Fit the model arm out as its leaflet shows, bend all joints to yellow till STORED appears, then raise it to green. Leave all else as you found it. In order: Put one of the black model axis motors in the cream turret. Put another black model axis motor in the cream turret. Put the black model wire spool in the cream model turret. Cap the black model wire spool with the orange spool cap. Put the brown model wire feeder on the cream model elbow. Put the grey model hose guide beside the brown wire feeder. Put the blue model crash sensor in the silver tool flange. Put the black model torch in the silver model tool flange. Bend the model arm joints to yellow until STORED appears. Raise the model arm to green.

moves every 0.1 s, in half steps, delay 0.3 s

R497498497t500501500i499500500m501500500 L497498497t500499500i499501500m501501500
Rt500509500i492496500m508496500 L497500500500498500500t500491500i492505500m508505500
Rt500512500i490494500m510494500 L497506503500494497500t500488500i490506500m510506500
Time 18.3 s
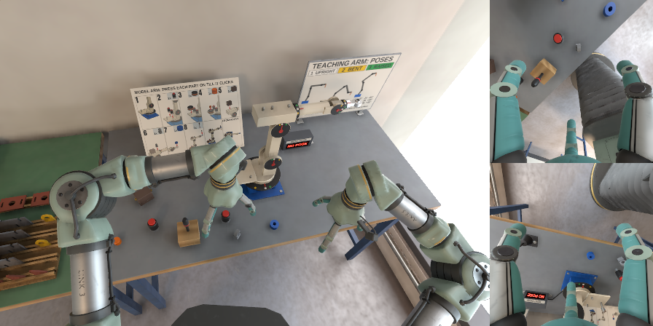C553 R571678324500600500400500505142t500418647i571541647m429541647e621642281 L491668330500600500600500495142t500582647i571459647m429459647e424617309

R499496498t500511500i491494500m509494500 L495512507500488494500t500489500i490505500m510505500
Rt500508499i491495499m509495499 L495516509499484493500t500492500i491505500m509505500
Rt500506500i491495500m509495500 L493518511499482493500t500494500i490505500m510505500
Rt500505500i491495500m509495500 L495520512499480493500t500495500i490506500m510506500
Rt500506500i490494500m510494500 L493522514499476490500t500495500i491506500m509506500
Rt500507500i490494500m510494500 L494526515498472488500t500493500i490506500m510506500
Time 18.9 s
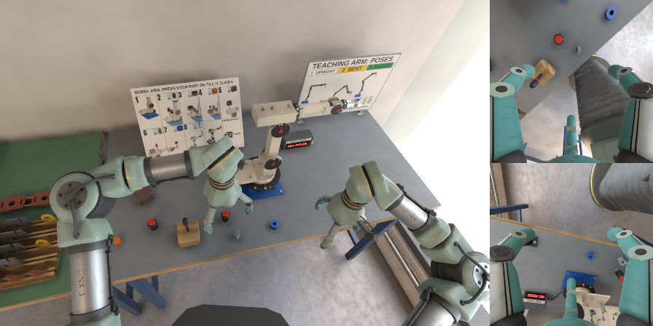C553 R571678324500600500400500505119t500432647i558534647m442534647e621642281 L491669331502600500600498500119t500568647i559466647m441466647e423619310

Rt500508500i490494500m510494500 L493528516498470488500t500492500i490506500m510506500
Rt500508500i490494500m510494500 L493530519497468487500t500492500i490506500m510506500
Rt500508500i490494500m510494500 L491532521497468487500t500492500i490506500m510506500
Rt500508500i496497500m504497500 L491534523496466485500t500491500i489506500m511506500
Rt500508500i495497500m505497500 L491532523496466485500t500492500i491505500m509505500
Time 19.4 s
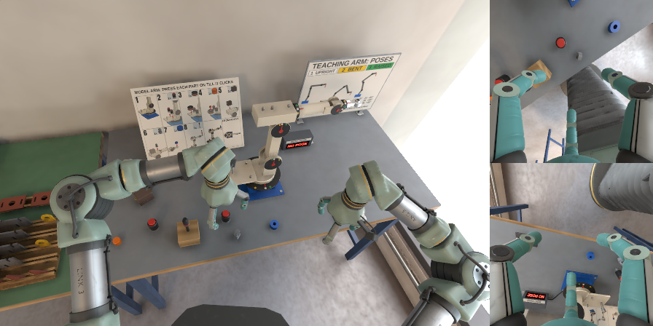C553 R571678324500600500400500505090t500442647i544525647m456525647e621642281 L490675334509600499598492517089t500558647i544475647m456475647e419626312

Rt500512500 L489532525494466487500t500489500i495503500m505503500
Rt500503500i494497499m506497499 L491532523494466487500t500488500i497502500m503502500
Rt500512498i482490495m518490495 L489532525493466485500t500492500
Rt500502499i498499499m502499499 L489532525491466486500t500494498i489506497m511506497
Rt500511498i492495498m508496498 L489532525491466486500t500496500i499500500m501500500
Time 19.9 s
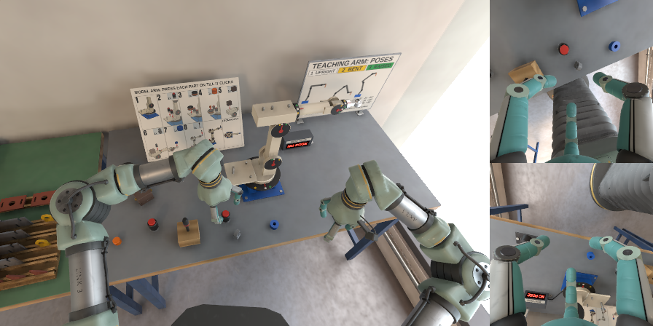C553 R571678324500600500400500505066t500456647i534520647m466520647e621642281 L489682340518598499590484540060t500544647i530483647m470483647e414635313

Rt500499501i509505502m491505502 L489532525491466486500t500497500
Rt500498501 L491530523491466486500i505497501m495497501
L492532522491466486500
L492532522488468486500
L493532519490470488500
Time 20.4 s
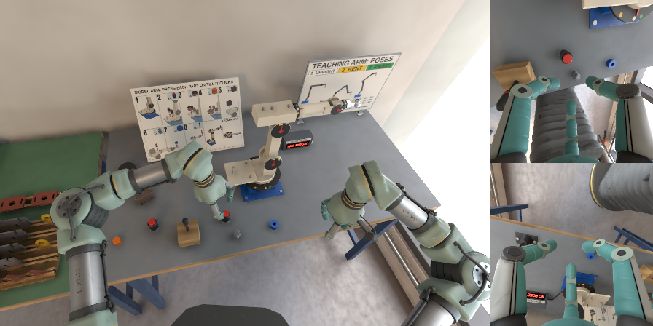C553 R571678324500600500400500505045t500466645i525514645m475515645e621642281 L488689345528596499576479562046t500534647i526485646m474485646e410644314

L494532515490472488500
L499534511491476489500
L502536506492478491500
L504538502494484492500
L504536499
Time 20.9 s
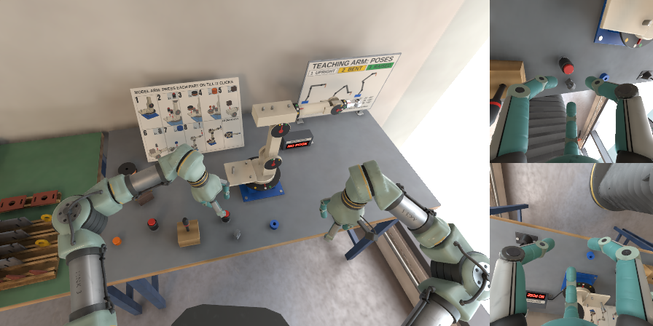C553 R571678324500600500400500505059t500462646i532519646m468519646e621642281 L487696350536593499558478578050t500533647i529483647m471483647e406652314

L506532498
L506526498
L504518499500500500500
hold
hold
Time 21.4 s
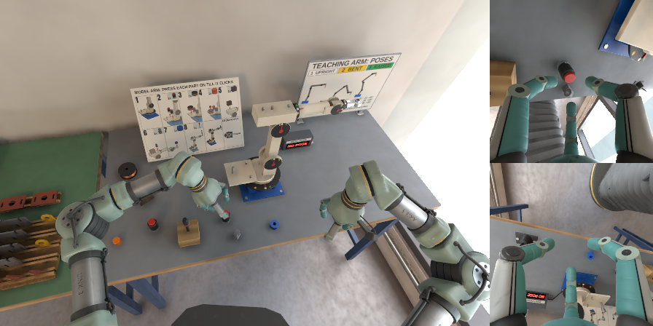C553 R571678324500600500400500505059t500462646i533519646m468519646e621642281 L488703351541591499548479585050t500533647i529483647m471483647e405659313

hold
hold
hold
L499498496
R496496495 L498496494
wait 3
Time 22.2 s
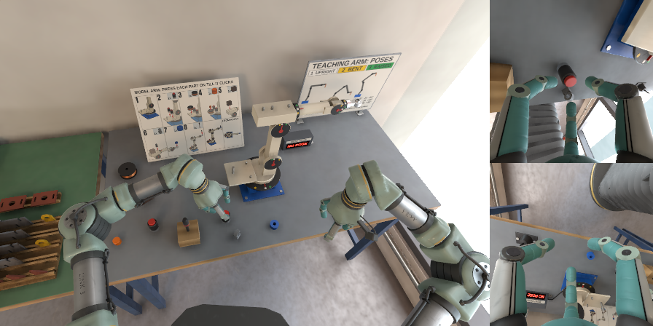C553 R571678324500600500400500505059t500462646i533519646m468519646e621642281 L488706351541591499548480585050t500533647i529483647m471483647e406661314

hold
L502510499
L504526499
L507540499
L508546501
L507542499
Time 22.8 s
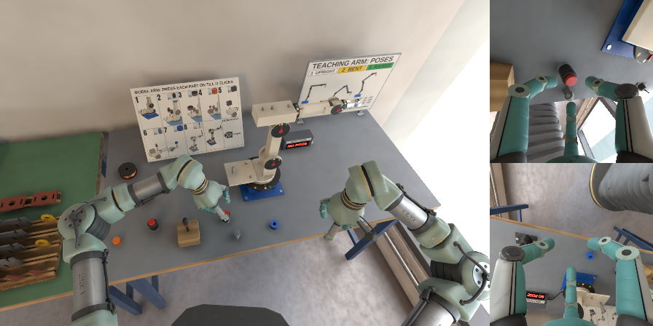C553 R570678324500600500400500505059t500462646i533519646m468519646e621642281 L488706351541591499548479585050t500533647i529483647m471483647e405661313

L507538499t500496500i496502500m504502500
L506528498t500496499i495503499m505503499
L505520496t500489497i486508495m514508495
Lt500498499i497502499m503502499
L500502497t500491497i490506496m510506496
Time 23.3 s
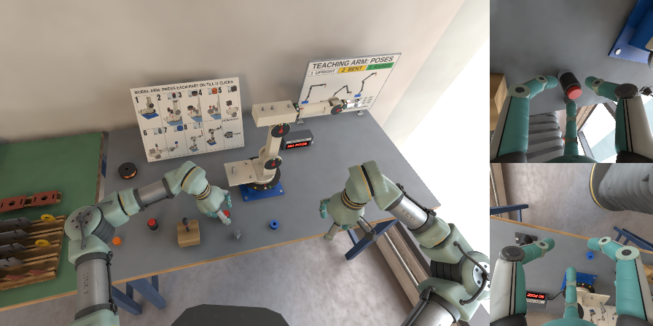C553 R570678324500600500400500505059t500462646i533519646m468519646e621642281 L490715351541591499548480585049t500532647i528484647m472484647e407666314

Lt500503502i505497503m495498503
Lt500504502m496498502
Lt500496499i494504498m507504498
Lt500483493i479512489m521512489
Lt500477489i472516483m528516483
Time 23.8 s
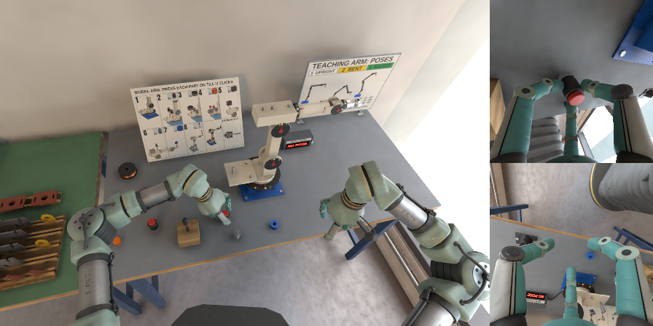C553 R570678324500600500400500505059t500462646i533519646m468519646e621642281 L491717351541591499548479585031t500525645i519489644m480488645e407668314

Lm524514485
Li477514485
L499494498t500481491
L499484498
L499470498
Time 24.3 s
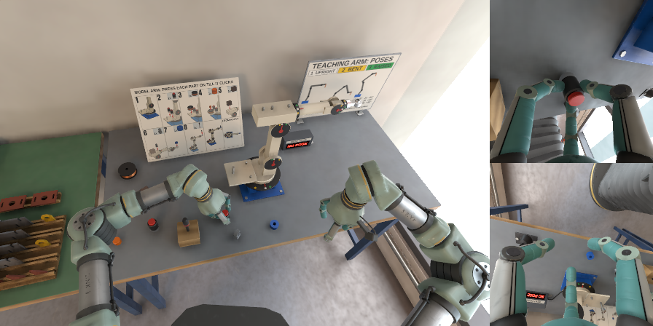C553 R570678324500600500400500505059t500462646i533519646m468519646e621642281 L491718351541591499548480585026t500523645i517490644m483490644e407668314

L500458497
L500454497
L500464497
L499478498
hold
hold
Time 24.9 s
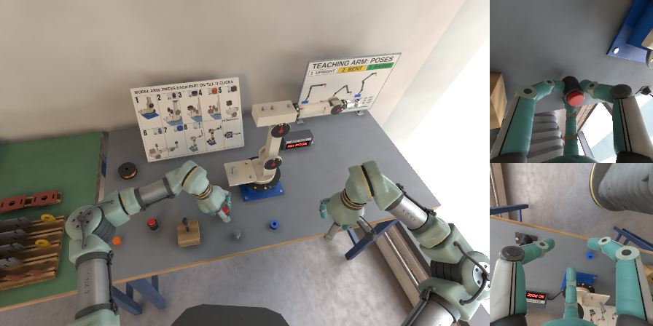C553 R570678324500600500400500505059t500462646i533519646m468519646e621642281 L491712351541591499548479585026t500523645i517490644m483489644e407665314

hold
L509484511497492503500
L521468524493482504500
R500496497 L535446541490472506500m522515485
L545432554488464507500
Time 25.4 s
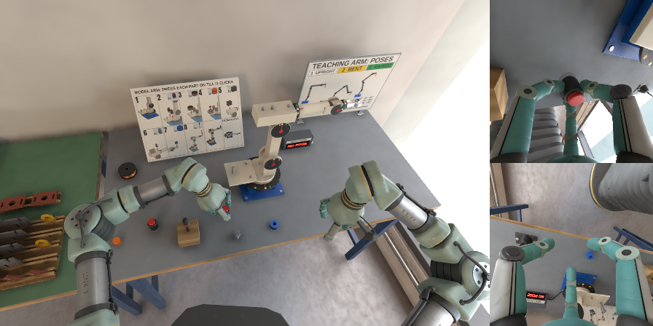C553 R570678324500600500400500505059t500462646i533519646m468519646e621642281 L491710351541591499548479585026t500523645i517490644m483489644e407663314

L558420563488456510500
L570414574492446512500
L575416583497442513500
L574426592503440510500
L562442592509448508500
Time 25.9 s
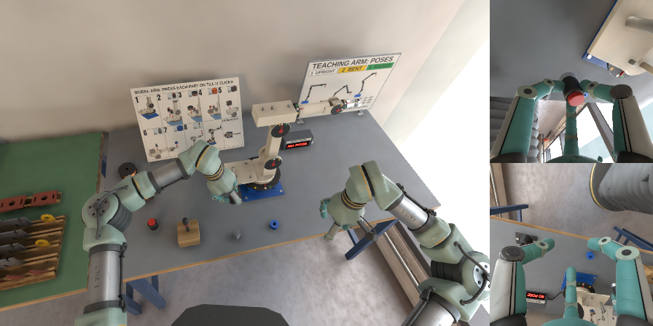C553 R571678324500600500400500505059t500462646i533519646m468519646e621642281 L499699361536593500529489595026t500523645i517490644m483490644e419655318

L546460586512456505500
L526488562513470503500
L511510535
L500520513507492499500
L497518503
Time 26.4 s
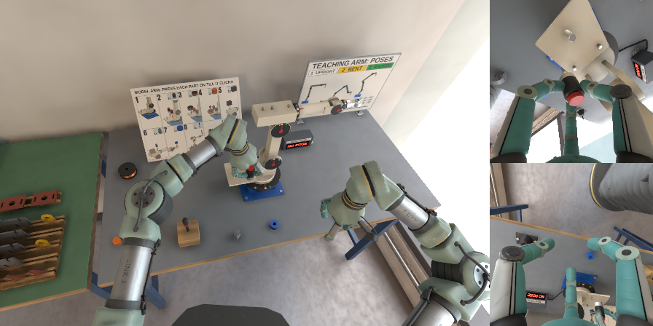C553 R571678324500600500400500505059t500462646i533519646m468519646e621642281 L513687380527595514493487599026t500523645i517490644m483490644e447643320

hold
L499504496
hold
hold
hold
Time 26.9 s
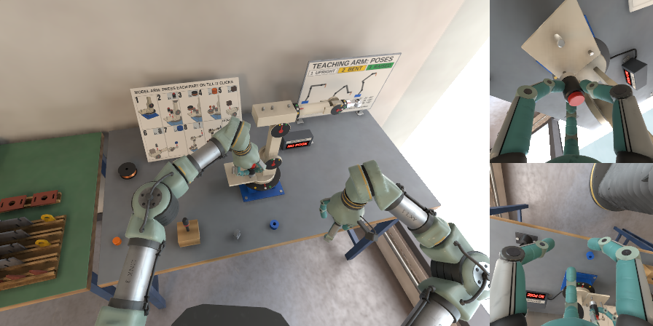C553 R571678324500600500400500505059t500462646i533519646m468519646e621642281 L514690383527594519488484598026t500523645i517490644m483490644e451645320

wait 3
L496496495
hold
hold
Lm522516486
hold
hold
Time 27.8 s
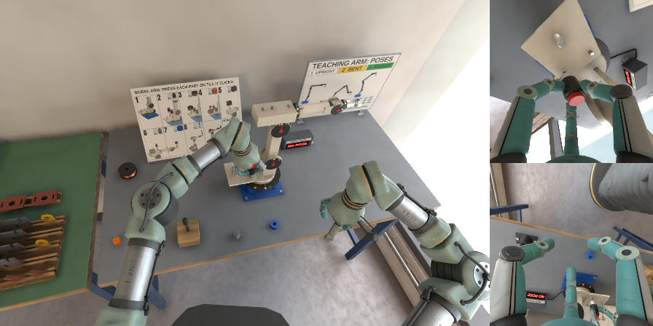C553 R571678324500600500400500505059t500462646i533519646m468519646e621642281 L514690383527594519488483598026t500523645i517490644m483490644e450645320

L496500495
L496506495
L496510495
L499512496
L499512496
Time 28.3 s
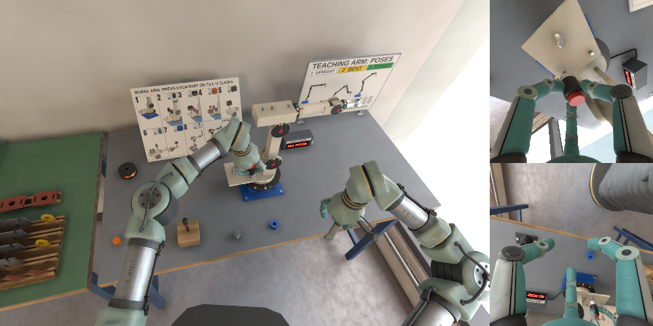C553 R571678324500600500400500505059t500462646i533519646m468519646e621642281 L514690383527594519488483598026t500523645i517490644m482490644e450645320

L499510496
L497510497
L497510497
L497512497
L497512497
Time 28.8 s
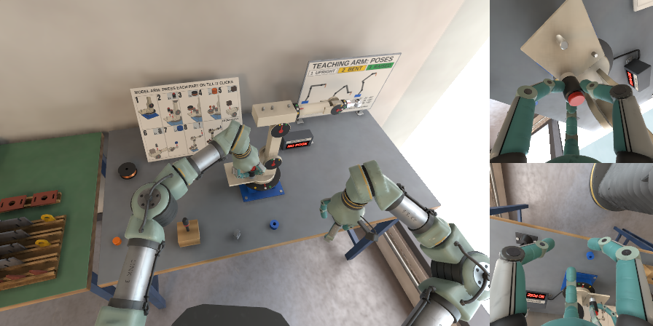C553 R571678324500600500400500505059t500462646i533519646m468519646e621642281 L514693383527594519488484598026t500523645i517490644m482490644e450647320

L497512497
L497510497
L496510495
L497514497i478515485
L497518497
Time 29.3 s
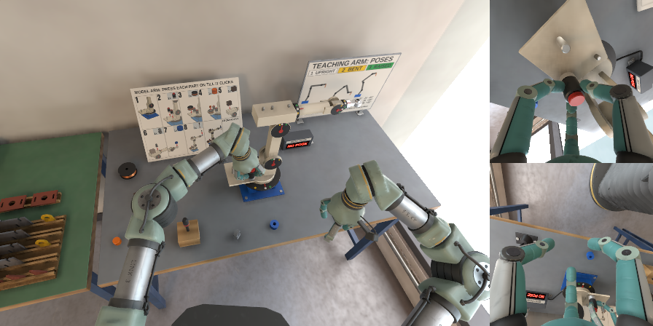C553 R571678324500600500400500505059t500462646i533519646m468519646e621642281 L514696383527594519488483598026t500523645i517490644m482490644e449648321

L497522497
L497526497
L497528497t500480491i479514487m523514486
L499532498i478513486m525512485
L499534498
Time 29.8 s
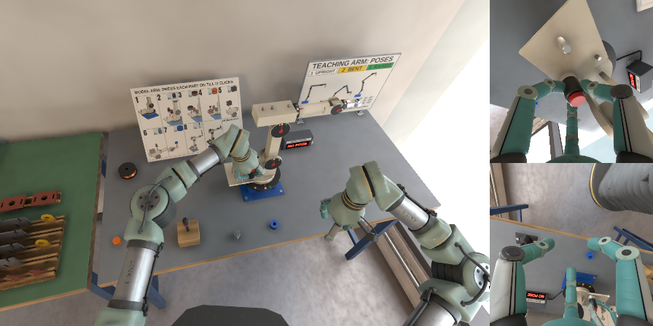C553 R571678324500600500400500505059t500462646i533519646m468519646e621642281 L513696383527594520488482598026t500524645i516491644m482491644e449649321

L499498498
hold
hold
L497500497500500500500
Li476514484m523514485
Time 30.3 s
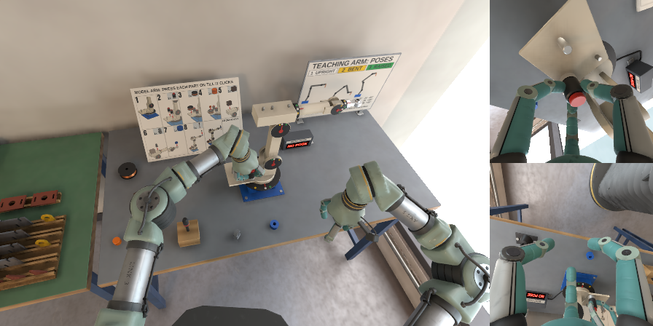C553 R571678324500600500400500505059t500462646i533519646m468519646e621642281 L513696383527594521488482598026t500524645i516491644m482491644e449649321

hold
L497496497
hold
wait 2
L497500497t500488495i485509492m515509492
L496498495t500498499i497502499m503502499
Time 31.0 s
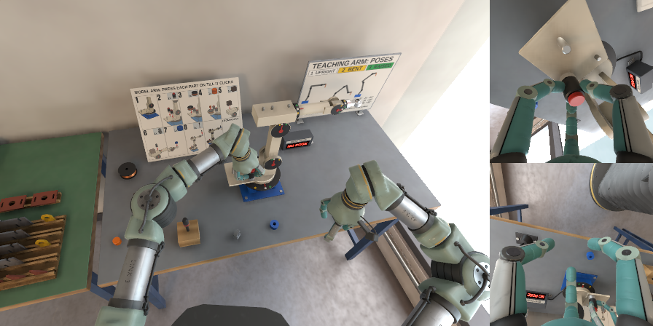C553 R571678324500600500400500505059t500462646i533519646m468519646e621642281 L513696383527594520488483598026t500523645i517490644m482490644e449649321

L495480494t500501500i501499500m499500500
L489456491t500502500i502499500m498499500
L479426484
L461412475500502497500
L428432458500504497500i504498500m498498500
L397466446500506497500t500505501i508496501m494496501
L372500435500506497500t500506502i508496502m493495502
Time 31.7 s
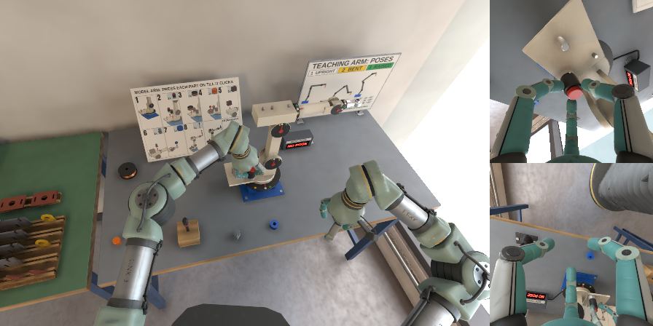C553 R571678324500600500400500505059t500462646i533519646m468519646e621642281 L512691382527594520488483598031t500526645i519489645m480489645e447645320

L361520431500506497500
L360528430500506497500t500503501i503498501m496498501
L361530428500506497500i502499500
L361528428500506497500
L360526427500506497500
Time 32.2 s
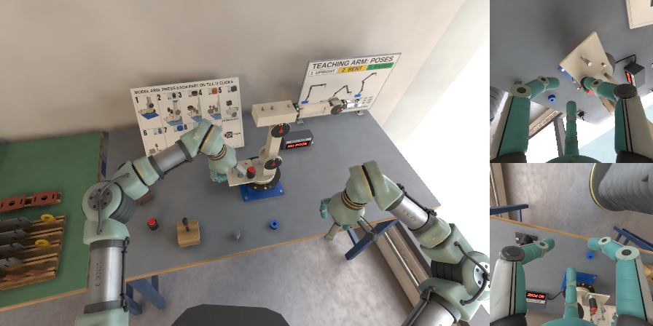C553 R571678324500600500400500505059t500462646i533519646m468519646e621642281 L493684373529594520490482598046t500531647i526485646m473484646e422642317

L359524428
L360520430500504497500
L361516428500506497500
L361514428500506497500
L363516430500506497500
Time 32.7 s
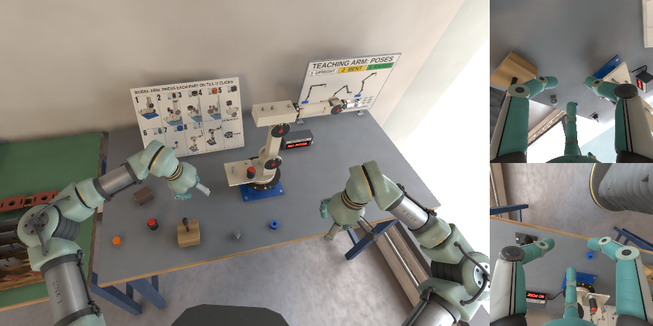C553 R571678324500600500400500505059t500462646i533519646m468519646e621642281 L464690359532593520494481598049t500533647i528484646m471484646e391649305

L370522432500506497500
L394540445502506499500
L424558459502506499500
L461564478
L488558492
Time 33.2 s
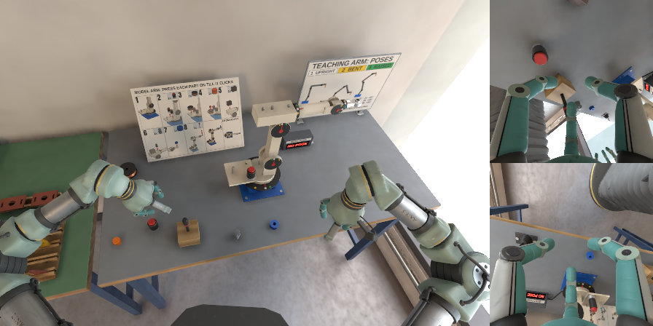C553 R570678324500600500400500505059t500462646i533519646m468519646e621642281 L436694345535592520497480598049t500533647i528484646m471484646e369654283

L502538499
L506520500
hold
hold
L500498497
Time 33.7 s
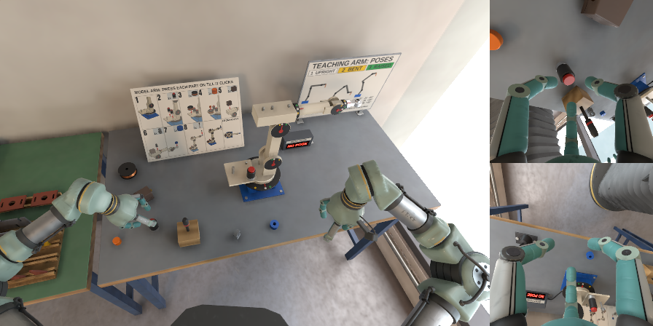C553 R570678324500600500400500505059t500462646i533519646m468519646e621642281 L426705341536591519499480598049t500533647i528484646m471484646e363659274

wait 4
L503498500
hold
hold
hold
L503496497
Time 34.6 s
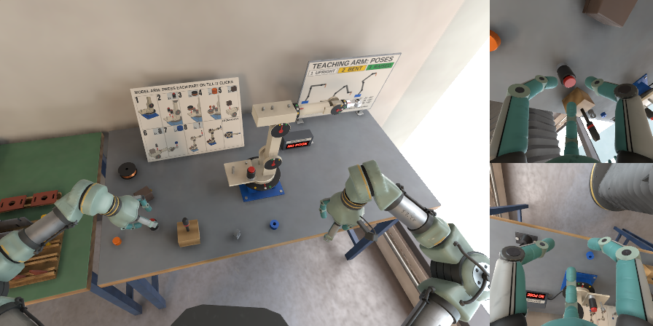C553 R570678324500600500400500505059t500462646i533519646m468519646e621642281 L427706341536591519499480598049t500533647i528484646m471484646e363659274

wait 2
L503516497
L504536499
L506550498
L507552499t500495500i497502500m504502500
L507542499i496502500
L506530500t500499500i499500500m501500500
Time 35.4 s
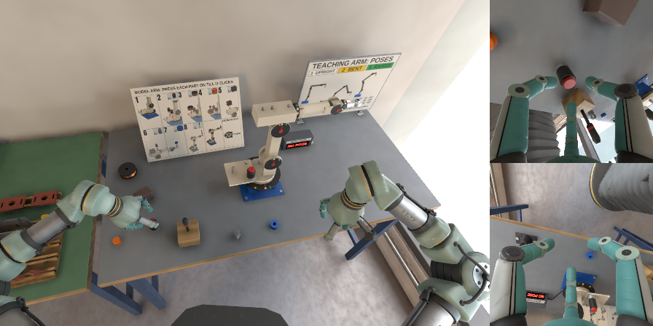C553 R570678324500600500400500505059t500462646i533519646m468519646e621642281 L427709341536591519499480598049t500533647i528484646m471484646e363660274

L503516500t500494498i493504498m507504498
Lt500499500i499501500m501501500
L502500499t500496499i496503499m504503499
Lt500499501i500500501m501500501
Lt500496501i497501501m503501501
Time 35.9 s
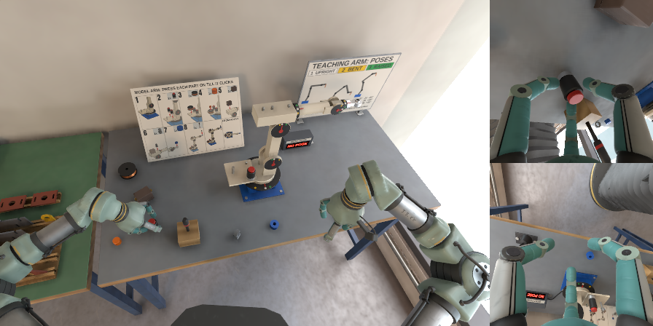C553 R570678324500600500400500505059t500462646i533519646m468519646e621642281 L429717341536591519499480598043t500529647i526485646m474485646e363664275

Lt500496501i498501501m503501501
Lt500495500i496502500m504502500
Lt500499500i500501500m505503500
Lt500494498i494504498m506504498
Lt500485493i483510491m516510491
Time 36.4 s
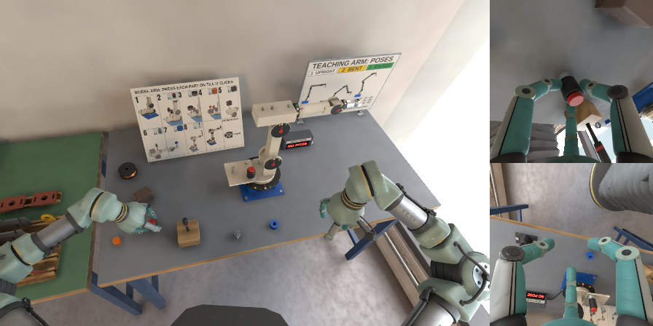C553 R570678324500600500400500505059t500462646i533519646m468519646e621642281 L429718342536591519499480598032t500523647i521487647m479488647e363664275

Lt500481491i478513488m521512487
hold
Lm519512489
L500496497
L500484497
L500470497
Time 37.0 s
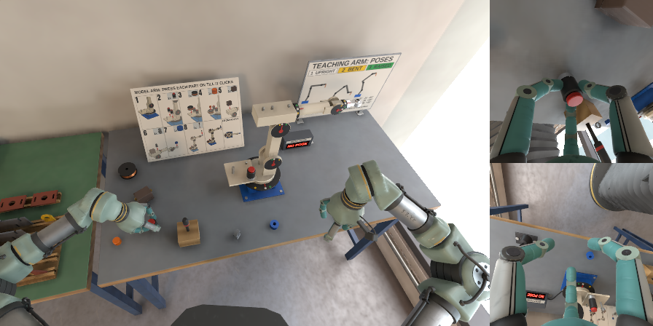C553 R570678324500600500400500505059t500462646i533519646m468519646e621642281 L429718342536591519499480598027t500521646i520488646m482489646e363664275

L502456499
L502454499
L502464499
hold
hold
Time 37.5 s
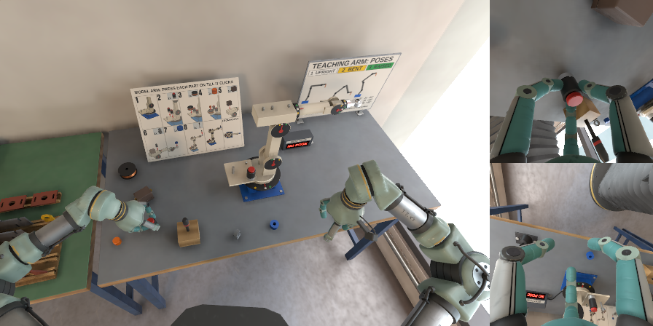C553 R570678324500600500400500505059t500462646i533519646m468519646e621642281 L429714341536591519499480598027t500521646i520489646m482489646e363663275

hold
hold
L500472497
L500448497
L500416497
L500400497
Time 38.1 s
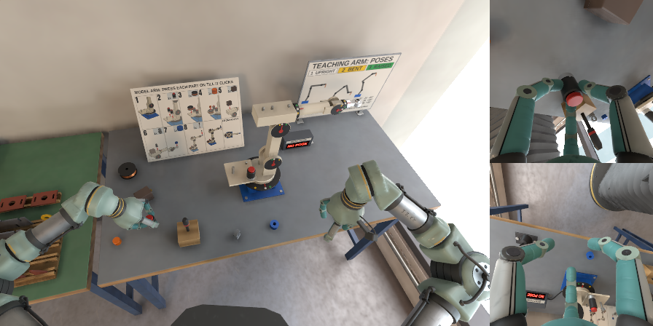C553 R570678324500600500400500505059t500462646i533519646m468519646e621642281 L429710342536591519499480598027t500521646i520489646m482489646e363661275

L500396497
L500406497
L502434499
hold
hold
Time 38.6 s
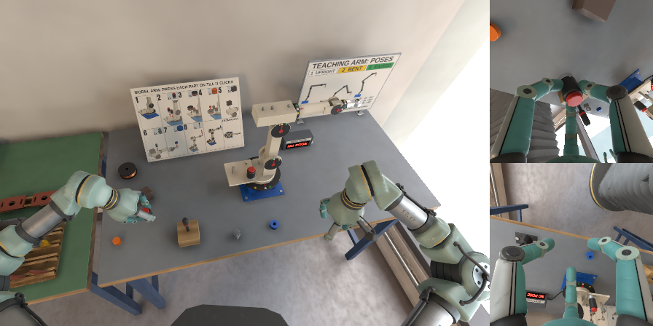C553 R570678324500600500400500505059t500462646i533519646m468519646e621642281 L428696341536591520499479598027t500521646i520489646m482489646e364656276

hold
hold
hold
B504495500
B512488501
L504498499500500500500 B521478502
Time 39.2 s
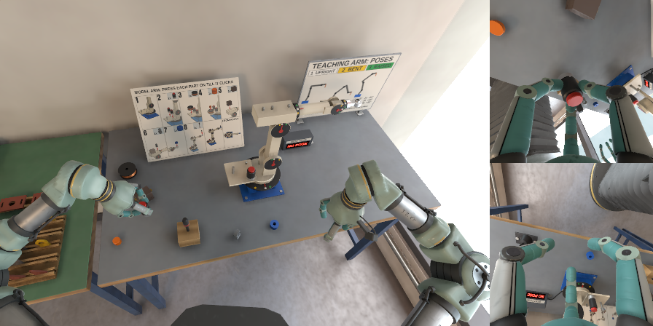C553 R570678324500600500400500505059t500462646i533519646m468519646e621642281 L429688342536591519499480598027t500521646i520489646m482489646e365653277

B530470502
B537462503
L506496500 B542457503
B545453504
B547451503
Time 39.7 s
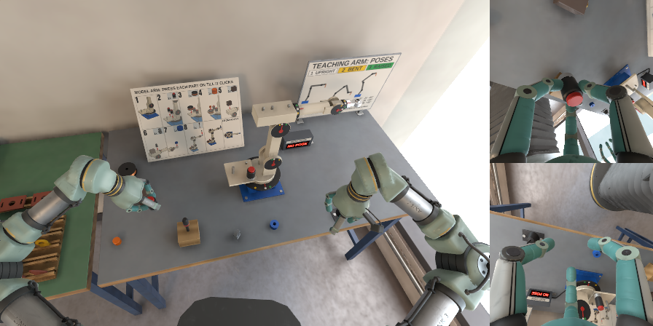C553 R577677331500600500400500505059t500462646i533519646m468519646e629642288 L436688348536591520499479598027t500521646i520489646m482489646e373653284

Li479511488m518513489 B548451504
B546453503
B542457503
B537462503
B531469503
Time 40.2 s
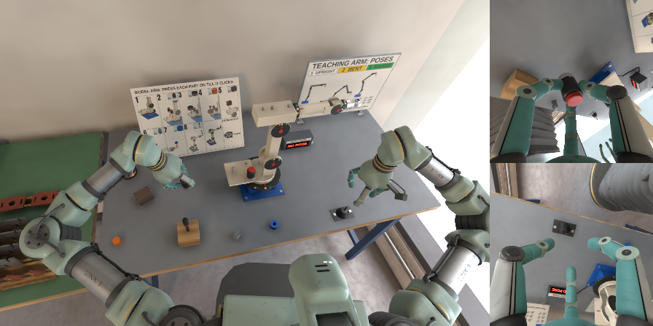C553 R599678352500600500400500504059t500462646i533519646m468519646e653642312 L457688367536591520498480598027t500521646i520489646m482489646e397653304

B523476502
B513486501
B505494500
hold
hold
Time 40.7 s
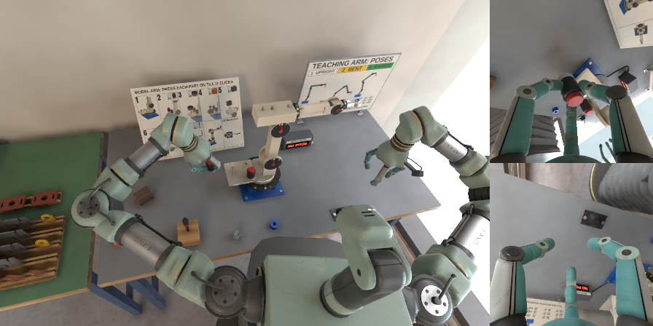C553 R620678373500600500400500503059t500462646i533519646m468519646e671642330 L478688386535591520497480598027t500521646i519488646m482490646e415653320

hold
hold
hold
hold
hold
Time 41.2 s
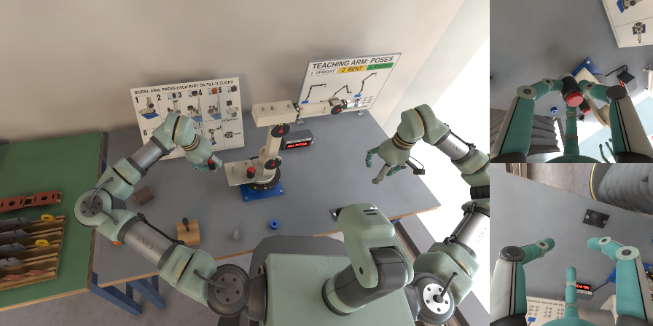C553 R621677373500600500400500503059t500462646i533519646m468519646e673642331 L478687387535591521497479598027t500521646i519488646m482490646e417653321

hold
hold
Li480512489m520512489
hold
hold
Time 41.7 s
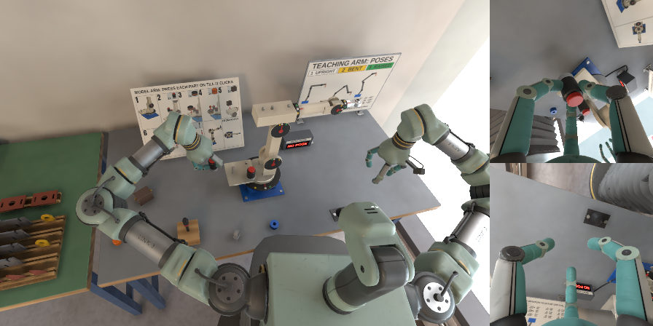C553 R621678373500600500400500503059t500462646i533519646m468519646e673642332 L479688387535591520497480598027t500521646i519488646m482490646e417653321

L518488506
L537480519500502500500
L561470538498504501500
L579468551498508504500
L599478555498514507500
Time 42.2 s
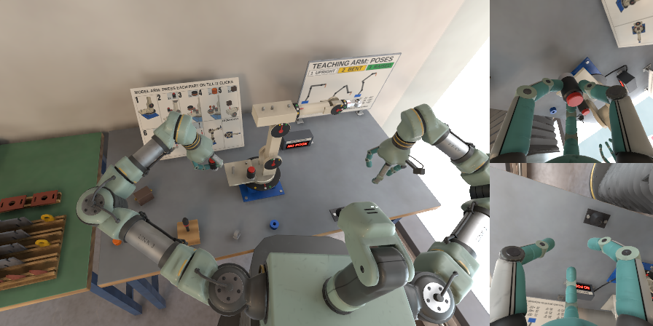C553 R621678373500600500400500503059t500462646i533519646m468519646e673642332 L480687388535591520497480598027t500521646i519488646m482489646e417653322

L615492552499518508500
L616508538498520510500
L606516523499518508500
L575524508500512506500
L543530501
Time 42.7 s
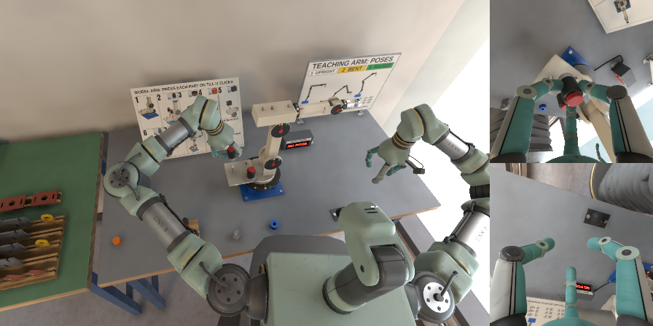C553 R621678374500600500400500503059t500462646i533519646m468519646e673642332 L498683398533593516505481598027t500521646i519488646m482489646e429648337

L516526497501504502500
L504518499
L500510497
L500504497500500500500
L500500497
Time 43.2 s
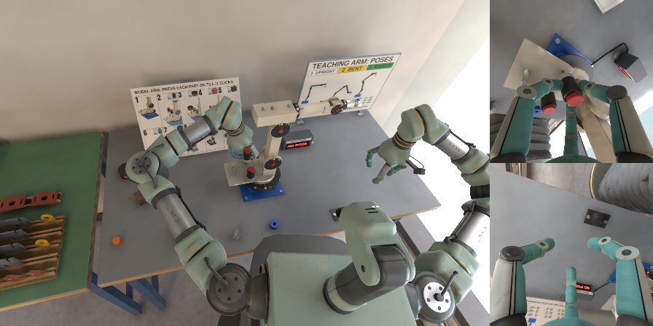C553 R621678373500600500400500503059t500462646i533519646m468519646e673642332 L510689400531594513513482598027t500521646i519488646m482489646e439649347

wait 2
L499500498
L499504498
L499508498500500497500
L499510498
L499512498
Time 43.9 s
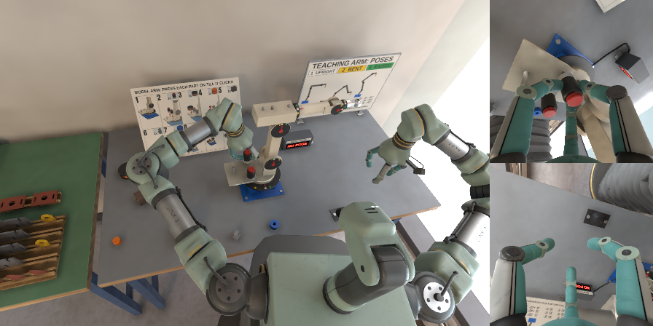C553 R621678374500600500400500503059t500462646i533519646m468519646e673642332 L510690400531594513513482597027t500521646i519488646m482489646e439650347

L499512498
L500512497
L500512497
L500510497
L500510497
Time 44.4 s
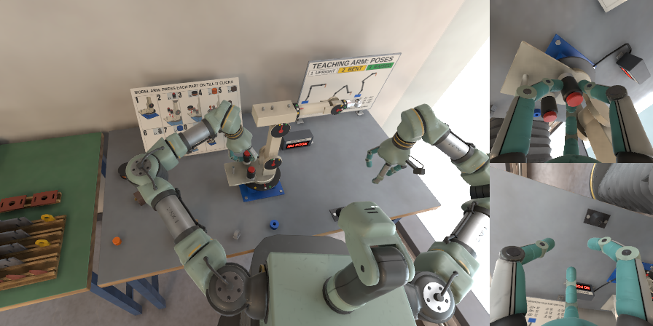C553 R621678374500600500400500503059t500462646i533519646m468519646e673642332 L510693400532594513513482597027t500521646i519488646m482489646e439652347

L500510497
L500512497
L500512497
L500514497t501481491i478514487m522513487
L500518497t501479489i475516484m525514484
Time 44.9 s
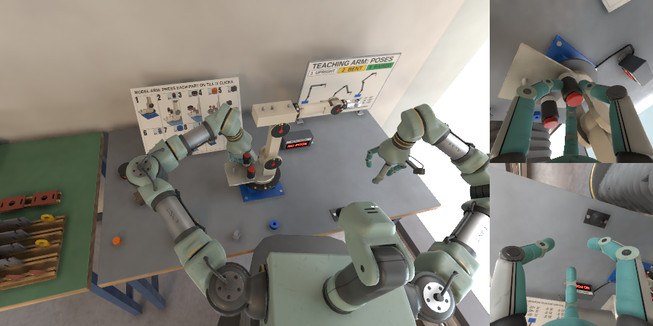C553 R621678374500600500400500503059t500462646i533519646m468519646e673642332 L510695400532594513513482597027t500521646i519488646m482489646e438653347

L502522499t501477488i473517482m527516482
L502526499
L502528499i473517483
L502532499i473516483
L500498500500500500500
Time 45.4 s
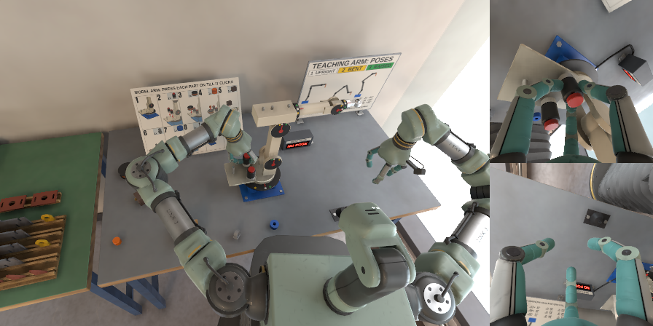C553 R621678373500600500400500503059t500462646i533519646m468519646e673642332 L510696400532594514513481597026t500521646i519489645m482490646e438654347

hold
hold
hold
hold
hold
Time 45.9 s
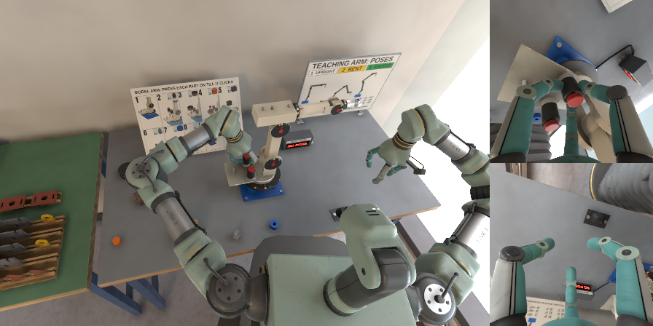C553 R621678373500600500400500503059t500462646i533519646m468519646e672642332 L510696400532594514513481597026t500520646i519488645m482490646e438654347

Lt500486494i482511491m517510491
L499498498t500497499i497502499m503502499
L496478498t500501500i501499500m499500500
L491454495500498500500t500502500i502499500m498499500
L475426492496488501500t500503500i503499500m498499500
L453412490491476502500t500506500i504498500m497498500
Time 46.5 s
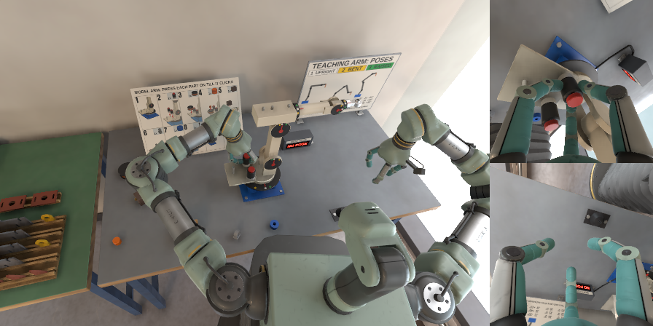C553 R621678373500600500400500503059t500462646i533519646m468519646e673642332 L510696400532594514513481597028t500521646i519488646m481489646e438654347

L414436491485462504500t500506500m496498500
L379470492484450506500
L354506495484446506500t500510500i509495501m491495500
L343524496484446506500t500518500i516491501m485491500
L343534496487450506500t500521500i519489500m481489500
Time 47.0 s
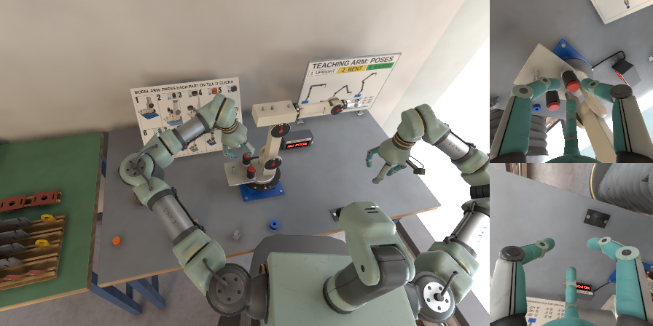C553 R621678373500600500400500503059t500462646i533519646m468519646e673642332 L503684399530594514503485599039t500527647i524486646m477486646e436647344

L343534496487452506500
L344534498490452506500
L344532498490452506500
L343530496491452508500
L343528496491454508500
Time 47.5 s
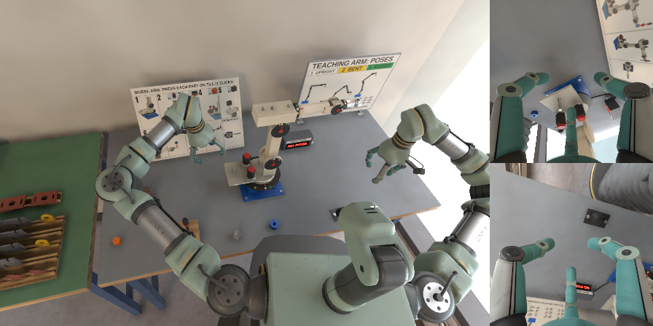C553 R621678374500600500400500503059t500462646i533519646m468519646e673642332 L472688399521597513467495594082t500550647i542475647m458476647e425648332

L343526496491452508500
L343522496494452508500
L343522496494450508500
L341520495496450508500
L344524495496448508500
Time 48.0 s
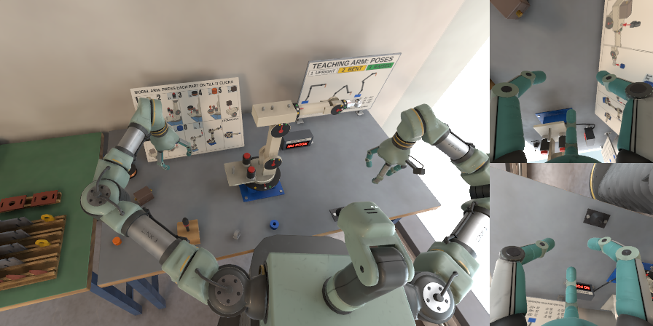C553 R621678374500600500400500503059t500462646i533519646m468519646e673642332 L439695400513598512438499578087t500552647i545474646m455474646e419650324

L350530496496446508500
L375544498498444510500
L405560499498448510500
L445564499499464508500
L474560501500480506500
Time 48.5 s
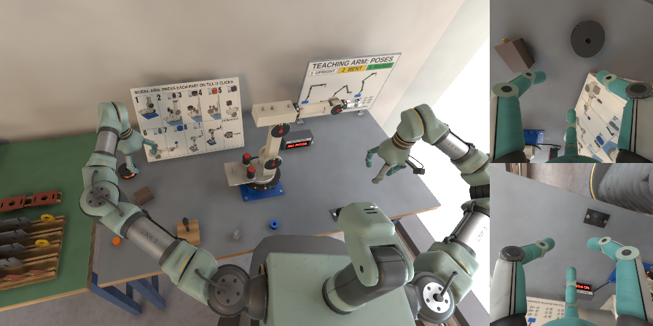C553 R621678373500600500400500503059t500462646i533519646m468519646e673642332 L407700400505599511414499551087t500552647i545474646m455474646e419651324

L493540501
L500522500
hold
hold
hold
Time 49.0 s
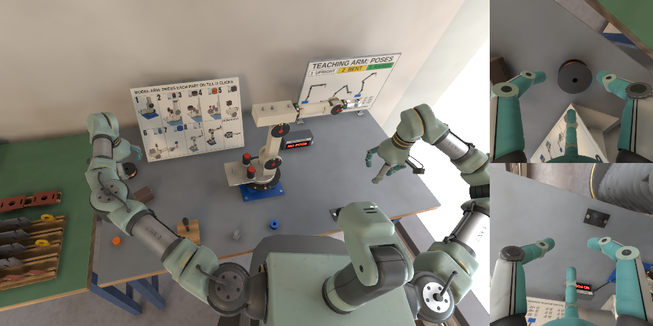C553 R621678374500600500400500503059t500462646i533519646m468519646e673642332 L393713400498599510404495529087t500552647i545474646m455474646e421656328

hold
hold
hold
L505494496
hold
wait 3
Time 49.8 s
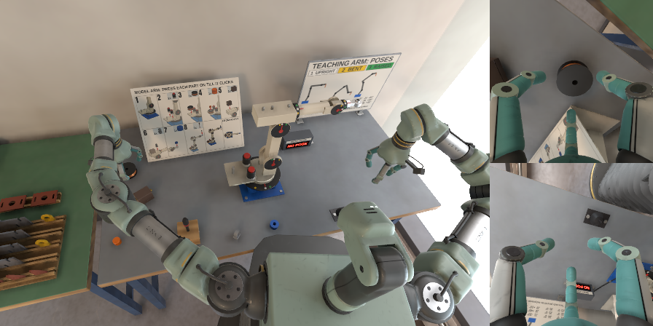C553 R621678374500600500400500503059t500462646i533519646m468519646e673642332 L393714400498599510404495529087t500552647i545474646m455474646e421657328

L497510500
L493526504
L491536505
L494538505t500496500i496503500m504502500
L497530500i495503500m505503500
L500522497t500488498i485509498m515509498
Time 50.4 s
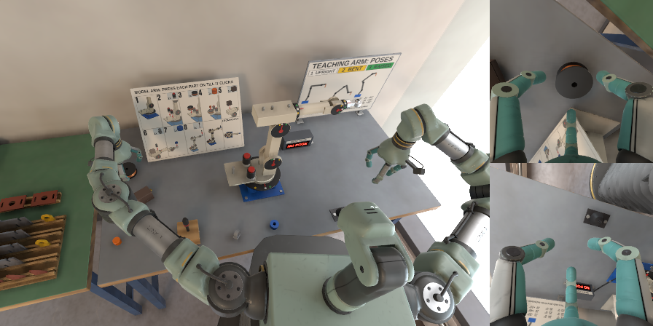C553 R621678373500600500400500503059t500462646i533519646m468519646e673642332 L393715400498599510404495529087t500552647i545474646m455474646e421658329

L503512497t500497500i497502500m503502500
Lt500501501i502499501m498499501
Lt500504501m494497501
Lt500496500i496502500m504502500
Li496503500m505503500
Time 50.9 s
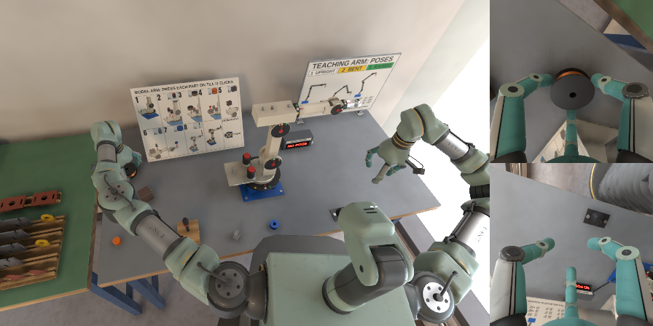C553 R621678373500600500400500503059t500462646i533519646m468519646e673642332 L392722401498599510404495529068t500544646i536479646m464479646e422661331

Lt500495500i496503500
Lt500495500i496503500m504503500
Lt500495500i496502500m505503500
Lt500495500i496502500
Lt500498500i495502500m505502500
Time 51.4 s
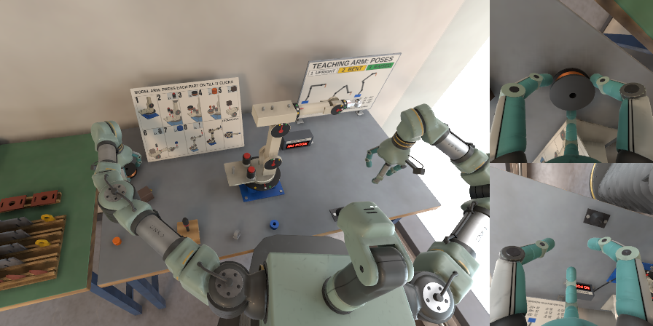C553 R621678374500600500400500503059t500462646i533519646m468519646e673642332 L392722401498599510404495529065t500541647i535480647m465480647e423661331

Lt500501500m500500499
Li495503500
hold
Li495503500
Lt500499500i495503500m500499501
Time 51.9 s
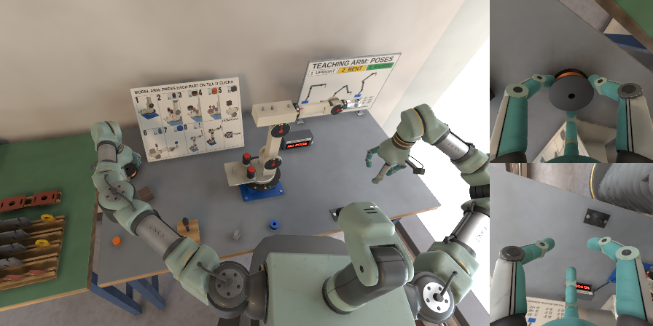C553 R621678374500600500400500503059t500462646i533519646m468519646e673642332 L392722401498599510404495529058t500538647i531482647m468482647e423661331

Li494503500
Lt500495499i493503498m506503499
Lt500485496i483510492m518510494
Lt500476492i474516486m527516488
Lt500476491i471517483m529517486
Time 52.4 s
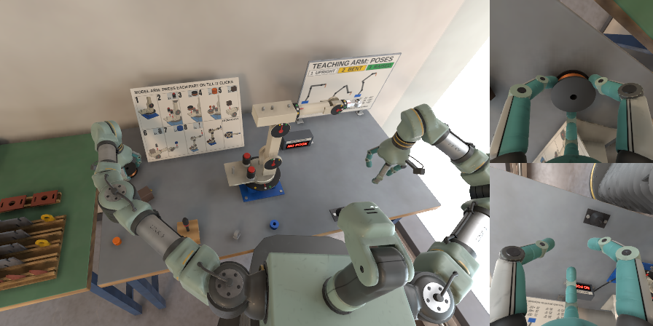C553 R621678374500600500400500503059t500462646i533519646m468519646e673642332 L392722401498599510404495529057t500539647i528484648m466481647e423661331

Lt500478492i471517483
L500494497m528517487
L500484497t500479493
L500470497
L503456497
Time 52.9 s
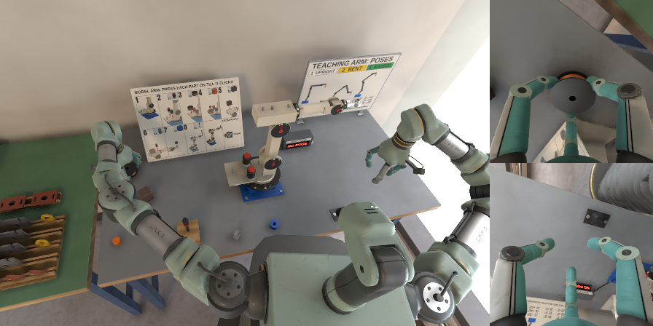C553 R621678374500600500400500503059t500462646i533519646m468519646e673642332 L392722401498599510404495529050t500534645i526485647m470482646e423661331

L505452496
L505462496
L503476497
hold
hold
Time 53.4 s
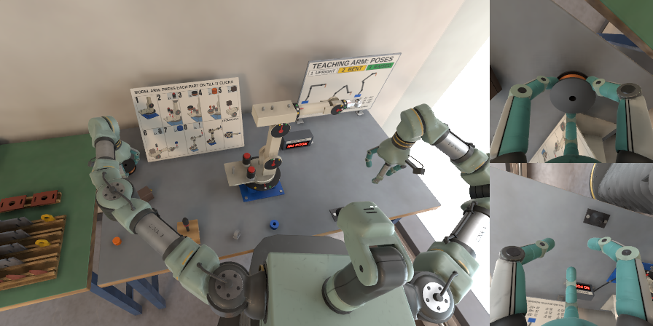C553 R621678374500600500400500503059t500462646i533519646m468519646e673642332 L392717401498599510404495529050t500534645i526485647m470482646e422659331

hold
hold
L525490495500496497500
L548482491500494497500
L578474487499490498500
L599468484499486498500
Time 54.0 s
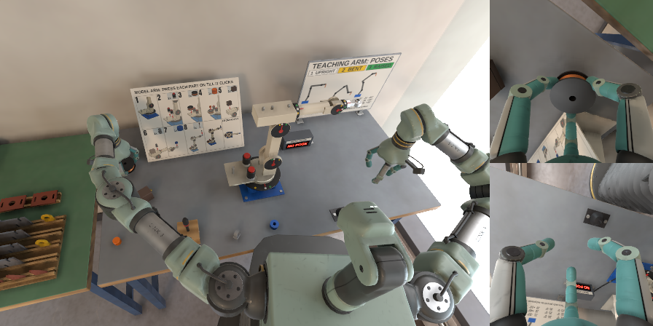C553 R621678374500600500400500503059t500462646i533519646m468519646e673642332 L392715401498599510404495529050t500534645i526485647m470482646e423657331

L622462484497484497500
L636458482498480494500
L645452480496480495500i470517482
L648450480496480495500
L648448480496480495500
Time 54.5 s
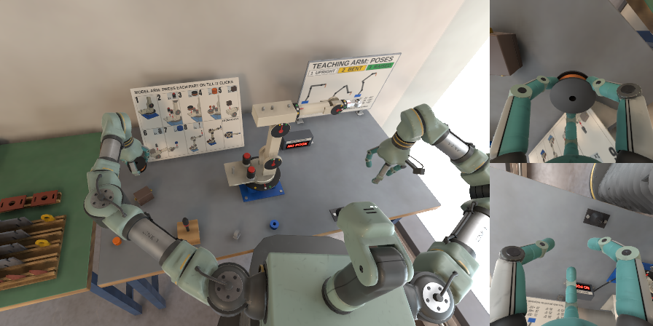C553 R621678373500600500400500503059t500462646i533519646m468519646e673642332 L406711399498600509402496522050t500534645i526485647m470482646e418656324

L648446480496480495500
L648444480496482495500
L646444481496482495500
L646442481496482495500e538472552
L646442481496482495500e545470556
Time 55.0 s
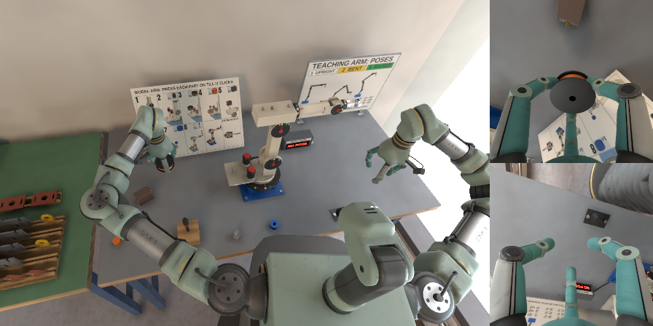C553 R621678374500600500400500503059t500462646i533519646m468519646e673642332 L433702396499600507400499509050t500534645i526485647m470482646e418653324

L646442481496482495500e551470561
L645442480496482495500e558470563
L645446480496482495500
L641454481496482495500
L628474484496480495500
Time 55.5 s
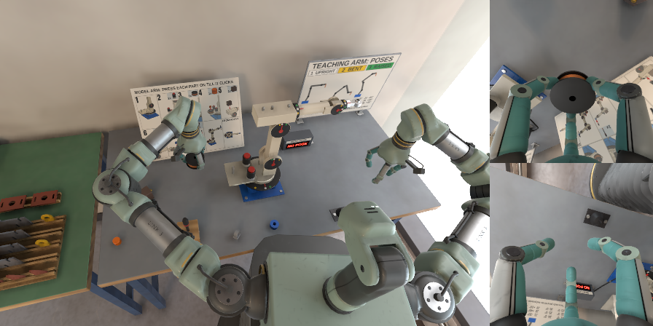C553 R621678374500600500400500503059t500462646i533519646m468519646e673642332 L463691392501600505400501496050t500534645i526485647m470482646e425648333

L608498485495480497500
L572520489
L536530493499492498500
L512528495
L502520496502498499500
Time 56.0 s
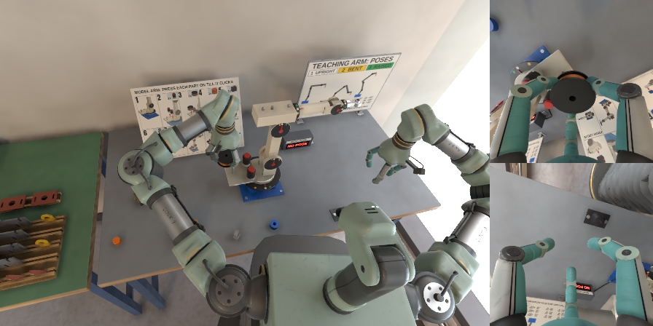C553 R621678374500600500400500503059t500462646i533519646m468519646e673642332 L493683388503600502402503481050t500534645i526485647m470482646e438644345

L500510497
L499504498
hold
hold
hold
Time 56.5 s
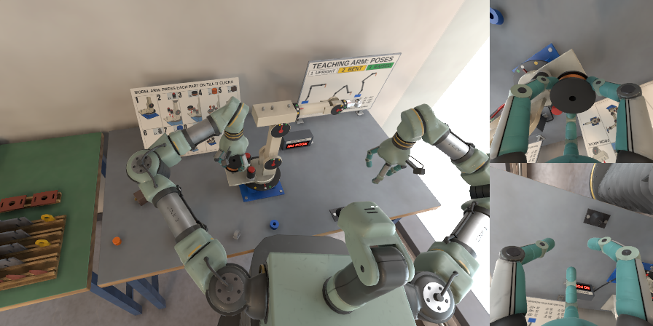C553 R621678374500600500400500503059t500462646i533519646m468519646e673642332 L498688388504600502403504477050t500534645i526485647m470482646e440648348

hold
hold
L499498498t500480493i469516481m528516487
hold
L497498497
L497498497
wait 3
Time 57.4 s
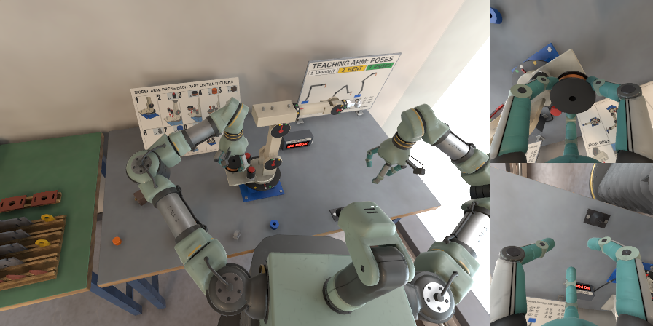C553 R621678374500600500400500503059t500462646i533519646m468519646e673642332 L498689388504600502403504477050t500534645i526485647m470482646e440648348

L500500497
L500504497
L499508496499498498500
L499512496
L499512496
L500512497500500500500
L499512498
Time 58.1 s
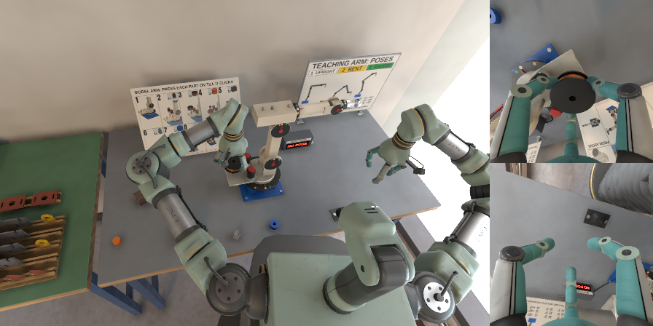C553 R621678374500600500400500503059t500462646i533519646m468519646e673642332 L498690388504600502403504477050t500534645i526485647m470482646e440649348

L499512498
L500514497
L500512497
L500512497
L500512497
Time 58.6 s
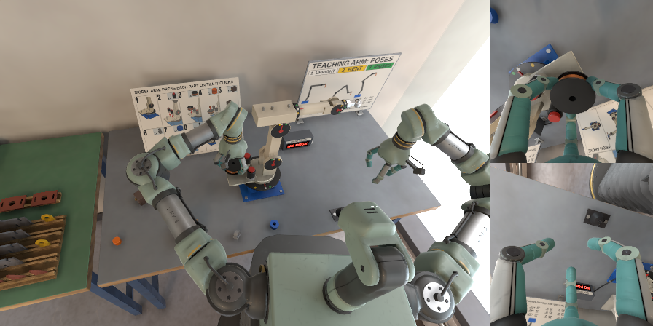C553 R621678374500600500400500503059t500462646i533519646m468519646e673642332 L498693388504600501403504476050t500534645i526485647m469482646e439651348

L500512497
L500512497
L500514497
L500514497
L500512497
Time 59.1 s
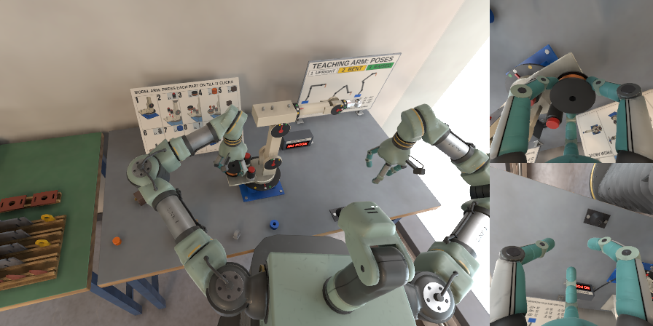C553 R621678374500600500400500503059t500462646i533519646m468519646e673642332 L498696388504600501403504476050t500534645i526485647m469482646e439653348

L500510497
L500510497
L500512497
L497512497
L497512497
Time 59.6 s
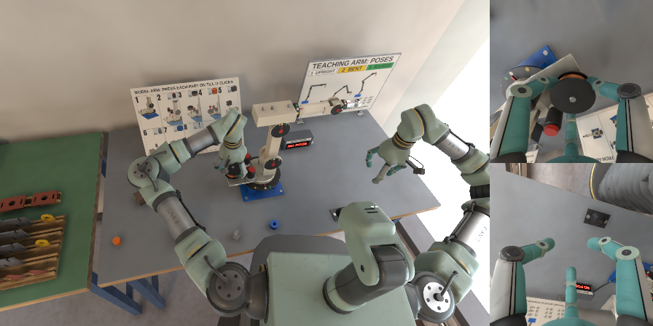C553 R621678374500600500400500503059t500462646i533519646m468519646e673642332 L498699388504600501403504476050t500534645i526485647m469482646e439655348

L499512498
L500516497
L499520498
L499524498
L499528498t500479493i471517484m528517487
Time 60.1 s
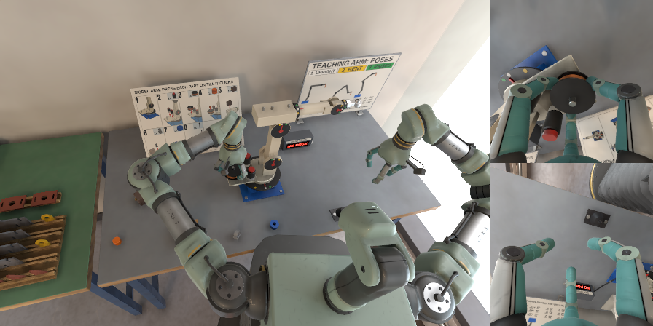C553 R621678373500600500400500503059t500462646i533519646m468519646e673642332 L498701388504600502403505476050t500534645i526484647m469482646e438657347

L499498498500500500500
L499498498498500501500
hold
hold
hold
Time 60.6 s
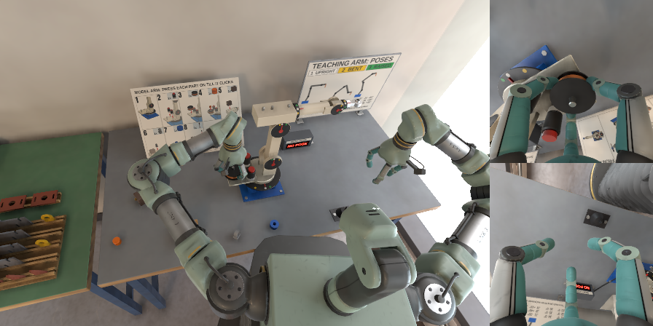C553 R621678373500600500400500503059t500462646i533519646m468519646e673642332 L498701388504600502403505476050t500534645i526485646m469482646e439657347

hold
Lt500482494i474515487m524515490
L500496497500500500500t500492498i489507496m510506497
L500476497t500501500i501500500m500500501
L495452497t500502500i502499500m498499500
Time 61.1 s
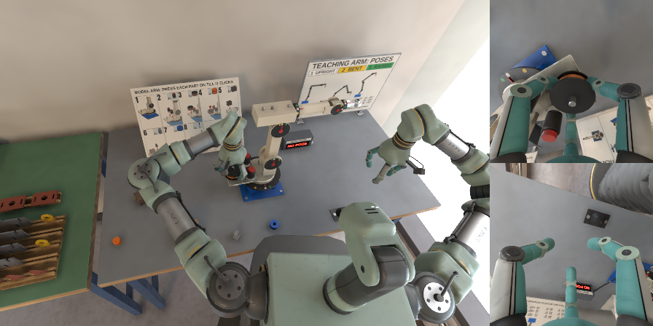C553 R621678373500600500400500503059t500462646i533519646m468519646e673642332 L498701388504600502403505476050t500534645i526485647m470482646e439657347

L473434489501500502500t500503500i503499500m498499500
L444428477504498505500t500503500i502499500m499499499
L403456456504496507500t500510500i511494499m492497499
L372482441505492509500t500498501i499504498m498504499
L353502425505490509500t500490501i499503498m498503499
L354518419506486510500t500489501i500501500
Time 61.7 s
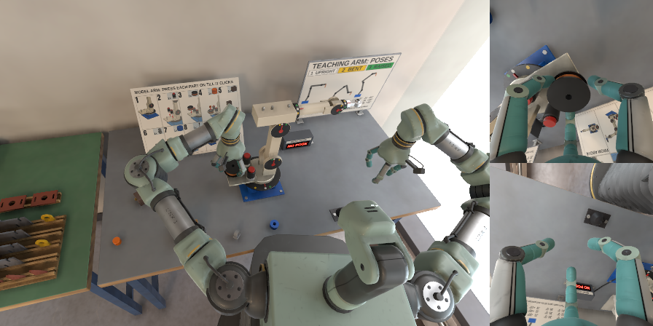C553 R621678374500600500400500503059t500462646i533519646m468519646e673642331 L495693387503600502403504476065t500538646i533478648m464474647e437651346

L361530416508480509500t500496500i499501500m502501500
L368542418506472508500t500497498i489506498m513507499
L377556426505464503500t500496500i497501500m503501500
L386566436504460502500i493504500m506503500
L402562449503462497500i497501501m509506501
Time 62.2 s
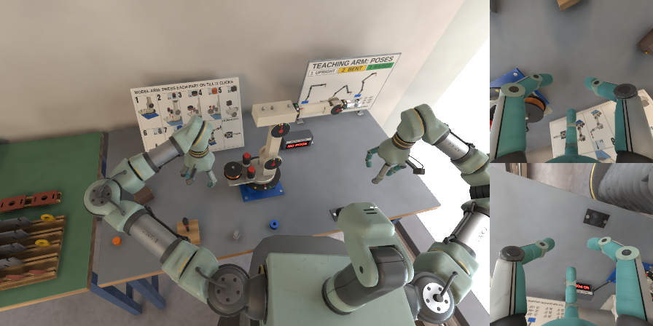C553 R621678373500600500400500503059t500462646i533519646m468519646e673642332 L467693374497600507405499469066t500532647i536480647m457475646e418652324

L418552462502466496500t500499500i496502500m510506500
L447530474500476497500i496502500m510506500
Lt500492497i491505497m507504497
Lt500485494i482511492m515509493
Lt500499500i499501500m502501500
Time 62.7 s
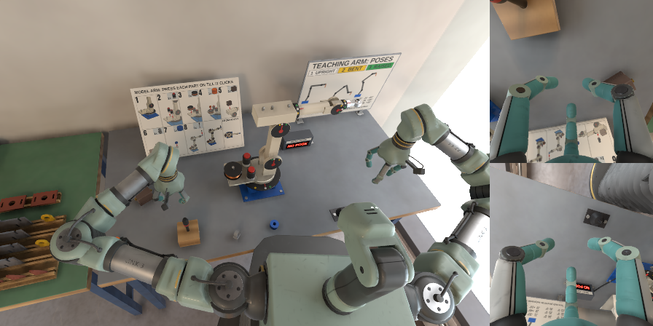C553 R621678373500600500400500503059t500462646i533519646m468519646e673642332 L444706362495599508416500446046t500528647i527484646m471483647e408658300

Lt500507503i506497503m497498503
hold
hold
hold
L503496500
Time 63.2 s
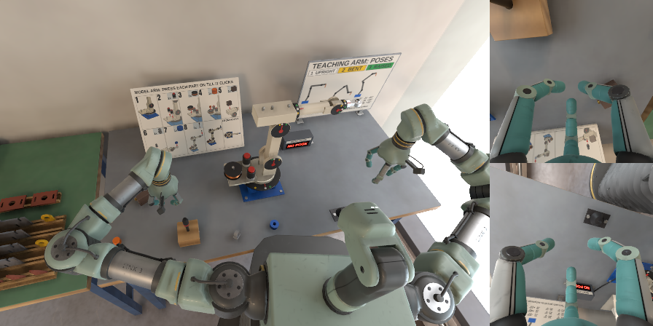C553 R621678374500600500400500503059t500462646i533519646m468519646e673642332 L441708360495600508419500441025t500520644i517490643m481489644e407659296

hold
hold
hold
hold
R500490497e498492501 L503490497e501490504
R502476499e498478501 L503476497e501476504
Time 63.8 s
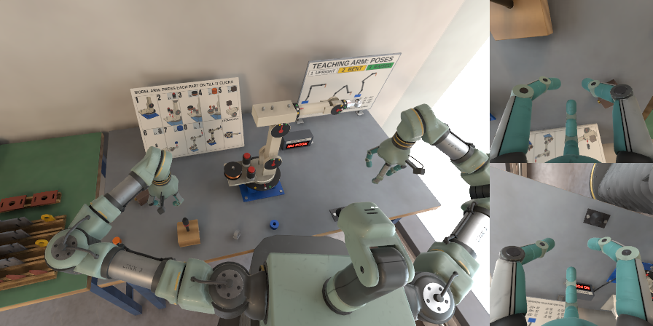C553 R621678374500600500400500503059t500462646i533519646m468519646e673642332 L441708360495600508419500441039t500527647i524486646m476486647e407659297

R502458499e497462503 L502458499e501462504
R500442497e497448503 L502440499e501452504
R502438496e497444503 L500438497e501448504
R500436497e497442503 L500436497e501446504
R502442499e497446503 L500442497e501446504
R502448499e497450503 L502448499e501450504
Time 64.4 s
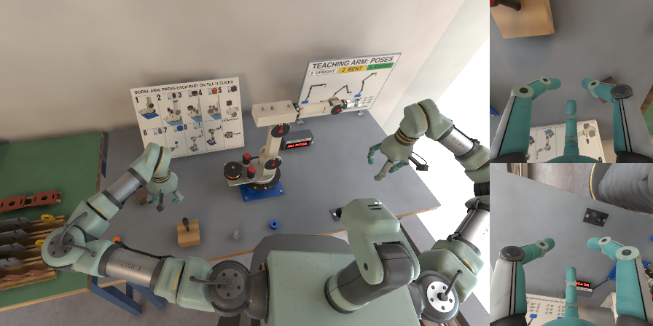C553 R621674374500600500400500503059t500462646i533519646m468519646e672637332 L441704360495600508419500441039t500527647i524486646m476486647e407654297

R502454499e500456503 L502452499e501454504
R500450497e500452503 L502448499e501450504
R502444496e500446503 L502442499e501446504
R502442496e498444501 L503440497e500440503
R503450497e500450503 L502448496e500446503
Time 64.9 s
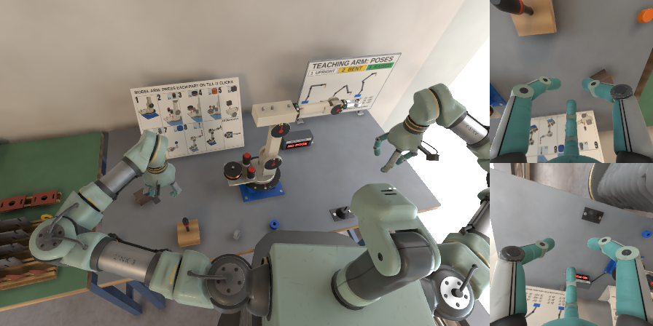C553 R621662374500600500400500503059t500462646i533519646m468519646e672626332 L441692360495600508419500441039t500527647i524486646m476486647e407643297

R502464499e500462503 L502464496e501456502
hold
hold
hold
hold
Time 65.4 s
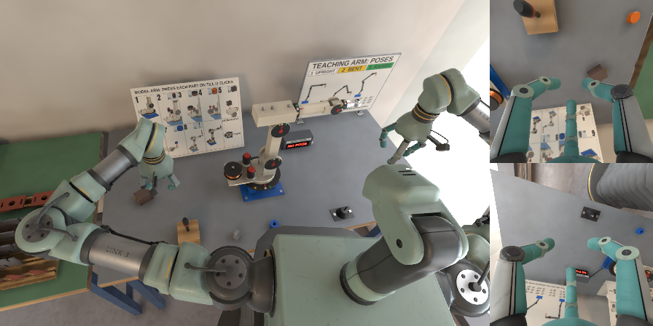C553 R621651374500600500400500503059t500462646i533519646m468519646e672615332 L441681360495600508419500441039t500527647i524486646m476486647e407632297

R502496496
hold
L500496497
L488506489500496500500
L472518476500492500500
L451532457498486501500
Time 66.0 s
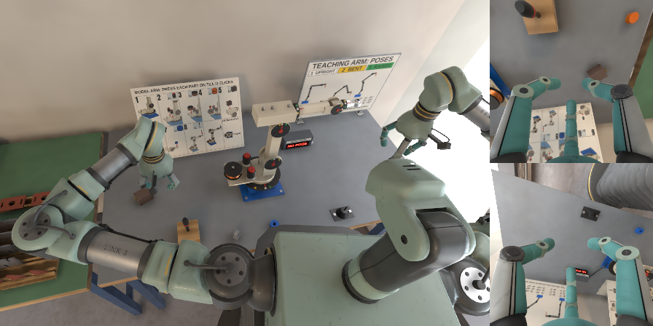C553 R621650374500600500400500503059t500462646i533519646m468519646e673614332 L441680360495600508419500441039t500527647i524486646m476486647e407631296

L434542443497482500500
L418550430497478500500
L406554419497474500500
L398554413497472503500
L393552410497472503500
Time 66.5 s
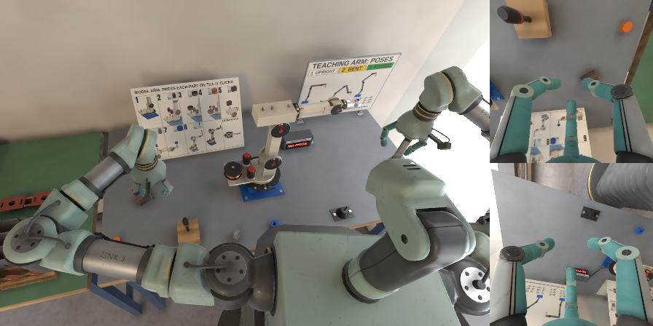C553 R621650374500600500400500503059t500462646i533519646m468519646e673614332 L434685355494600507423500436039t500527647i524486646m476486647e405631289

L396554410497472503500
R502498499 L399556415497472503500
L419566432497476503500e506502448
L443576451498480501500e502508475
L470574473498488501500e499512498
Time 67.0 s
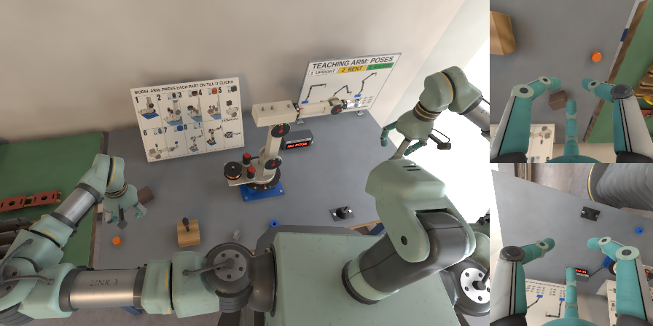C553 R621650373500600500400500503059t500462646i533519646m468519646e673614332 L413697339493600503437498423039t500527647i524486646m476486647e405630268

L486562486e498510510
L496540495
L500520497
L502506499
hold
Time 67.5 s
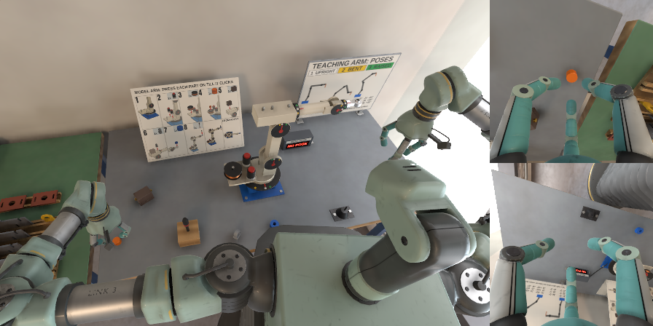C553 R621650374500600500400500503059t500462646i533519646m468519646e672614332 L401711329492600500447496415039t500527647i524486646m476486647e406631262

hold
hold
L502512496
L502526496
L500538494500498500500
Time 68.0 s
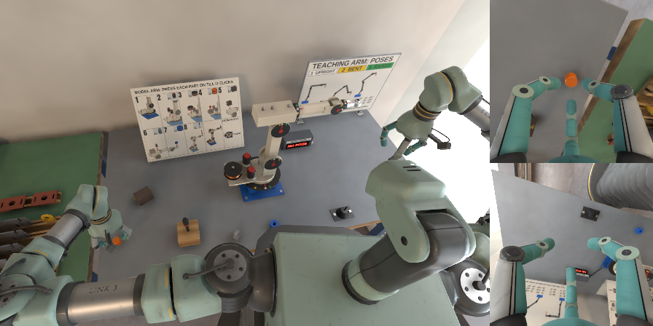C553 R621650373500600500400500503059t500462646i533519646m468519646e672614332 L401714329491600500447496415039t500527647i524486646m476486647e405632262

L500536497t500498500i498501500m502501500
L500530497t500496498i495503498m505503498
L500520497t500498500i498501500m502501500
L500510497t500496499i495503499m505503499
Lt500502501i501499501m499499501
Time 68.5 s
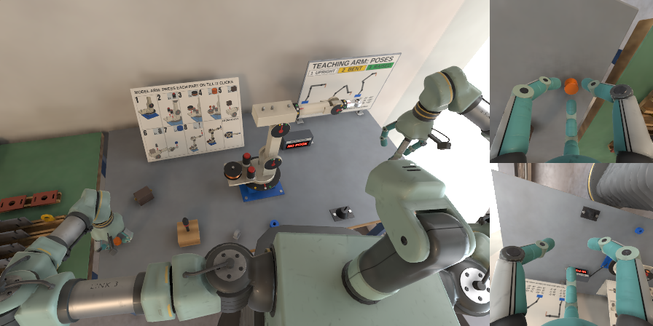C553 R621650374500600500400500503059t500462646i533519646m468519646e672614332 L401720329491600500448496415037t500526647i523487646m477487647e405632264

L502500499t500501501
L502498499t500497501i498501501m502501501
hold
Lt500494500i496502500m504503500
Lt500494500i495503500m505503500
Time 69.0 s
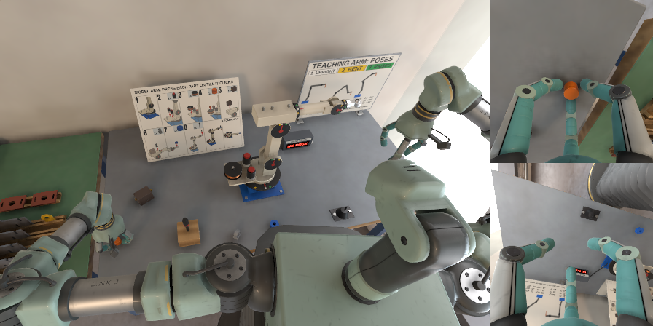C553 R621650374500600500400500503059t500462646i533519646m468519646e672614332 L401723329492600500448496415033t500525647i521488646m479488646e405633265

Lt500494500m505503500
Lt500497500i496503500m505503500
Lt500495497i494503497m506504497
Lt500487493i484509491m516509490
Lt500479488i476514483m525514482
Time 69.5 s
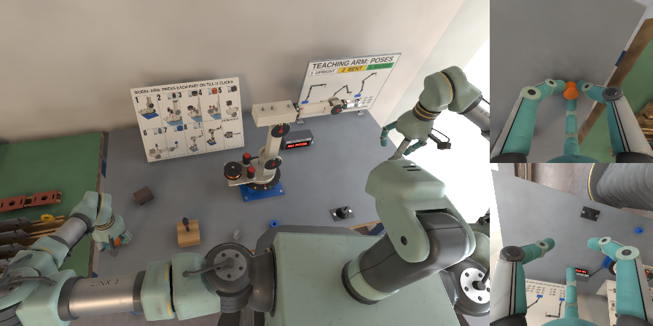C553 R621650374500600500400500503059t500462646i533519646m468519646e672614332 L401723329491600500448496415021t500518647i516490647m484490647e405633265

Lt500479488i474515482m526515481
Lm525515482
hold
L502494499
L502482499m525514483
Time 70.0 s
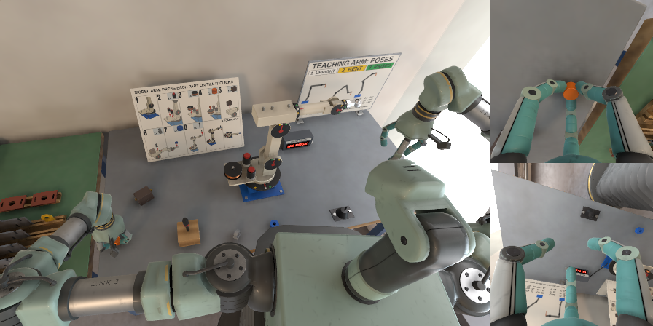C553 R621650374500600500400500503059t500462646i533519646m468519646e672614332 L401723329491600500448496415017t500516646i515491646m486492646e405633265

L502470499
L503458497
L503454497
L502464496
hold
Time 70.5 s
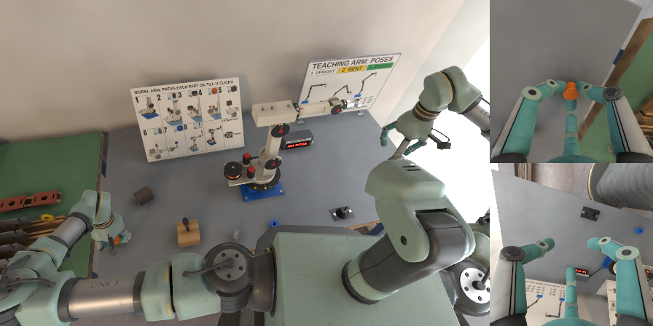C553 R621650374500600500400500503059t500462646i533519646m468519646e672614332 L401720329491600500448496415017t500516646i515491646m486492646e405632265

hold
L502496499
hold
hold
L503496500
L509496508500504500500
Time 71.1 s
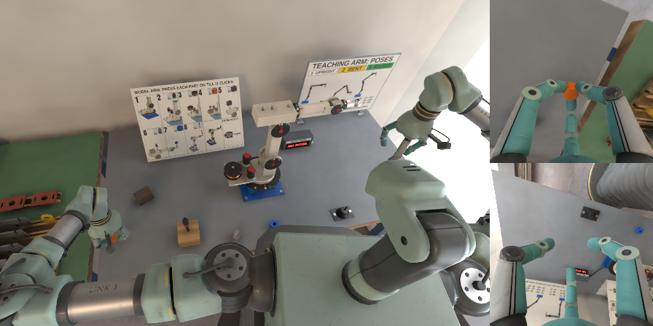C553 R621650374500600500400500503059t500462646i533519646m468519646e672614332 L401715329491600500448496415017t500516646i515491646m486492646e406631262

L521494522500508500500
L538490539500516500500
L556486557500522500500
L574480576500530500500
L593474589499538498500
L609464599500544497500
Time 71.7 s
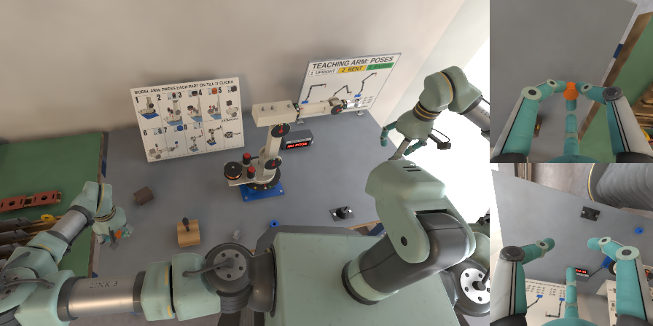C553 R621650373500600500400500503059t500462646i533519646m468519646e672614332 L403715332492600500445496417017t500516646i515491646m486492646e405632265

L624456604500552497500
Re498502501 L637446604500556497500e515498633
L649436599499562498500e524484644
Re498500501 L659424593499566498500e535464651
L670412584499574498500e549450658
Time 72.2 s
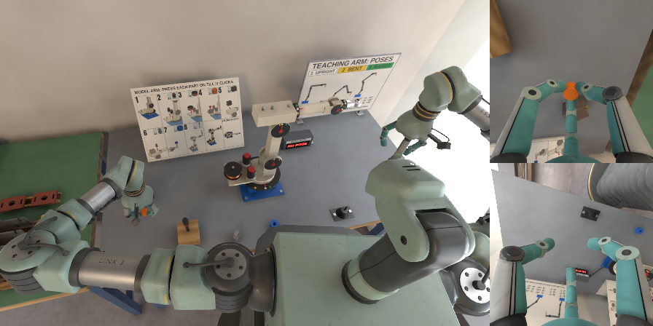C553 R621650374500600500400500503059t500462646i533519646m468519646e672614332 L425709352493600502422496438017t500516646i515491646m486492646e405634283

L672408567499574498500e560434646
L673402550499578498500e571424637
L672402533499580498500e581418628
L668398516497580500500e587410613
L663398499497582500500e591406599
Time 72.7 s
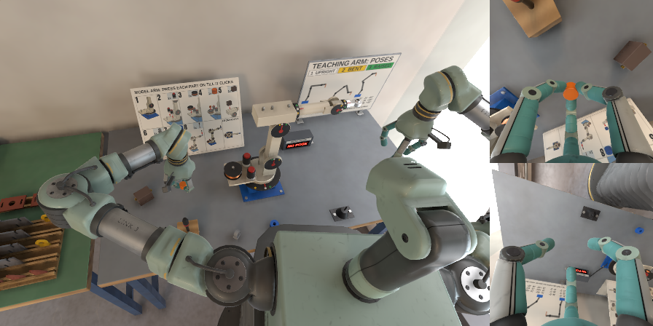C553 R621650374500600500400500503059t500462646i533519646m468519646e673614332 L458694370496600504402497481017t500516646i515491646m486491646e412627312

L655404482496582498500e595406582
L645408467496582498500e594408565
L632416455496580498500e588414549
L614424446497574500500e582422535
L594436441497568500500e570432525
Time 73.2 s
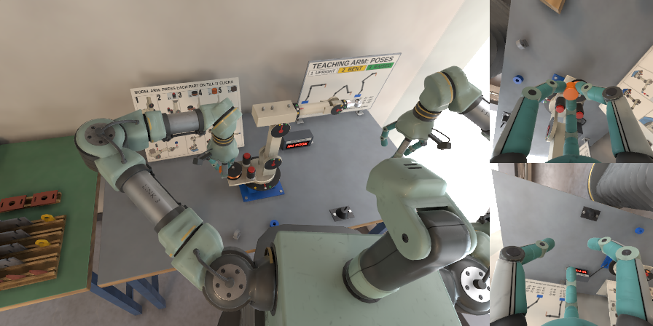C553 R621650374500600500400500503059t500462646i533519646m468519646e673614331 L492674371498600504408497538017t500516646i515491646m486491646e429609334

L575448443497558500500e560442515
L555460451497548500500e545456510
L536474465499532498500e532472504
L517486480500518500500e515488503
L505494491500506500500
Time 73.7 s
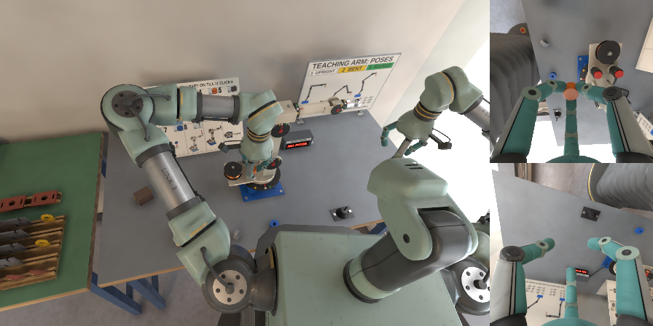C553 R621650374500600500400500503059t500462646i533519646m468519646e673614331 L513660361499600502437498578017t500516646i515491646m486492646e445592341

hold
hold
hold
hold
L497498497
L496498495
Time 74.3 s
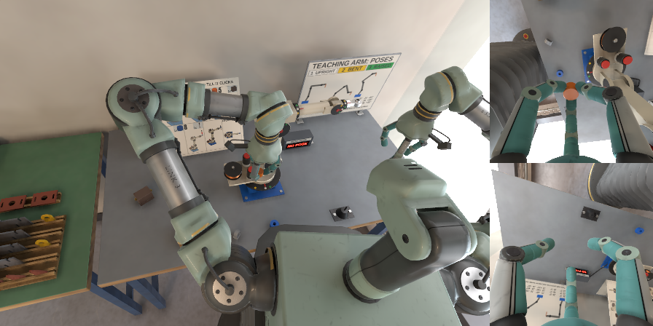C553 R621650374500600500400500503059t500462646i533519646m468519646e673614331 L516658357499600502446498584017t500516646i515491646m486492646e449588341

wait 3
L499498498t500481489i474515481m524515483
hold
L497500500500502500500
L488508513503510497500
L475516529503520495500
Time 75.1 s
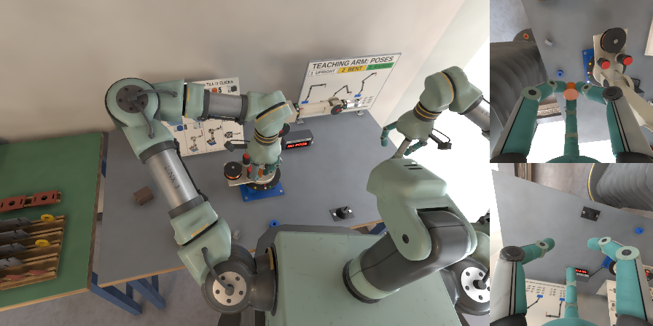C553 R621650374500600500400500503059t500462646i533519646m468519646e673614331 L516658357499600502446498584017t500516646i515491646m486492646e449589341

L459530548506534492500
L446544561508546491500
L440564569508558494500
L440578574507568496500i476515482m525513483
L443586582504574502500
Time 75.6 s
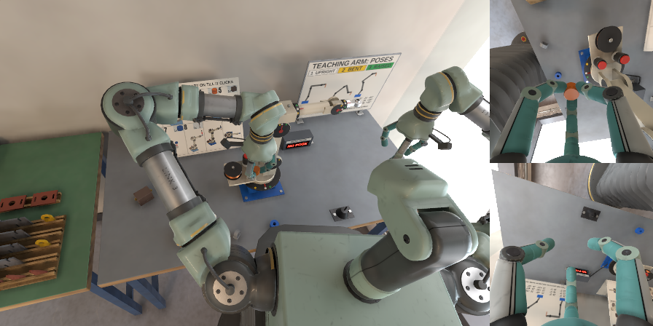C553 R621650374500600500400500503059t500462646i533519646m468519646e673614331 L514660360501600503451498587017t500516646i514492646m485492646e445591340

L450584589502574506500
L458576587501570507500
L469566578499562508500
L480556554500544506500
L489548530501528504500
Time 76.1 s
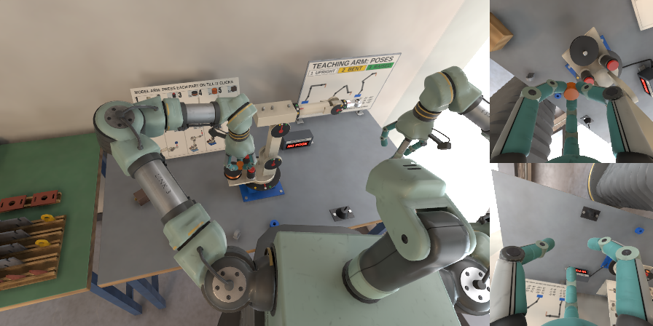C553 R621650374500600500400500503059t500462646i533519646m468519646e673614331 L502676377506600504498496600016t500516646i514492646m485492646e438603341

L495534509
L498522501501506502500
L499512498
Le508498506
hold
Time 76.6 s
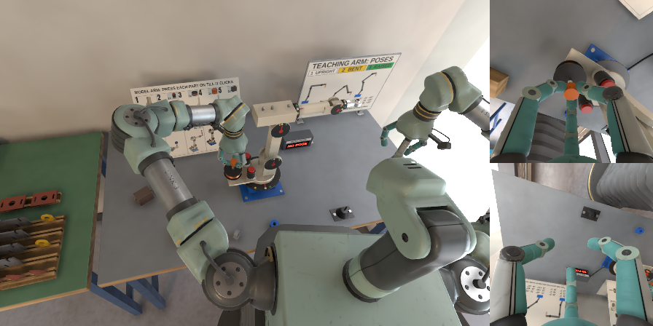C553 R621650374500600500400500503059t500462646i533519646m468519646e673614331 L498688389503600502528497596016t500516646i514492646m485492646e442609346

hold
hold
hold
hold
L499502496
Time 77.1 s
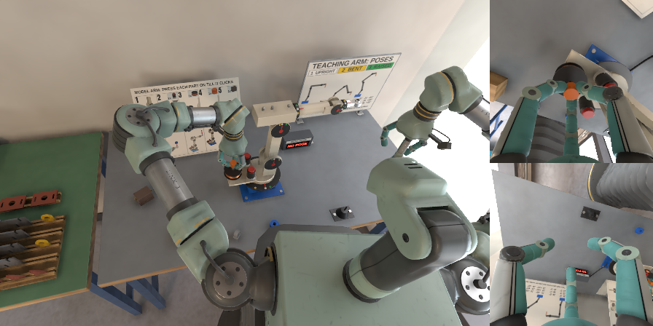C553 R621650374500600500400500503059t500462646i533519646m468519646e673614331 L497690389502600502529497596016t500516646i514492646m485492646e442609347

L500504494498500501500
L500506494
L500506497
hold
L499504498
L500506497
L499506496
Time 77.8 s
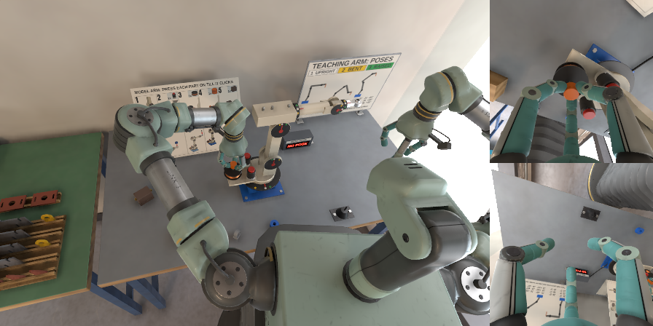C553 R621650374500600500400500503059t500462646i533519646m468519646e673614331 L498691388502600502529498596016t500516646i514492646m485492646e443609347

L500504497
L499502498
hold
hold
hold
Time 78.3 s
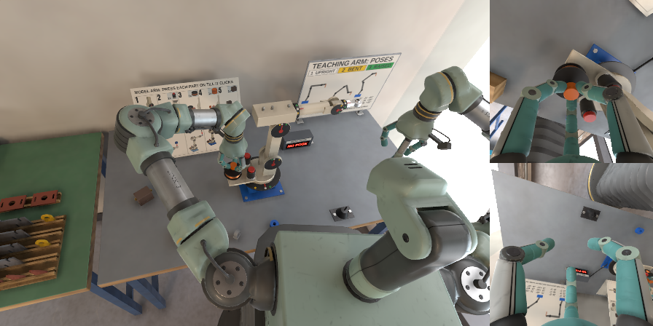C553 R621650374500600500400500503059t500462646i533519646m468519646e673614331 L498692388502600502529498596016t500516646i514492646m485492646e443610347

hold
L499498498497500497500
L499500498495502494500
L499502498
L499506498
L499510498
L499512498
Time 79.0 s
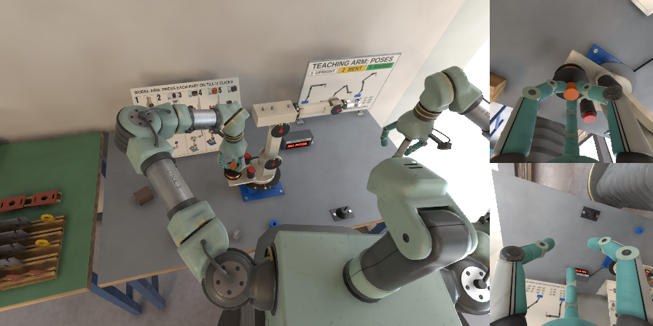C553 R621650374500600500400500503059t500462646i533519646m468519646e673614331 L497693389503600500529499596016t500516646i514492646m485492646e443611347

L500512497
L500510497
L500514497
L499518498
L499522498498500501500
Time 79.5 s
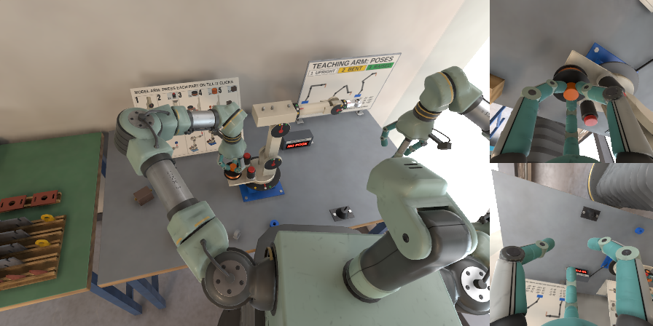C553 R621650373500600500400500503059t500462646i533519646m468519646e673614331 L497695389505600499530499596016t500516646i514492645m485492646e442612348

L499526498t500481490i476516484m525514483
L499530496t500480489i476514484
L499498498
L499496498499500498500
hold
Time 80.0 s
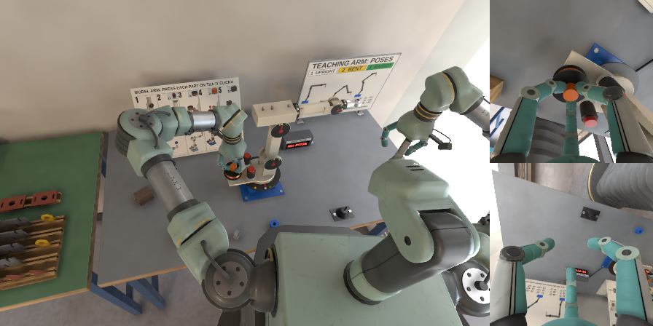C553 R621650373500600500400500503059t500462646i533519646m468519646e673614332 L498695389504600500529499596016t500515645i514491645m486491646e443613348

hold
hold
hold
L500500497t500490495i487508493m514508493
L500496497t500499500i499500500m501500500
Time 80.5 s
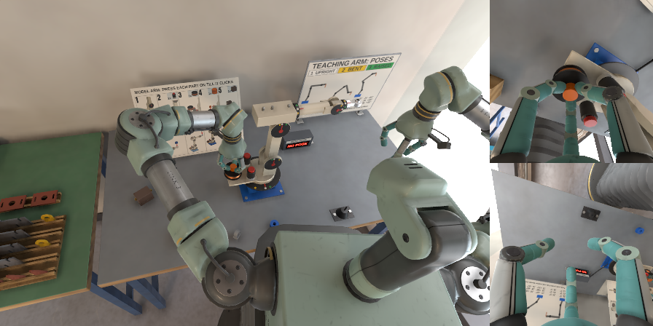C553 R621650374500600500400500503059t500462646i533519646m468519646e673614332 L498695389505600499529500596016t500515645i514491645m485491646e442613348

L500476497t500501500i501499500m499499500
L495456497t500502500i502499500m498499500
L475438492498494501500t500503499i502499499m498499499
L446436485498486501500t500507500i505497500m495497500
L410464477498480501500t500508501i505498501
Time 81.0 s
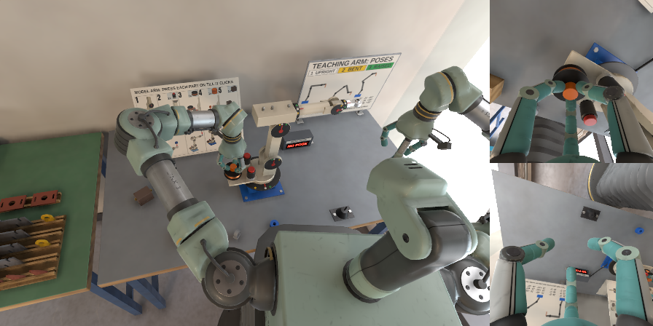C553 R621650374500600500400500503059t500462646i533519646m468519646e673614331 L498694389505600499529499596021t500517646i517489646m483490647e442612348

L379496471500478503500
L360524467500476503500t500511501i510495501m490495500
L353536465500478503500t500517500i515492500m485492500
L353538465500478503500i513493500
L353536465500480503500e433544418
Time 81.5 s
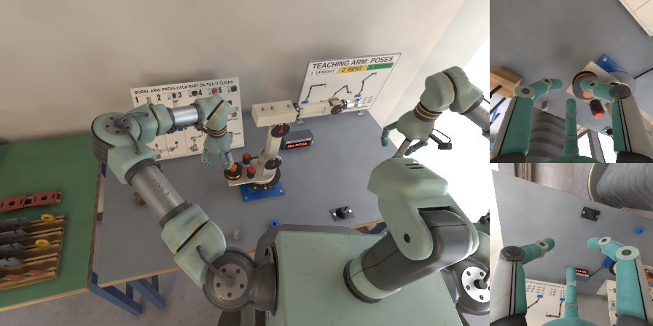C553 R621650373500600500400500503059t500462646i533519646m468519646e673614331 L486686386504600499521500598034t500525646i521487646m479487647e434608339

L353532465500478503500e440552420
L353528465500480503500e446550417
L351524463500478503500e456544422
L351524463500478503500
L353524465500478503500
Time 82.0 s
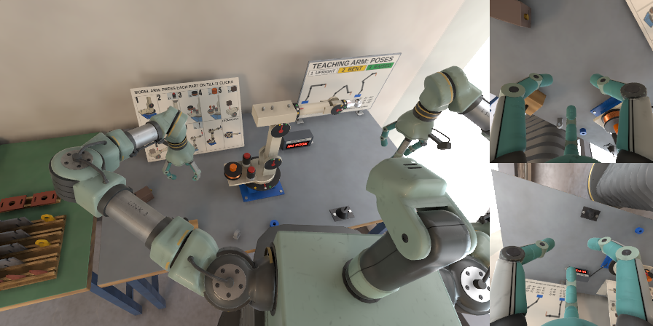C553 R621650374500600500400500503059t500462646i533519646m468519646e673614331 L452694380503600500504500600067t500542646i536479646m464479647e418617322

L360530467501476504500
L386546470500478506500
L415560477501480504500
L452566486500486503500
L479558494
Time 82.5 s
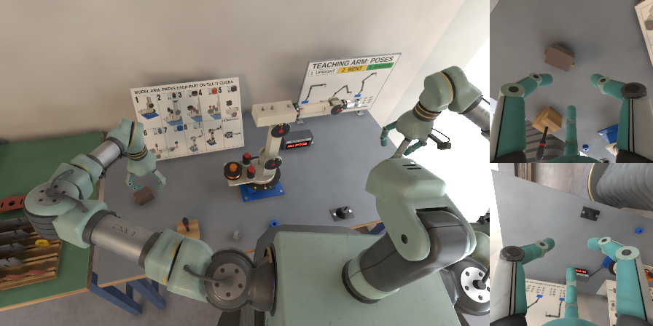C553 R621650374500600500400500503059t500462646i533519646m468519646e673614331 L425699374502600500489500599067t500542646i536479646m464479647e410625306

L496538498
L502520499
hold
hold
hold
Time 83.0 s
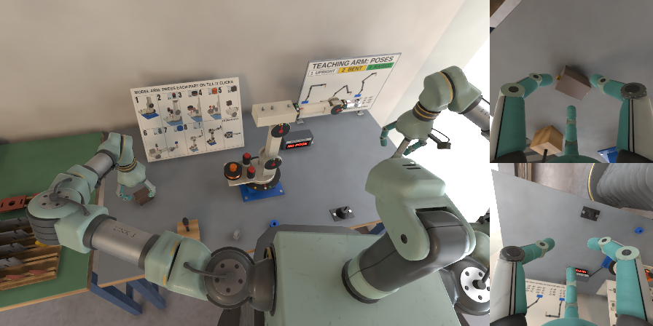C553 R621650374500600500400500503059t500462646i533519646m468519646e673614332 L413712371500600500480500598067t500542646i536479646m464479647e409629304

hold
hold
hold
L504494499
L506494498
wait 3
L502514496
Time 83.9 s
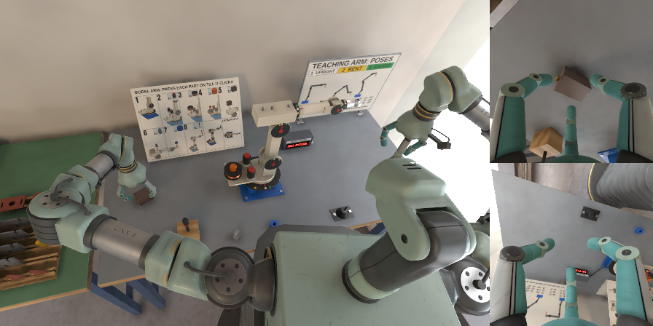C553 R621650374500600500400500503059t500462646i533519646m468519646e673614331 L413712371500600500480500598067t500542646i536479646m464479647e409629305

L503530495500502500500
L503544495
L502544496t500496500i497502500m504502500
L500536497i496502500m504503500
L500526497t500496500i496502500m504503500
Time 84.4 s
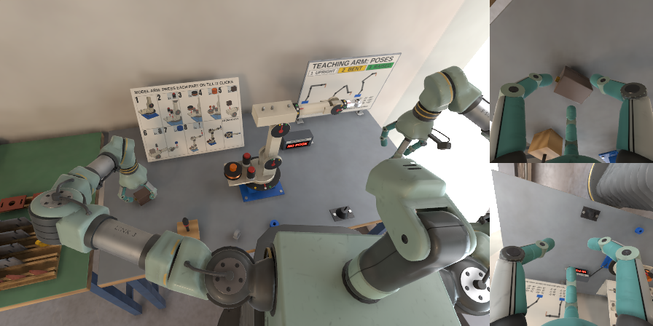C553 R621650374500600500400500503059t500462646i533519646m468519646e673614331 L414714371500600500480500598067t500542646i536479646m464479647e409630305

Lt500497499i496502499m504502499
Lt500490498i488507497m512507497
L503498497t500498500i497502499m504502499
Lt500493499i491505498m509505498
Lt500498502i504498502m501501502
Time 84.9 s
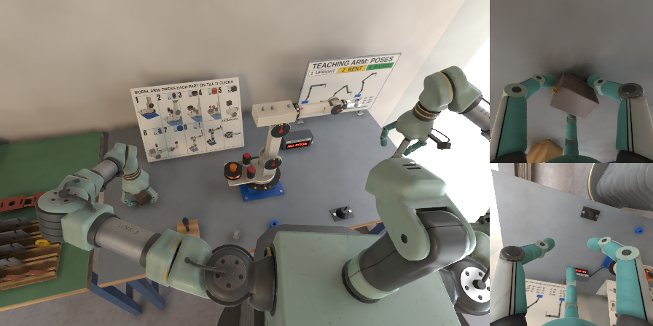C553 R621650374500600500400500503059t500462646i533519646m468519646e673614331 L414722371500600500481500598056t500536646i531482646m469482646e410632307

Lm501501502
Lt500496499i494503499m505503499
Lt500487495i481511493m517510492
Lt500479490i472516485m526515484
Lm526516484
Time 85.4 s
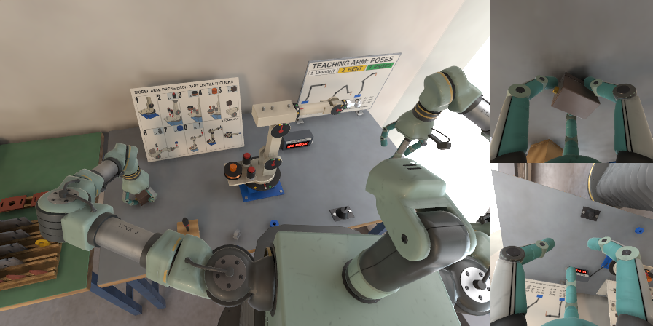C553 R621650374500600500400500503059t500462646i533519646m468519646e673614331 L414722371500600500481500598045t500531647i528484646m475485646e410632307

Lt500480491i476514487m525515485
L502494499i477513488
L502482499
L502468499m524516486
L502456499
L503454497
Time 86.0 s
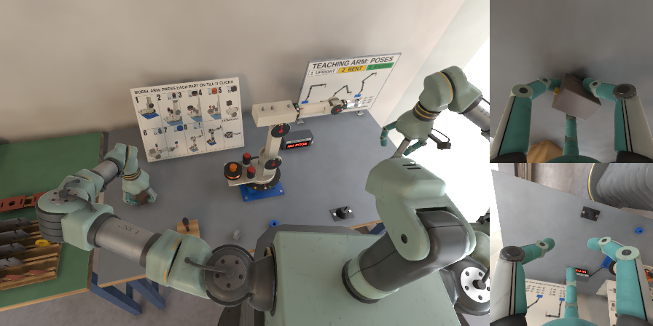C553 R621650374500600500400500503059t500462646i533519646m468519646e673614331 L414722371500600500481500598038t500529645i523487645m478486645e410632307

L502464496
hold
L502488499
hold
hold
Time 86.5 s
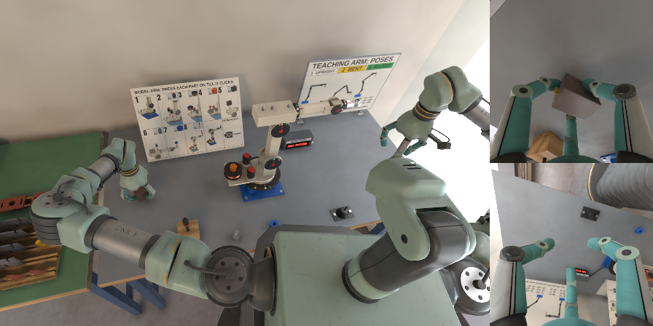C553 R621650374500600500400500503059t500462646i533519646m468519646e673614331 L414716371500600500481500598038t500529645i523487645m477486645e409631305

hold
Lm524517485
hold
L511488501501502502500
L528472502501504502500
L552450509501506502500
L571428513498508501500
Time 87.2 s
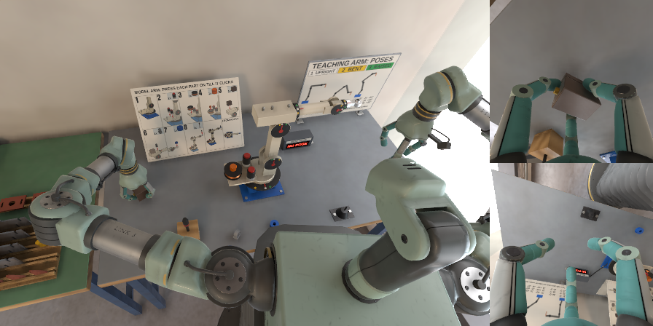C553 R621650374500600500400500503059t500462646i533519646m468519646e673614331 L414715371500600500481500598038t500529645i523487645m477487645e409630305

L589410519498510501500
L602394522498512501500
L607382522498514501500i478512489m524518485
L610376522497514500500
L609374521497514500500
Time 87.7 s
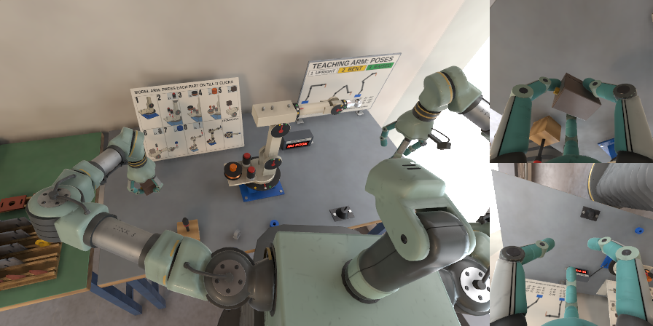C553 R621650374500600500400500503059t500462646i533519646m468519646e673614331 L422707373499600500484500599038t500529645i522487645m477487645e410627306

L606372521497514500500
L605370519497514500500
L605370519497514500500e551420561
L605370519498514501500
L605370519500516500500
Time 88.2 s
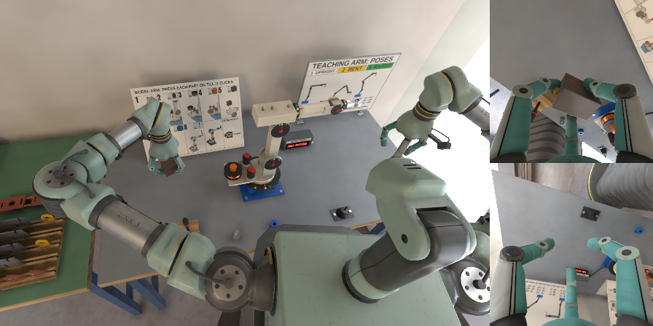C553 R621650374500600500400500503059t500462646i533519646m468519646e673614331 L443684377499600499494501600038t500529645i522487645m477487645e414617315

L606370518499516498500
L606372518499516498500
L609374518499516498500
L613378520499516498500
L617382522499516498500
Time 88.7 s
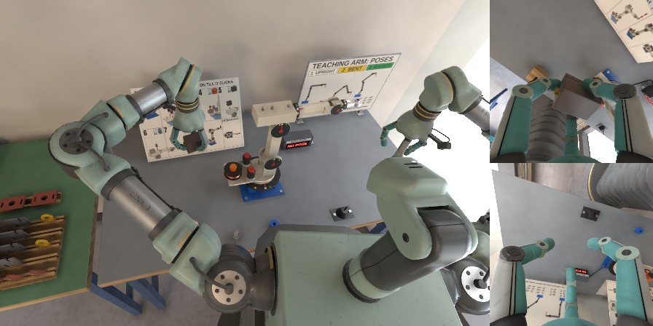C553 R621650374500600500400500503059t500462646i533519646m468519646e673614331 L467655382498600498505502600038t500529645i522487645m477487645e426601326

L621388523499516498500
L627396524500516497500i479512490
L633408524500516497500
L631428526500516497500
L626452525500516497500
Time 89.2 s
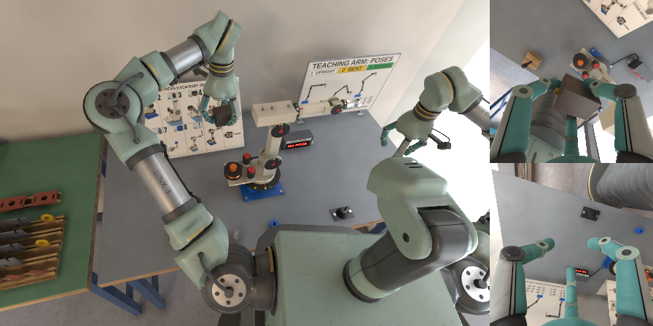C553 R621650374500600500400500503059t500462646i533519646m468519646e673614331 L490630387499600497517503599038t500529645i522487645m477487645e445584336

L602480522500514497500
L566508513
L531524505502506499500t499479490i480512490m525518484
L508524501
L499516498
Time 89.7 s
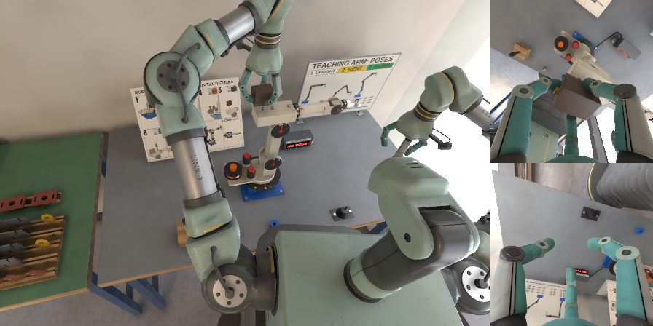C553 R621650374500600500400500503059t500462646i533519646m468519646e673614331 L516617392500600497528503596038t500529645i522487645m477487645e469575343

hold
L499502496502500499500
hold
hold
hold
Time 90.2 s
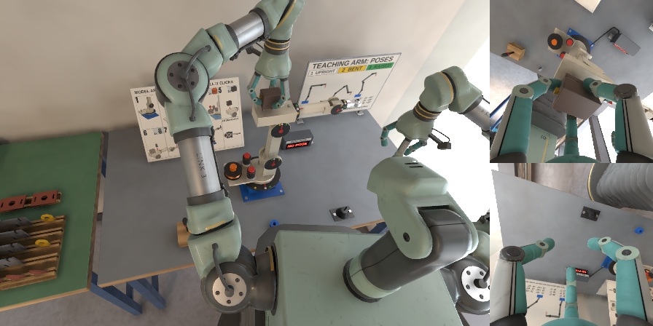C553 R621650374500600500400500503059t500462646i533519646m468519646e673614331 L520621393500600497530503595038t500529645i522487645m477487645e471578346

Lt499479491i481512491
hold
hold
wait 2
L495498497
hold
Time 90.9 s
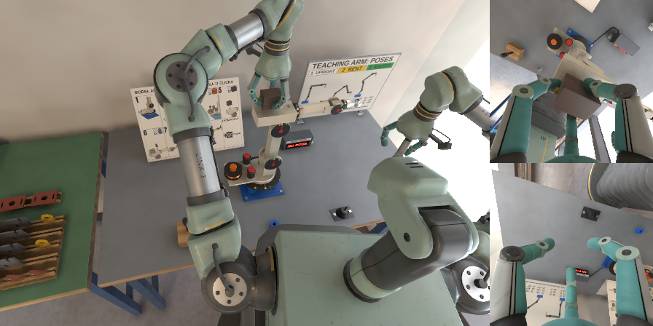C553 R621650374500600500400500503059t500462646i533519646m468519646e673614331 L521621393501600498530502595038t500529645i523487645m477487645e471578346

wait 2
Lt499479491i482511491m525519483
L497498497
hold
L496500498
L494502500
L494506502
L494508502
L496510501
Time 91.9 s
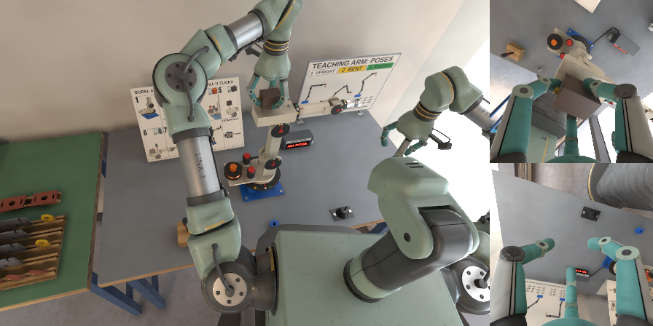C553 R621650374500600500400500503059t500462646i533519646m468519646e673614331 L520621393501600498530502595038t500529645i523487645m477487645e470578346

L497510497
L499512496
L499512496
L497512497
L497510497t499478490i483511492
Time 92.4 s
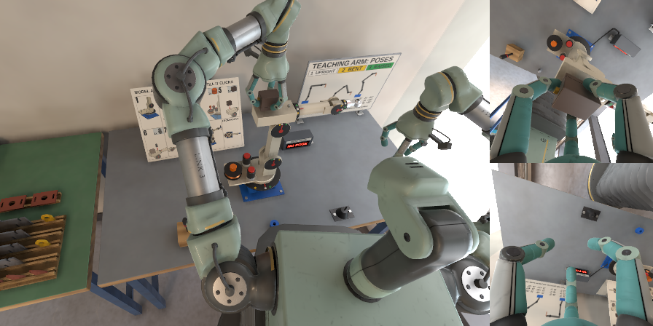C553 R621650374500600500400500503059t500462646i533519646m468519646e673614331 L520623394501600498530502595038t500529645i523487645m477487645e470579346

L497510497
L497510497
L497514497t499478490i483510492m526520482
L497518497
L499520498t499480491m525520483
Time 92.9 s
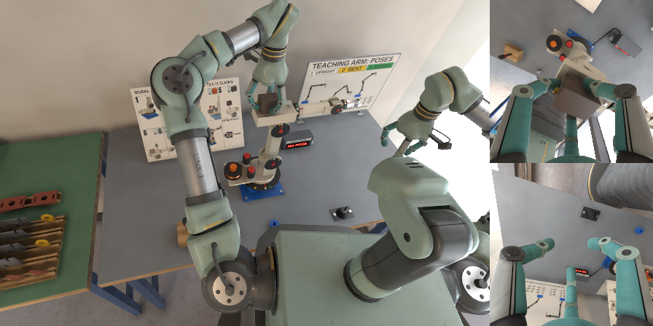C553 R621650374500600500400500503059t500462646i533519646m468519646e673614331 L520626394501600498530502595038t500529645i523487645m477487645e468581347

L499524498t499480491i483510493m523519484
L497526500
L497530500t500480493i476513487m524514487
L497498500498500501500
hold
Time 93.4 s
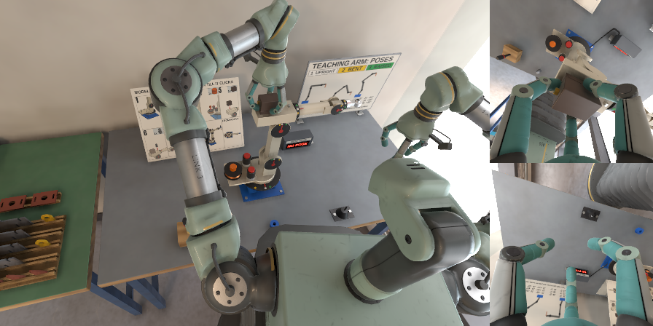C553 R621650373500600500400500503059t500462646i533519646m468519646e673614331 L520627393501600499530501595038t500529644i523487645m478487644e468581347

hold
hold
hold
hold
L497498497500500500500
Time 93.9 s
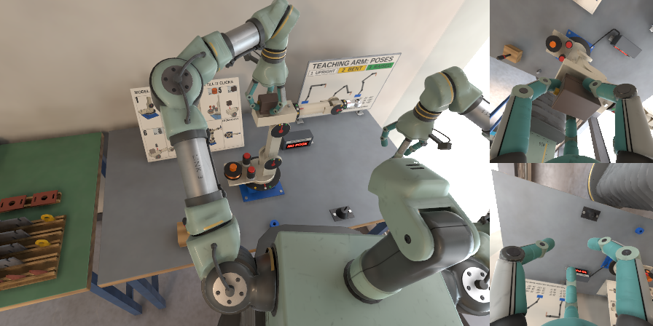C553 R621650374500600500400500503059t500462646i533519646m468519646e673614332 L520626394501600499530501595037t500528645i522487644m477486645e468581347

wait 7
L497500497t500484493i480512489m522513488
L497498497t500493498i491505497m510506497
L497480497t500501500i501500500m499500500
L496456495t500502500i501499500m499499500
L496428480497506500500t500502500i502499500m498499500
L495414454495512497500t500503500i502499499m498499499
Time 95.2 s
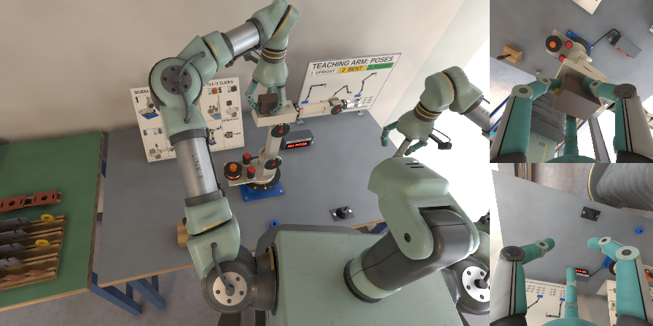C553 R621650374500600500400500503059t500462646i533519646m468519646e673614331 L520626394501600499530501595038t500529645i522487645m477486645e468581347

L493434414490520498500t500505500i504498499m494497500
L486472378487528497500t500501500i499501501m501501501
L478520365486534496500m502501502
L469560370486538496500t500502501i498502501m502502501
L463594387485542494500i497502500m504503500
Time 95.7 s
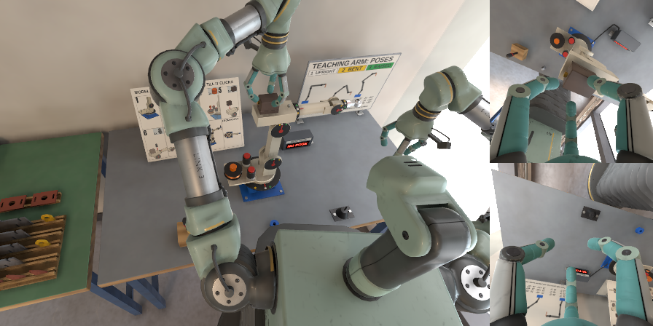C553 R621650374500600500400500503059t500462646i533519646m468519646e673614331 L519615389502600496535503594049t500536646i527484645m473484645e469574342

L463616403485544494500t500499500i499500500m502501499
L466630419485548494500t500492498i492505497m509505496
L468636428488548495500t500497500i498501500m502501500
L470640436489550496500t500491500i499501501
L471642441491550495500t500495499i494503498m505503499
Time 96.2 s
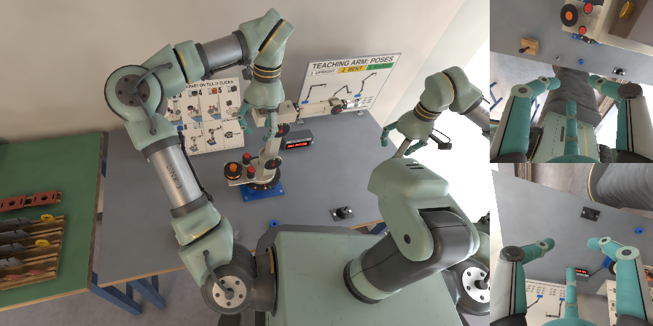C553 R621650373500600500400500503059t500462646i533519646m468519646e673614331 L514624365502599488556509582047t500538647i525486646m475486647e452581338

L475644445491552495500t500485495i481511491m518511491
L476646447491552495500t500497501i501499501m499499501
L479646447492554496500t500495499i497502499m503502499
L483646446493554498500t500504503i511494505m489494505
L485642445495554497500
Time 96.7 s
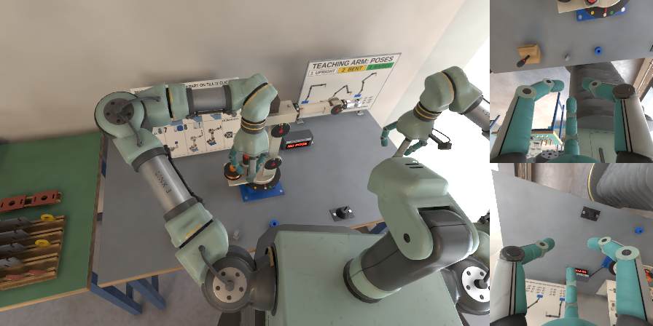C553 R621650373500600500400500503059t500462646i533519646m468519646e673614331 L507652352499598480581513557031t500528645i519489645m481489645e441598341

L489640447495554497500e514576530
L490628454494552500500e521568532
L492616462494546500500e526560531
L494592474497530500500
L496570483
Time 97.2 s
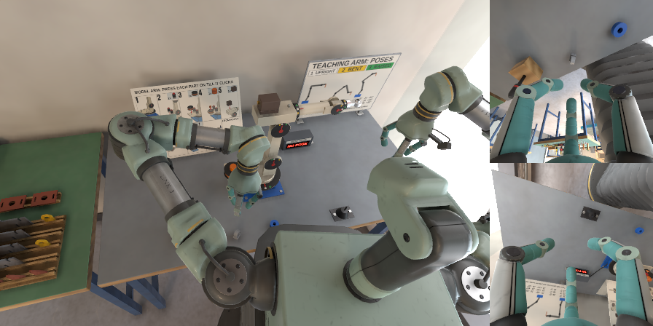C553 R621650374500600500400500503059t500462646i533519646m468519646e673614331 L503686341491597476597513518033t500525646i521488646m479488646e440615347

L497542490
L498522494
hold
hold
hold
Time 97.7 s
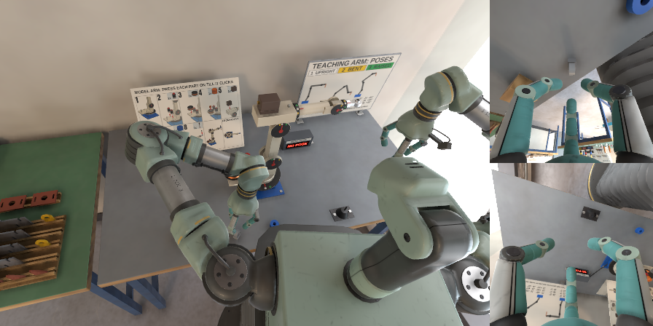C553 R621650374500600500400500503059t500462646i533519646m468519646e673614331 L502704336486596476599514498034t500526647i522488647m478488647e443626351

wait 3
L500498500
hold
hold
L500498497
hold
hold
L499512496500502500500
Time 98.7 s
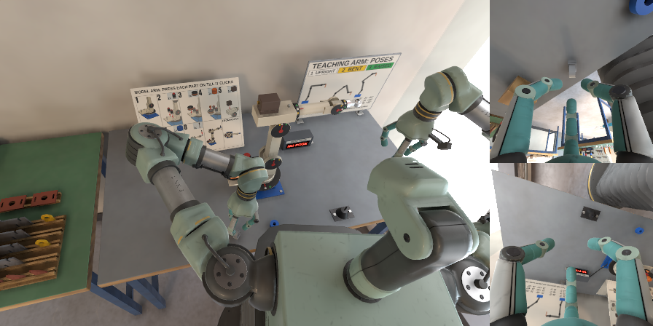C553 R621650374500600500400500503059t500462646i533519646m468519646e673614331 L502706336486596476599513498034t500526647i522488647m478488647e444626351

L500526494500504500500
L499540493
L499546493500504500500
L498544491
L498540491t500496500i497501500m503501500
L498530494t500496499i495503498m505503498
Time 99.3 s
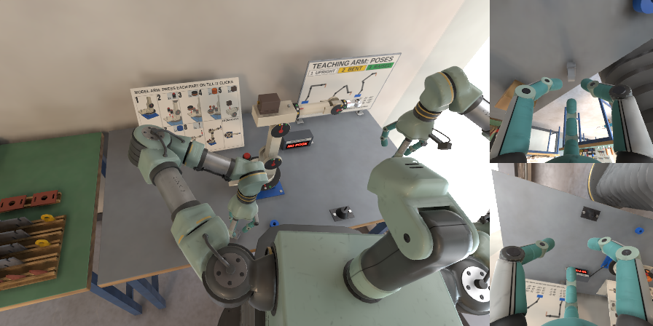C553 R621650374500600500400500503059t500462646i533519646m468519646e673614331 L502709335486596476599513496034t500526647i522488647m478488647e444629352

L498520494t500497500i498501500m503501500
L499510498t500496499i494503498m506503498
Lt500501501i501499501m499499501
Lt500501501i501499501m499499501
Lt500497500i499501501m501501501
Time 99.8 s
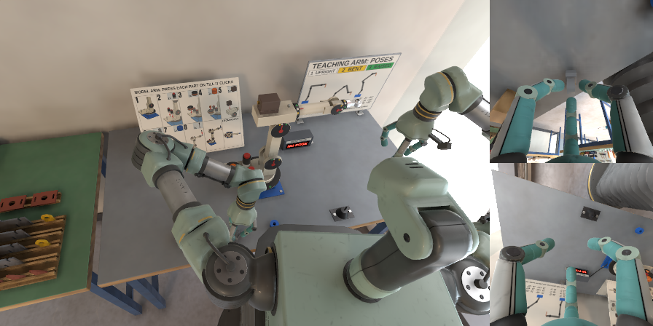C553 R621650374500600500400500503059t500462646i533519646m468519646e673614331 L502717334486596476599514495027t500522646i519489646m482489646e445634352

Lt500495500i497502501m503502501
Lt500494500i496503500m504503500
Lt500495500i495503500m505503500
Lt500495500i495503500m505503500
Lt500495500i495503500m505503500
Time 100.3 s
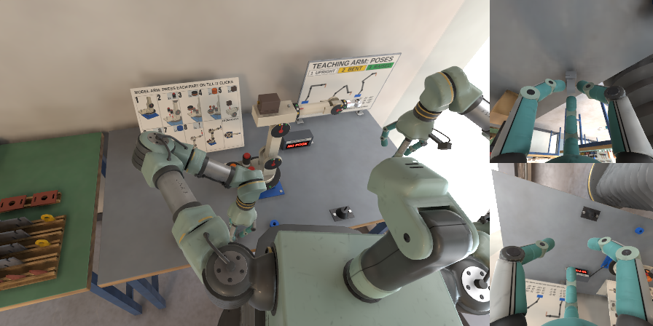C553 R621650374500600500400500503059t500462646i533519646m468519646e673614331 L502718334486596476599514495021t500518647i516490647m484491647e445635352

Lt500495500i495503500m505503500
Lt500495500i495503500m505503500
Lt500497499i496502498m504502498
Lt500492495i489507492m511507492
Lt500487492i482510487m518510487
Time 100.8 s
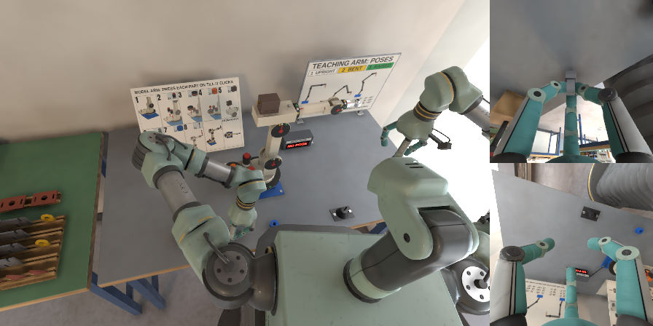C553 R621650374500600500400500503059t500462646i533519646m468519646e673614331 L502718334486596476599514495007t500511647i510494648m490494648e445635352

Lt500485491i480511486m520511486
Lt500486492m518511487
hold
L500496497
L500484497
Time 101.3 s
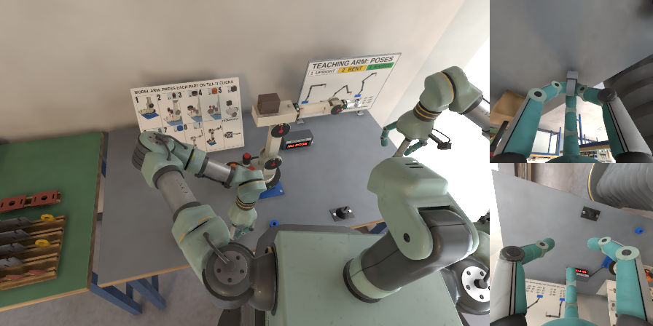C553 R621650374500600500400500503059t500462646i533519646m468519646e673614331 L502718334486596476599514495004t500509646i510495647m491494646e445635352

L500470497
L499458498
L497456497
L499466498
hold
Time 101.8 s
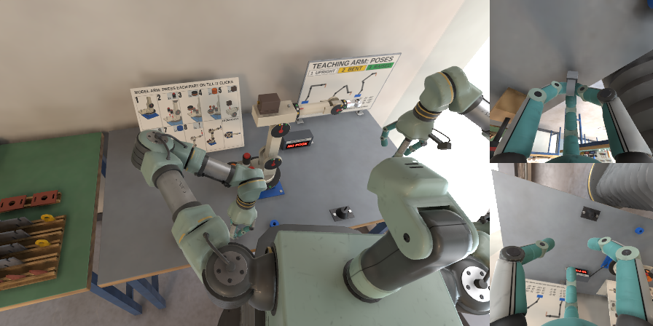C553 R621650374500600500400500503059t500462646i533519646m468519646e673614331 L502715334486596476599514495004t500509646i510495647m492494646e445634352

hold
hold
hold
L508478506
L517456514501496502500
L533426524503494500500
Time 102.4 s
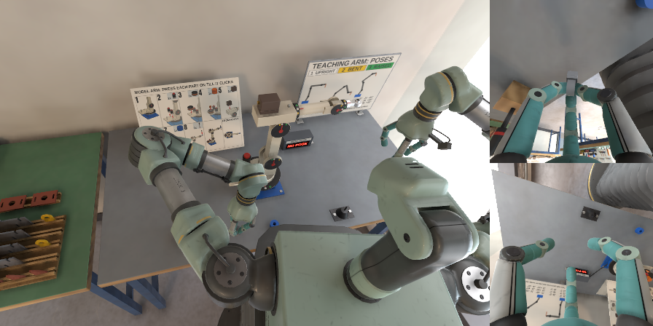C553 R621650374500600500400500503059t500462646i533519646m468519646e673614331 L502710334486596476599513495004t500509646i510495647m492494646e444630352

L544406528503492500500
L557386533503490500500t500487493i479510486m517512488
L565374534504490502500
L570366533503488503500
L571362535503486503500
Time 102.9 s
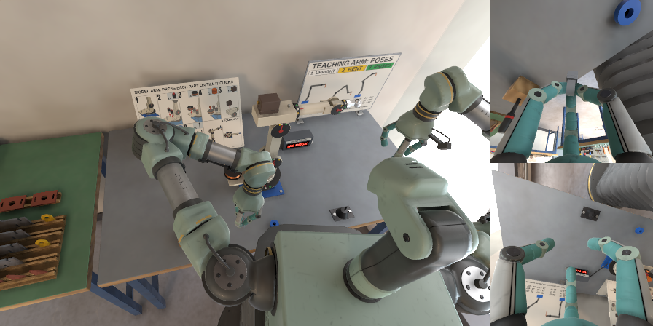C553 R621650374500600500400500503059t500462646i533519646m468519646e673614331 L507699338486596477599514498004t500509646i510495647m492494646e447624353

L569360536503484500500
L569360539504484502500
L566362541504482502500
L564362545504480502500
L561364554506476500500
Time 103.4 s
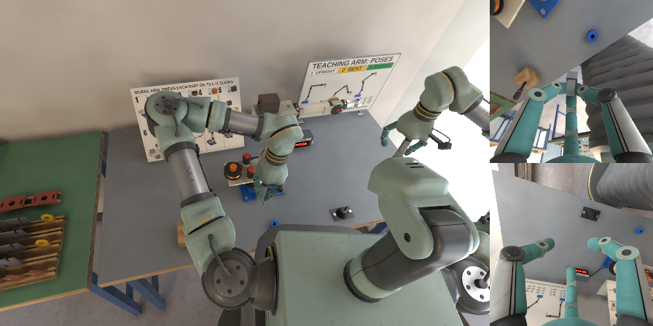C553 R621650374500600500400500503059t500462646i533519646m468519646e673614331 L521672346487597478599515508004t500509646i509495647m491495646e458606356

L557364559507472502500
L551368570507470502500
L543370579508466501500
L530378592508462501500
L518386602510458499500
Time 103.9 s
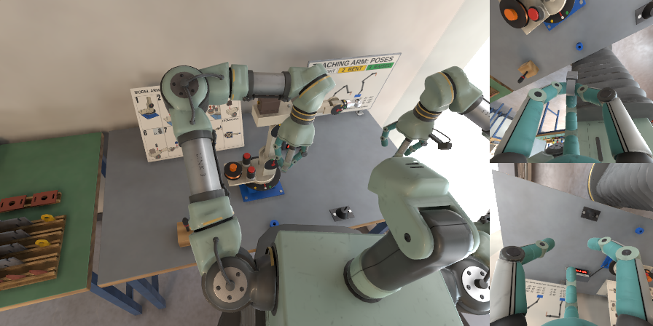C553 R621650374500600500400500503059t500462646i533519646m468519646e673614331 L535644357489597480596516524004t500509646i509495647m491495646e471589353

L504398614507456499500
L492410621506456495500
L484430618502460493500
L481450605501466492500
L483478577499476493500
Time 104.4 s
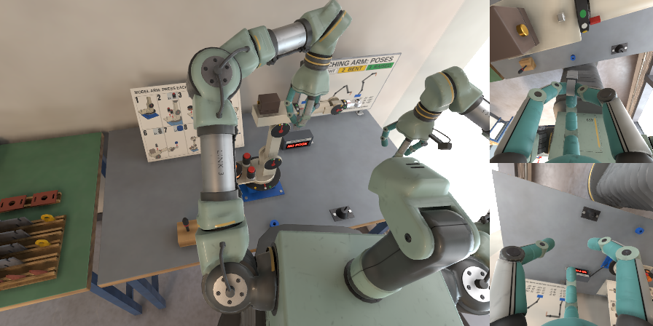C553 R621650374500600500400500503059t500462646i533519646m468519646e673614331 L540621378494598482585514551004t500509646i509495647m491495646e485575348

L489504546499486493500
L493518519499492496500
L494518505
L494510500
L495506497
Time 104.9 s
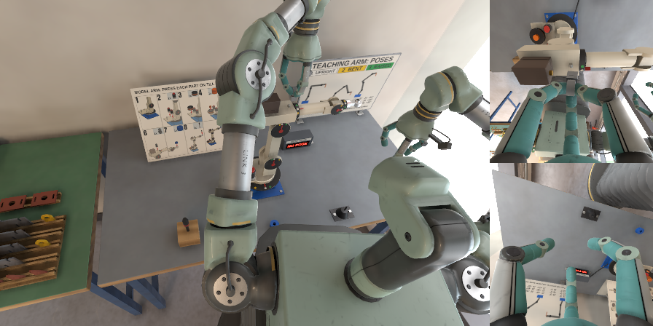C553 R621650374500600500400500503059t500462646i533519646m468519646e673614331 L539614396503598480574511566004t500509646i509495647m491495646e500576349

hold
hold
hold
hold
hold
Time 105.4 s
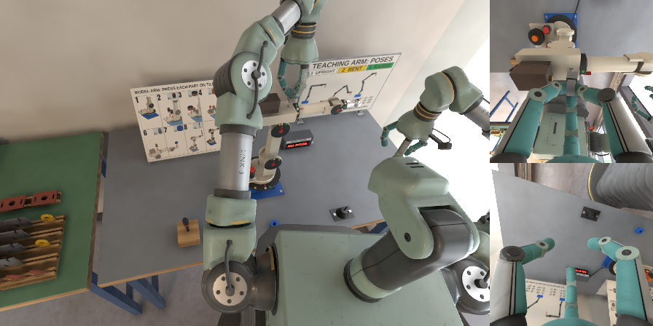C553 R621650374500600500400500503059t500462646i533519646m468519646e673614331 L538616396504598480573511567004t500509646i509495647m491495646e499578350

Li478510485m517510489
L496500493
hold
L496500493
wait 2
L496500495
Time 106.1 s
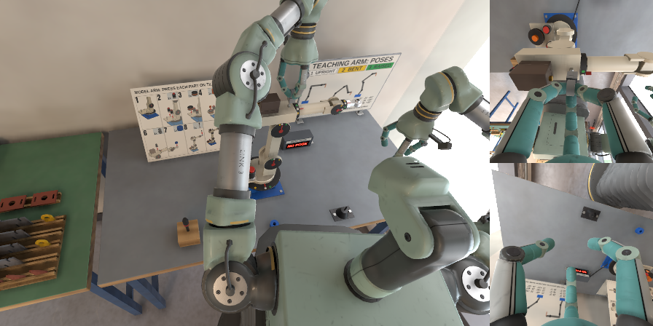C553 R621650374500600500400500503059t500462646i533519646m468519646e673614331 L538616396504598480573511567004t500509646i509495647m491495646e499578350

L496506495497498503500
L497510497492496506500
L497516500489494509500
L500514500489494509500
L499512498492496506500
L499508496495498504500
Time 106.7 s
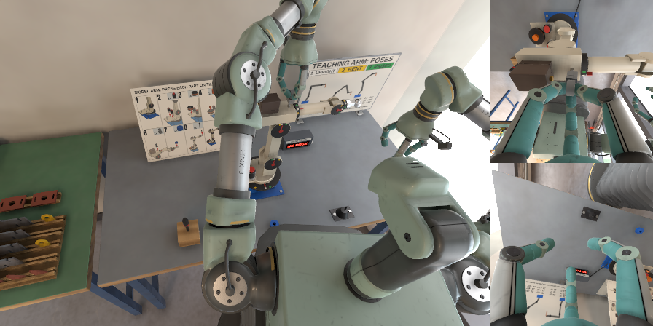C553 R621650374500600500400500503059t500462646i533519646m468519646e673614331 L538617396503598479573513568004t500509646i509495647m491495646e500578351

L496506493
L495506494
L495508494
L496510495
hold
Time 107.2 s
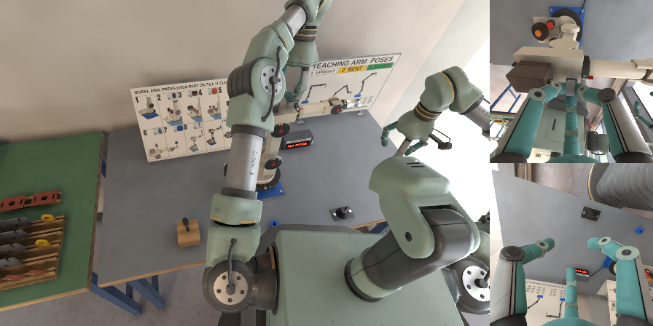C553 R622650374500600500400500503059t500462646i533519646m468519646e673614331 L538619397499596474570520569004t500509646i509495647m491495646e506581352

hold
hold
Lt501490495i480508487m515509491
Lt501492496i483507489m512507493
hold
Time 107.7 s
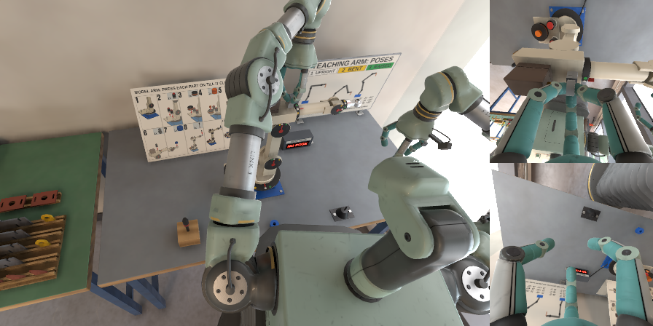C553 R621650374500600500400500503059t500462646i533519646m468519646e673614331 L538621397499596473570520569004t500509646i509495647m491495646e505581352

hold
Lm513508492
L496502493
L496504493
L498508494
L498510494
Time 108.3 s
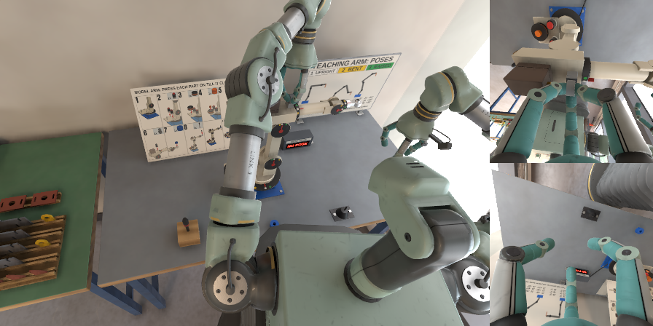C553 R621650374500600500400500503059t500462646i533519646m468519646e673614331 L538621397499596473570520569004t500509646i509494646m491494647e505581352

L498512494
L498514494m514508492
L496518495t501490495i481509488m516509490
L496520495t500489494i480510486m518510488
L496524495i479511485m519511487
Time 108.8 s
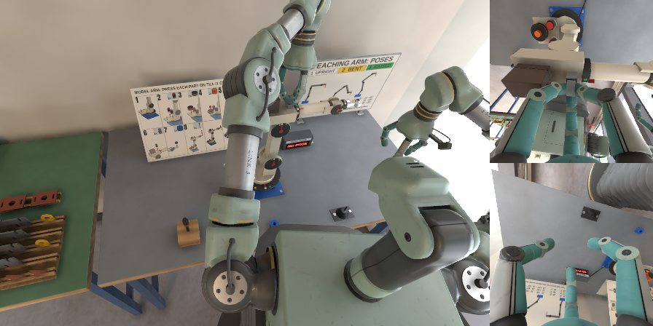C553 R621650374500600500400500503059t500462646i533519646m468519646e673614331 L538622397499596474570520569004t500509646i509494646m490495647e504581352

L496528495t500487492i482512487
L496500495500500500500t500487493i482512488
hold
hold
hold
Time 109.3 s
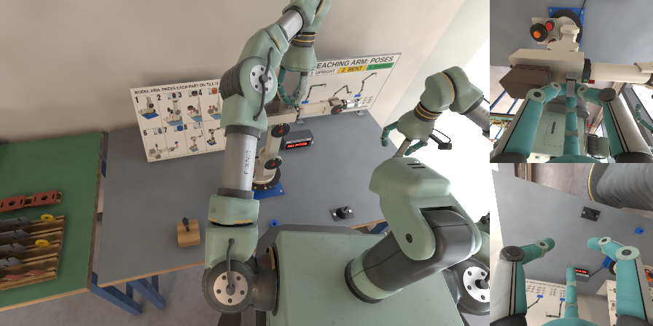C553 R621650373500600500400500503059t500462646i533519646m468519646e673614332 L538623397499597475570519569004t500509645i508493646m491494646e502581353

hold
hold
L498498494
hold
hold
hold
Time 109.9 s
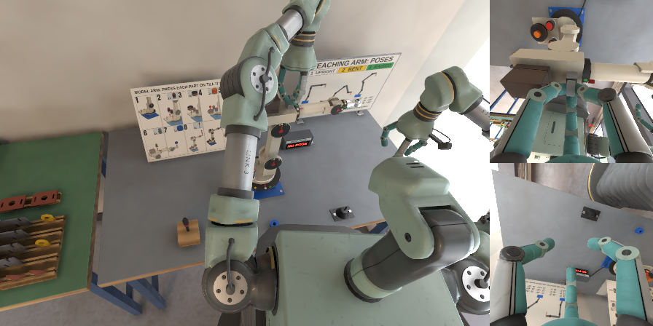C553 R621650374500600500400500503059t500462646i533519646m468519646e673614331 L538622397499597474570519569004t500509646i509494646m491495646e502581352

L498500494t500489494i485509490m515509491
L496498493t500496498i494504497m506503497
L495478491t500501500i501500500m499500500
L496456483500500497500t500502500i502499500m498499500
L501438460503500497500t500502500i502497500m498498500
L506434430506502498500t500501499i501498499m496497500
L509456396504502499500t500509499i508495499m491495500
L510478379500500500500m492495500
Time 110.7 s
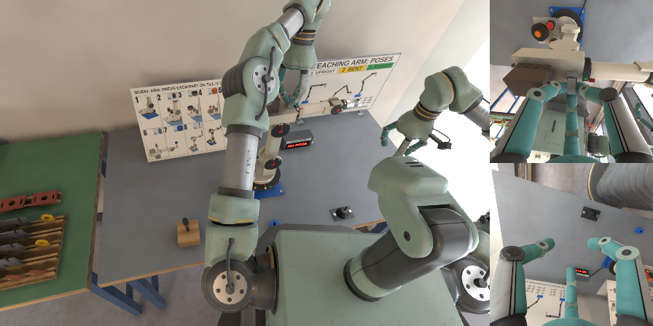C553 R621650374500600500400500503059t500462646i533519646m468519646e673614331 L538620397499597474570519569010t500514647i512493648m490495646e504580352

L507500381t500507500i507497500m494496500
L503512401496498501500
L498512436497498500500
L497506466
Lm499500500
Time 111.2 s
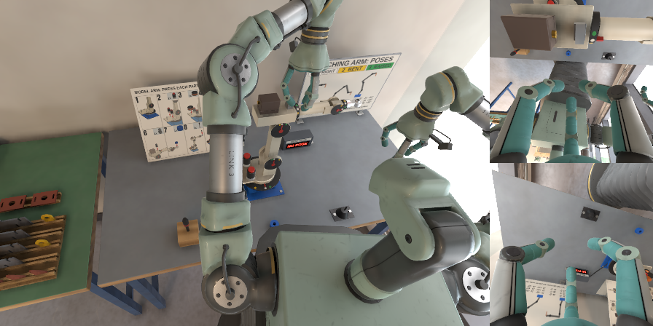C553 R621650373500600500400500503059t500462646i533519646m468519646e673614331 L540612378500597476570517569028t500522646i519488646m481489646e490571345

hold
hold
hold
hold
hold
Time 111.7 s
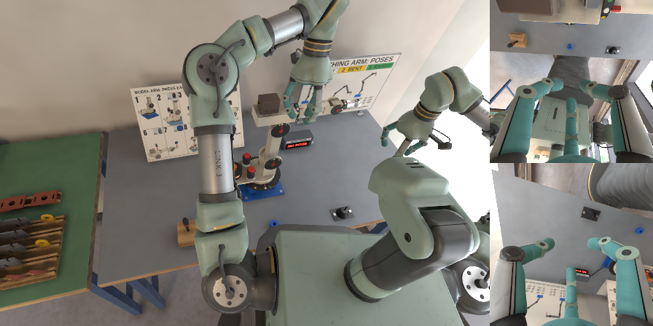C553 R621650374500600500400500503059t500462646i533519646m468519646e673614331 L540613370500597475570518569030t500523646i520488646m480488646e484572344

L497500500
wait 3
L497498497
hold
hold
R497494497 L497494497
R497482497e497486503 L497484497e505490503
R497466497e497470503 L497466497e505472503
R497446497e497452503 L499448496e507454502
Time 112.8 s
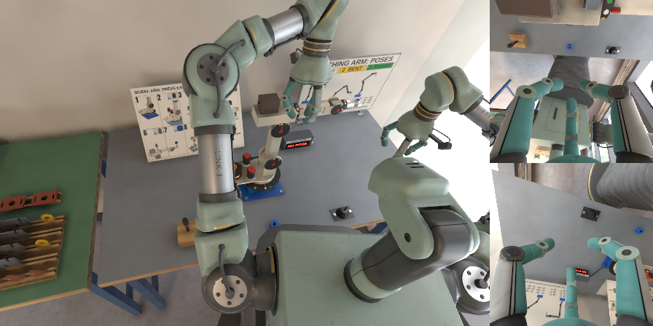C553 R621650374500600500400500503059t500462646i533519646m468519646e673614331 L540614371500597474570518569030t500523646i520488646m480488646e484572345

R497432497e495440504 L499432496e510442499
R497432497e495440504 L497434497e508442501
R497436497e495440504 L497436497e507444502
R499442498e498444504 L497444497e504448505
R499444498e498446504 L497444497e504448505
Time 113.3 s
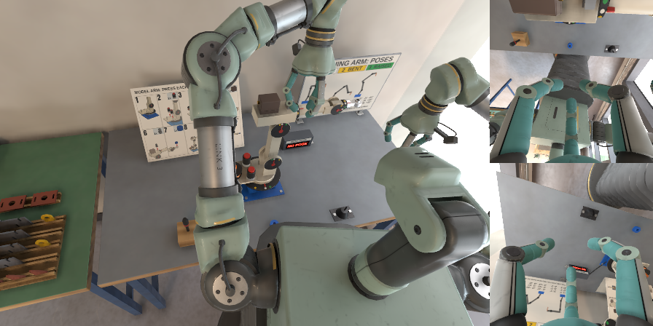C553 R621643374500600500400500503059t500462646i533519646m468519646e673607331 L540607371500597474570518569030t500523646i520488646m480488646e485565344

R499442498e497446503 L497444497e505446503
R497444497e498446504 L496444495e505448503
R497446497e497448503 L496446495e504450505
R497454497e498454504 L496456495e499456508
R497470497e500468506 L497472497e498468510
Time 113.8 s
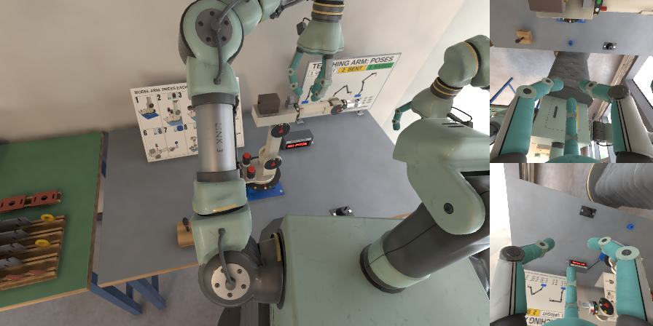C553 R621631374500600500400500503059t500462646i533519646m468519646e672595331 L540594371500597474570518569030t500523646i520488646m480488646e485554344

L497486497
hold
hold
hold
hold
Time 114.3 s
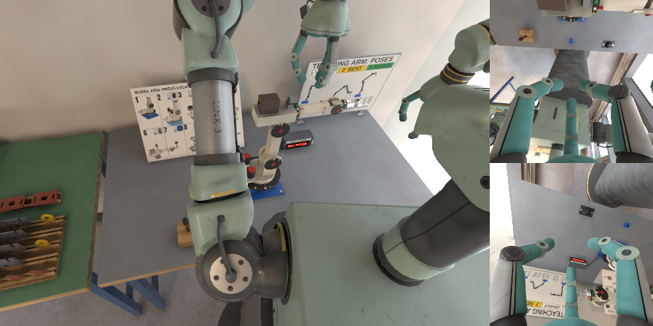C553 R621623374500600500400500503059t500462646i533519646m468519646e673586331 L540586370500597475570518569030t500523646i520488646m480488646e484545345

hold
R479510491500492500500t500505500i496498500m504498500
R464528486500484500500
R441552479500472500500t500505500i496498500m504498500
R427568475500464500500i497498499m503498499
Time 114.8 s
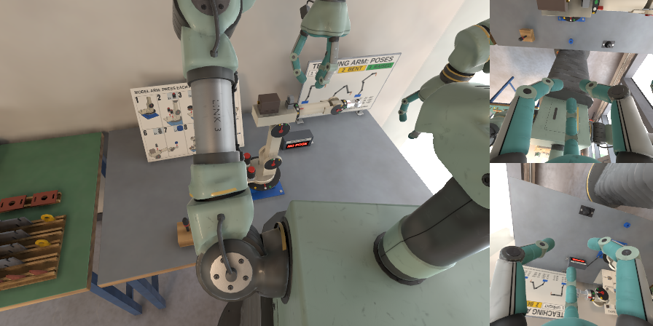C553 R622623374500600500400500503059t500462646i532519646m468519646e673587331 L540586370500597474570518569030t500523646i520488646m480488646e484545345

R412582470500456500500t500509498i489493497m511493497
R399592464500450500500t500503499i497498499m503498499
R393598462500446500500t500507498i492495498m508495498
R388600461501444502500t500496501i505503502m495503502
R387602459501444502500
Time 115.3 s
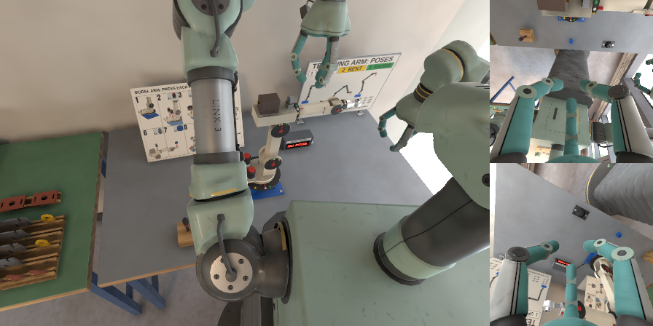C553 R609636370500600500402500480039t500472646i524513645m476513645e669593337 L540586371500597474570518569030t500523646i520488646m480488646e484545345

R387600459501444502500
R387600459500446500500
R386598460500446500500
R384598459500446500500
R384598459500448500500
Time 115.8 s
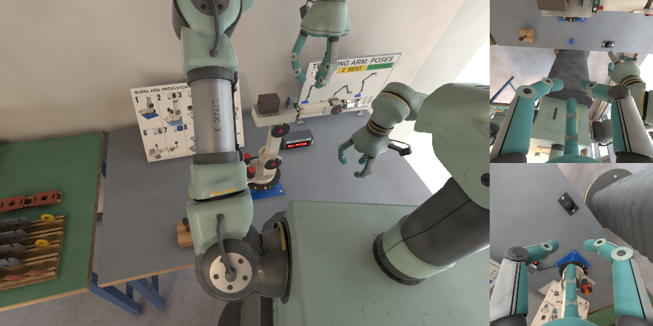C553 R586657362500600500417500444046t500469646i527515646m473515646e656606349 L540586371500597474570518569030t500523646i520488646m480488646e484545345

R386596457501448502500
R386596457501448502500
R387596459501446502500
R387598459500446500500
R393602462500444500500
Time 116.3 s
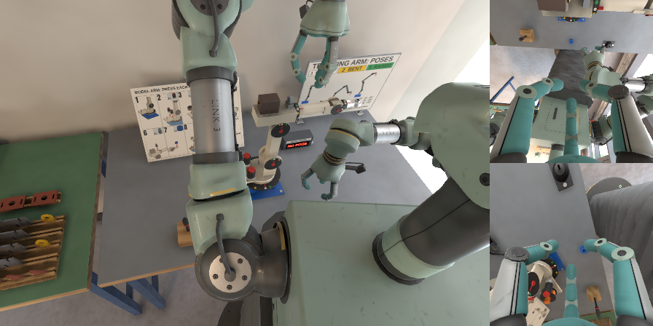C553 R563678355501600500443500418047t500469646i527516647m473516647e634619358 L540586371500597474570518569030t500523646i520488646m480488646e484545345

R399604464501444502500
R422602472500446503500
R445598478500454503500
R470584486501468502500
R488568492
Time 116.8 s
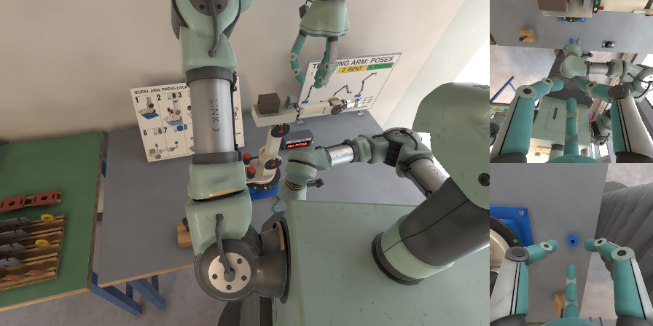C553 R540699348501600500480500402047t500469646i527516647m473516647e610631360 L540586371500597474570518569030t500523646i520488646m480488646e484544345

R497542497501494502500
R500520497
hold
R502500499
hold
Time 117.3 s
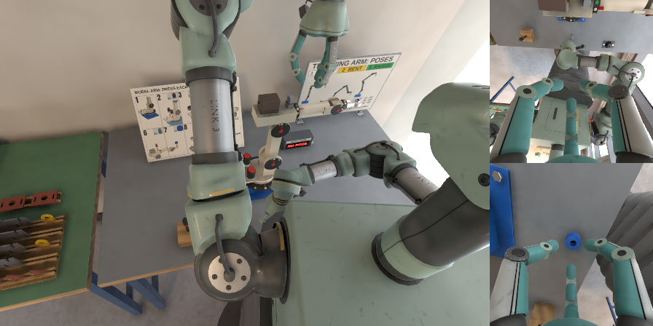C553 R535714346500600500497500400047t500469646i527516647m473516647e602641357 L540586371500597474570518569030t500523646i520488646m480488646e484545345

hold
hold
hold
R503498497
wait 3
R505512496
R509526495
R510538494
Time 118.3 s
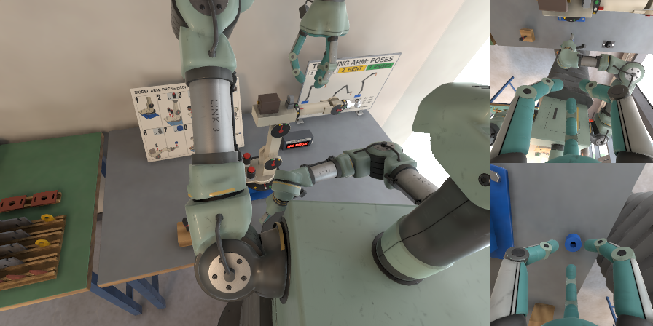C553 R535715346500600500497500400047t500469646i527516647m473516647e603642357 L540586371500597474570518569030t500523646i520488646m480488646e484545345

R509538495t500502500i498499500m502499500
R505532496502500499500t500504499i494497498m506497498
R503524497t500502500i498499500m502499500
Rt500504499i494497498m506497498
Rt500499501i501501501m499501501
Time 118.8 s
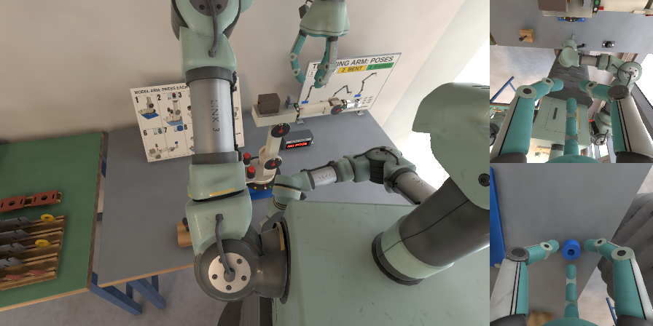C553 R536720345500600500497500400046t500469646i527515647m473515647e604645355 L540586371500597474570518569030t500523646i520488646m480488646e484545345

hold
R500498497t500502501i499499501m501499501
Rt500505500i497498500m503498500
Rt500505500i496498500m504498500
Rt500505500i496498500m504498500
Rt500505500i496498500m504498500
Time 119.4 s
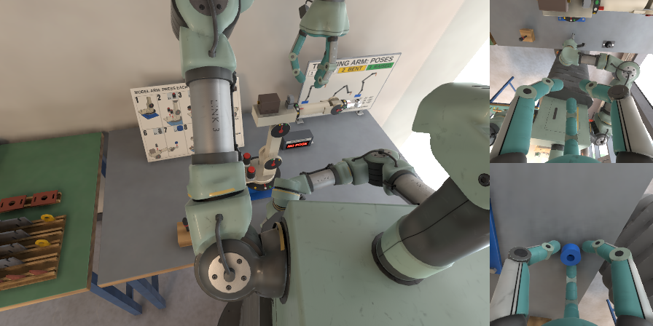C553 R537723345500600500497501400040t500472647i524514646m476514646e603647354 L540586371500597474570518569030t500523646i520488646m480488646e484545345

Rt500505500i496498500m504498500
Rt500499500i496498500m499500500
Rt500508496i491494495m510493495
Rt500517492i481489489m520487489
Rt500518491i481489488m522487487
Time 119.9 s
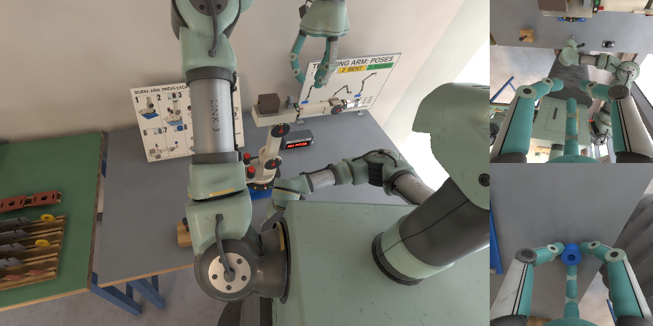C553 R536723345500600500497501400028t500479647i519511647m481512647e603647354 L540586371500597474570518569030t500523646i520488646m480488646e484545345

Rt500517492i483490490m520489489
hold
R502496499t500516493
R502484499
R502470499
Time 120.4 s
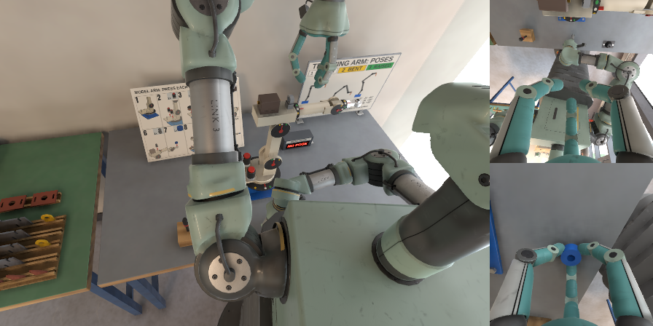C553 R536723345500600500497500400025t500480646i517510646m482511646e603647354 L540586371500597474570518569030t500523646i520488646m480488646e484545345

R500458497
R502456499
R500466497
hold
R500490497
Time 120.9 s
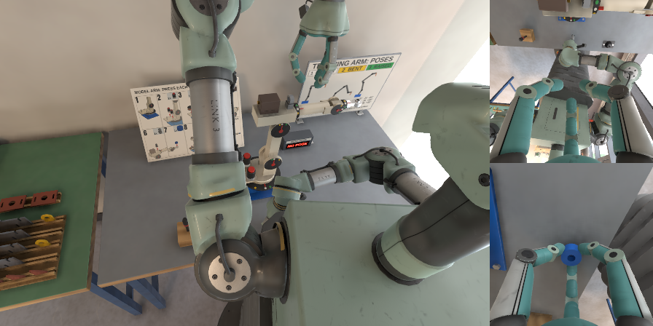C553 R537721345500600500497500400025t500480646i517510646m482512646e603645355 L540586371500597474570518569030t500523646i520488646m480488646e484545345

Ri482490490m518487489
hold
hold
R517482504501504502500 L504506499504508492500t500505500i504498500m496498500
R535464507504510505500 L506514500507518484500t500514500i511493500m489494500
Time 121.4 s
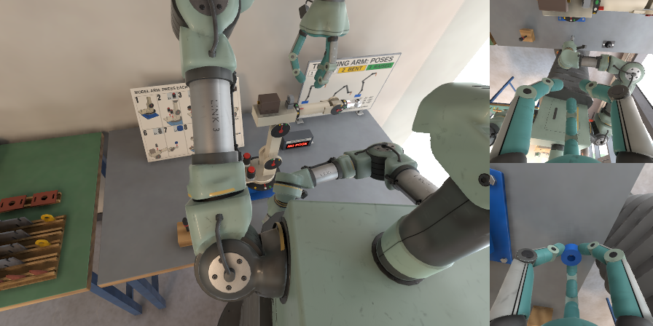C553 R536716345500600501497501400025t500480646i517510646m482511646e604642356 L540586371500597474570518569030t500523646i520488646m480488646e484545345

R562446505505518506500 L506526500511528473500t500521500i518490500m482490500
R581432497506526508500 L502536496516536463500t500524500i522487500m478487500
R599416493506534508500 L498546488520542452500t500517500
R604400496506538508500t500517492i481489489m520487488 L493554480522544445500
R601386509502542506500t500519491i479487487m523486486 L487560469522544439500
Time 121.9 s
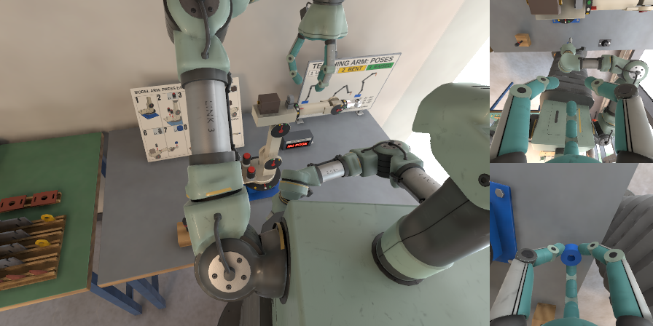C553 R541712346499600502493502400025t500480646i517510646m481511646e609640357 L540588371505597477576511564053t500536646i530483647m470483646e481547346

R593376524501542504500t500521489i476486485m525485484 L483564462521542435500
R582372541500540503500t500522489i475485484m527484483 L480568457521538432500
R573370553498538501500 L480570454520534428500
R565370565497536503500 L480572451519528426500
R558370572496536501500 L484572450519522424500
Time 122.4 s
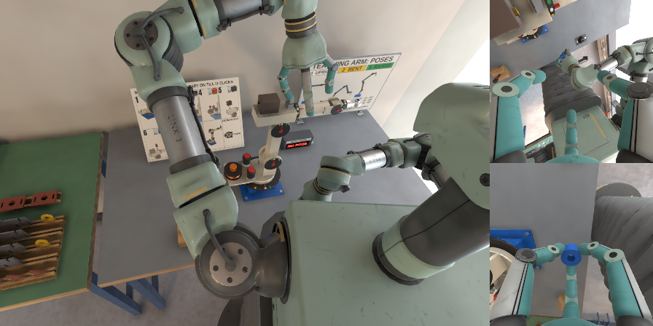C553 R561692347494600506467504406025t500480646i517510646m482511646e632629357 L540600368536592485589472537089t500553646i545474647m454474646e457565350

R553372578496534501500 L490574451519514424500
R551374582497534500500 L495576454518506422500
R548378588497532500500t500516492i481489489m519487488 L503576461517496423500
R546380589497532500500t500515493i483490490m518488489 L514576470518488425500
R543384595497530500500 L527576485519476429500
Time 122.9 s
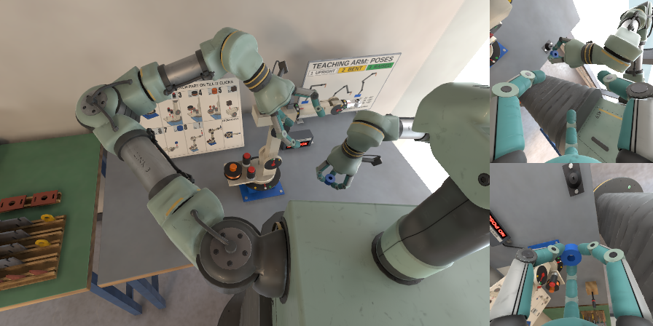C553 R573668359495600506445502416025t500480646i517510646m482511646e647612354 L537613360571569485570431515090t500553646i546473647m454473646e432598341

R543386597497530500500 L537576500520466434500
R542392600497530500500 L548574517521456441500e513622453
R541398599496530498500 L554568530523450449500e529600481
R539412593497528497500 L558556538522450458500e539560522
R534426587499526498500t500516492i481489489m520487488 L556546542523452468500e550544544
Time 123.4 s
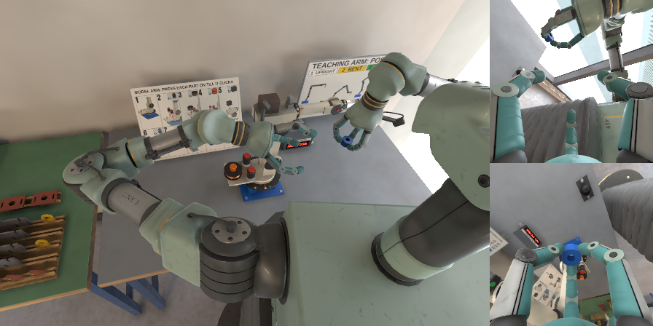C553 R583642380496600505426500432025t500480646i517510646m482511646e651595352 L541629354598520499520402506090t500553646i546473647m454473646e421627324

R531438581499524498500 L554540546522454476500e561550551
R533452579499526498500 L556542557523448481500
R535472583497530497500t500515493i482490490m518488489 L566548572527440485500
R530496569497528497500t500517492i481489489m520487488 L575550586532434486500
R520518546499522496500 L581550596536430490500
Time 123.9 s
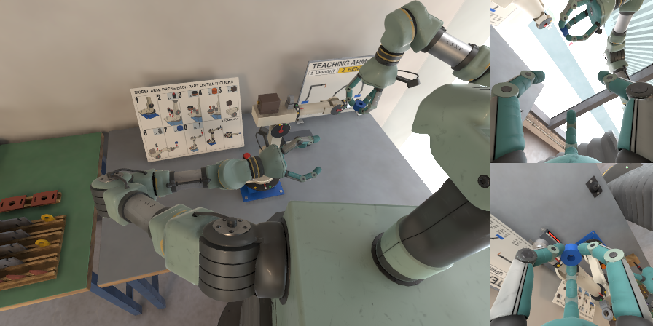C553 R591624399497600502415499448025t500480646i517510646m482511646e644581352 L552640363594489532491401492090t500553646i546473647m454473646e429642326

R510528521t500519491i479487487m522485486 L582546604540428495500
R505528503502506499500t500515493i482490490m518488489 L580540608543428498500
R503516497 L577534607544430502500
R502508496 L573528609544432505500e689548514
L566520604545434510500e687524518
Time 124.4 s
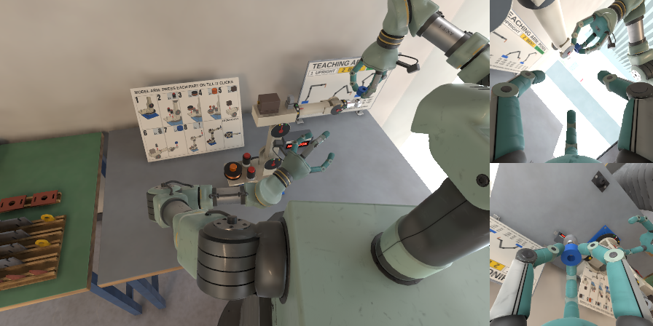C553 R596624412500600500407500463025t500480646i517510646m482511646e637579355 L566650382570470564491407466090t500553646i546473647m454473646e455665331

L558510597544436512500e683502521
L546498586543440514500
L535486573538448515500
L525476558530460514500
L517466548
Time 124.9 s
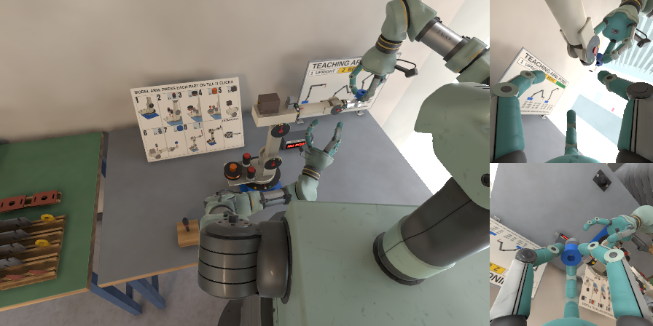C553 R597626412500600501407500464025t500480646i517510646m482511646e638581355 L580656404538448577517422439090t500553646i546473647m454473646e493676333

L511466538
L505474525
hold
L498492501
hold
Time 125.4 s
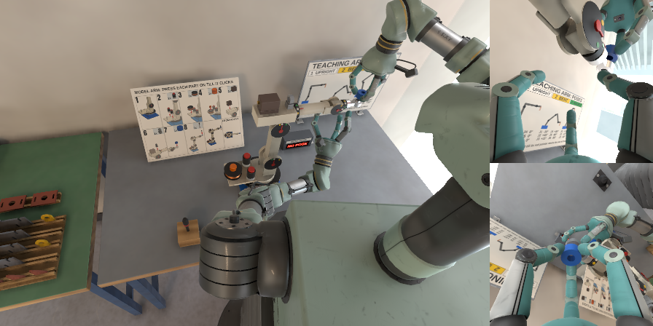C553 R597626412499600501407500464025t500480646i517510646m482511646e638581355 L585652416523436573539437433090t500553646i546473647m454473646e514670337

hold
hold
hold
hold
hold
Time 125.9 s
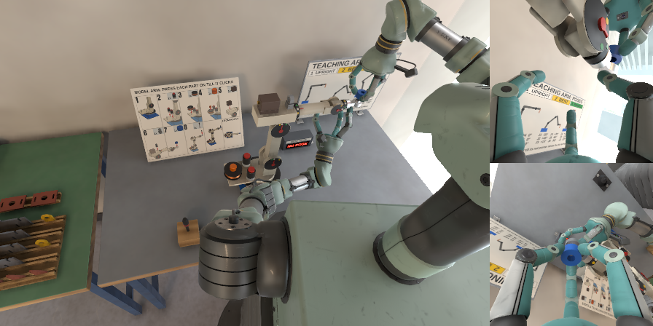C553 R597626412500600501407500464025t500480646i517510646m482511646e638581355 L586650418522436573540437433090t500553646i546473647m454473646e515669338

R493498495 L497494497
hold
Ri483489490
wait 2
R496502495502500499500 L493492498502498499500
R493508495503500497500 L490488501
R493510495
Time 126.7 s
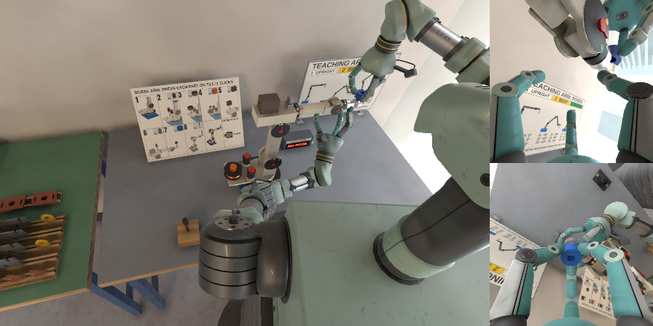C553 R596627412500600501407500464025t500480646i517510646m482511646e638581355 L586650418522436573540437433090t500553646i546473647m454473646e515669338

R495508497503500497500 L494490500
R496506495
R498504494
R498504494
R497504497
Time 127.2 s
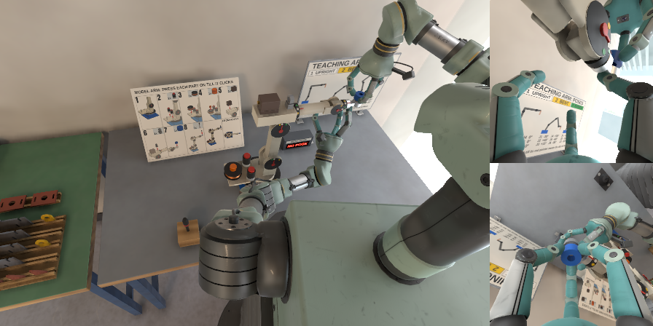C553 R596628412501600502407501464025t500480646i517510646m482511646e638582355 L585649419522435573540437433090t500553646i546473647m454473646e515669338

L496494498500498500500
hold
Lt500502500
hold
hold
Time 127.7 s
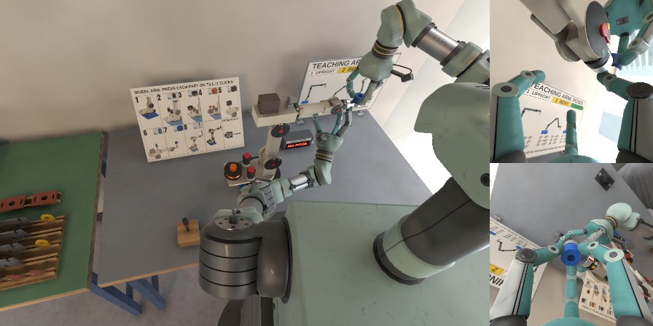C553 R596630412501600503407502464025t500480646i517510646m482511646e638583355 L585649419522435573540438433089t500552646i546473647m454473646e515669339

R497498497497500500500 L497492497
R497500497494500500500 L499490498500502500500t500502501
R497504497 Lt500503501
R497506497 L497488500
R497510497 L499484498
R499512496t499517492i481489489m519487489 L499482498t500505500
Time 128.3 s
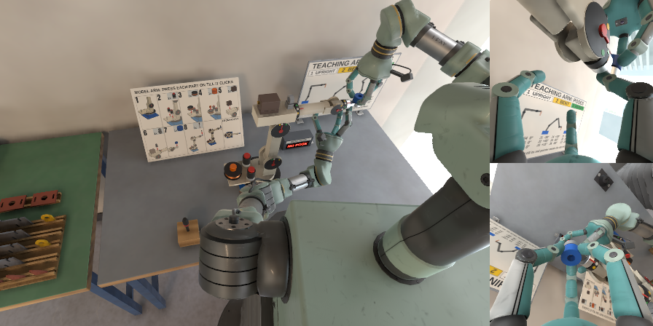C553 R596630412501600501407501464025t500480646i517510646m482511646e638583356 L585649419522435573541438433089t500551647i546473647m454473646e515669339

R499514496t499519491i479488487m522486487 L499480498
R499518496t499521489i476486485m524484485 L497478500497500497500t500508500
R499522496t499522488i476486484m526484483 L497476500
R499524496i476486485m526484484 L496474501t500511501
R498524494m526485484 Lt500513501
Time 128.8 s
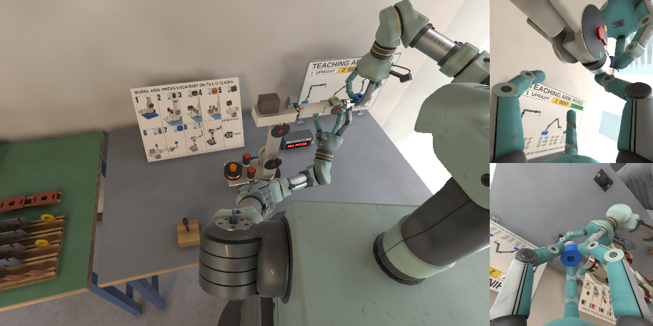C553 R596631412501600501407501464025t500480646i517510645m482511646e637584356 L585648418523435573541439432087t500548646i546473647m454473646e514669339

R498522494 Lt500514501
R498516494 L497484503t500516501
R498508494 L497490503t500518501
R498504494 L497496503t500519500
R498502494 L497500500t500518500
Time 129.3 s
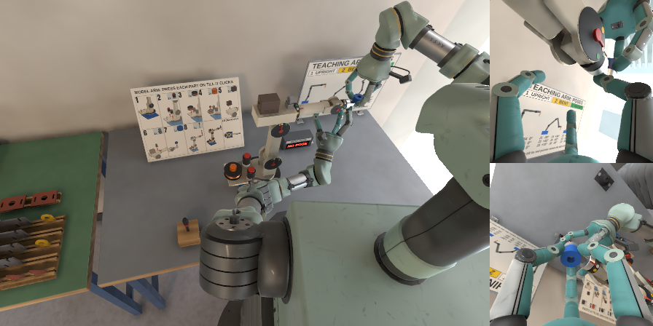C553 R596632412501600501407501464024t500480646i517510645m482511645e638584356 L585648418523436573542439433085t500546646i546473647m454473646e513669339

R498500494 L499502498t500517500
Rt500522489i475486484 L499502496t500516499
Lt500515499
hold
hold
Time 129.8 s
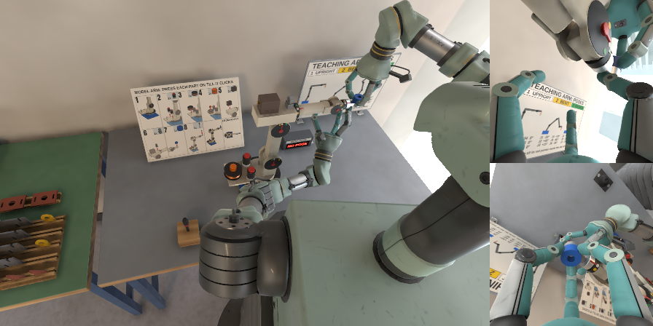C553 R596631412501600500407501464024t500480646i517510645m482511645e637584356 L585649419522435573541438433090t500553647i546473647m454473646e514669339

Lt500510499
hold
Lt500509499
R496500495t500511495i486492493m514492493 Lt500508500
R496498495t500499500i499500500m501500500 L497494497t500507500
Rt500499500i501501500m499501500 L495504488t500506500
R497498497t500498500i502501500m498501500 L490518472t500506500
Rt500497500i503502500m497502500 L485530458495508497500t500505500
Rt500493500i506504500m494503500 L483534452486522493500t500499500
R497484497i506504500m494503500 L482530450478538490500t500494500
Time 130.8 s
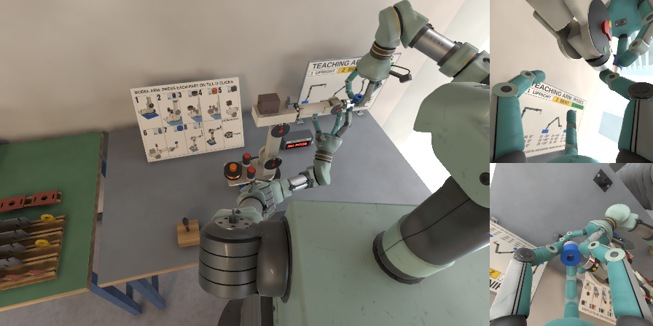C553 R596631412501600500407501464028t500478646i518510646m481511646e637584356 L585650419522435573540438433092t500556647i546473647m454473646e515669338

R497460497i505503501m496502501 L485524448468552487500t500493500
R483440486501496502500t500503500i498499500m503499500 L484520440461558488500t500495500
R458432465501490504500t500510498i489493497m511494497 L484516435457562489500t500497500e376492505
R429446434501480507500t500501500i499499500m502499500 L479514429454562492500
R409472404501472507500t500507498i491495497m510494497 L474512425451562494500
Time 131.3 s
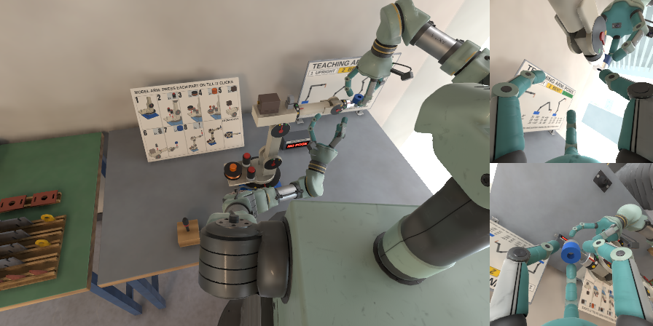C553 R596628412501600500407501464043t500471646i525515646m474515646e637582356 L583656409534444575522427435091t500555647i546473647m454473646e503674335

R403508385500468506500t500497501i504503502m496502502 L467512423446558498500
R408544379501466504500e502550514 L458514423443554504500
R418574384500468503500e494570521 L447516422441548508500
R425598396500470500500 L434518422437542512500
R430610407499472498500 L418522428433534517500e367394513
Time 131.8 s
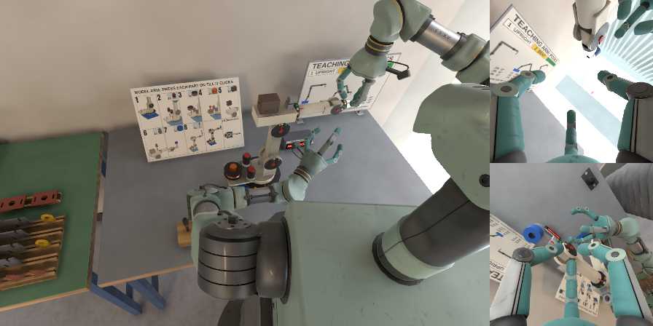C553 R583621399497600501413498452026t500478645i517510644m483510645e637578355 L579660396561465571497410457090t500553647i546473647m454473646e476671335

R430614420499474496500 L402524433430526522500e371372514
R435604432499476496500 L386528442428514526500e377358509
R443588441498478494500 L371532449428502529500e387352499
R458562457499484496500 L362532460429490531500e399354488
R476534471 L354532469432480531500e411354481
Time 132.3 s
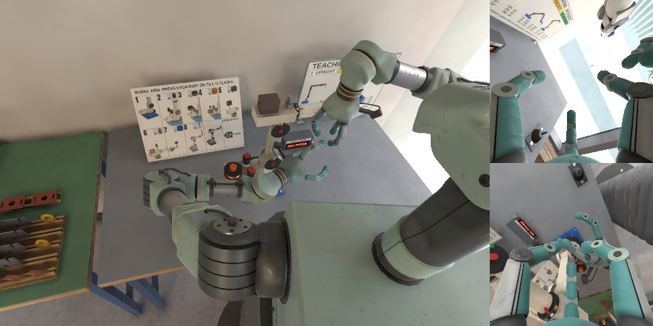C553 R565642378498600501426499433036t500474646i522513647m477513647e634593359 L564667380582506557501400508090t500553647i546473647m454473646e449655337

L350532480436472530500
L348530487439466530500
L347528492444460529500
L347524498446456529500
L347520501448452528500
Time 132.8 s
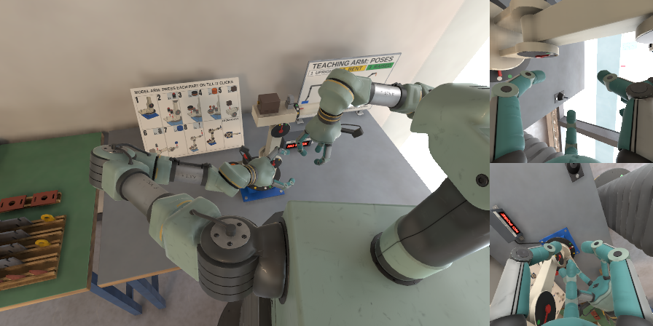C553 R558653371501600500432501427036t500474646i523513647m477513647e627601362 L537674373573544552516415550090t500553647i546473647m454473646e428626334

L344516504449448527500e466428453
Re500502500 L344510504451444526500e468452446
Re499502498 L342506502454442526500e469468445
L343498499455440525500e473476447
R503498497 L343490496455438525500e477482451
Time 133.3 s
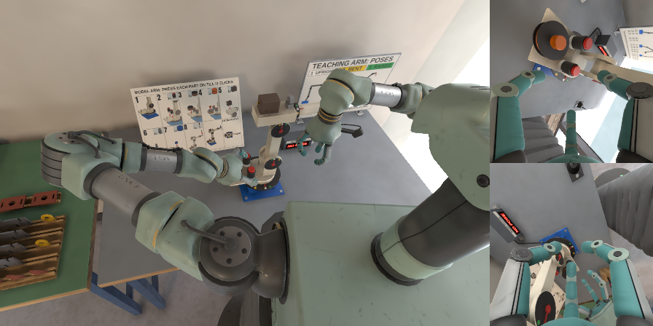C553 R558653371501600500432501427036t500474646i523513647m477513647e627601362 L505680372547575547509443582090t500553647i546473647m454473646e418606324

L346478488456438522500
L349466478457436520500
L357456466461438519500
L367450457466442518500
L384454452472452516500
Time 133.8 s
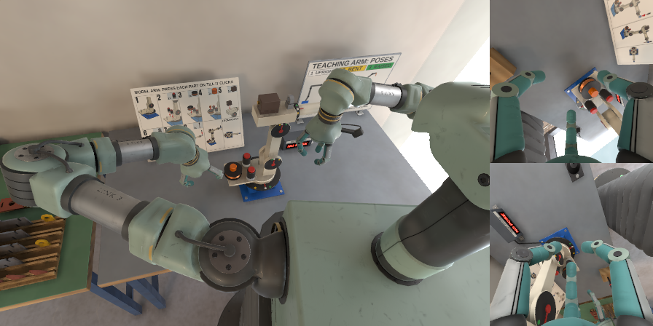C553 R558653371501600500432501427036t500474646i523513647m477513647e627601362 L469680371514594530474474593090t500553647i546473647m454473646e411602311

L402466455476462512500
L426478465484474509500
L456488479
hold
L495496497
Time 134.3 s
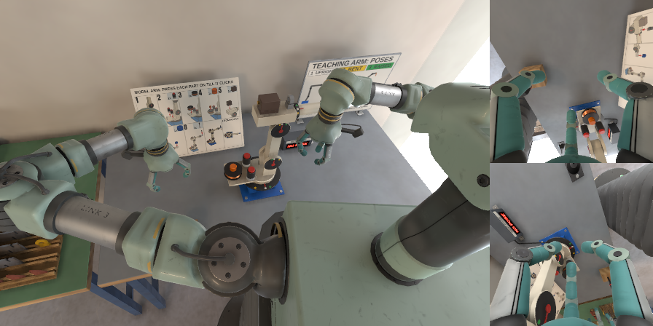C553 R558653371501600500432501427036t500474646i523513647m477513647e627601362 L446673363498599512446489583090t500553647i546473647m454473646e407600299

hold
hold
hold
hold
R503498497 L504496499
R506498498
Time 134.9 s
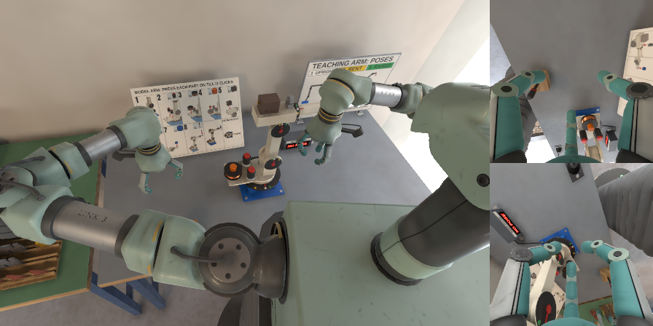C553 R558653371501600500432500427036t500474646i523513647m477513647e627602362 L440672361495600508441491580090t500553647i546473647m454473646e407601296

hold
hold
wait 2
B499501503
B498502512
B495505526
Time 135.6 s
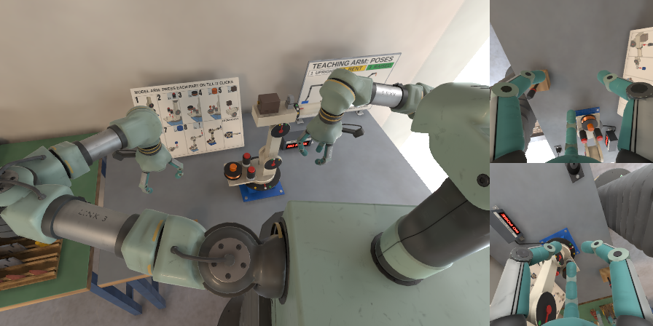C553 R559653371501600500432500427036t500474646i523513647m477513647e627602362 L441672361495600508441491580090t500553647i546473647m454473646e407601297

B491508542
B488510555
B486512565
B485513572
B484514576
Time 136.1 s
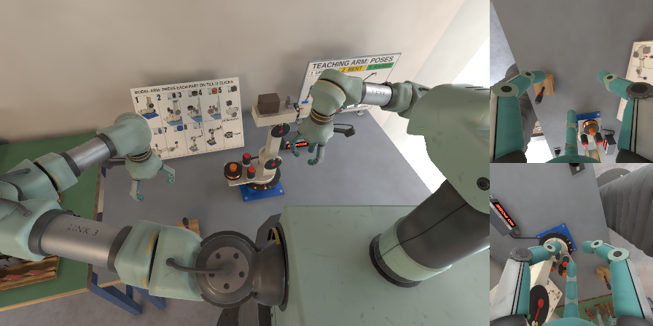C553 R550653370500600500437500422036t500474646i523513647m477513647e619602365 L433672352494600507436491576090t500553647i546473647m454473646e403601285

L506496500 B484514577
B484514574
B486512567
B488510558
B490508546
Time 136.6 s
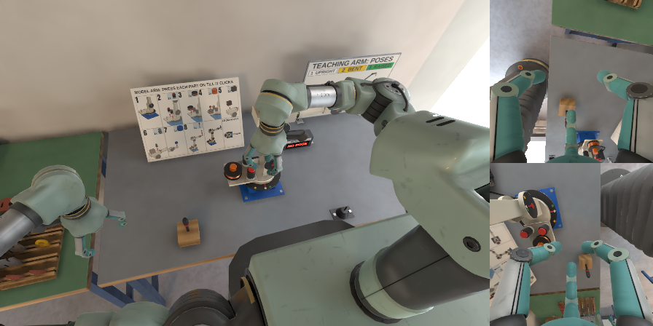C553 R516653358501600500459501409036t500474646i523513647m477513647e585601371 L408672311493600506419491558090t500553647i546473647m454473646e396601239

B493506532
B497503516
hold
hold
hold
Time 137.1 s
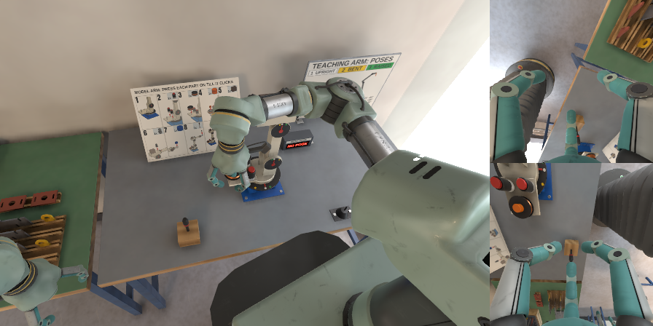C553 R495653345501600501476501403036t500474646i523513647m477513647e560602370 L397672279492600505410491542090t500553647i546473647m454473646e399600205

hold
hold
R487510490500494500500
R470526489500488500500
R449544486500478500500
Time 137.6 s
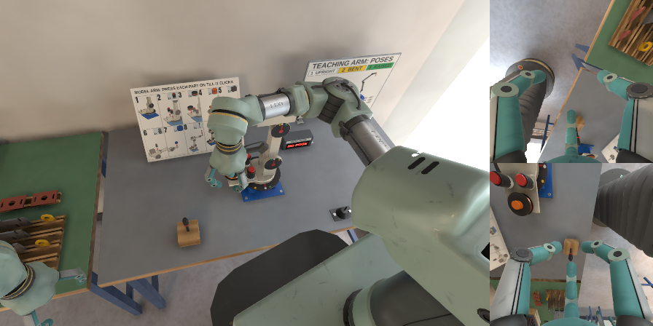C553 R494653344501600500477500403036t500474646i523513647m477513647e558602370 L397672277492600504409491540090t500553647i546473647m454473646e399601204

R431554483500472500500
R411564475501464502500
R396568470501460502500
R389570465501458502500
R392570465501458502500
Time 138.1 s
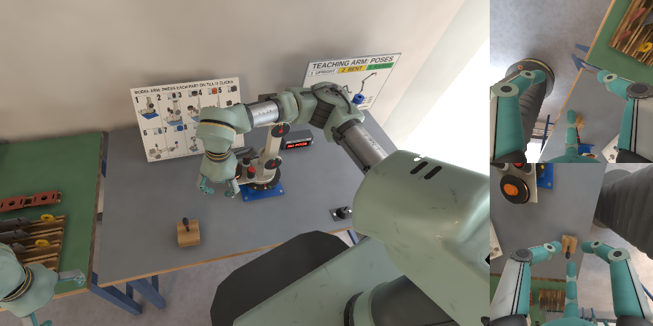C553 R486659342501600500487500401036t500474646i523513647m477513647e551604368 L397672276492600505409491540090t500553647i546473647m454473646e399601204

R414576473501464502500
R442580481500472503500
R471572490500482503500
R490560498
R500538500
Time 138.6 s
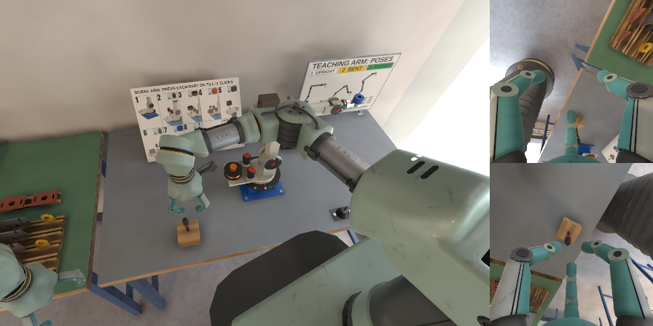C553 R465674336501600501516501401036t500474646i523513647m477513647e531611357 L397672276492600505409491540090t500553647i546473647m454473646e399601204

hold
hold
hold
hold
hold
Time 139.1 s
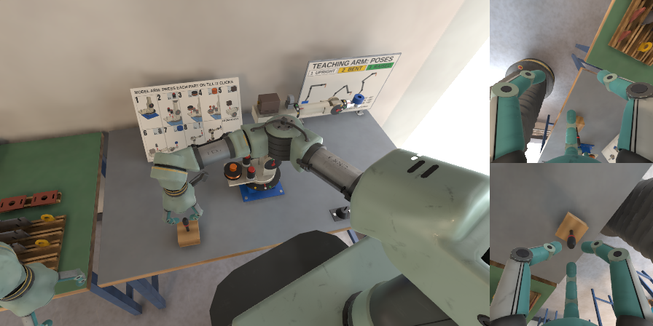C553 R461686335500600500523500403036t500474646i523513647m477513647e528619354 L397672276492600504409491540090t500553647i546473647m454473646e399601204

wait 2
R503516497
R503536497
R503552497
R502552499t500504500i497498500m504498500
R503544500500500500500t500503500i496498499m504498499
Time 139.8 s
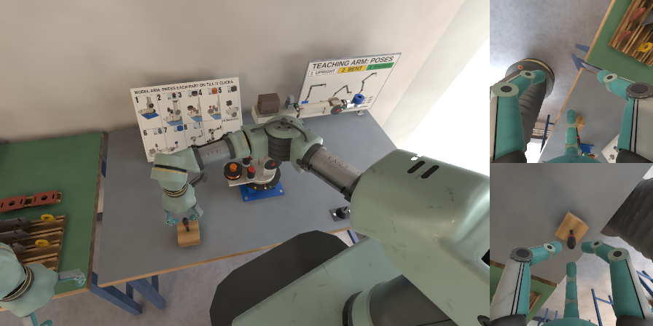C553 R461686335500600501523501403036t500474646i523513647m477513647e528619354 L397672276492600505409491540090t500553647i546473647m454473646e399601204

R503532500t500509497i488493495m512493495
R504518499t500502499i498498499m503498499
Rt500507497i492495496m509495496
Rt500498502i504502503m496502503
Rt500501500i498499500m502499500
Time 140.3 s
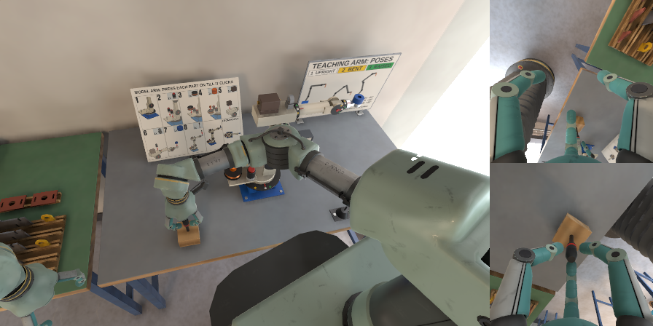C553 R460696335501600500523500403026t500478646i518511645m482510645e528625352 L397672276492600505409491540090t500553647i546473647m454473646e399601204

Rt500507497i491495495m509495495
Rt500516492i480488488m520488488
Rt500515492i481489488m519489488
Rt500514494i483490490
Rt500514493m517491489
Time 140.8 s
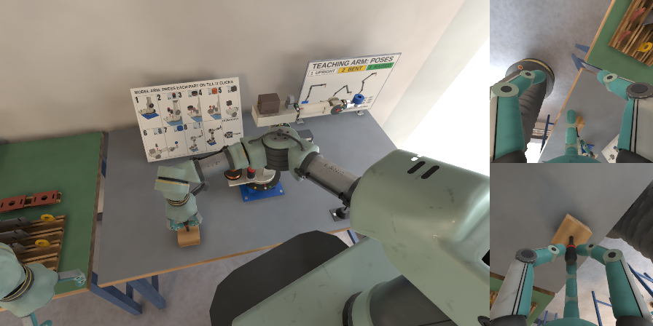C553 R461697335500600501523501403016t500483644i514508644m487508644e528626352 L397672276492600505409491540090t500553647i546473647m454473646e399601204

R504494499
R504482499
R502466499
R502444499
R502430499
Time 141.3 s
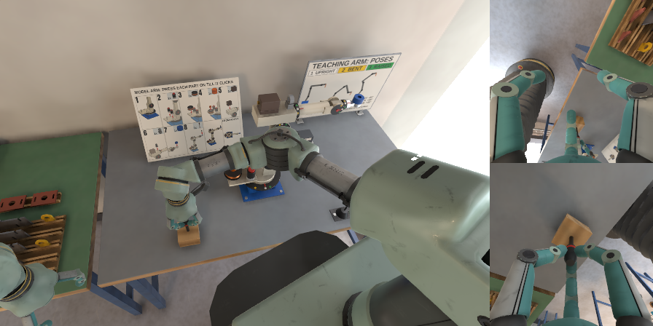C553 R461697335500600501523500403013t500484644i512507643m488507643e528626352 L397672276492600505409491540090t500553647i546473647m454473646e399601204

R503430497
R503438497
R503458497
R504476499
hold
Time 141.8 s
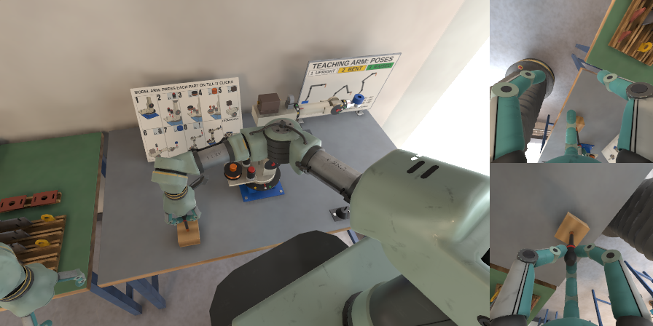C553 R460687335500600501523501403013t500484644i512507643m488507643e528620354 L397672276492600505409491540090t500553647i546473647m454473646e399601204

R503494500
hold
hold
hold
R503480497
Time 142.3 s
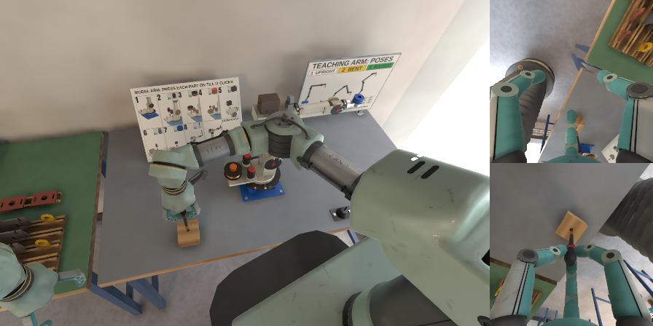C553 R461682335500600501523500403013t500484644i512507643m488507643e528616354 L397672276492600505409491540090t500553647i546473647m454473646e399601204

R503462497e497484500
R503442497e496470501
R504440499e496468501
R504452499
Rm516490490
hold
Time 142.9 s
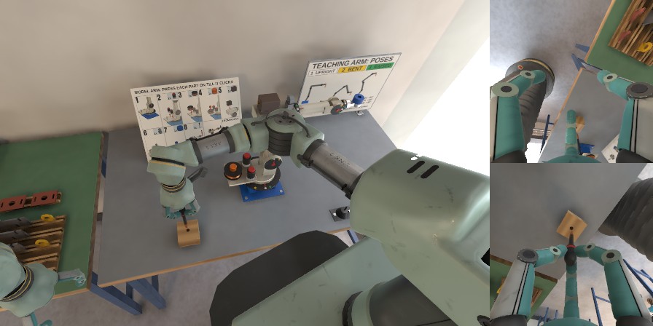C553 R460678335500600501523500403013t500484644i512507643m488507643e528614355 L397672276492600505409491540090t500553647i546473647m454473646e399601204

L503496500
hold
hold
B499497498
B495487492
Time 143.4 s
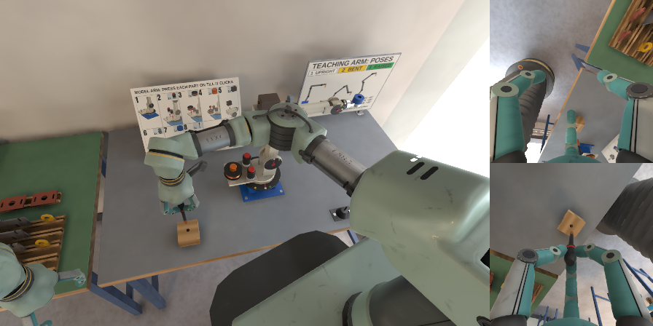C553 R460672335500600501523501403013t500484644i512507643m488507644e528610355 L397672276492600505409491540090t500553647i546473647m454473646e399601204

B488472482
B482459474
B478449467
B476444464
B476444464
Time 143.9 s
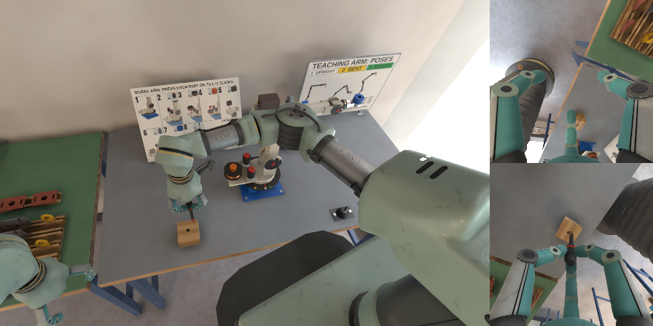C553 R466673337501600501521500402013t500484644i512507643m488507644e537610356 L401673280493600505410492542090t500553647i546473647m454473646e404601208

B479450468
B483460474
B488473482
B494487491
hold
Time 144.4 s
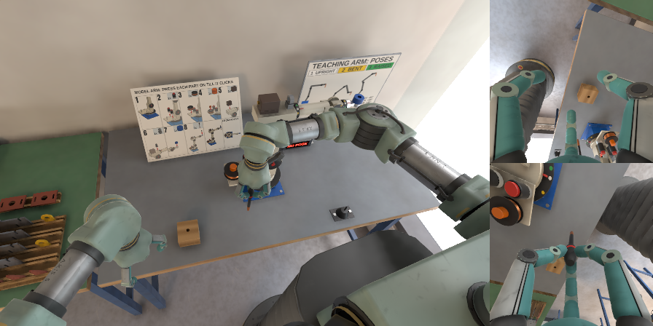C553 R514672348500600500508500400013t500484644i512507643m488507644e578610357 L442671299492600506416490554090t500553647i546473647m454473646e429601226

hold
hold
hold
hold
hold
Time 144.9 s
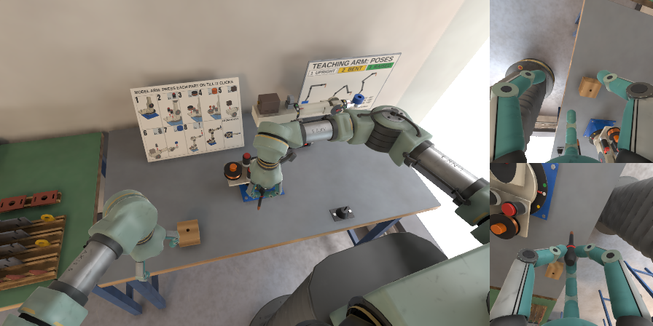C553 R519672348501600500506500400013t500484644i512507643m488507644e589610356 L446672302493600506417491556090t500553647i546473647m454473646e436601231

hold
hold
hold
R513484510497506500500t500514493i484489490 L517494511506506492500
R531466524496512498500 L540488526513512484500
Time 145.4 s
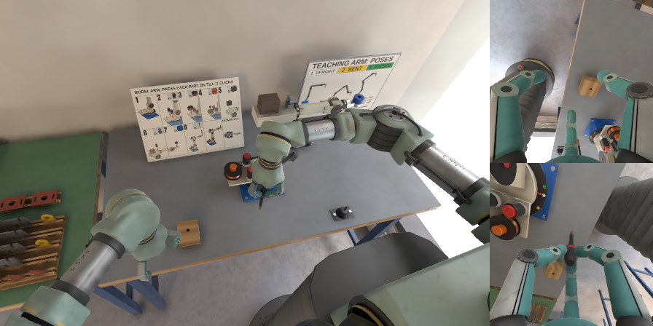C553 R520672348500600501506501400013t500484644i512507643m488507644e590610357 L447672302493600506418491556090t500553647i546473647m454473646e436601231

R550442541493518498500 L567482543521518475500
R563428554492522496500 L588478554527520467500
R572412564492524496500 L605474563532522460500
R579402569491528495500 L616472570535522455500
R582394572491530495500 L624472573537520451500
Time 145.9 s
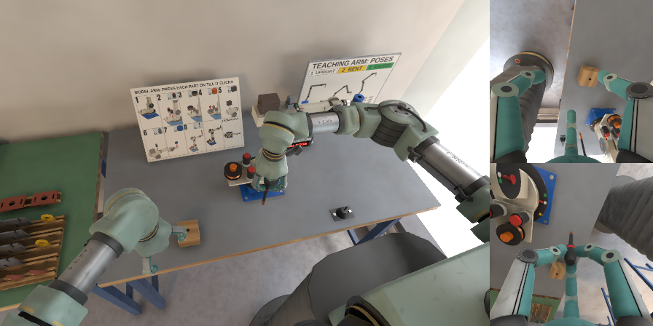C553 R524667353501600498499498400013t500484644i512507644m488507644e593608358 L453671307503599513421494561090t500553647i546473647m454473646e436601231

R586392571493530495500 L628476575537516448500
R588390570496532495500 L631478578537512448500e498502551
R591390567498532494500 L632484580536508446500
R592390566499534496500 L632488580537504448500
R595390564500534494500 L632494580534498448500
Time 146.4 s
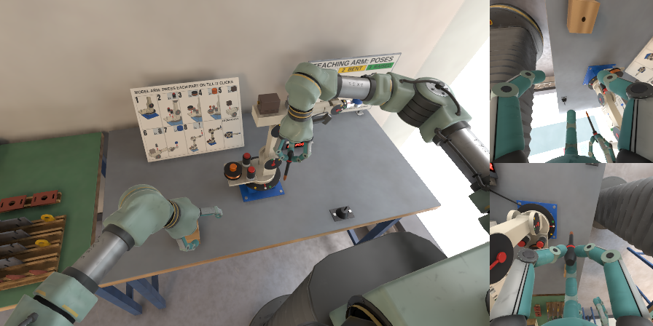C553 R538649366503600492481493402013t500484644i512507644m488507644e607595363 L475666320533589531429502570090t500553647i546473647m454473646e436601235

R597392562503536497500 L631500581536494449500
R600392560505536496500 L630504584534490450500
R603396560509536498500 L629508588537486453500
R602398563509536498500 L628510591535482455500
R605404569510534499500 L628510593535480460500e542604609
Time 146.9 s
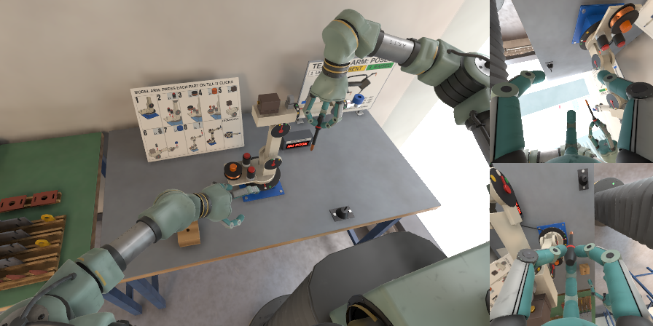C553 R559625381504600491456493410013t500484644i512507644m488507644e621579362 L505664339564558550433511574090t500553647i546473647m454473646e436605249

R603408576510530499500 L628510593534476463500e558608616
R599414581511526501500 L626508598535474468500
R596420586508520501500 L623508600535470470500
R586434584507516502500 L622502604535470476500
R573450577506512500500 L620498605536468480500
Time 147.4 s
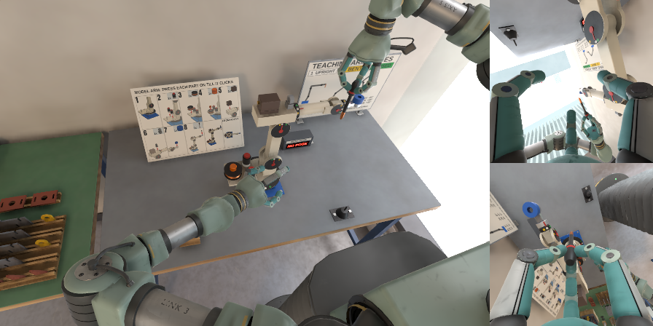C553 R580606395503600496436499423013t500484644i512507644m488507644e633566358 L531665358569524568428514568090t500553647i546473647m454473646e442624269

R549480555506508500500 L619490607537466485500
R529504531 L616486607538466489500
R515518511 L614478608538466492500
R507516502 L610472609537466498500
R503510497 L607464609538466502500
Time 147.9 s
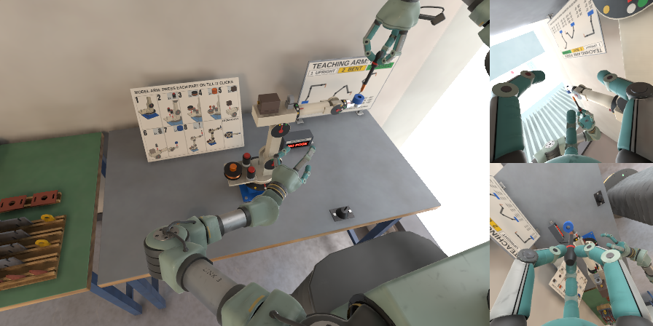C553 R595595411501600500428501430013t500484644i512507644m488506644e630559354 L555664381555495583417511555090t500553647i546473647m454473646e463645292

L600458607539464506500
L585458595539466509500
L567460582535470510500
L545466566525480508500
L528470552
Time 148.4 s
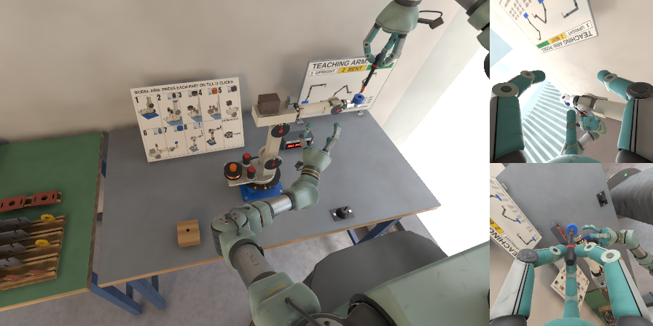C553 R596598413502600501428502430013t500484644i512507644m488507644e632561355 L576658404535471589407499536090t500553647i546473647m454473646e497659308

L513478534
L504486517
Rt500515492i484488489m516492490
hold
R500498494
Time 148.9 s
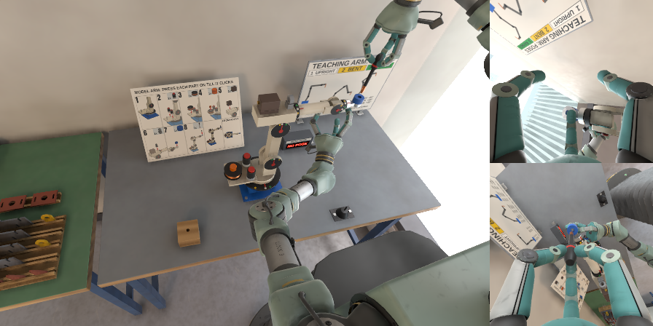C553 R596598413502600501428502430013t500484644i512507644m488506644e632561355 L584652416526460588404491525090t500553647i546473647m454473646e520657315

hold
hold
L499496496
hold
hold
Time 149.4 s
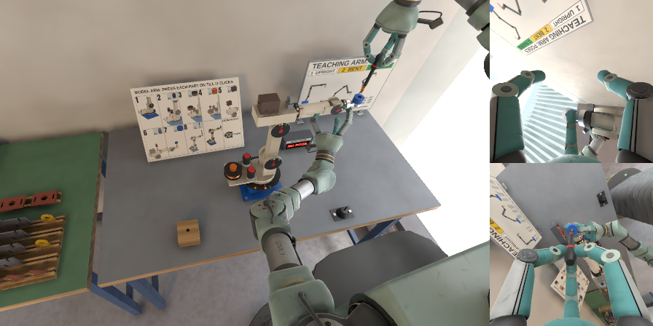C553 R596598413502600501428502430013t500484644i512506644m488507644e632561355 L584652417526460588404491525090t500553647i546473647m454473646e521656316

R495498491 L498496494
L496496493
hold
R499498493
R499498493
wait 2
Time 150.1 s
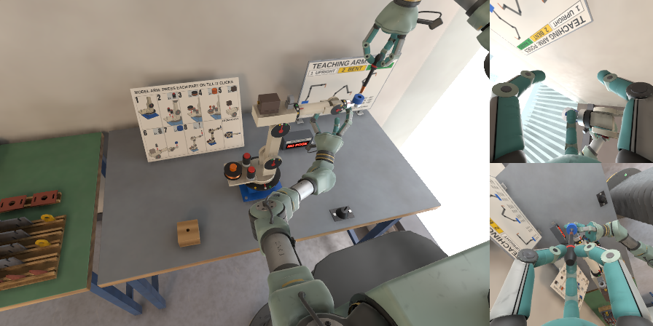C553 R596598412502600501428502430013t500484644i512506644m488507644e632561355 L584652416526460588404491525090t500553647i546473647m454473646e520656316

hold
R499498493500502497500
R498500491
R498504491
R499508493502500499500
R500512494
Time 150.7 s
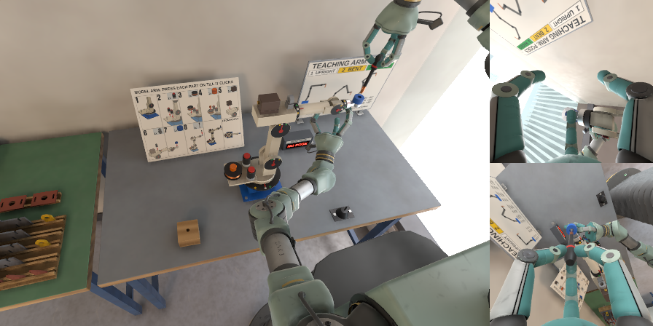C553 R596598412502600501428502431013t500484644i512506644m488507644e632561355 L584652416526460588404491525090t500553647i546473647m454473646e520656316

R500510494i484489489m515491491
hold
hold
hold
hold
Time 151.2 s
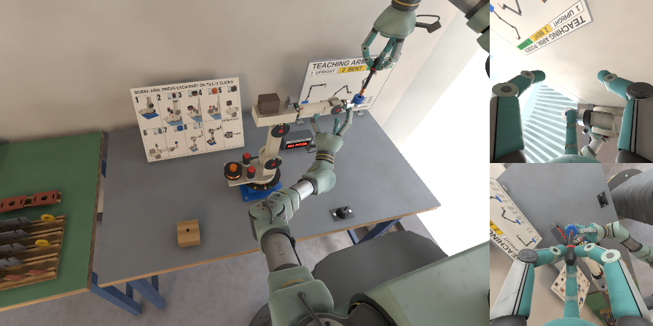C553 R596600412503600501428503431013t500484644i512507644m488507644e634562356 L584652416526460588404491525090t500553647i546473647m454473646e520656316

R498498494502500499500
R499498493503500497500
R499502493
R499506493
R498510494502500499500
R498512494
R498512494
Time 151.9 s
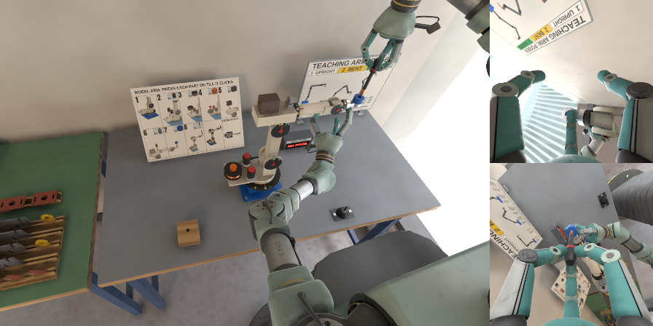C553 R596601412504600502428504431013t500484644i512507644m488507644e635562356 L584652416526460588404491525090t500553647i546473647m454473646e520656316

R499512496
hold
hold
hold
hold
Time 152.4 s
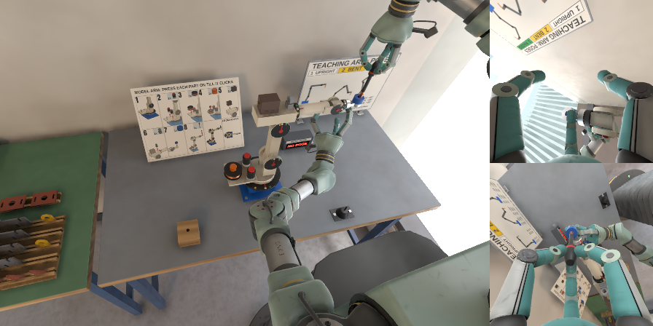C553 R596603412505600503428505431013t500484644i512507644m488507644e636563356 L584652416526460588404491525090t500553647i546473647m454473646e520656316

hold
R499498496498502501500
R500500497497502503500
R500506497
R499510496
R499512496
R498512494
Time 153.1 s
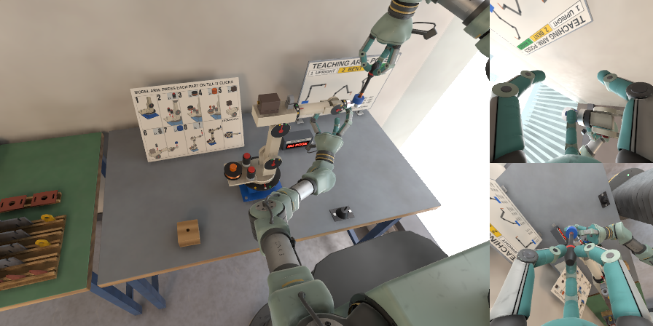C553 R596604412504600502427504431013t500484644i512507644m488507644e636564357 L584652416526460588404491525090t500553647i546473647m454473646e520656316

R499512496
R499512496
R499512496
hold
hold
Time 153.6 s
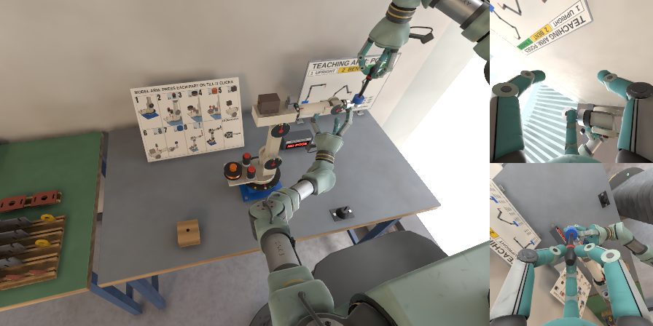C553 R596607412503600501427503431013t500484644i512507644m488507644e637566357 L584652416526460588404491525090t500553647i546473647m454473646e520656316

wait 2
R499498493
R499498493504500502500
R499500493
R500504494e504518507
R499510496
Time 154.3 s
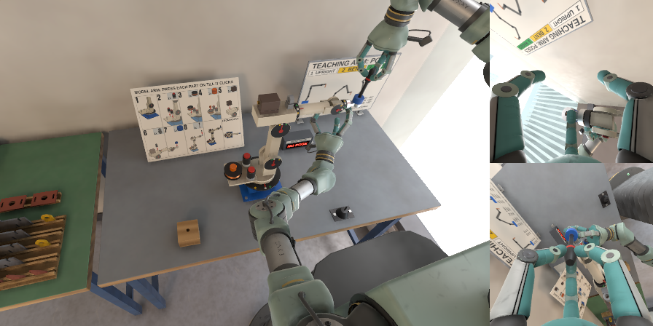C553 R596609412503600501427503432013t500484644i512507644m488507644e638567358 L584652416526460588404491525090t500553647i546473647m454473646e520656316

R499512496
R497514497
R499512496
R499512496
R500512494
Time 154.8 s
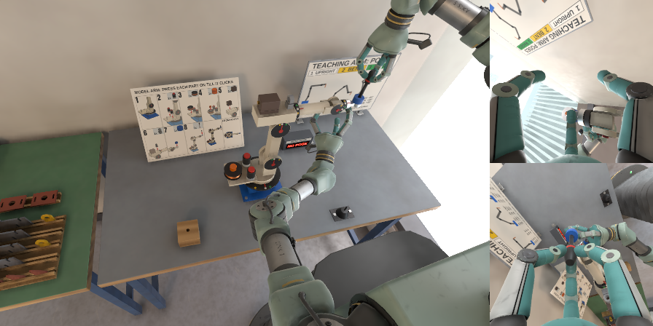C553 R596610412502600503427504432013t500484644i512507644m488507644e640569359 L584652416526460588404491525090t500553647i546473647m454473646e520656316

R499512496
R498512494
R496510495
hold
hold
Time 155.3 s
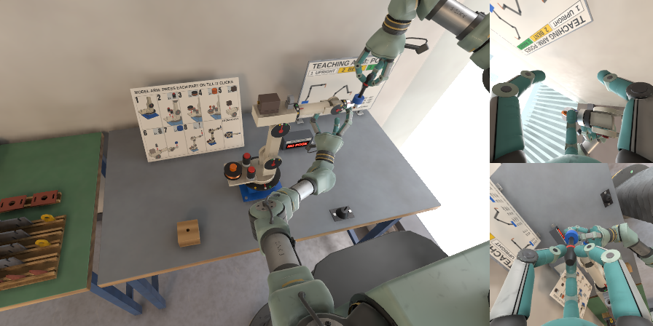C553 R596614412502600503427504432013t500484644i512507644m488507644e642571359 L584652416526460588404491525090t500553647i546473647m454473646e520656316

R499498496
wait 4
R499496496
R500496497
hold
hold
R499496496502500499500
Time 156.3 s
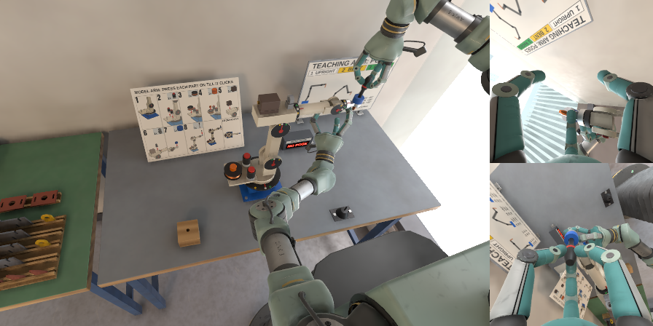C553 R596615412502600503427504432013t500484644i512507644m488507644e642572360 L584652416526460588404491525090t500553647i546473647m454473646e520656316

hold
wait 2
R497498497498500501500
R497500497497500500500
R497504497
R497508497
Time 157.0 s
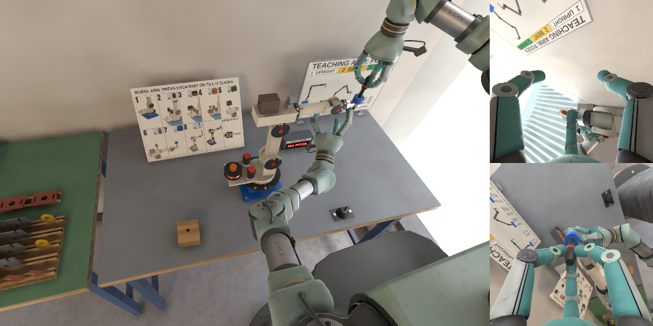C553 R596615412503600503427504432013t500484644i512507644m488507644e642572360 L584652416526460588404491525090t500553647i546473647m454473646e520656316

R499512496
R499512496
R499512496
R499512496
R499512496
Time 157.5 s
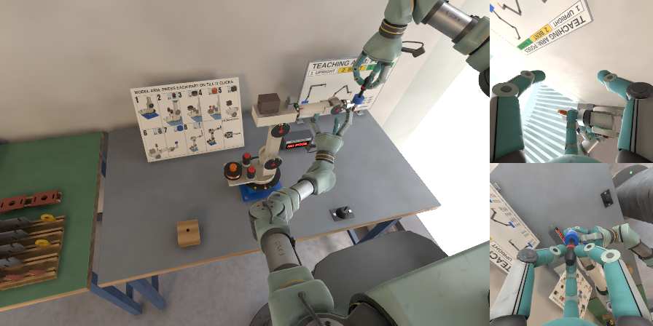C553 R596617412503600502427503432013t500484644i512507644m488507644e641573360 L584652416526460588404491525090t500553647i546473647m454473646e520656316

R499514496
R499512496
R499512496
hold
hold
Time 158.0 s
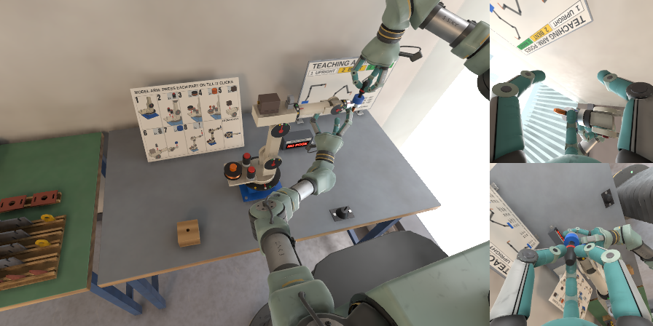C553 R596620412503600502427503432013t500484644i512507644m488507644e642575361 L584652416526460588404491525090t500553647i546473647m454473646e520656316

hold
L499494496
L500486497
R499498496 L502480496502500499500
R499502496 L502480496
R499506496
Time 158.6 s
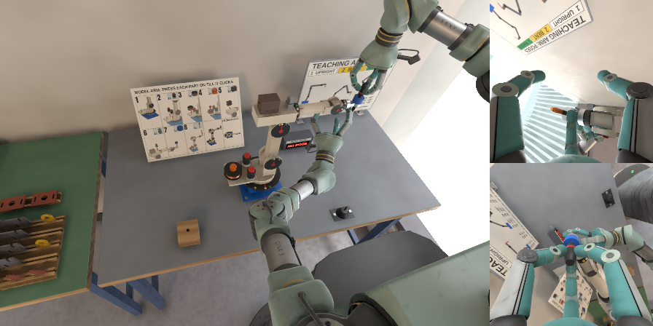C553 R596621412503600502427503432013t500484644i512507644m488507644e643576361 L584652416526460588404491525090t500553647i546473647m454473646e520656316

R499508496
R499508496 L500492497
R499508496500500500500 L500490497
R499508496 L500488497m497500501
R499510496 L499486496
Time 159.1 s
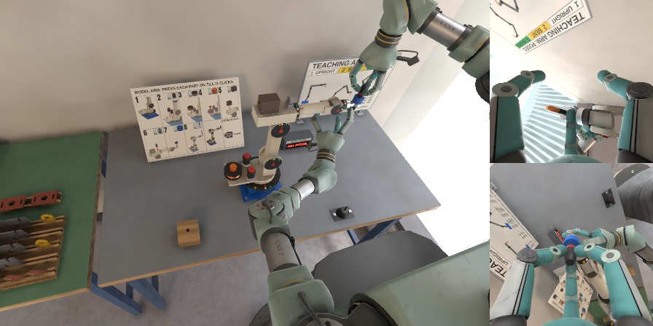C553 R596623412503600502427503432013t500484644i512507644m488507644e643577361 L584650416526460588403491525089t500553647i546473647m456474646e520656316

R497512497 L500486497m494500501
R497516497 L499484498
R497520497 L500484500m490499500
R497522497 L500482500m488499500
R499522496t499516491i484490490m514491492 L500482500m485498500
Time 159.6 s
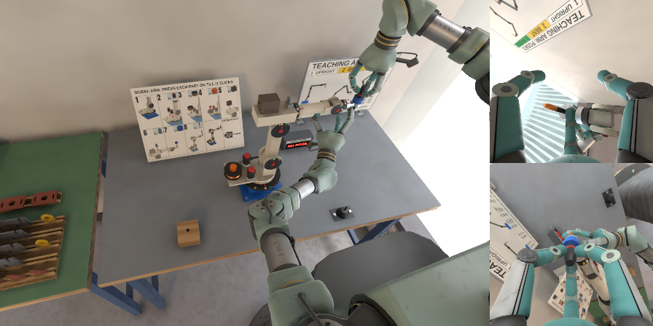C553 R596624412503600502427503432013t500484644i512506643m488507644e643577361 L584649416526459587404491525086t500553647i546473647m460474647e520656316

R499520496 Lm482498501
R498518494 Lm479497501
R498512494t500514493m517491489 L500490500m477496500
R498504494 L500498500m474495500
R498500494 L500504500m472495499
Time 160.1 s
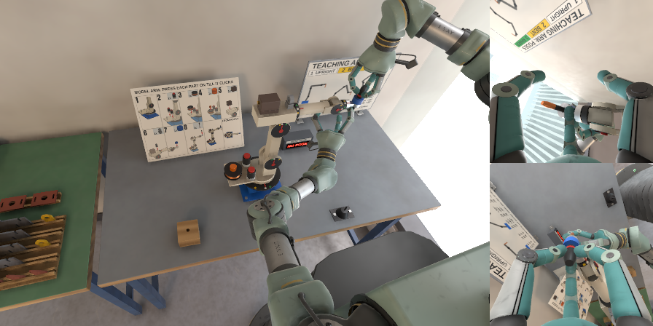C553 R596625412502600503427504432013t500484644i512506643m488506643e644578361 L584648416527459587404490525083t500553647i546473647m465475646e519656316

R498498494 L500510500m471495499
R498496494i483491490m517491490 L502508499m472496498
L502504496m474496497
Lm476496497
L499496493m478495497
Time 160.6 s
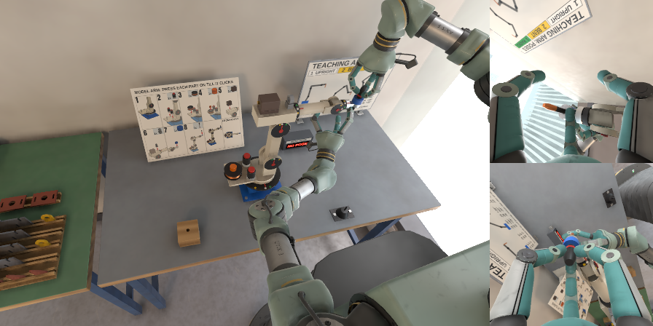C553 R596625412503600502427503432013t500483644i512506643m489506643e644578361 L584649416526459587404490524086t500553647i546473647m460474647e520656316

hold
hold
Rt500511495i487493492m513493492 L494504474t500496500i496502500m492498499e487504497
R499498496t500504499i495497498m505497498 L487512456t500495500i496503500m501500500
R499498496500502500500t500499500i501500500m499500500 L485518445494506487500t500495500i496503500m504500500
Rt500498500i502501500m498501500 L483520446488512471500t500496500i497502500m509503500
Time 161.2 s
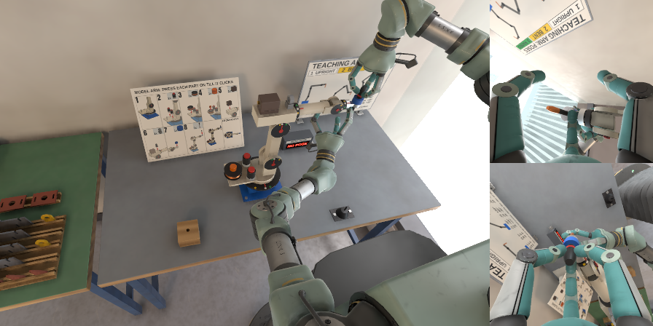C553 R596625412503600502427503432013t500483644i512506643m488506643e644578361 L584651417526460588403491524091t500553647i546473647m452474647e521657316

Rt500497499i503502500m498502500 L490514451481518453500i496502500m503500500
Rt500497499i503502500m497502500 L494506453478522440500t500492499i489506499m508504499
Rt500486501i513508502m487508502 L500500453476524434500t500499500i499500500m501500500
R500496497t500480502i519512503m480512503 L501496455476526431500t500501500m503502500
Ri517511502 L502492456478524430500e486514483
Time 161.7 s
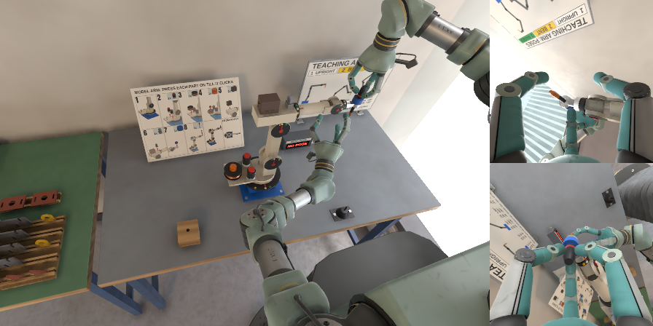C553 R596625412503600501427503432018t500480645i514507644m486507644e643578361 L582654408526461588405504530079t500547647i541477647m457475647e514661311

Ri511507501m489507501 L502490459476524428500e488512486
L502490462476522428500e491512486
R499498496500498500500m497502500 L502492465479522429500e494514484
R499498496500488500500t500499500 L501492467479522429500
R499498498500476500500 L500490469481522427500
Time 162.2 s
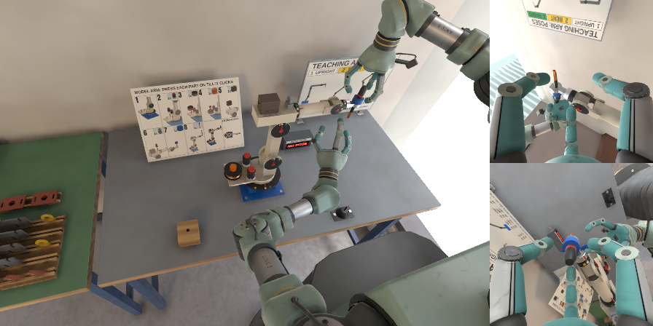C553 R596625412503600501426503432062t500460646i533519646m467519647e643578361 L582654400523465591425553539075t500545646i539477646m460477647e511666307

R499500498500462500500 L498490473481522427500
R499502498498452501500 L497490474481520427500
R499502498498440501500 L495490478482520426500
R498502501498432501500 L496490480482518426500
R498502501498428501500 L493492482482518426500
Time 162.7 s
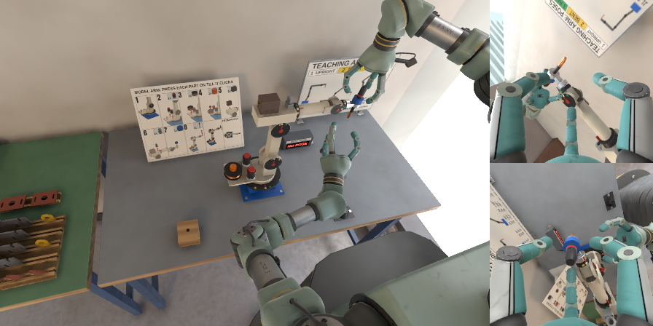C553 R596625413502600502434503425066t500458646i535520647m464520647e643578361 L583653393520469593468587537075t500545646i539477646m460477647e510669303

R497504500497426503500 L493492482482518426500
R497504500498424504500 L490492485484518425500e499508490
R497504500500424503500 L490490488485518426500
R498504501500424503500 L488490489485516426500
R500504503500424503500 L487490490485516426500
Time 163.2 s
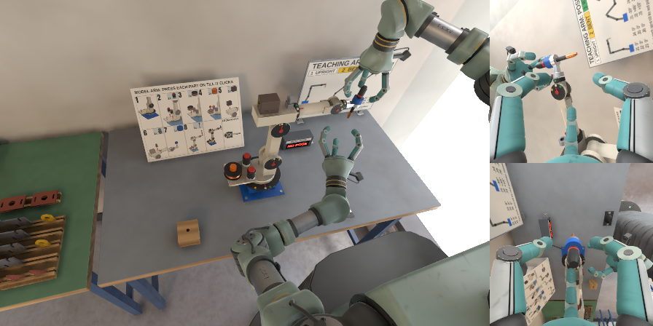C553 R596626414501600501475501403066t500458646i535520647m464521647e643577361 L582652390517472594521595525075t500545646i539477646m460477647e510673299

R498502501500424503500 L485490492485516423500
R500502500500428503500 L484490493488514427500
R499500498501448502500 L488492495492510447500
hold
hold
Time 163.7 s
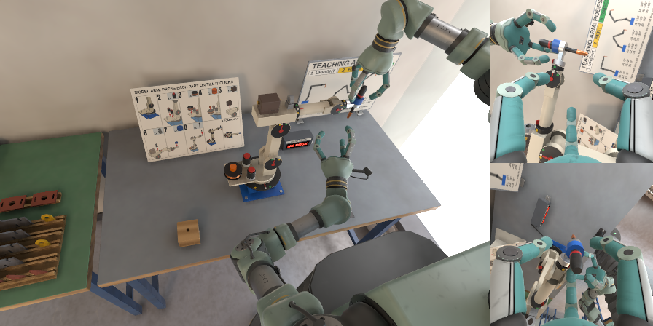C553 R596627415498600499528500404066t500458646i535520647m464521647e642577361 L579651388514475596569572509075t500545646i539477646m460477647e511675297

R499498496
hold
hold
hold
hold
L499498498
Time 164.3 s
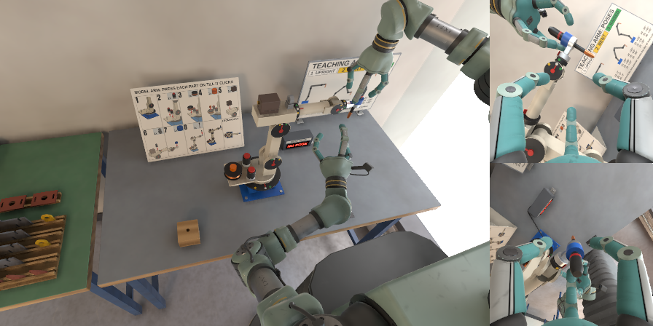C553 R596628415498600499549501413066t500458646i535520647m464521647e642577361 L578650388513475596584555503075t500545646i539477646m460477647e511676295

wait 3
R497498497501476502500 L493494495496506477500
R499500498500452503500 L486492496491510452500
R498502501501432504500 L481490495489514431500
R498502501501426504500 L477488498489514425500
R498504501503424503500 L476488497490514422500
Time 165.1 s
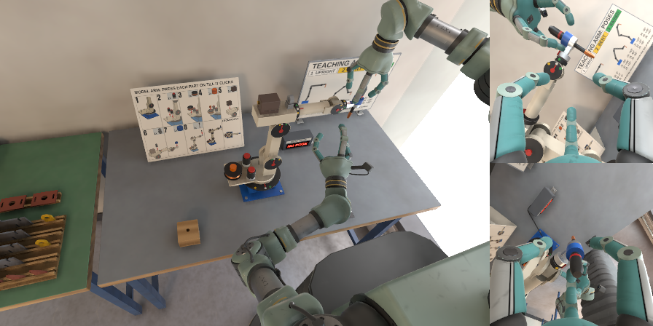C553 R596628415498600499551501414066t500458646i535520647m464521647e642577361 L578650388513475596585553502075t500545646i539477646m460477647e511676295

R499506498503428503500 L475486498490512422500
R497510497503436503500 L473488499490512422500
R497516497503446503500 L473486502491512424500
R497528497501464502500 L473484502492512423500
R497536497 L473484502492512423500
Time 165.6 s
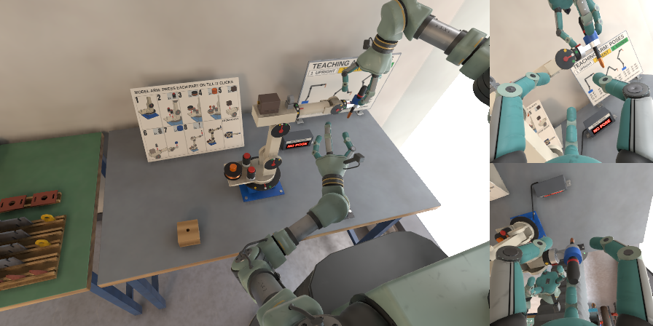C553 R596629416496600498586503449066t500458646i535520647m464521647e642577361 L574649388510478597599505491075t500545646i539477646m460477647e511678292

R496532495 L470484502492512423500
L470482502494512424500e499504496
R498506494 L470482504494512424500e500504494
L470482504495512423500e506504495
L471482506494512421500
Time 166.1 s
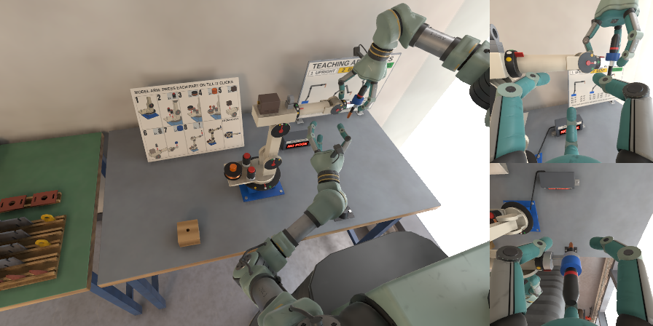C553 R595635416495600498596504472066t500458646i535520647m464521647e643580362 L568646390507480598583447483075t500545646i539477646m460477647e513681289

L475482508495510423500
L476482512495510423500
L480484517496510427500
L486486527497508437500
L492486540497506453500
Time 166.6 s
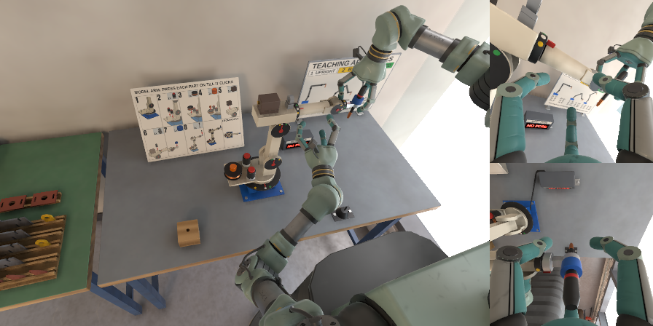C553 R595636416495600498596504472066t500458646i535520647m464521647e643581362 L562643392504482598542411482075t500545646i539477646m460477647e514682288

L497486549500502472500
L498486551500502487500
L498490535
L498492520
hold
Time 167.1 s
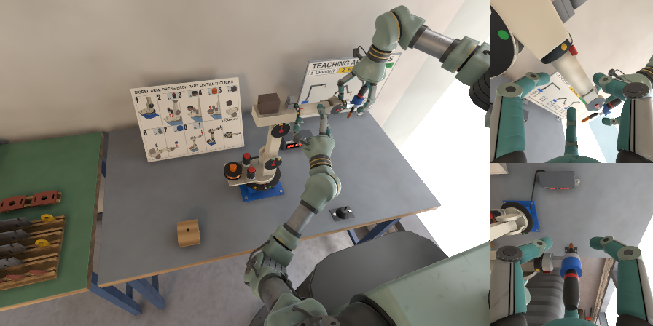C553 R595636416495600498596504472066t500458646i535520647m464521647e643581362 L560641398503483598507402483075t500545646i539477646m460477647e520681290

hold
hold
hold
hold
R500496494501500502500t500505500i496498500m504498500 L499496496500500497500t500495500i496503500m504502500
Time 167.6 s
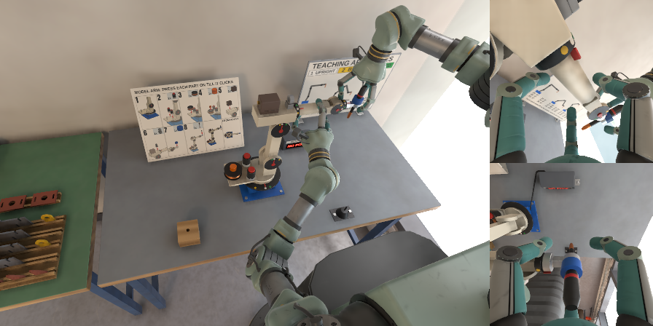C553 R595636416495600498596504472066t500458646i535520647m464521647e643581362 L560640403503483598505402483075t500545646i539477646m460477647e520679293

L498496494
Rt500505500i496497500m504498500 Lt500495500i496503500m505502500
Rt500505500i496497500m504498500 Lt500495500i496502500m505502500
Rt500505500i496497500m504498500 L497496497t500495500i496502500m505503500
Rt500505500i496498500m504497500 Lt500495500i496502500m504503500
Rt500505500i496498500m504497500 Lt500501500i496503500m505503500
Rt500505500i496498500m499500500 Li496503500m505503500
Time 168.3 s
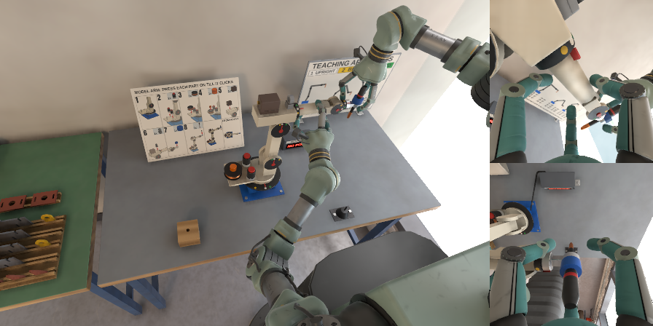C553 R595636416494600498596505472056t500464646i531517647m468518647e644581362 L560640403502483598504402483064t500540646i535480647m465479647e521679293

Rt500505500i496498500m499500500 Li496502500m505503500
Rt500504500i496498500 Li496502500m505503500
Rt500504500i496498500 Li496502500m505503500
Rt500504500i496498500 Li496502500m505503500
Rt500504500i496498500 Li496502500m505503500
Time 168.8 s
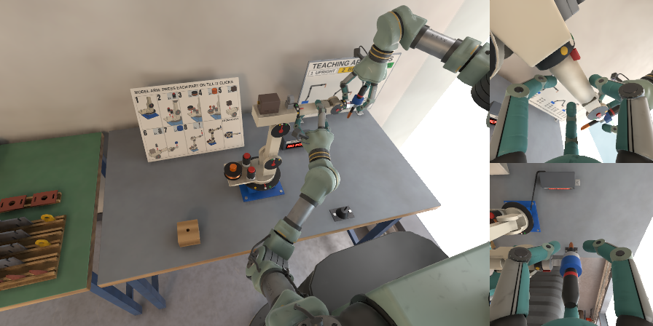C553 R595636416494600498596505472045t500472646i525515647m470517647e644581362 L560640403502483598504402483055t500539647i530483647m471483647e521679293

R499498496t500504500i496498500 Li496502500m505503500
Rt500504500i496497500 Li496502500m505503500
Rt500504500i496497500 Li496503500m505503500
Rt500504500i496497500 Li496503500m505503500
Rt500504500i496498500 Li496503500m505503500
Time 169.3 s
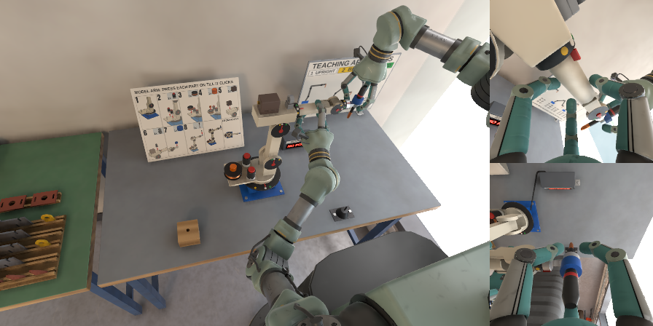C553 R595636416494600498596505472037t500479646i519511647m469518647e644581362 L560640403502483598504402483045t500540647i524486647m479488647e521679293

Rt500504500i495498500 Li496502500m505503500
Rt500504500i495498500 Li495502500m505503499
Rt500504500i495497500 Li495502500m506504499
Rt500504500i495497500 Li495503500m506504499
Rt500499500i495497500 Li495503500
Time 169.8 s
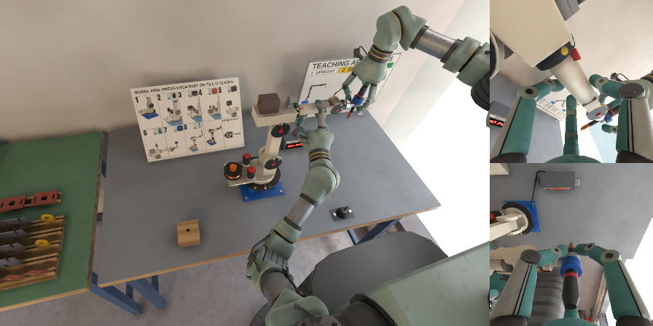C553 R595636416494600498596505472028t500485646i513508647m469517647e644581362 L560640403502483598504402483035t500540647i518490647m486492647e521679293

Rt500507496i490494494m512494496 Li495503500m506504499
Rt500516491i481489485m523487490 Li499501500m506505499
Rt500522487i473485477m531483485 Lm506505499
Rt500516491i479491485m525486489 Lt500489498i487508492m513509491
Rt500515490i481495487m526483487 Lt500478493i475515482m523515480
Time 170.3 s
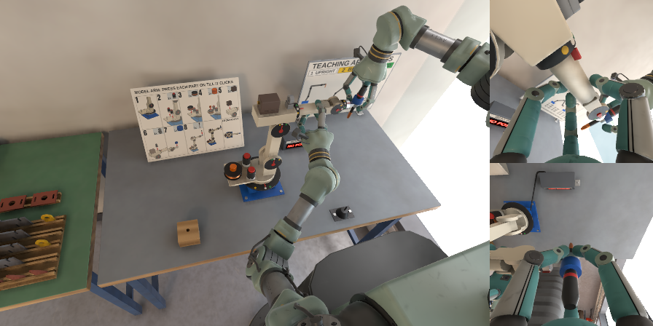C553 R595636416494600498596505472022t500488646i509505647m470517647e644581362 L560640403502483599504402483028t500540647i512493647m490493648e521679293

Rt500514491i483498490m525483488 Lt500471489i470519474m530520471
Rt500516490i480497488m528481486 Li474518477m527520474
R499494493503500500500t500513492i483499490m525482488 Lt500471489
Ri483500490
Lm527521474
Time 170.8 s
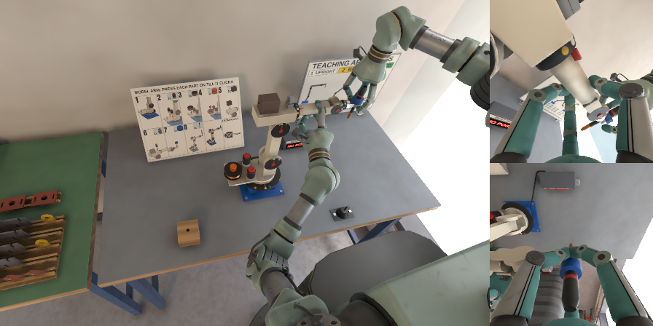C553 R595636416494600498596505472016t500492644i505499643m471518646e644581362 L560640404502483598504402483019t500538646i506494645m496494646e521679293

R499494496i482501491m524481488
R500496494 L500498494
R507506489500502503500 L506504492498502504500t500472490i475519478m526521474
R519522479498508510500t500516490i479500487m528479485 L515512487498506510500
R541554458495516522500t500518488i476498485m531477482 L532532479495516522500
R562592437494526534500t500520487i474497483m534476479 L550552469493526535500
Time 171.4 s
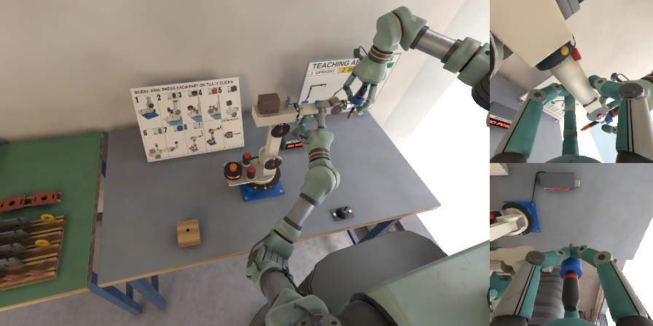C553 R595636416494600499596505472016t500492644i505500644m471518646e645581362 L560640403502483598504402483019t500537646i506494645m496494646e521679293

R576626413493534548500i475498484m532476481 L564568454492534549500i476519478m525521475
R576644394495540556500i476499484 L567578443492540556500
R561652380499542561500i477500485m533476480 L561582433495542562500
R542644376501542560500 L547582429498542559500t500470489i475517479m523520477
R521626385503536553500 L530574433500536552500
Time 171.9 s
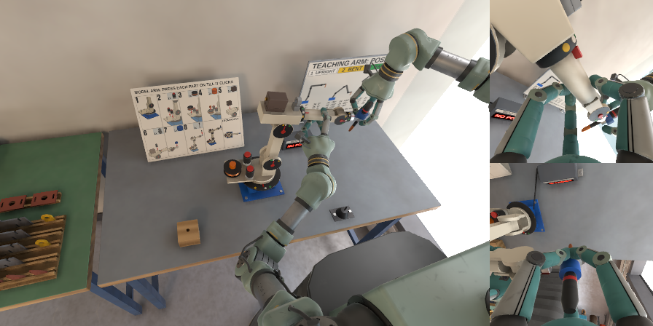C553 R602648407478598498590519461014t500494644i503499643m469517646e665592358 L565646399516486598518403483019t500539646i507496645m496496646e513678293

R505598407504530541500t499516489i478501487 L516560442501528541500
R498560442503518526500 L509534464499518527500
R497530471502510514500 L507512481i476518480m523521477
R498508491 L505500493498504507500
R499502496498502501500t499516489i478502487m534476479
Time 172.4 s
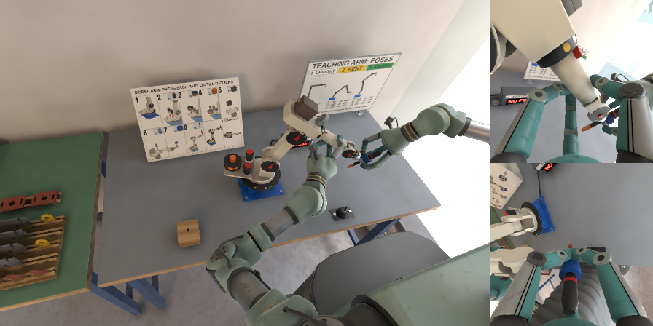C553 R610676385444582509564549441013t500495643i503500642m468517646e697615337 L576660387544497590547416474019t500539646i507496645m496496646e494673292

Rt499516489i478503488
hold
Rt499515490i479504489m534475479
Li472516476m528518473
hold
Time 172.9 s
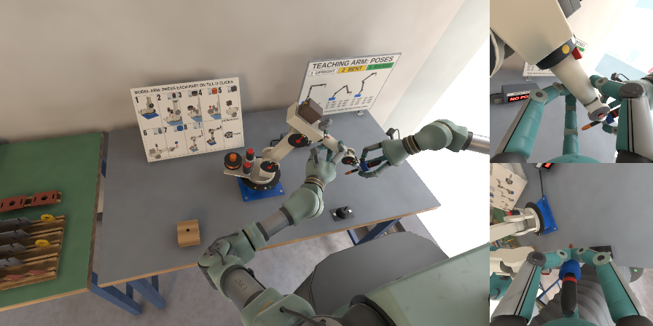C553 R610679382440579512558554439013t500495643i503500642m468517646e700617333 L576661385548500588551418472019t500539646i506496645m496496646e491670293

L503498497
R500492494499502496500 L502500496
R505482491499502490500 L500500494499500498500
R509472489498504479500t499515490i479505489m535475478 L498504494
R514460491494502465500t499515490 L498510494
R514448491492502450500t499515490 L497512497
R509440495488502437500t498515490 Lt500471490
R503434497487502425500t498515490 L497510497
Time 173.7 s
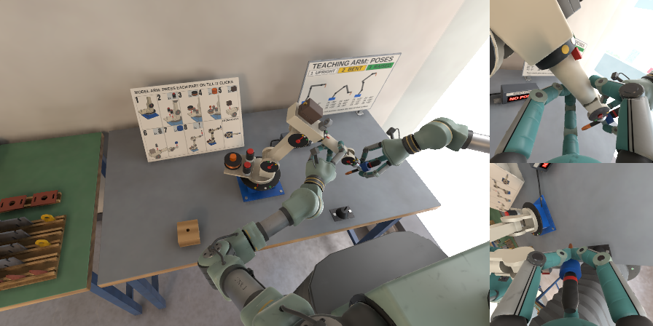C553 R610679382442581512560552438014t500495643i503501643m469517646e699616334 L576661384548500588550418472019t500538646i506495645m496495646e491670293

R496432501484502419500t498515490 L499508498
R488430502485500416500t498515491i479504489 L502508499
R483430501486500418500t498514491 L503506497
R477434501487500422500t498514491 L505506496
R474440501488502429500t498514490
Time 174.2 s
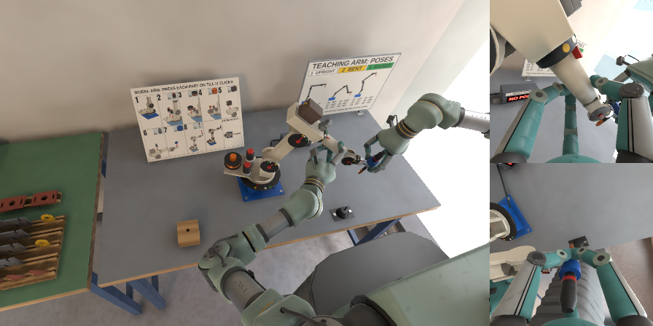C553 R613669381483598504574516435014t500495643i503501643m469518646e686606347 L576661384548499588550418472018t500539646i506496645m496496646e491671292

R476452502491502445500t498514490 L506504495
R480464501493502461500t498514490i479504489m535474477
R487480500496500477500t498514490 L505500496
R496494498t498514491i480504489 L503496497
R500500497t498514491 L502494496
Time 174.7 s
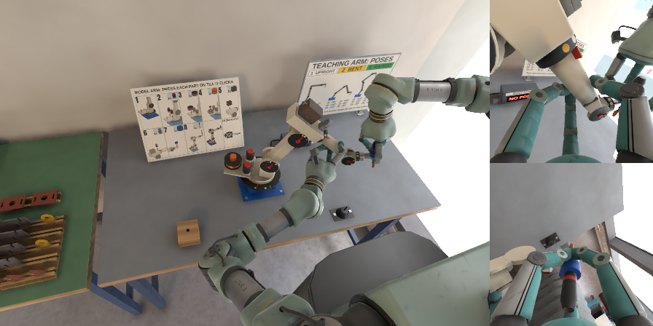C553 R611659381534594494571470436014t500495643i503501644m469518646e656589361 L576661384548499588550418472019t500539646i506496645m496496646e491671292

Rt498514491
R500500497t498514491i481504490
Rt498514491
Rt497514491i481505491
Rt497513491m535475477
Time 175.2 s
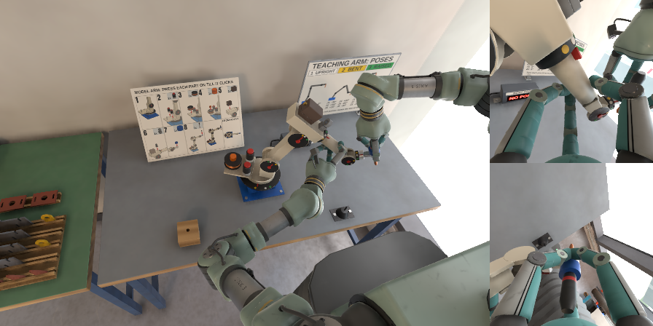C553 R611657382544590492567462437014t500495643i503501643m469518646e649586362 L576661384548500588550418473019t500538646i506495645m496495646e491670293

Rt497513491
Rt497513491
R500500497499502498500t497513491
R498498494490508498500t497513492 L500494497500502500500
R496500495479514497500t497513492
R497502497462524501500t497513492
R500504500447530505500t497513492i482505491 L500494497
R503506500438534510500t497513492
R503506500438536513500t497513492
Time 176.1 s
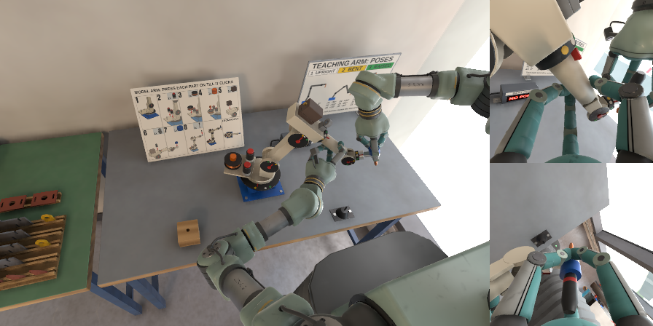C553 R610657381544589487565458437014t500495643i503501644m469518646e648587363 L576661384549500587550418472019t500538646i506495645m496495646e490670293

R503506500443532514500t497513492
R502502499457526510500t497513492
R499498496478514505500t497513492 L500494500
R497494490500506500500t497513492 L500494503503502500500
R493492480523504493500t497513492 L501494507513508497500
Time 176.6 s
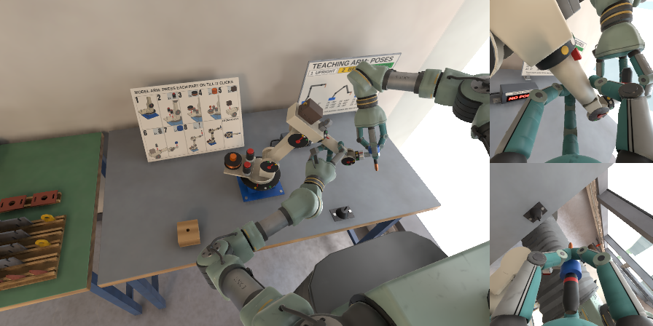C553 R611659381530575442555436446014t500495643i503501643m469518646e640592365 L576661384549500587550418472019t500538646i506495645m496495646e490670293

R491490471538508492500t497513492 L502494512525516495500
R492492465545516491500t497513492i481504491 L502494512533520493500
R490494464543522492500t497513492 L502494512536524493500
R490496466540526492500t497513491i481504490 L502496512536524493500
R490498466539528493500t497513491 L500498513536524493500t500474491i473519475e624562461
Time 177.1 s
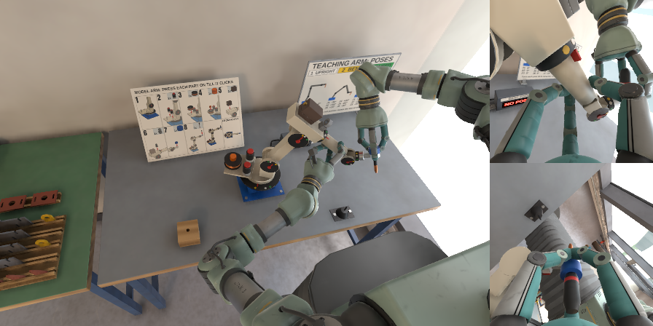C553 R611659379528579445550439439014t500495643i504501644m469518646e643593365 L577661385554492584547420463019t500537646i506494645m496494646e491672291

R489500468539526493500t497513492m535476477 L501500510533524493500e624542482
R488500471533522496500t497513492 L501500507529520494500
R489502475524518498500t497513492 L501500504522516495500
R495510481513514503500t497513491 L502504499514510498500
R500522484503512510500t497513491 L502514490508506506500
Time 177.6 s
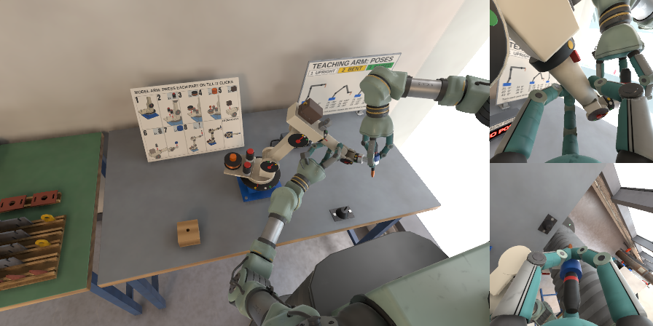C553 R610659374526589463537456418014t500495643i504501644m469518646e656594362 L577661386566471570536430438019t500537645i506494645m496494646e509685281

R507556481499510524500t497513492 L506536482505504519500
R513592476501510536500t497512493 L511558475506504532500
R515624469506510547500t497512493 L514578473508508543500
R510638465510512552500t497511493 L514586470510508552500
R500634466513512552500t497511493 L507584471510510552500
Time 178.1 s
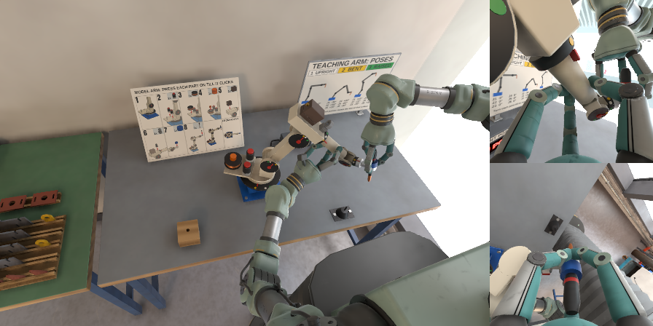C553 R609664370516594469530465411013t500496643i503502643m469518646e662598360 L577663385572465560531439427019t500537646i506494645m496494646e517685282

R493618470512512545500t497511493 L501574473510508546500
R489584478511508532500t497511493m536476477 L497552481507506533500
R491550486508506519500t497511493 L497532487502504521500
R495520494506504508500t497511493 L498514494
R497502497506502500500t497511493 L499502496500500506500
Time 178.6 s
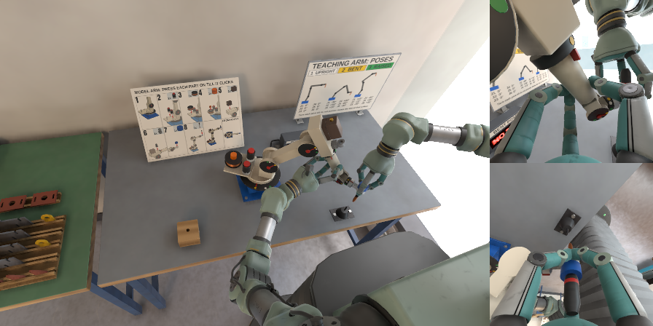C553 R610691364483595475532482407013t500496643i503502643m468518646e681619350 L581678381584486553543458420019t500537646i506494645m496494646e509684282

R499496498t497511493
Rt497511493
Rt497511493
Rt497511493i481503491
Rt497511493
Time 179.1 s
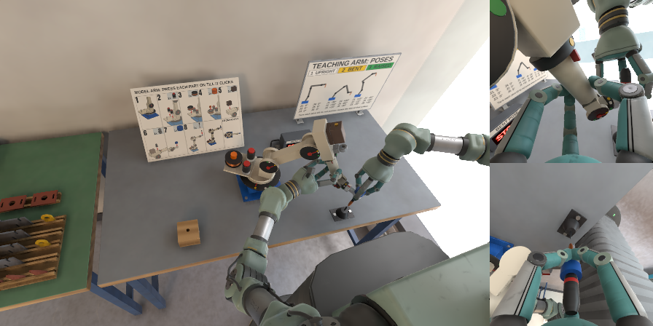C553 R609695363478595479532487406013t500496643i503502643m469518646e684623346 L581680380585491552545461419019t500537646i506494645m496494646e507683283

Rt497511493
Rt497511493
Rt497511493i481503490
R498490501500502497500t497511493 L499494498500498497500
R498476504502504493500t497511493 L495486504500500494500
R501452517501502486500t497511493 L490468513500496487500
R502420537499494477500t497511493 L485444528496490477500
R504394557497484469500t497512492 L478426539493482467500
R498378569496478461500t497512492 L472418547492476460500
R491378570495478460500t497512493 L469420547494476458500
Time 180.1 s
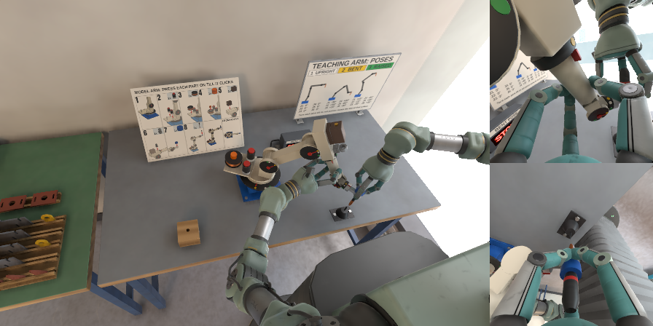C553 R609694364480596480531487406014t500495643i503502644m469519646e683622347 L581680380585490552544461419019t500537646i506494645m496494646e508683283

R486388564496480461500t497511493 L467428541496476461500
R485416547497486471500t497511493 L472446529497482469500
R488448526497492484500t497512492 L484470516
R494476508498498494500t497512492 L494486505m530518472
R496490498497500500500t497512492 L499494498t500472490m529519473
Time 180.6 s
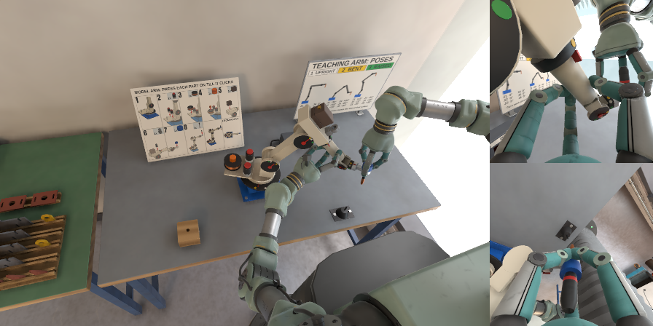C553 R611674376504597476537477410014t500495643i504502644m469519646e668606358 L579669389575475562544448426019t500538646i505495645m495495646e516684284

Rt497512492 L497496497
R495494497t497512492
R495494497t497512492
Rt497512492
Rt497512492
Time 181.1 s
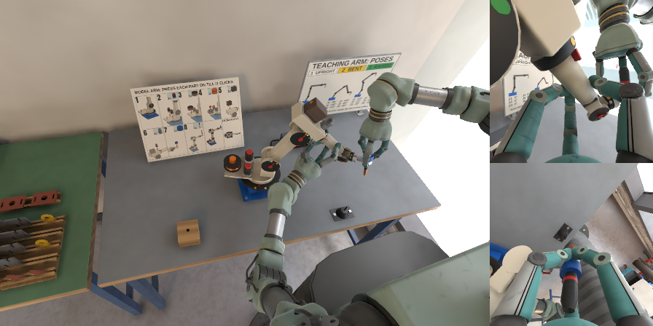C553 R610667381514596475540471413014t500495643i504502644m469519646e662601360 L577664392568468567543443430019t500538646i505495645m495495646e520685283

Rt497512492
R495494497502500499500t497512492
R492492494508498491500t497512492 L497496497
R488490492517494480500t497512492 L496496495498498501500
R485488489534488469500t497512492
R484486487547484463500t497512492i480503489
R484486484559480458500t497512492 L497496497499500498500
R484486484563478457500t497512492
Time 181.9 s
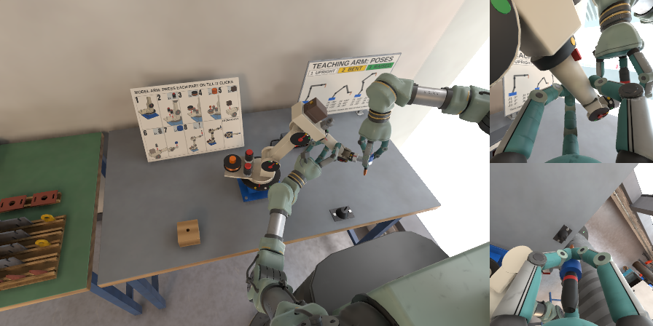C553 R610667381518596478539472412014t500495643i504502644m470519645e661600361 L577665392567468567543443430019t500538646i505495645m495495646e520685283

R486488486560478460500t497512492m534475478
R485490489551480465500t497512492 L497496497
R489492493533488477500t497512492
R493492498514494491500t497512492 L497498497497498500500
R498492507490496503500t497512492 L498498491491494502500
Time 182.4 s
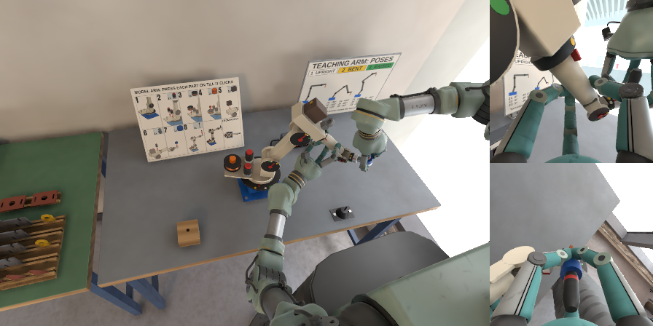C553 R609665380542590512545491411014t500495643i504502644m470519645e649591363 L577664391567469567543443430019t500538646i505495645m495495646e520685283

R502490514475494511500t497512492 L498498488486488502500
R502488521468488511500t497512492 L498498486479482502500
R502488521468482509500t497511493 L498494486474478501500
R501488523471478506500t497511493m535474478 L500490484474476501500
R499490524471476503500t497511493 L499490483474476501500e376428560
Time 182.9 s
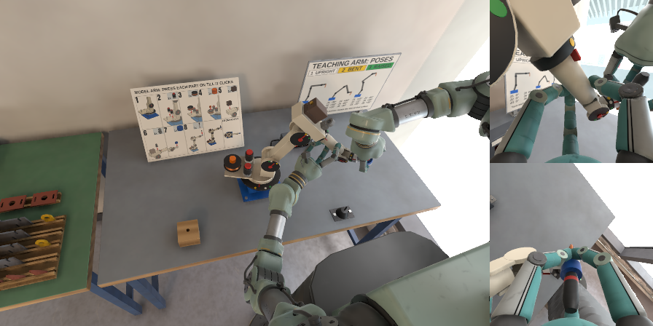C553 R609664380549583526552496415014t500495643i504502644m469519645e645589364 L577665391566471569545441433019t500538646i505495645m495494646e518685282

R498492525471476503500t497511493 L499492483472474500500e395420570
R498492528469472503500t497511493 L499492483467472501500e427422569
R497496534463468505500t497511493 L499492483461466504500
R495498538455462506500t497511493 L500490482454462505500
R494502542453458506500t497511493 L500490482450458506500
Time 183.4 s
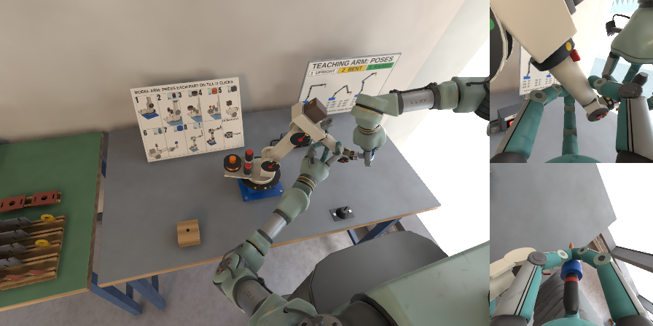C553 R610664385543589514564480426013t500496643i503502643m469519646e650588363 L577665390554486583555431453019t500536646i505493645m495493646e498677288

R491506542453456506500t497511493 L501490483449458504500
R488508539453458506500t497511493 L501490483451460504500
R487510534457462505500t497511493 L503490485454464505500
R485508528461468504500t497511493 L503490487461468504500
R487506522470474504500t497511493 L503490487467472501500
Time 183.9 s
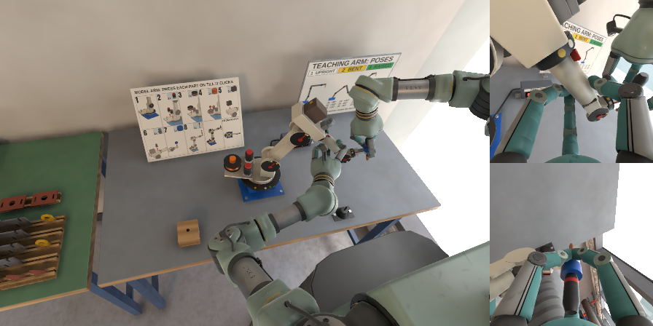C553 R610665392539592499579465450013t500496643i503502643m469519646e647589363 L577665389532511594564424487019t500537646i505494645m495494646e497666301

R488502513483480504500t497511493 L502492490477480501500
R491498505500484506500t497511493 L501492492486488502500
R496490495522484510500t497511493 L499494496493494501500
R498486488541484518500t497511493 L499494498
R498484486557480525500t497511493
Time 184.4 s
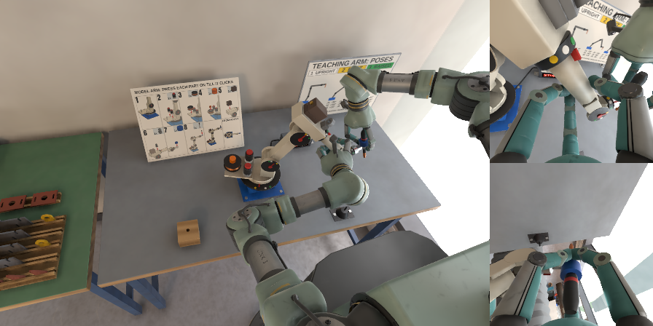C553 R609667398538591482589458481013t500496643i503502643m469519646e637591365 L577664387509539592565428524019t500537646i506494645m495494646e508659312

R499484483566480528500t497511493 L499496498
R499484483567478530500t497512493
R499486483566478528500t497512492
R498490486555482525500t497512492
R498490488540486519500t497512492 L498494501
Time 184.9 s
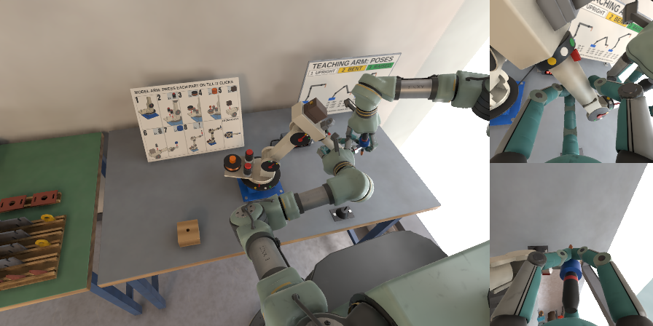C553 R608666399529595512595473486014t500495643i503501643m469519645e652589362 L577664387506543590564429530019t500537646i505494645m495494646e509657313

R495482497514494504500t497512492 L497486505499498496500e501490507
R489468509495498488500t497512492 L493472511499496490500e501486510
R476432531487496469500t497512492 L484446524499488474500e502484512
R458392546487490453500t497512492i481504490 L471422537501482457500e503484513
R435356557492482441500t497512492 L456402544501476442500
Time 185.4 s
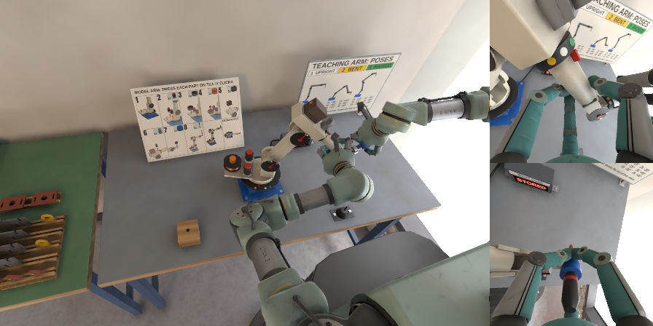C553 R608665398511588546599492491014t500495643i503501643m469518645e667590357 L577664387506543590564429529019t500537646i506494645m496494646e509657313

R414338559497476432500t497512492 L445394546503472432500
R396336556503474429500t497511492 L434394543506470430500
R387346548506474432500t497511493 L429402536510470431500
R392372533506478442500t497511493 L432418528511474441500t500476491m529523471
R410404521505484456500t497511493 L443438519510480455500
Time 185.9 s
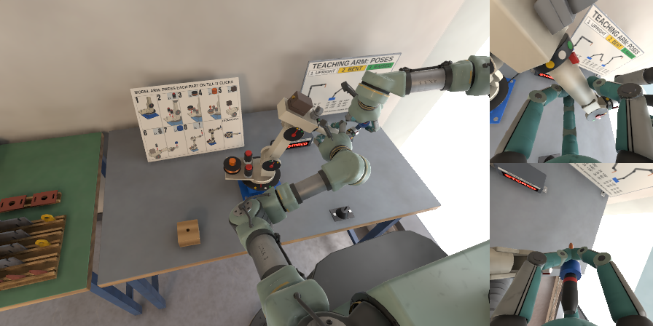C553 R602649407530585543594466500013t500495643i503501643m469518646e644573360 L573655393508543590543418536020t500535645i505492645m495492647e509656314

R443442506504490473500t497512493 L467464507507486471500
R473472499t497512493 L484486500
R491490495502498496500t497512493 L497496497
R498494494t497512493
Rt497512493
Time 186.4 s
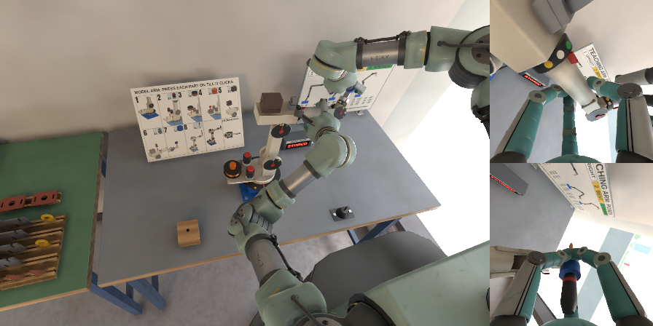C553 R582622417555565553571430512014t500495643i503501643m469518646e609561353 L561640399509537593499407537020t500535645i505492645m495492647e509658312

Rt497512493
Rt497512492m536476477
Rt497512492
Rt497512493
Rt497512493
R502496493503504503500t497512493e504512507 L499496496500500500500
R509500489504506507500t497512492 L496496493501502502500
R519504489502510514500t497512492 L494496492
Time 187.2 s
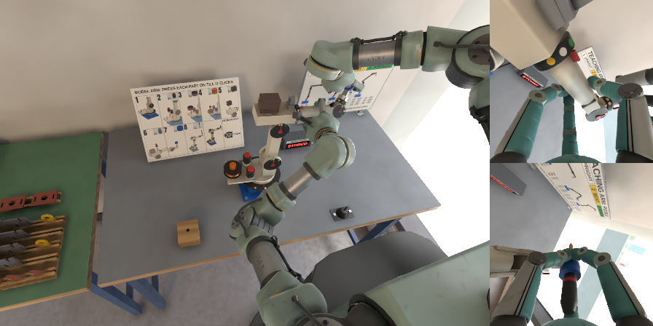C553 R582621417555564554569429513013t500495643i503501643m468518646e608561352 L561640399508535593496407535019t500536645i506493645m496493646e509660311

R528506490498516523500t497512492 L492494494
R538512492496522532500t497512493i481504491 L492492496
R543516495491526542500t497512492 L492490499
R545522494490530550500t497512492
R546526493488532557500t497512492 L493488501
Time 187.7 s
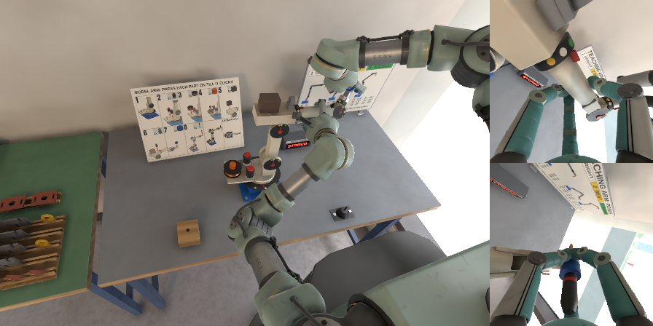C553 R583622416552568552576435509013t500495643i503501643m469518645e612561353 L561640398509535593497406535019t500536646i505493645m495493646e509660311

R545534488487536563500t497512493 L494488502
R545540485484538568500t497512493 Le497490505
R541546481484540571500t497512493 L495486504
R536552478484542574500t497512493
R528556474482542575500t497512492 L494488502
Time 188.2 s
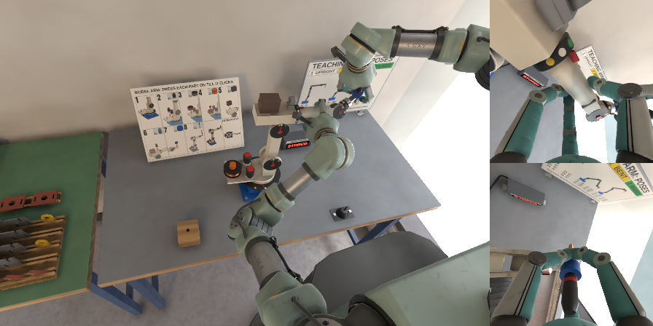C553 R590626415535585540593463496013t500495643i503501643m469518645e631565357 L561640398509535593498407535019t500535645i505492645m495492646e509660311

R520558470482542575500t497512493
R511558467482542575500t497511493 L496490501
R503556466484542574500t497511493i481503490
R494554465484540571500t497511493 L497492500
R489550468484536568500t497511493
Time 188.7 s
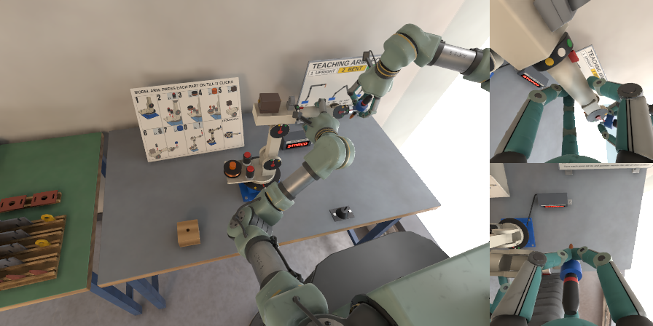C553 R597637410493597525593515468013t500496643i503501643m469519645e658580359 L561640399509535593497407536020t500535645i506492645m496492646e508659312

R484544469486534561500t497511493 L499494498m529521472
R481536471488530557500t497511493
R478530474489526549500t497511493 L497494497
R478524477491522542500t497511493 Lm528522472
R480516480492516531500t497511493
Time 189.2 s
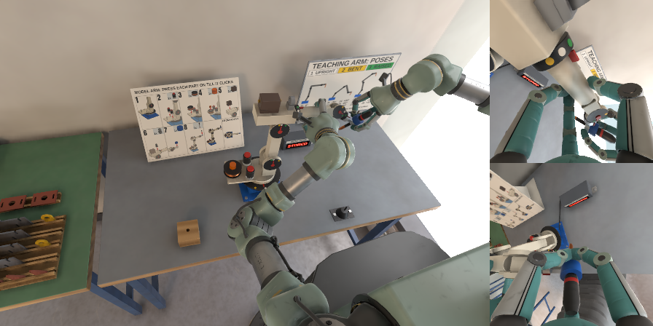C553 R596646405455586523565550443013t500496643i503501643m469519645e679600352 L561640399508535593497406535020t500535645i506492645m496492646e508659311

R484506487495510519500t497511493 L496490498
R488488495498504507500t497511493 L491484502502498496500
R488466505502498493500t497511493 L484474506504496489500
R480440514505492481500t497511493i480503490 L474462509506492479500
R471420522507488471500t497511493 L465452508510488468500
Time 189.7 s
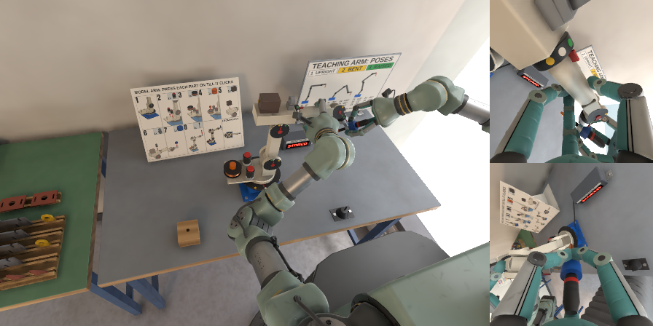C553 R593650402439575527544560433013t500496643i503501643m469519645e686610347 L561640399508535593497406535019t500535645i506492645m496492646e508659311

R458404525509486464500t497511493 L457446508512482461500
R447394524512484456500t497511493 L450442508515480456500
R434386521516482450500t497511493 L443440504518478450500e518518490
R423382517519480448500t497511493 L436438502522478448500e520522486
R412384511522480448500t497511493 L431440495522476448500
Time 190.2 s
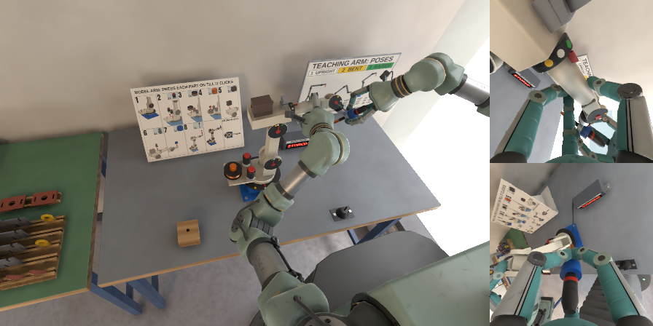C553 R590639407450583526558554439014t500496643i503501644m469519645e679602352 L556634401508531595478408532020t500535645i505492645m496492646e509661310

R405390505523480449500t497511493 L430442491523476449500
R404400497520480452500t497511493 L432446487524478454500
R407412492518482456500t497511493 L436450486524480457500
R416428487515484462500t497511493 L443454485522482464500
R429446484511488470500t497511493 L454460486520486470500t500478492
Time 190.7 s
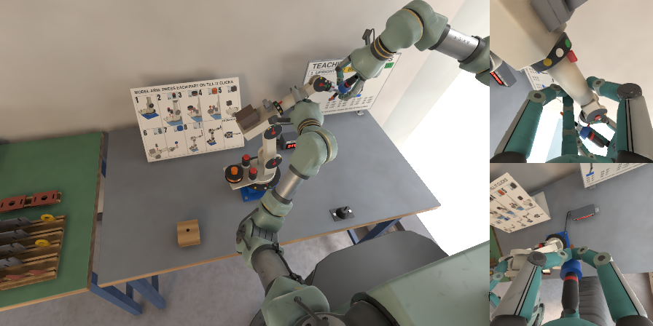C553 R576617412478592533581536454014t500496643i504502644m470519645e653578360 L544625401501518598443419516020t500534645i506491646m496491646e513666307

R450464484506490479500t497511493 L467474486516490481500t500477491
R473480486504494489500t497511493 L484492487
R487492490t497511493 L495500488509496498500
R496498493t497511493i480503489 L501502492
R496500493t497511493m534474478
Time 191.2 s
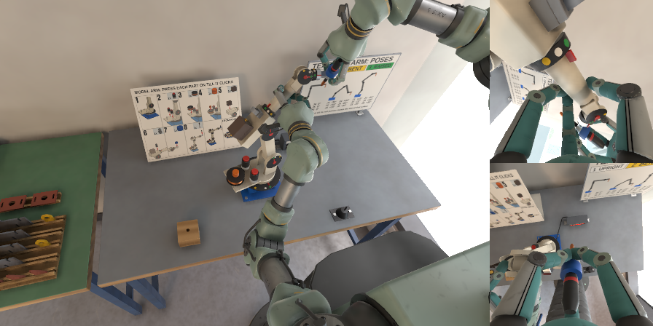C553 R563606411495592539591520465014t500496643i504502644m470520645e628563356 L536621399495509599426433502021t500533645i506490646m497490646e518671302

Rt497511493
Rt497511493 Lt500474490
Rt497511493
Rt497511493
Rt497511493
Rt497511493 L498496494
Rt497511493
Rt497511493
Rt497511493
Rt498509494i484501492m530480484 Lt500479493i478516481m524518479
R496498493t499503498i494500497m512491496 Lt500492498i491507494m510507494
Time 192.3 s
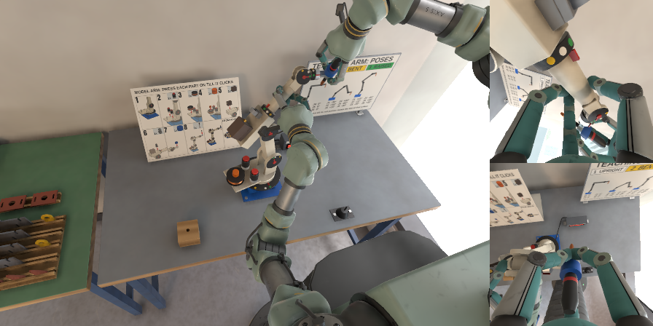C553 R562605411496592540592519466014t500495643i503501643m469519645e627562356 L535622398493506600425434499020t500536646i506493645m495493646e520673300

R498498491t500499500i501501500m499500500 L499498493t500501500i501500500m499500500
R499498490t500497500i502503500m499501500 L499496493t500502500i502499500m497499500
R498498488t500495499i503504500m498501500 Lt500502500i503499500m496499500
R498498486t500494500i504505501m497501500 L496494493t500503500i504499500m496499500
R500498484t500478502i519514502m490505501 L494492492t500511500i519492500m482493499
R503500485t500472502i530520501m484508500 L492490491i530488499m470487498
R503500485t500476502i529519500m488506500 L491490492t500506500i530488498m469488497
R503500485t500488501i514508501m495502500 L492492494t500499500i513495500m485494499
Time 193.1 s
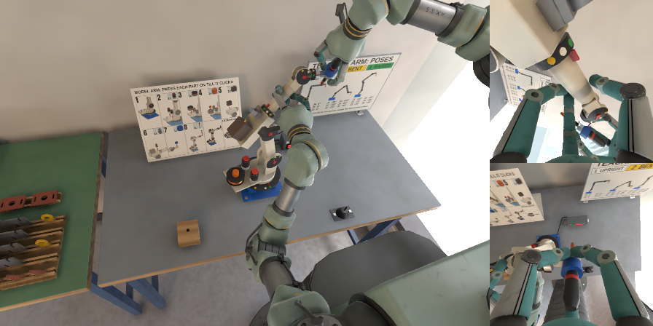C553 R562605410496592540592519466026t500488643i510504644m466521646e627562356 L535622398493505600425434499029t500541646i510490646m491490647e520674300

R501500486t500497501i502500501m502499500 L493492495t500496500i500500501m498500501
R501498489i496497501m504497501 L493492495t500494501m504502502
R501496489m506497500 L495492491t500494500m504502501
R501486486t500501500i498498500m506496500 L498494479t500493500
R500472482m506496500 L501494460
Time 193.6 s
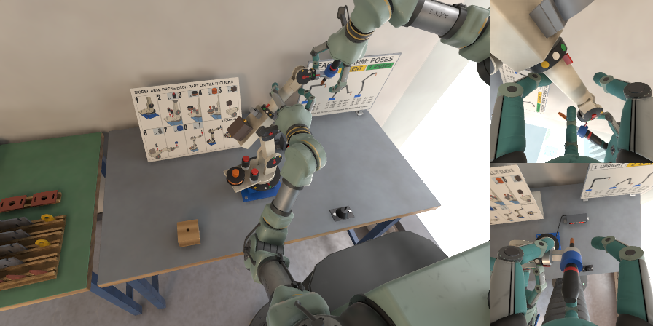C553 R563605407496592540592519466073t500461646i536521647m454527646e629562356 L534620397493505600425434499069t500546646i536480646m464480646e518673300

R501450473t500502500m506496500 L504492436i499502500
R502432465t500502500m506497500 L506492417i499502500
R503420461t500501500m505497500 L506492414i499501500
R502416459 L505494425
R502424465m502499500 L503494451
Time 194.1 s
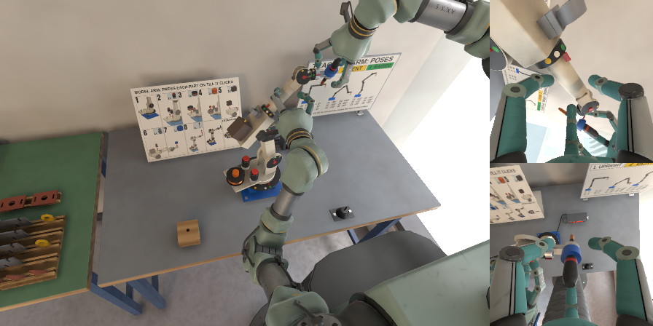C553 R563601405496592540592519466063t500462646i533519647m463521647e630559355 L534620391493505600425434499061t500538646i533481646m467481646e518674299

R501438473
R501462483
R501480492 L500498497
hold
hold
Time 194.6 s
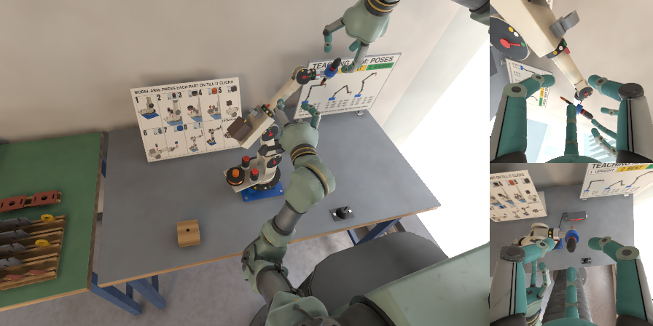C553 R563587398496592540592519466060t500463646i533519647m467519647e629550349 L534619379493505600425434498060t500538646i533481646m467481646e518677295

hold
hold
hold
hold
hold
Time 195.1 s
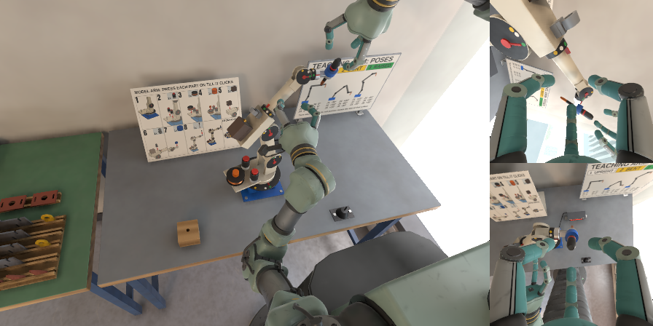C553 R563585398496592540592518466060t500463646i533519647m467519647e629549348 L534619379493505600425434499060t500538646i533481646m467481646e518677295

hold
hold
hold
hold
hold
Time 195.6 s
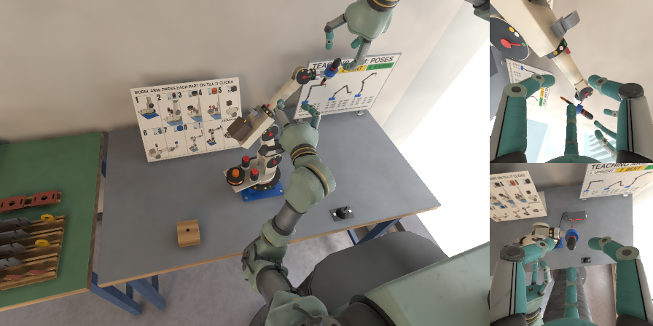C553 R563585397496592540592518466060t500463646i533519647m467519647e629549348 L534619379493505600425434499060t500538646i533481646m467481646e518677295

done
